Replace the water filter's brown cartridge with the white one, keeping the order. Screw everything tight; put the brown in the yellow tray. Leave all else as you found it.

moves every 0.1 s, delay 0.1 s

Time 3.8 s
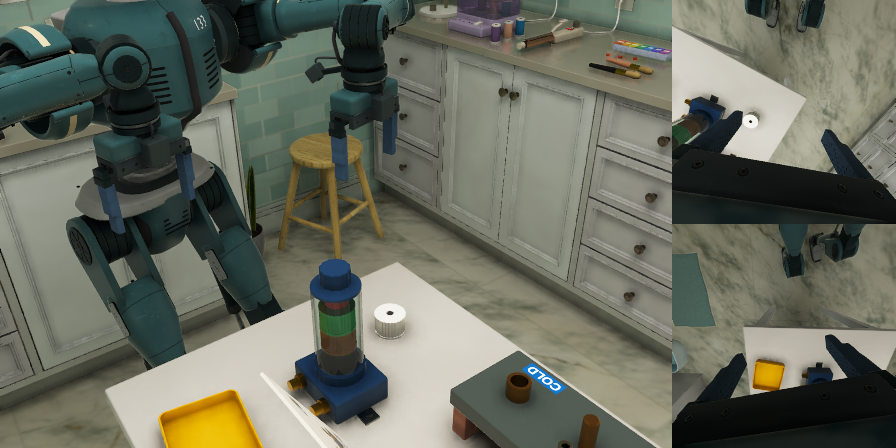C531 R430615455501600500566500575110e360572428 L507616490500600500565500576110e521568563

hold
B505500503
B518500511
B534501521
B546501528
B549501530
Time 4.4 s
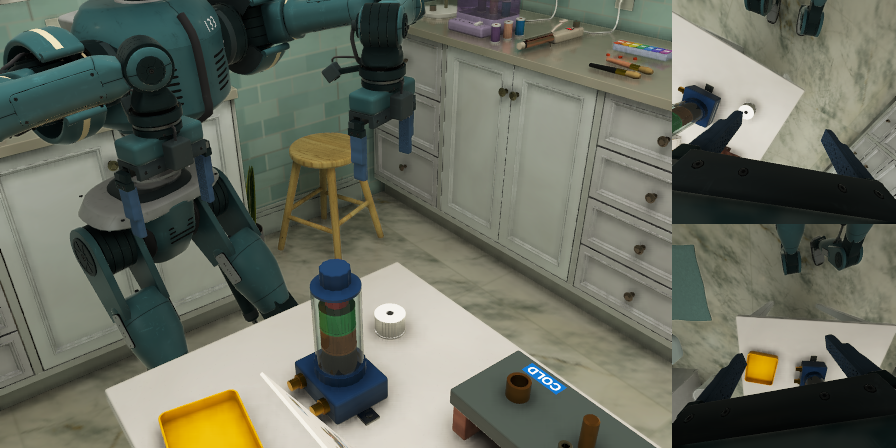C531 R445615448501600500561500579110e377572418 L520616488500600500561500579110e530568561

B544501526
B531501519
B514500509
hold
hold
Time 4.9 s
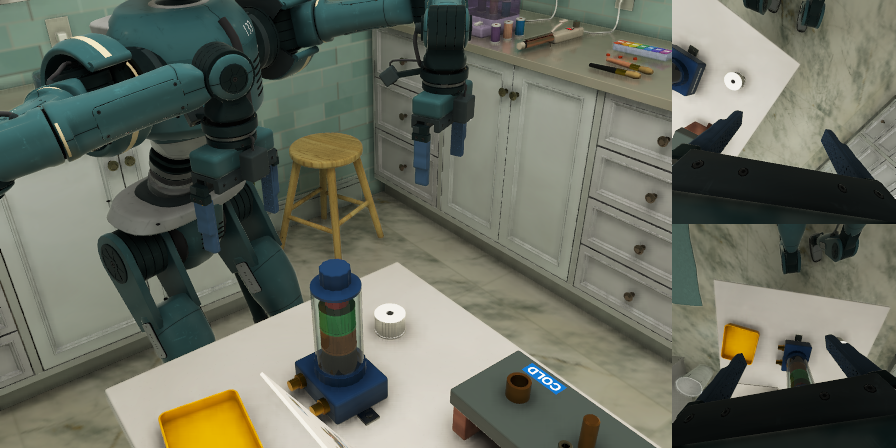C531 R463615442500600500557500582110e396572408 L535616486499600501556500583110e540568560

hold
hold
hold
hold
R500497500500513500460 L497500510
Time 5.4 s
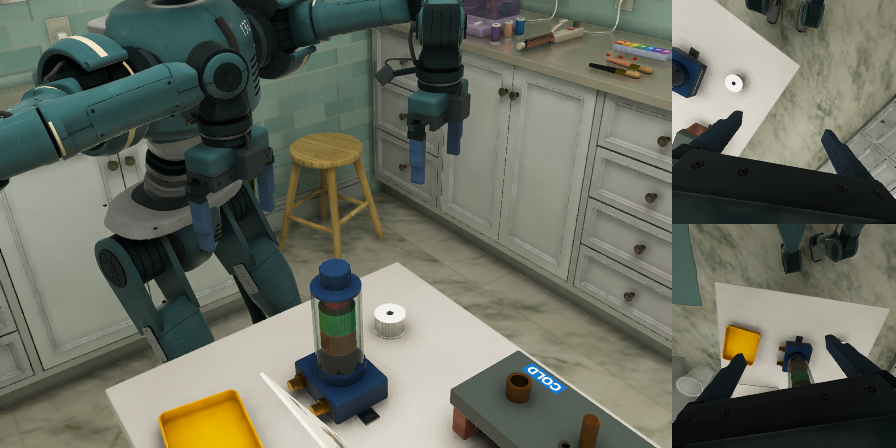C531 R462615442501600500557500582110e395572408 L534616486500600500556500583110e540568560

R500494500500527500460 L494500521
R501491500500540500460 L491500532
R501489500500548500500 L488500540
R501487499500551500500e502490502 L486500545
R503486498499552500466e502488502 L486500547
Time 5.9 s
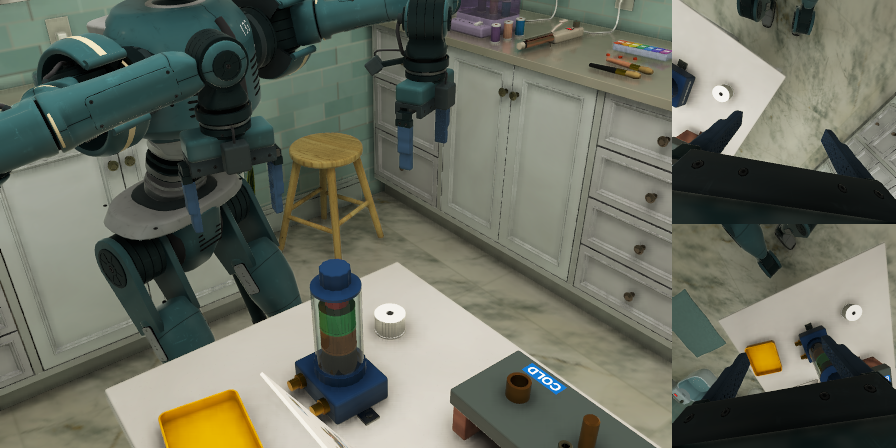C531 R462610442500600500598500522091e396569409 L529616504500600500556500583110e543568577

R505484497499552500500e504488502 L486500547
R507483497500552500500e506489502 L486500546
R509484495500552500500e506489502 L486500545
R511486493500552500500e508489503 L487500543
R514489492500552500500 L490500535
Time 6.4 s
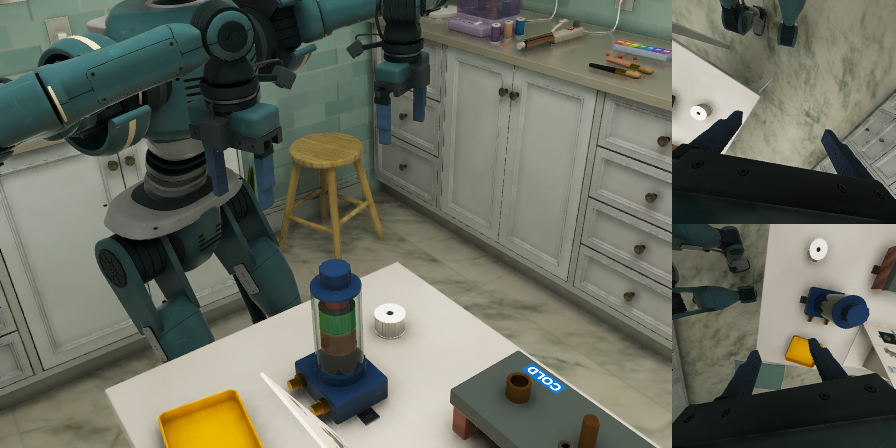C531 R467602439500600500573500432066e399563410 L523616528500600500556500583110e540570601

R516492491500552500500 L493500524
R517495490500552500500 L496500512
R517497490499553500500
R518498490499553500500e511490504
R518500490500552500500e510490504
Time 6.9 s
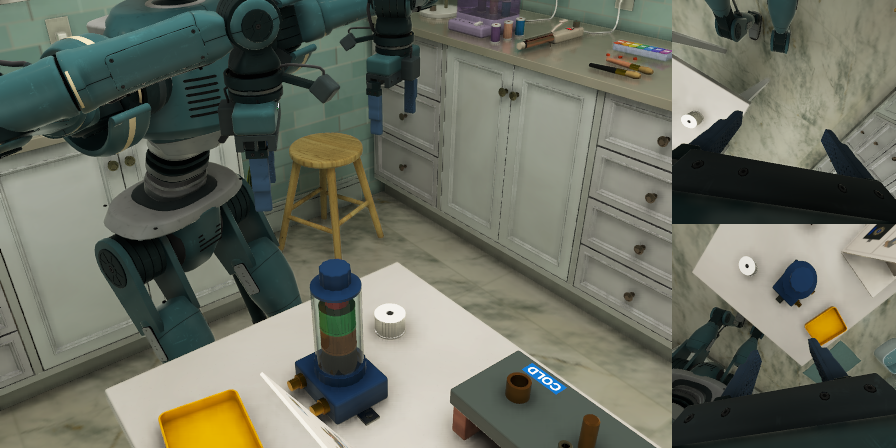C531 R476599434499600500483500401066e406559411 L521616535499600500556500583110e538571607

R517501490500552500500
R517501490499552500500
R518501490499552500500
R518502490500552500500 L500500500
R517504490500552500500e511493505
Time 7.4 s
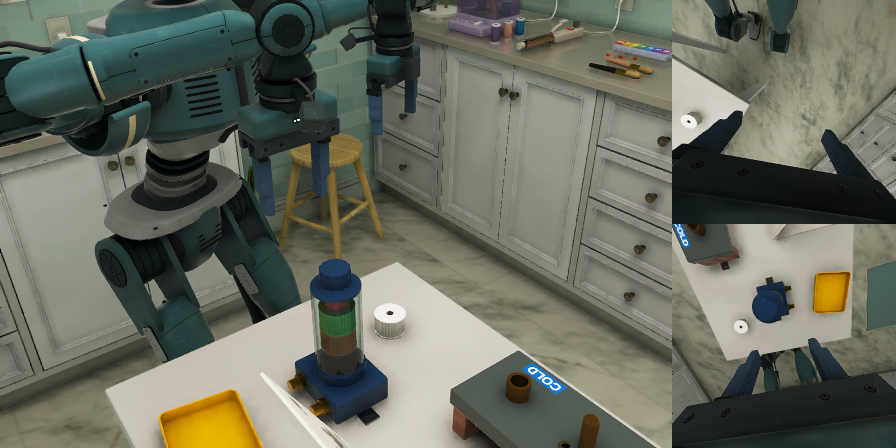C531 R485600428499600501409500459066e412556413 L521616535499600500556500583110e538571607

R517505490499552500500
R516506491499552500500
R515508492500552500500
R511510494500552500500
R508512496499551500500
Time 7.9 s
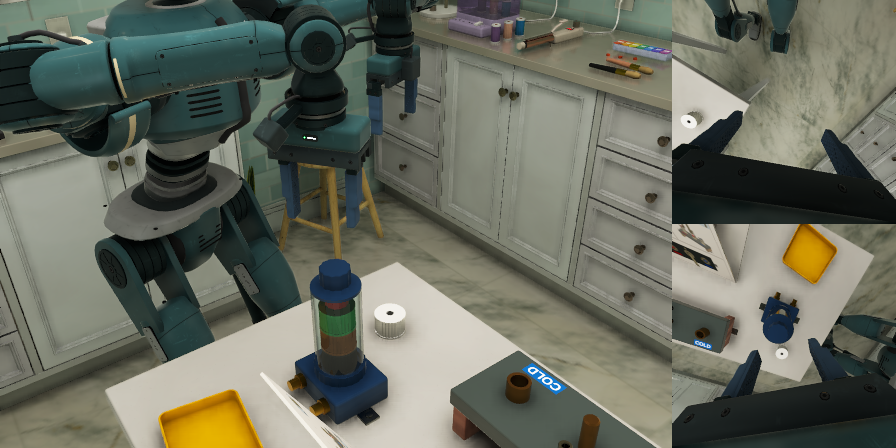C531 R493604423500600501415499552066e418554415 L521616535499600500556500583110e538571607

R504511497499544500500
R502510499500533500500e500497501
R500507500500518500500
R500504500500506500500
R500503500
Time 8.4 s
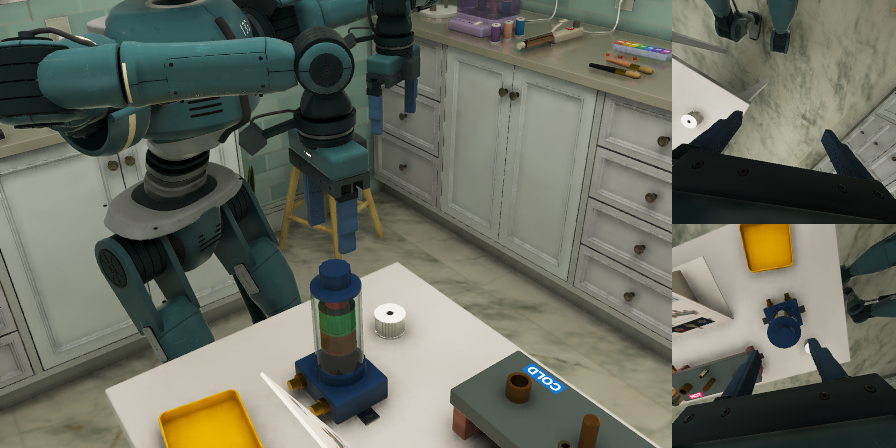C531 R494608422500600500451500587066e419553415 L521616535499600500556500583110e538571607

hold
R500501500
R500501500
hold
hold
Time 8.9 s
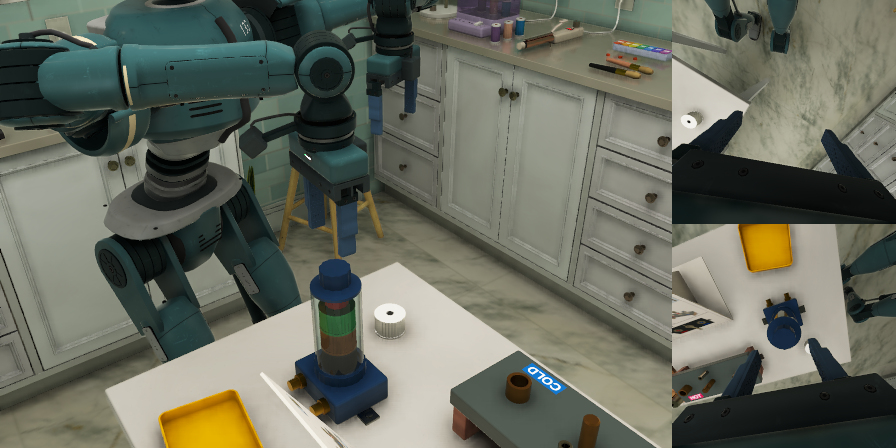C531 R494609422500600500451500587066e419553415 L521616535499600500556500583110e538571607

hold
R500508500500502500494
R501517501500504500500
R501525501500506500500
R500527500500506500500
R500523499500506500500
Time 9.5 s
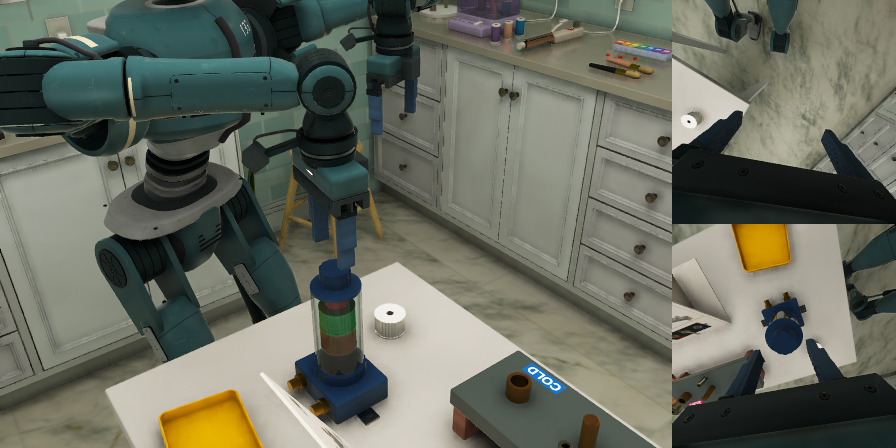C531 R494617422500600500457500590060e419557414 L521616535499600500556500583110e538571607

R500517500500505500500
R500509501
hold
hold
R500499499500500500460
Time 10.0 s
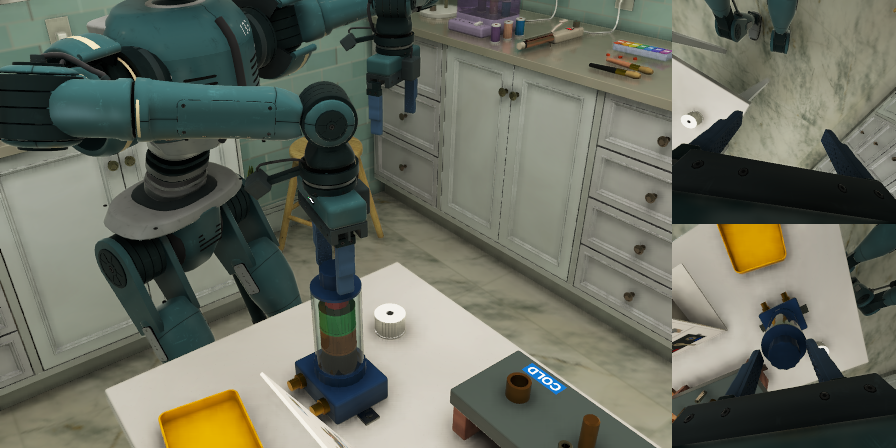C531 R494623422500600500461500592060e420558413 L521616535499600500556500583110e538571607

R500499499500500500460
R500500500500500500460
R500500500500500500460
R500500500500500500460
hold
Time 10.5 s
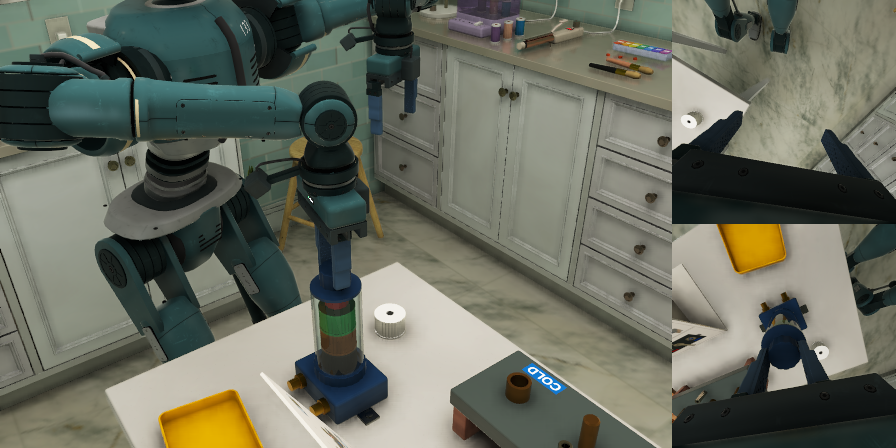C531 R494623422500600501462499592040e420558413 L521616535499600500556500583110e538571607

hold
hold
R500500499500488499500
R500500499500475499500
R500500500500464499500
R500500500500457499500
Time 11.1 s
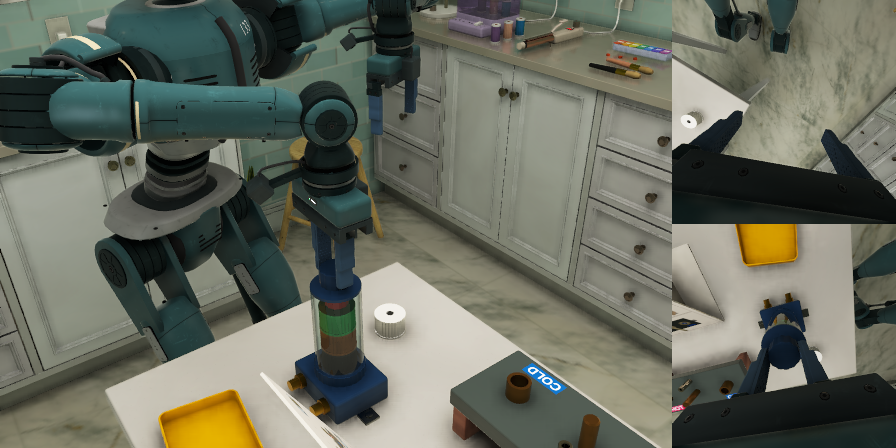C531 R494623422500600500435499576040e420560413 L521616535499600500556500583110e538571607

R500500500500453499500e500503499
R500500500501453499500
R500500500501453499500
R500500500501456499500
R499500500501473499500
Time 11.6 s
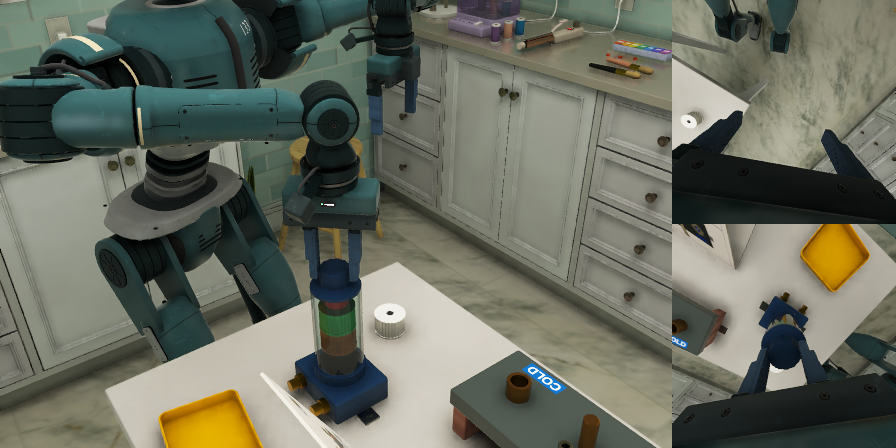C531 R494623422499600500400499500040e420562412 L521616535499600500556500583110e538571607

R499500500501490500500
hold
hold
R499500500501478500500
R500500500501455500500e498502499
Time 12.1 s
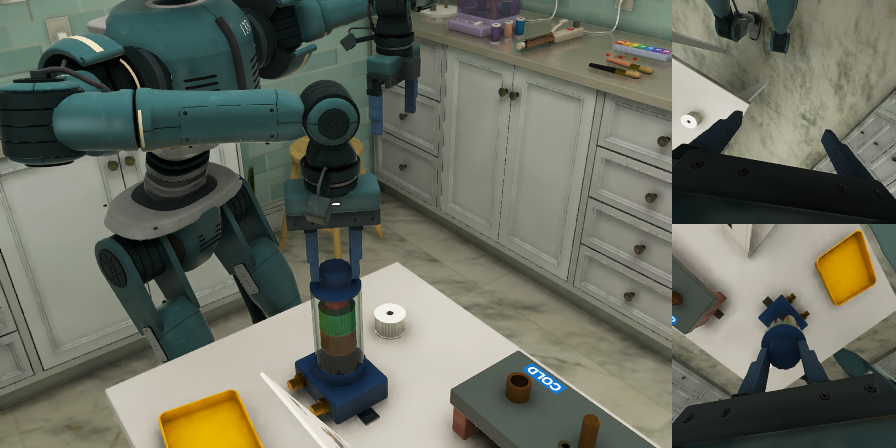C531 R494623422499600500402499479040e420563412 L521616535499600500556500583110e538571607

R500500501501445500500
R500500501501444500500
R499500501501444500500
R499500501502444500500e499503499
R499500501502444500500
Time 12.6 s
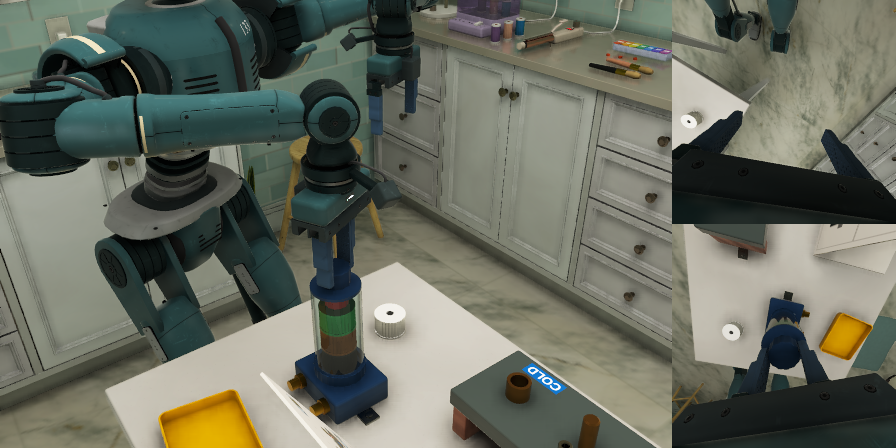C531 R495623422500600499468499405040e420564412 L521616535499600500556500583110e538571607

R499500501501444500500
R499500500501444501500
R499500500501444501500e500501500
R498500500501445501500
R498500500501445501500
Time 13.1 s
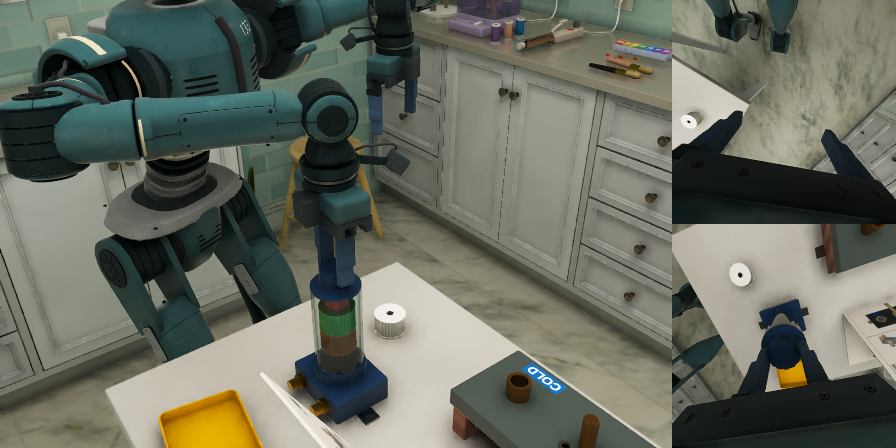C531 R494623423501600499566498425040e420566411 L521616535499600500556500583110e538571607

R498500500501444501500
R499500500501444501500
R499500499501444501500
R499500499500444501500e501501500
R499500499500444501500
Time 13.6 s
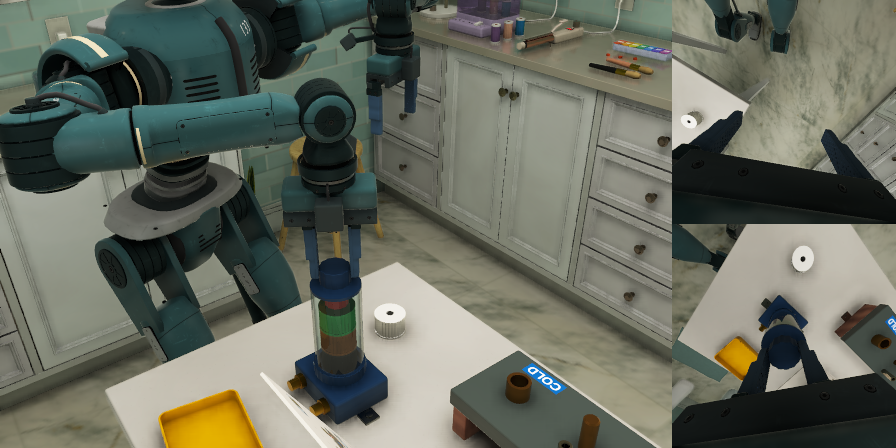C531 R494622423501600500598499519040e419569411 L521616535499600500556500583110e538571607

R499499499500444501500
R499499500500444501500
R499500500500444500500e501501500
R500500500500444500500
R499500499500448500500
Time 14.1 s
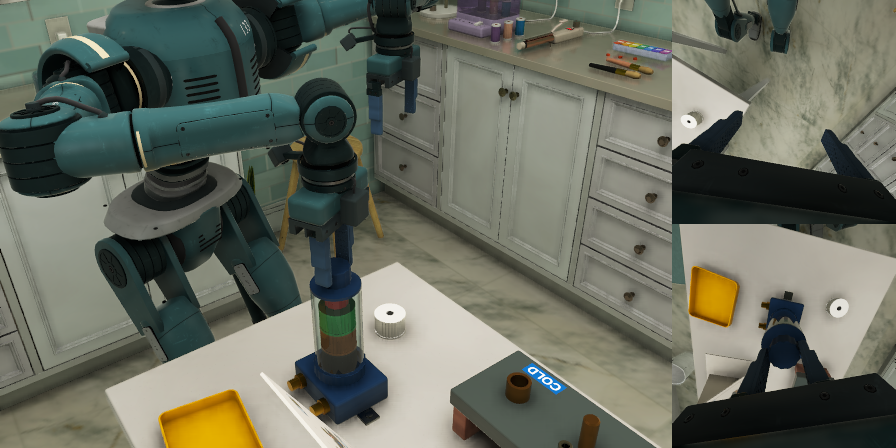C531 R494622423501600500533500595040e419570410 L521616535499600500556500583110e538571607

R499500499500467500500
hold
hold
hold
R499500499500500500513
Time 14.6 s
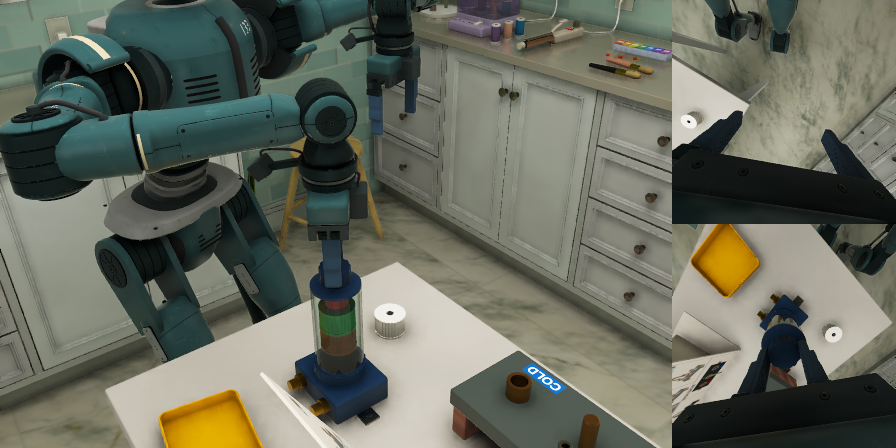C531 R494622423500600500504500600039e419571410 L521616535499600500556500583110e538571607

hold
R500500500
hold
R501500501500513500500
R501500500500535500500
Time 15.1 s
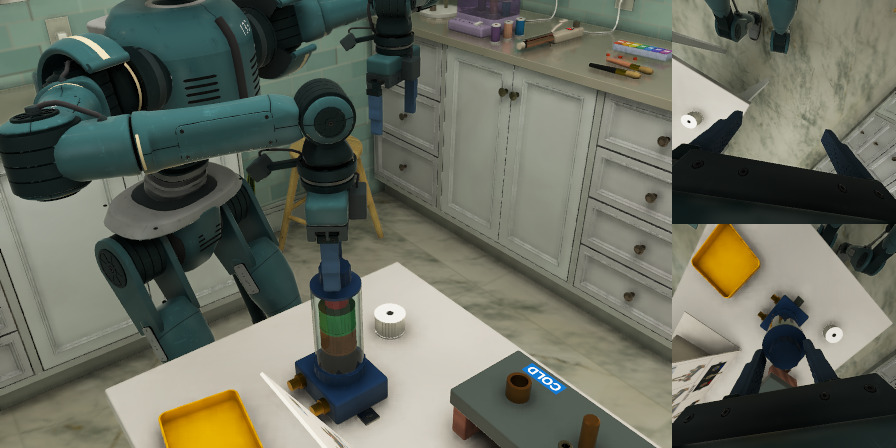C531 R494622423500600500511500599052e419571410 L521616535499600500556500583110e538571607

R500500500500550500500e501495501
R500500500500555500500
R500500500500556500500
R500500500500556501500
R500500500500556501500e501495501
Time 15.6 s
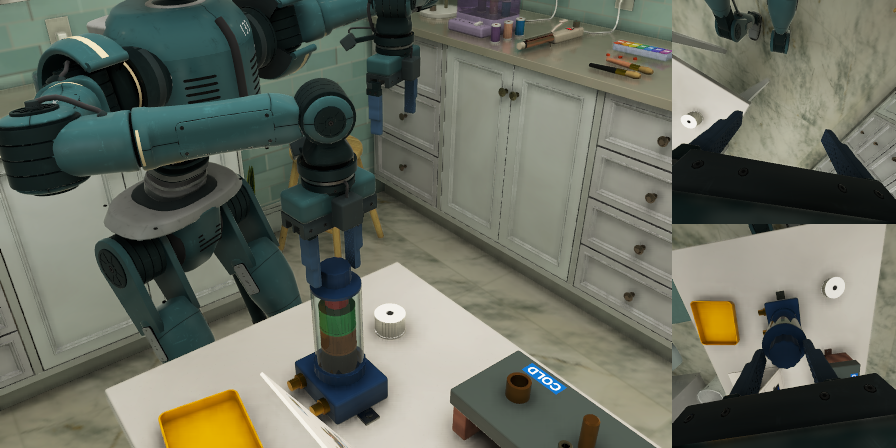C531 R494622422500600500589500545052e419569411 L521616535499600500556500583110e538571607

R500500500500556500500
R500500500499556500500
R500501500500556500500
R500500500500556500500e500495501
R500500500500556500500
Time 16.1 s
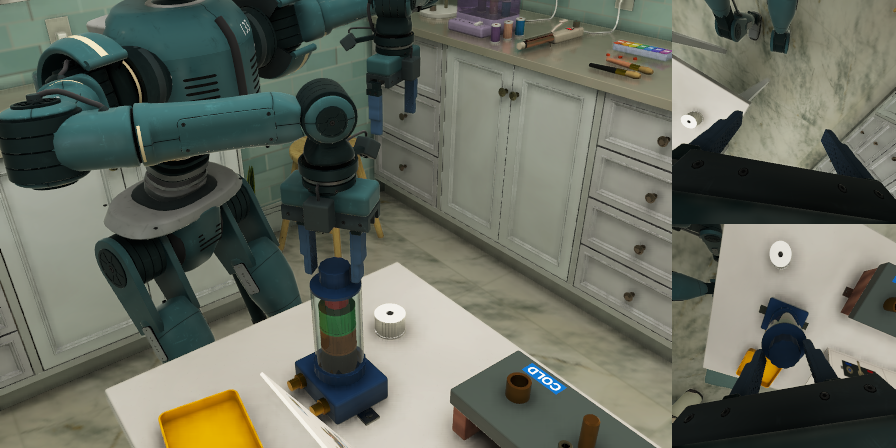C531 R494622422500600500584500445052e419567411 L521616535499600500556500583110e538571607

R500500500500556500500
R500500500500556501500
R500500500500556501500
R500500500499555500500e501493502
R500500500499555500500
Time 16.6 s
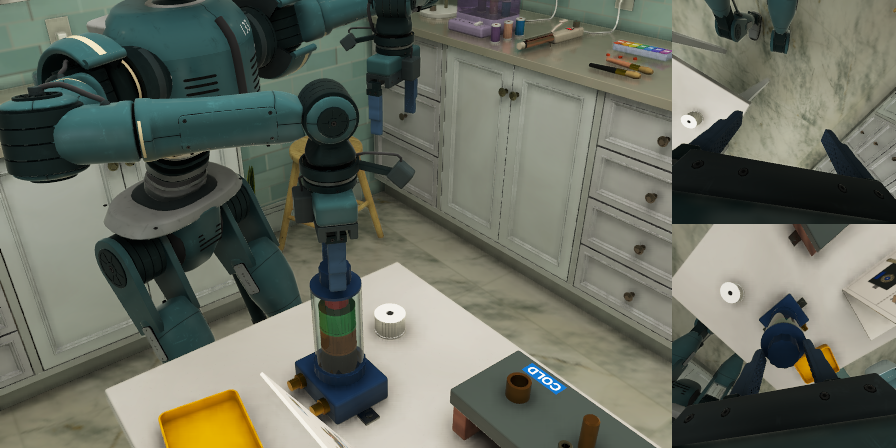C531 R494622422499600500495500400052e420565411 L521616535499600500556500583110e538571607

R500500501500556500500
R500500500500556500500
R500500500500556500500
R500500500500556500500e500495501
R500500500500556501500
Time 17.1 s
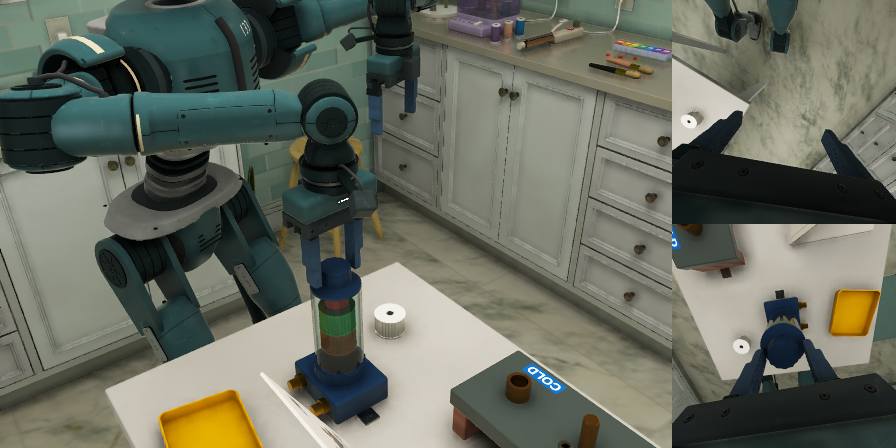C531 R494622422500600500411500455052e420563412 L521616535499600500556500583110e538571607

R501500500500556501500
R500501500500556500500e500493502
R500500500499555500500
R500499501500555500500
R500500500500556500500
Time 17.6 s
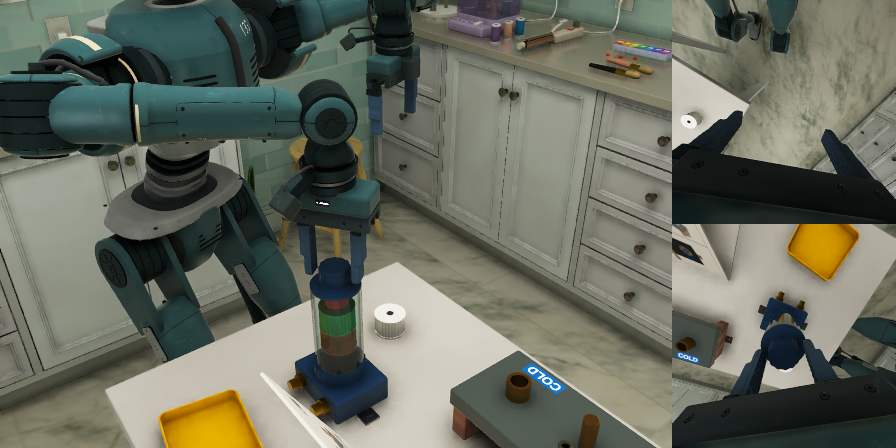C531 R494622423500600500416500554052e420560413 L521616535499600500556500583110e538571607

R500501499500556501500
R500500500500543501500
R500500501500521500500
R500500500500506500500
hold
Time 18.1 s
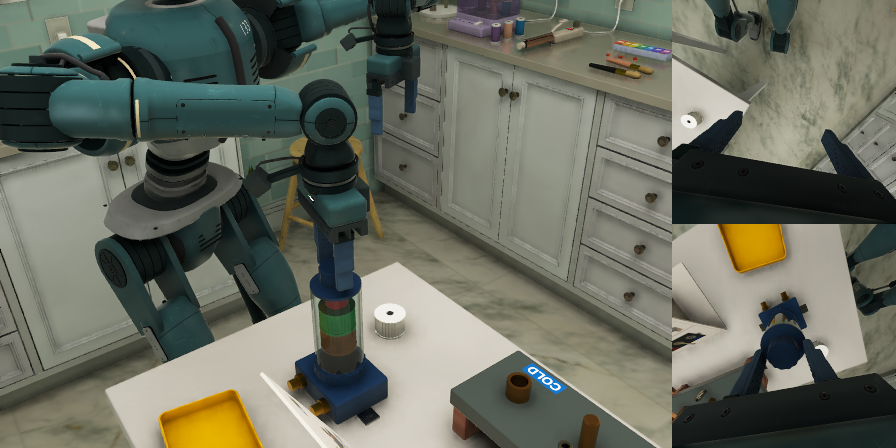C531 R494623423500600500462500592052e420559413 L521616535499600500556500583110e538571607

R500500500500500500460
R500500501500499500460
R500500500500499500460
R500500500500500500460
hold
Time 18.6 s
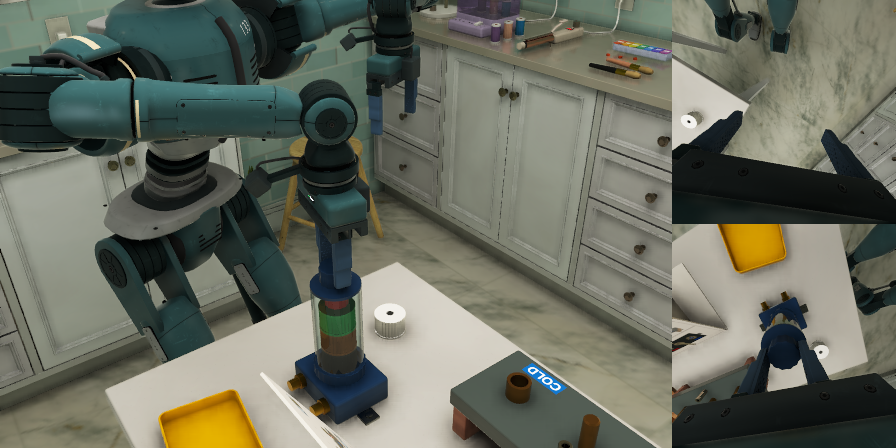C531 R494623423500600500462500592040e420559413 L521616535499600500556500583110e538571607

hold
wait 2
R500499500500477500500
R500498500500454500500e500503499
R500497500500445500500
R500497500500444500500
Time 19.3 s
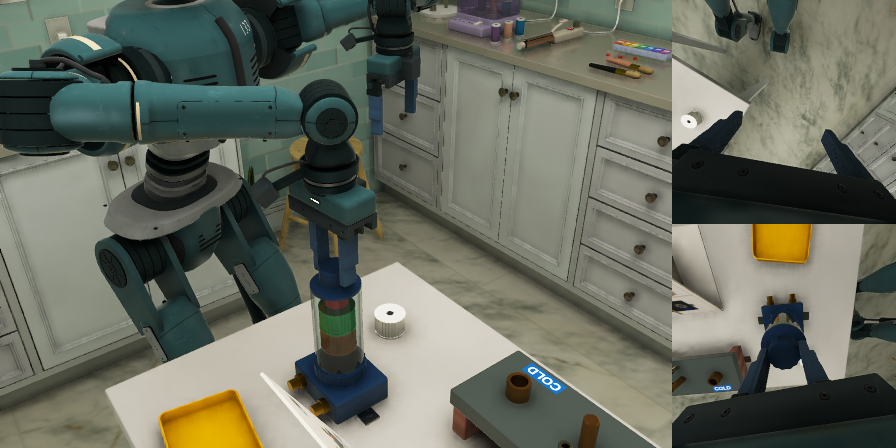C531 R494622423500600500420500559040e420560413 L521616535499600500556500583110e538571607

R500496500501444500500e499503499
R500495500501444500500e500501500
R500495500501444500500e499503499
R500495500501444500500e500503499
R499495500501444500500e500503499
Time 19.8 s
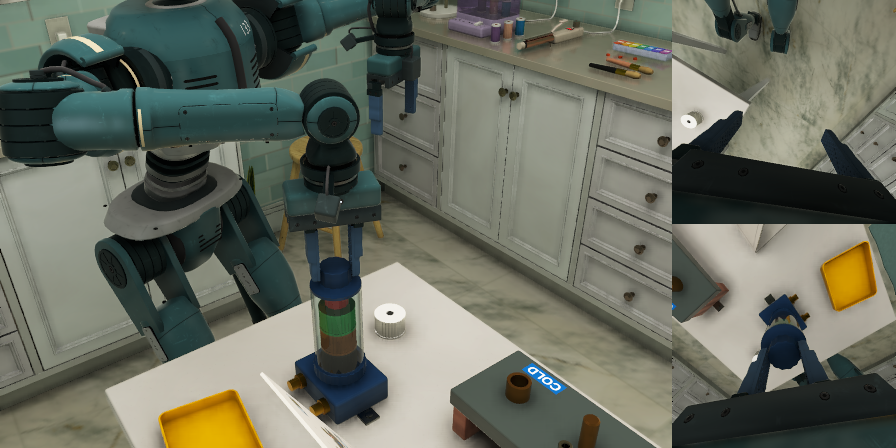C531 R494622423499600500408499460040e420562412 L521616535499600500556500583110e538571607

R499495500501444500500e499503499
R499495500501444500500e499503499
R499495500501444500500e500503499
R499495500501444500500e500503499
R499495500501444500500e499503499
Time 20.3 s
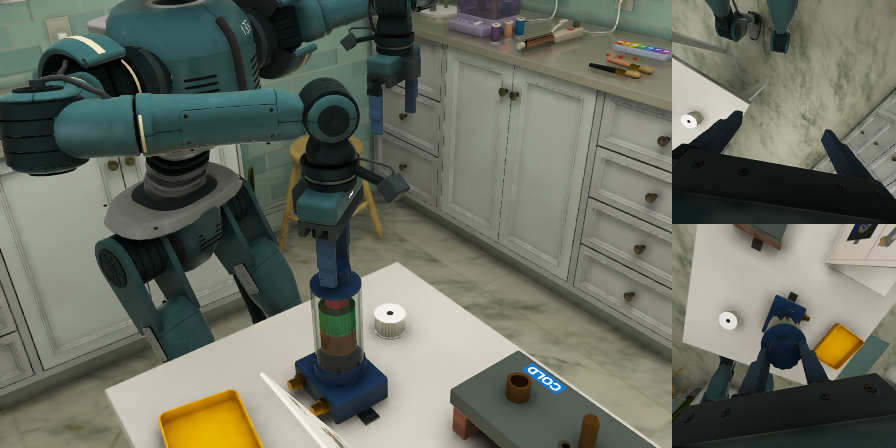C531 R494622423500600499489499401040e420565412 L521616535499600500556500583110e538571607

R499495500501445500500e501501500
R499495500501445500500
R499495500501444500500
R499495500501444501500
R499495500501444501500
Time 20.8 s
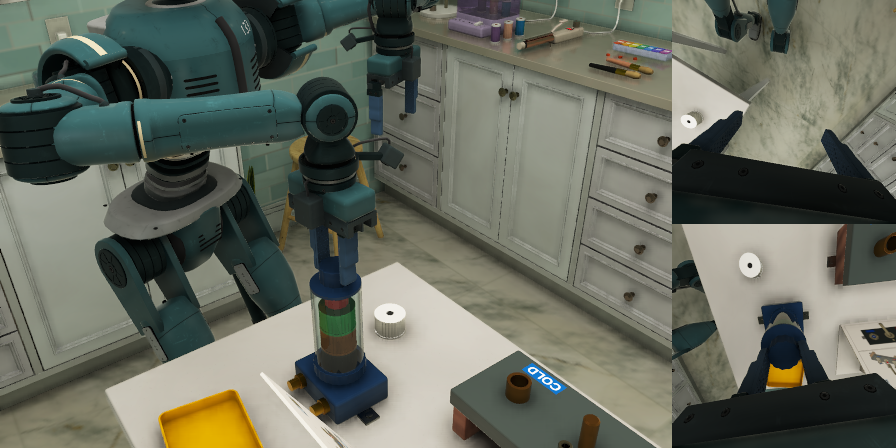C531 R494622423501600499580499440040e420567411 L521616535499600500556500583110e538571607

R499495500501444501500
R500495500501444501500e500500500
R500495500501444501500e502498501
R500495500500444501500
R500495500500444501500
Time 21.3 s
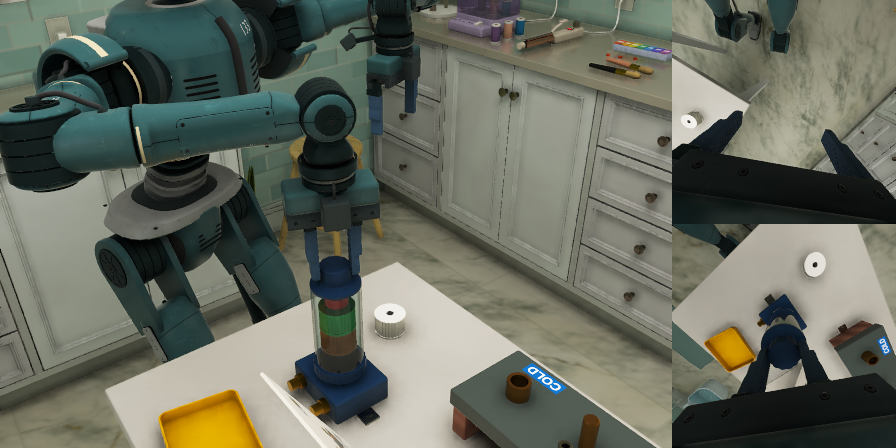C531 R494622423501600500592499539040e419569411 L521616535499600501556500583110e538571607

R500495499500444501500
R500495500500444501500
R500495500500445500500e503498501
R500495500500448500500
R500495500500467500500
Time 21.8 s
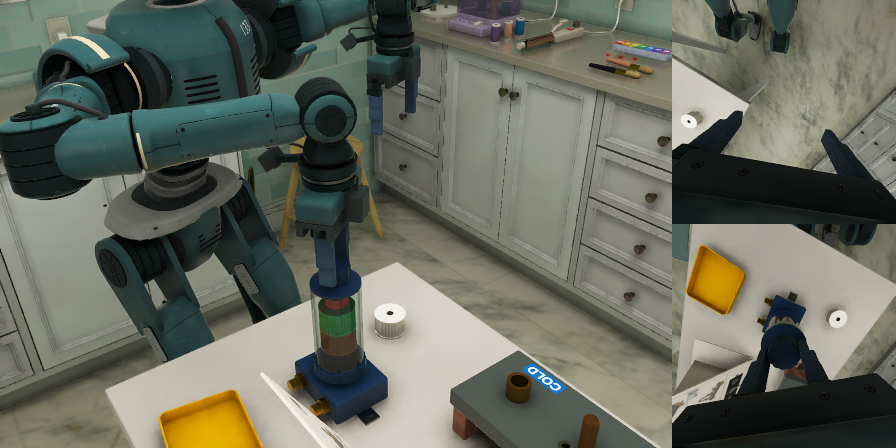C531 R494622423501600500515500599040e419570410 L521616535499600500556500583110e538571607

R500495500500488500500
hold
hold
R500495500500500500513
hold
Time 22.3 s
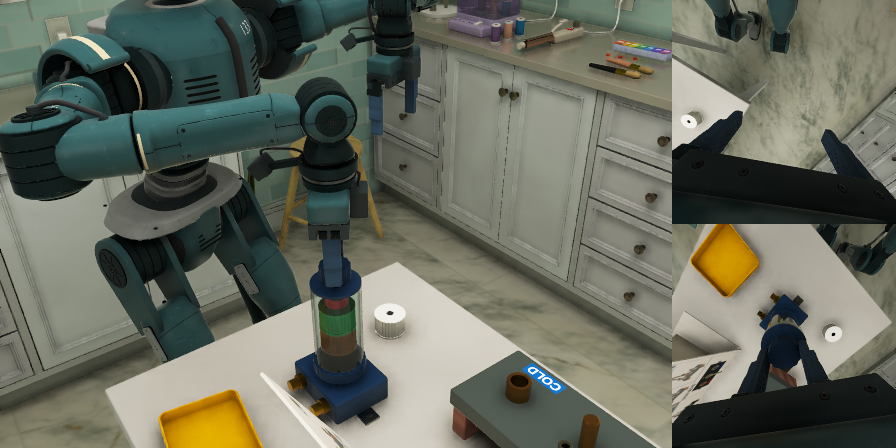C531 R494622423501600500503500600041e419570410 L521616535499600500556500583110e538571607

hold
hold
R500502500500504501500
R500501500500521501500
R500501500500540500500
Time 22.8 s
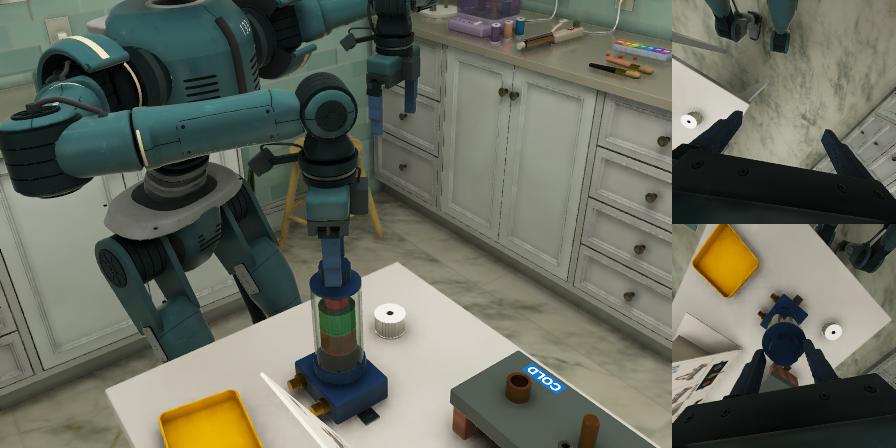C531 R494621422500600500517500599053e420570411 L521616535499600500556500583110e538571607

R500501500500548500500
R499501500500550500500e498496500
R500501500500550501500
R500501500500550501500
R500501500500550500500
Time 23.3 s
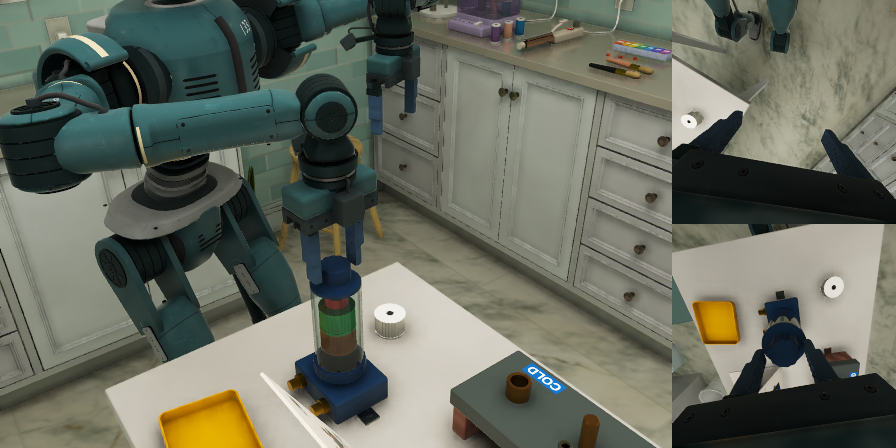C531 R494621422500600500589500546053e420569411 L521616535499600500556500583110e538571607

R499501500499550500500
R499501500500550500500e500495501
R500501500500550500500
R500500500500550500500
R500500500500550500500
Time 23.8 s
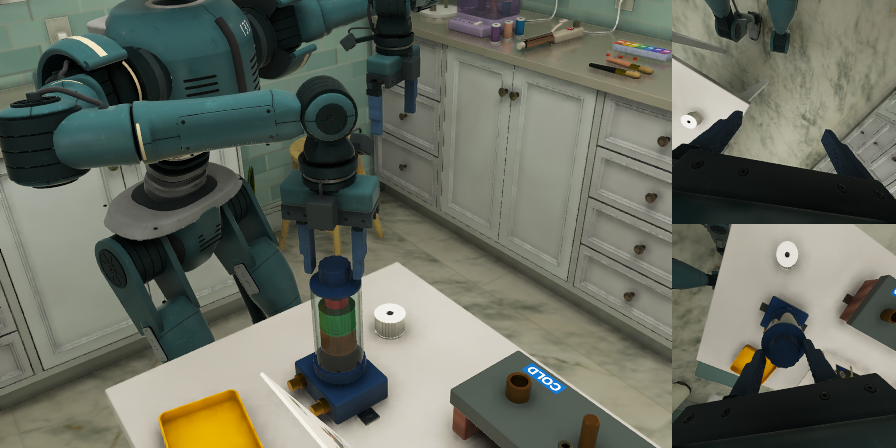C531 R494622423500600500590500456053e420567411 L521616535499600500556500583110e538571607

R500500500500550500500
R500501500500546500500
R500501500500529500500e501495501
R500500500
hold
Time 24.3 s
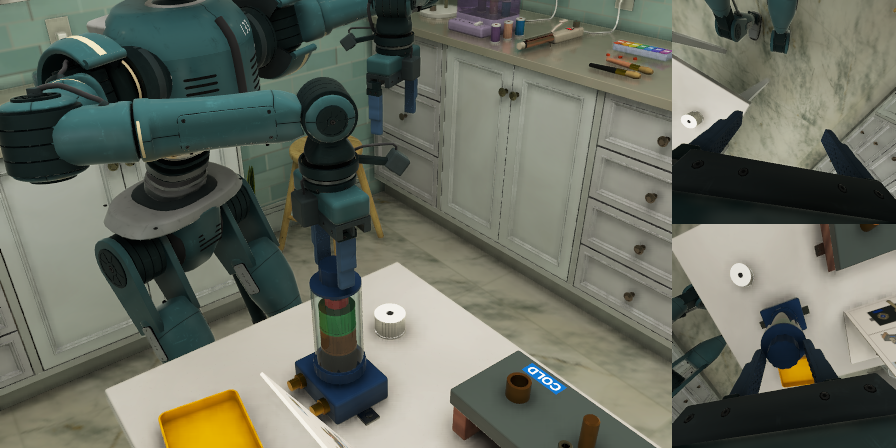C531 R494622422500600500546500411053e420566411 L521616535499600500556500583110e538571607

R500500500500500500460
R500500500500500500460
R500500500500500500460
R500500500500500500460
hold
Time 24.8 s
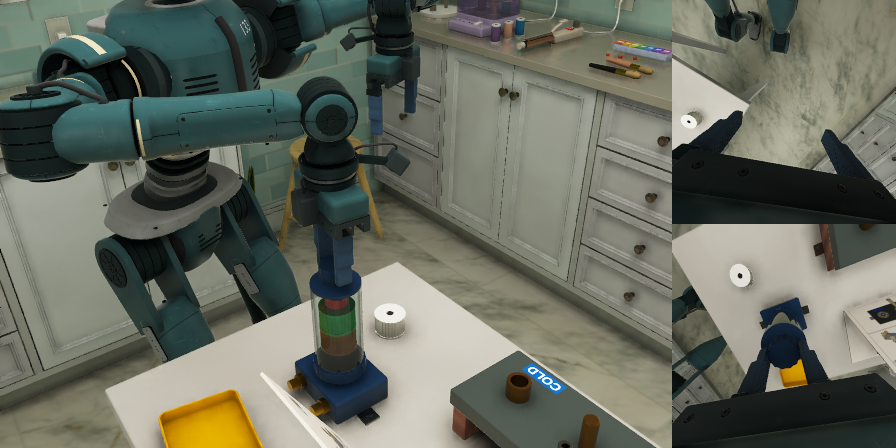C531 R494622423500600500546500411040e420566411 L521616535499600500556500583110e538571607

hold
R500499500500479500500
R500498500500458500500
R500498499500451500500
R500497499500451500500
R500496500500450500500
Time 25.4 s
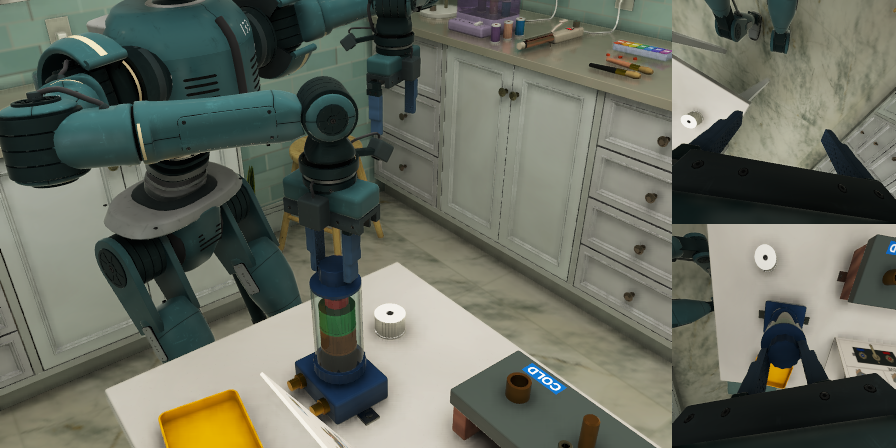C531 R494622422500600500591500459040e420568411 L521616535499600500556500583110e538571607

R500496500500450500500e499499500
R500495500500450500500e498499500
R500495500500450500500
R500495500501450500500
R500495500501450500500
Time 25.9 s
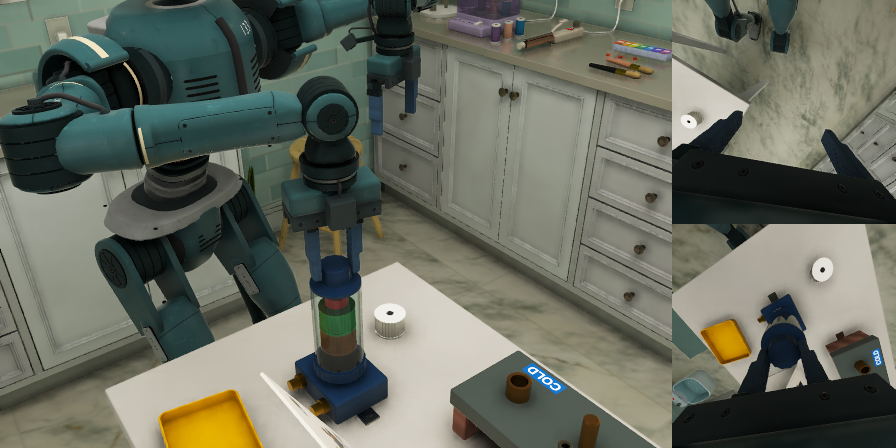C531 R494622422500600499587500550040e420569411 L521616535499600500556500583110e538571607

R500495500501450500500e499499500
R500495500501450500500e499498500
R500495500501450500500
R500496500501453500500
R500502501500470500500
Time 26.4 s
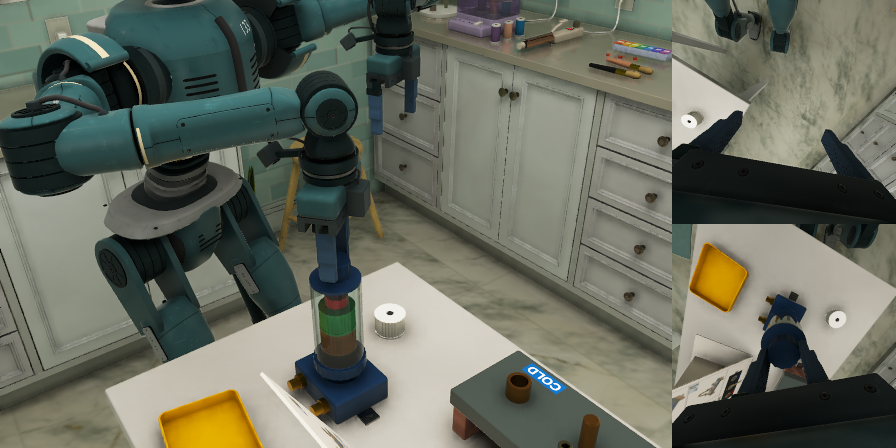C531 R494620422501600500513500599040e420570411 L521616535499600500556500583110e538571607

hold
hold
R499500500
R499499500
R500494500
R500487500
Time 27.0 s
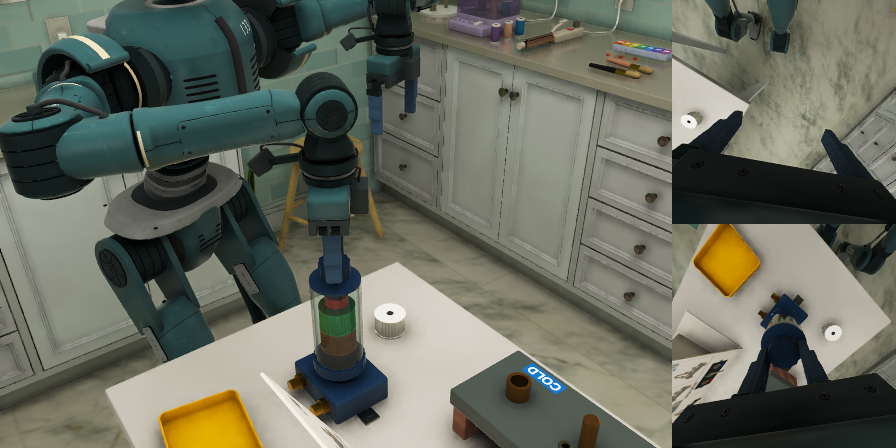C531 R494620422500600500504500600040e420570411 L521616535499600500556500583110e538571607

R500479501
R500473501
R500468500
R500466500e503482505
R500465500
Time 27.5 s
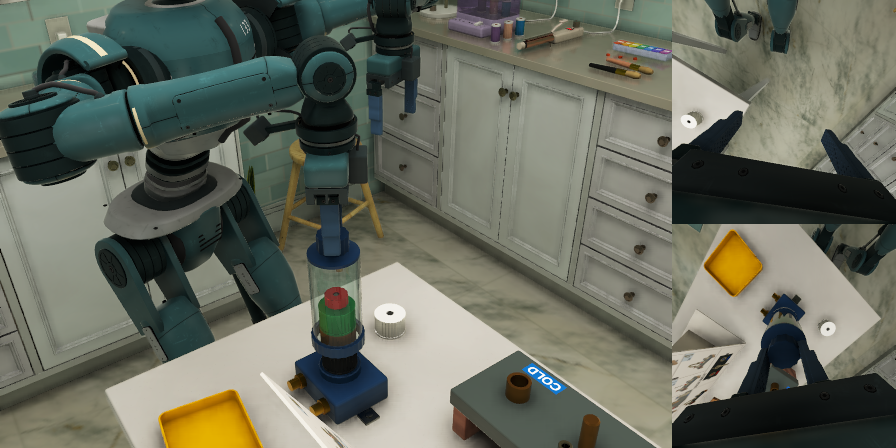C531 R494607423500600500504500600040e421564412 L521616535499600500556500583110e538571607

R500465500
R500466500
R498467501500501500500
R489470504500509500500
R478477508500518500500
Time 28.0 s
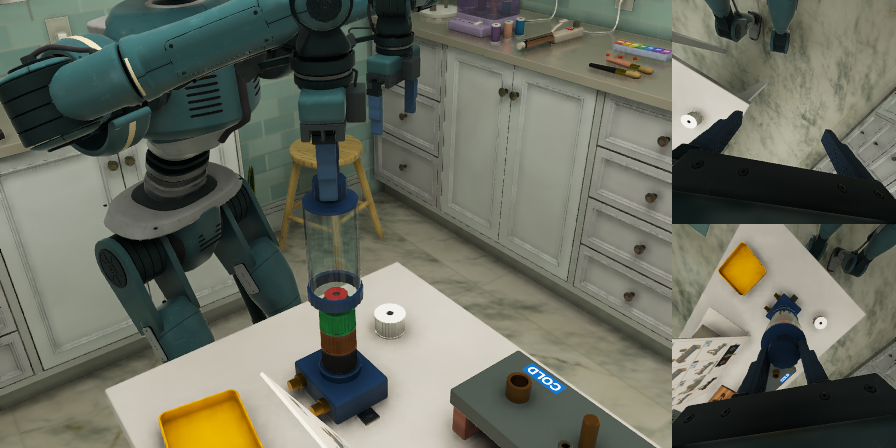C531 R494588423500600500507500600040e422556415 L521616535499600500556500583110e538571607

R468488512500527500500e471485498
R462499515500534500500e463489496
R458508517500537500500e462499494
R459515516500537501500e464506494
R462523514501537501500e466511494
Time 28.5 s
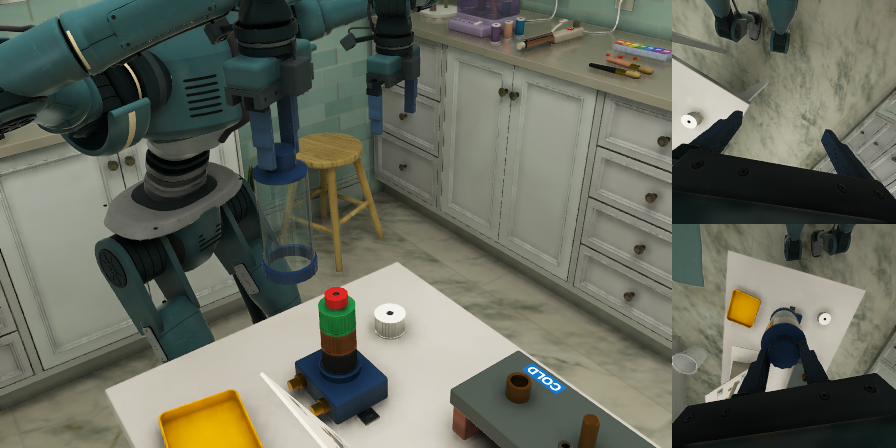C531 R475586431501600499560500580040e403554413 L521616535499600500556500583110e538571607

R466530513501537501500e469513495
R472536511500537500500
R478540509500537500500
R484543507500537500500
R489545504500537500500
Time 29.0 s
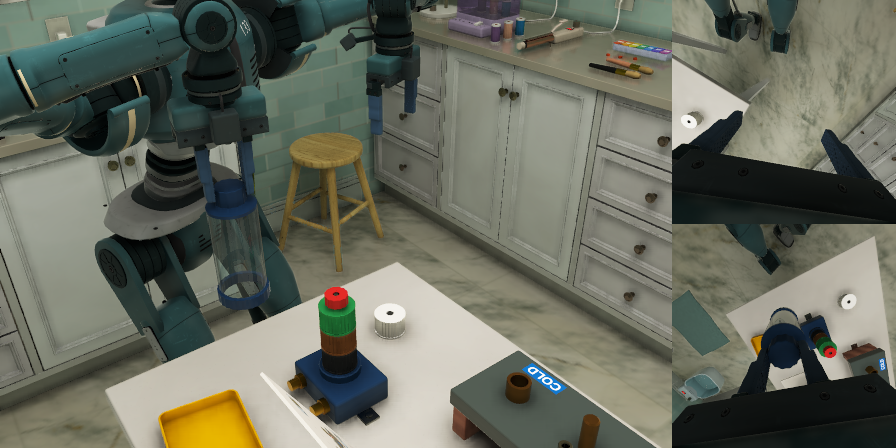C531 R460604438501600499597499524040e389562411 L521616535499600500556500583110e538571607

R493546503500537500500
R495545502500537500500
R497539501500537500500
R499531500500536500500
R500523500500530500500
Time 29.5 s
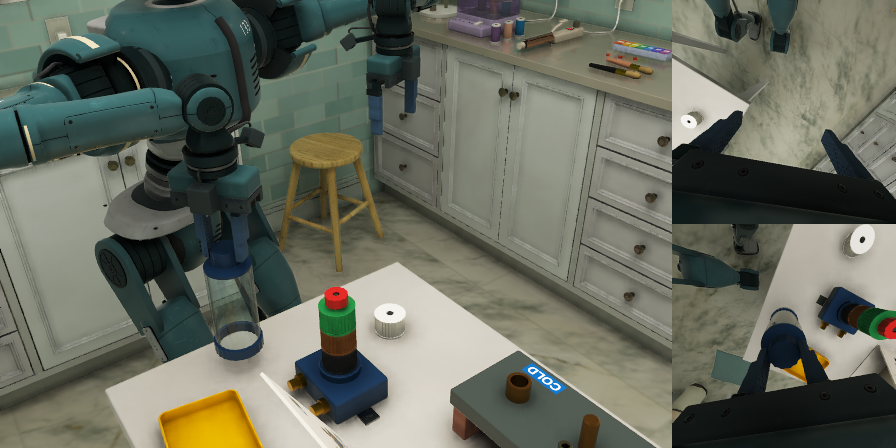C531 R456628439500600499590500456040e388570409 L521616535499600500556500583110e538571607

R500516500500523500500
R500508500500513500500
R500503500500505500500
hold
hold
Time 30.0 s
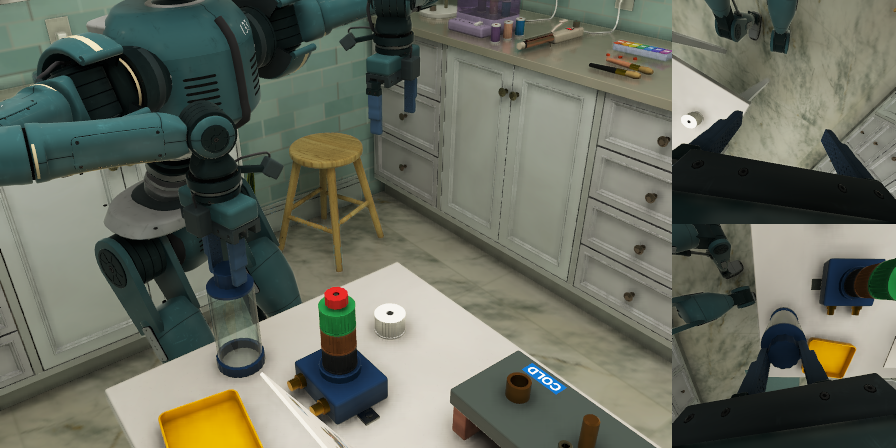C531 R456633439500600500574500432040e388571409 L521616535499600500556500583110e538571607

R501503499500500500516
hold
hold
hold
R500498500
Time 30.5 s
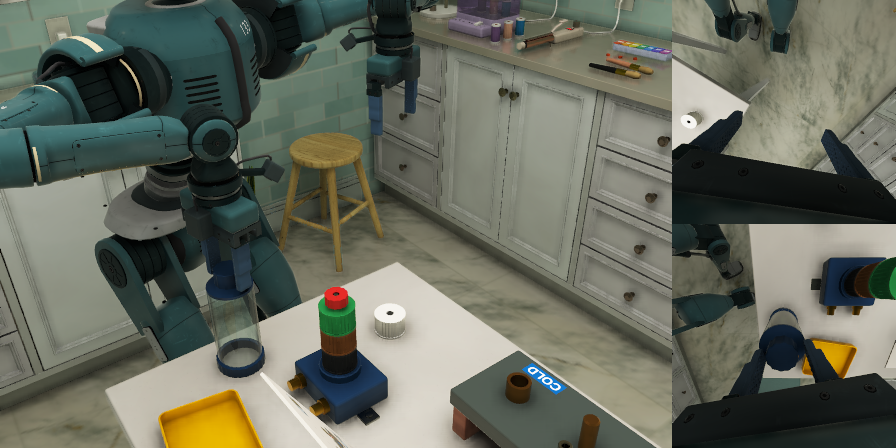C531 R457634439500600500574500432056e388572409 L521616535499600500556500583110e538571607

R500494500
R500490500500502500497
R500485500500513500500e498493501
R500481500500528500500e499490502
R504478499499542500500e502490501
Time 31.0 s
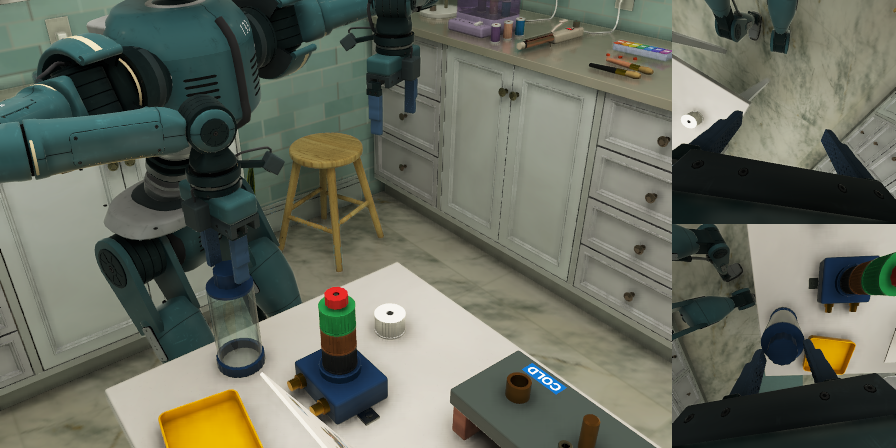C531 R457629439500600500564500423053e387569410 L521616535499600500556500583110e538571607

R508477497499551500500e506489501
R514480494500555500500e510488501
R520485492500555500500e516487501
R523490491500555501500e520488501
R525493490500556500500e521489502
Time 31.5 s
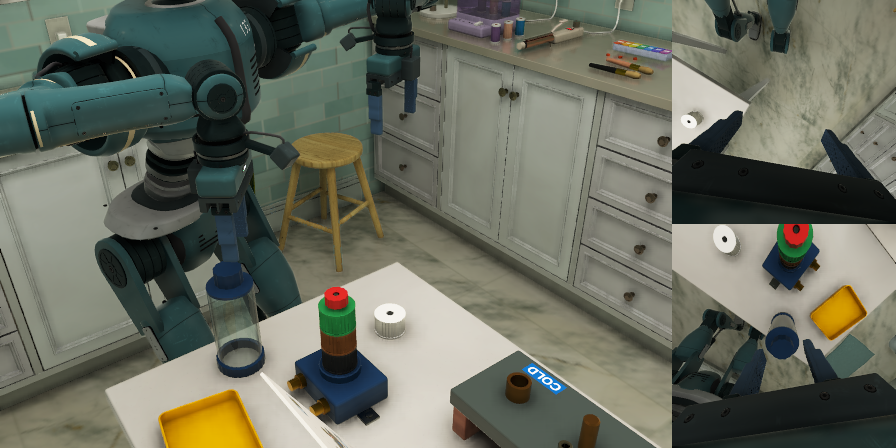C531 R464618436500600500473500404053e394562410 L521616535499600500556500583110e538571607

R526496490500556500500e520491502
R526498490499556500500e521491503
R526500490499556500500e521490504
R526500490500556500500
R525501490500556500500
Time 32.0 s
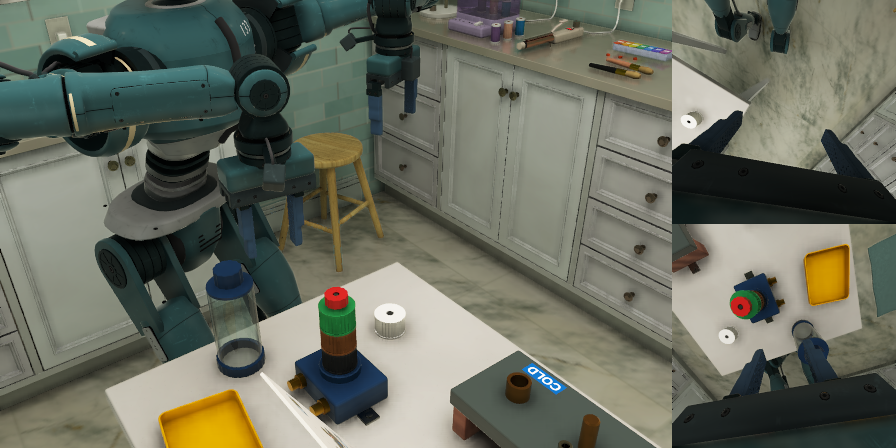C531 R477617430499600500403499476053e406557411 L521616535499600500556500583110e538571607

R525502490499555500500
R525503490499555500500
R524504491500554500500e520492507
R520506493500547500500e518494506
R516506494499536500500
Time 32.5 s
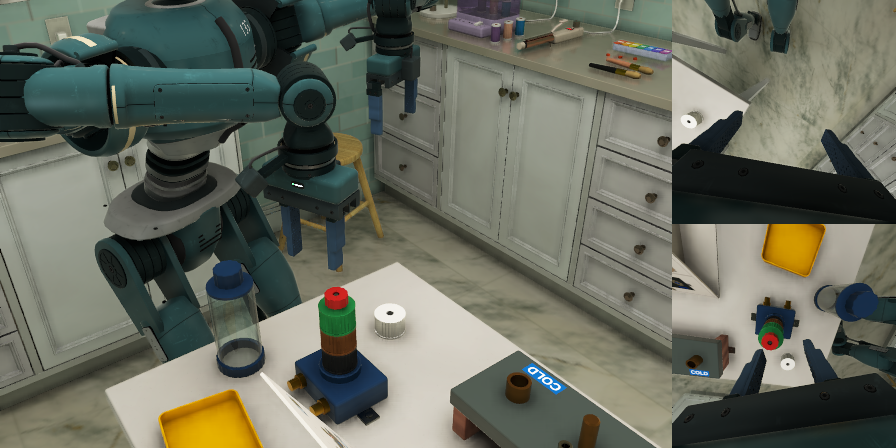C531 R490619424500600501428499570053e417554414 L521616535499600500556500583110e538571607

R509506496500520500500
R504505498
R501504500500501499500
R501503500
R501502500
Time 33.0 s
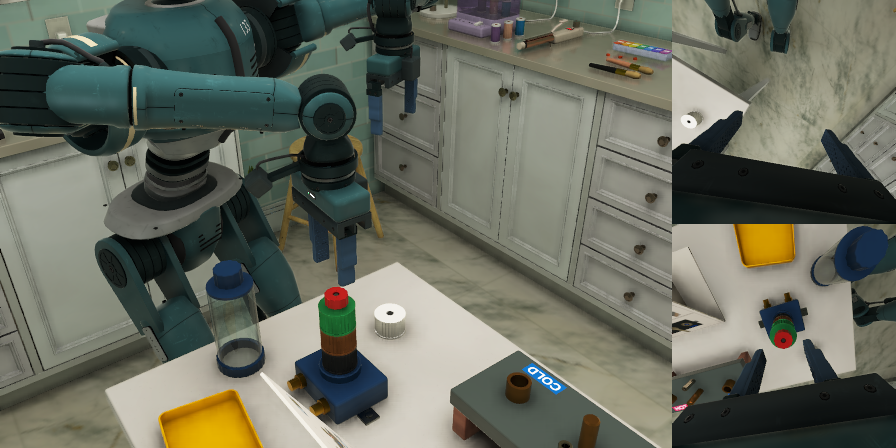C531 R494621423500600501448500586053e420555414 L521616535499600500556500583110e538571607

hold
hold
R500500500
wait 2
R500512499500503500492
R500523499500507500500
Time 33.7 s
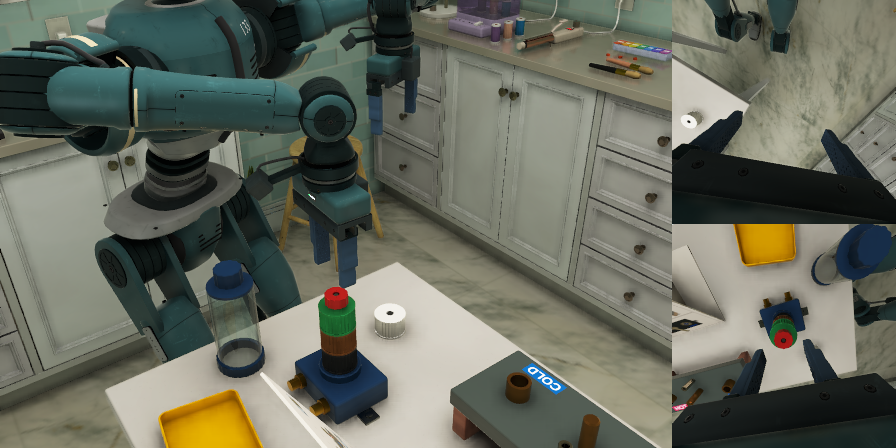C531 R494623423501600501450500586052e420556414 L521616535499600500556500583110e538571607

R499526499500509501500
R500521500500508500500
R500512500500505500500
R500504500
hold
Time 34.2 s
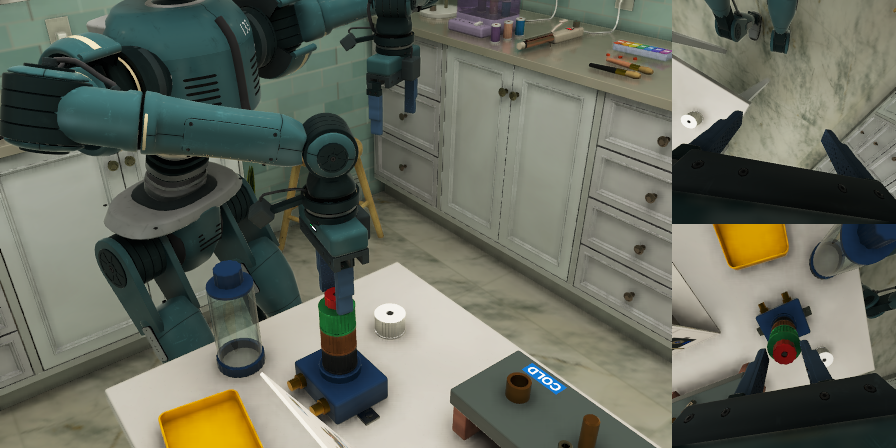C531 R494632422500600501460499591045e421559413 L521616535499600500556500583110e538571607

R500500500500500500460
R500500500500500500460
R500500500500500500460
R500500500500500500464
hold
hold
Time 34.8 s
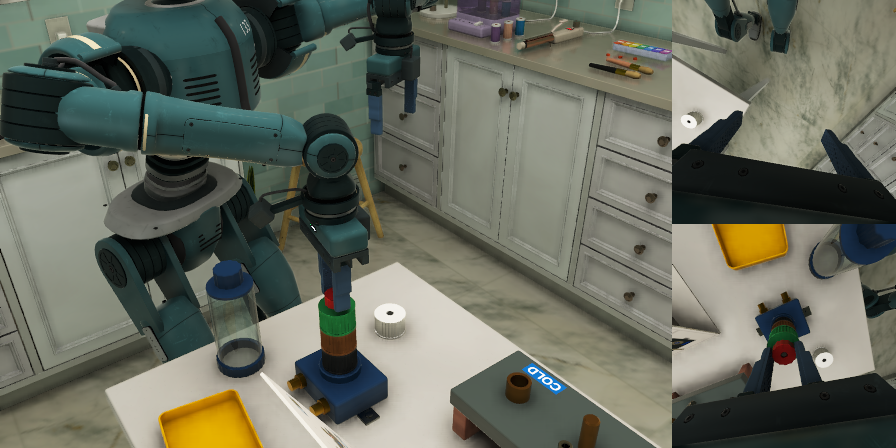C531 R494632423500600501460499591030e421559413 L521616535499600500556500583110e538571607

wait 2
R500500500500488500500
R500500500500476500500
R500500500500465500500
R500499500500457499500e499502499
R500499500500454499500
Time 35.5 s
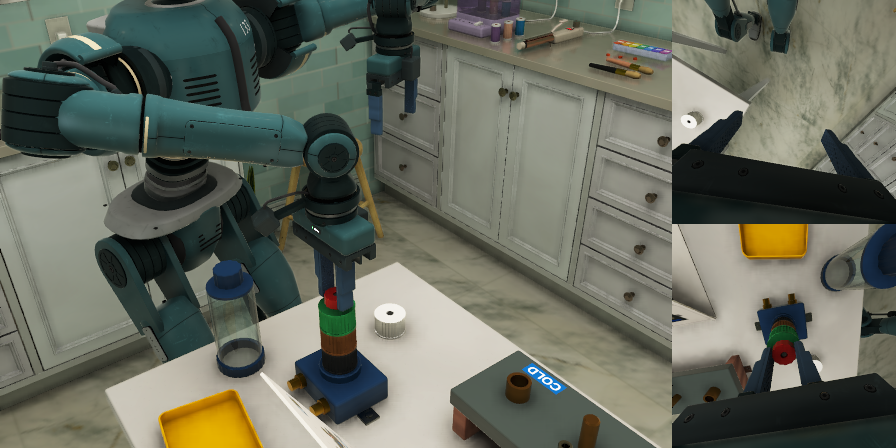C531 R494632422500600500427500568030e421561413 L521616535499600500556500583110e538571607

R500499500500453499500
R500499500500453499500
R500499500501457499500
R499499500501473499500
R499500500500490499500
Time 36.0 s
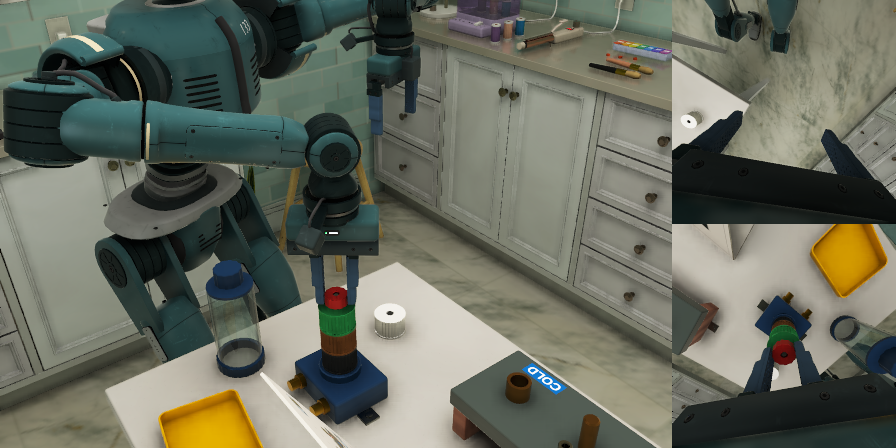C531 R494632422499600500400499493030e421563412 L521616535499600500556500583110e538571607

hold
hold
R499500500501477500500
R500500500501454500500e499501500
R500499500501446499500
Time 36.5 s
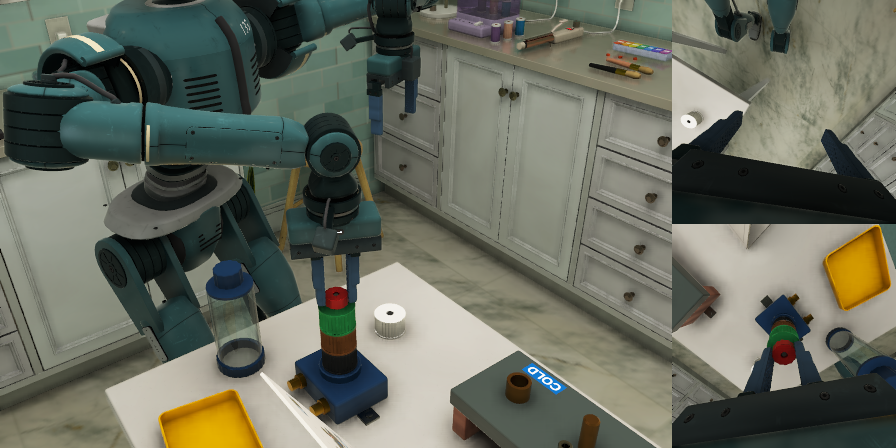C531 R494632422499600500406499467030e421564412 L521616535499600500556500583110e538571607

R500499500501445499500
R499500500501444499500
R499500500501444499500
R499500500501444500500e498502499
R499500500501444500500
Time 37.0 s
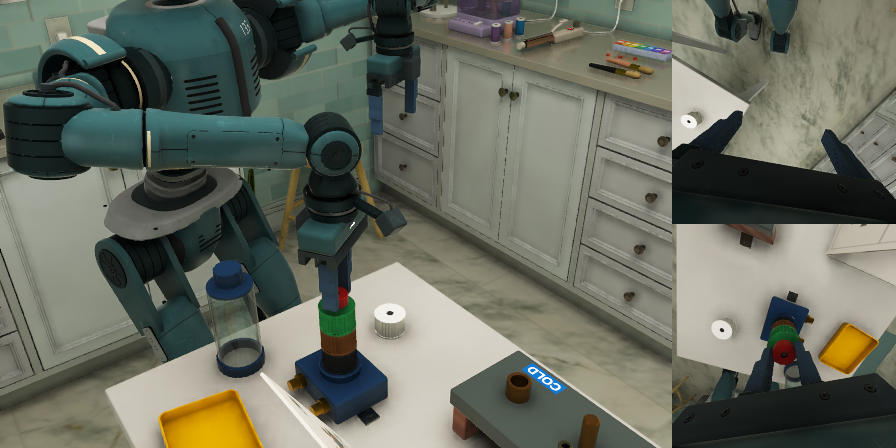C531 R494632423499600499481499402030e421566412 L521616535499600500556500583110e538571607

R499500500501444500500
R499500500501445500500
R499500500501445500500e499502499
R499500499501444501500
R499500499501444501500
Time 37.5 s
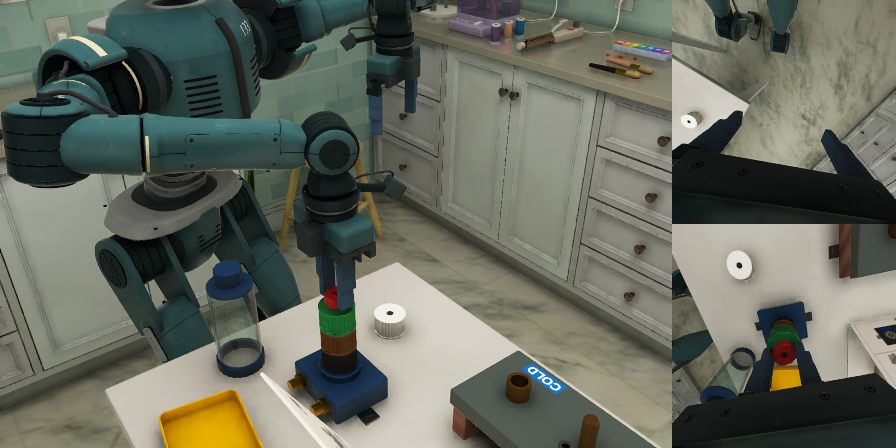C531 R494632423501600499575499434030e420568411 L521616535499600500556500583110e538571607

R499500499501444501500
R499500499501444501500
R499500499500444501500e500501500
R499500499500445501500
R499500499500445500500
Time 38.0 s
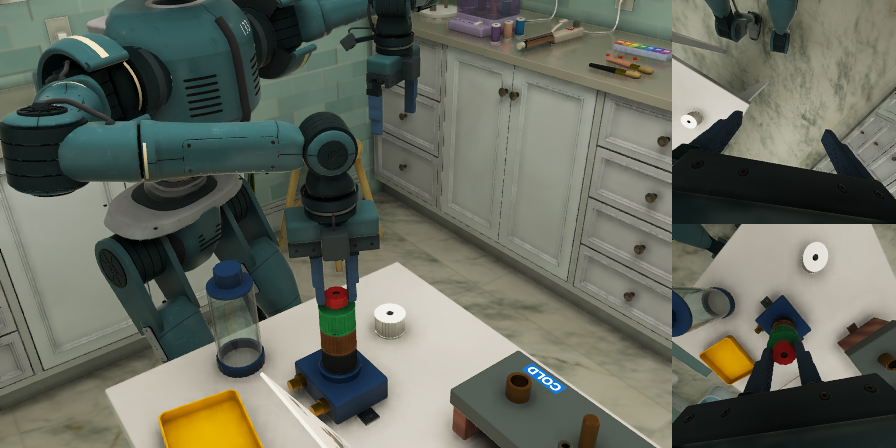C531 R494632423501600500595499532030e420570411 L521616535499600500556500583110e538571607

R500500499500444500500
R500500499500444500500e501501500
R500500499500444500500
R500500499500448500500
R500500499500467500500
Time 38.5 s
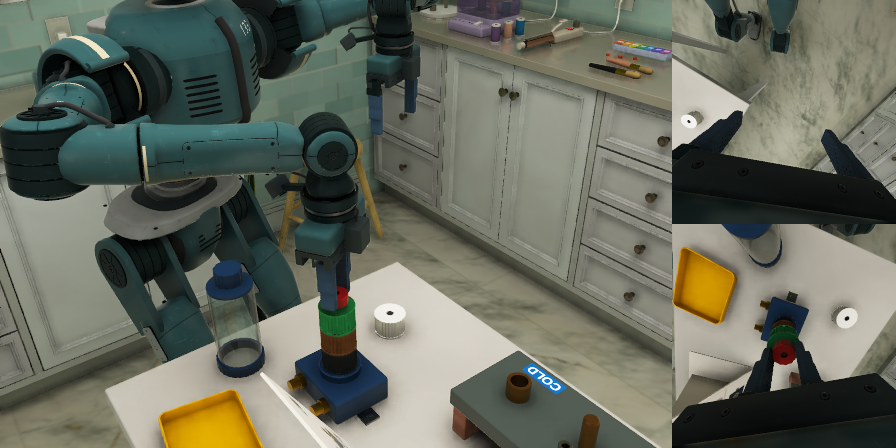C531 R494632423501600500521500598030e420571410 L521616535499600500556500583110e538571607

hold
hold
R500500499500500500500
hold
hold
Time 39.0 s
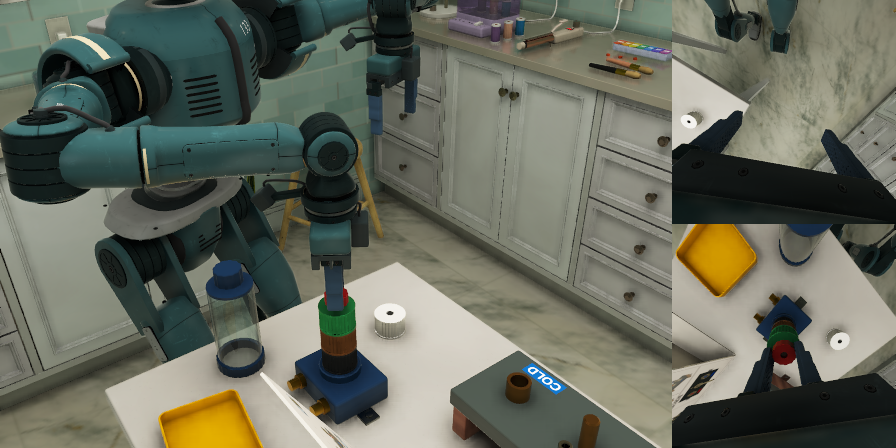C531 R494632423500600500501500600030e420572410 L521616535499600500556500583110e538571607

R500500499500501500511
hold
hold
hold
R500500501500504500500
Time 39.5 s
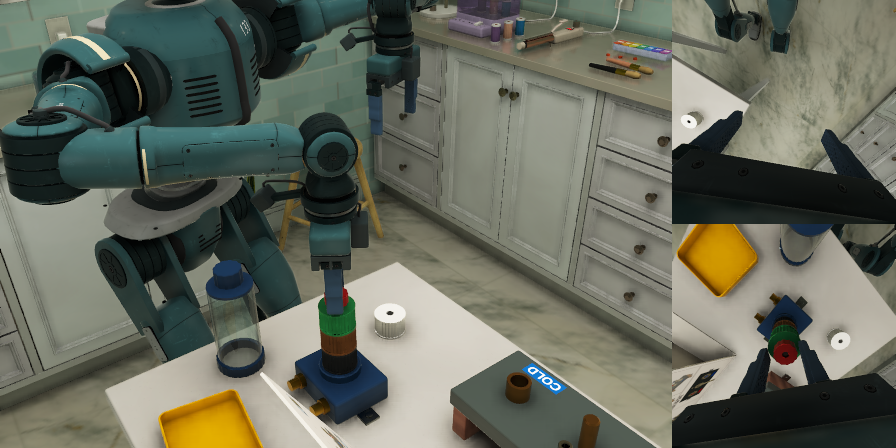C531 R494632422500600500502500600041e420572410 L521616535499600500556500583110e538571607

R500500501500523500500
R500500500500544500500e501495501
R500501500500554500500
R500500500500556500500
R500500500500556501500
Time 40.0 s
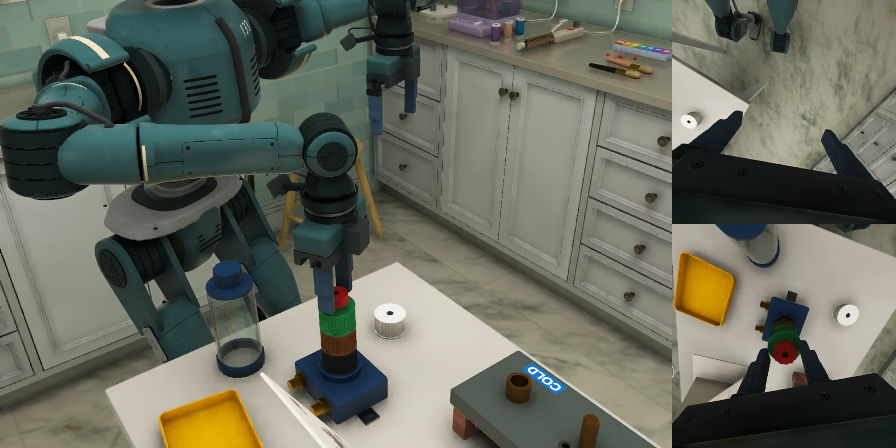C531 R494632422501600500562500578041e420570410 L521616535499600500556500583110e538571607

R500500500500556501500
R500500500500555500500e501495501
R500500500500555500500
R500500500500556500500
R500501500499556500500
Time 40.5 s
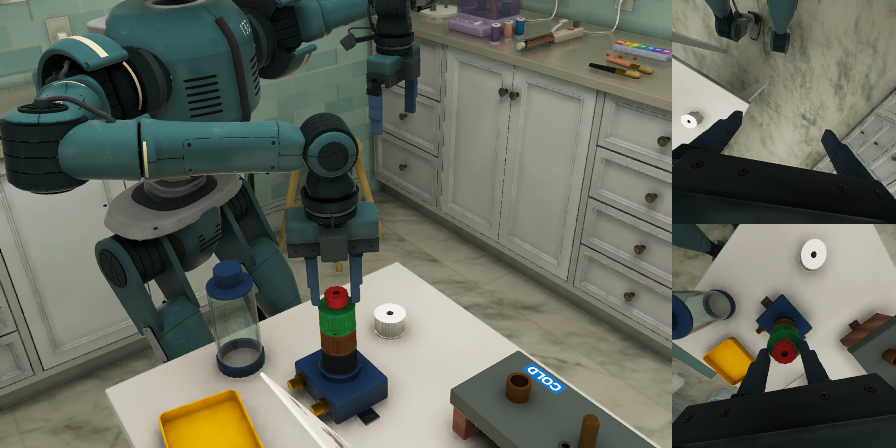C531 R494632422500600500599500486041e420569411 L521616535499600500556500583110e538571607

R500501500499556500500e501495501
R500500500500556500500
R500500500500556500500
R500501500500556500500
R500500500500556500500e502494502
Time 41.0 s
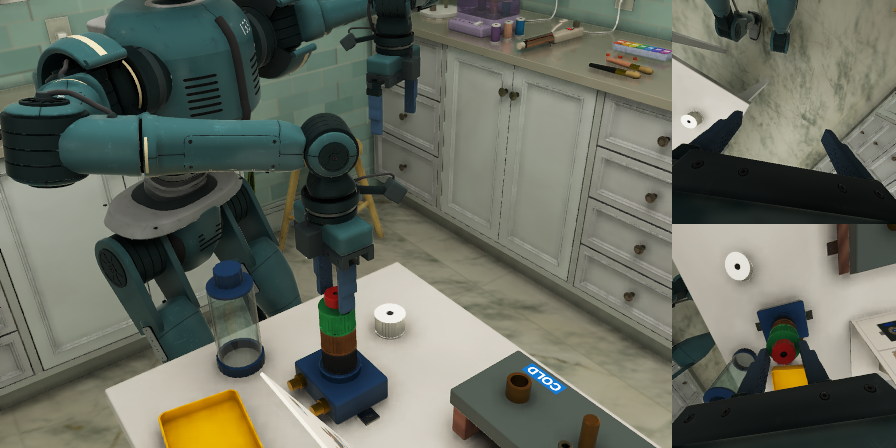C531 R494633422500600499538500407041e420567411 L521616535499600500556500583110e538571607

R500500500500556501500
R500500500500556500500
R500500500500556500500
R500500500500556500500
R500500501500555501500e502494502
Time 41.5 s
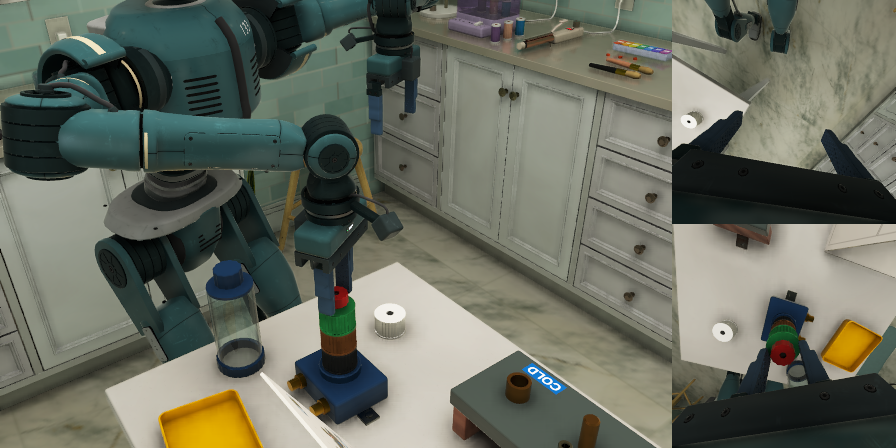C531 R494633422500600500439500421041e420565412 L521616535499600500556500583110e538571607

R500500501500555501500
R501500500499556500500
R500501499499556500500
R500500500500556500500e501494502
R500500500500556500500
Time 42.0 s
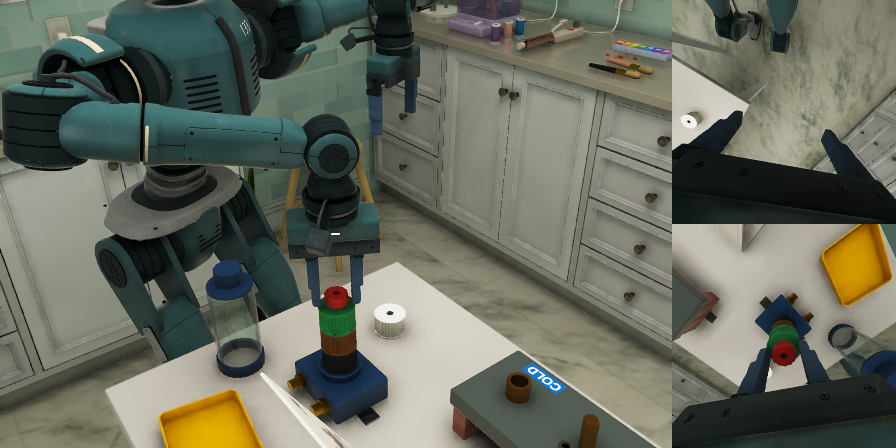C531 R494633422500600500401500513041e421562413 L521616535499600500556500583110e538571607

R500500500500556501500
R500501500500556501500
R500500500500552500500
R500500500500532500500
R500500500500512500500e501496501
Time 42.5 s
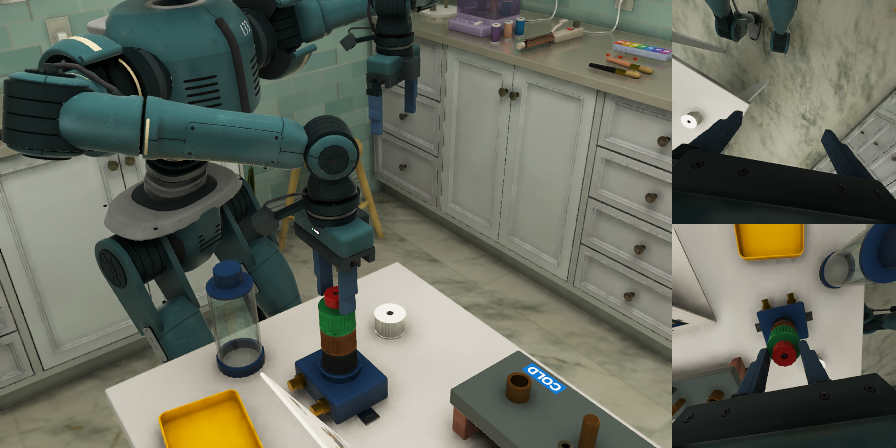C531 R494633422500600500456500590041e421560413 L521616535499600500556500583110e538571607

hold
R500500500500500500460
hold
hold
R500500500
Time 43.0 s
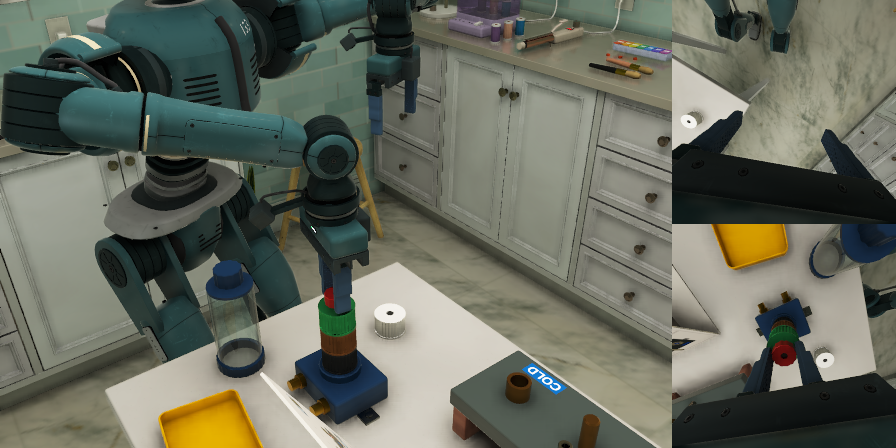C531 R494633423500600500460500592030e422559413 L521616535499600500556500583110e538571607

hold
hold
R500500500500476500500
R500499500500453500500
R500498500500445500500
R500498500500445499500
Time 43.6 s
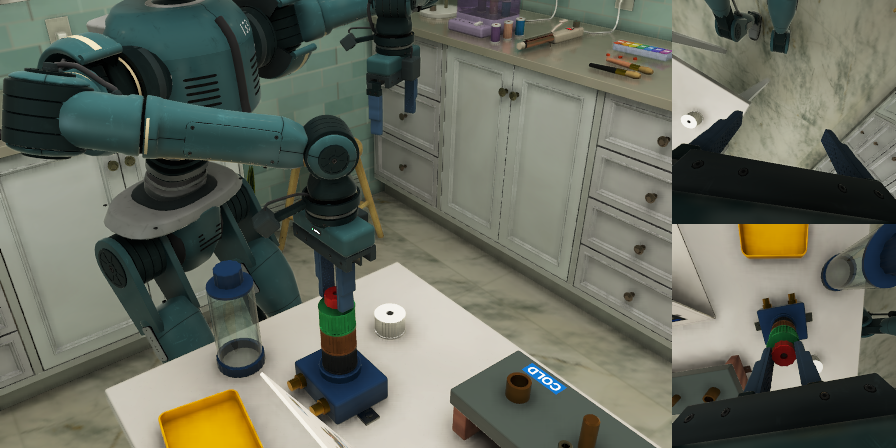C531 R494633423500600500424500565030e421562413 L521616535499600500556500583110e538571607

R500497500501444499500e499503499
R500497500501444499500
R500496500501444500500
R500496500501444500500
R499496500501444500500e499502499
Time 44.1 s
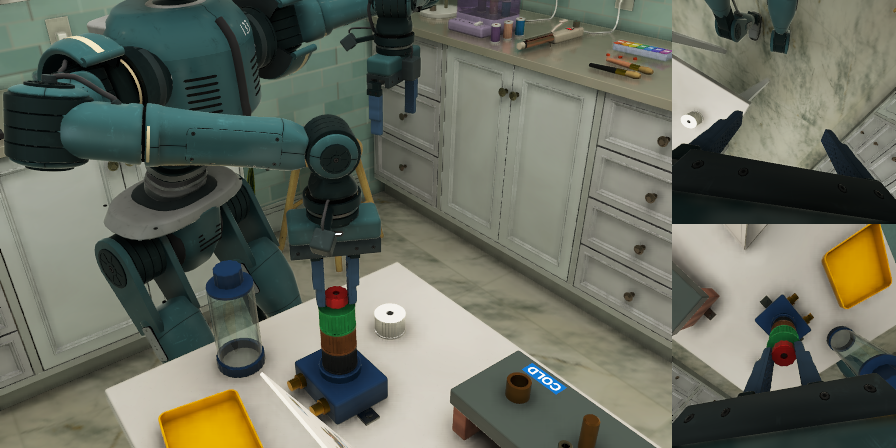C531 R494633423499600500405499467030e421564412 L521616535499600500556500583110e538571607

R499497500501445500500e498502499
R499497500501445500500
R499497500501444500500
R499497500501444500500e498501499
R499497500501444500500
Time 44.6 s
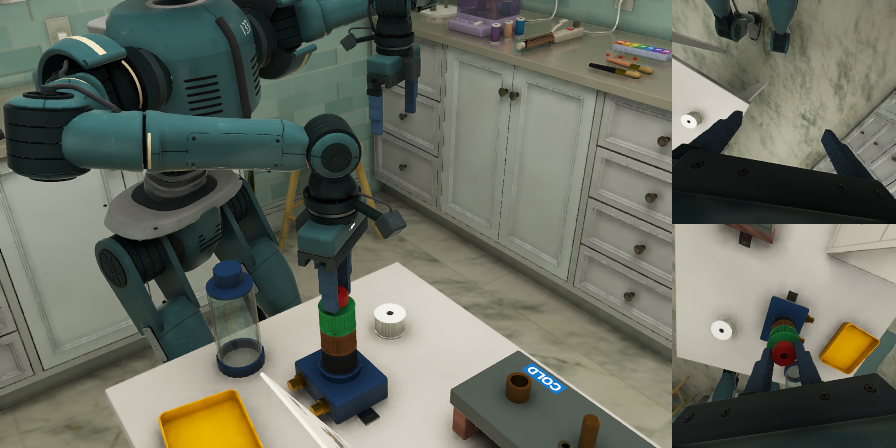C531 R494633423499600499480499402030e421566411 L521616535499600500556500583110e538571607

R499497500501444500500
R499497500501444500500
R499497500501444500500e497502499
R499497499501444500500
R499497499501444500500
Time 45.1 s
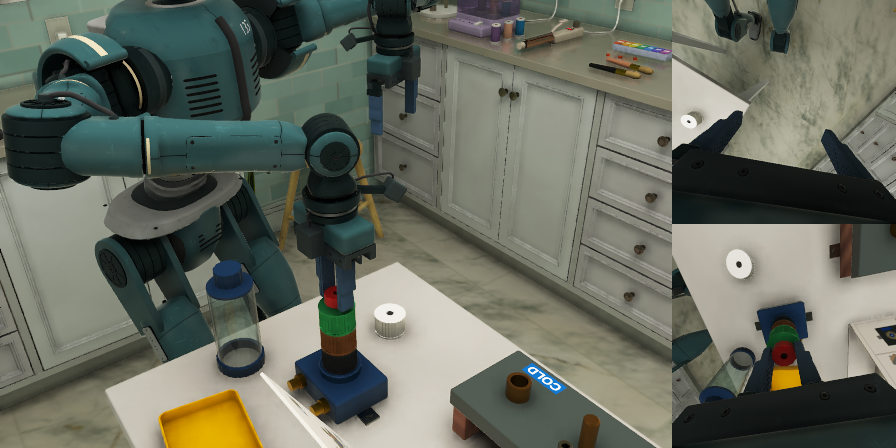C531 R494633423500600498575499434030e420568411 L521616535499600500556500583110e538571607

R499497499501444500500
R499497499501445501500e500500500
R499497499501445501500
R499497499501444501500
R499497499500444500500
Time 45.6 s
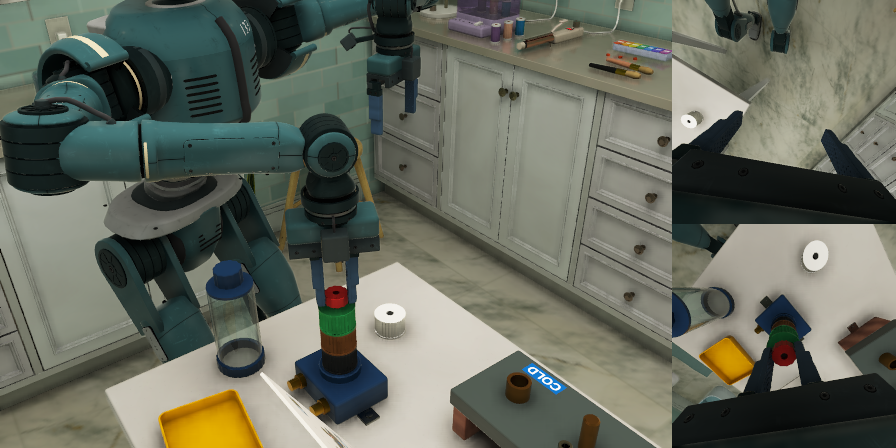C531 R494633423501600499595499531030e420570410 L521616535499600500556500583110e538571607

R500497499500444500500e500500500
R500497499500444500500
R500497499500444500500
R500497499500448500500
R500497500500468500500
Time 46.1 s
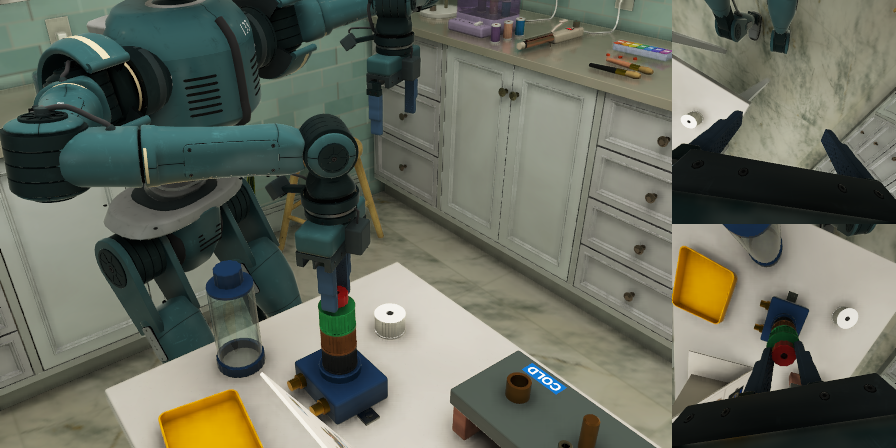C531 R494633423501600500521500598030e420572410 L521616535499600500556500583110e538571607

R500497500500489500500
R500497500500498500500
hold
hold
R500497500500500500511
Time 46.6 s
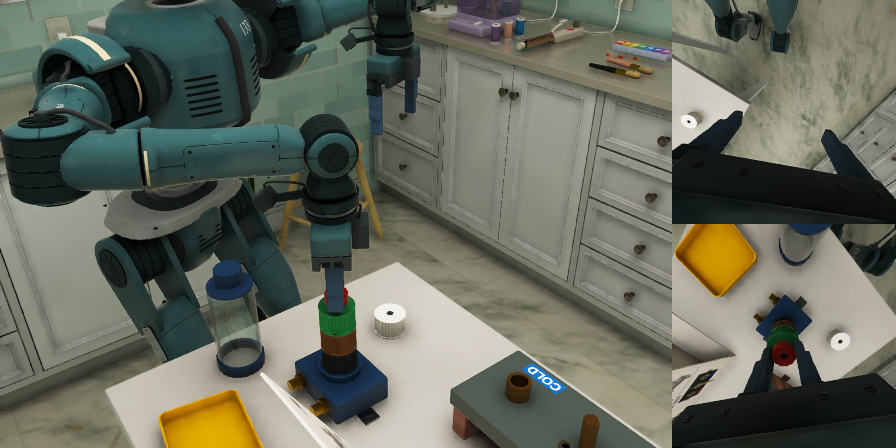C531 R494633423500600500502500600030e420572410 L521616535499600500556500583110e538571607

hold
hold
R499501500
R499501500500504500500
R499501500500523500500e501495501
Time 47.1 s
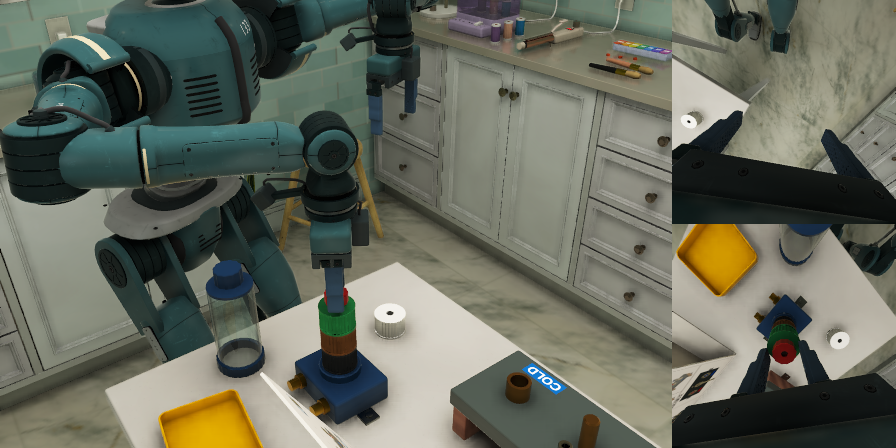C531 R494632423501600500504500600041e420572410 L521616535499600500556500583110e538571607

R500501500500544501500
R501500500500554500500
R500500500500556500500
R499500500500556500500
R500500500500556500500
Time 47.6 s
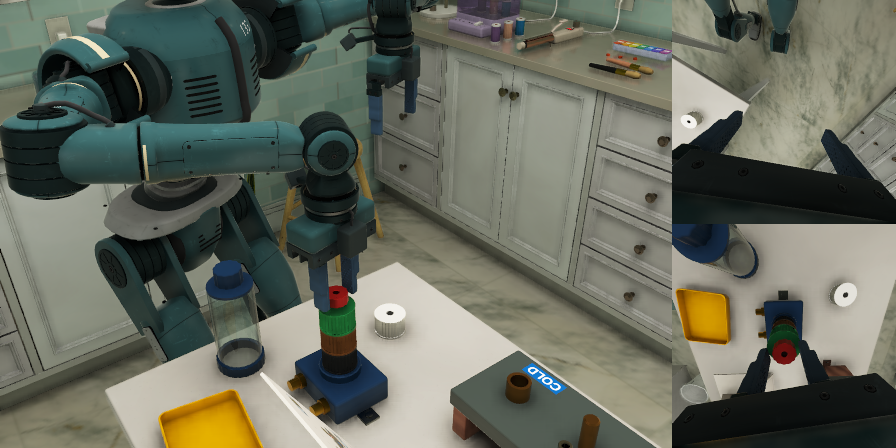C531 R494632423501600500583500556041e420570410 L521616535499600500556500583110e538571607

R500500500500556500500e501495501
R500501500500556500500
R500500500500556500500
R500500500500556500500
R500500500500556500500e501496501
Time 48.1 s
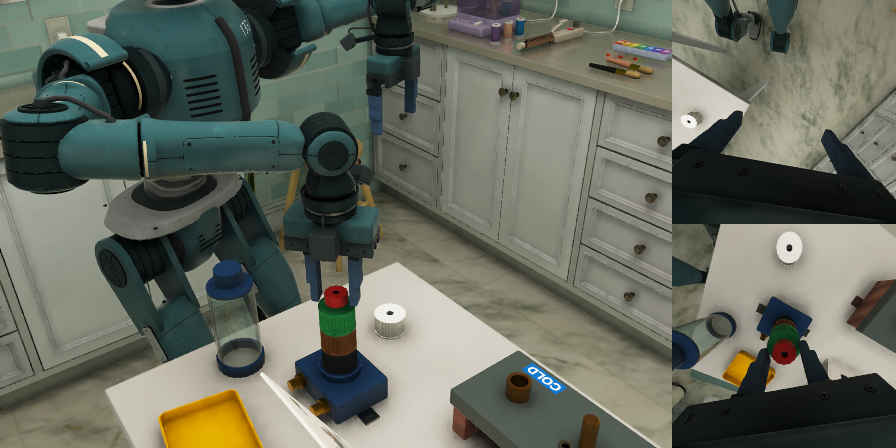C531 R494632422500600499590499456041e420569411 L521616535499600500556500583110e538571607

R500500500500555501500
R500500500500555501500
R500500500500556500500e500495501
R500500500500556500500
R500500500499556500500
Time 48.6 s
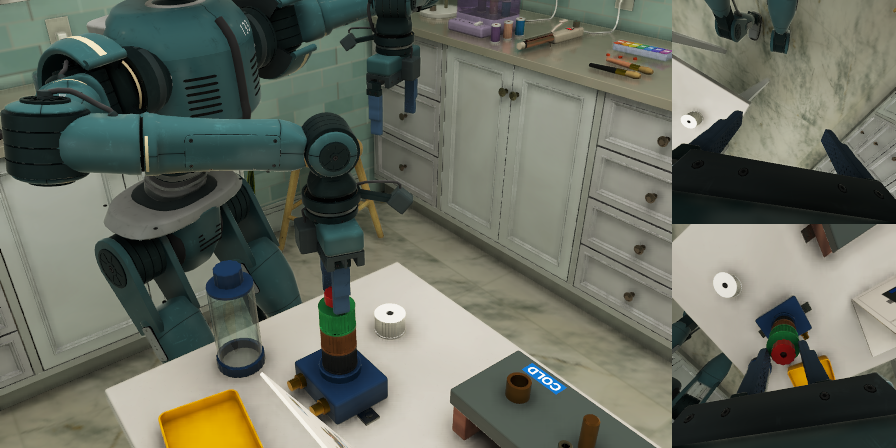C531 R494632422500600500507500400041e420566411 L521616535499600500556500583110e538571607

R500501500499556500500
R500501500500556500500e501493502
R500500500500556500500
R500499500500556501500
R500500500500556501500
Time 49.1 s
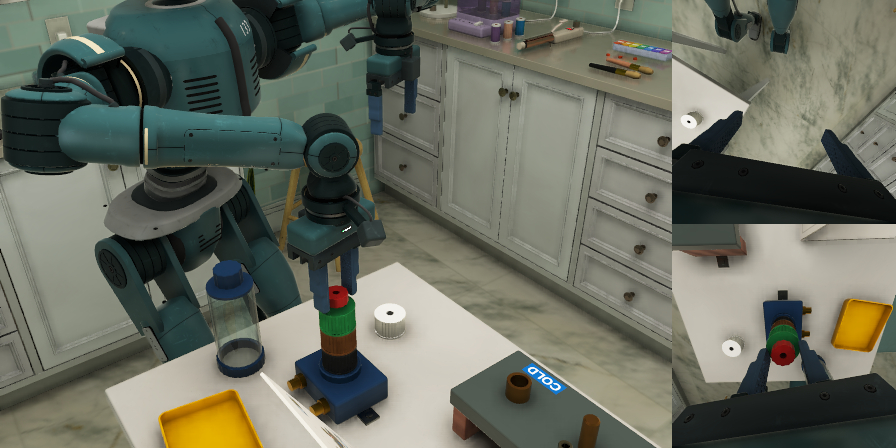C531 R494632423499600500417500444041e421564412 L521616535499600500556500583110e538571607

R500501500500556500500
R500500500500556500500
R500500500500556500500
R500500500500555501500e501493502
R500501500500555501500
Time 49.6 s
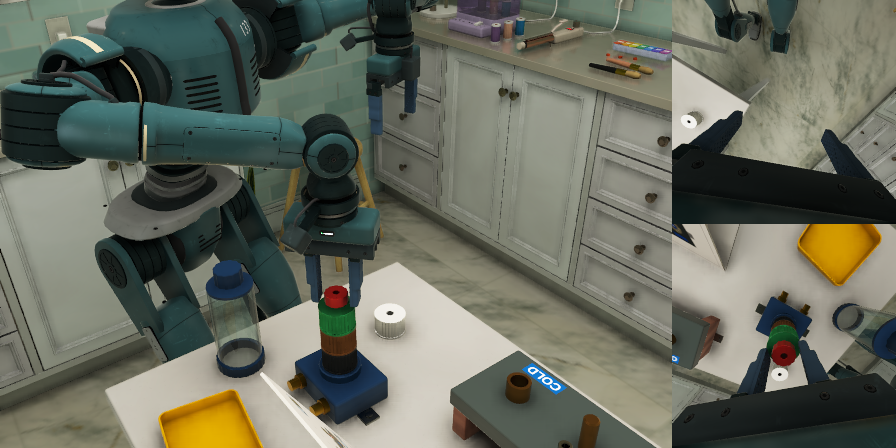C531 R494633422500600501410499543041e421562413 L521616535499600500556500583110e538571607

R501500500499556500500
R500500500499552500500
R500500500500533500500
hold
hold
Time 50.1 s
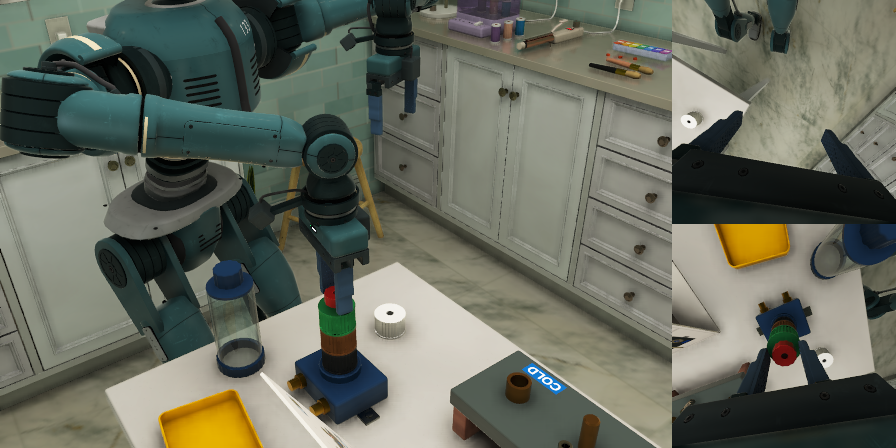C531 R494633422500600500460500592041e421560413 L521616535499600500556500583110e538571607

R500500500500500500460
hold
hold
hold
hold
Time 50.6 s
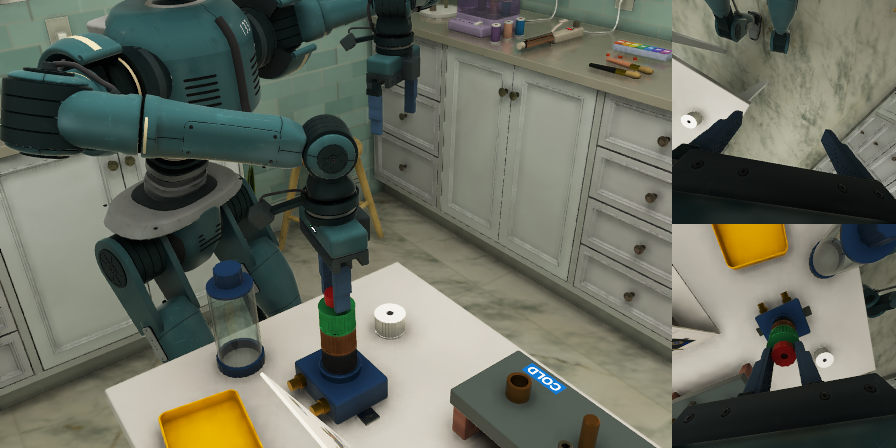C531 R494633423500600501460500592030e421560413 L521616535499600500556500583110e538571607

hold
R500499500500477500500
R500498500500453500500e501501500
R500498500500445500500
R500497500500445500500
R500497500500444500500
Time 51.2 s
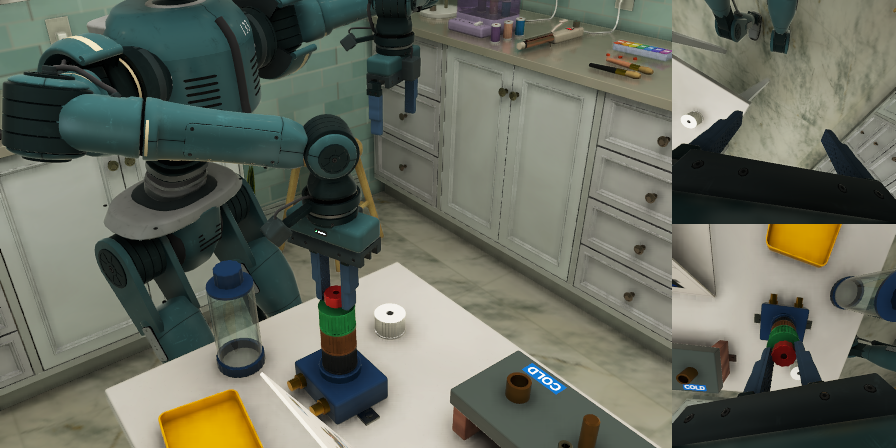C531 R494633423500600500408499539030e421562413 L521616535499600500556500583110e538571607

R500496500500444499500
R500496500501444499500e499502499
R499496500501444500500
R499496500501444500500
R499496500501444499500
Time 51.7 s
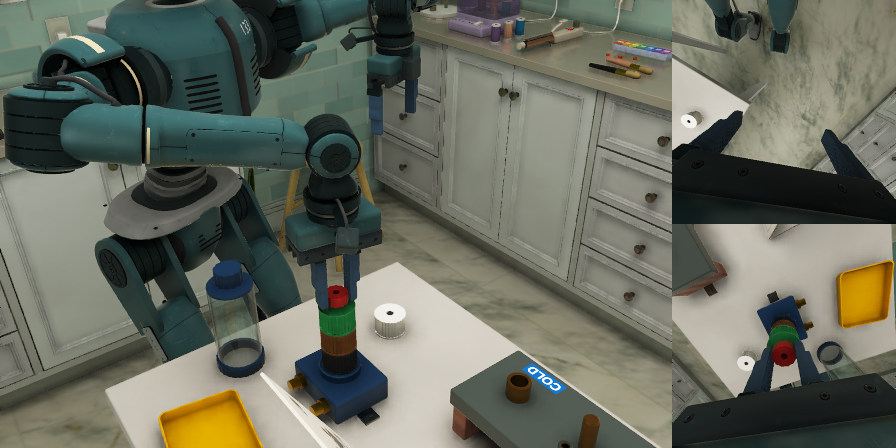C531 R494633423499600500420499440030e421565412 L521616535499600500556500583110e538571607

R499496500501444499500
R499496500501444500500e500500500
R499496500501445500500
R499496500501445499500
R499496500501444500500
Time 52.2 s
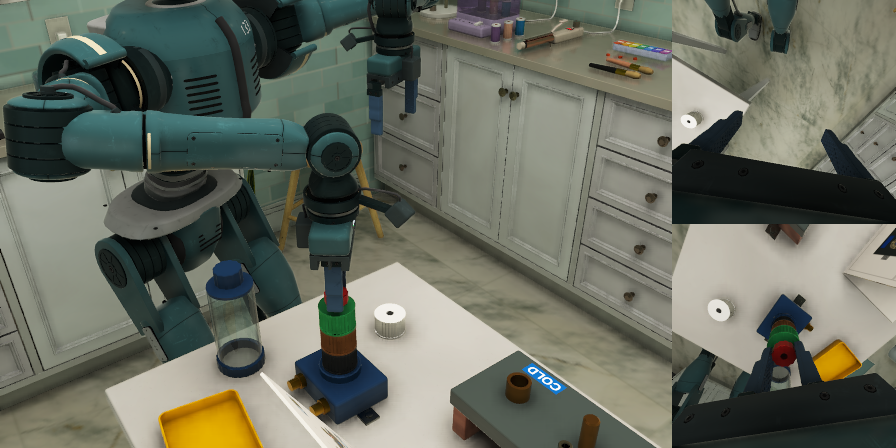C531 R494633423499600499511499401030e421567411 L521616535499600500556500583110e538571607

R499496500501444500500
R499496499501444500500e497501499
R499496499501444500500e500500500
R499496499501444500500e498502499
R499496499501444500500e498502499
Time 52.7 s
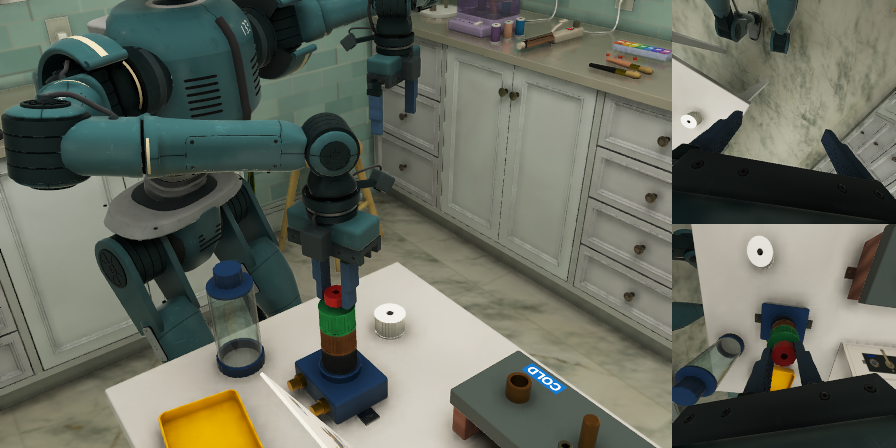C531 R494633423500600499592499460030e420569411 L521616535499600500556500583110e538571607

R500496499501445500500e498503499
R500497500501445500500e501502500
R499501500500444500500
R499501500500444500500
R499500500500444500500
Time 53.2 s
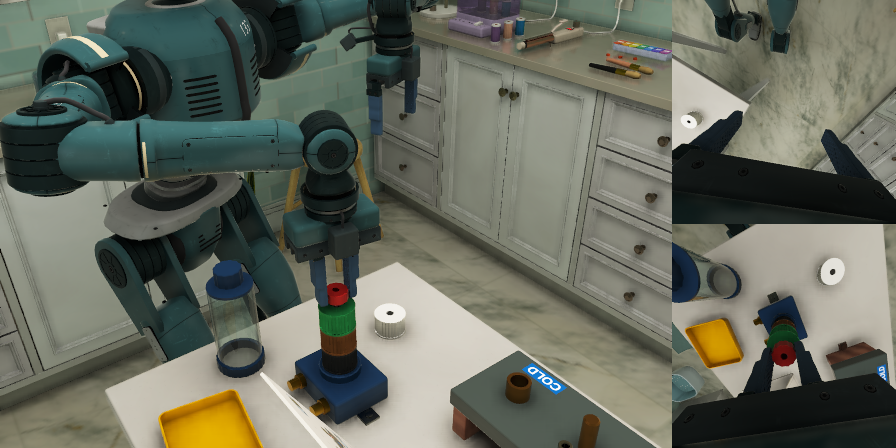C531 R494632423501600500581499559030e420570410 L521616535499600500556500583110e538571607

R500500500500444500500
R500501500500444500500e500500500
R500500500500448500500
R500500500500467500500
R500500500500488500500
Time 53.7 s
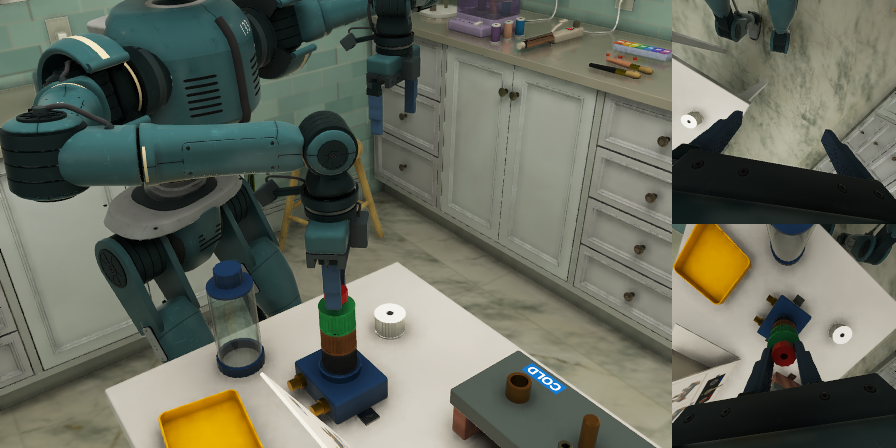C531 R494632423500600500504500600030e420571410 L521616535499600500556500583110e538571607

hold
hold
R500491500500502500500
R502482501500505500500
R510477505500507500500
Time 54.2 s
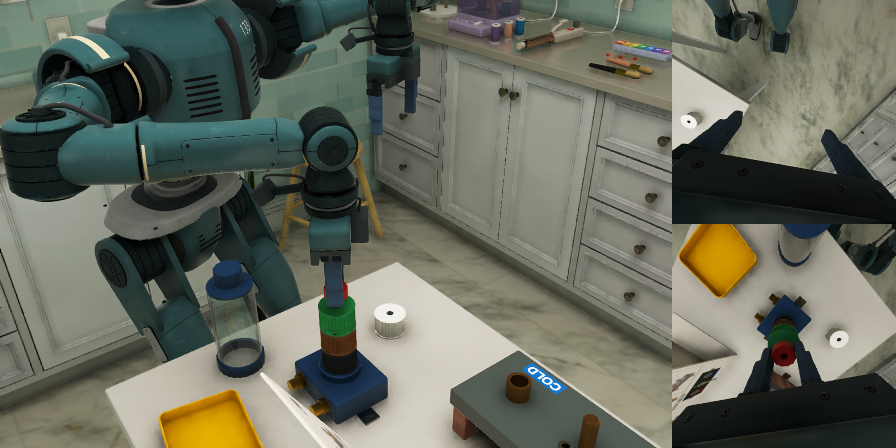C531 R494628423501600500505500600030e420570411 L521616535499600500556500583110e538571607

R520479509500509500500
R532489514500509500500
R540501517500509500500
R541515518500509500500
R539525517500509500500
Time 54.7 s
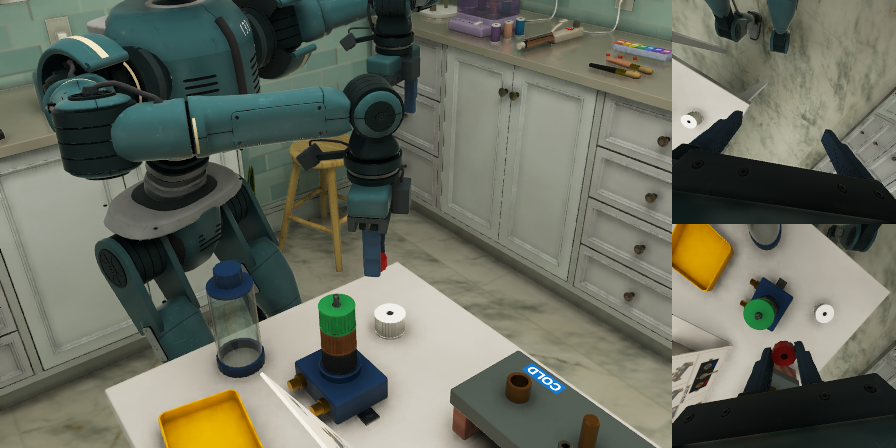C531 R512625430500600501522499598030e437569417 L521616535499600500556500583110e538571607

R533534514499509499500
R526542511499510499500e525517516
R519547507500510499500
R513549505500509500500
R508550503500509500500
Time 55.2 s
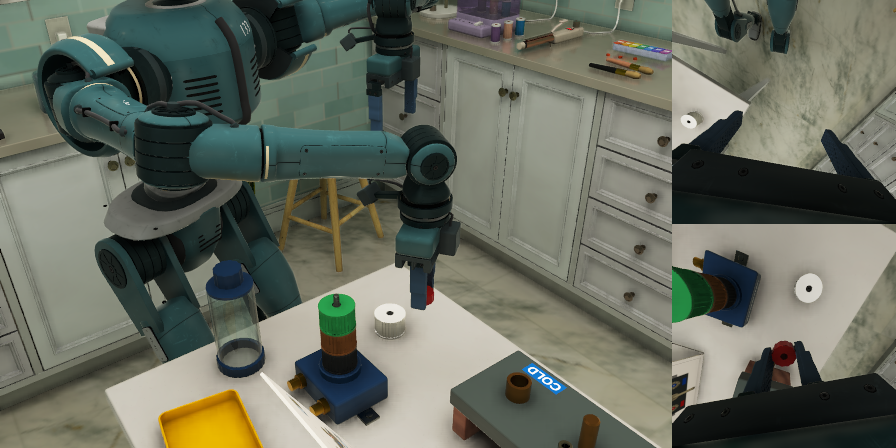C531 R525648435500600500539500592030e451579426 L521616535499600500556500583110e538571607

R505550502500509499500
R503545501500509499500
R501537500500509500500
R501527500500508500500
R500518500500506500500
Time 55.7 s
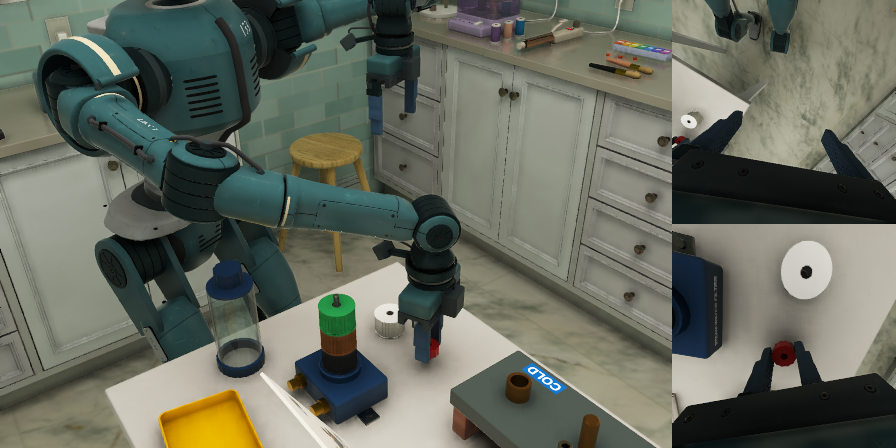C531 R526670435500600500553500585030e455591429 L521616535499600500556500583110e538571607

R500509500
hold
R500502500500500500500
hold
R500502500500500500512
hold
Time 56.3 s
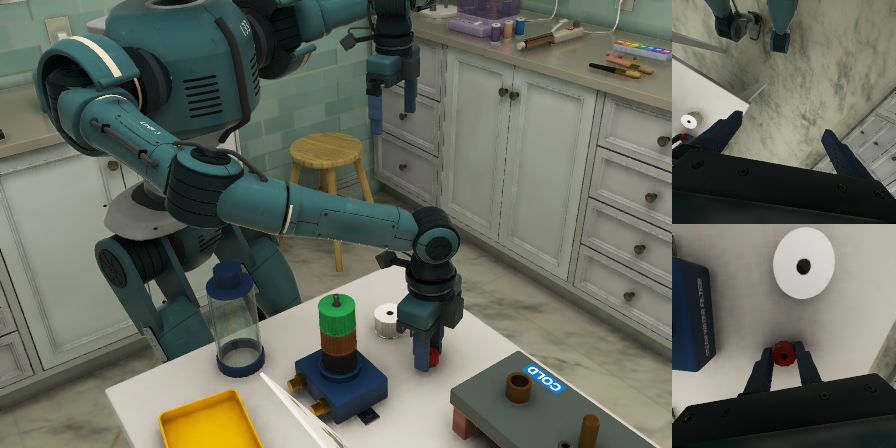C531 R526672435500600500556500583030e455593430 L521616535499600500556500583110e538571607

R500501500
hold
R500497500
R500487500
R499475500500501500524
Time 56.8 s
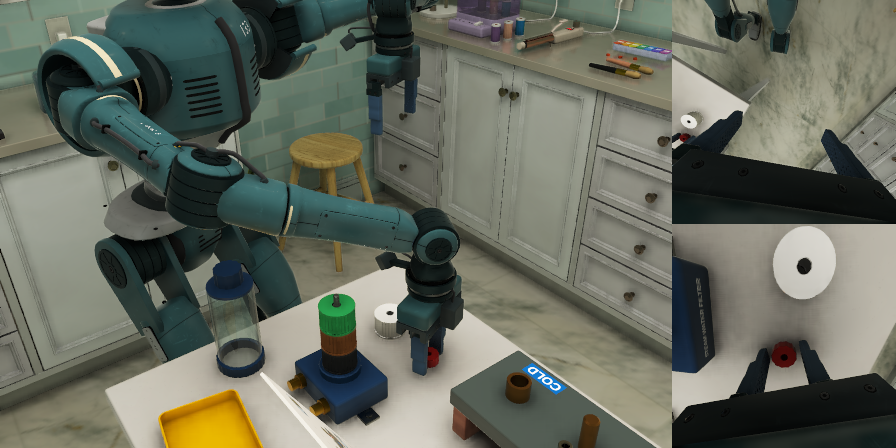C531 R526671435500600500556500583042e455592429 L521616535499600500556500583110e538571607

R499461499500504500500
R498452499500509500500
R495447498500513500500
R491447497500516500500
R486448494500518501500e483470489
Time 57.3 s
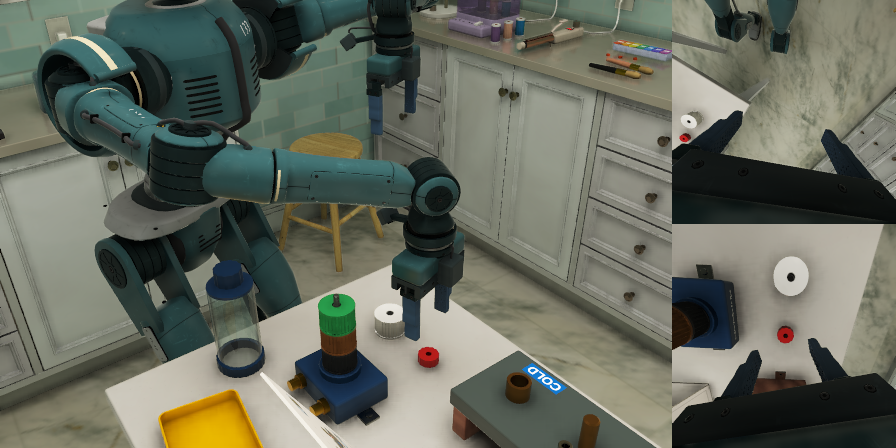C531 R525648435501600500568500573066e450578424 L521616535499600500556500583110e538571607

R480452491500518501500e480470488
R471458488500518500500
R463466485500517500500
R458477481501515501500
R456490481501512501500
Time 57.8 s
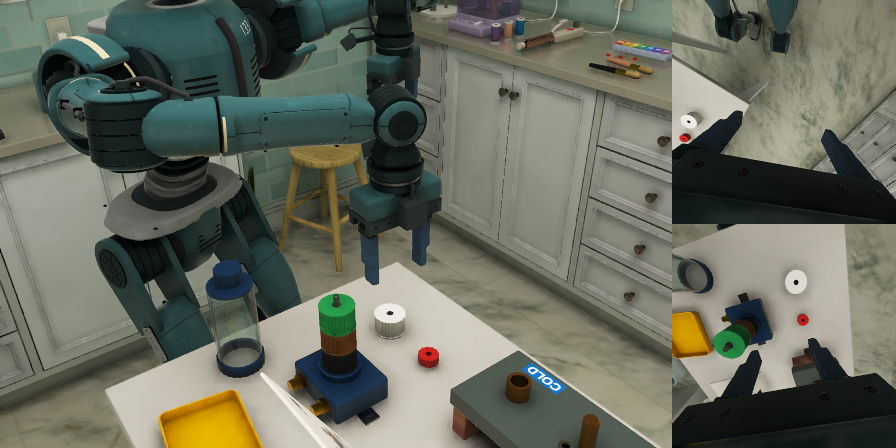C531 R510625429501600499588499547066e433566416 L521616535499600500556500583110e538571607

R462506483
R470519487
R483530492500500501500
R495535497
R501530500
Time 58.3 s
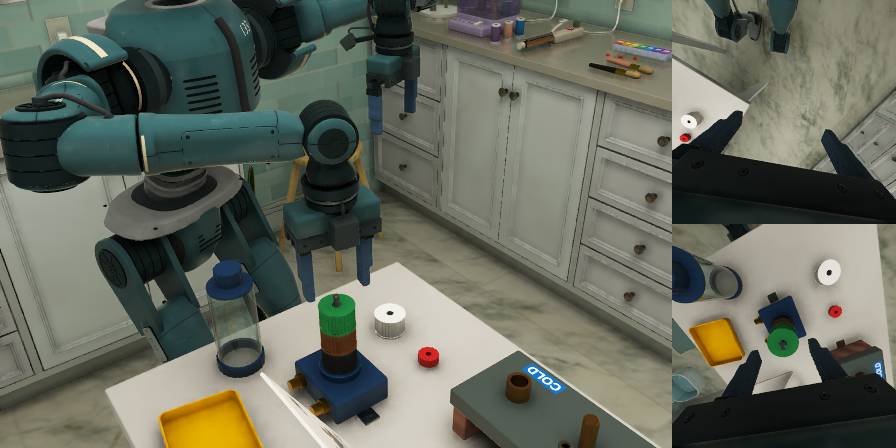C531 R494633422500600500592500540066e420571410 L521616535499600500556500583110e538571607

R501521501
R500511500e501502500
Re500498500
hold
R500500500500500500479
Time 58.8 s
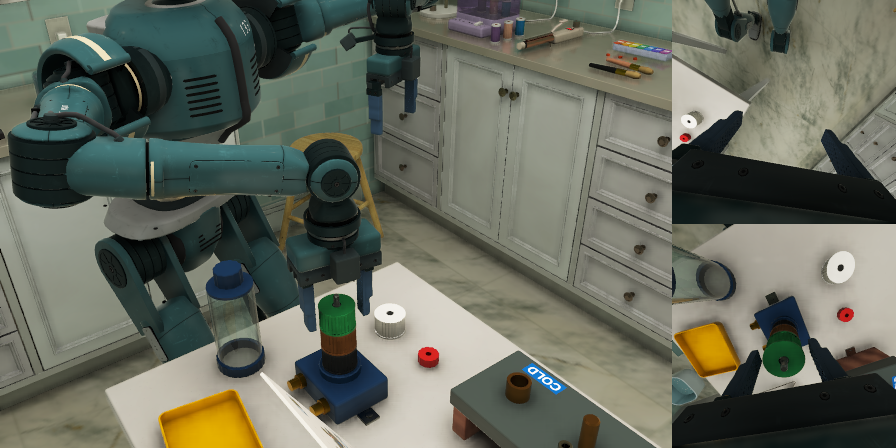C531 R494640423500600500592500540066e421573410 L521616535499600500556500583110e538571607

hold
hold
hold
hold
hold
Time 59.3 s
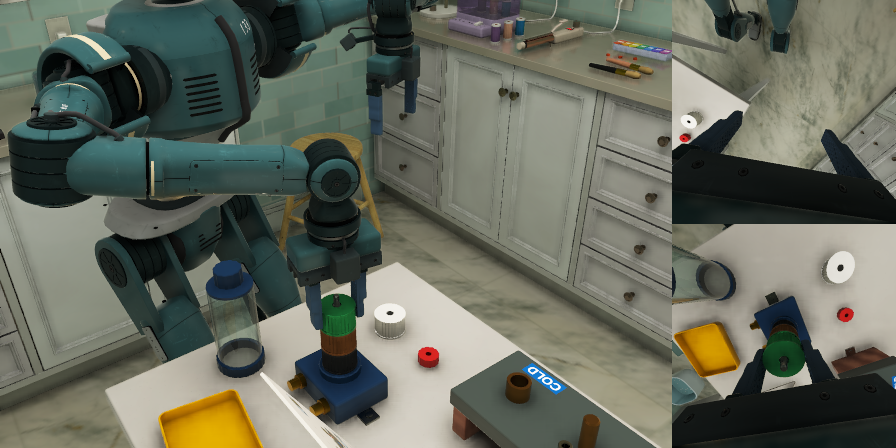C531 R494640423500600500592500540048e421573410 L521616535499600500556500583110e538571607

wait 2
R500489500
R500477500
R500466500
R499462502
R497466513
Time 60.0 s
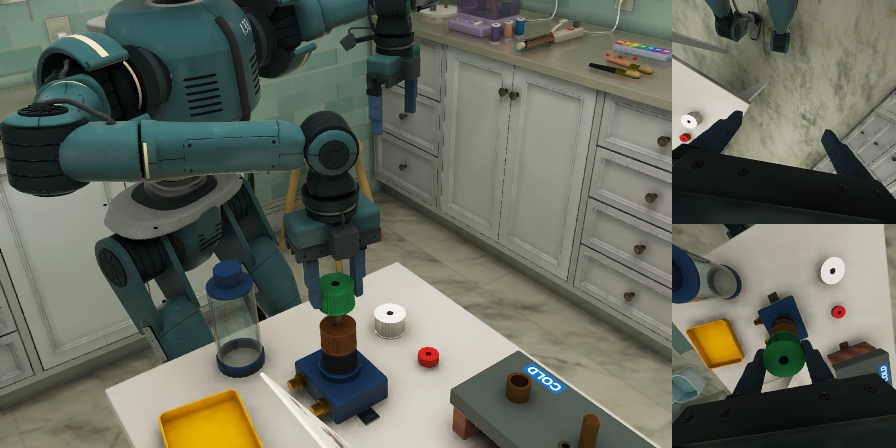C531 R494627423500600500592500540048e420568411 L521616535499600500556500583110e538571607

R494475525
R491489536e501489503
R490502542
R490514544500500500500
R491523542
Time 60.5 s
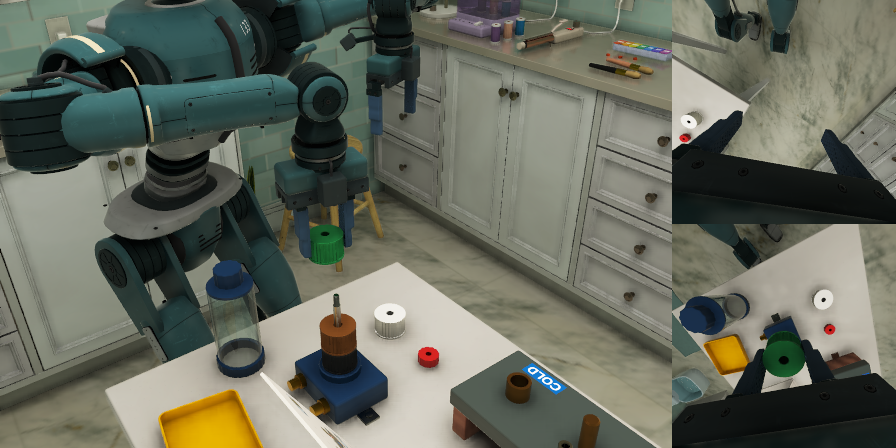C531 R490624442501600500592500540048e421564412 L521616535499600500556500583110e538571607

R492532536
R494539529
R495544522
R497547516500500500500e513518502
R498548511e513519503
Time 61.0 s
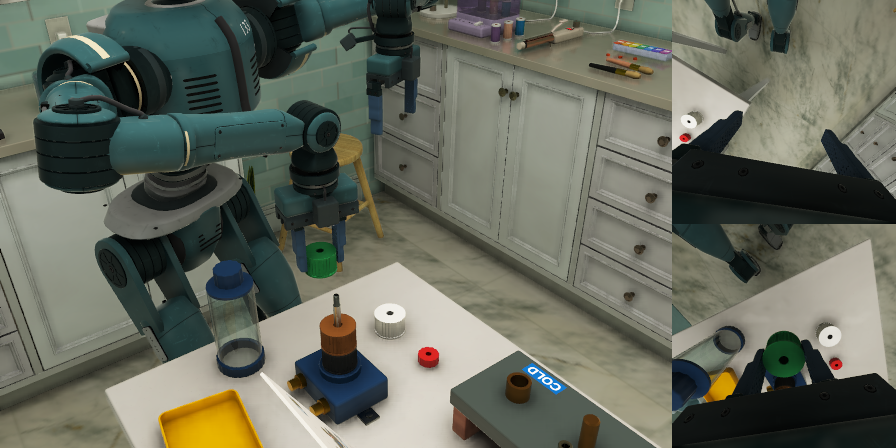C531 R488645457500600500592500540048e429572413 L521616535499600500556500583110e538571607

R499548507e510522502
R499546503e508523502
R499541501e508521502
R500531500
R501521500
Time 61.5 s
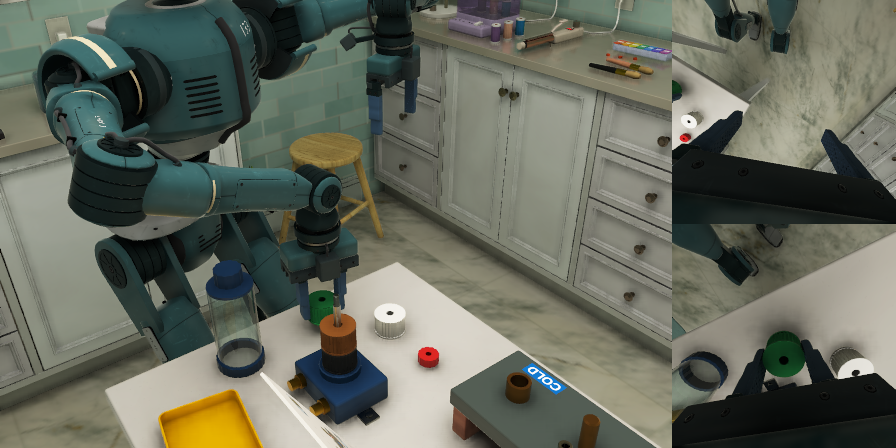C531 R487668459500600500592500540048e434583415 L521616535499600500556500583110e538571607

R501510500
hold
hold
R499503500500501500512
hold
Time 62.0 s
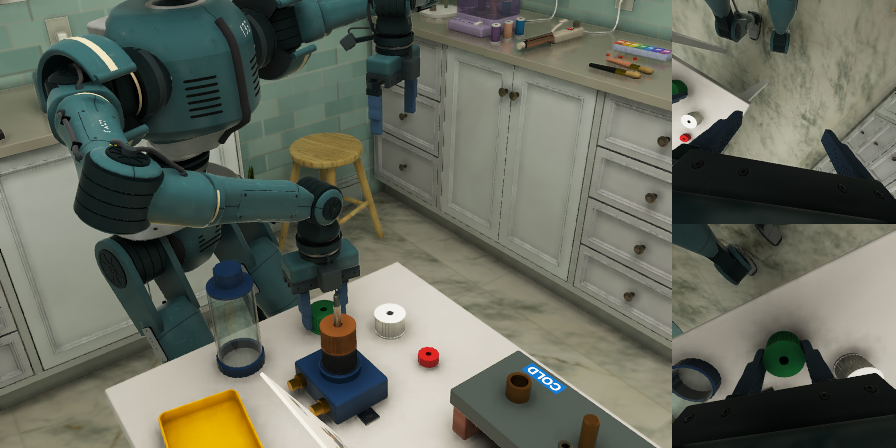C531 R487671459500600500592500540053e435585415 L521616535499600500556500583110e538571607

hold
hold
R500497500
R500487500
R500474500500500500506
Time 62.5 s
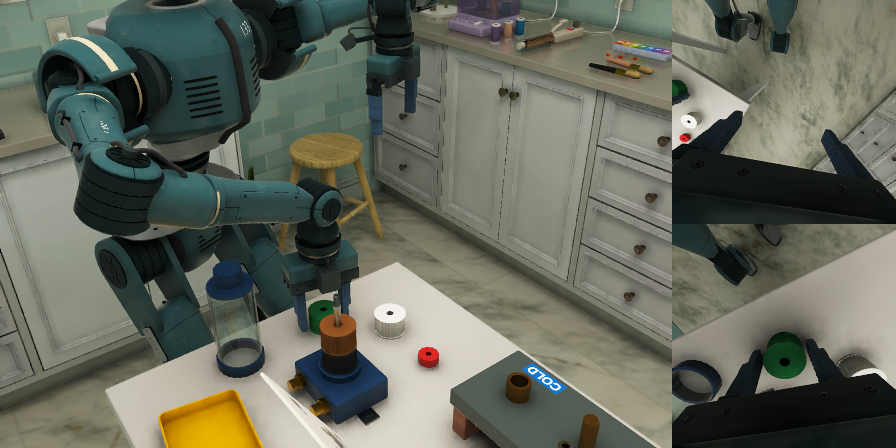C531 R487669459501600500592500539060e434584415 L521616535499600500556500583110e538571607

R500461499
R500452497
R501447494
R502447490e488472498
R504449482
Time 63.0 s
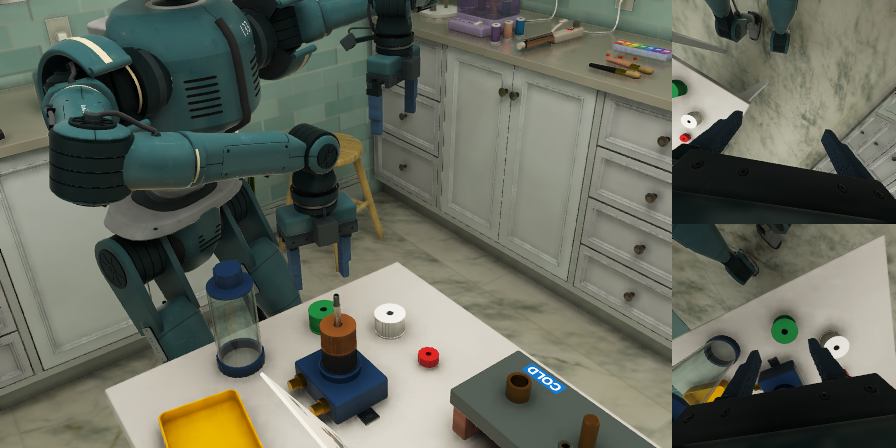C531 R488643456501600500592500539066e428571413 L521616535499600500556500583110e538571607

R506453475500499500500
R507461466
R509469459
R511480454
R511491452
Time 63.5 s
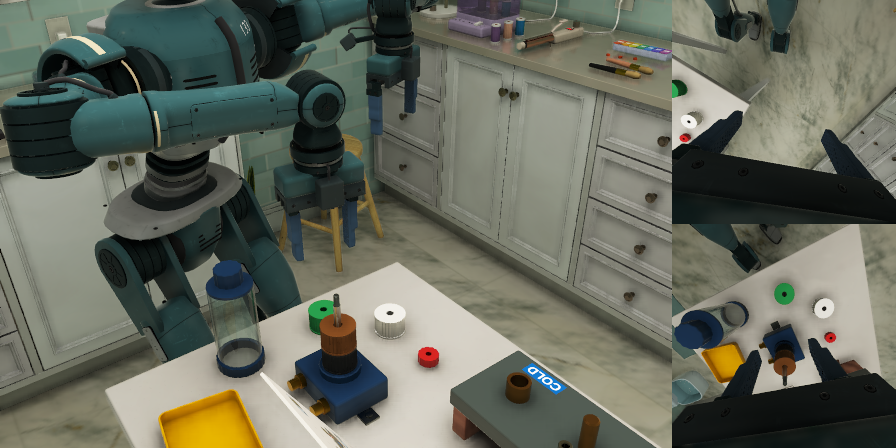C531 R491624437501600500592499540066e420565412 L521616535499600500556500583110e538571607

R510506458
R508519467500500500500
R504532482e501512498
R502539494e503511499
R501540500
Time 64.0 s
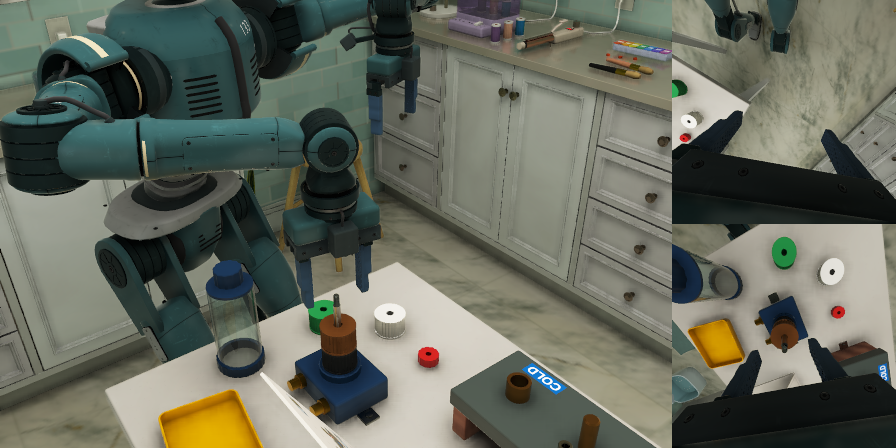C531 R494635422500600500592500540066e420570411 L521616535499600500556500583110e538571607

R500537501
R500529500
R500519500
R500509500
hold
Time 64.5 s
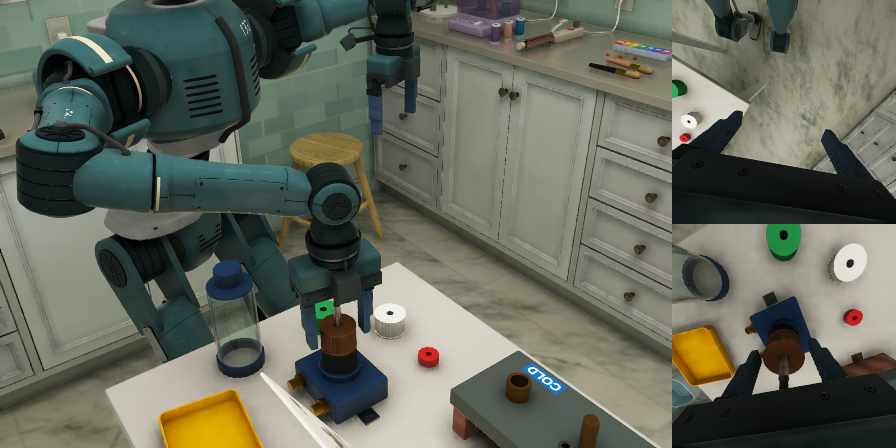C531 R494649423500600500592500540066e422576410 L521616535499600500556500583110e538571607

R500500500
R500500500500501500479
hold
R500500500500500500500
hold
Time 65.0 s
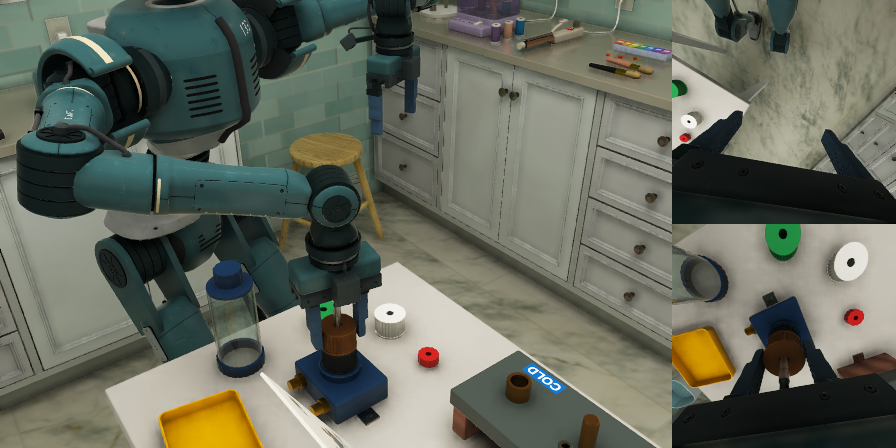C531 R494649422500600500592500540048e422576410 L521616535499600500556500583110e538571607

hold
hold
R500489500500500500497
R500478500
R500468500
R500462501
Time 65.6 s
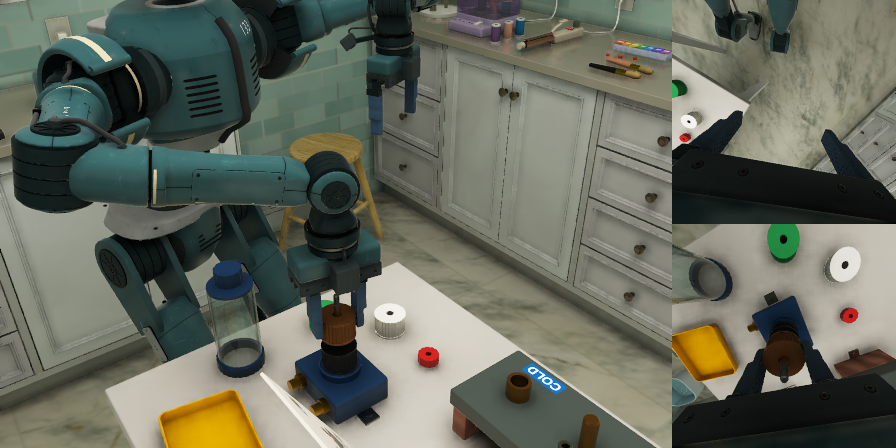C531 R494641422500600500592500540048e421573410 L521616535499600500556500583110e538571607

R500459501
R498460499
R487466493
R474475486e473489496
R463488480
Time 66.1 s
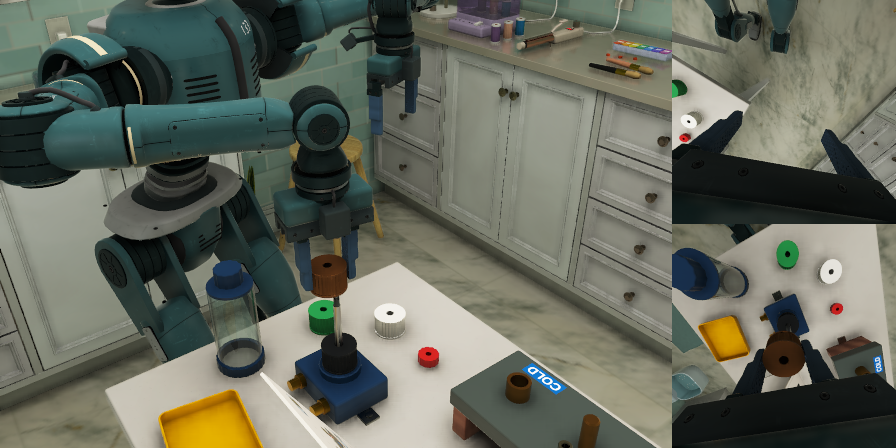C531 R489622420500600500592500540048e414566410 L521616535499600500556500583110e538571607

R456499476
R453508474
R454513474
R456521476
R460528478
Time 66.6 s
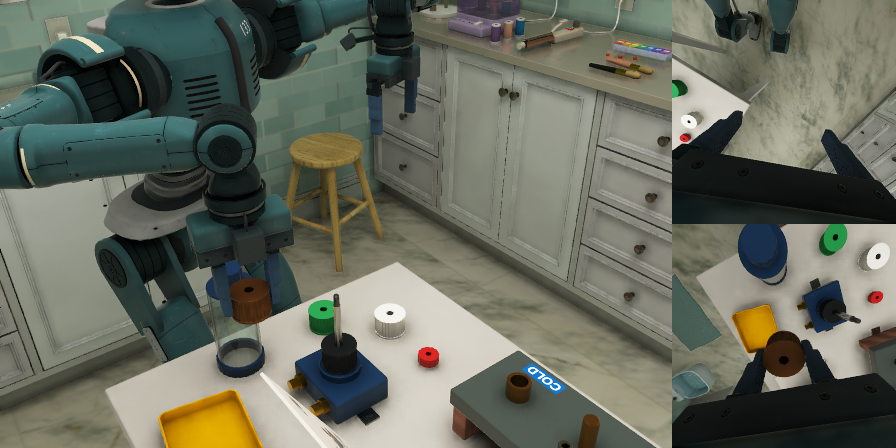C531 R464626407501600500592500540048e388572409 L521616535499600500556500583110e538571607

R467537481500500500500
R474544485
R483549490
R491549494e498506501
R496539497
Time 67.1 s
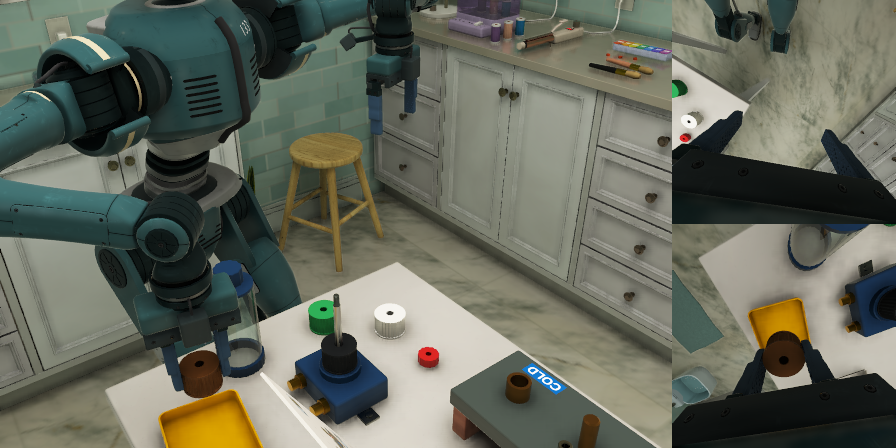C531 R451650401500600500592500540048e378579411 L521616535499600500556500583110e538571607

R499525499
R500514501
R501507501
hold
R500501500
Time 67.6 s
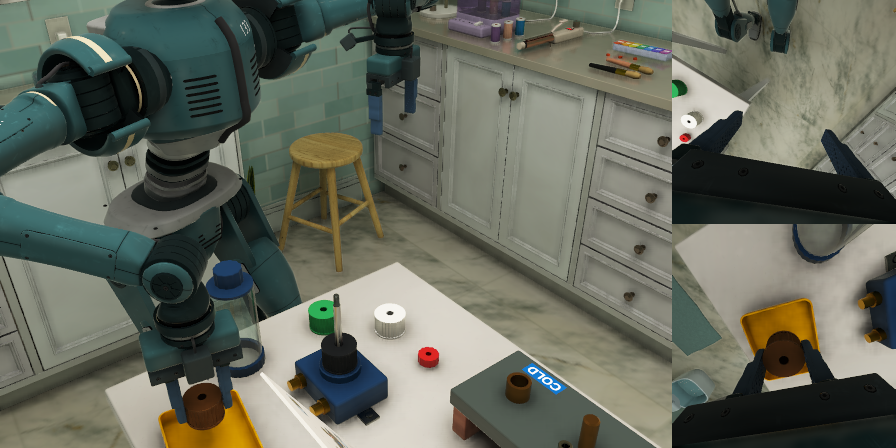C531 R451658401500600500592500540048e379581411 L521616535499600500556500583110e538571607

hold
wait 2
R499507501
R498515502
R498520502
R499521501
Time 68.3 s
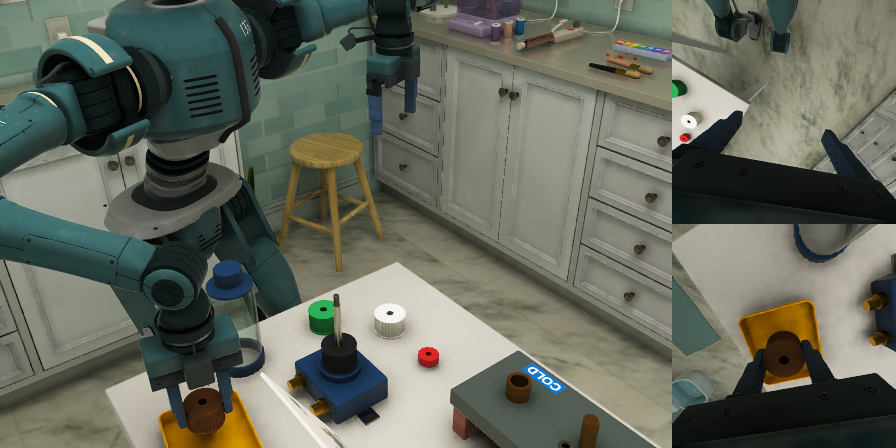C531 R450663401500600500592500540048e380582410 L521616535499600500556500583110e538571607

R500519500
R500513500
R500506500
hold
R500503500
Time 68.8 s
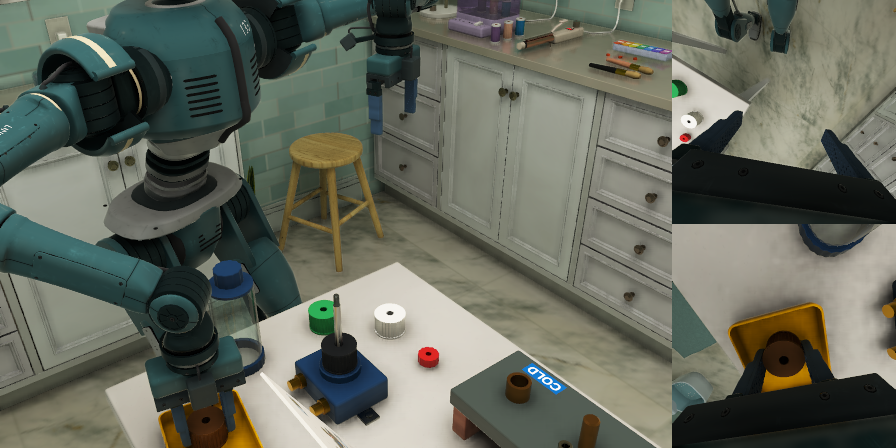C531 R450669401500600500592500540048e382583410 L521616535499600500556500583110e538571607

hold
R500503500500500500511
hold
hold
hold
R499497500
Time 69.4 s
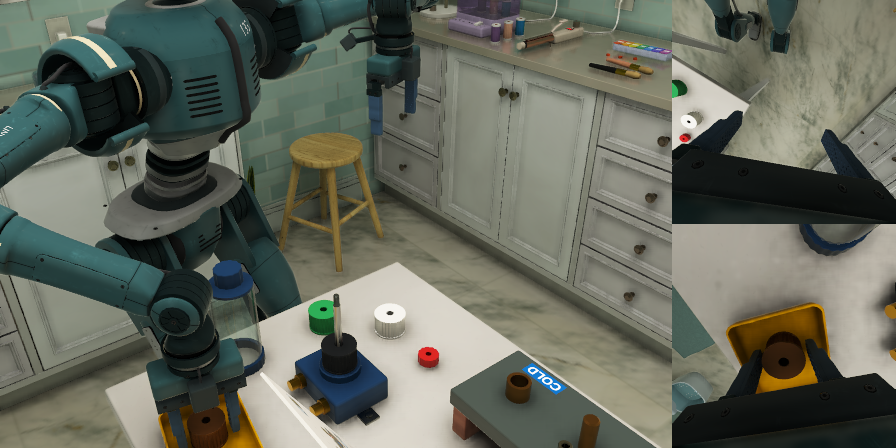C531 R450670401500600500592500540059e382583410 L521616535499600500556500583110e538571607

R500488500
R500476500500500500510
R501463501
R501454502
R503450503
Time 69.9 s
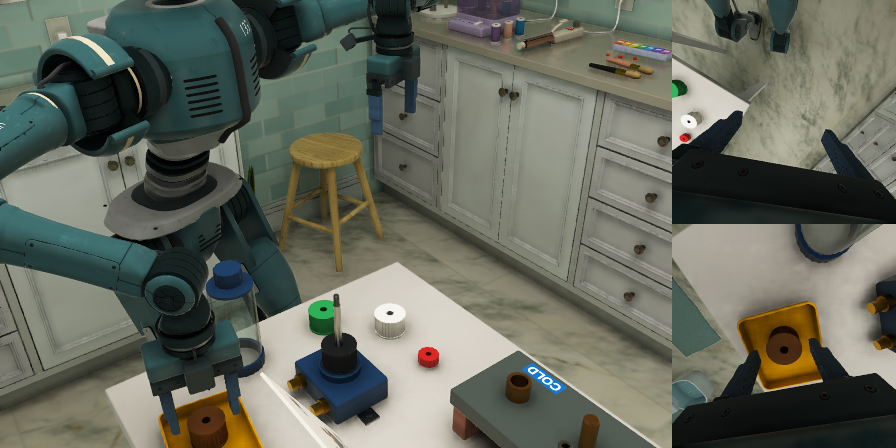C531 R450658401501600499592500540069e378581411 L521616535499600500556500583110e538571607

R505449505
R508451509e504486500
R513454513
R521461519
R527471526
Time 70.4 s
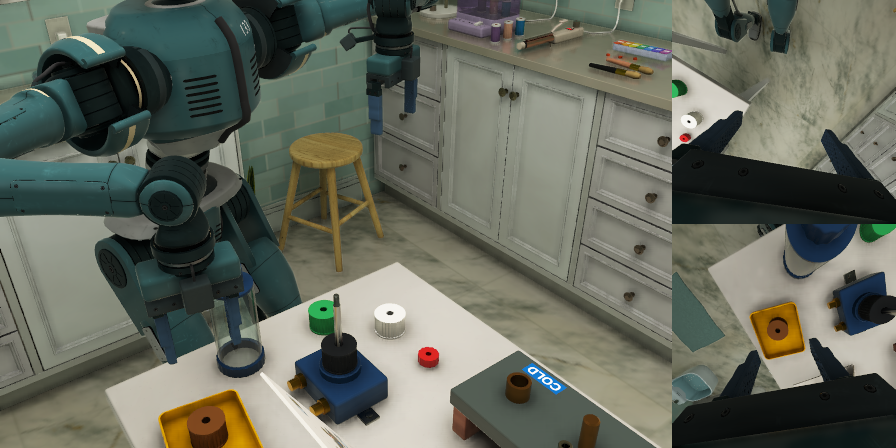C531 R455631406501600499592500540069e381574410 L521616535499600500556500583110e538571607

R533484531
R536494534
R538499534
R538501535
R538501535e545489505
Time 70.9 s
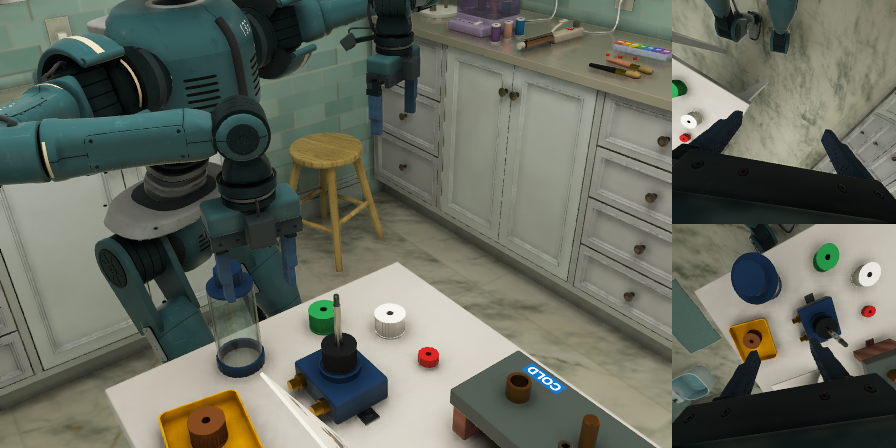C531 R475625423500600500592500540069e403569409 L521616535499600500556500583110e538571607

R537500535
R537499535
R537500535
R538502534
R537505534
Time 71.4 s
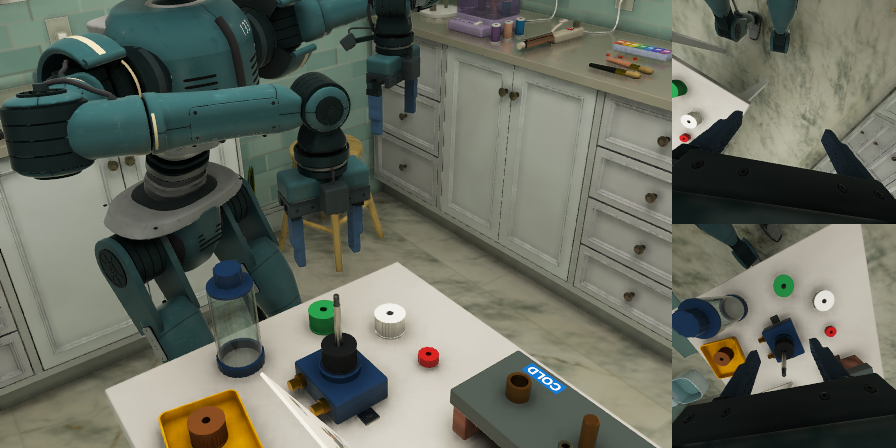C531 R496625441500600500592500540069e429565414 L521616535499600501556500583110e538571607

R533516531e540503520
R528528526
R520540518
R514547512
R508549507
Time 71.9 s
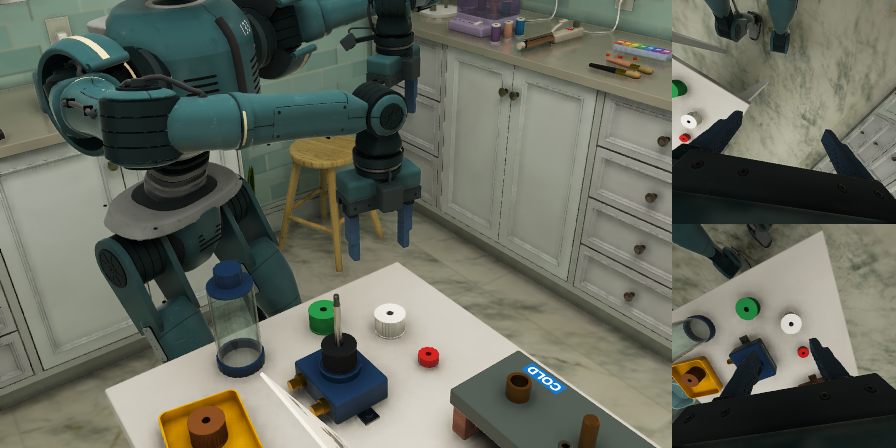C531 R511639455500600500592500540069e446572422 L521616535499600500556500583110e538571607

R505547504
R502536502
R501524500
R500513500
R500507500
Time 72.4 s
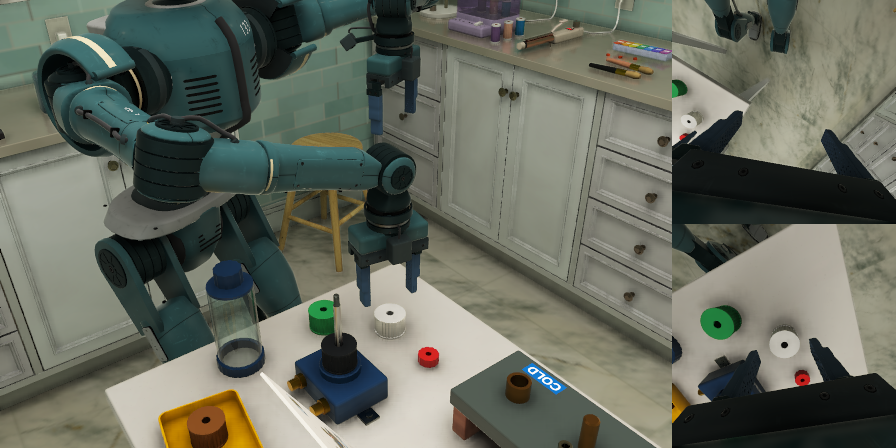C531 R513659456500600500592500540069e449581424 L521616535499600500556500583110e538571607

R500504500
hold
hold
hold
R501510498
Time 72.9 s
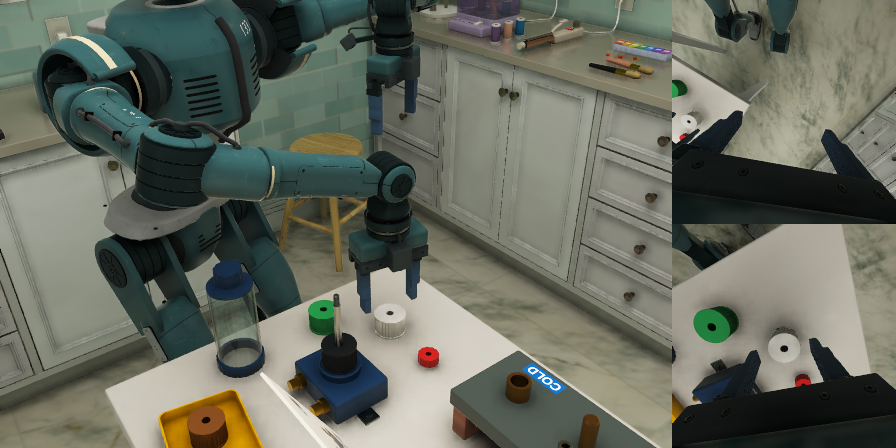C531 R513660457501600500592499540069e449582424 L521616535499600500556500583110e538571607

R502521496
R501524497
R500520499e503507503
R500512501
hold
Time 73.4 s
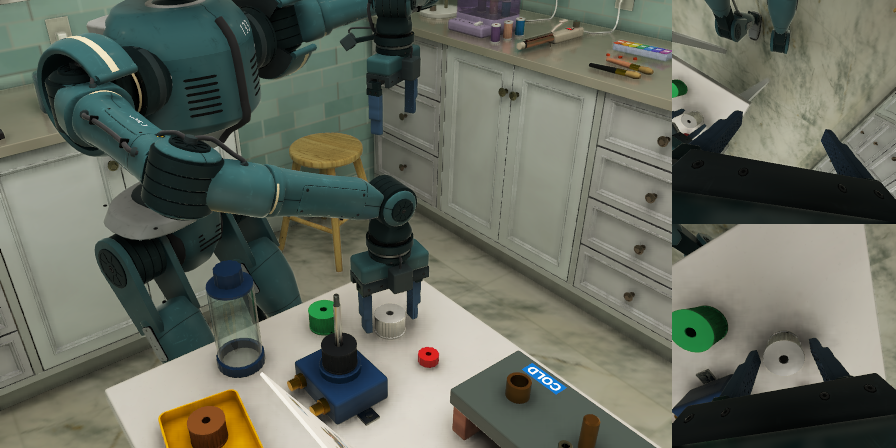C531 R514670456501600500592499540069e451587425 L521616535499600500556500583110e538571607

R500500500
R500499500500500500475
hold
R500500500
hold
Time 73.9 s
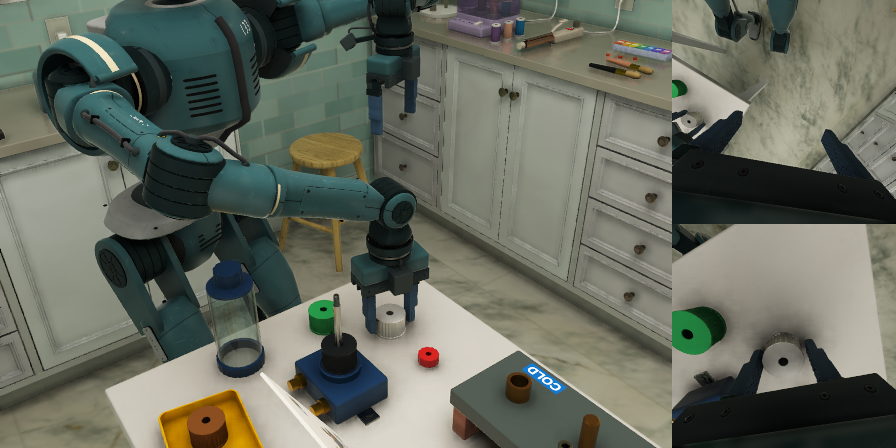C531 R514670456501600500592499540049e451587425 L521616535499600500556500583110e538571607

hold
hold
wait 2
R500490500
R500478499
R500464499
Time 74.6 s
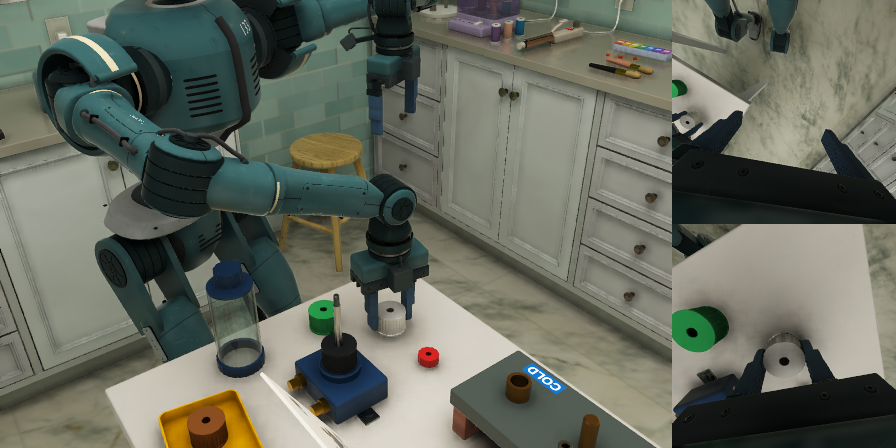C531 R514666455501600500592499540048e450584424 L521616535499600500556500583110e538571607

R498456498
R497451495
R495451492
R492453487
R490456482
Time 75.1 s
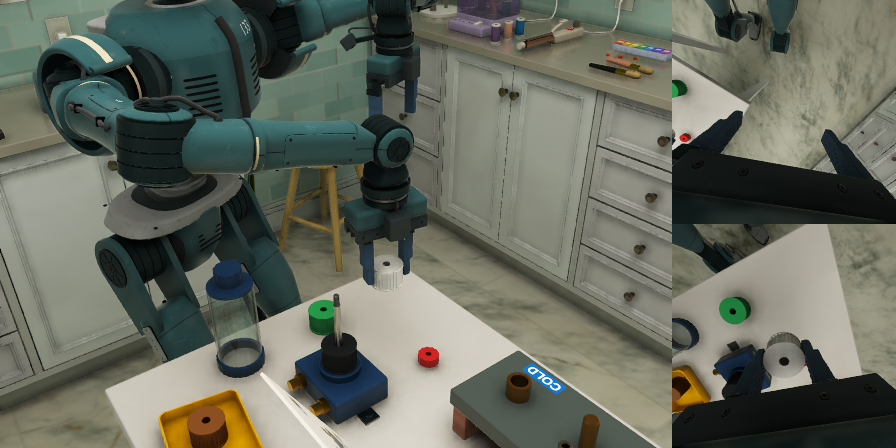C531 R512640452501600500592499540048e444572421 L521616535499600500556500583110e538571607

R487460476
R484465470e475482489
R480474464
R478482461
R478491461
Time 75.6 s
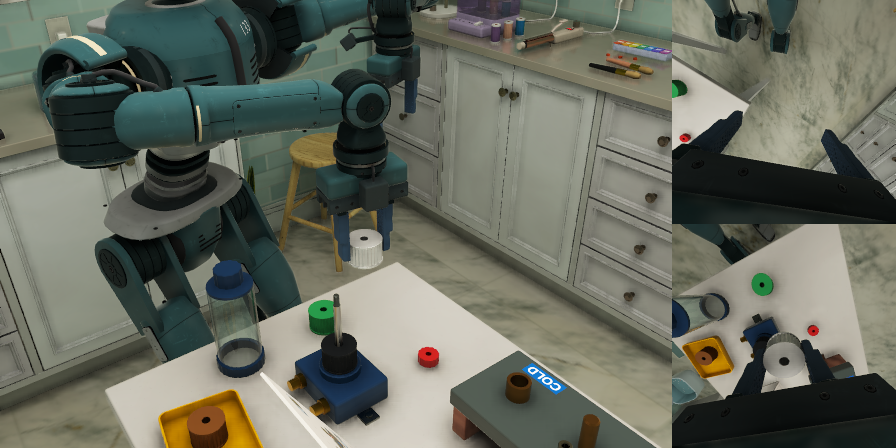C531 R502624435501600500592499540048e429565414 L521616535499600500556500583110e538571607

R480498464
R486505474
R492508485
R497507493
R498504496
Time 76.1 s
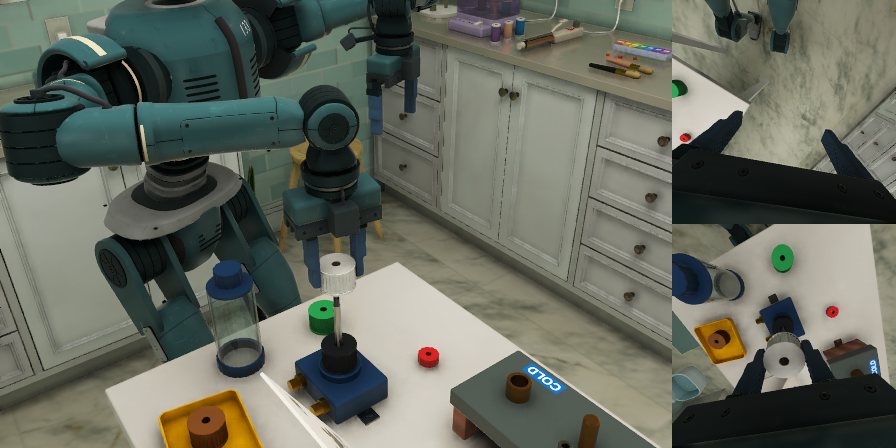C531 R494625423500600500592500540048e420567411 L521616535499600500556500583110e538571607

R499502497
hold
hold
hold
R500507502
R500514503
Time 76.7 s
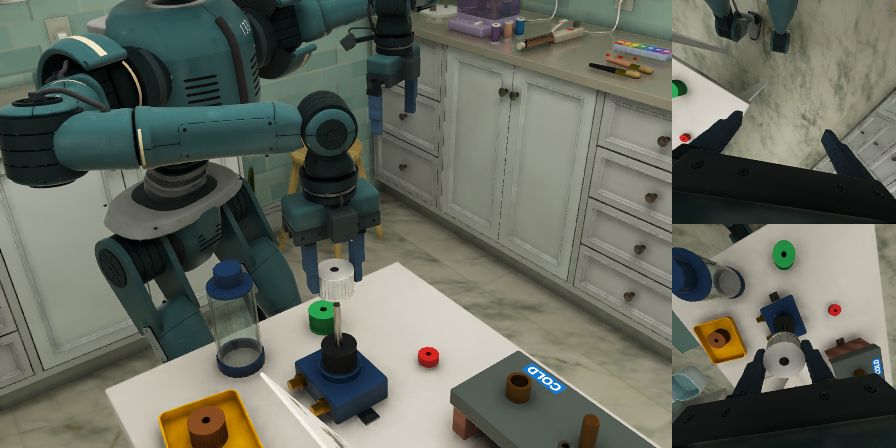C531 R494626422501600500592500540048e420568411 L521616535499600500556500583110e538571607

R499518502
R500517501
R500510500
hold
hold
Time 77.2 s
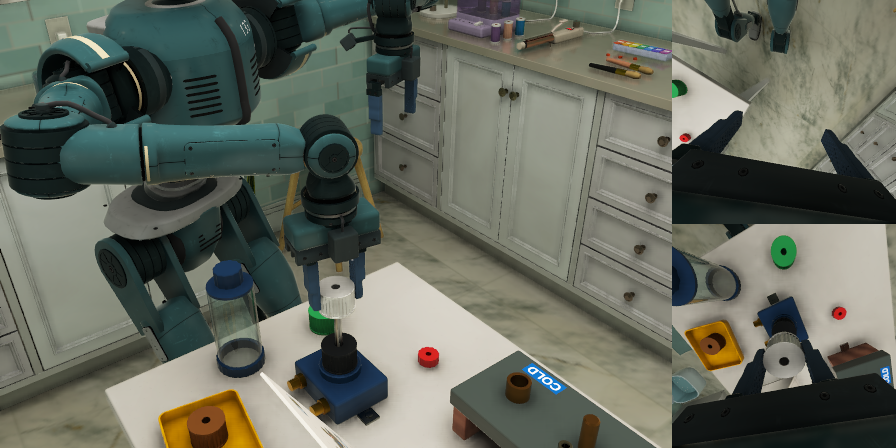C531 R494633423500600500592500540048e420570410 L521616535499600500556500583110e538571607

hold
R500510500
R500520500e502505500
R500528500e504509500
R500530500e505511500
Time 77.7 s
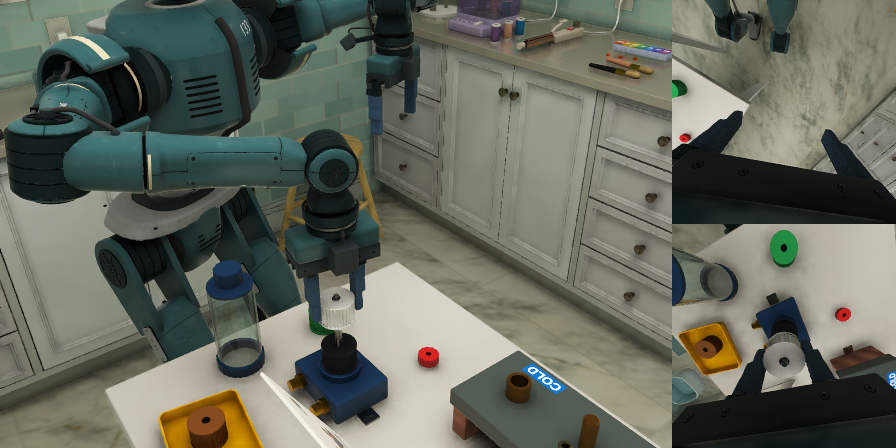C531 R494641423500600500592500540048e421573410 L521616535499600500556500583110e538571607

R500526500
R500518500
R500509500
R500503500
hold
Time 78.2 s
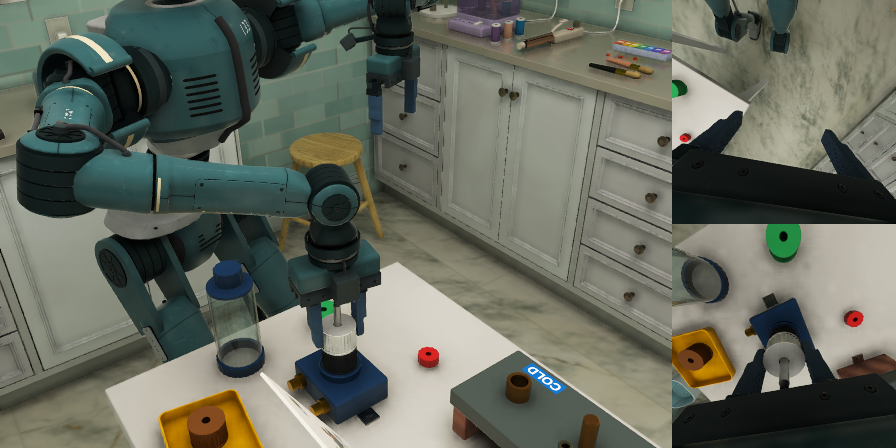C531 R494649423500600500592500540048e422576410 L521616535499600500556500583110e538571607

hold
R500502500500500500511
hold
hold
hold
R500495500
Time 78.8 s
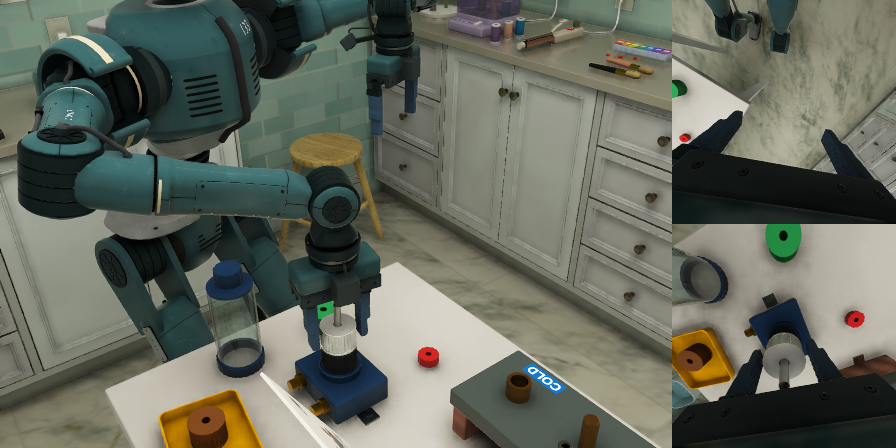C531 R494649423500600500592500540059e422576410 L521616535499600500556500583110e538571607

R500487500
R500477500
R499468500
R500463500
R500461500
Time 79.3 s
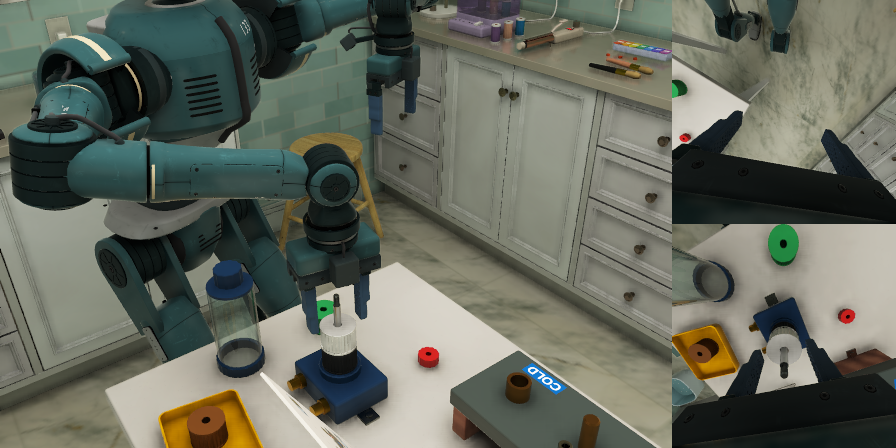C531 R494638423501600500592500540059e420571410 L521616535499600500556500583110e538571607

R499464507500500500510
R496471518
R493482529e501487503
R491494538
R490505543
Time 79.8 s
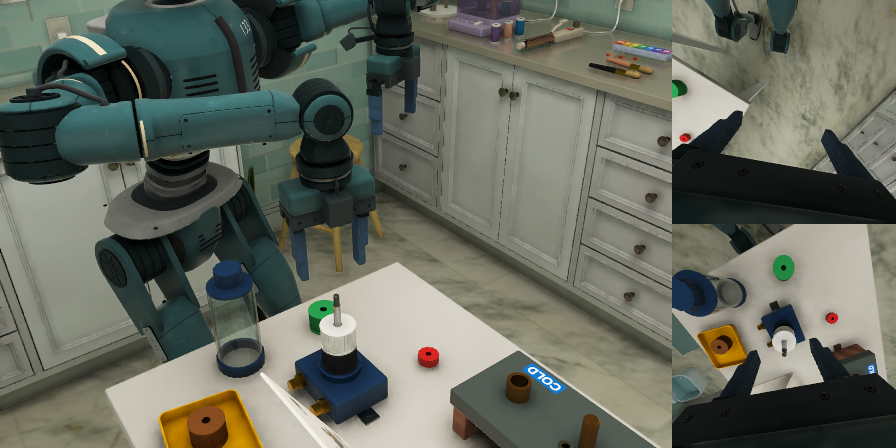C531 R492623432501600500592499540069e420565412 L521616535499600500556500583110e538571607

R490513544
R491522541500500501500
R493530535
R494537528
R496542520e514515503
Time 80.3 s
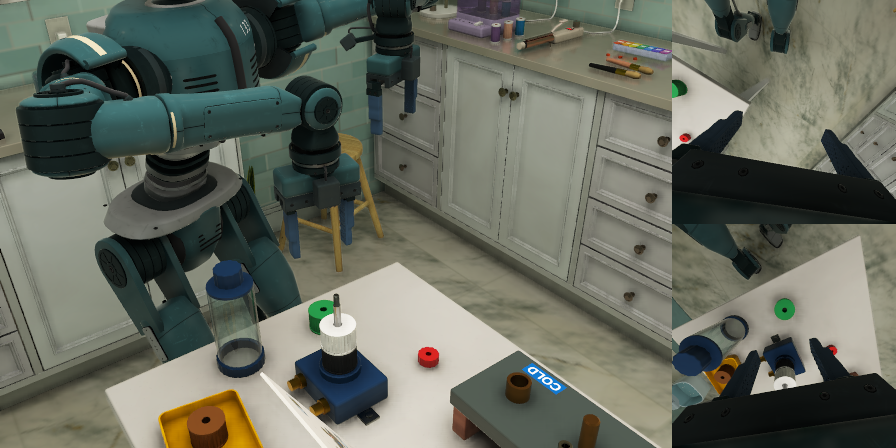C531 R488634454500600499592500540069e427568413 L521616535499600500556500583110e538571607

R497545513e513518503
R499546507e511520502
R499539503
R500526501
R500515500
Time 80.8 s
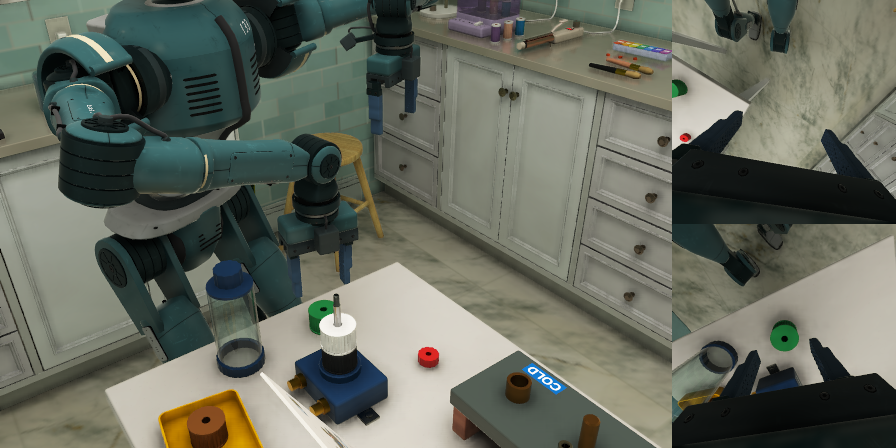C531 R487657459500600500592500540069e433578414 L521616535499600500556500583110e538571607

R500508499
R500504499
R500502500
R500501500
hold
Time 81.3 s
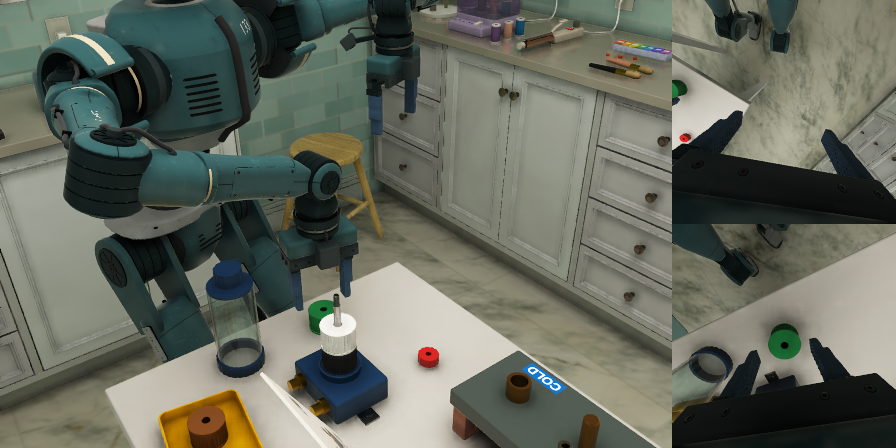C531 R487660459500600500592500540069e433579414 L521616535499600500556500583110e538571607

hold
R500511500
R501522501
R501524501
R501520501
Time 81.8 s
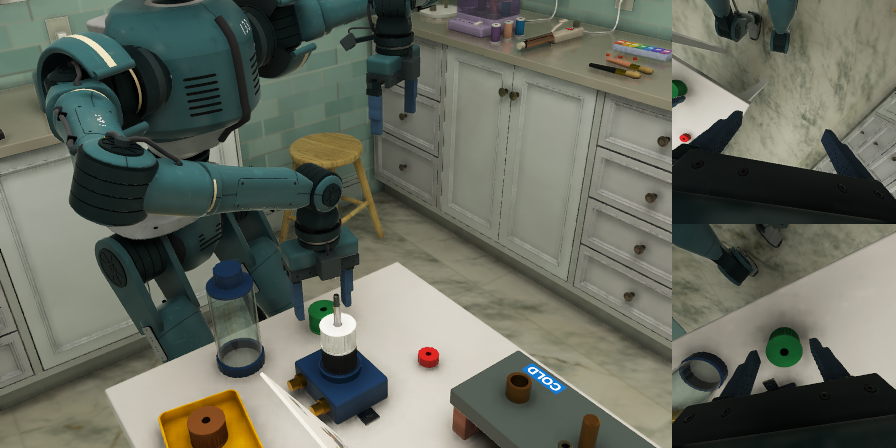C531 R488667460500600500592500540069e434583415 L521616535499600500556500583110e538571607

R500511500
hold
R500500500
R500500500500500500475
hold
hold
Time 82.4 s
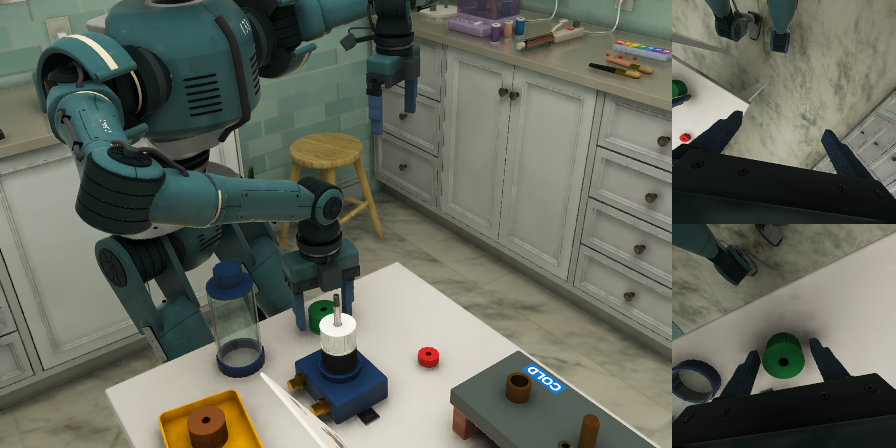C531 R488670460500600500592500540061e435585415 L521616535499600500556500583110e538571607

hold
hold
hold
R500500500500500499496
hold
hold
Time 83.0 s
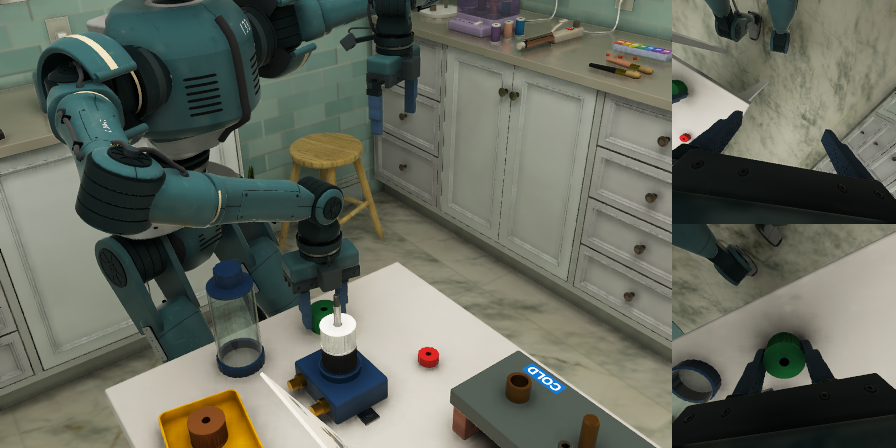C531 R488670460501600500592499540048e435585415 L521616535499600500556500583110e538571607

hold
hold
R500490500
R500478499
R501465498
R500457498
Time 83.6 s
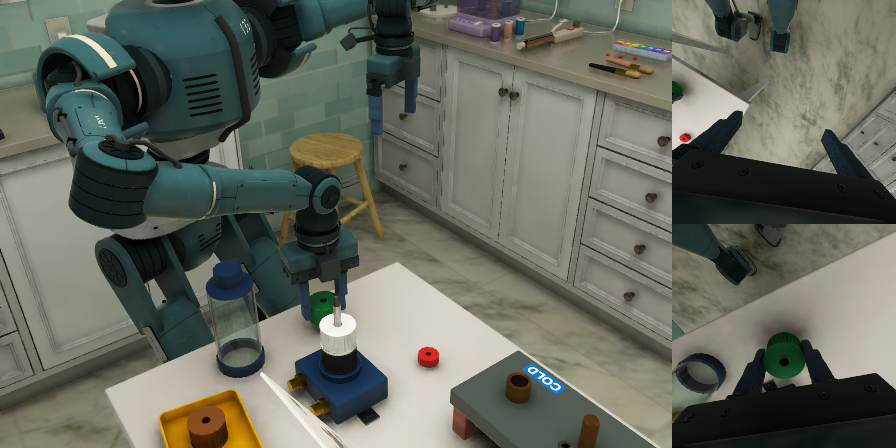C531 R488662459501600500592499540048e433580414 L521616535499600500556500583110e538571607

R501452495e490473497
R501451491500500501500e489473498
R503452486e489477499
R504455482e487481498
R506460475e487486498
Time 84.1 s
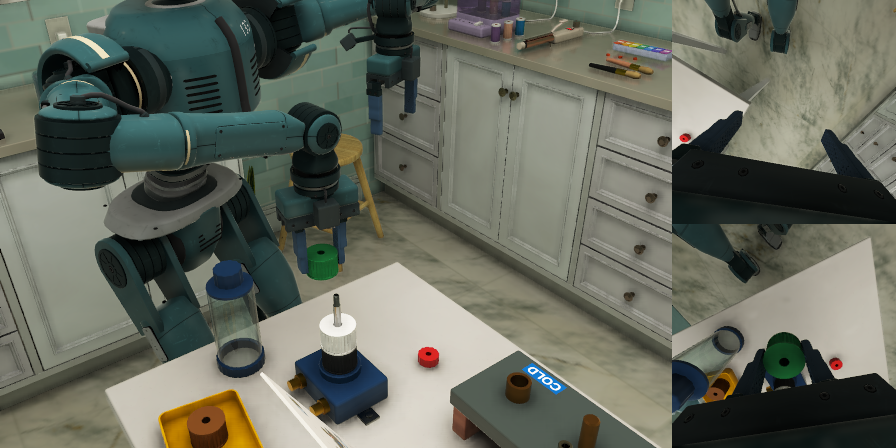C531 R489636453500600500592500540048e426568413 L521616535499600500556500583110e538571607

R507465468e485488497
R508473461
R510482457
R510491457
R509498461
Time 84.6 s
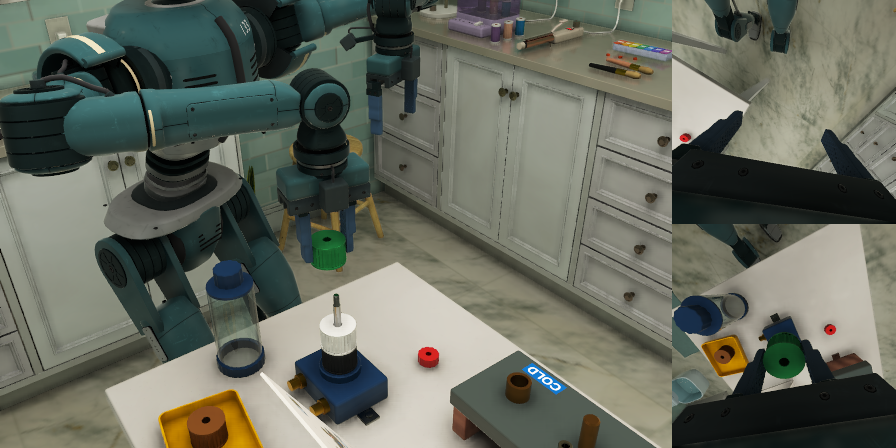C531 R493623432500600500592500540048e420565412 L521616535499600500556500583110e538571607

R506504472
R503508483
R502507491
R501504495
R501502498
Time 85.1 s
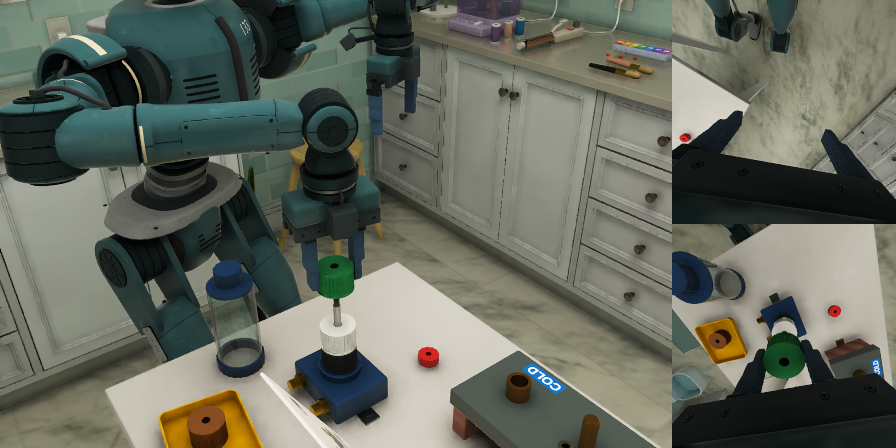C531 R494626423500600499592500540048e420567411 L521616535499600500556500583110e538571607

hold
hold
R500500500
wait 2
R500507501
R499514502
R499518502
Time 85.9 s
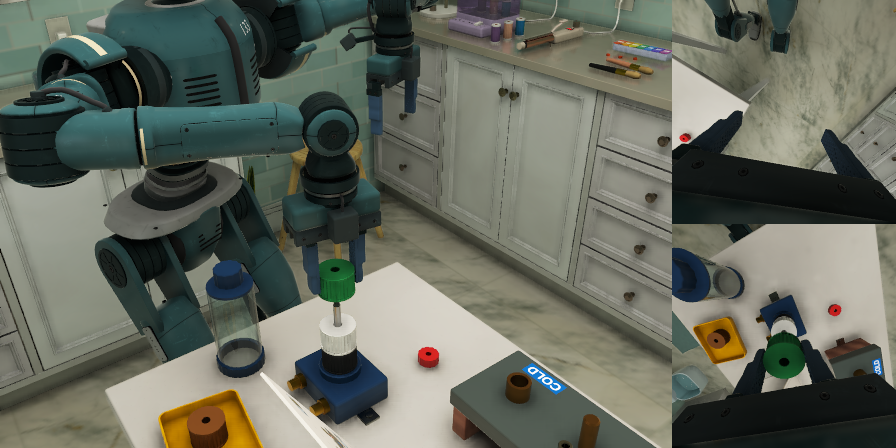C531 R494628423500600499592500540048e420568411 L521616535499600500556500583110e538571607

R500517500
R500510500
hold
hold
hold
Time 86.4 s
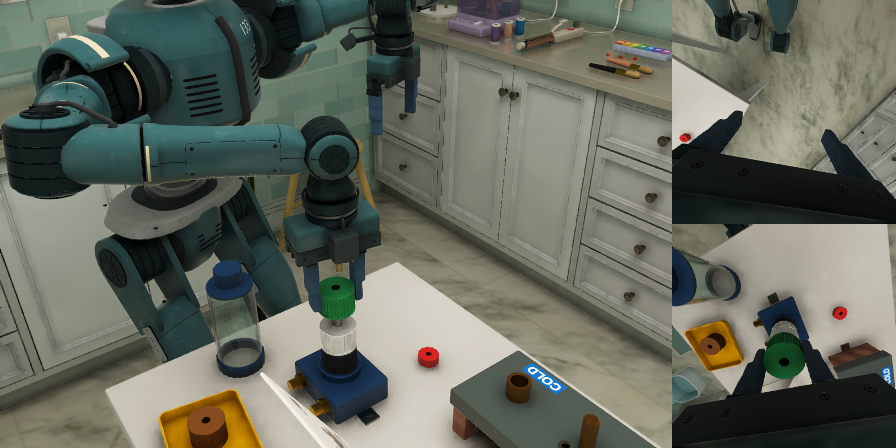C531 R494634423500600499592500540048e420570411 L521616535499600500556500583110e538571607

R500508500
R500516500
R500518500e501504500
R500514500
R500507500
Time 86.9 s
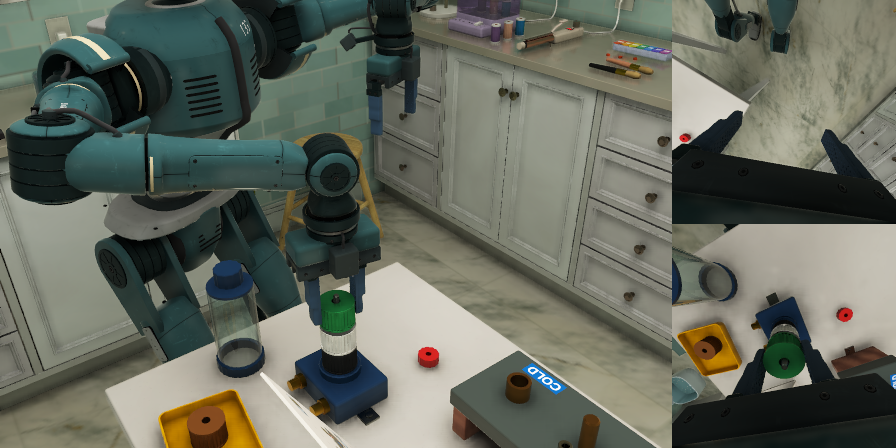C531 R494640423500600499592500540048e421572410 L521616535499600500556500583110e538571607

R500503500
hold
hold
R500502500501500500511
hold
hold
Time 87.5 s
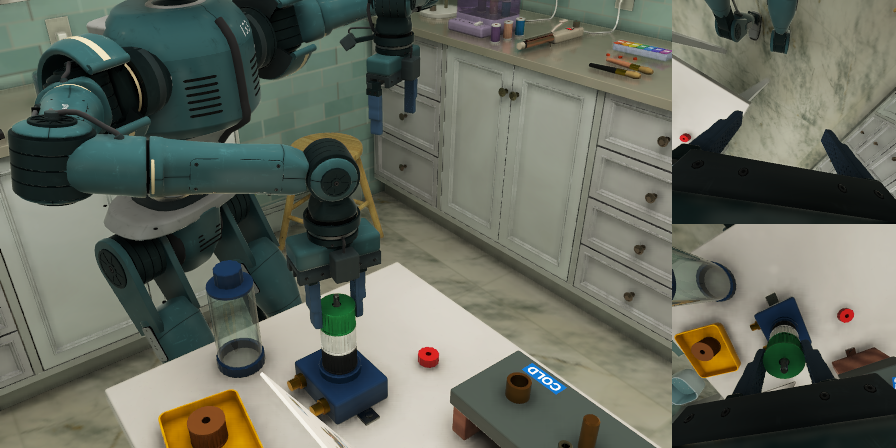C531 R494641423500600500592500540057e421573410 L521616535499600500556500583110e538571607

hold
R500494500
R500486500
R500476500
R500468500
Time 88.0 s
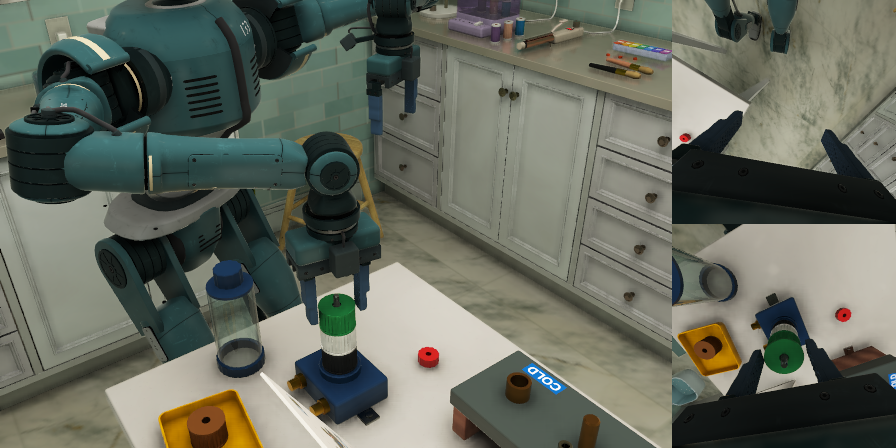C531 R494636423500600500592500540059e420571411 L521616535499600500556500583110e538571607

R506466503500498500493
R516471507500494500500
R528482512500490500500
R537494515499488500500
R541507517500486500500e541501519
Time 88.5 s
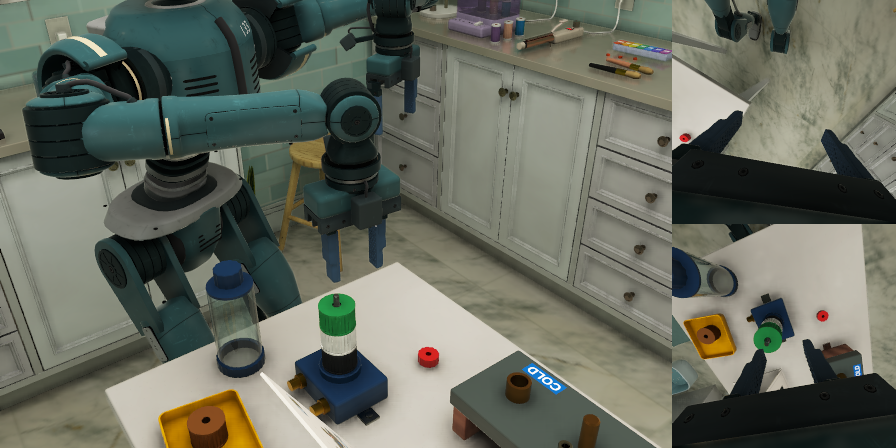C531 R505623427500600500586500551052e431566415 L521616535499600500556500583110e538571607

R541517517500486500500
R537526515500486499500
R531534513500485499500
R523541509500485499500
R516546506500486499500
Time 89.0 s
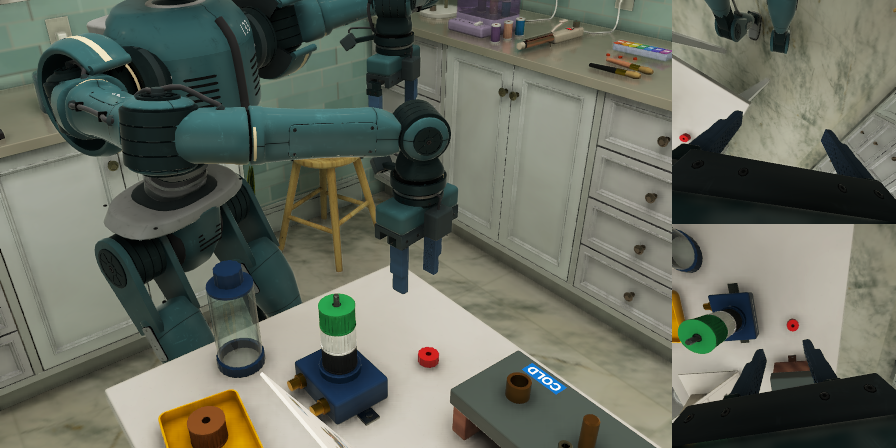C531 R523638434500600500569500573052e449574424 L521616535499600500556500583110e538571607

R510547504500487499500
R506547502500489500500
R503539501500493500500
R501526501
R500515500
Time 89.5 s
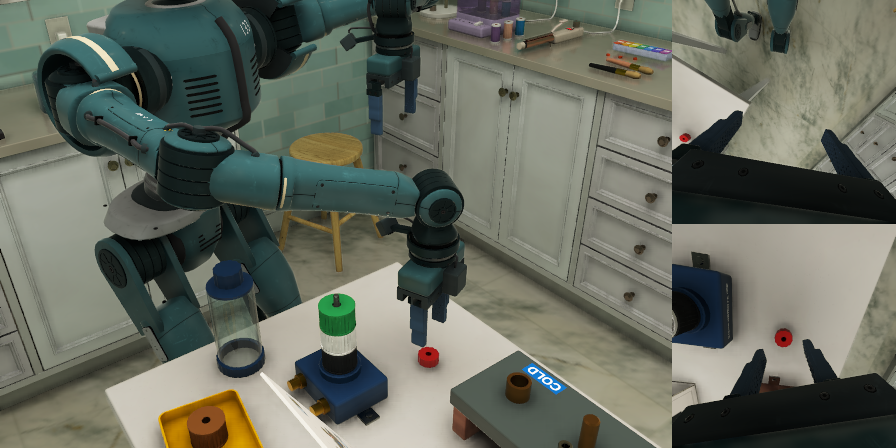C531 R526660435500600500556500583052e454586428 L521616535499600500556500583110e538571607

R500509499
R500505499
hold
R499501501
hold
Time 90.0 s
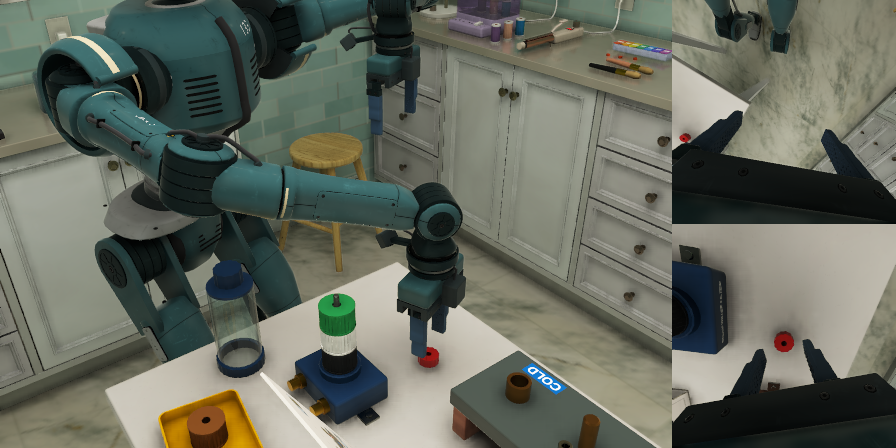C531 R526663435500600500556500583052e454588428 L521616535499600500556500583110e538571607

R500500500
hold
hold
R500510500
R500520500
R500522500
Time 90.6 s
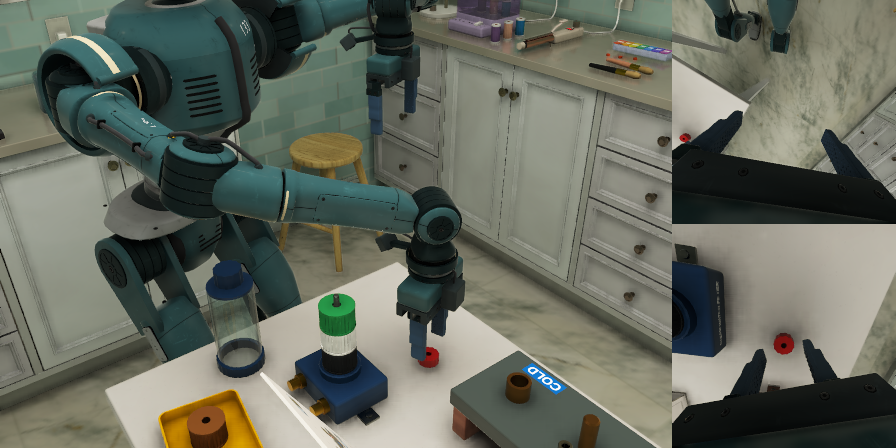C531 R526667435500600500556500583052e454590429 L521616535499600500556500583110e538571607

R500517500
R500510500
hold
hold
R500499500500500500460
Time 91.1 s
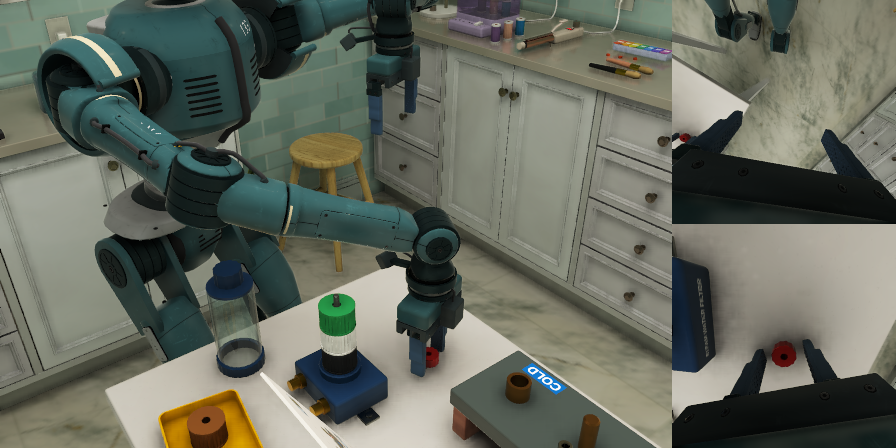C531 R526672435500600500556500583052e455593430 L521616535499600500556500583110e538571607

R500499500500500500460
R500500500500500500460
R500500500500500500461
hold
hold
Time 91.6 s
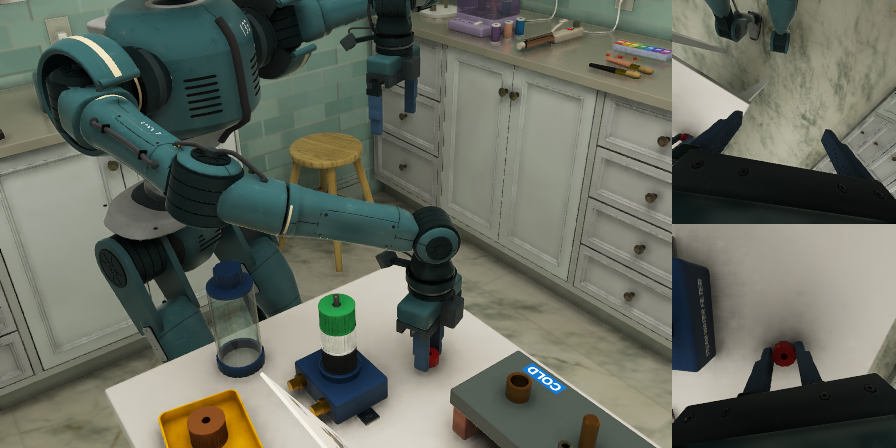C531 R526672435500600500556500583030e455593430 L521616535499600500556500583110e538571607

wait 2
R500488500500496500500
R499474500500492500500
R498459499500489499500
R496451498500487500500e492470490
R493446497500485500500
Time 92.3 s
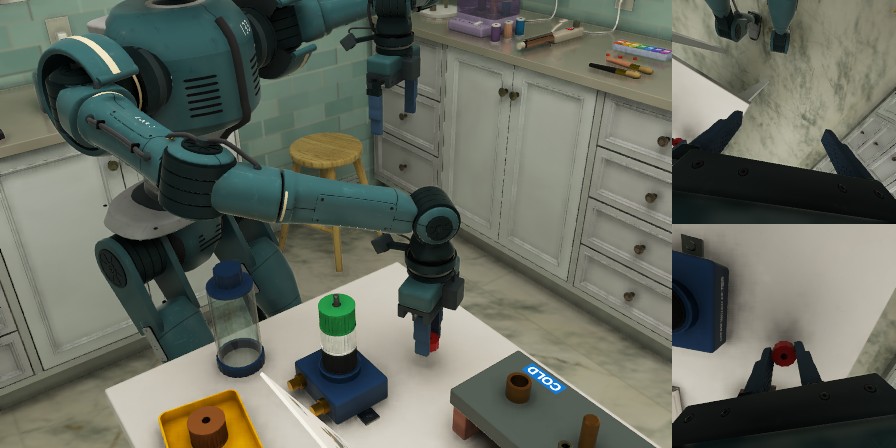C531 R526659435501600500545499589030e452583426 L521616535499600500556500583110e538571607

R489446496500485500500
R483449493500486501500
R477453490500486501500
R468460486500485500500
R460469483500486500500
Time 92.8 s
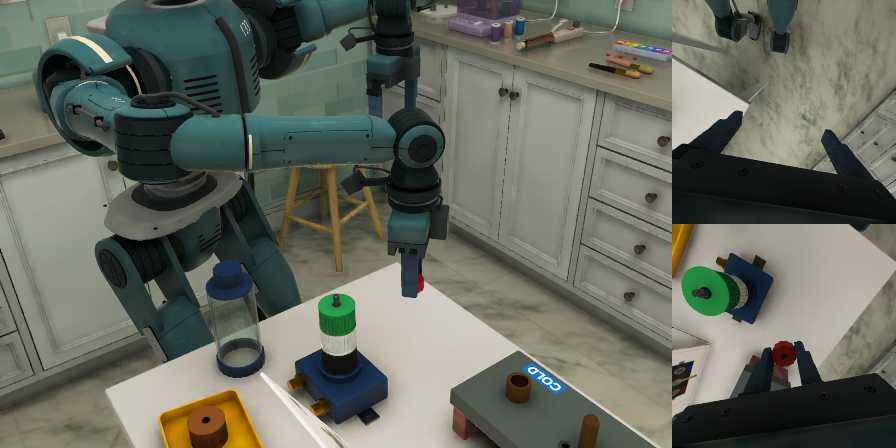C531 R517631432501600500519500598030e440570419 L521616535499600500556500583110e538571607

R456482481500488501500
R458494482501491501500
R469503487501495501500
R481508492
R490508496
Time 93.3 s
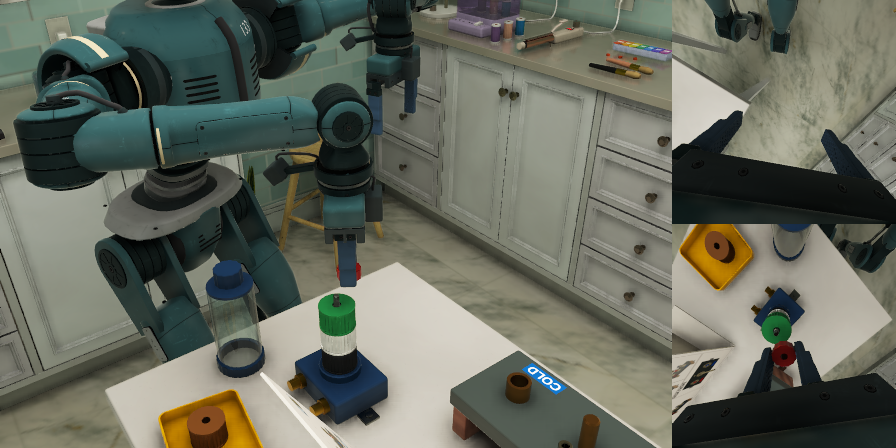C531 R497625424501600501502499600030e421569411 L521616535499600500556500583110e538571607

R495506497e495498499
R497503498e498496500
Re497500499
hold
hold
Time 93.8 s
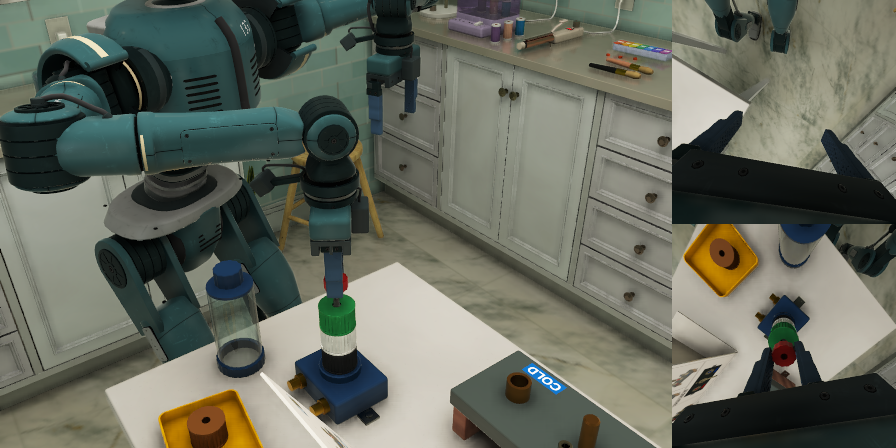C531 R494627423500600501502499600030e420569411 L521616535499600500556500583110e538571607

hold
R500506500
R500512500
R500515500
R500513500
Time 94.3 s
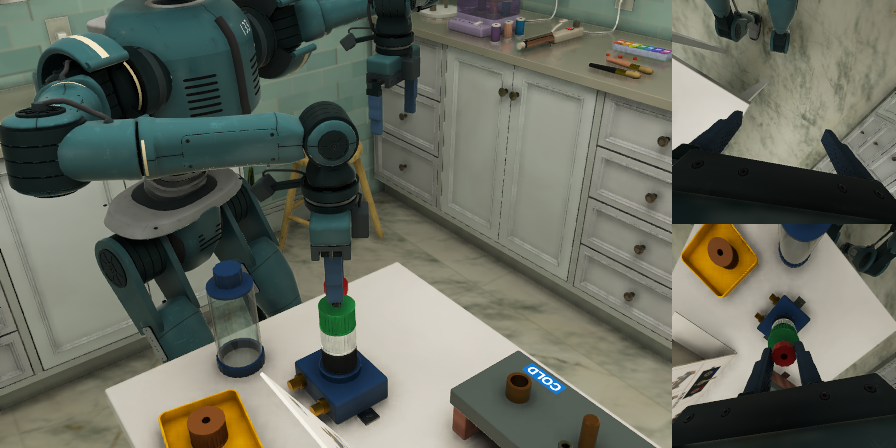C531 R494631423500600501502499600030e420571410 L521616535499600500556500583110e538571607

R500507500
R500503500
hold
hold
R500503500500523500500
R500503500500546500500
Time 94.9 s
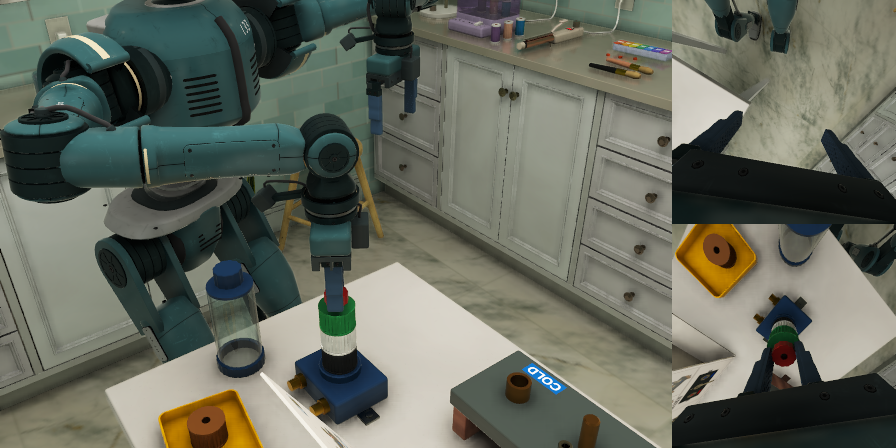C531 R494633423500600500506500600030e420572410 L521616535499600500556500583110e538571607

R500503500500555500500e501495501
R500503500499556500500
R500503500499557500500
R500503500500557500500
R500503500500556501500
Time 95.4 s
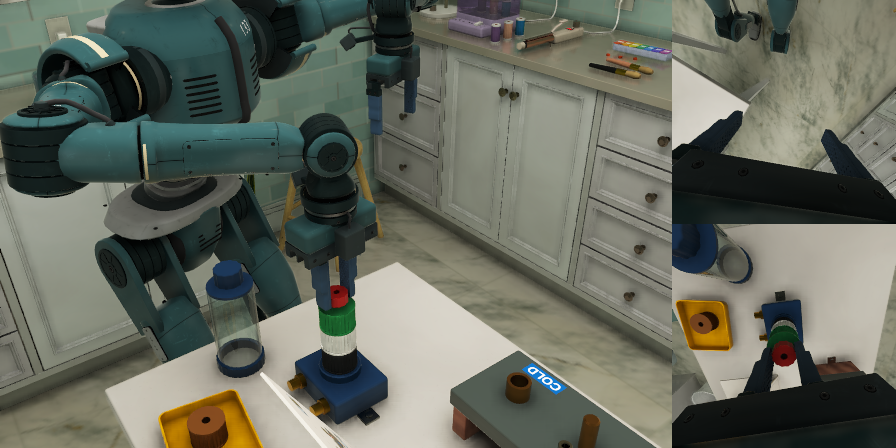C531 R494633423501600500588499547030e420570410 L521616535499600500556500583110e538571607

R500503500500556501500
R500503500500557501500e501496501
R500503500500557501500
R500502500500557501500
R500502500500556501500
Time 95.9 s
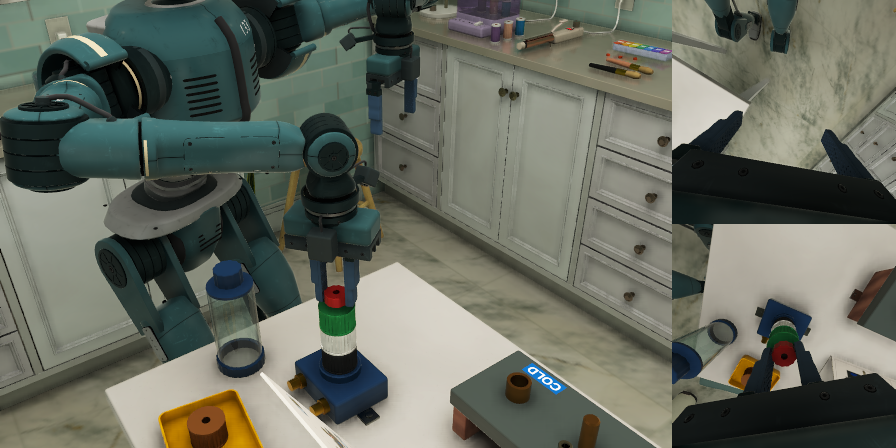C531 R494633423501600499585499447030e420568411 L521616535499600500556500583110e538571607

R499502500500556501500e503494502
R499502500500557501500
R499502500501557501500
R500502500501556501500
R500502500501556501500
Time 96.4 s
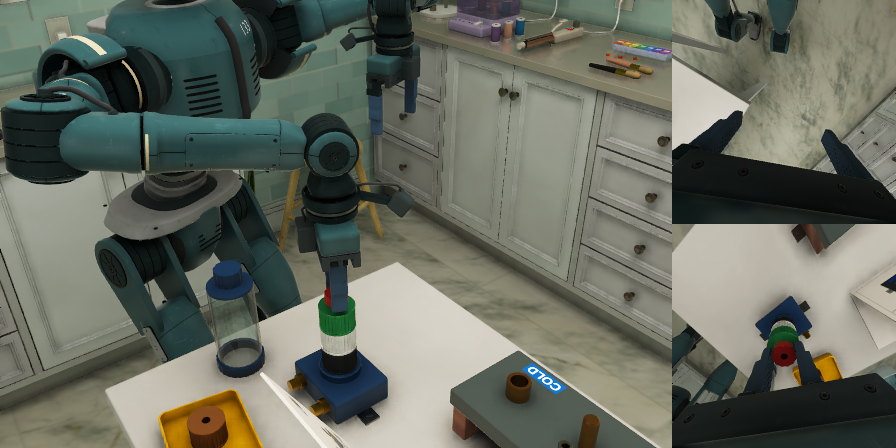C531 R494633423500600499497499400030e421566411 L521616535499600500556500583110e538571607

R499502500501557501500e503495502
R499502500501557501500
R499502500501557501500
R500502500501556501500
R500502501501556500500
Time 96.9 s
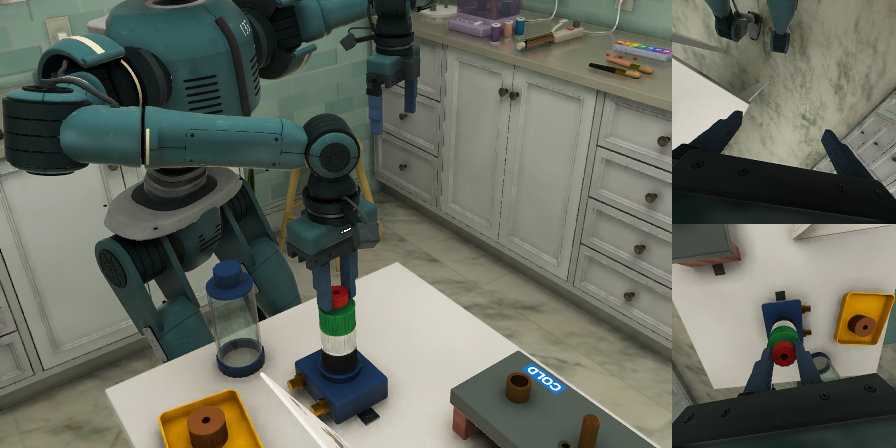C531 R494633422500600500412500452030e421564412 L521616535499600500556500583110e538571607

R500502501500557500500e501493502
R500502501501557500500
R500502501501556500500
R500502500500556500500
R500502501500557501500
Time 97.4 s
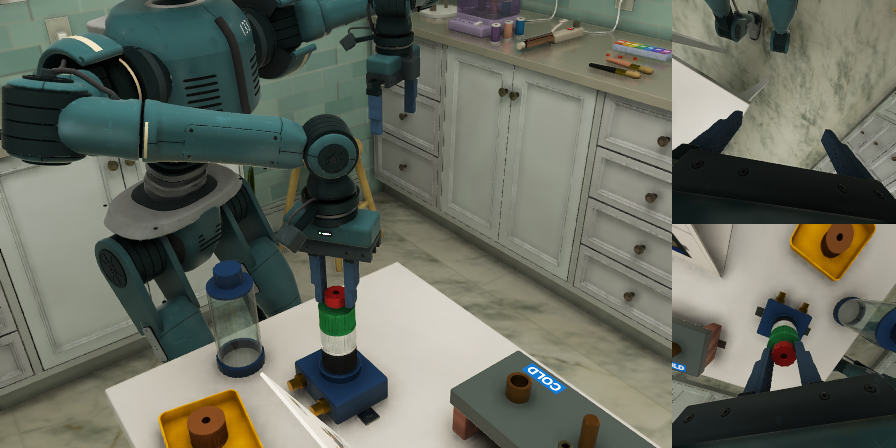C531 R494633422500600500414500552030e421561413 L521616535499600500556500583110e538571607

R500502500500553500500
R500502500500533500500
hold
R500502500500502500500
hold
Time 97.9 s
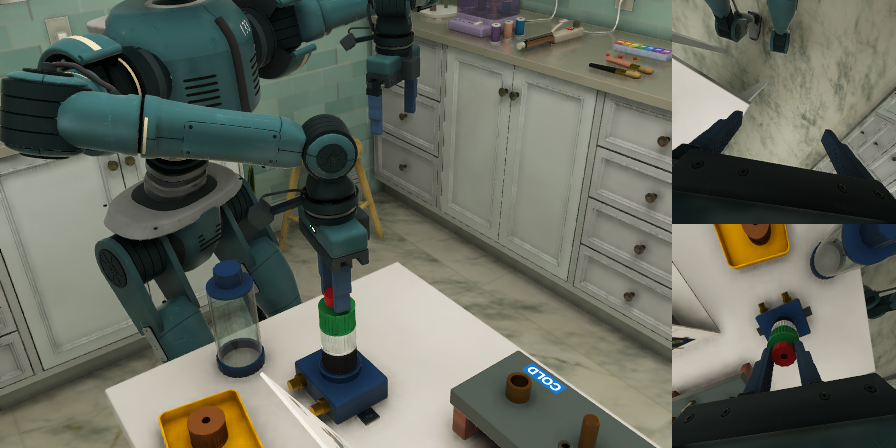C531 R494633423501600500459500591030e421560413 L521616535499600500556500583110e538571607

R500502500501501500511
hold
R500502500500500500500
hold
R500499501500496500500e502496502
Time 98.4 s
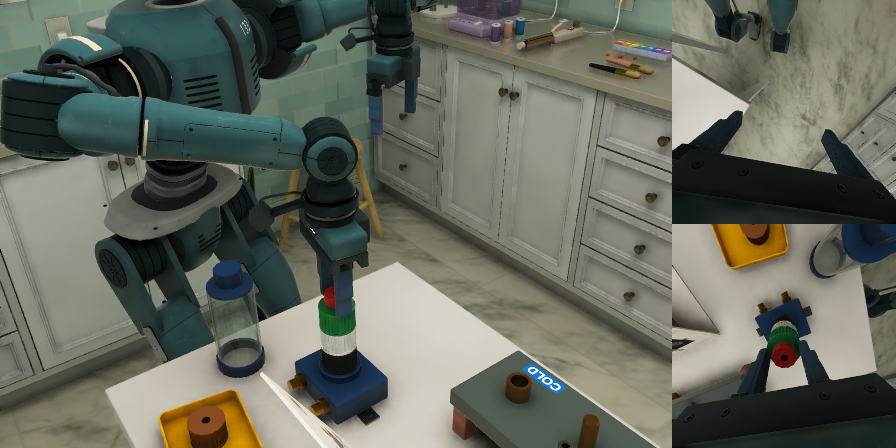C531 R494634422501600500460500592041e421561413 L521616535499600500556500583110e538571607

R500499500500477500500
R501499500500456500500
R500500500500446500500
R500500500500444500500
R500500500501444500500
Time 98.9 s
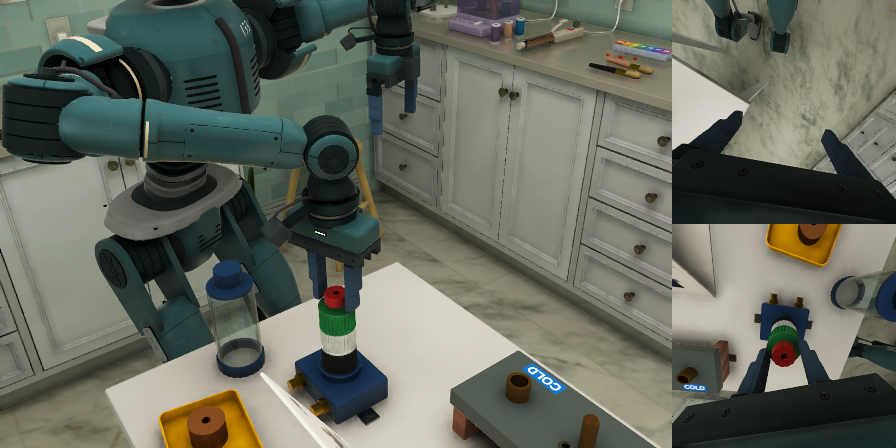C531 R494633423500600500408500539041e421562413 L521616535499600500556500583110e538571607

R500500500501444500500e500503499
R500500500500444499500
R500500500500444499500
R500500500500445500500
R500500499500445500500e499503499
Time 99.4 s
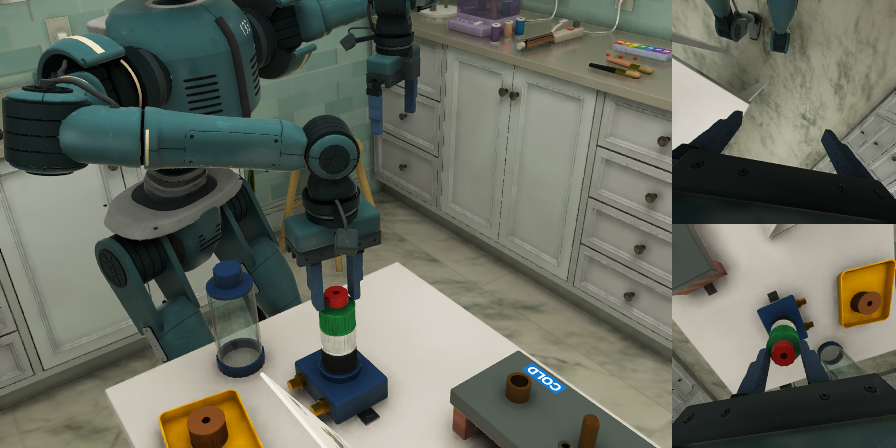C531 R494633423499600500420500440041e421565412 L521616535499600500556500583110e538571607

R500500500500444500500
R500500500500444500500
R500500500500444499500
R500500500501444499500e499503499
R500500500501444500500
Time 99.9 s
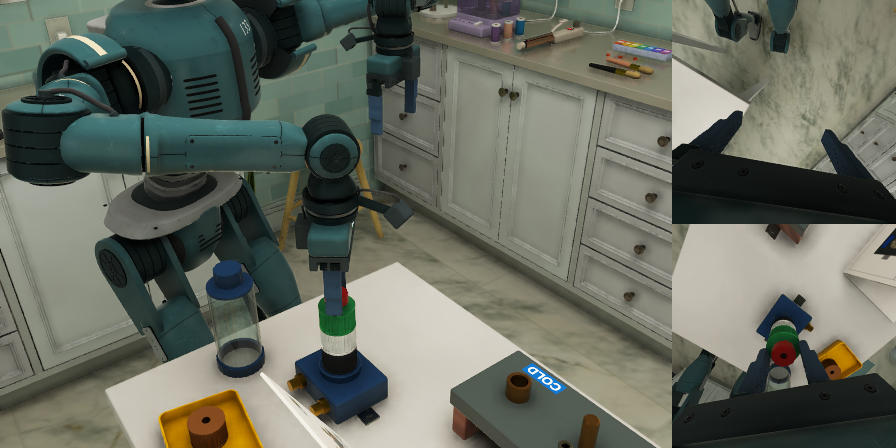C531 R494633423500600500511500401041e420567411 L521616535499600500556500583110e538571607

R501500500500444500500
R500500500500444500500e501502500
R500500500500444500500
R500500501500444499500
R500500500500445500500
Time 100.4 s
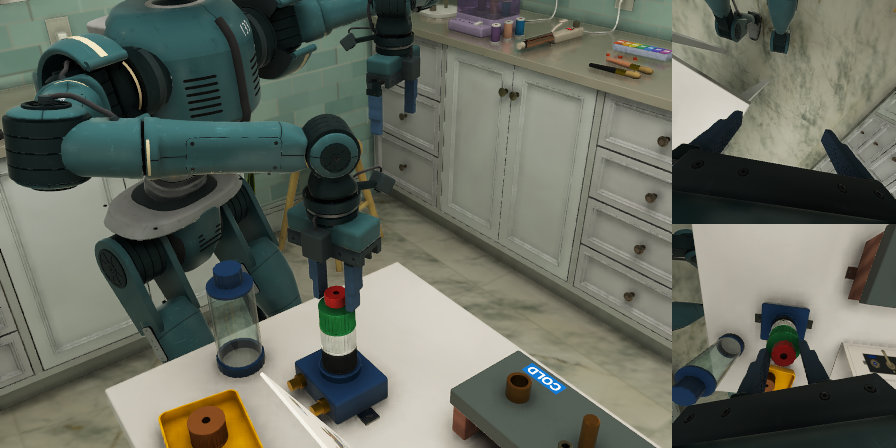C531 R494633423500600499592499460041e420569411 L521616535499600500556500583110e538571607

R500500500500445500500e500500500
R500500500501444500500
R500500500501444500500
R500500500500444500500
R500500500500444500500
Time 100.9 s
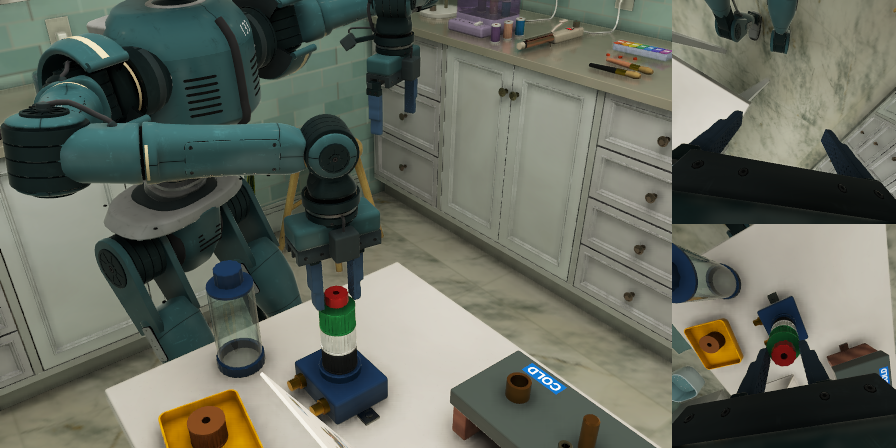C531 R494633423500600500581500559041e420571411 L521616535499600500556500583110e538571607

R500500500500444500500e500500500
R500500500500444500500
R500500500500448500500
R500500500501467500500
hold
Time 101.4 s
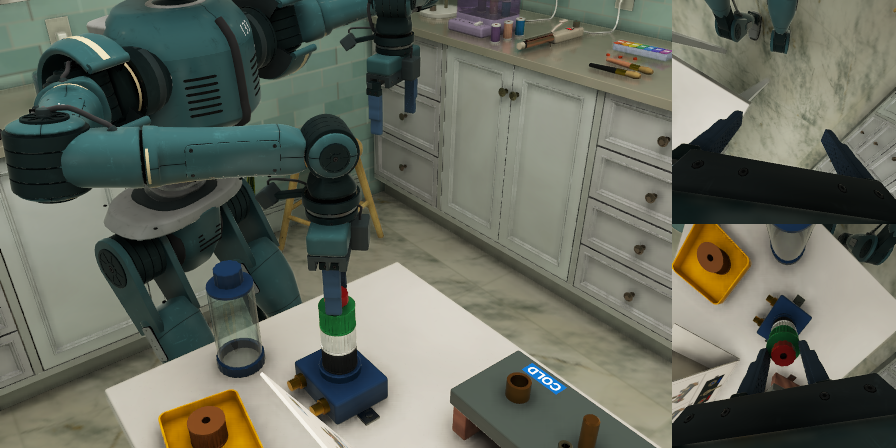C531 R494633423500600500503500600041e420572410 L521616535499600500556500583110e538571607

hold
R500500500500500500483
hold
hold
hold
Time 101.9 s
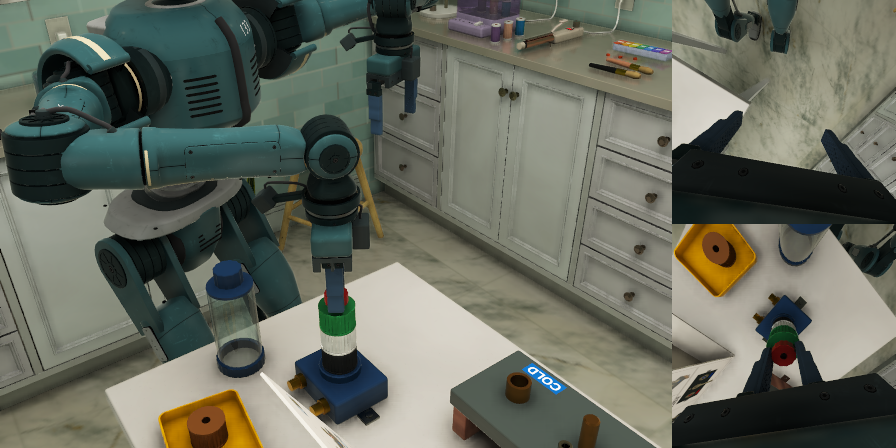C531 R494633423500600501502499600030e420572410 L521616535499600500556500583110e538571607

hold
hold
R500500500499524500494
R500500500499547500500
R500500500499555500500e500494501
R500500500499555500500
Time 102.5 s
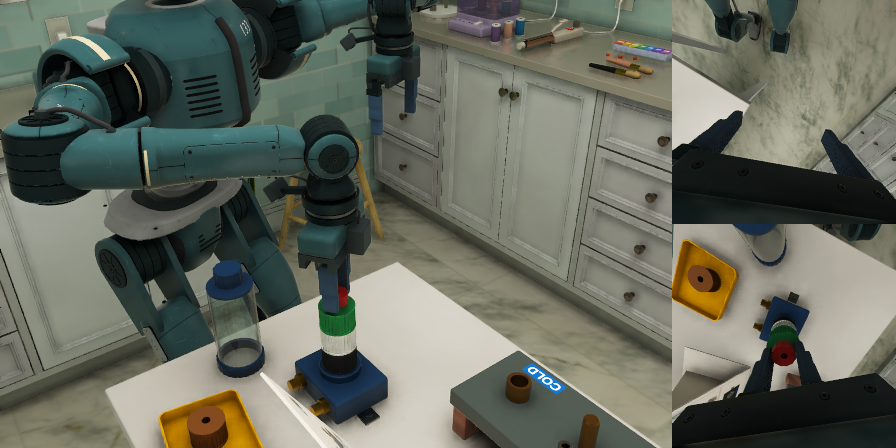C531 R494633423501600501554499584030e420571410 L521616535499600500556500583110e538571607

R500500500499556501500
R500500500499556501500
R500500500499556501500
R500500500500556501500e501495501
R500500500500556501500
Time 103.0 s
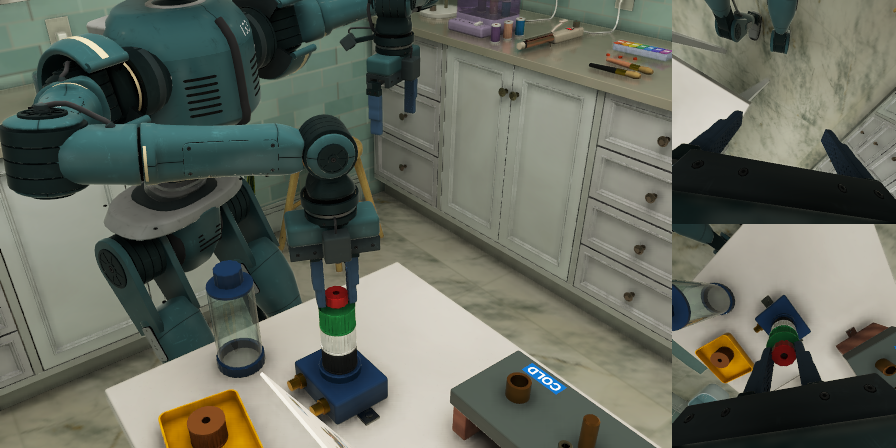C531 R494633423501600500600499496030e420570411 L521616535499600500556500583110e538571607

R500500500500556501500
R500500500500556501500
R500500500500556502500e503494502
R500500500500556502500
R500500500501556501500
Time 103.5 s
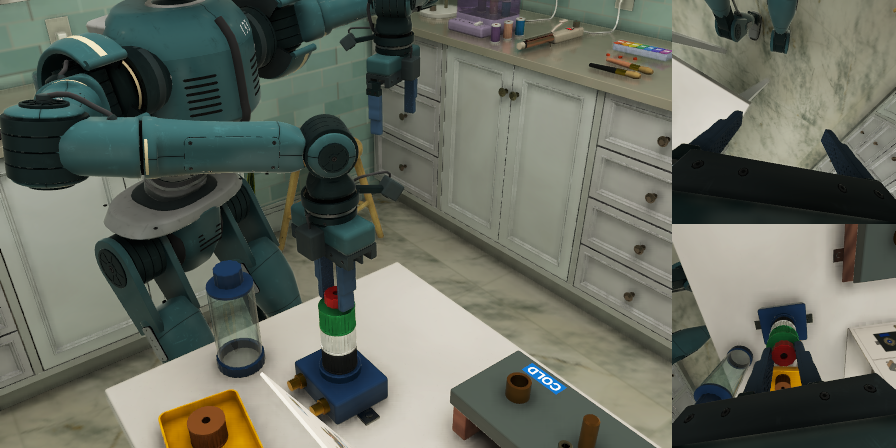C531 R494633423500600499547499412030e420567411 L521616535499600500556500583110e538571607

R500500500501556501500
R500500500501556501500
R500500500501556500500e502494502
R500500500500555500500
R500500500500555500500
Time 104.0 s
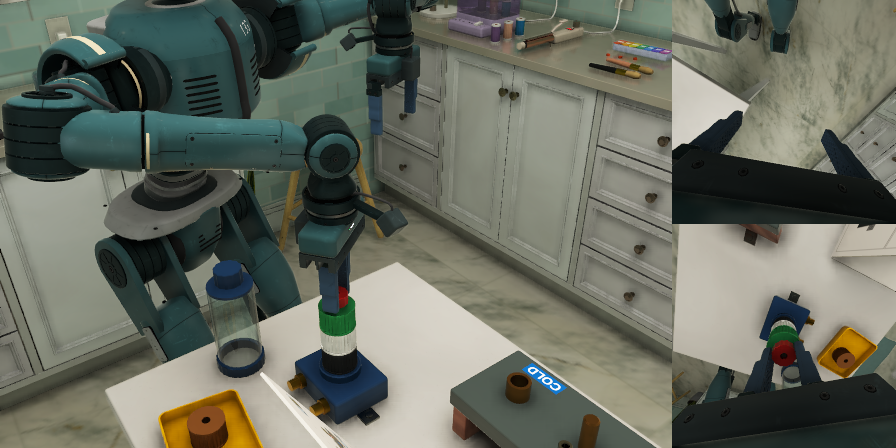C531 R494633423500600499448499415030e421565412 L521616535499600500556500583110e538571607

R500500500501556500500
R500500500500556500500
R500500500500556500500e501493502
R500500500500556500500
R500500500500556500500
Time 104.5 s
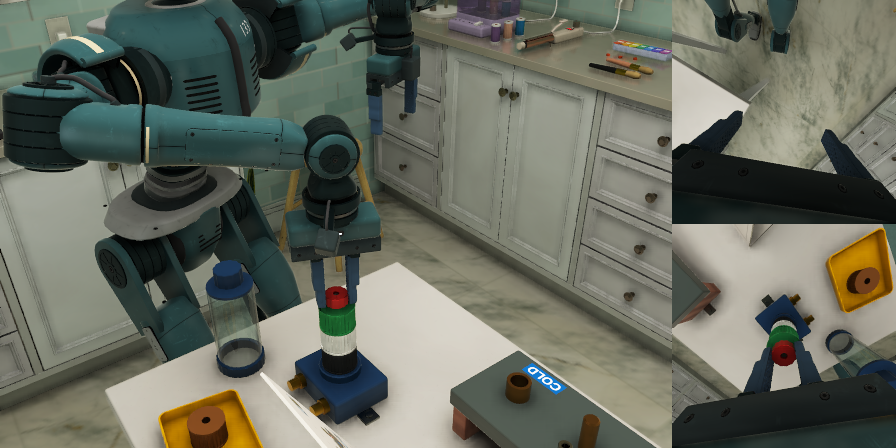C531 R494633423500600500400500503030e421563412 L521616535499600500556500583110e538571607

R500500500500556500500
R500500500500556500500
R500500500500556501500
R500500500500552501500e501491503
R500500500500532500500
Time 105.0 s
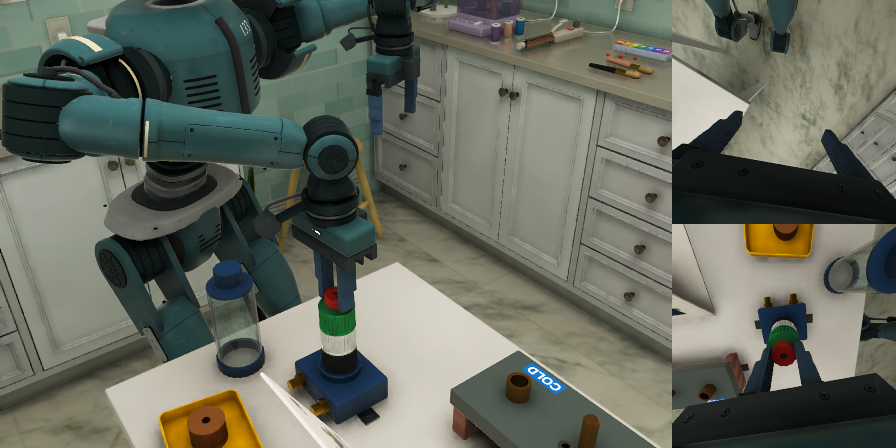C531 R494633423501600500450500587030e421560413 L521616535499600500556500583110e538571607

R500500500500512500500
hold
hold
R500500500500499500511
hold
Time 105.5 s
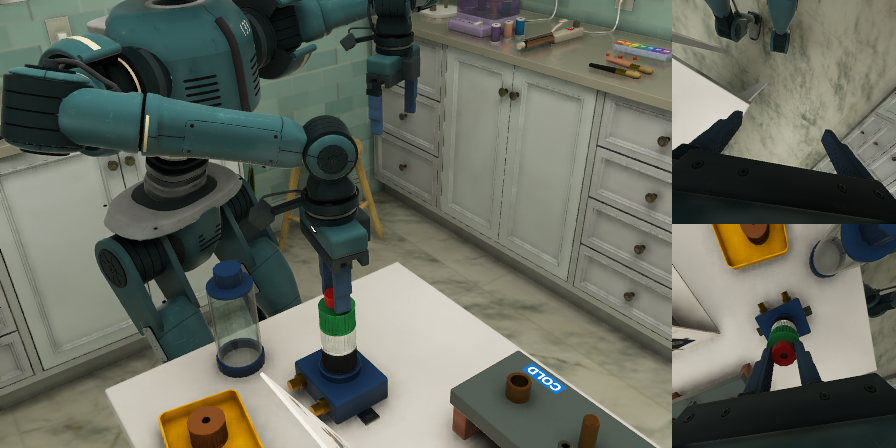C531 R494633423501600500460500591033e421560413 L521616535499600500556500583110e538571607

hold
hold
R500500500501497500500
R500500500501477500500
R500500500500456500500
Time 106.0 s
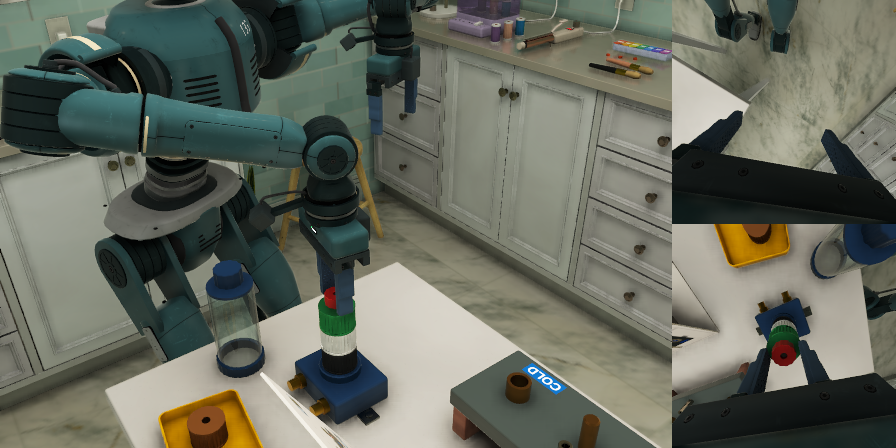C531 R494633423501600501447499585041e421560413 L521616535499600500556500583110e538571607

R500500500500446500500
R500500500500444500500
R500500500500444500500
R500500500500445499500e499502499
R500500500500445499500
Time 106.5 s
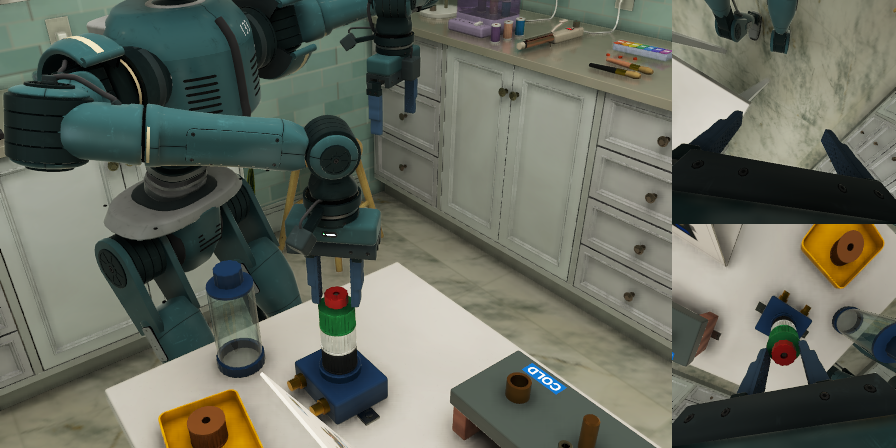C531 R494633423500600501400500499041e421564412 L521616535499600500556500583110e538571607

R500499500500444500500
R500500500500444500500
R500501499500444500500
R500500500500444500500e498503499
R500500500501444500500
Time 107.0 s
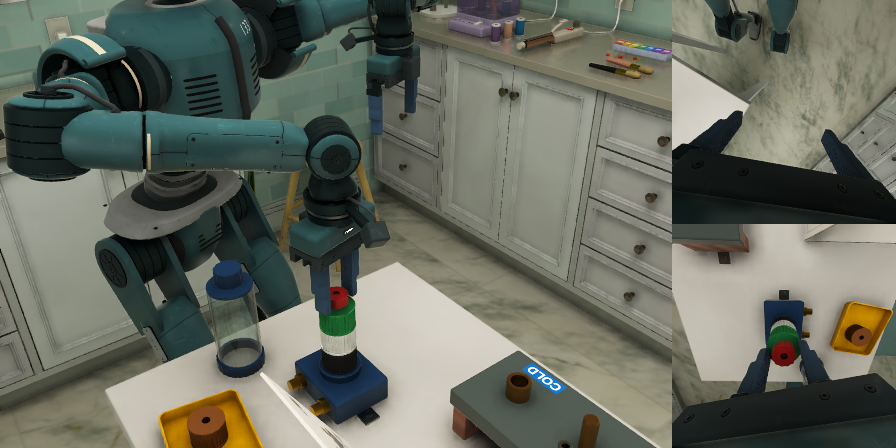C531 R494633423499600500451499413041e421566412 L521616535499600500556500583110e538571607

R500500500501444500500
R500500500500444499500e499502499
R500500500500444499500
R500500500500444500500
R500500500500444500500
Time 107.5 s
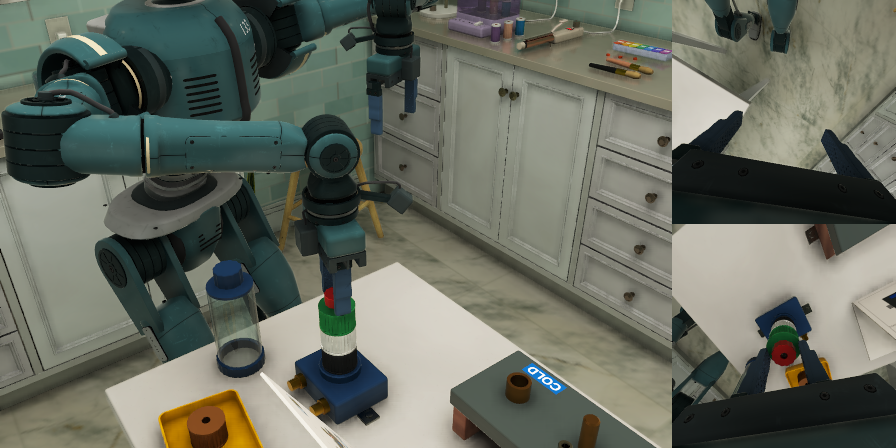C531 R494633423500600499551499414041e421568411 L521616535499600500556500583110e538571607

R500500500501445500500e500501500
R500500500501445500500
R500500500500444500500
R500500500500444500500
R500500500500444499500
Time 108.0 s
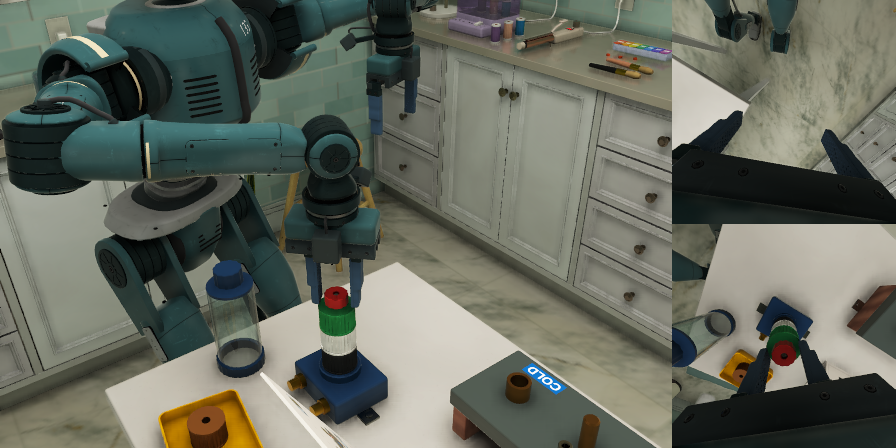C531 R494633423500600499600500501041e420570411 L521616535499600500556500583110e538571607

R500500500501444499500e498502499
R500500500500444500500
R500500500500444500500
R500500501500444500500e500501500
R500500500500444500500
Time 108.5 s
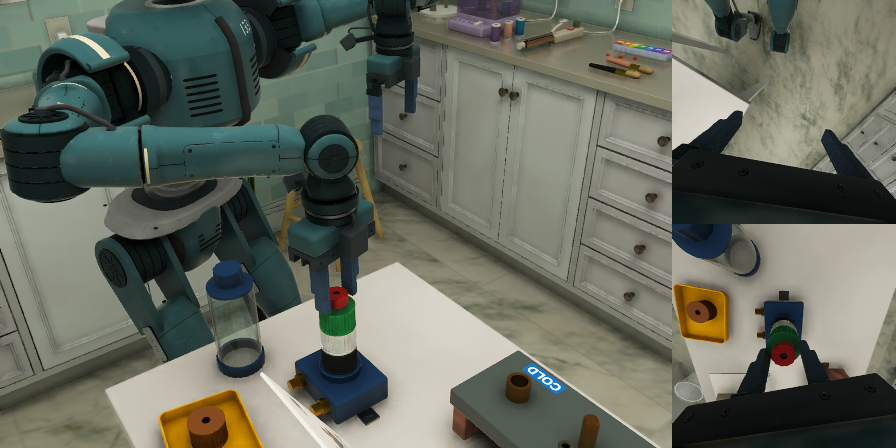C531 R494633423501600500550500587041e420571410 L521616535499600500556500583110e538571607

R500500500500448500500
R500500500500468500500
R500500500500488500500
hold
R500500500500500500483
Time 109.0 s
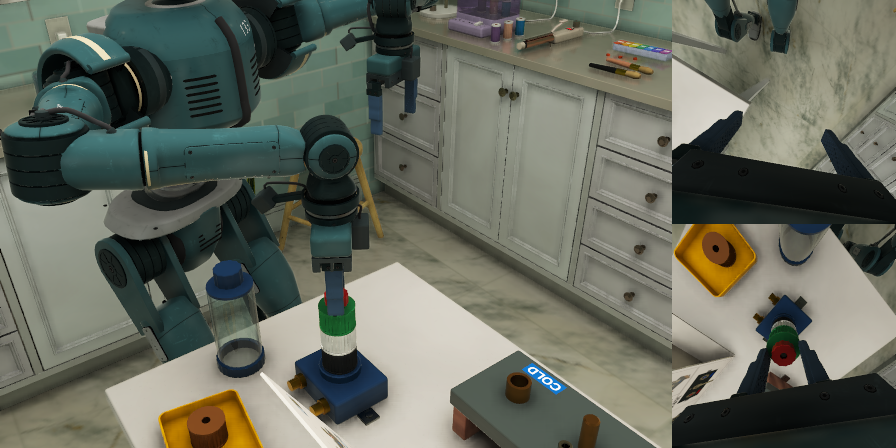C531 R494633423500600500501500600041e420572410 L521616535499600500556500583110e538571607

hold
hold
hold
hold
hold
R500500500500523500493
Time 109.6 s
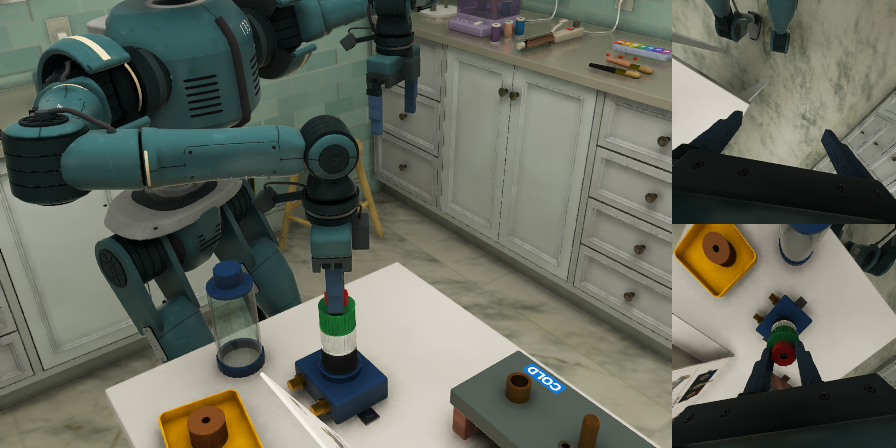C531 R494633423500600500502500600030e420572410 L521616535499600500556500583110e538571607

R500500500500545500504e501495501
R500500500500553500500
R500500500500553500500
R500500500500554500500
R500500500500554501500
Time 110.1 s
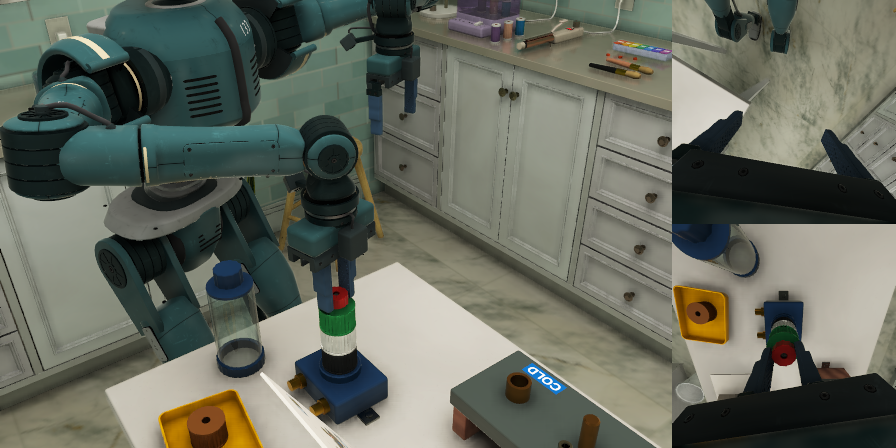C531 R494633423501600500581499559030e420571410 L521616535499600500556500583110e538571607

R500500500500554501500
R500500500500554501500e500494501
R500500500499554501500
R500500500499554501500
R500500500500554501500
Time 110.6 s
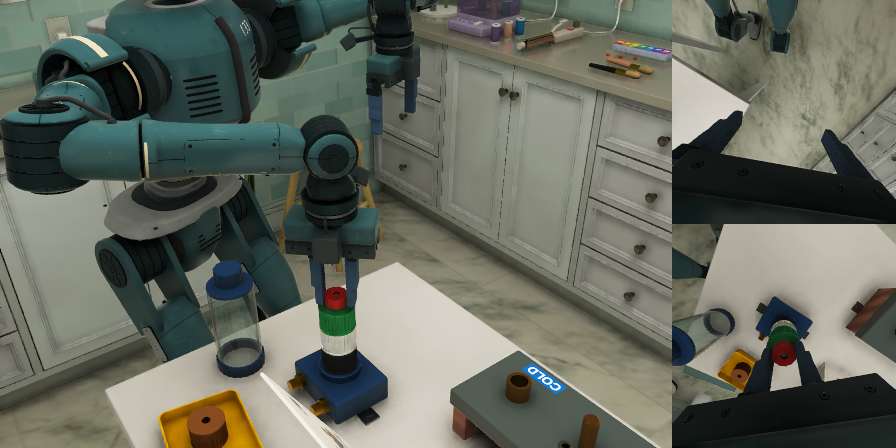C531 R494633423501600499593499463030e420569411 L521616535499600500556500583110e538571607

R500500500500554501500
R500500500500554501500e501496501
R500500500500554501500
R500500500500554501500
R500500500500554501500e502494502
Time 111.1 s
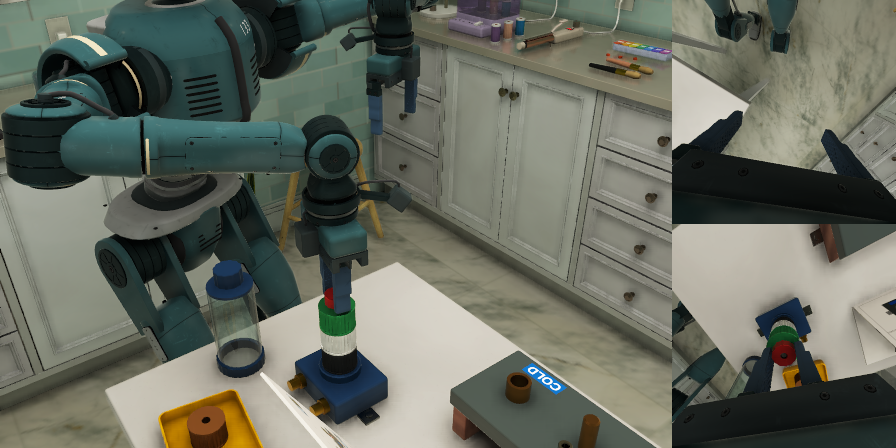C531 R494633423500600499518499402030e421568411 L521616535499600500556500583110e538571607

R500500500500553501500
R500500500500553500500
R500500500500554500500
R500500500500554500500
R500500500500554500500e499494501
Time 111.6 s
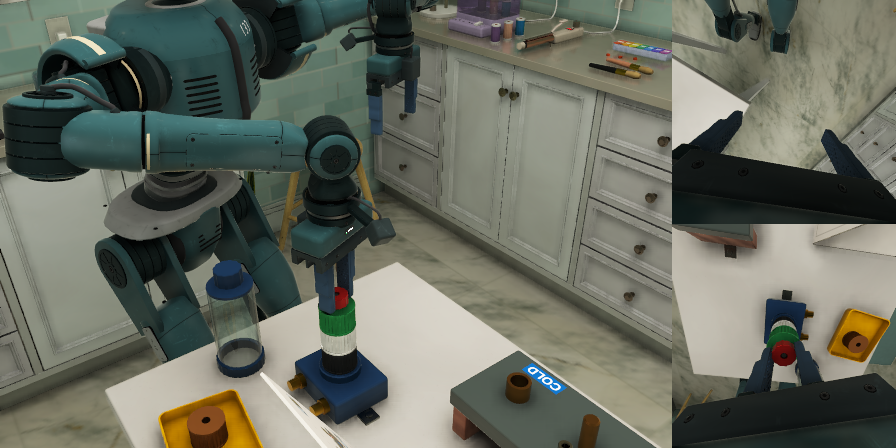C531 R494633423500600500427500432030e421566412 L521616535499600500556500583110e538571607

R500500500500551500500
R500500500500532501500
R500500500500512501500
hold
hold
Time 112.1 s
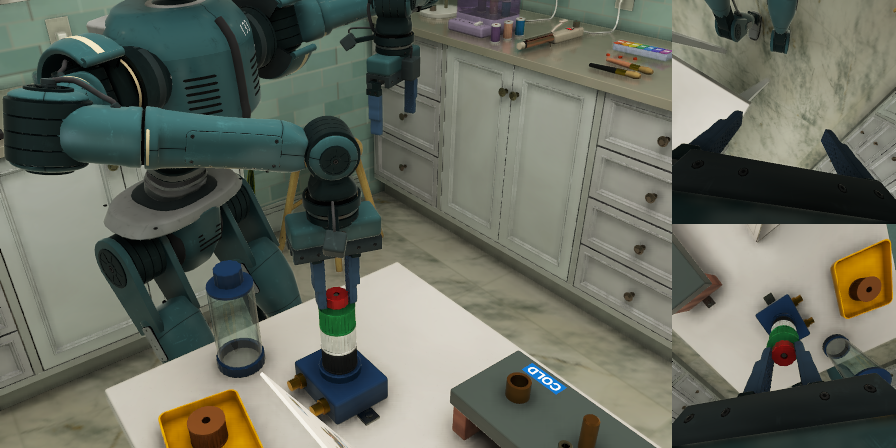C531 R494633423500600501404500473030e421564412 L521616535499600500556500583110e538571607

R500500500500521500500
R500500500500540500500
R500500500500548500500
R500500500500546501500
R500500500500530501500e502494502
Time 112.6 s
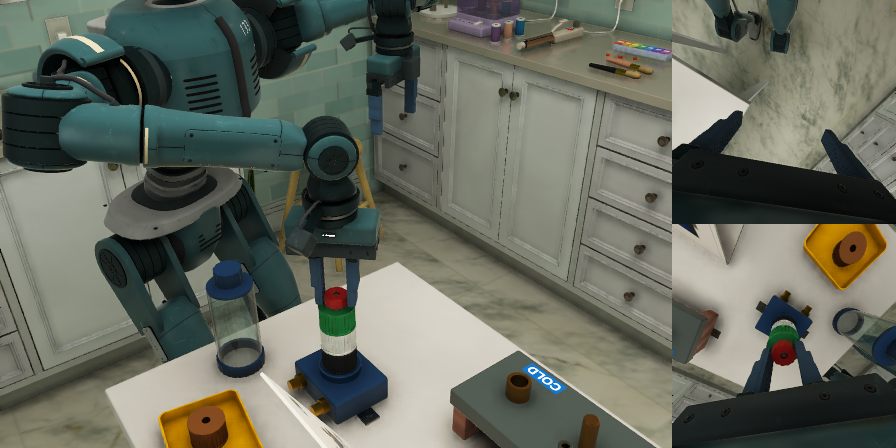C531 R494633423500600501405500532032e421563412 L521616535499600500556500583110e538571607

hold
hold
R500500500500501500500
hold
R500500500500504500500
R500500500500521500500
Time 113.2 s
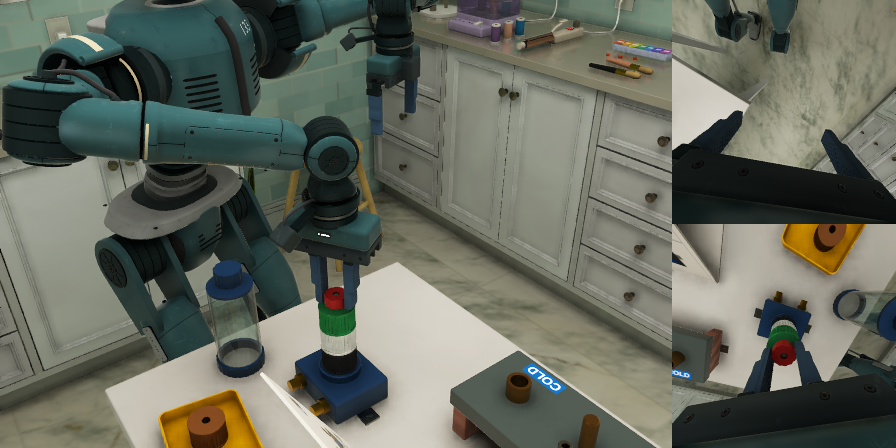C531 R494633423500600501410500543030e421562412 L521616535499600500556500583110e538571607

R500500500500539501500
R499500499500548501500
R499500499500547501500
R500500500500530501500
hold
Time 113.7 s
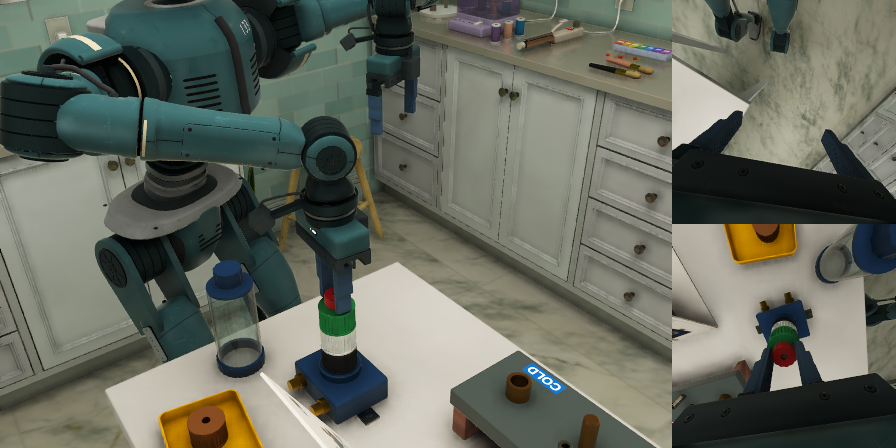C531 R494633422500600500456500590030e421561413 L521616535499600500556500583110e538571607

hold
hold
R502500501500503500511
hold
hold
hold
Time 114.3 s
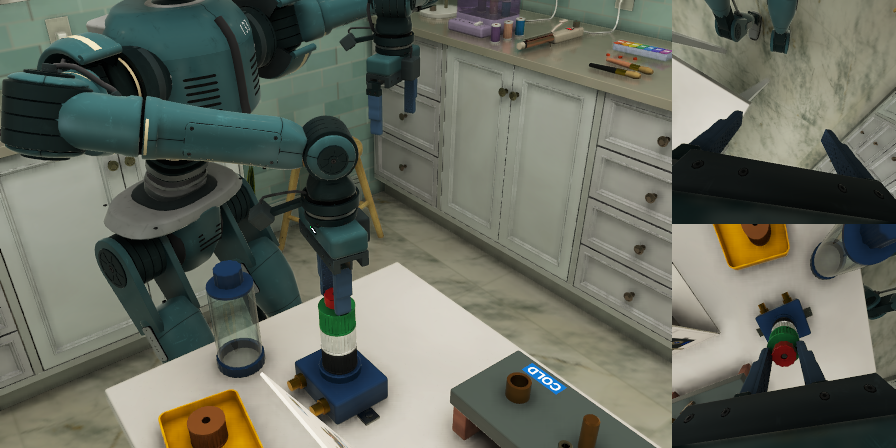C531 R494633423500600500459500591041e422561413 L521616535499600500556500583110e538571607

R500500500501490500500
R500500500501471500500
R500501500500458499500e499503499
R500500500500454499500
R499500500500464500500
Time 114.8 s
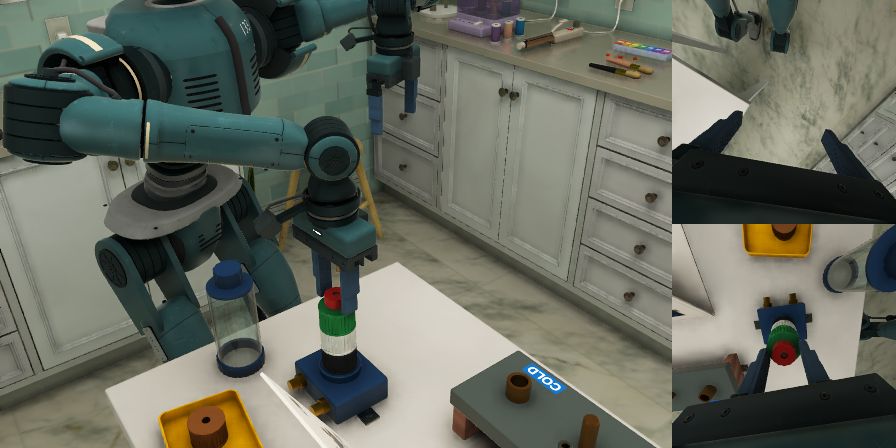C531 R494634423500600500424500565041e421562413 L521616535499600500556500583110e538571607

R500500500500482500500
R500500500
hold
R500500500500500500483
hold
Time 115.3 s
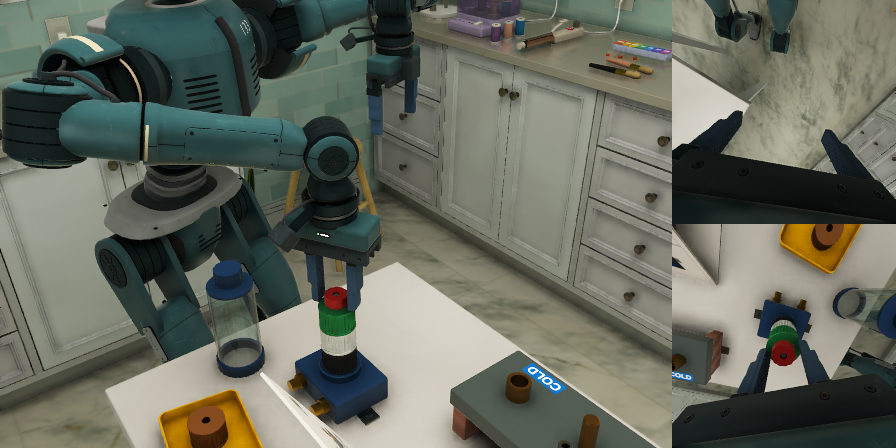C531 R494633423500600501410500544041e421563412 L521616535499600500556500583110e538571607

hold
hold
hold
R500500500500501500493
R500500500500501500504
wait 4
R500500500500519501500
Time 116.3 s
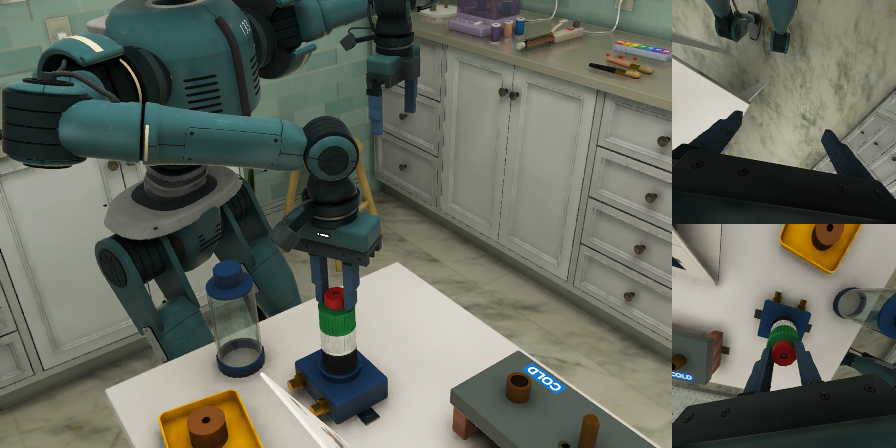C531 R494633423500600501410500544030e421563412 L521616535499600500556500583110e538571607

R500500500500539501500
R499500499500548501500e501494502
R499500499500546501500
R500500500500529501500
R501500501500511500500
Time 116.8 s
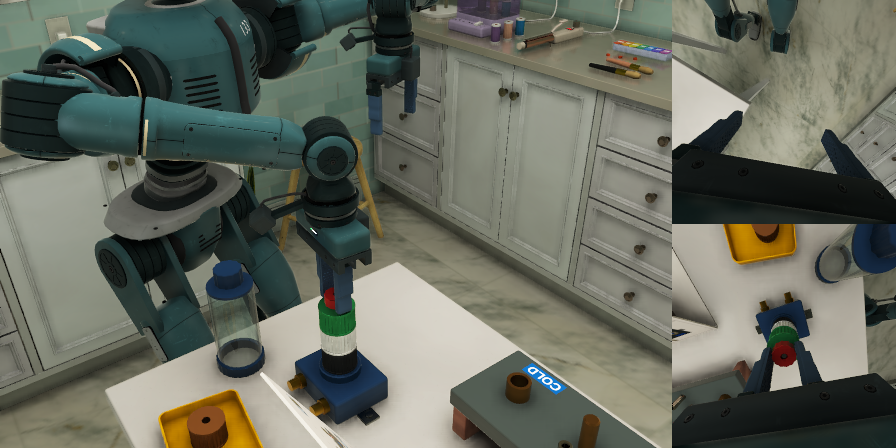C531 R494633422500600500456500590030e421561413 L521616535499600500556500583110e538571607

R501500501
hold
R501500501500502500513
hold
hold
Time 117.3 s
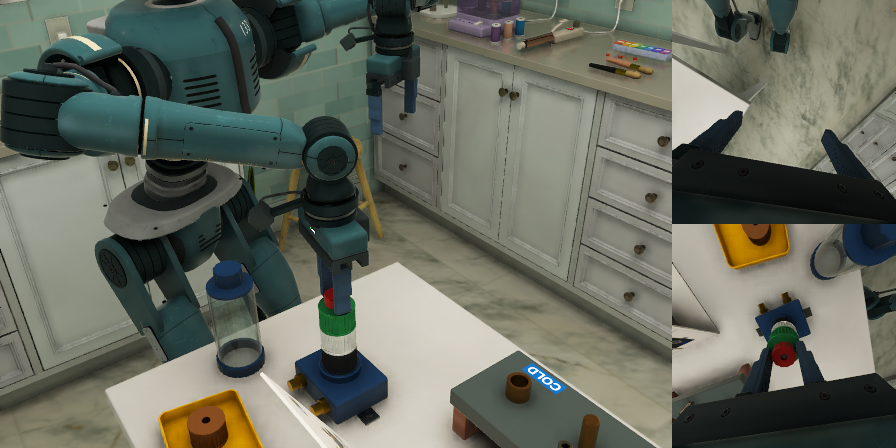C531 R494633423500600500459500591042e421560413 L521616535499600500556500583110e538571607

hold
R500500500500498500521
R500497500500487500500
R500495500500473500500
R500493500501459500500
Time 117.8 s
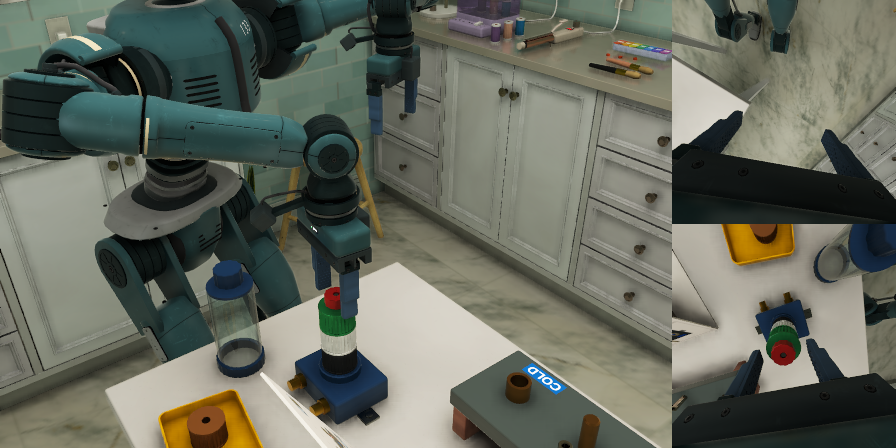C531 R494632423500600500442500581064e421561413 L521616535499600500556500583110e538571607

R500491500501450500500e499499500
R500488500500446499500
R500486500500445499500
R497485501500445500500
R494485502500445500500
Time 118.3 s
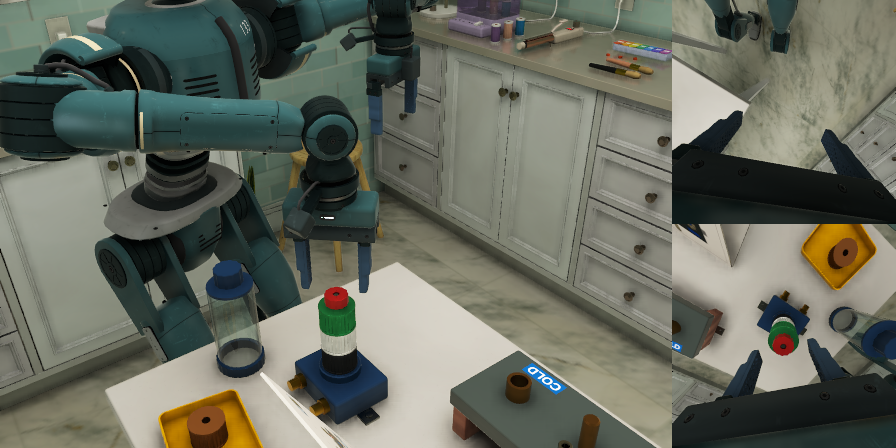C531 R494626423500600500400500496064e420561413 L521616535499600500556500583110e538571607

R490486504500445500500
R488488505500445500500e489498498
R486490505500446500500e488497498
R484492506500445500500
R483494506501445500500
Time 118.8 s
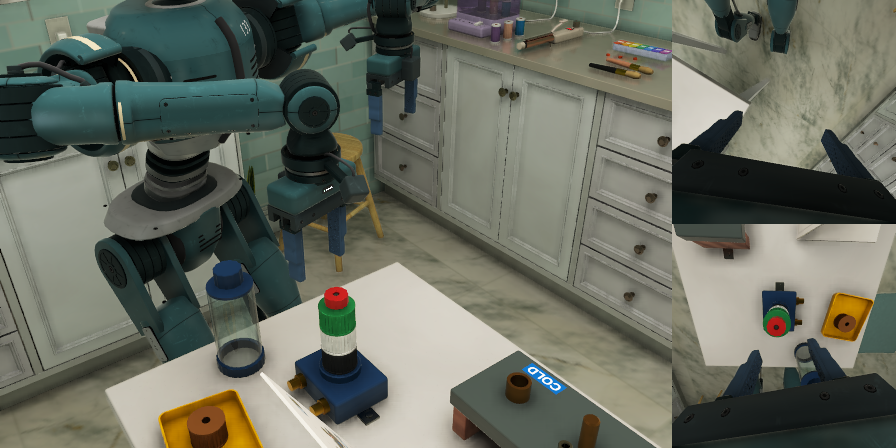C531 R487619426500600499451499413064e413561411 L521616535499600500556500583110e538571607

R483496507501445500500
R483497507500445500500
R483498507500446500500e486501498
R483499506500446500500
R483499507500445500500
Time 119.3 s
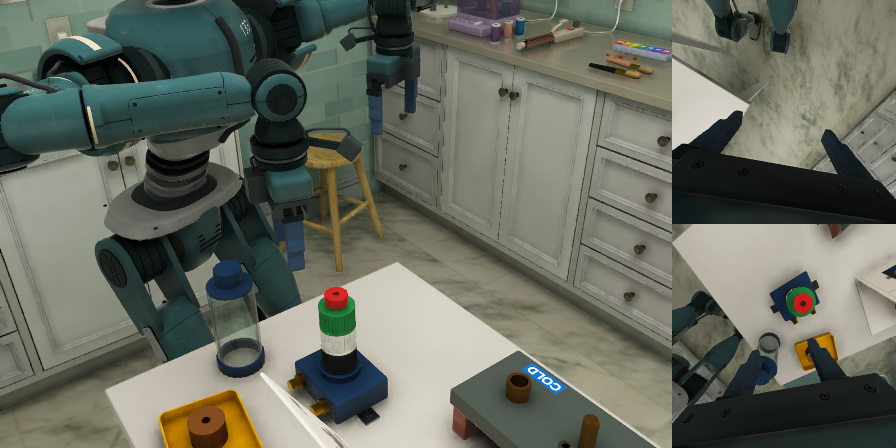C531 R478618430500600499549499413064e405563410 L521616535499600500556500583110e538571607

R482500507501445501500
R483500507501445500500
R483501507500445500500e486503499
R482502506500446500500
R482501506500446500500
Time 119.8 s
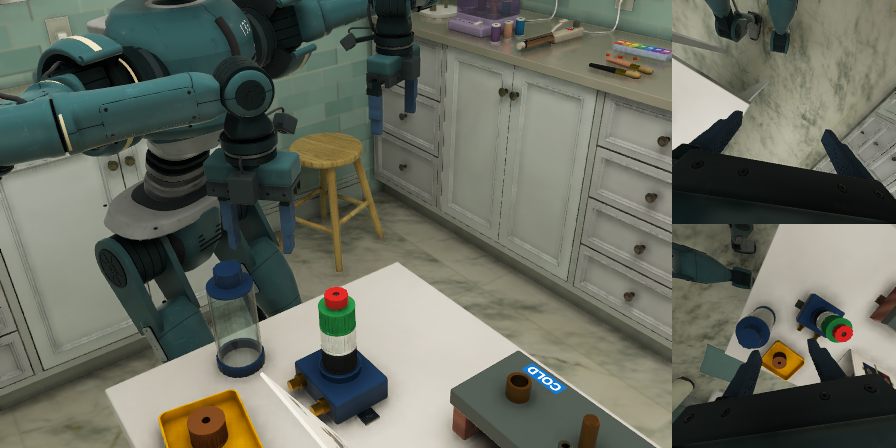C531 R468618434501600499600499497064e397566409 L521616535499600500556500583110e538571607

R483501507500445500500
R484502507500445501500e488504500
R484502506500445501500e489503501
R486503505501445500500e487506500
R488504505501447500500e489505500
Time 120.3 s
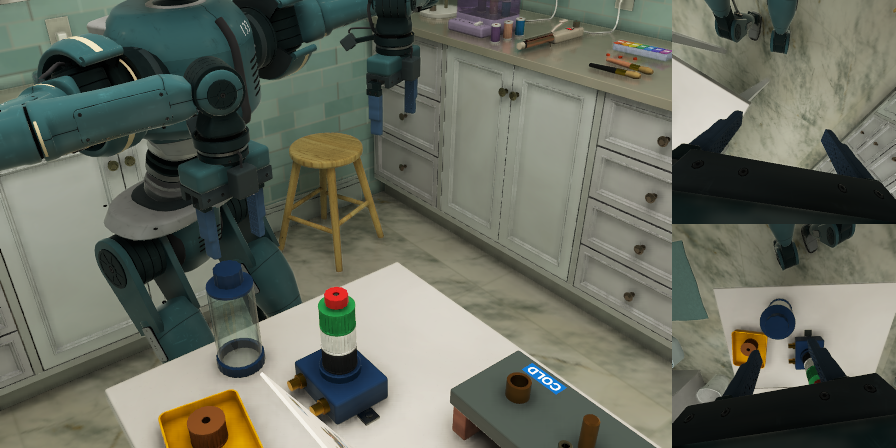C531 R460619438501600500554499584064e390570409 L521616535499600500556500583110e538571607

R490504504500455500500
R492504503500465500500
R496504502500480501500
R498503501
R499502501500499500500
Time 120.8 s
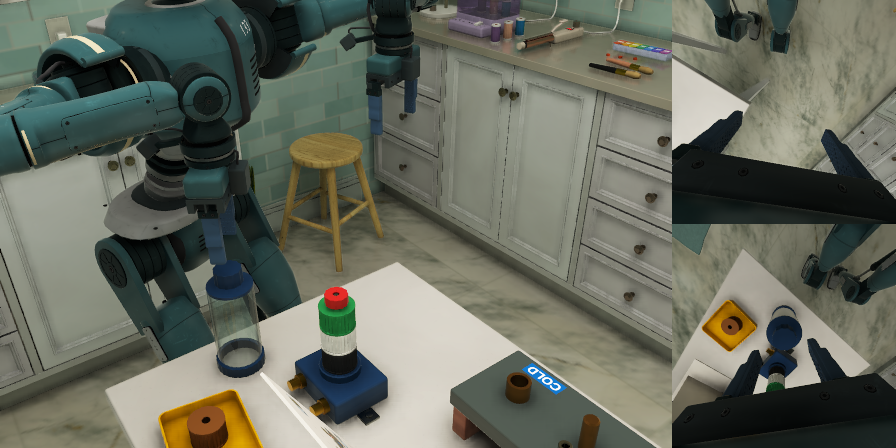C531 R456621439500600500504500600064e387572409 L521616535499600500556500583110e538571607

hold
R500501500
hold
hold
hold
R500507500
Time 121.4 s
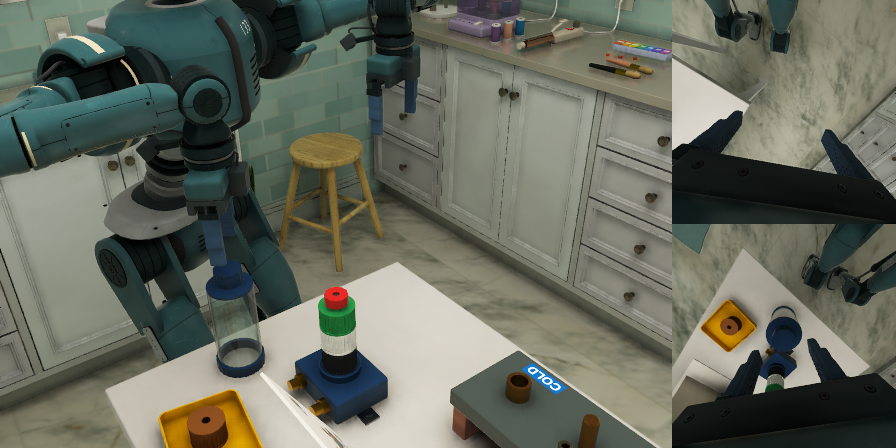C531 R456621439500600500504500600064e387572409 L521616535499600500556500583110e538571607

R500515500
R500520500
R500522500
R500519500
R500513500
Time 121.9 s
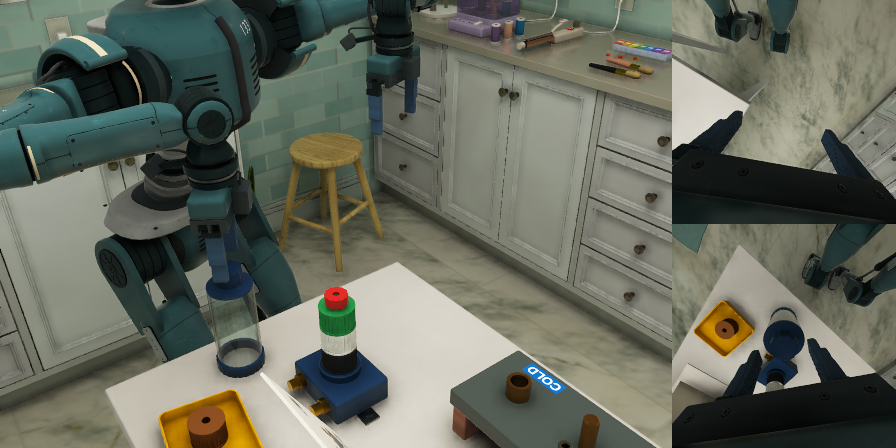C531 R456630439500600500504500600064e387575409 L521616535499600500556500583110e538571607

R500507500
hold
hold
R500499500500500500460
R500499500500500500460
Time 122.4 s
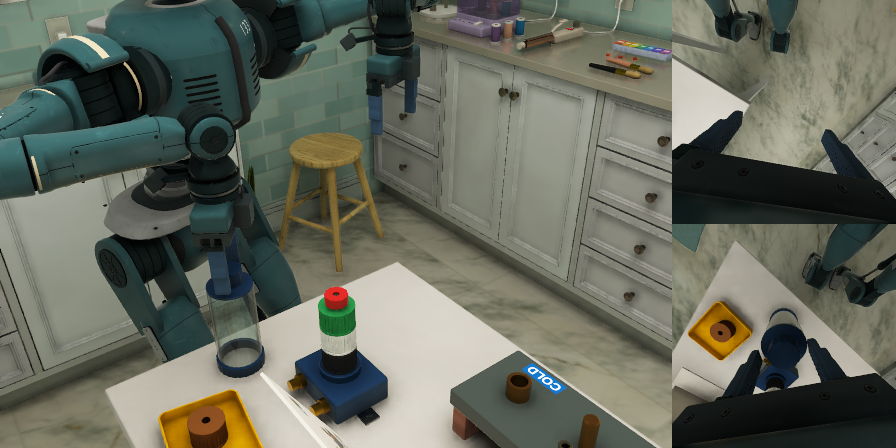C531 R456633439500600500504500600064e387576409 L521616535499600500556500583110e538571607

R500500500500500500460
R500500500500500500460
R500500500500500500460
R500500500500500500490
R500500500500500500490
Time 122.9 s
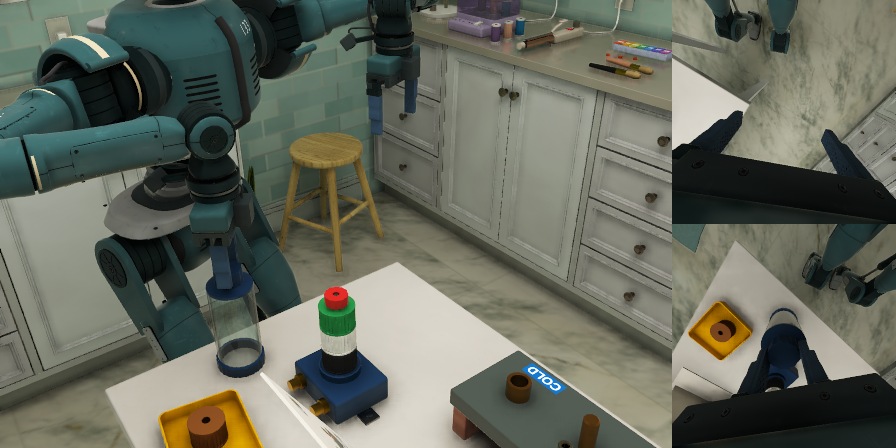C531 R456633439500600500504500600040e387576409 L521616535499600500556500583110e538571607

R500500500500500500490
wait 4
R500489500
R500476500
R501464500e500486501
R503455499e504481502
R506450498
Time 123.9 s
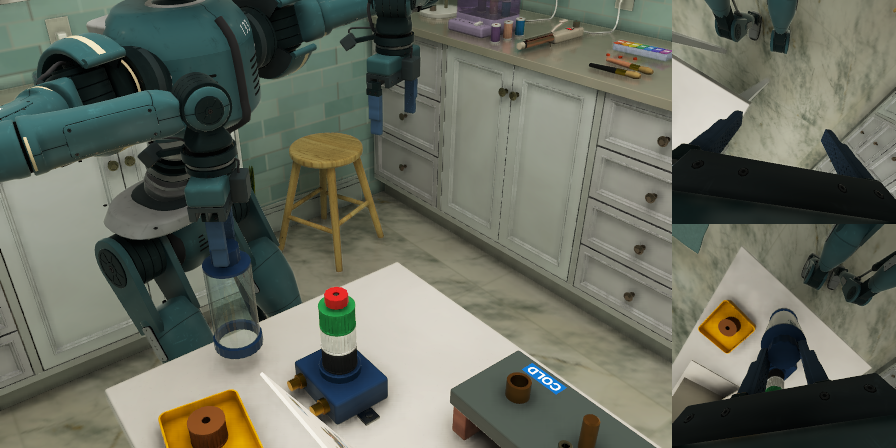C531 R457618439501600500504500600040e388570409 L521616535499600500556500583110e538571607

R510450497
R516452494
R522455491
R529461488
R535467486e531480506
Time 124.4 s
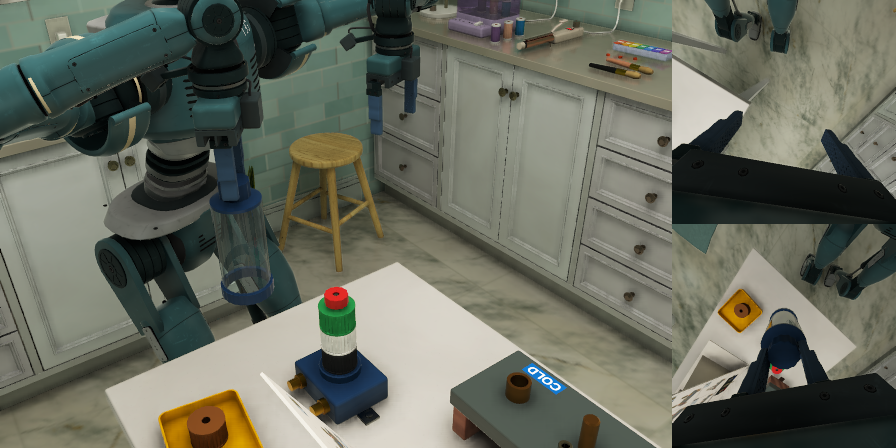C531 R467593435500600501504499600040e399561410 L521616535499600500556500583110e538571607

R541475484e534482508
R544483483e537487509
R544493483e536492509
R541499484
R530505488
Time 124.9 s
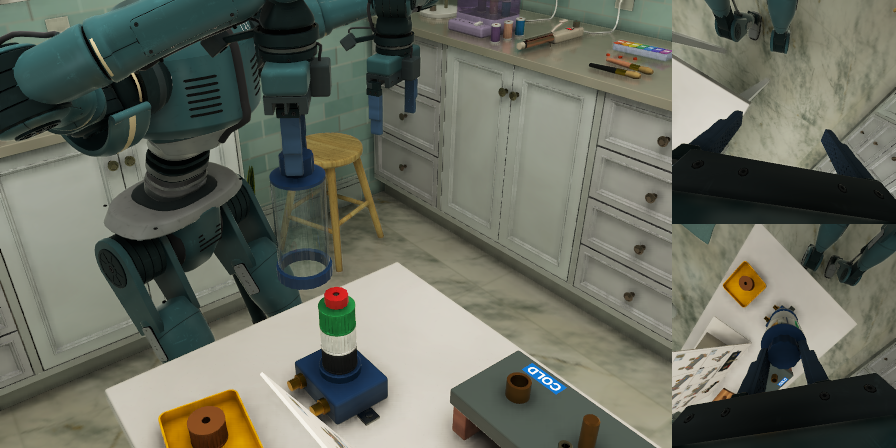C531 R489585425500600501504499600040e418554415 L521616535499600500556500583110e538571607

R517509492
R508508496
R505505498
R503503499
hold
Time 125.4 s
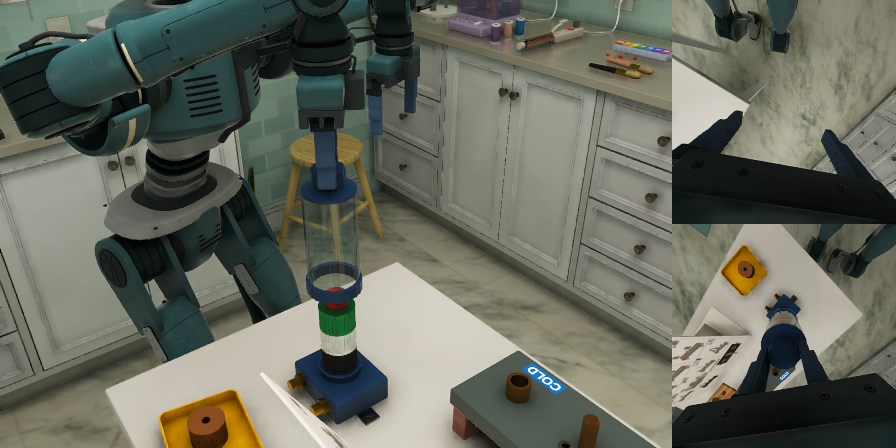C531 R494588423500600500504500600040e422555415 L521616535499600500556500583110e538571607

hold
hold
hold
R500509499
R500518499
R500526499
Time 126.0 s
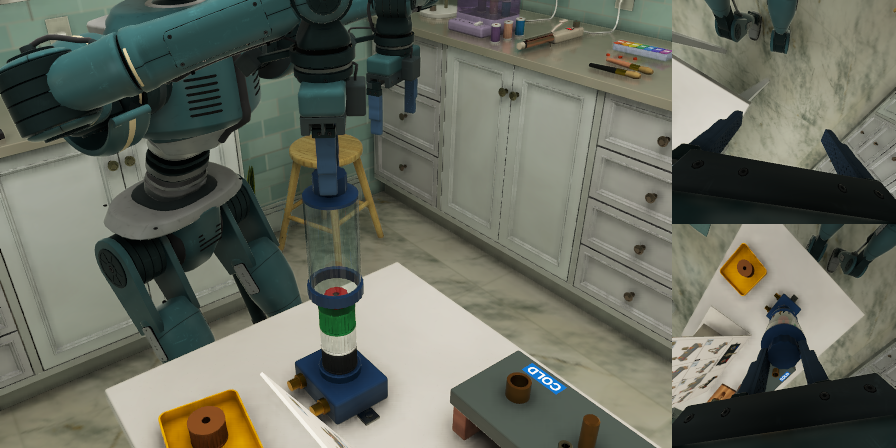C531 R494592423500600500504500600040e422557414 L521616535499600500556500583110e538571607

R501530500
R500534500
R500536500e495513495
R500536500e496512496
R500533500e499511497
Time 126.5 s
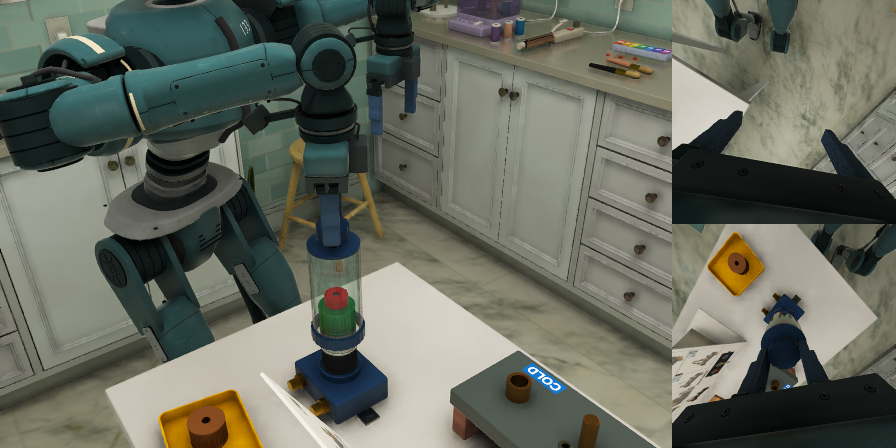C531 R494611422500600500504500600040e420564412 L521616535499600500556500583110e538571607

R500526500
R500519500
R500515499
R500513500
R500508500
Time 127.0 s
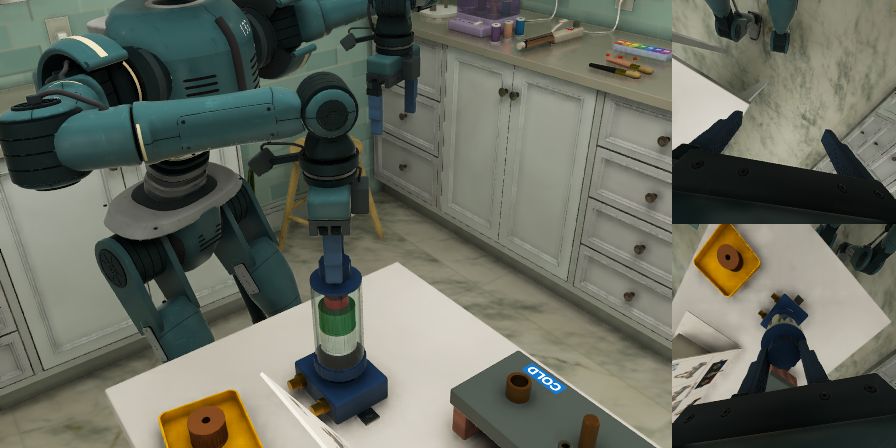C531 R494622423500600500504500600040e420569411 L521616535499600500556500583110e538571607

hold
hold
R500503499500523500500
R500503499500547500500
R500503499500556500500
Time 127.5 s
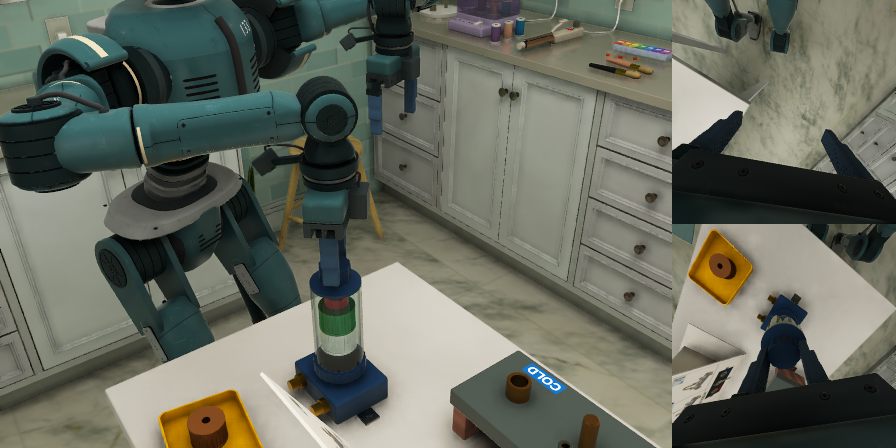C531 R494622423501600500536500593040e420569411 L521616535499600500556500583110e538571607

R500503499500556500500e500495501
R500503499500557500500
R500503499500557501500
R499503499500556501500
R499503499500556501500
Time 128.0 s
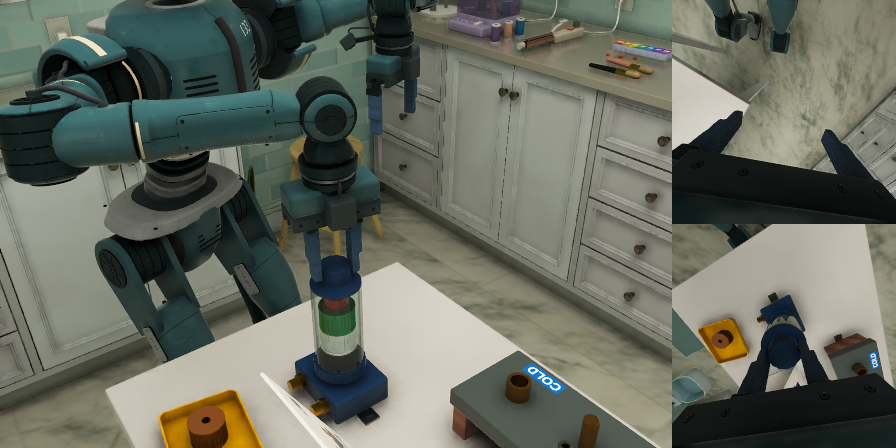C531 R494622423501600500599499516040e419567411 L521616535499600500556500583110e538571607

R499503500500557501500e501495501
R499503500500557501500
R499503500500557501500
R499502500500557501500
R499502500500557501500e501494502
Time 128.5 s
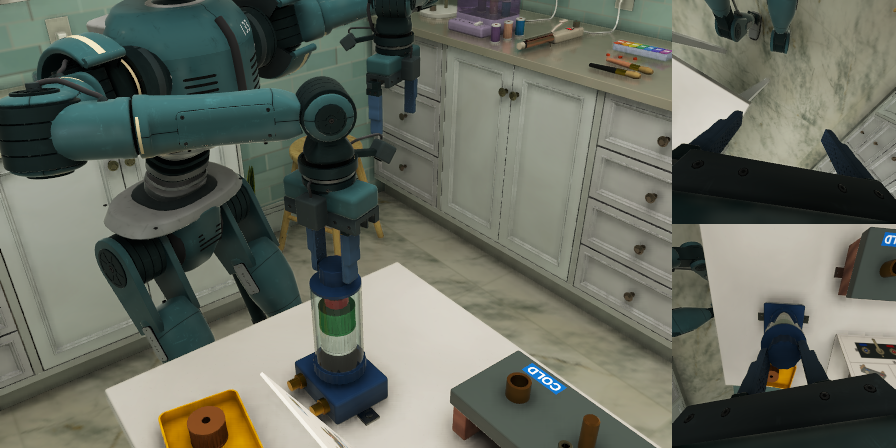C531 R494622423501600499563499423040e419565411 L521616535499600500556500583110e538571607

R499502500501557501500
R499502500501556501500
R499502500501556501500
R499502501501557501500
R499502501501557501500e501494502
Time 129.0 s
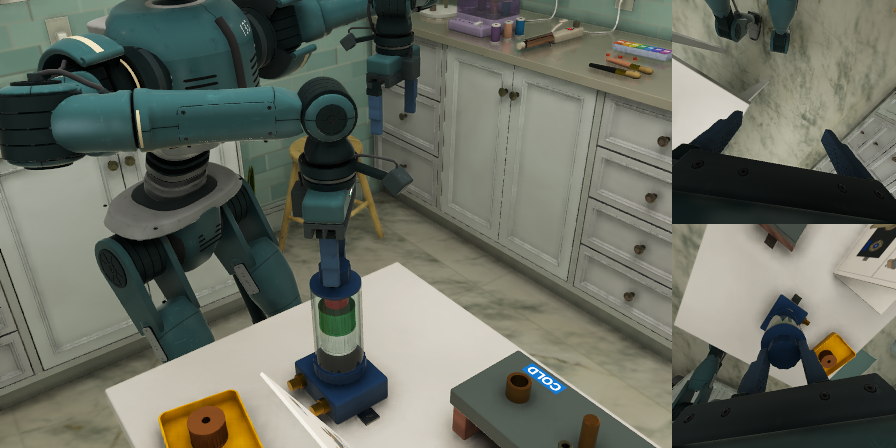C531 R494622423500600499465499406040e420563412 L521616535499600500556500583110e538571607

R499502501501557501500
R499502501501557501500
R500502501501556501500
R500502501501556500500
R500502501501557500500e500493502
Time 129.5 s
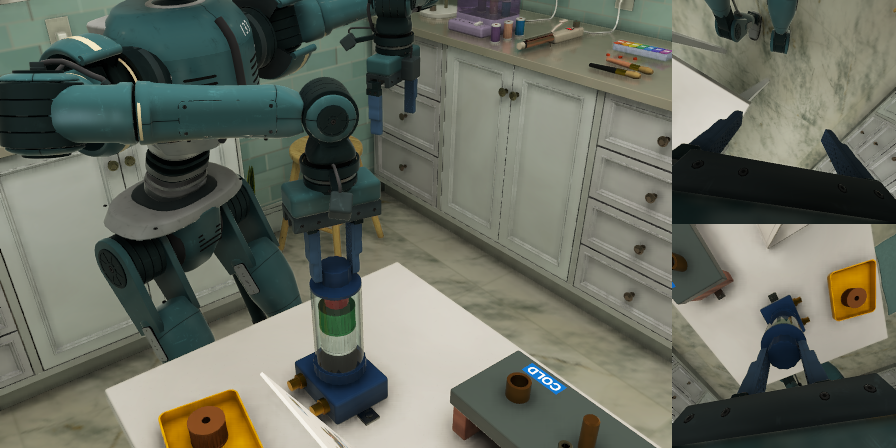C531 R494622423500600499401500483040e420560413 L521616535499600500556500583110e538571607

R500502501501557500500
R500502501501557500500
R500502500501556500500
R500502500501556500500
R500502500501553500500e500492503
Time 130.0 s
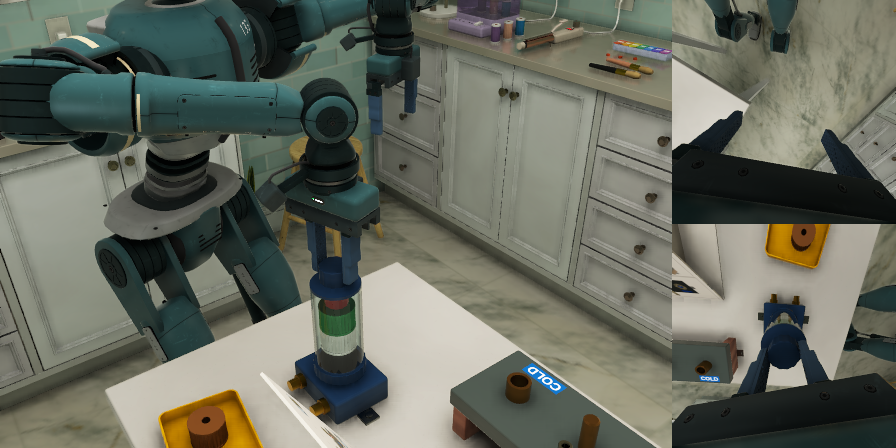C531 R494622423500600500436500577040e420557414 L521616535499600500556500583110e538571607

R500502500500534500500
hold
hold
R500502500500501500500
hold
hold
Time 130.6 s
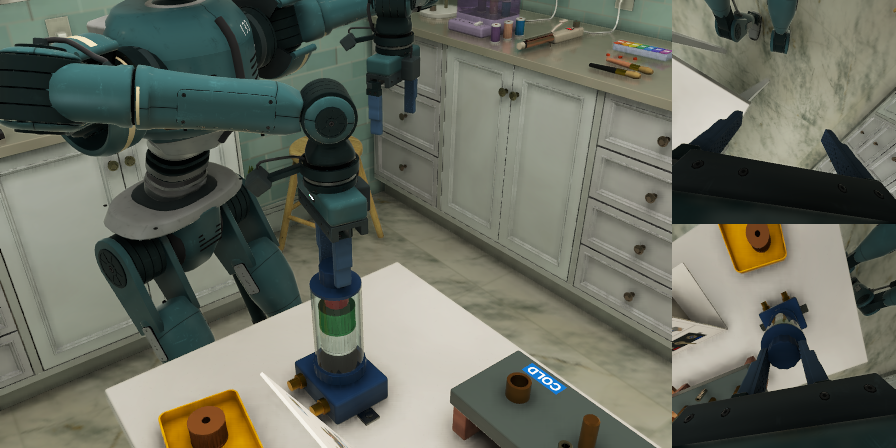C531 R494622423500600500461500592040e420555415 L521616535499600500556500583110e538571607

R500502500500500500513
hold
hold
hold
R500499500500496500500
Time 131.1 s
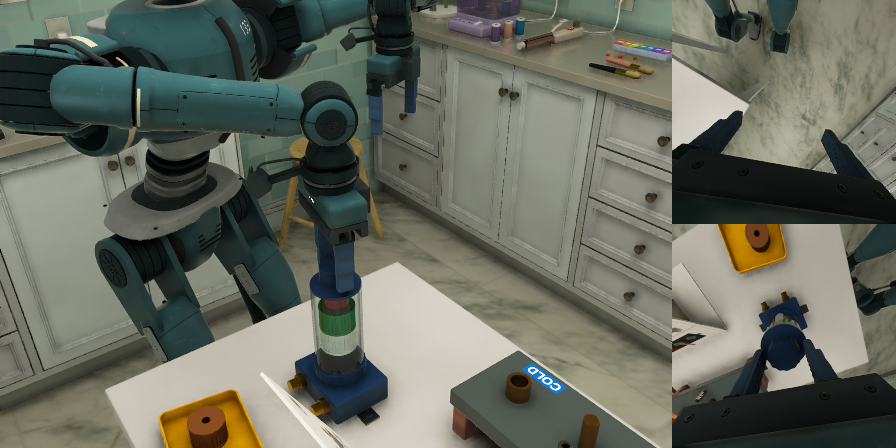C531 R494623423500600500461500592053e420555415 L521616535499600500556500583110e538571607

R500499500500477500500
R500500500501456500500
R500500500501446500500
R500500500500445499500
R500500500500444499500
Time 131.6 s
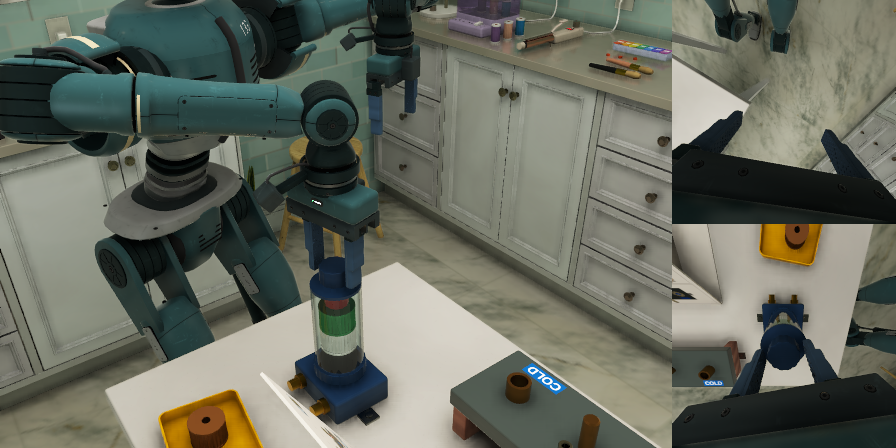C531 R494623423500600501414499550053e420558413 L521616535499600500556500583110e538571607

R500500500500444500500e500504499
R500500500500444500500
R500500500500444500500
R500500500500444500500
R500500500500445499500e499502499
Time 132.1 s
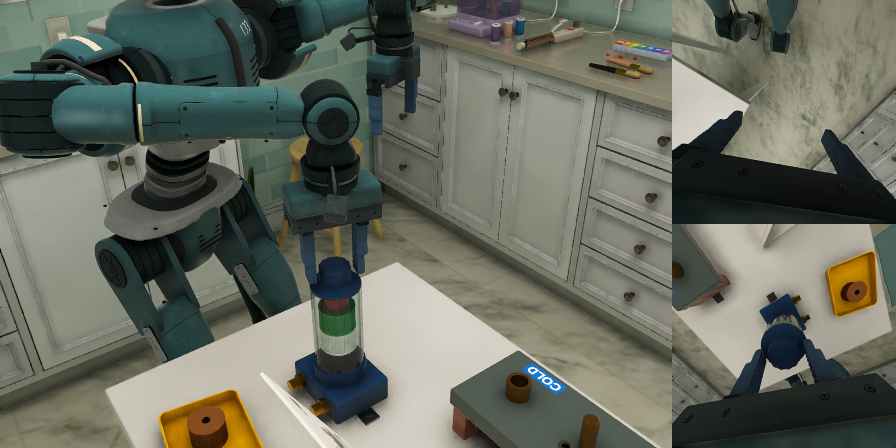C531 R494623423499600500413499450053e420561413 L521616535499600500556500583110e538571607

R500500500501445499500
R500499500501444500500
R500500500500444500500
R500500500500444500500
R500500500500444500500e499503499
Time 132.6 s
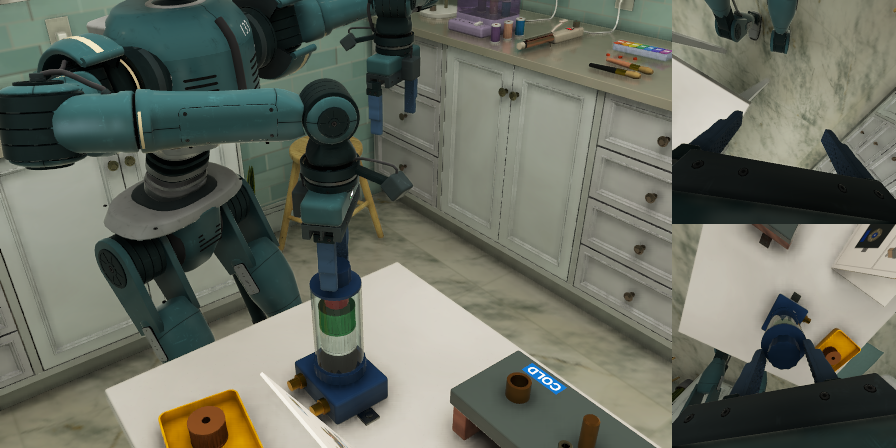C531 R494622423500600500499500400053e420564412 L521616535499600500556500583110e538571607

R500500499500444499500
R500500500500444499500
R500500500500444500500
R500500500500444500500e500500500
R500500500500445500500
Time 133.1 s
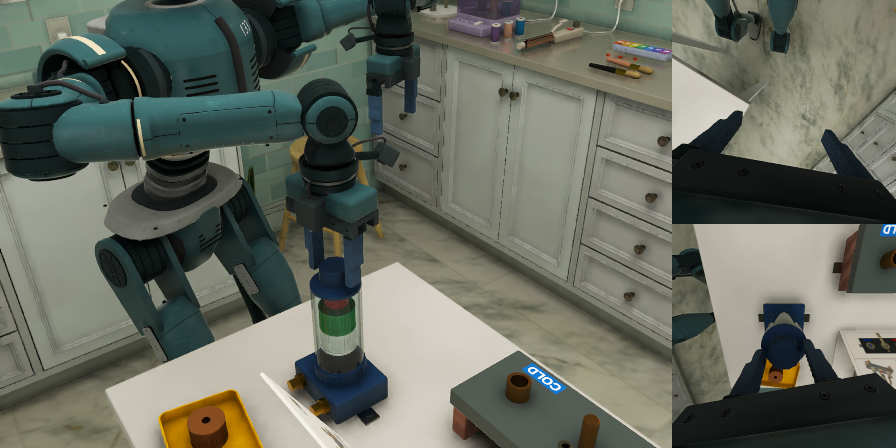C531 R494622423500600499586499449053e420566411 L521616535499600500556500583110e538571607

R500500500500445500500
R500500500500444500500
R500500500501444500500
R500500500501444500500e499503499
R500500500500444500500
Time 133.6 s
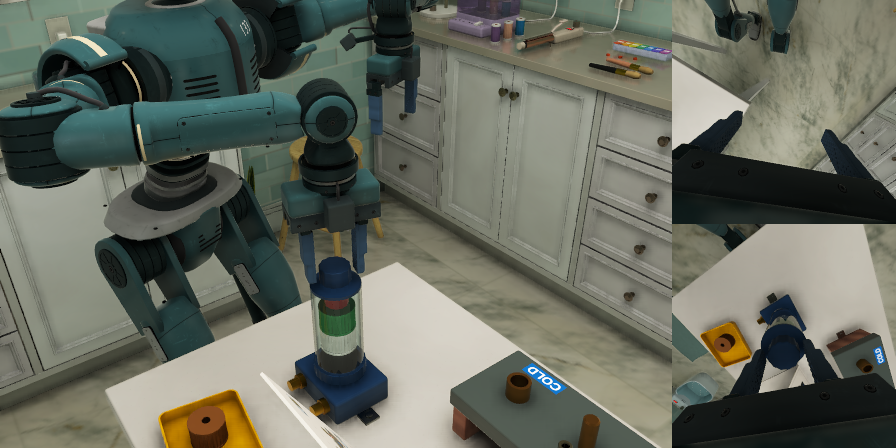C531 R494622423501600500587499549053e419568411 L521616535499600500556500583110e538571607

R500500500500444500500
R500500500500444500500
R500500500500448499500e500500500
R499500500500468500500
R500500500500488500500
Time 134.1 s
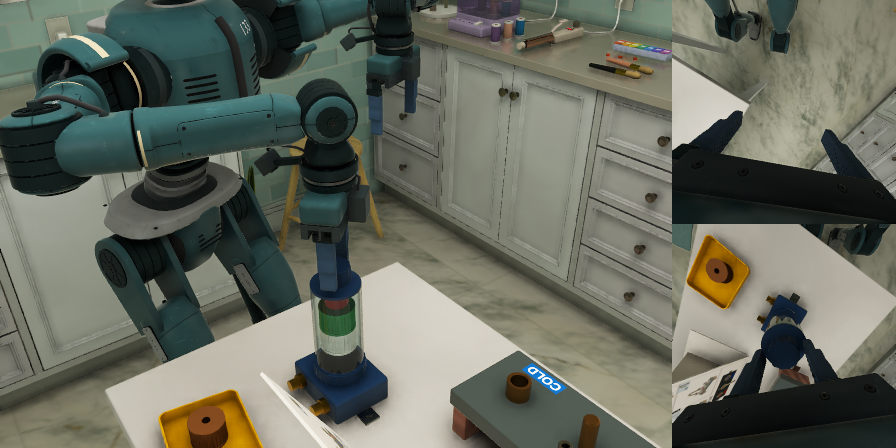C531 R494622423501600500508500600053e419569411 L521616535499600500556500583110e538571607

hold
R500500500500500500481
hold
hold
hold
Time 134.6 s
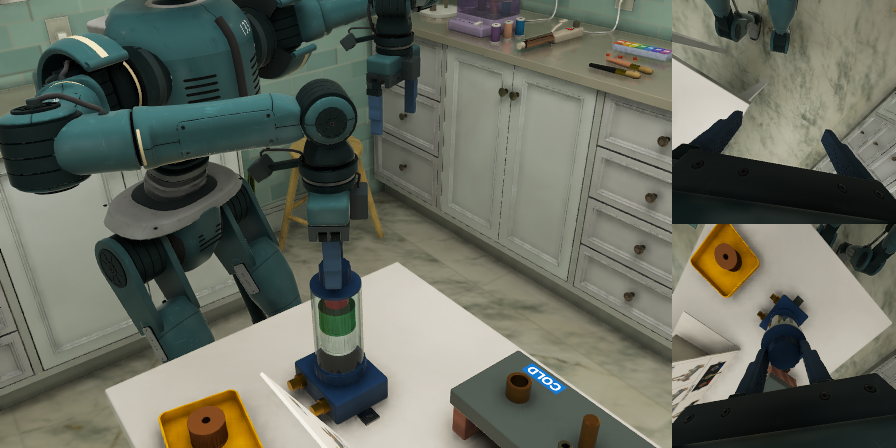C531 R494622423500600500504500600040e419569411 L521616535499600500556500583110e538571607

hold
R500500500500501500493
R500500500500501500504
R500500500500500500500
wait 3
R500500500500523500500
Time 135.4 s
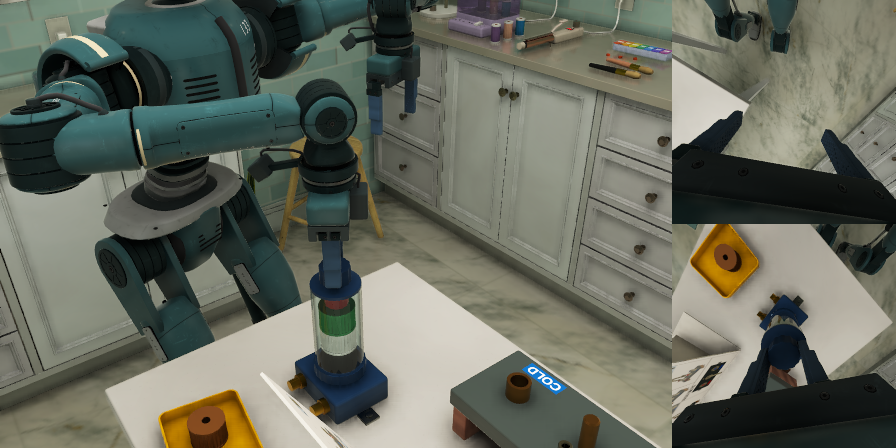C531 R494622423500600500504500600040e419569411 L521616535499600500556500583110e538571607

R500500500500546500500
R500500500500555500500
R500500500500556501500
R500500500500556501500e500495501
R500500500500556501500
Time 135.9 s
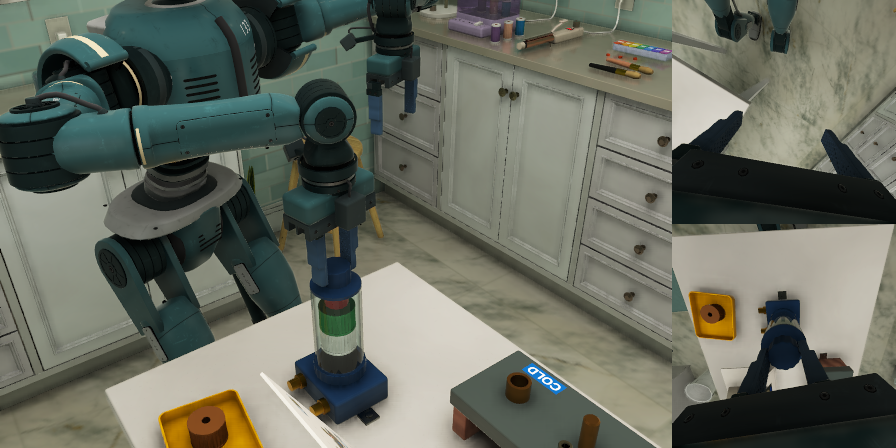C531 R494622423501600500584499554040e419568411 L521616535499600500556500583110e538571607

R500500499500556501500
R500500499500556501500
R500500499500556501500e502494502
R499500499500556501500
R499500499500556501500
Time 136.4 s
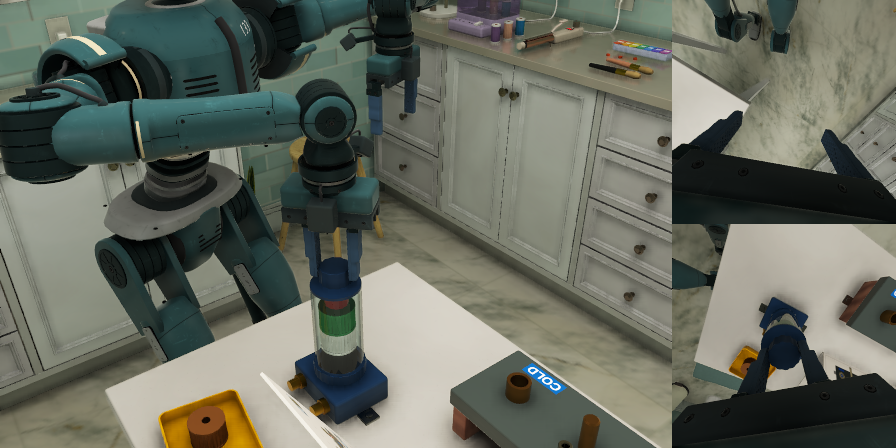C531 R494623423501600499589499455040e419566411 L521616535499600500556500583110e538571607

R499500499500556501500
R499500500501556501500e502493502
R499500500501556501500
R499500500501556501500
R499500500501556501500
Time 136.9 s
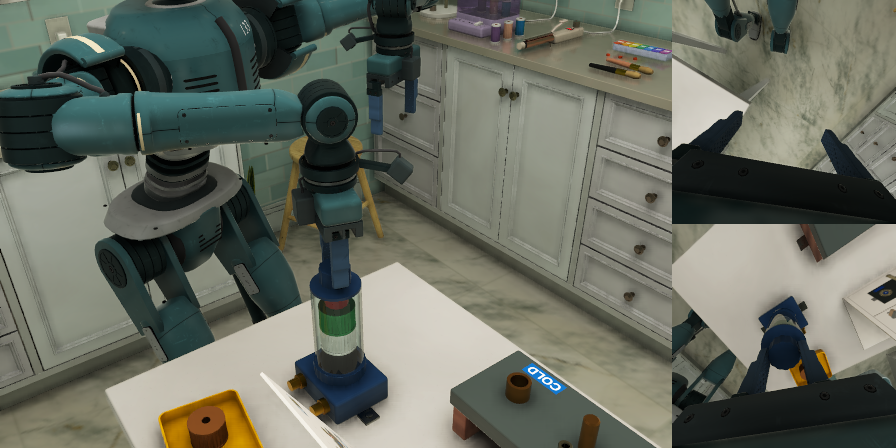C531 R494623423500600499506499400040e420563412 L521616535499600500556500583110e538571607

R499500500501556501500
R499500500501556501500
R499500500501556501500e500493502
R499500501501556501500
R499500501501556500500
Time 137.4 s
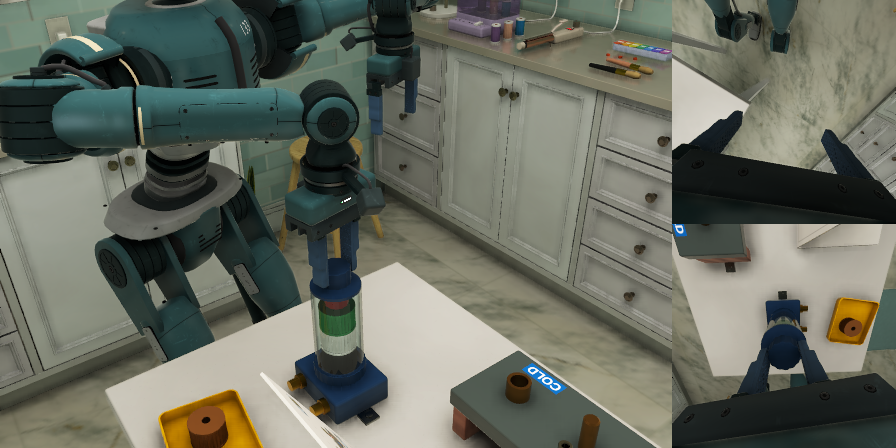C531 R494623422500600499416499445040e420561413 L521616535499600500556500583110e538571607

R499500501501556500500
R499500501501556500500
R499500501501556500500e500493502
R500500501501556500500
R500500501500556500500
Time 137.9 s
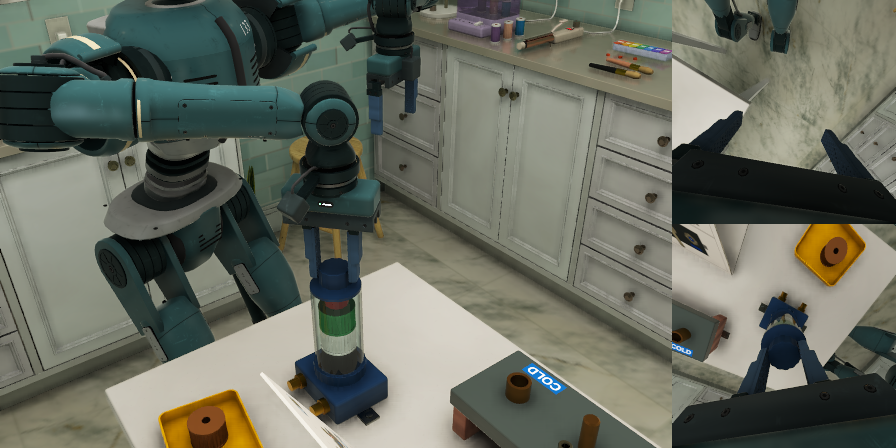C531 R494623422500600500411500545040e420558414 L521616535499600500556500583110e538571607

R500500501500556500500
R500500501500552500500
R500500501500532500500
R500500501500512500500
hold
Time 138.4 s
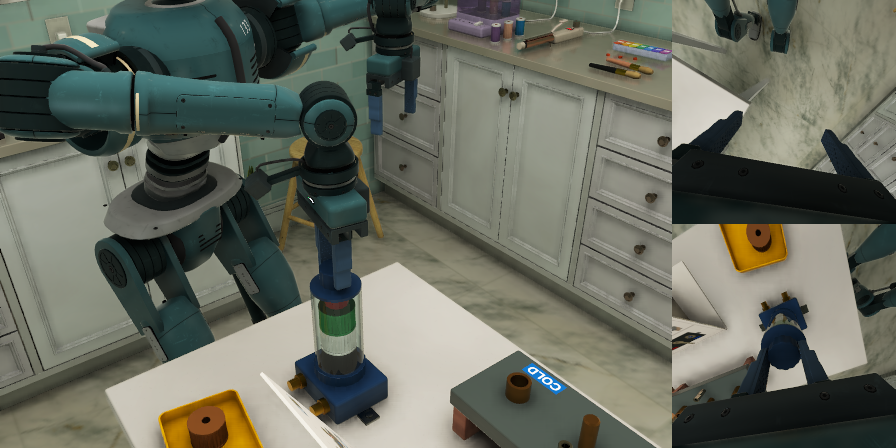C531 R494623423500600500462500592040e420556414 L521616535499600500556500583110e538571607

hold
R500500501500499500513
hold
hold
hold
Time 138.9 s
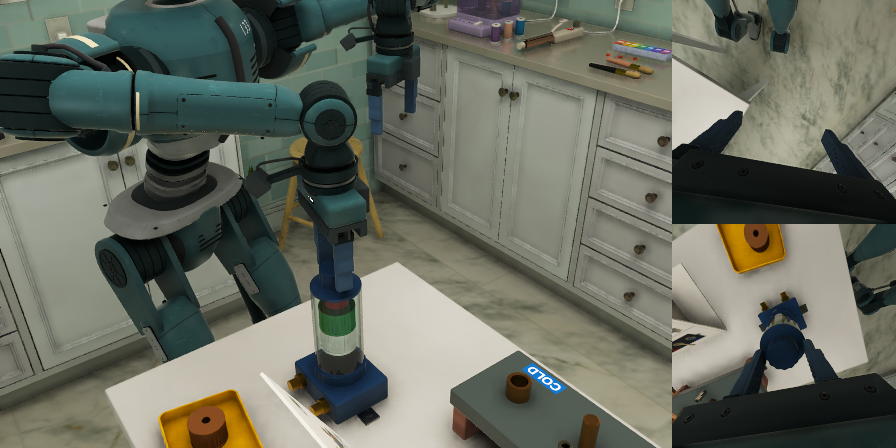C531 R494623423500600500461500592053e420556414 L521616535499600500556500583110e538571607

R500500499500496500500
R500500499500477500500e500500500
R500500500500456500500
R500500500500446500500
R500500500501445500500
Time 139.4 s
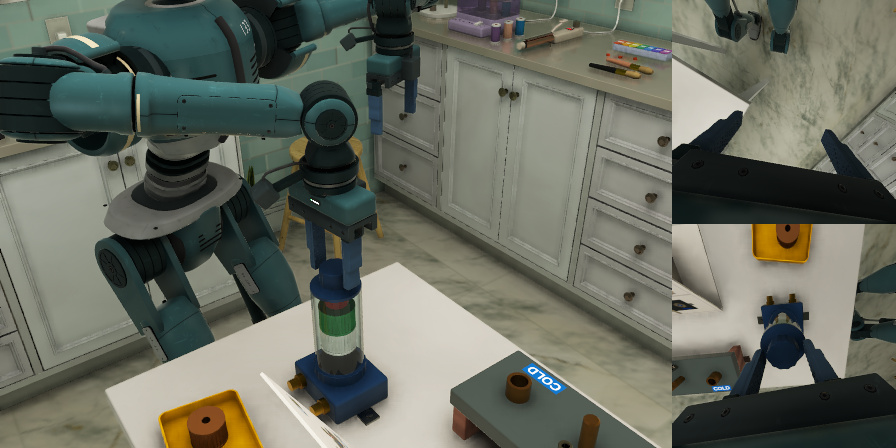C531 R494623423500600500419500559053e420558414 L521616535499600500556500583110e538571607

R500500499501445499500
R500500499500444499500e499503499
R500500500500444500500
R500500501500444500500
R500500500500444500500
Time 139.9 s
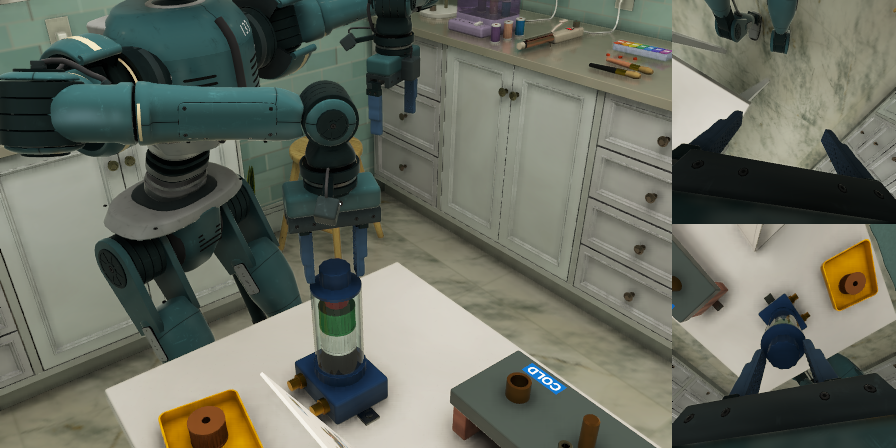C531 R494623423499600500408500460053e420561413 L521616535499600500556500583110e538571607

R500500499500444499500
R500500500500444499500e499503499
R500500500500444500500
R500500500500444500500
R500500500500445500500
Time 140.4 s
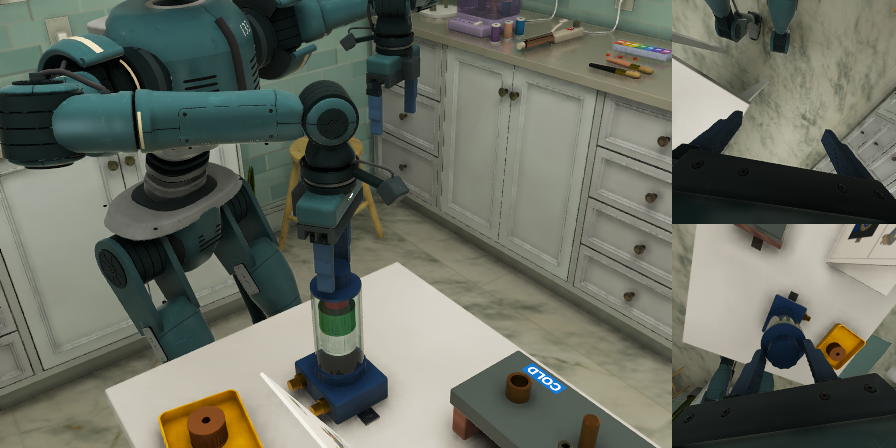C531 R494623423500600499489499401053e420563412 L521616535499600500556500583110e538571607

R500500500500445500500e500503499
R500500500501444500500
R500500500501444500500
R500501500500444500500
R500500500500444499500e500500500
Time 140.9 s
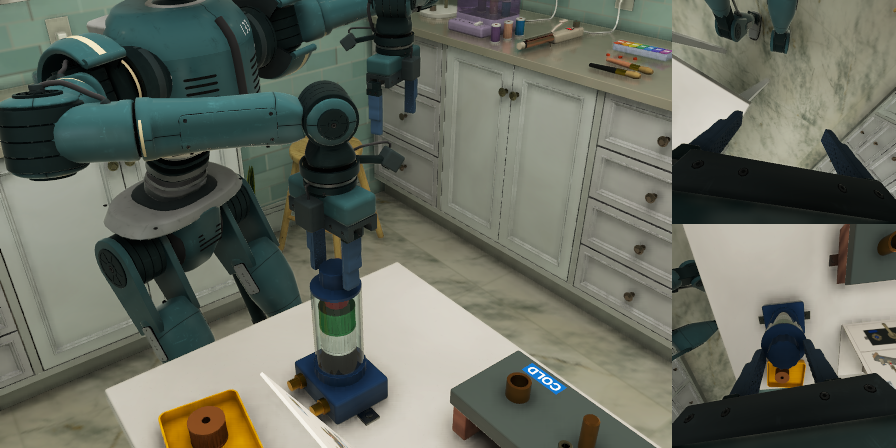C531 R494623423500600499580500440053e420566411 L521616535499600500556500583110e538571607

R500500500500444500500
R500499500500445500500
R500500500501448500500
R500501500501467500500
hold
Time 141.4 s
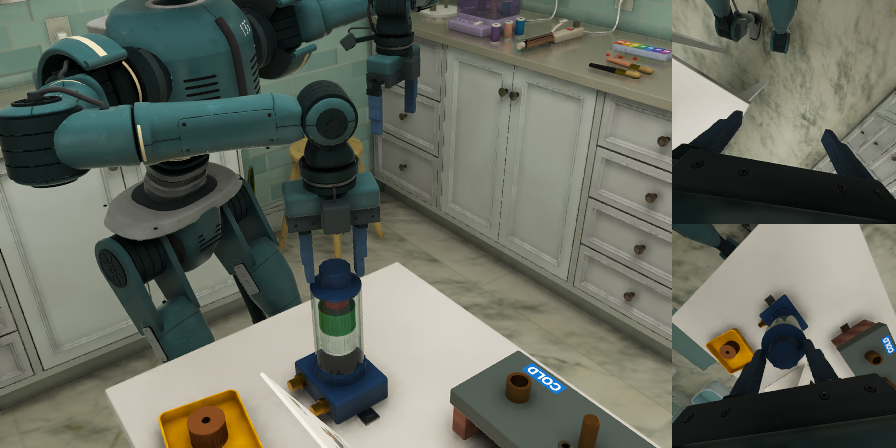C531 R494623423500600500597500526053e420568411 L521616535499600500556500583110e538571607

R500500500
R500500500500500500481
hold
hold
hold
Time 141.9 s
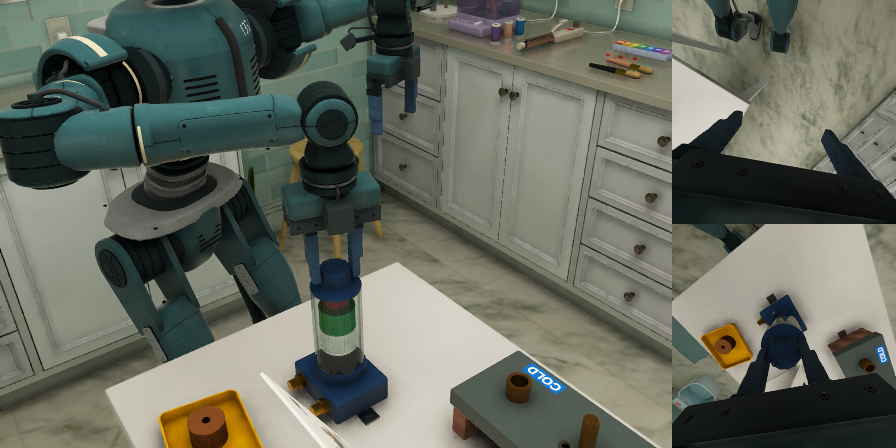C531 R494623423500600500596500527040e420568411 L521616535499600500556500583110e538571607

hold
R500500500500500500493
R500500500500500500504
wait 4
R500500500500522500500
R500500500500544500500
R500500500499552500500e500494501
R500500500499553501500
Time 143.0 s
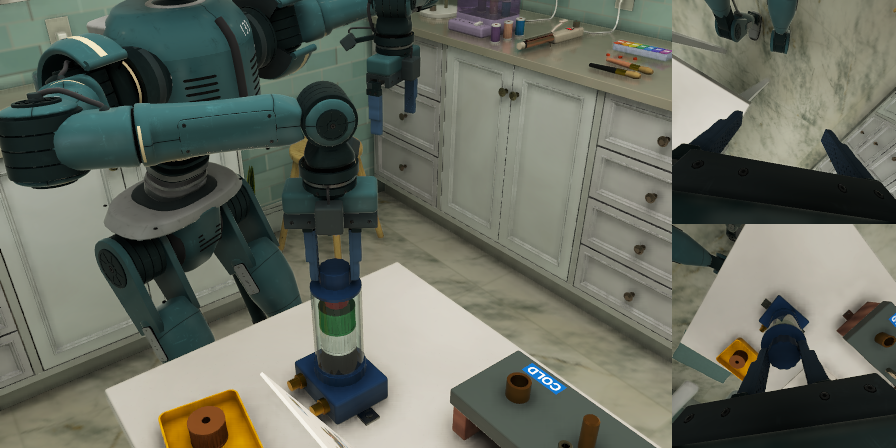C531 R494623423501600500597499477040e420567411 L521616535499600500556500583110e538571607

R500500500500553501500
R499500500500553501500
R499500500500553501500e501494502
R499500500500553501500
R499500500500553501500
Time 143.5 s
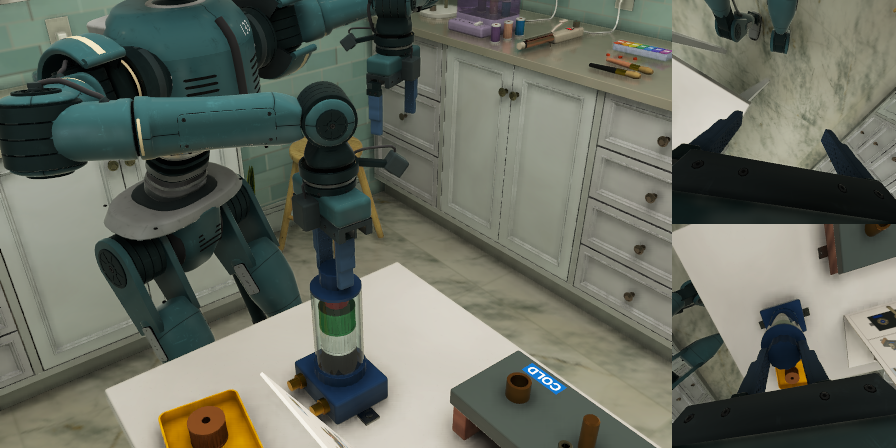C531 R494623423501600500534499406040e419564412 L521616535499600500556500583110e538571607

R499500500500549501500
R499500500500532501500
R500500500
hold
hold
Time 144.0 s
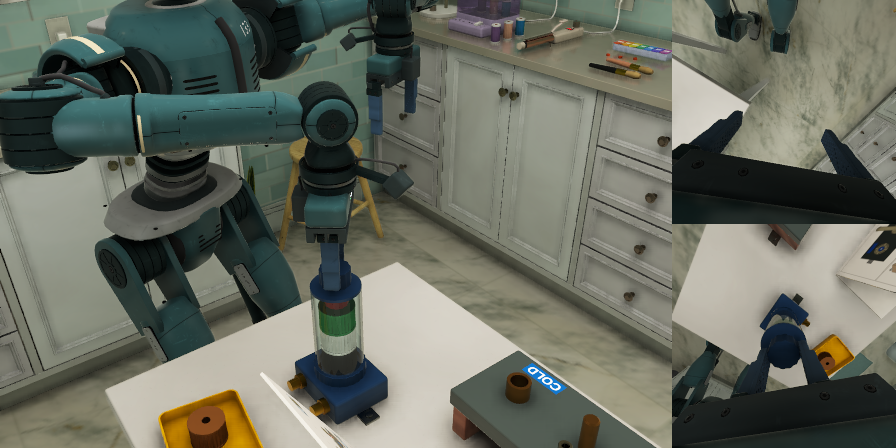C531 R494623423500600499490499400040e420564412 L521616535499600500556500583110e538571607

R500500500500523500500
R500500500500542500500e502493502
R500500500500550500500
R500500500500547500500
R500500500500532500500
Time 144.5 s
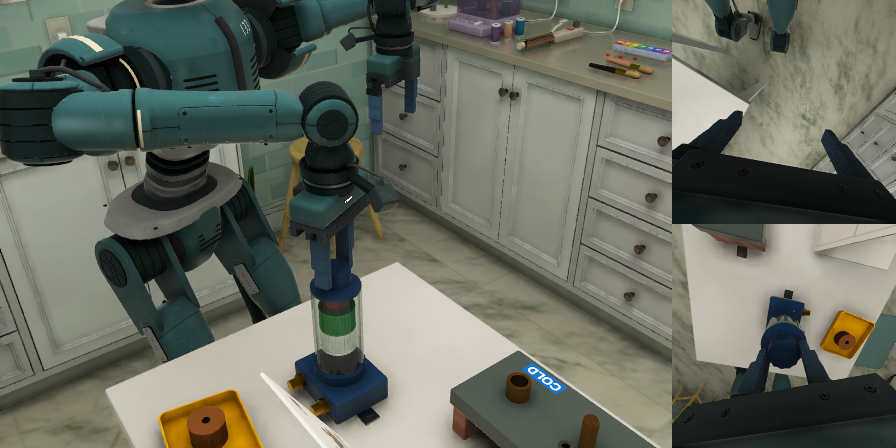C531 R494623423500600500435500424041e420562412 L521616535499600500556500583110e538571607

R501500499
hold
hold
R501500499500504500518
hold
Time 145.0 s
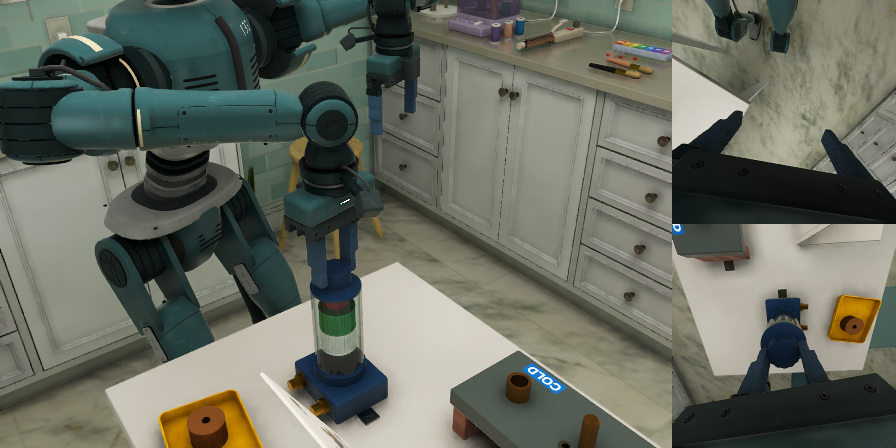C531 R494623423500600500428500431045e420562412 L521616535499600500556500583110e538571607

hold
hold
R500493500
R500482500
R493472501
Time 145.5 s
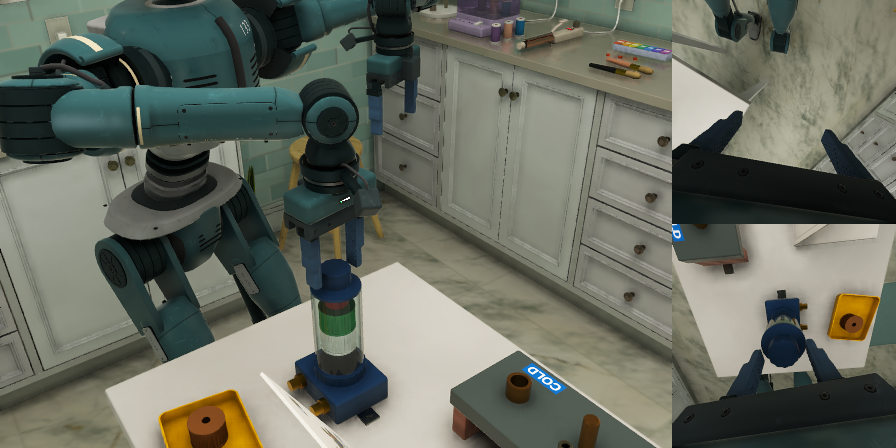C531 R494620422500600500426500432058e420560413 L521616535499600500556500583110e538571607

R481466501
R467470501
R455480501
R448489501
R447494501e451506497
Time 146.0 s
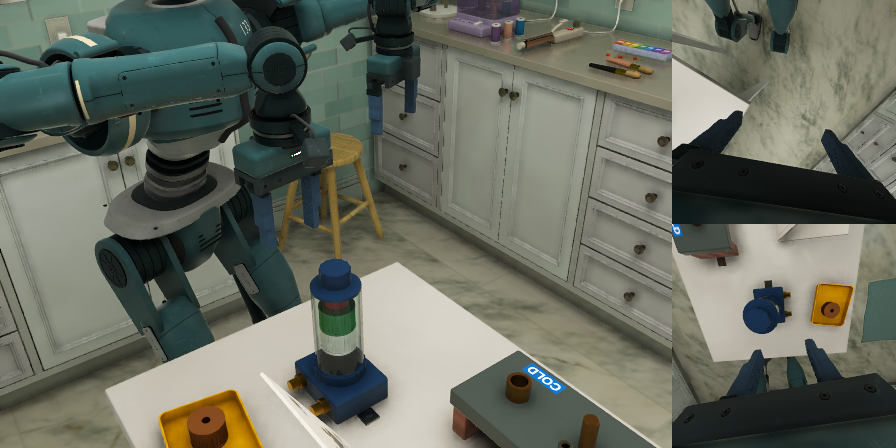C531 R475607424500600500426500432058e401558411 L521616535499600500556500583110e538571607

R453497501
R464499501
R477501501
hold
hold
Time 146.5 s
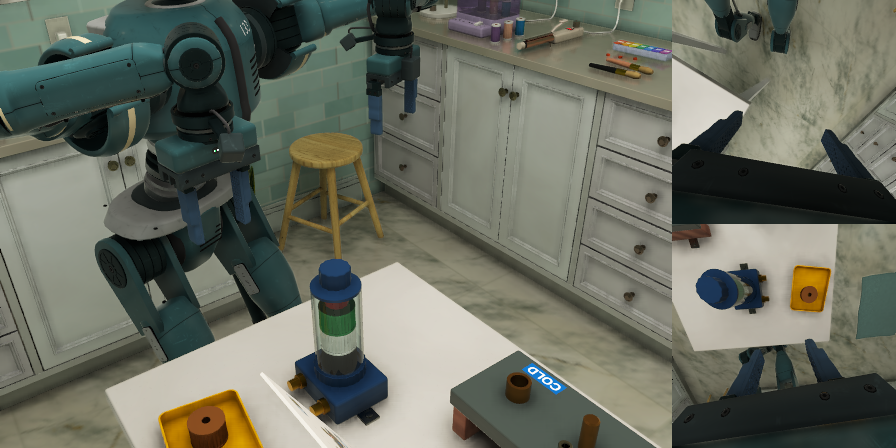C531 R459606425500600500426500432058e386563411 L521616535499600500556500583110e538571607

R500500500
hold
R500500500
hold
hold
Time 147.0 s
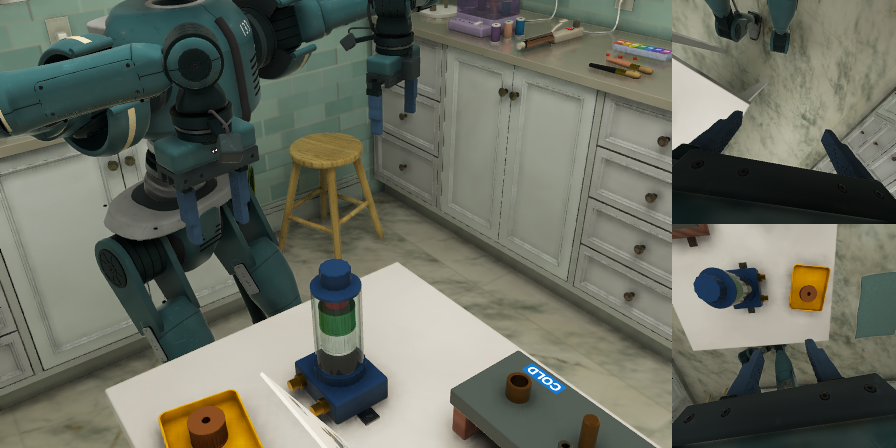C531 R459606425500600500426500432058e386562411 L521616535499600500556500583110e538571607

hold
hold
hold
hold
hold
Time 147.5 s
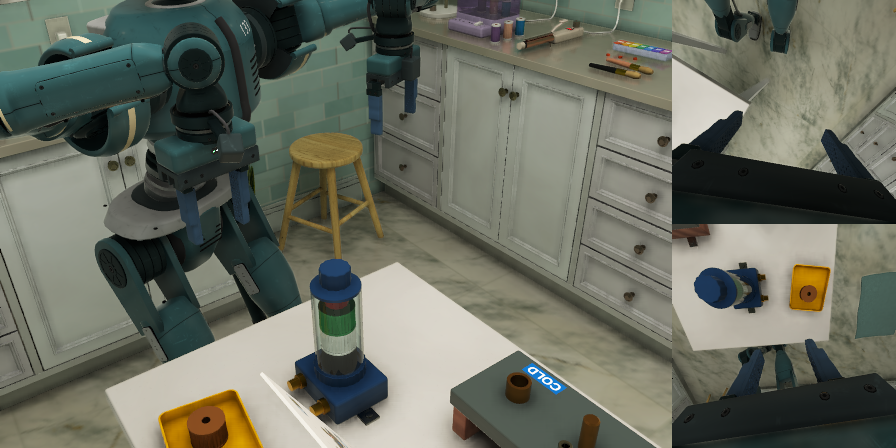C531 R459606425500600500426500432058e386562411 L521616535499600500556500583110e538571607

done
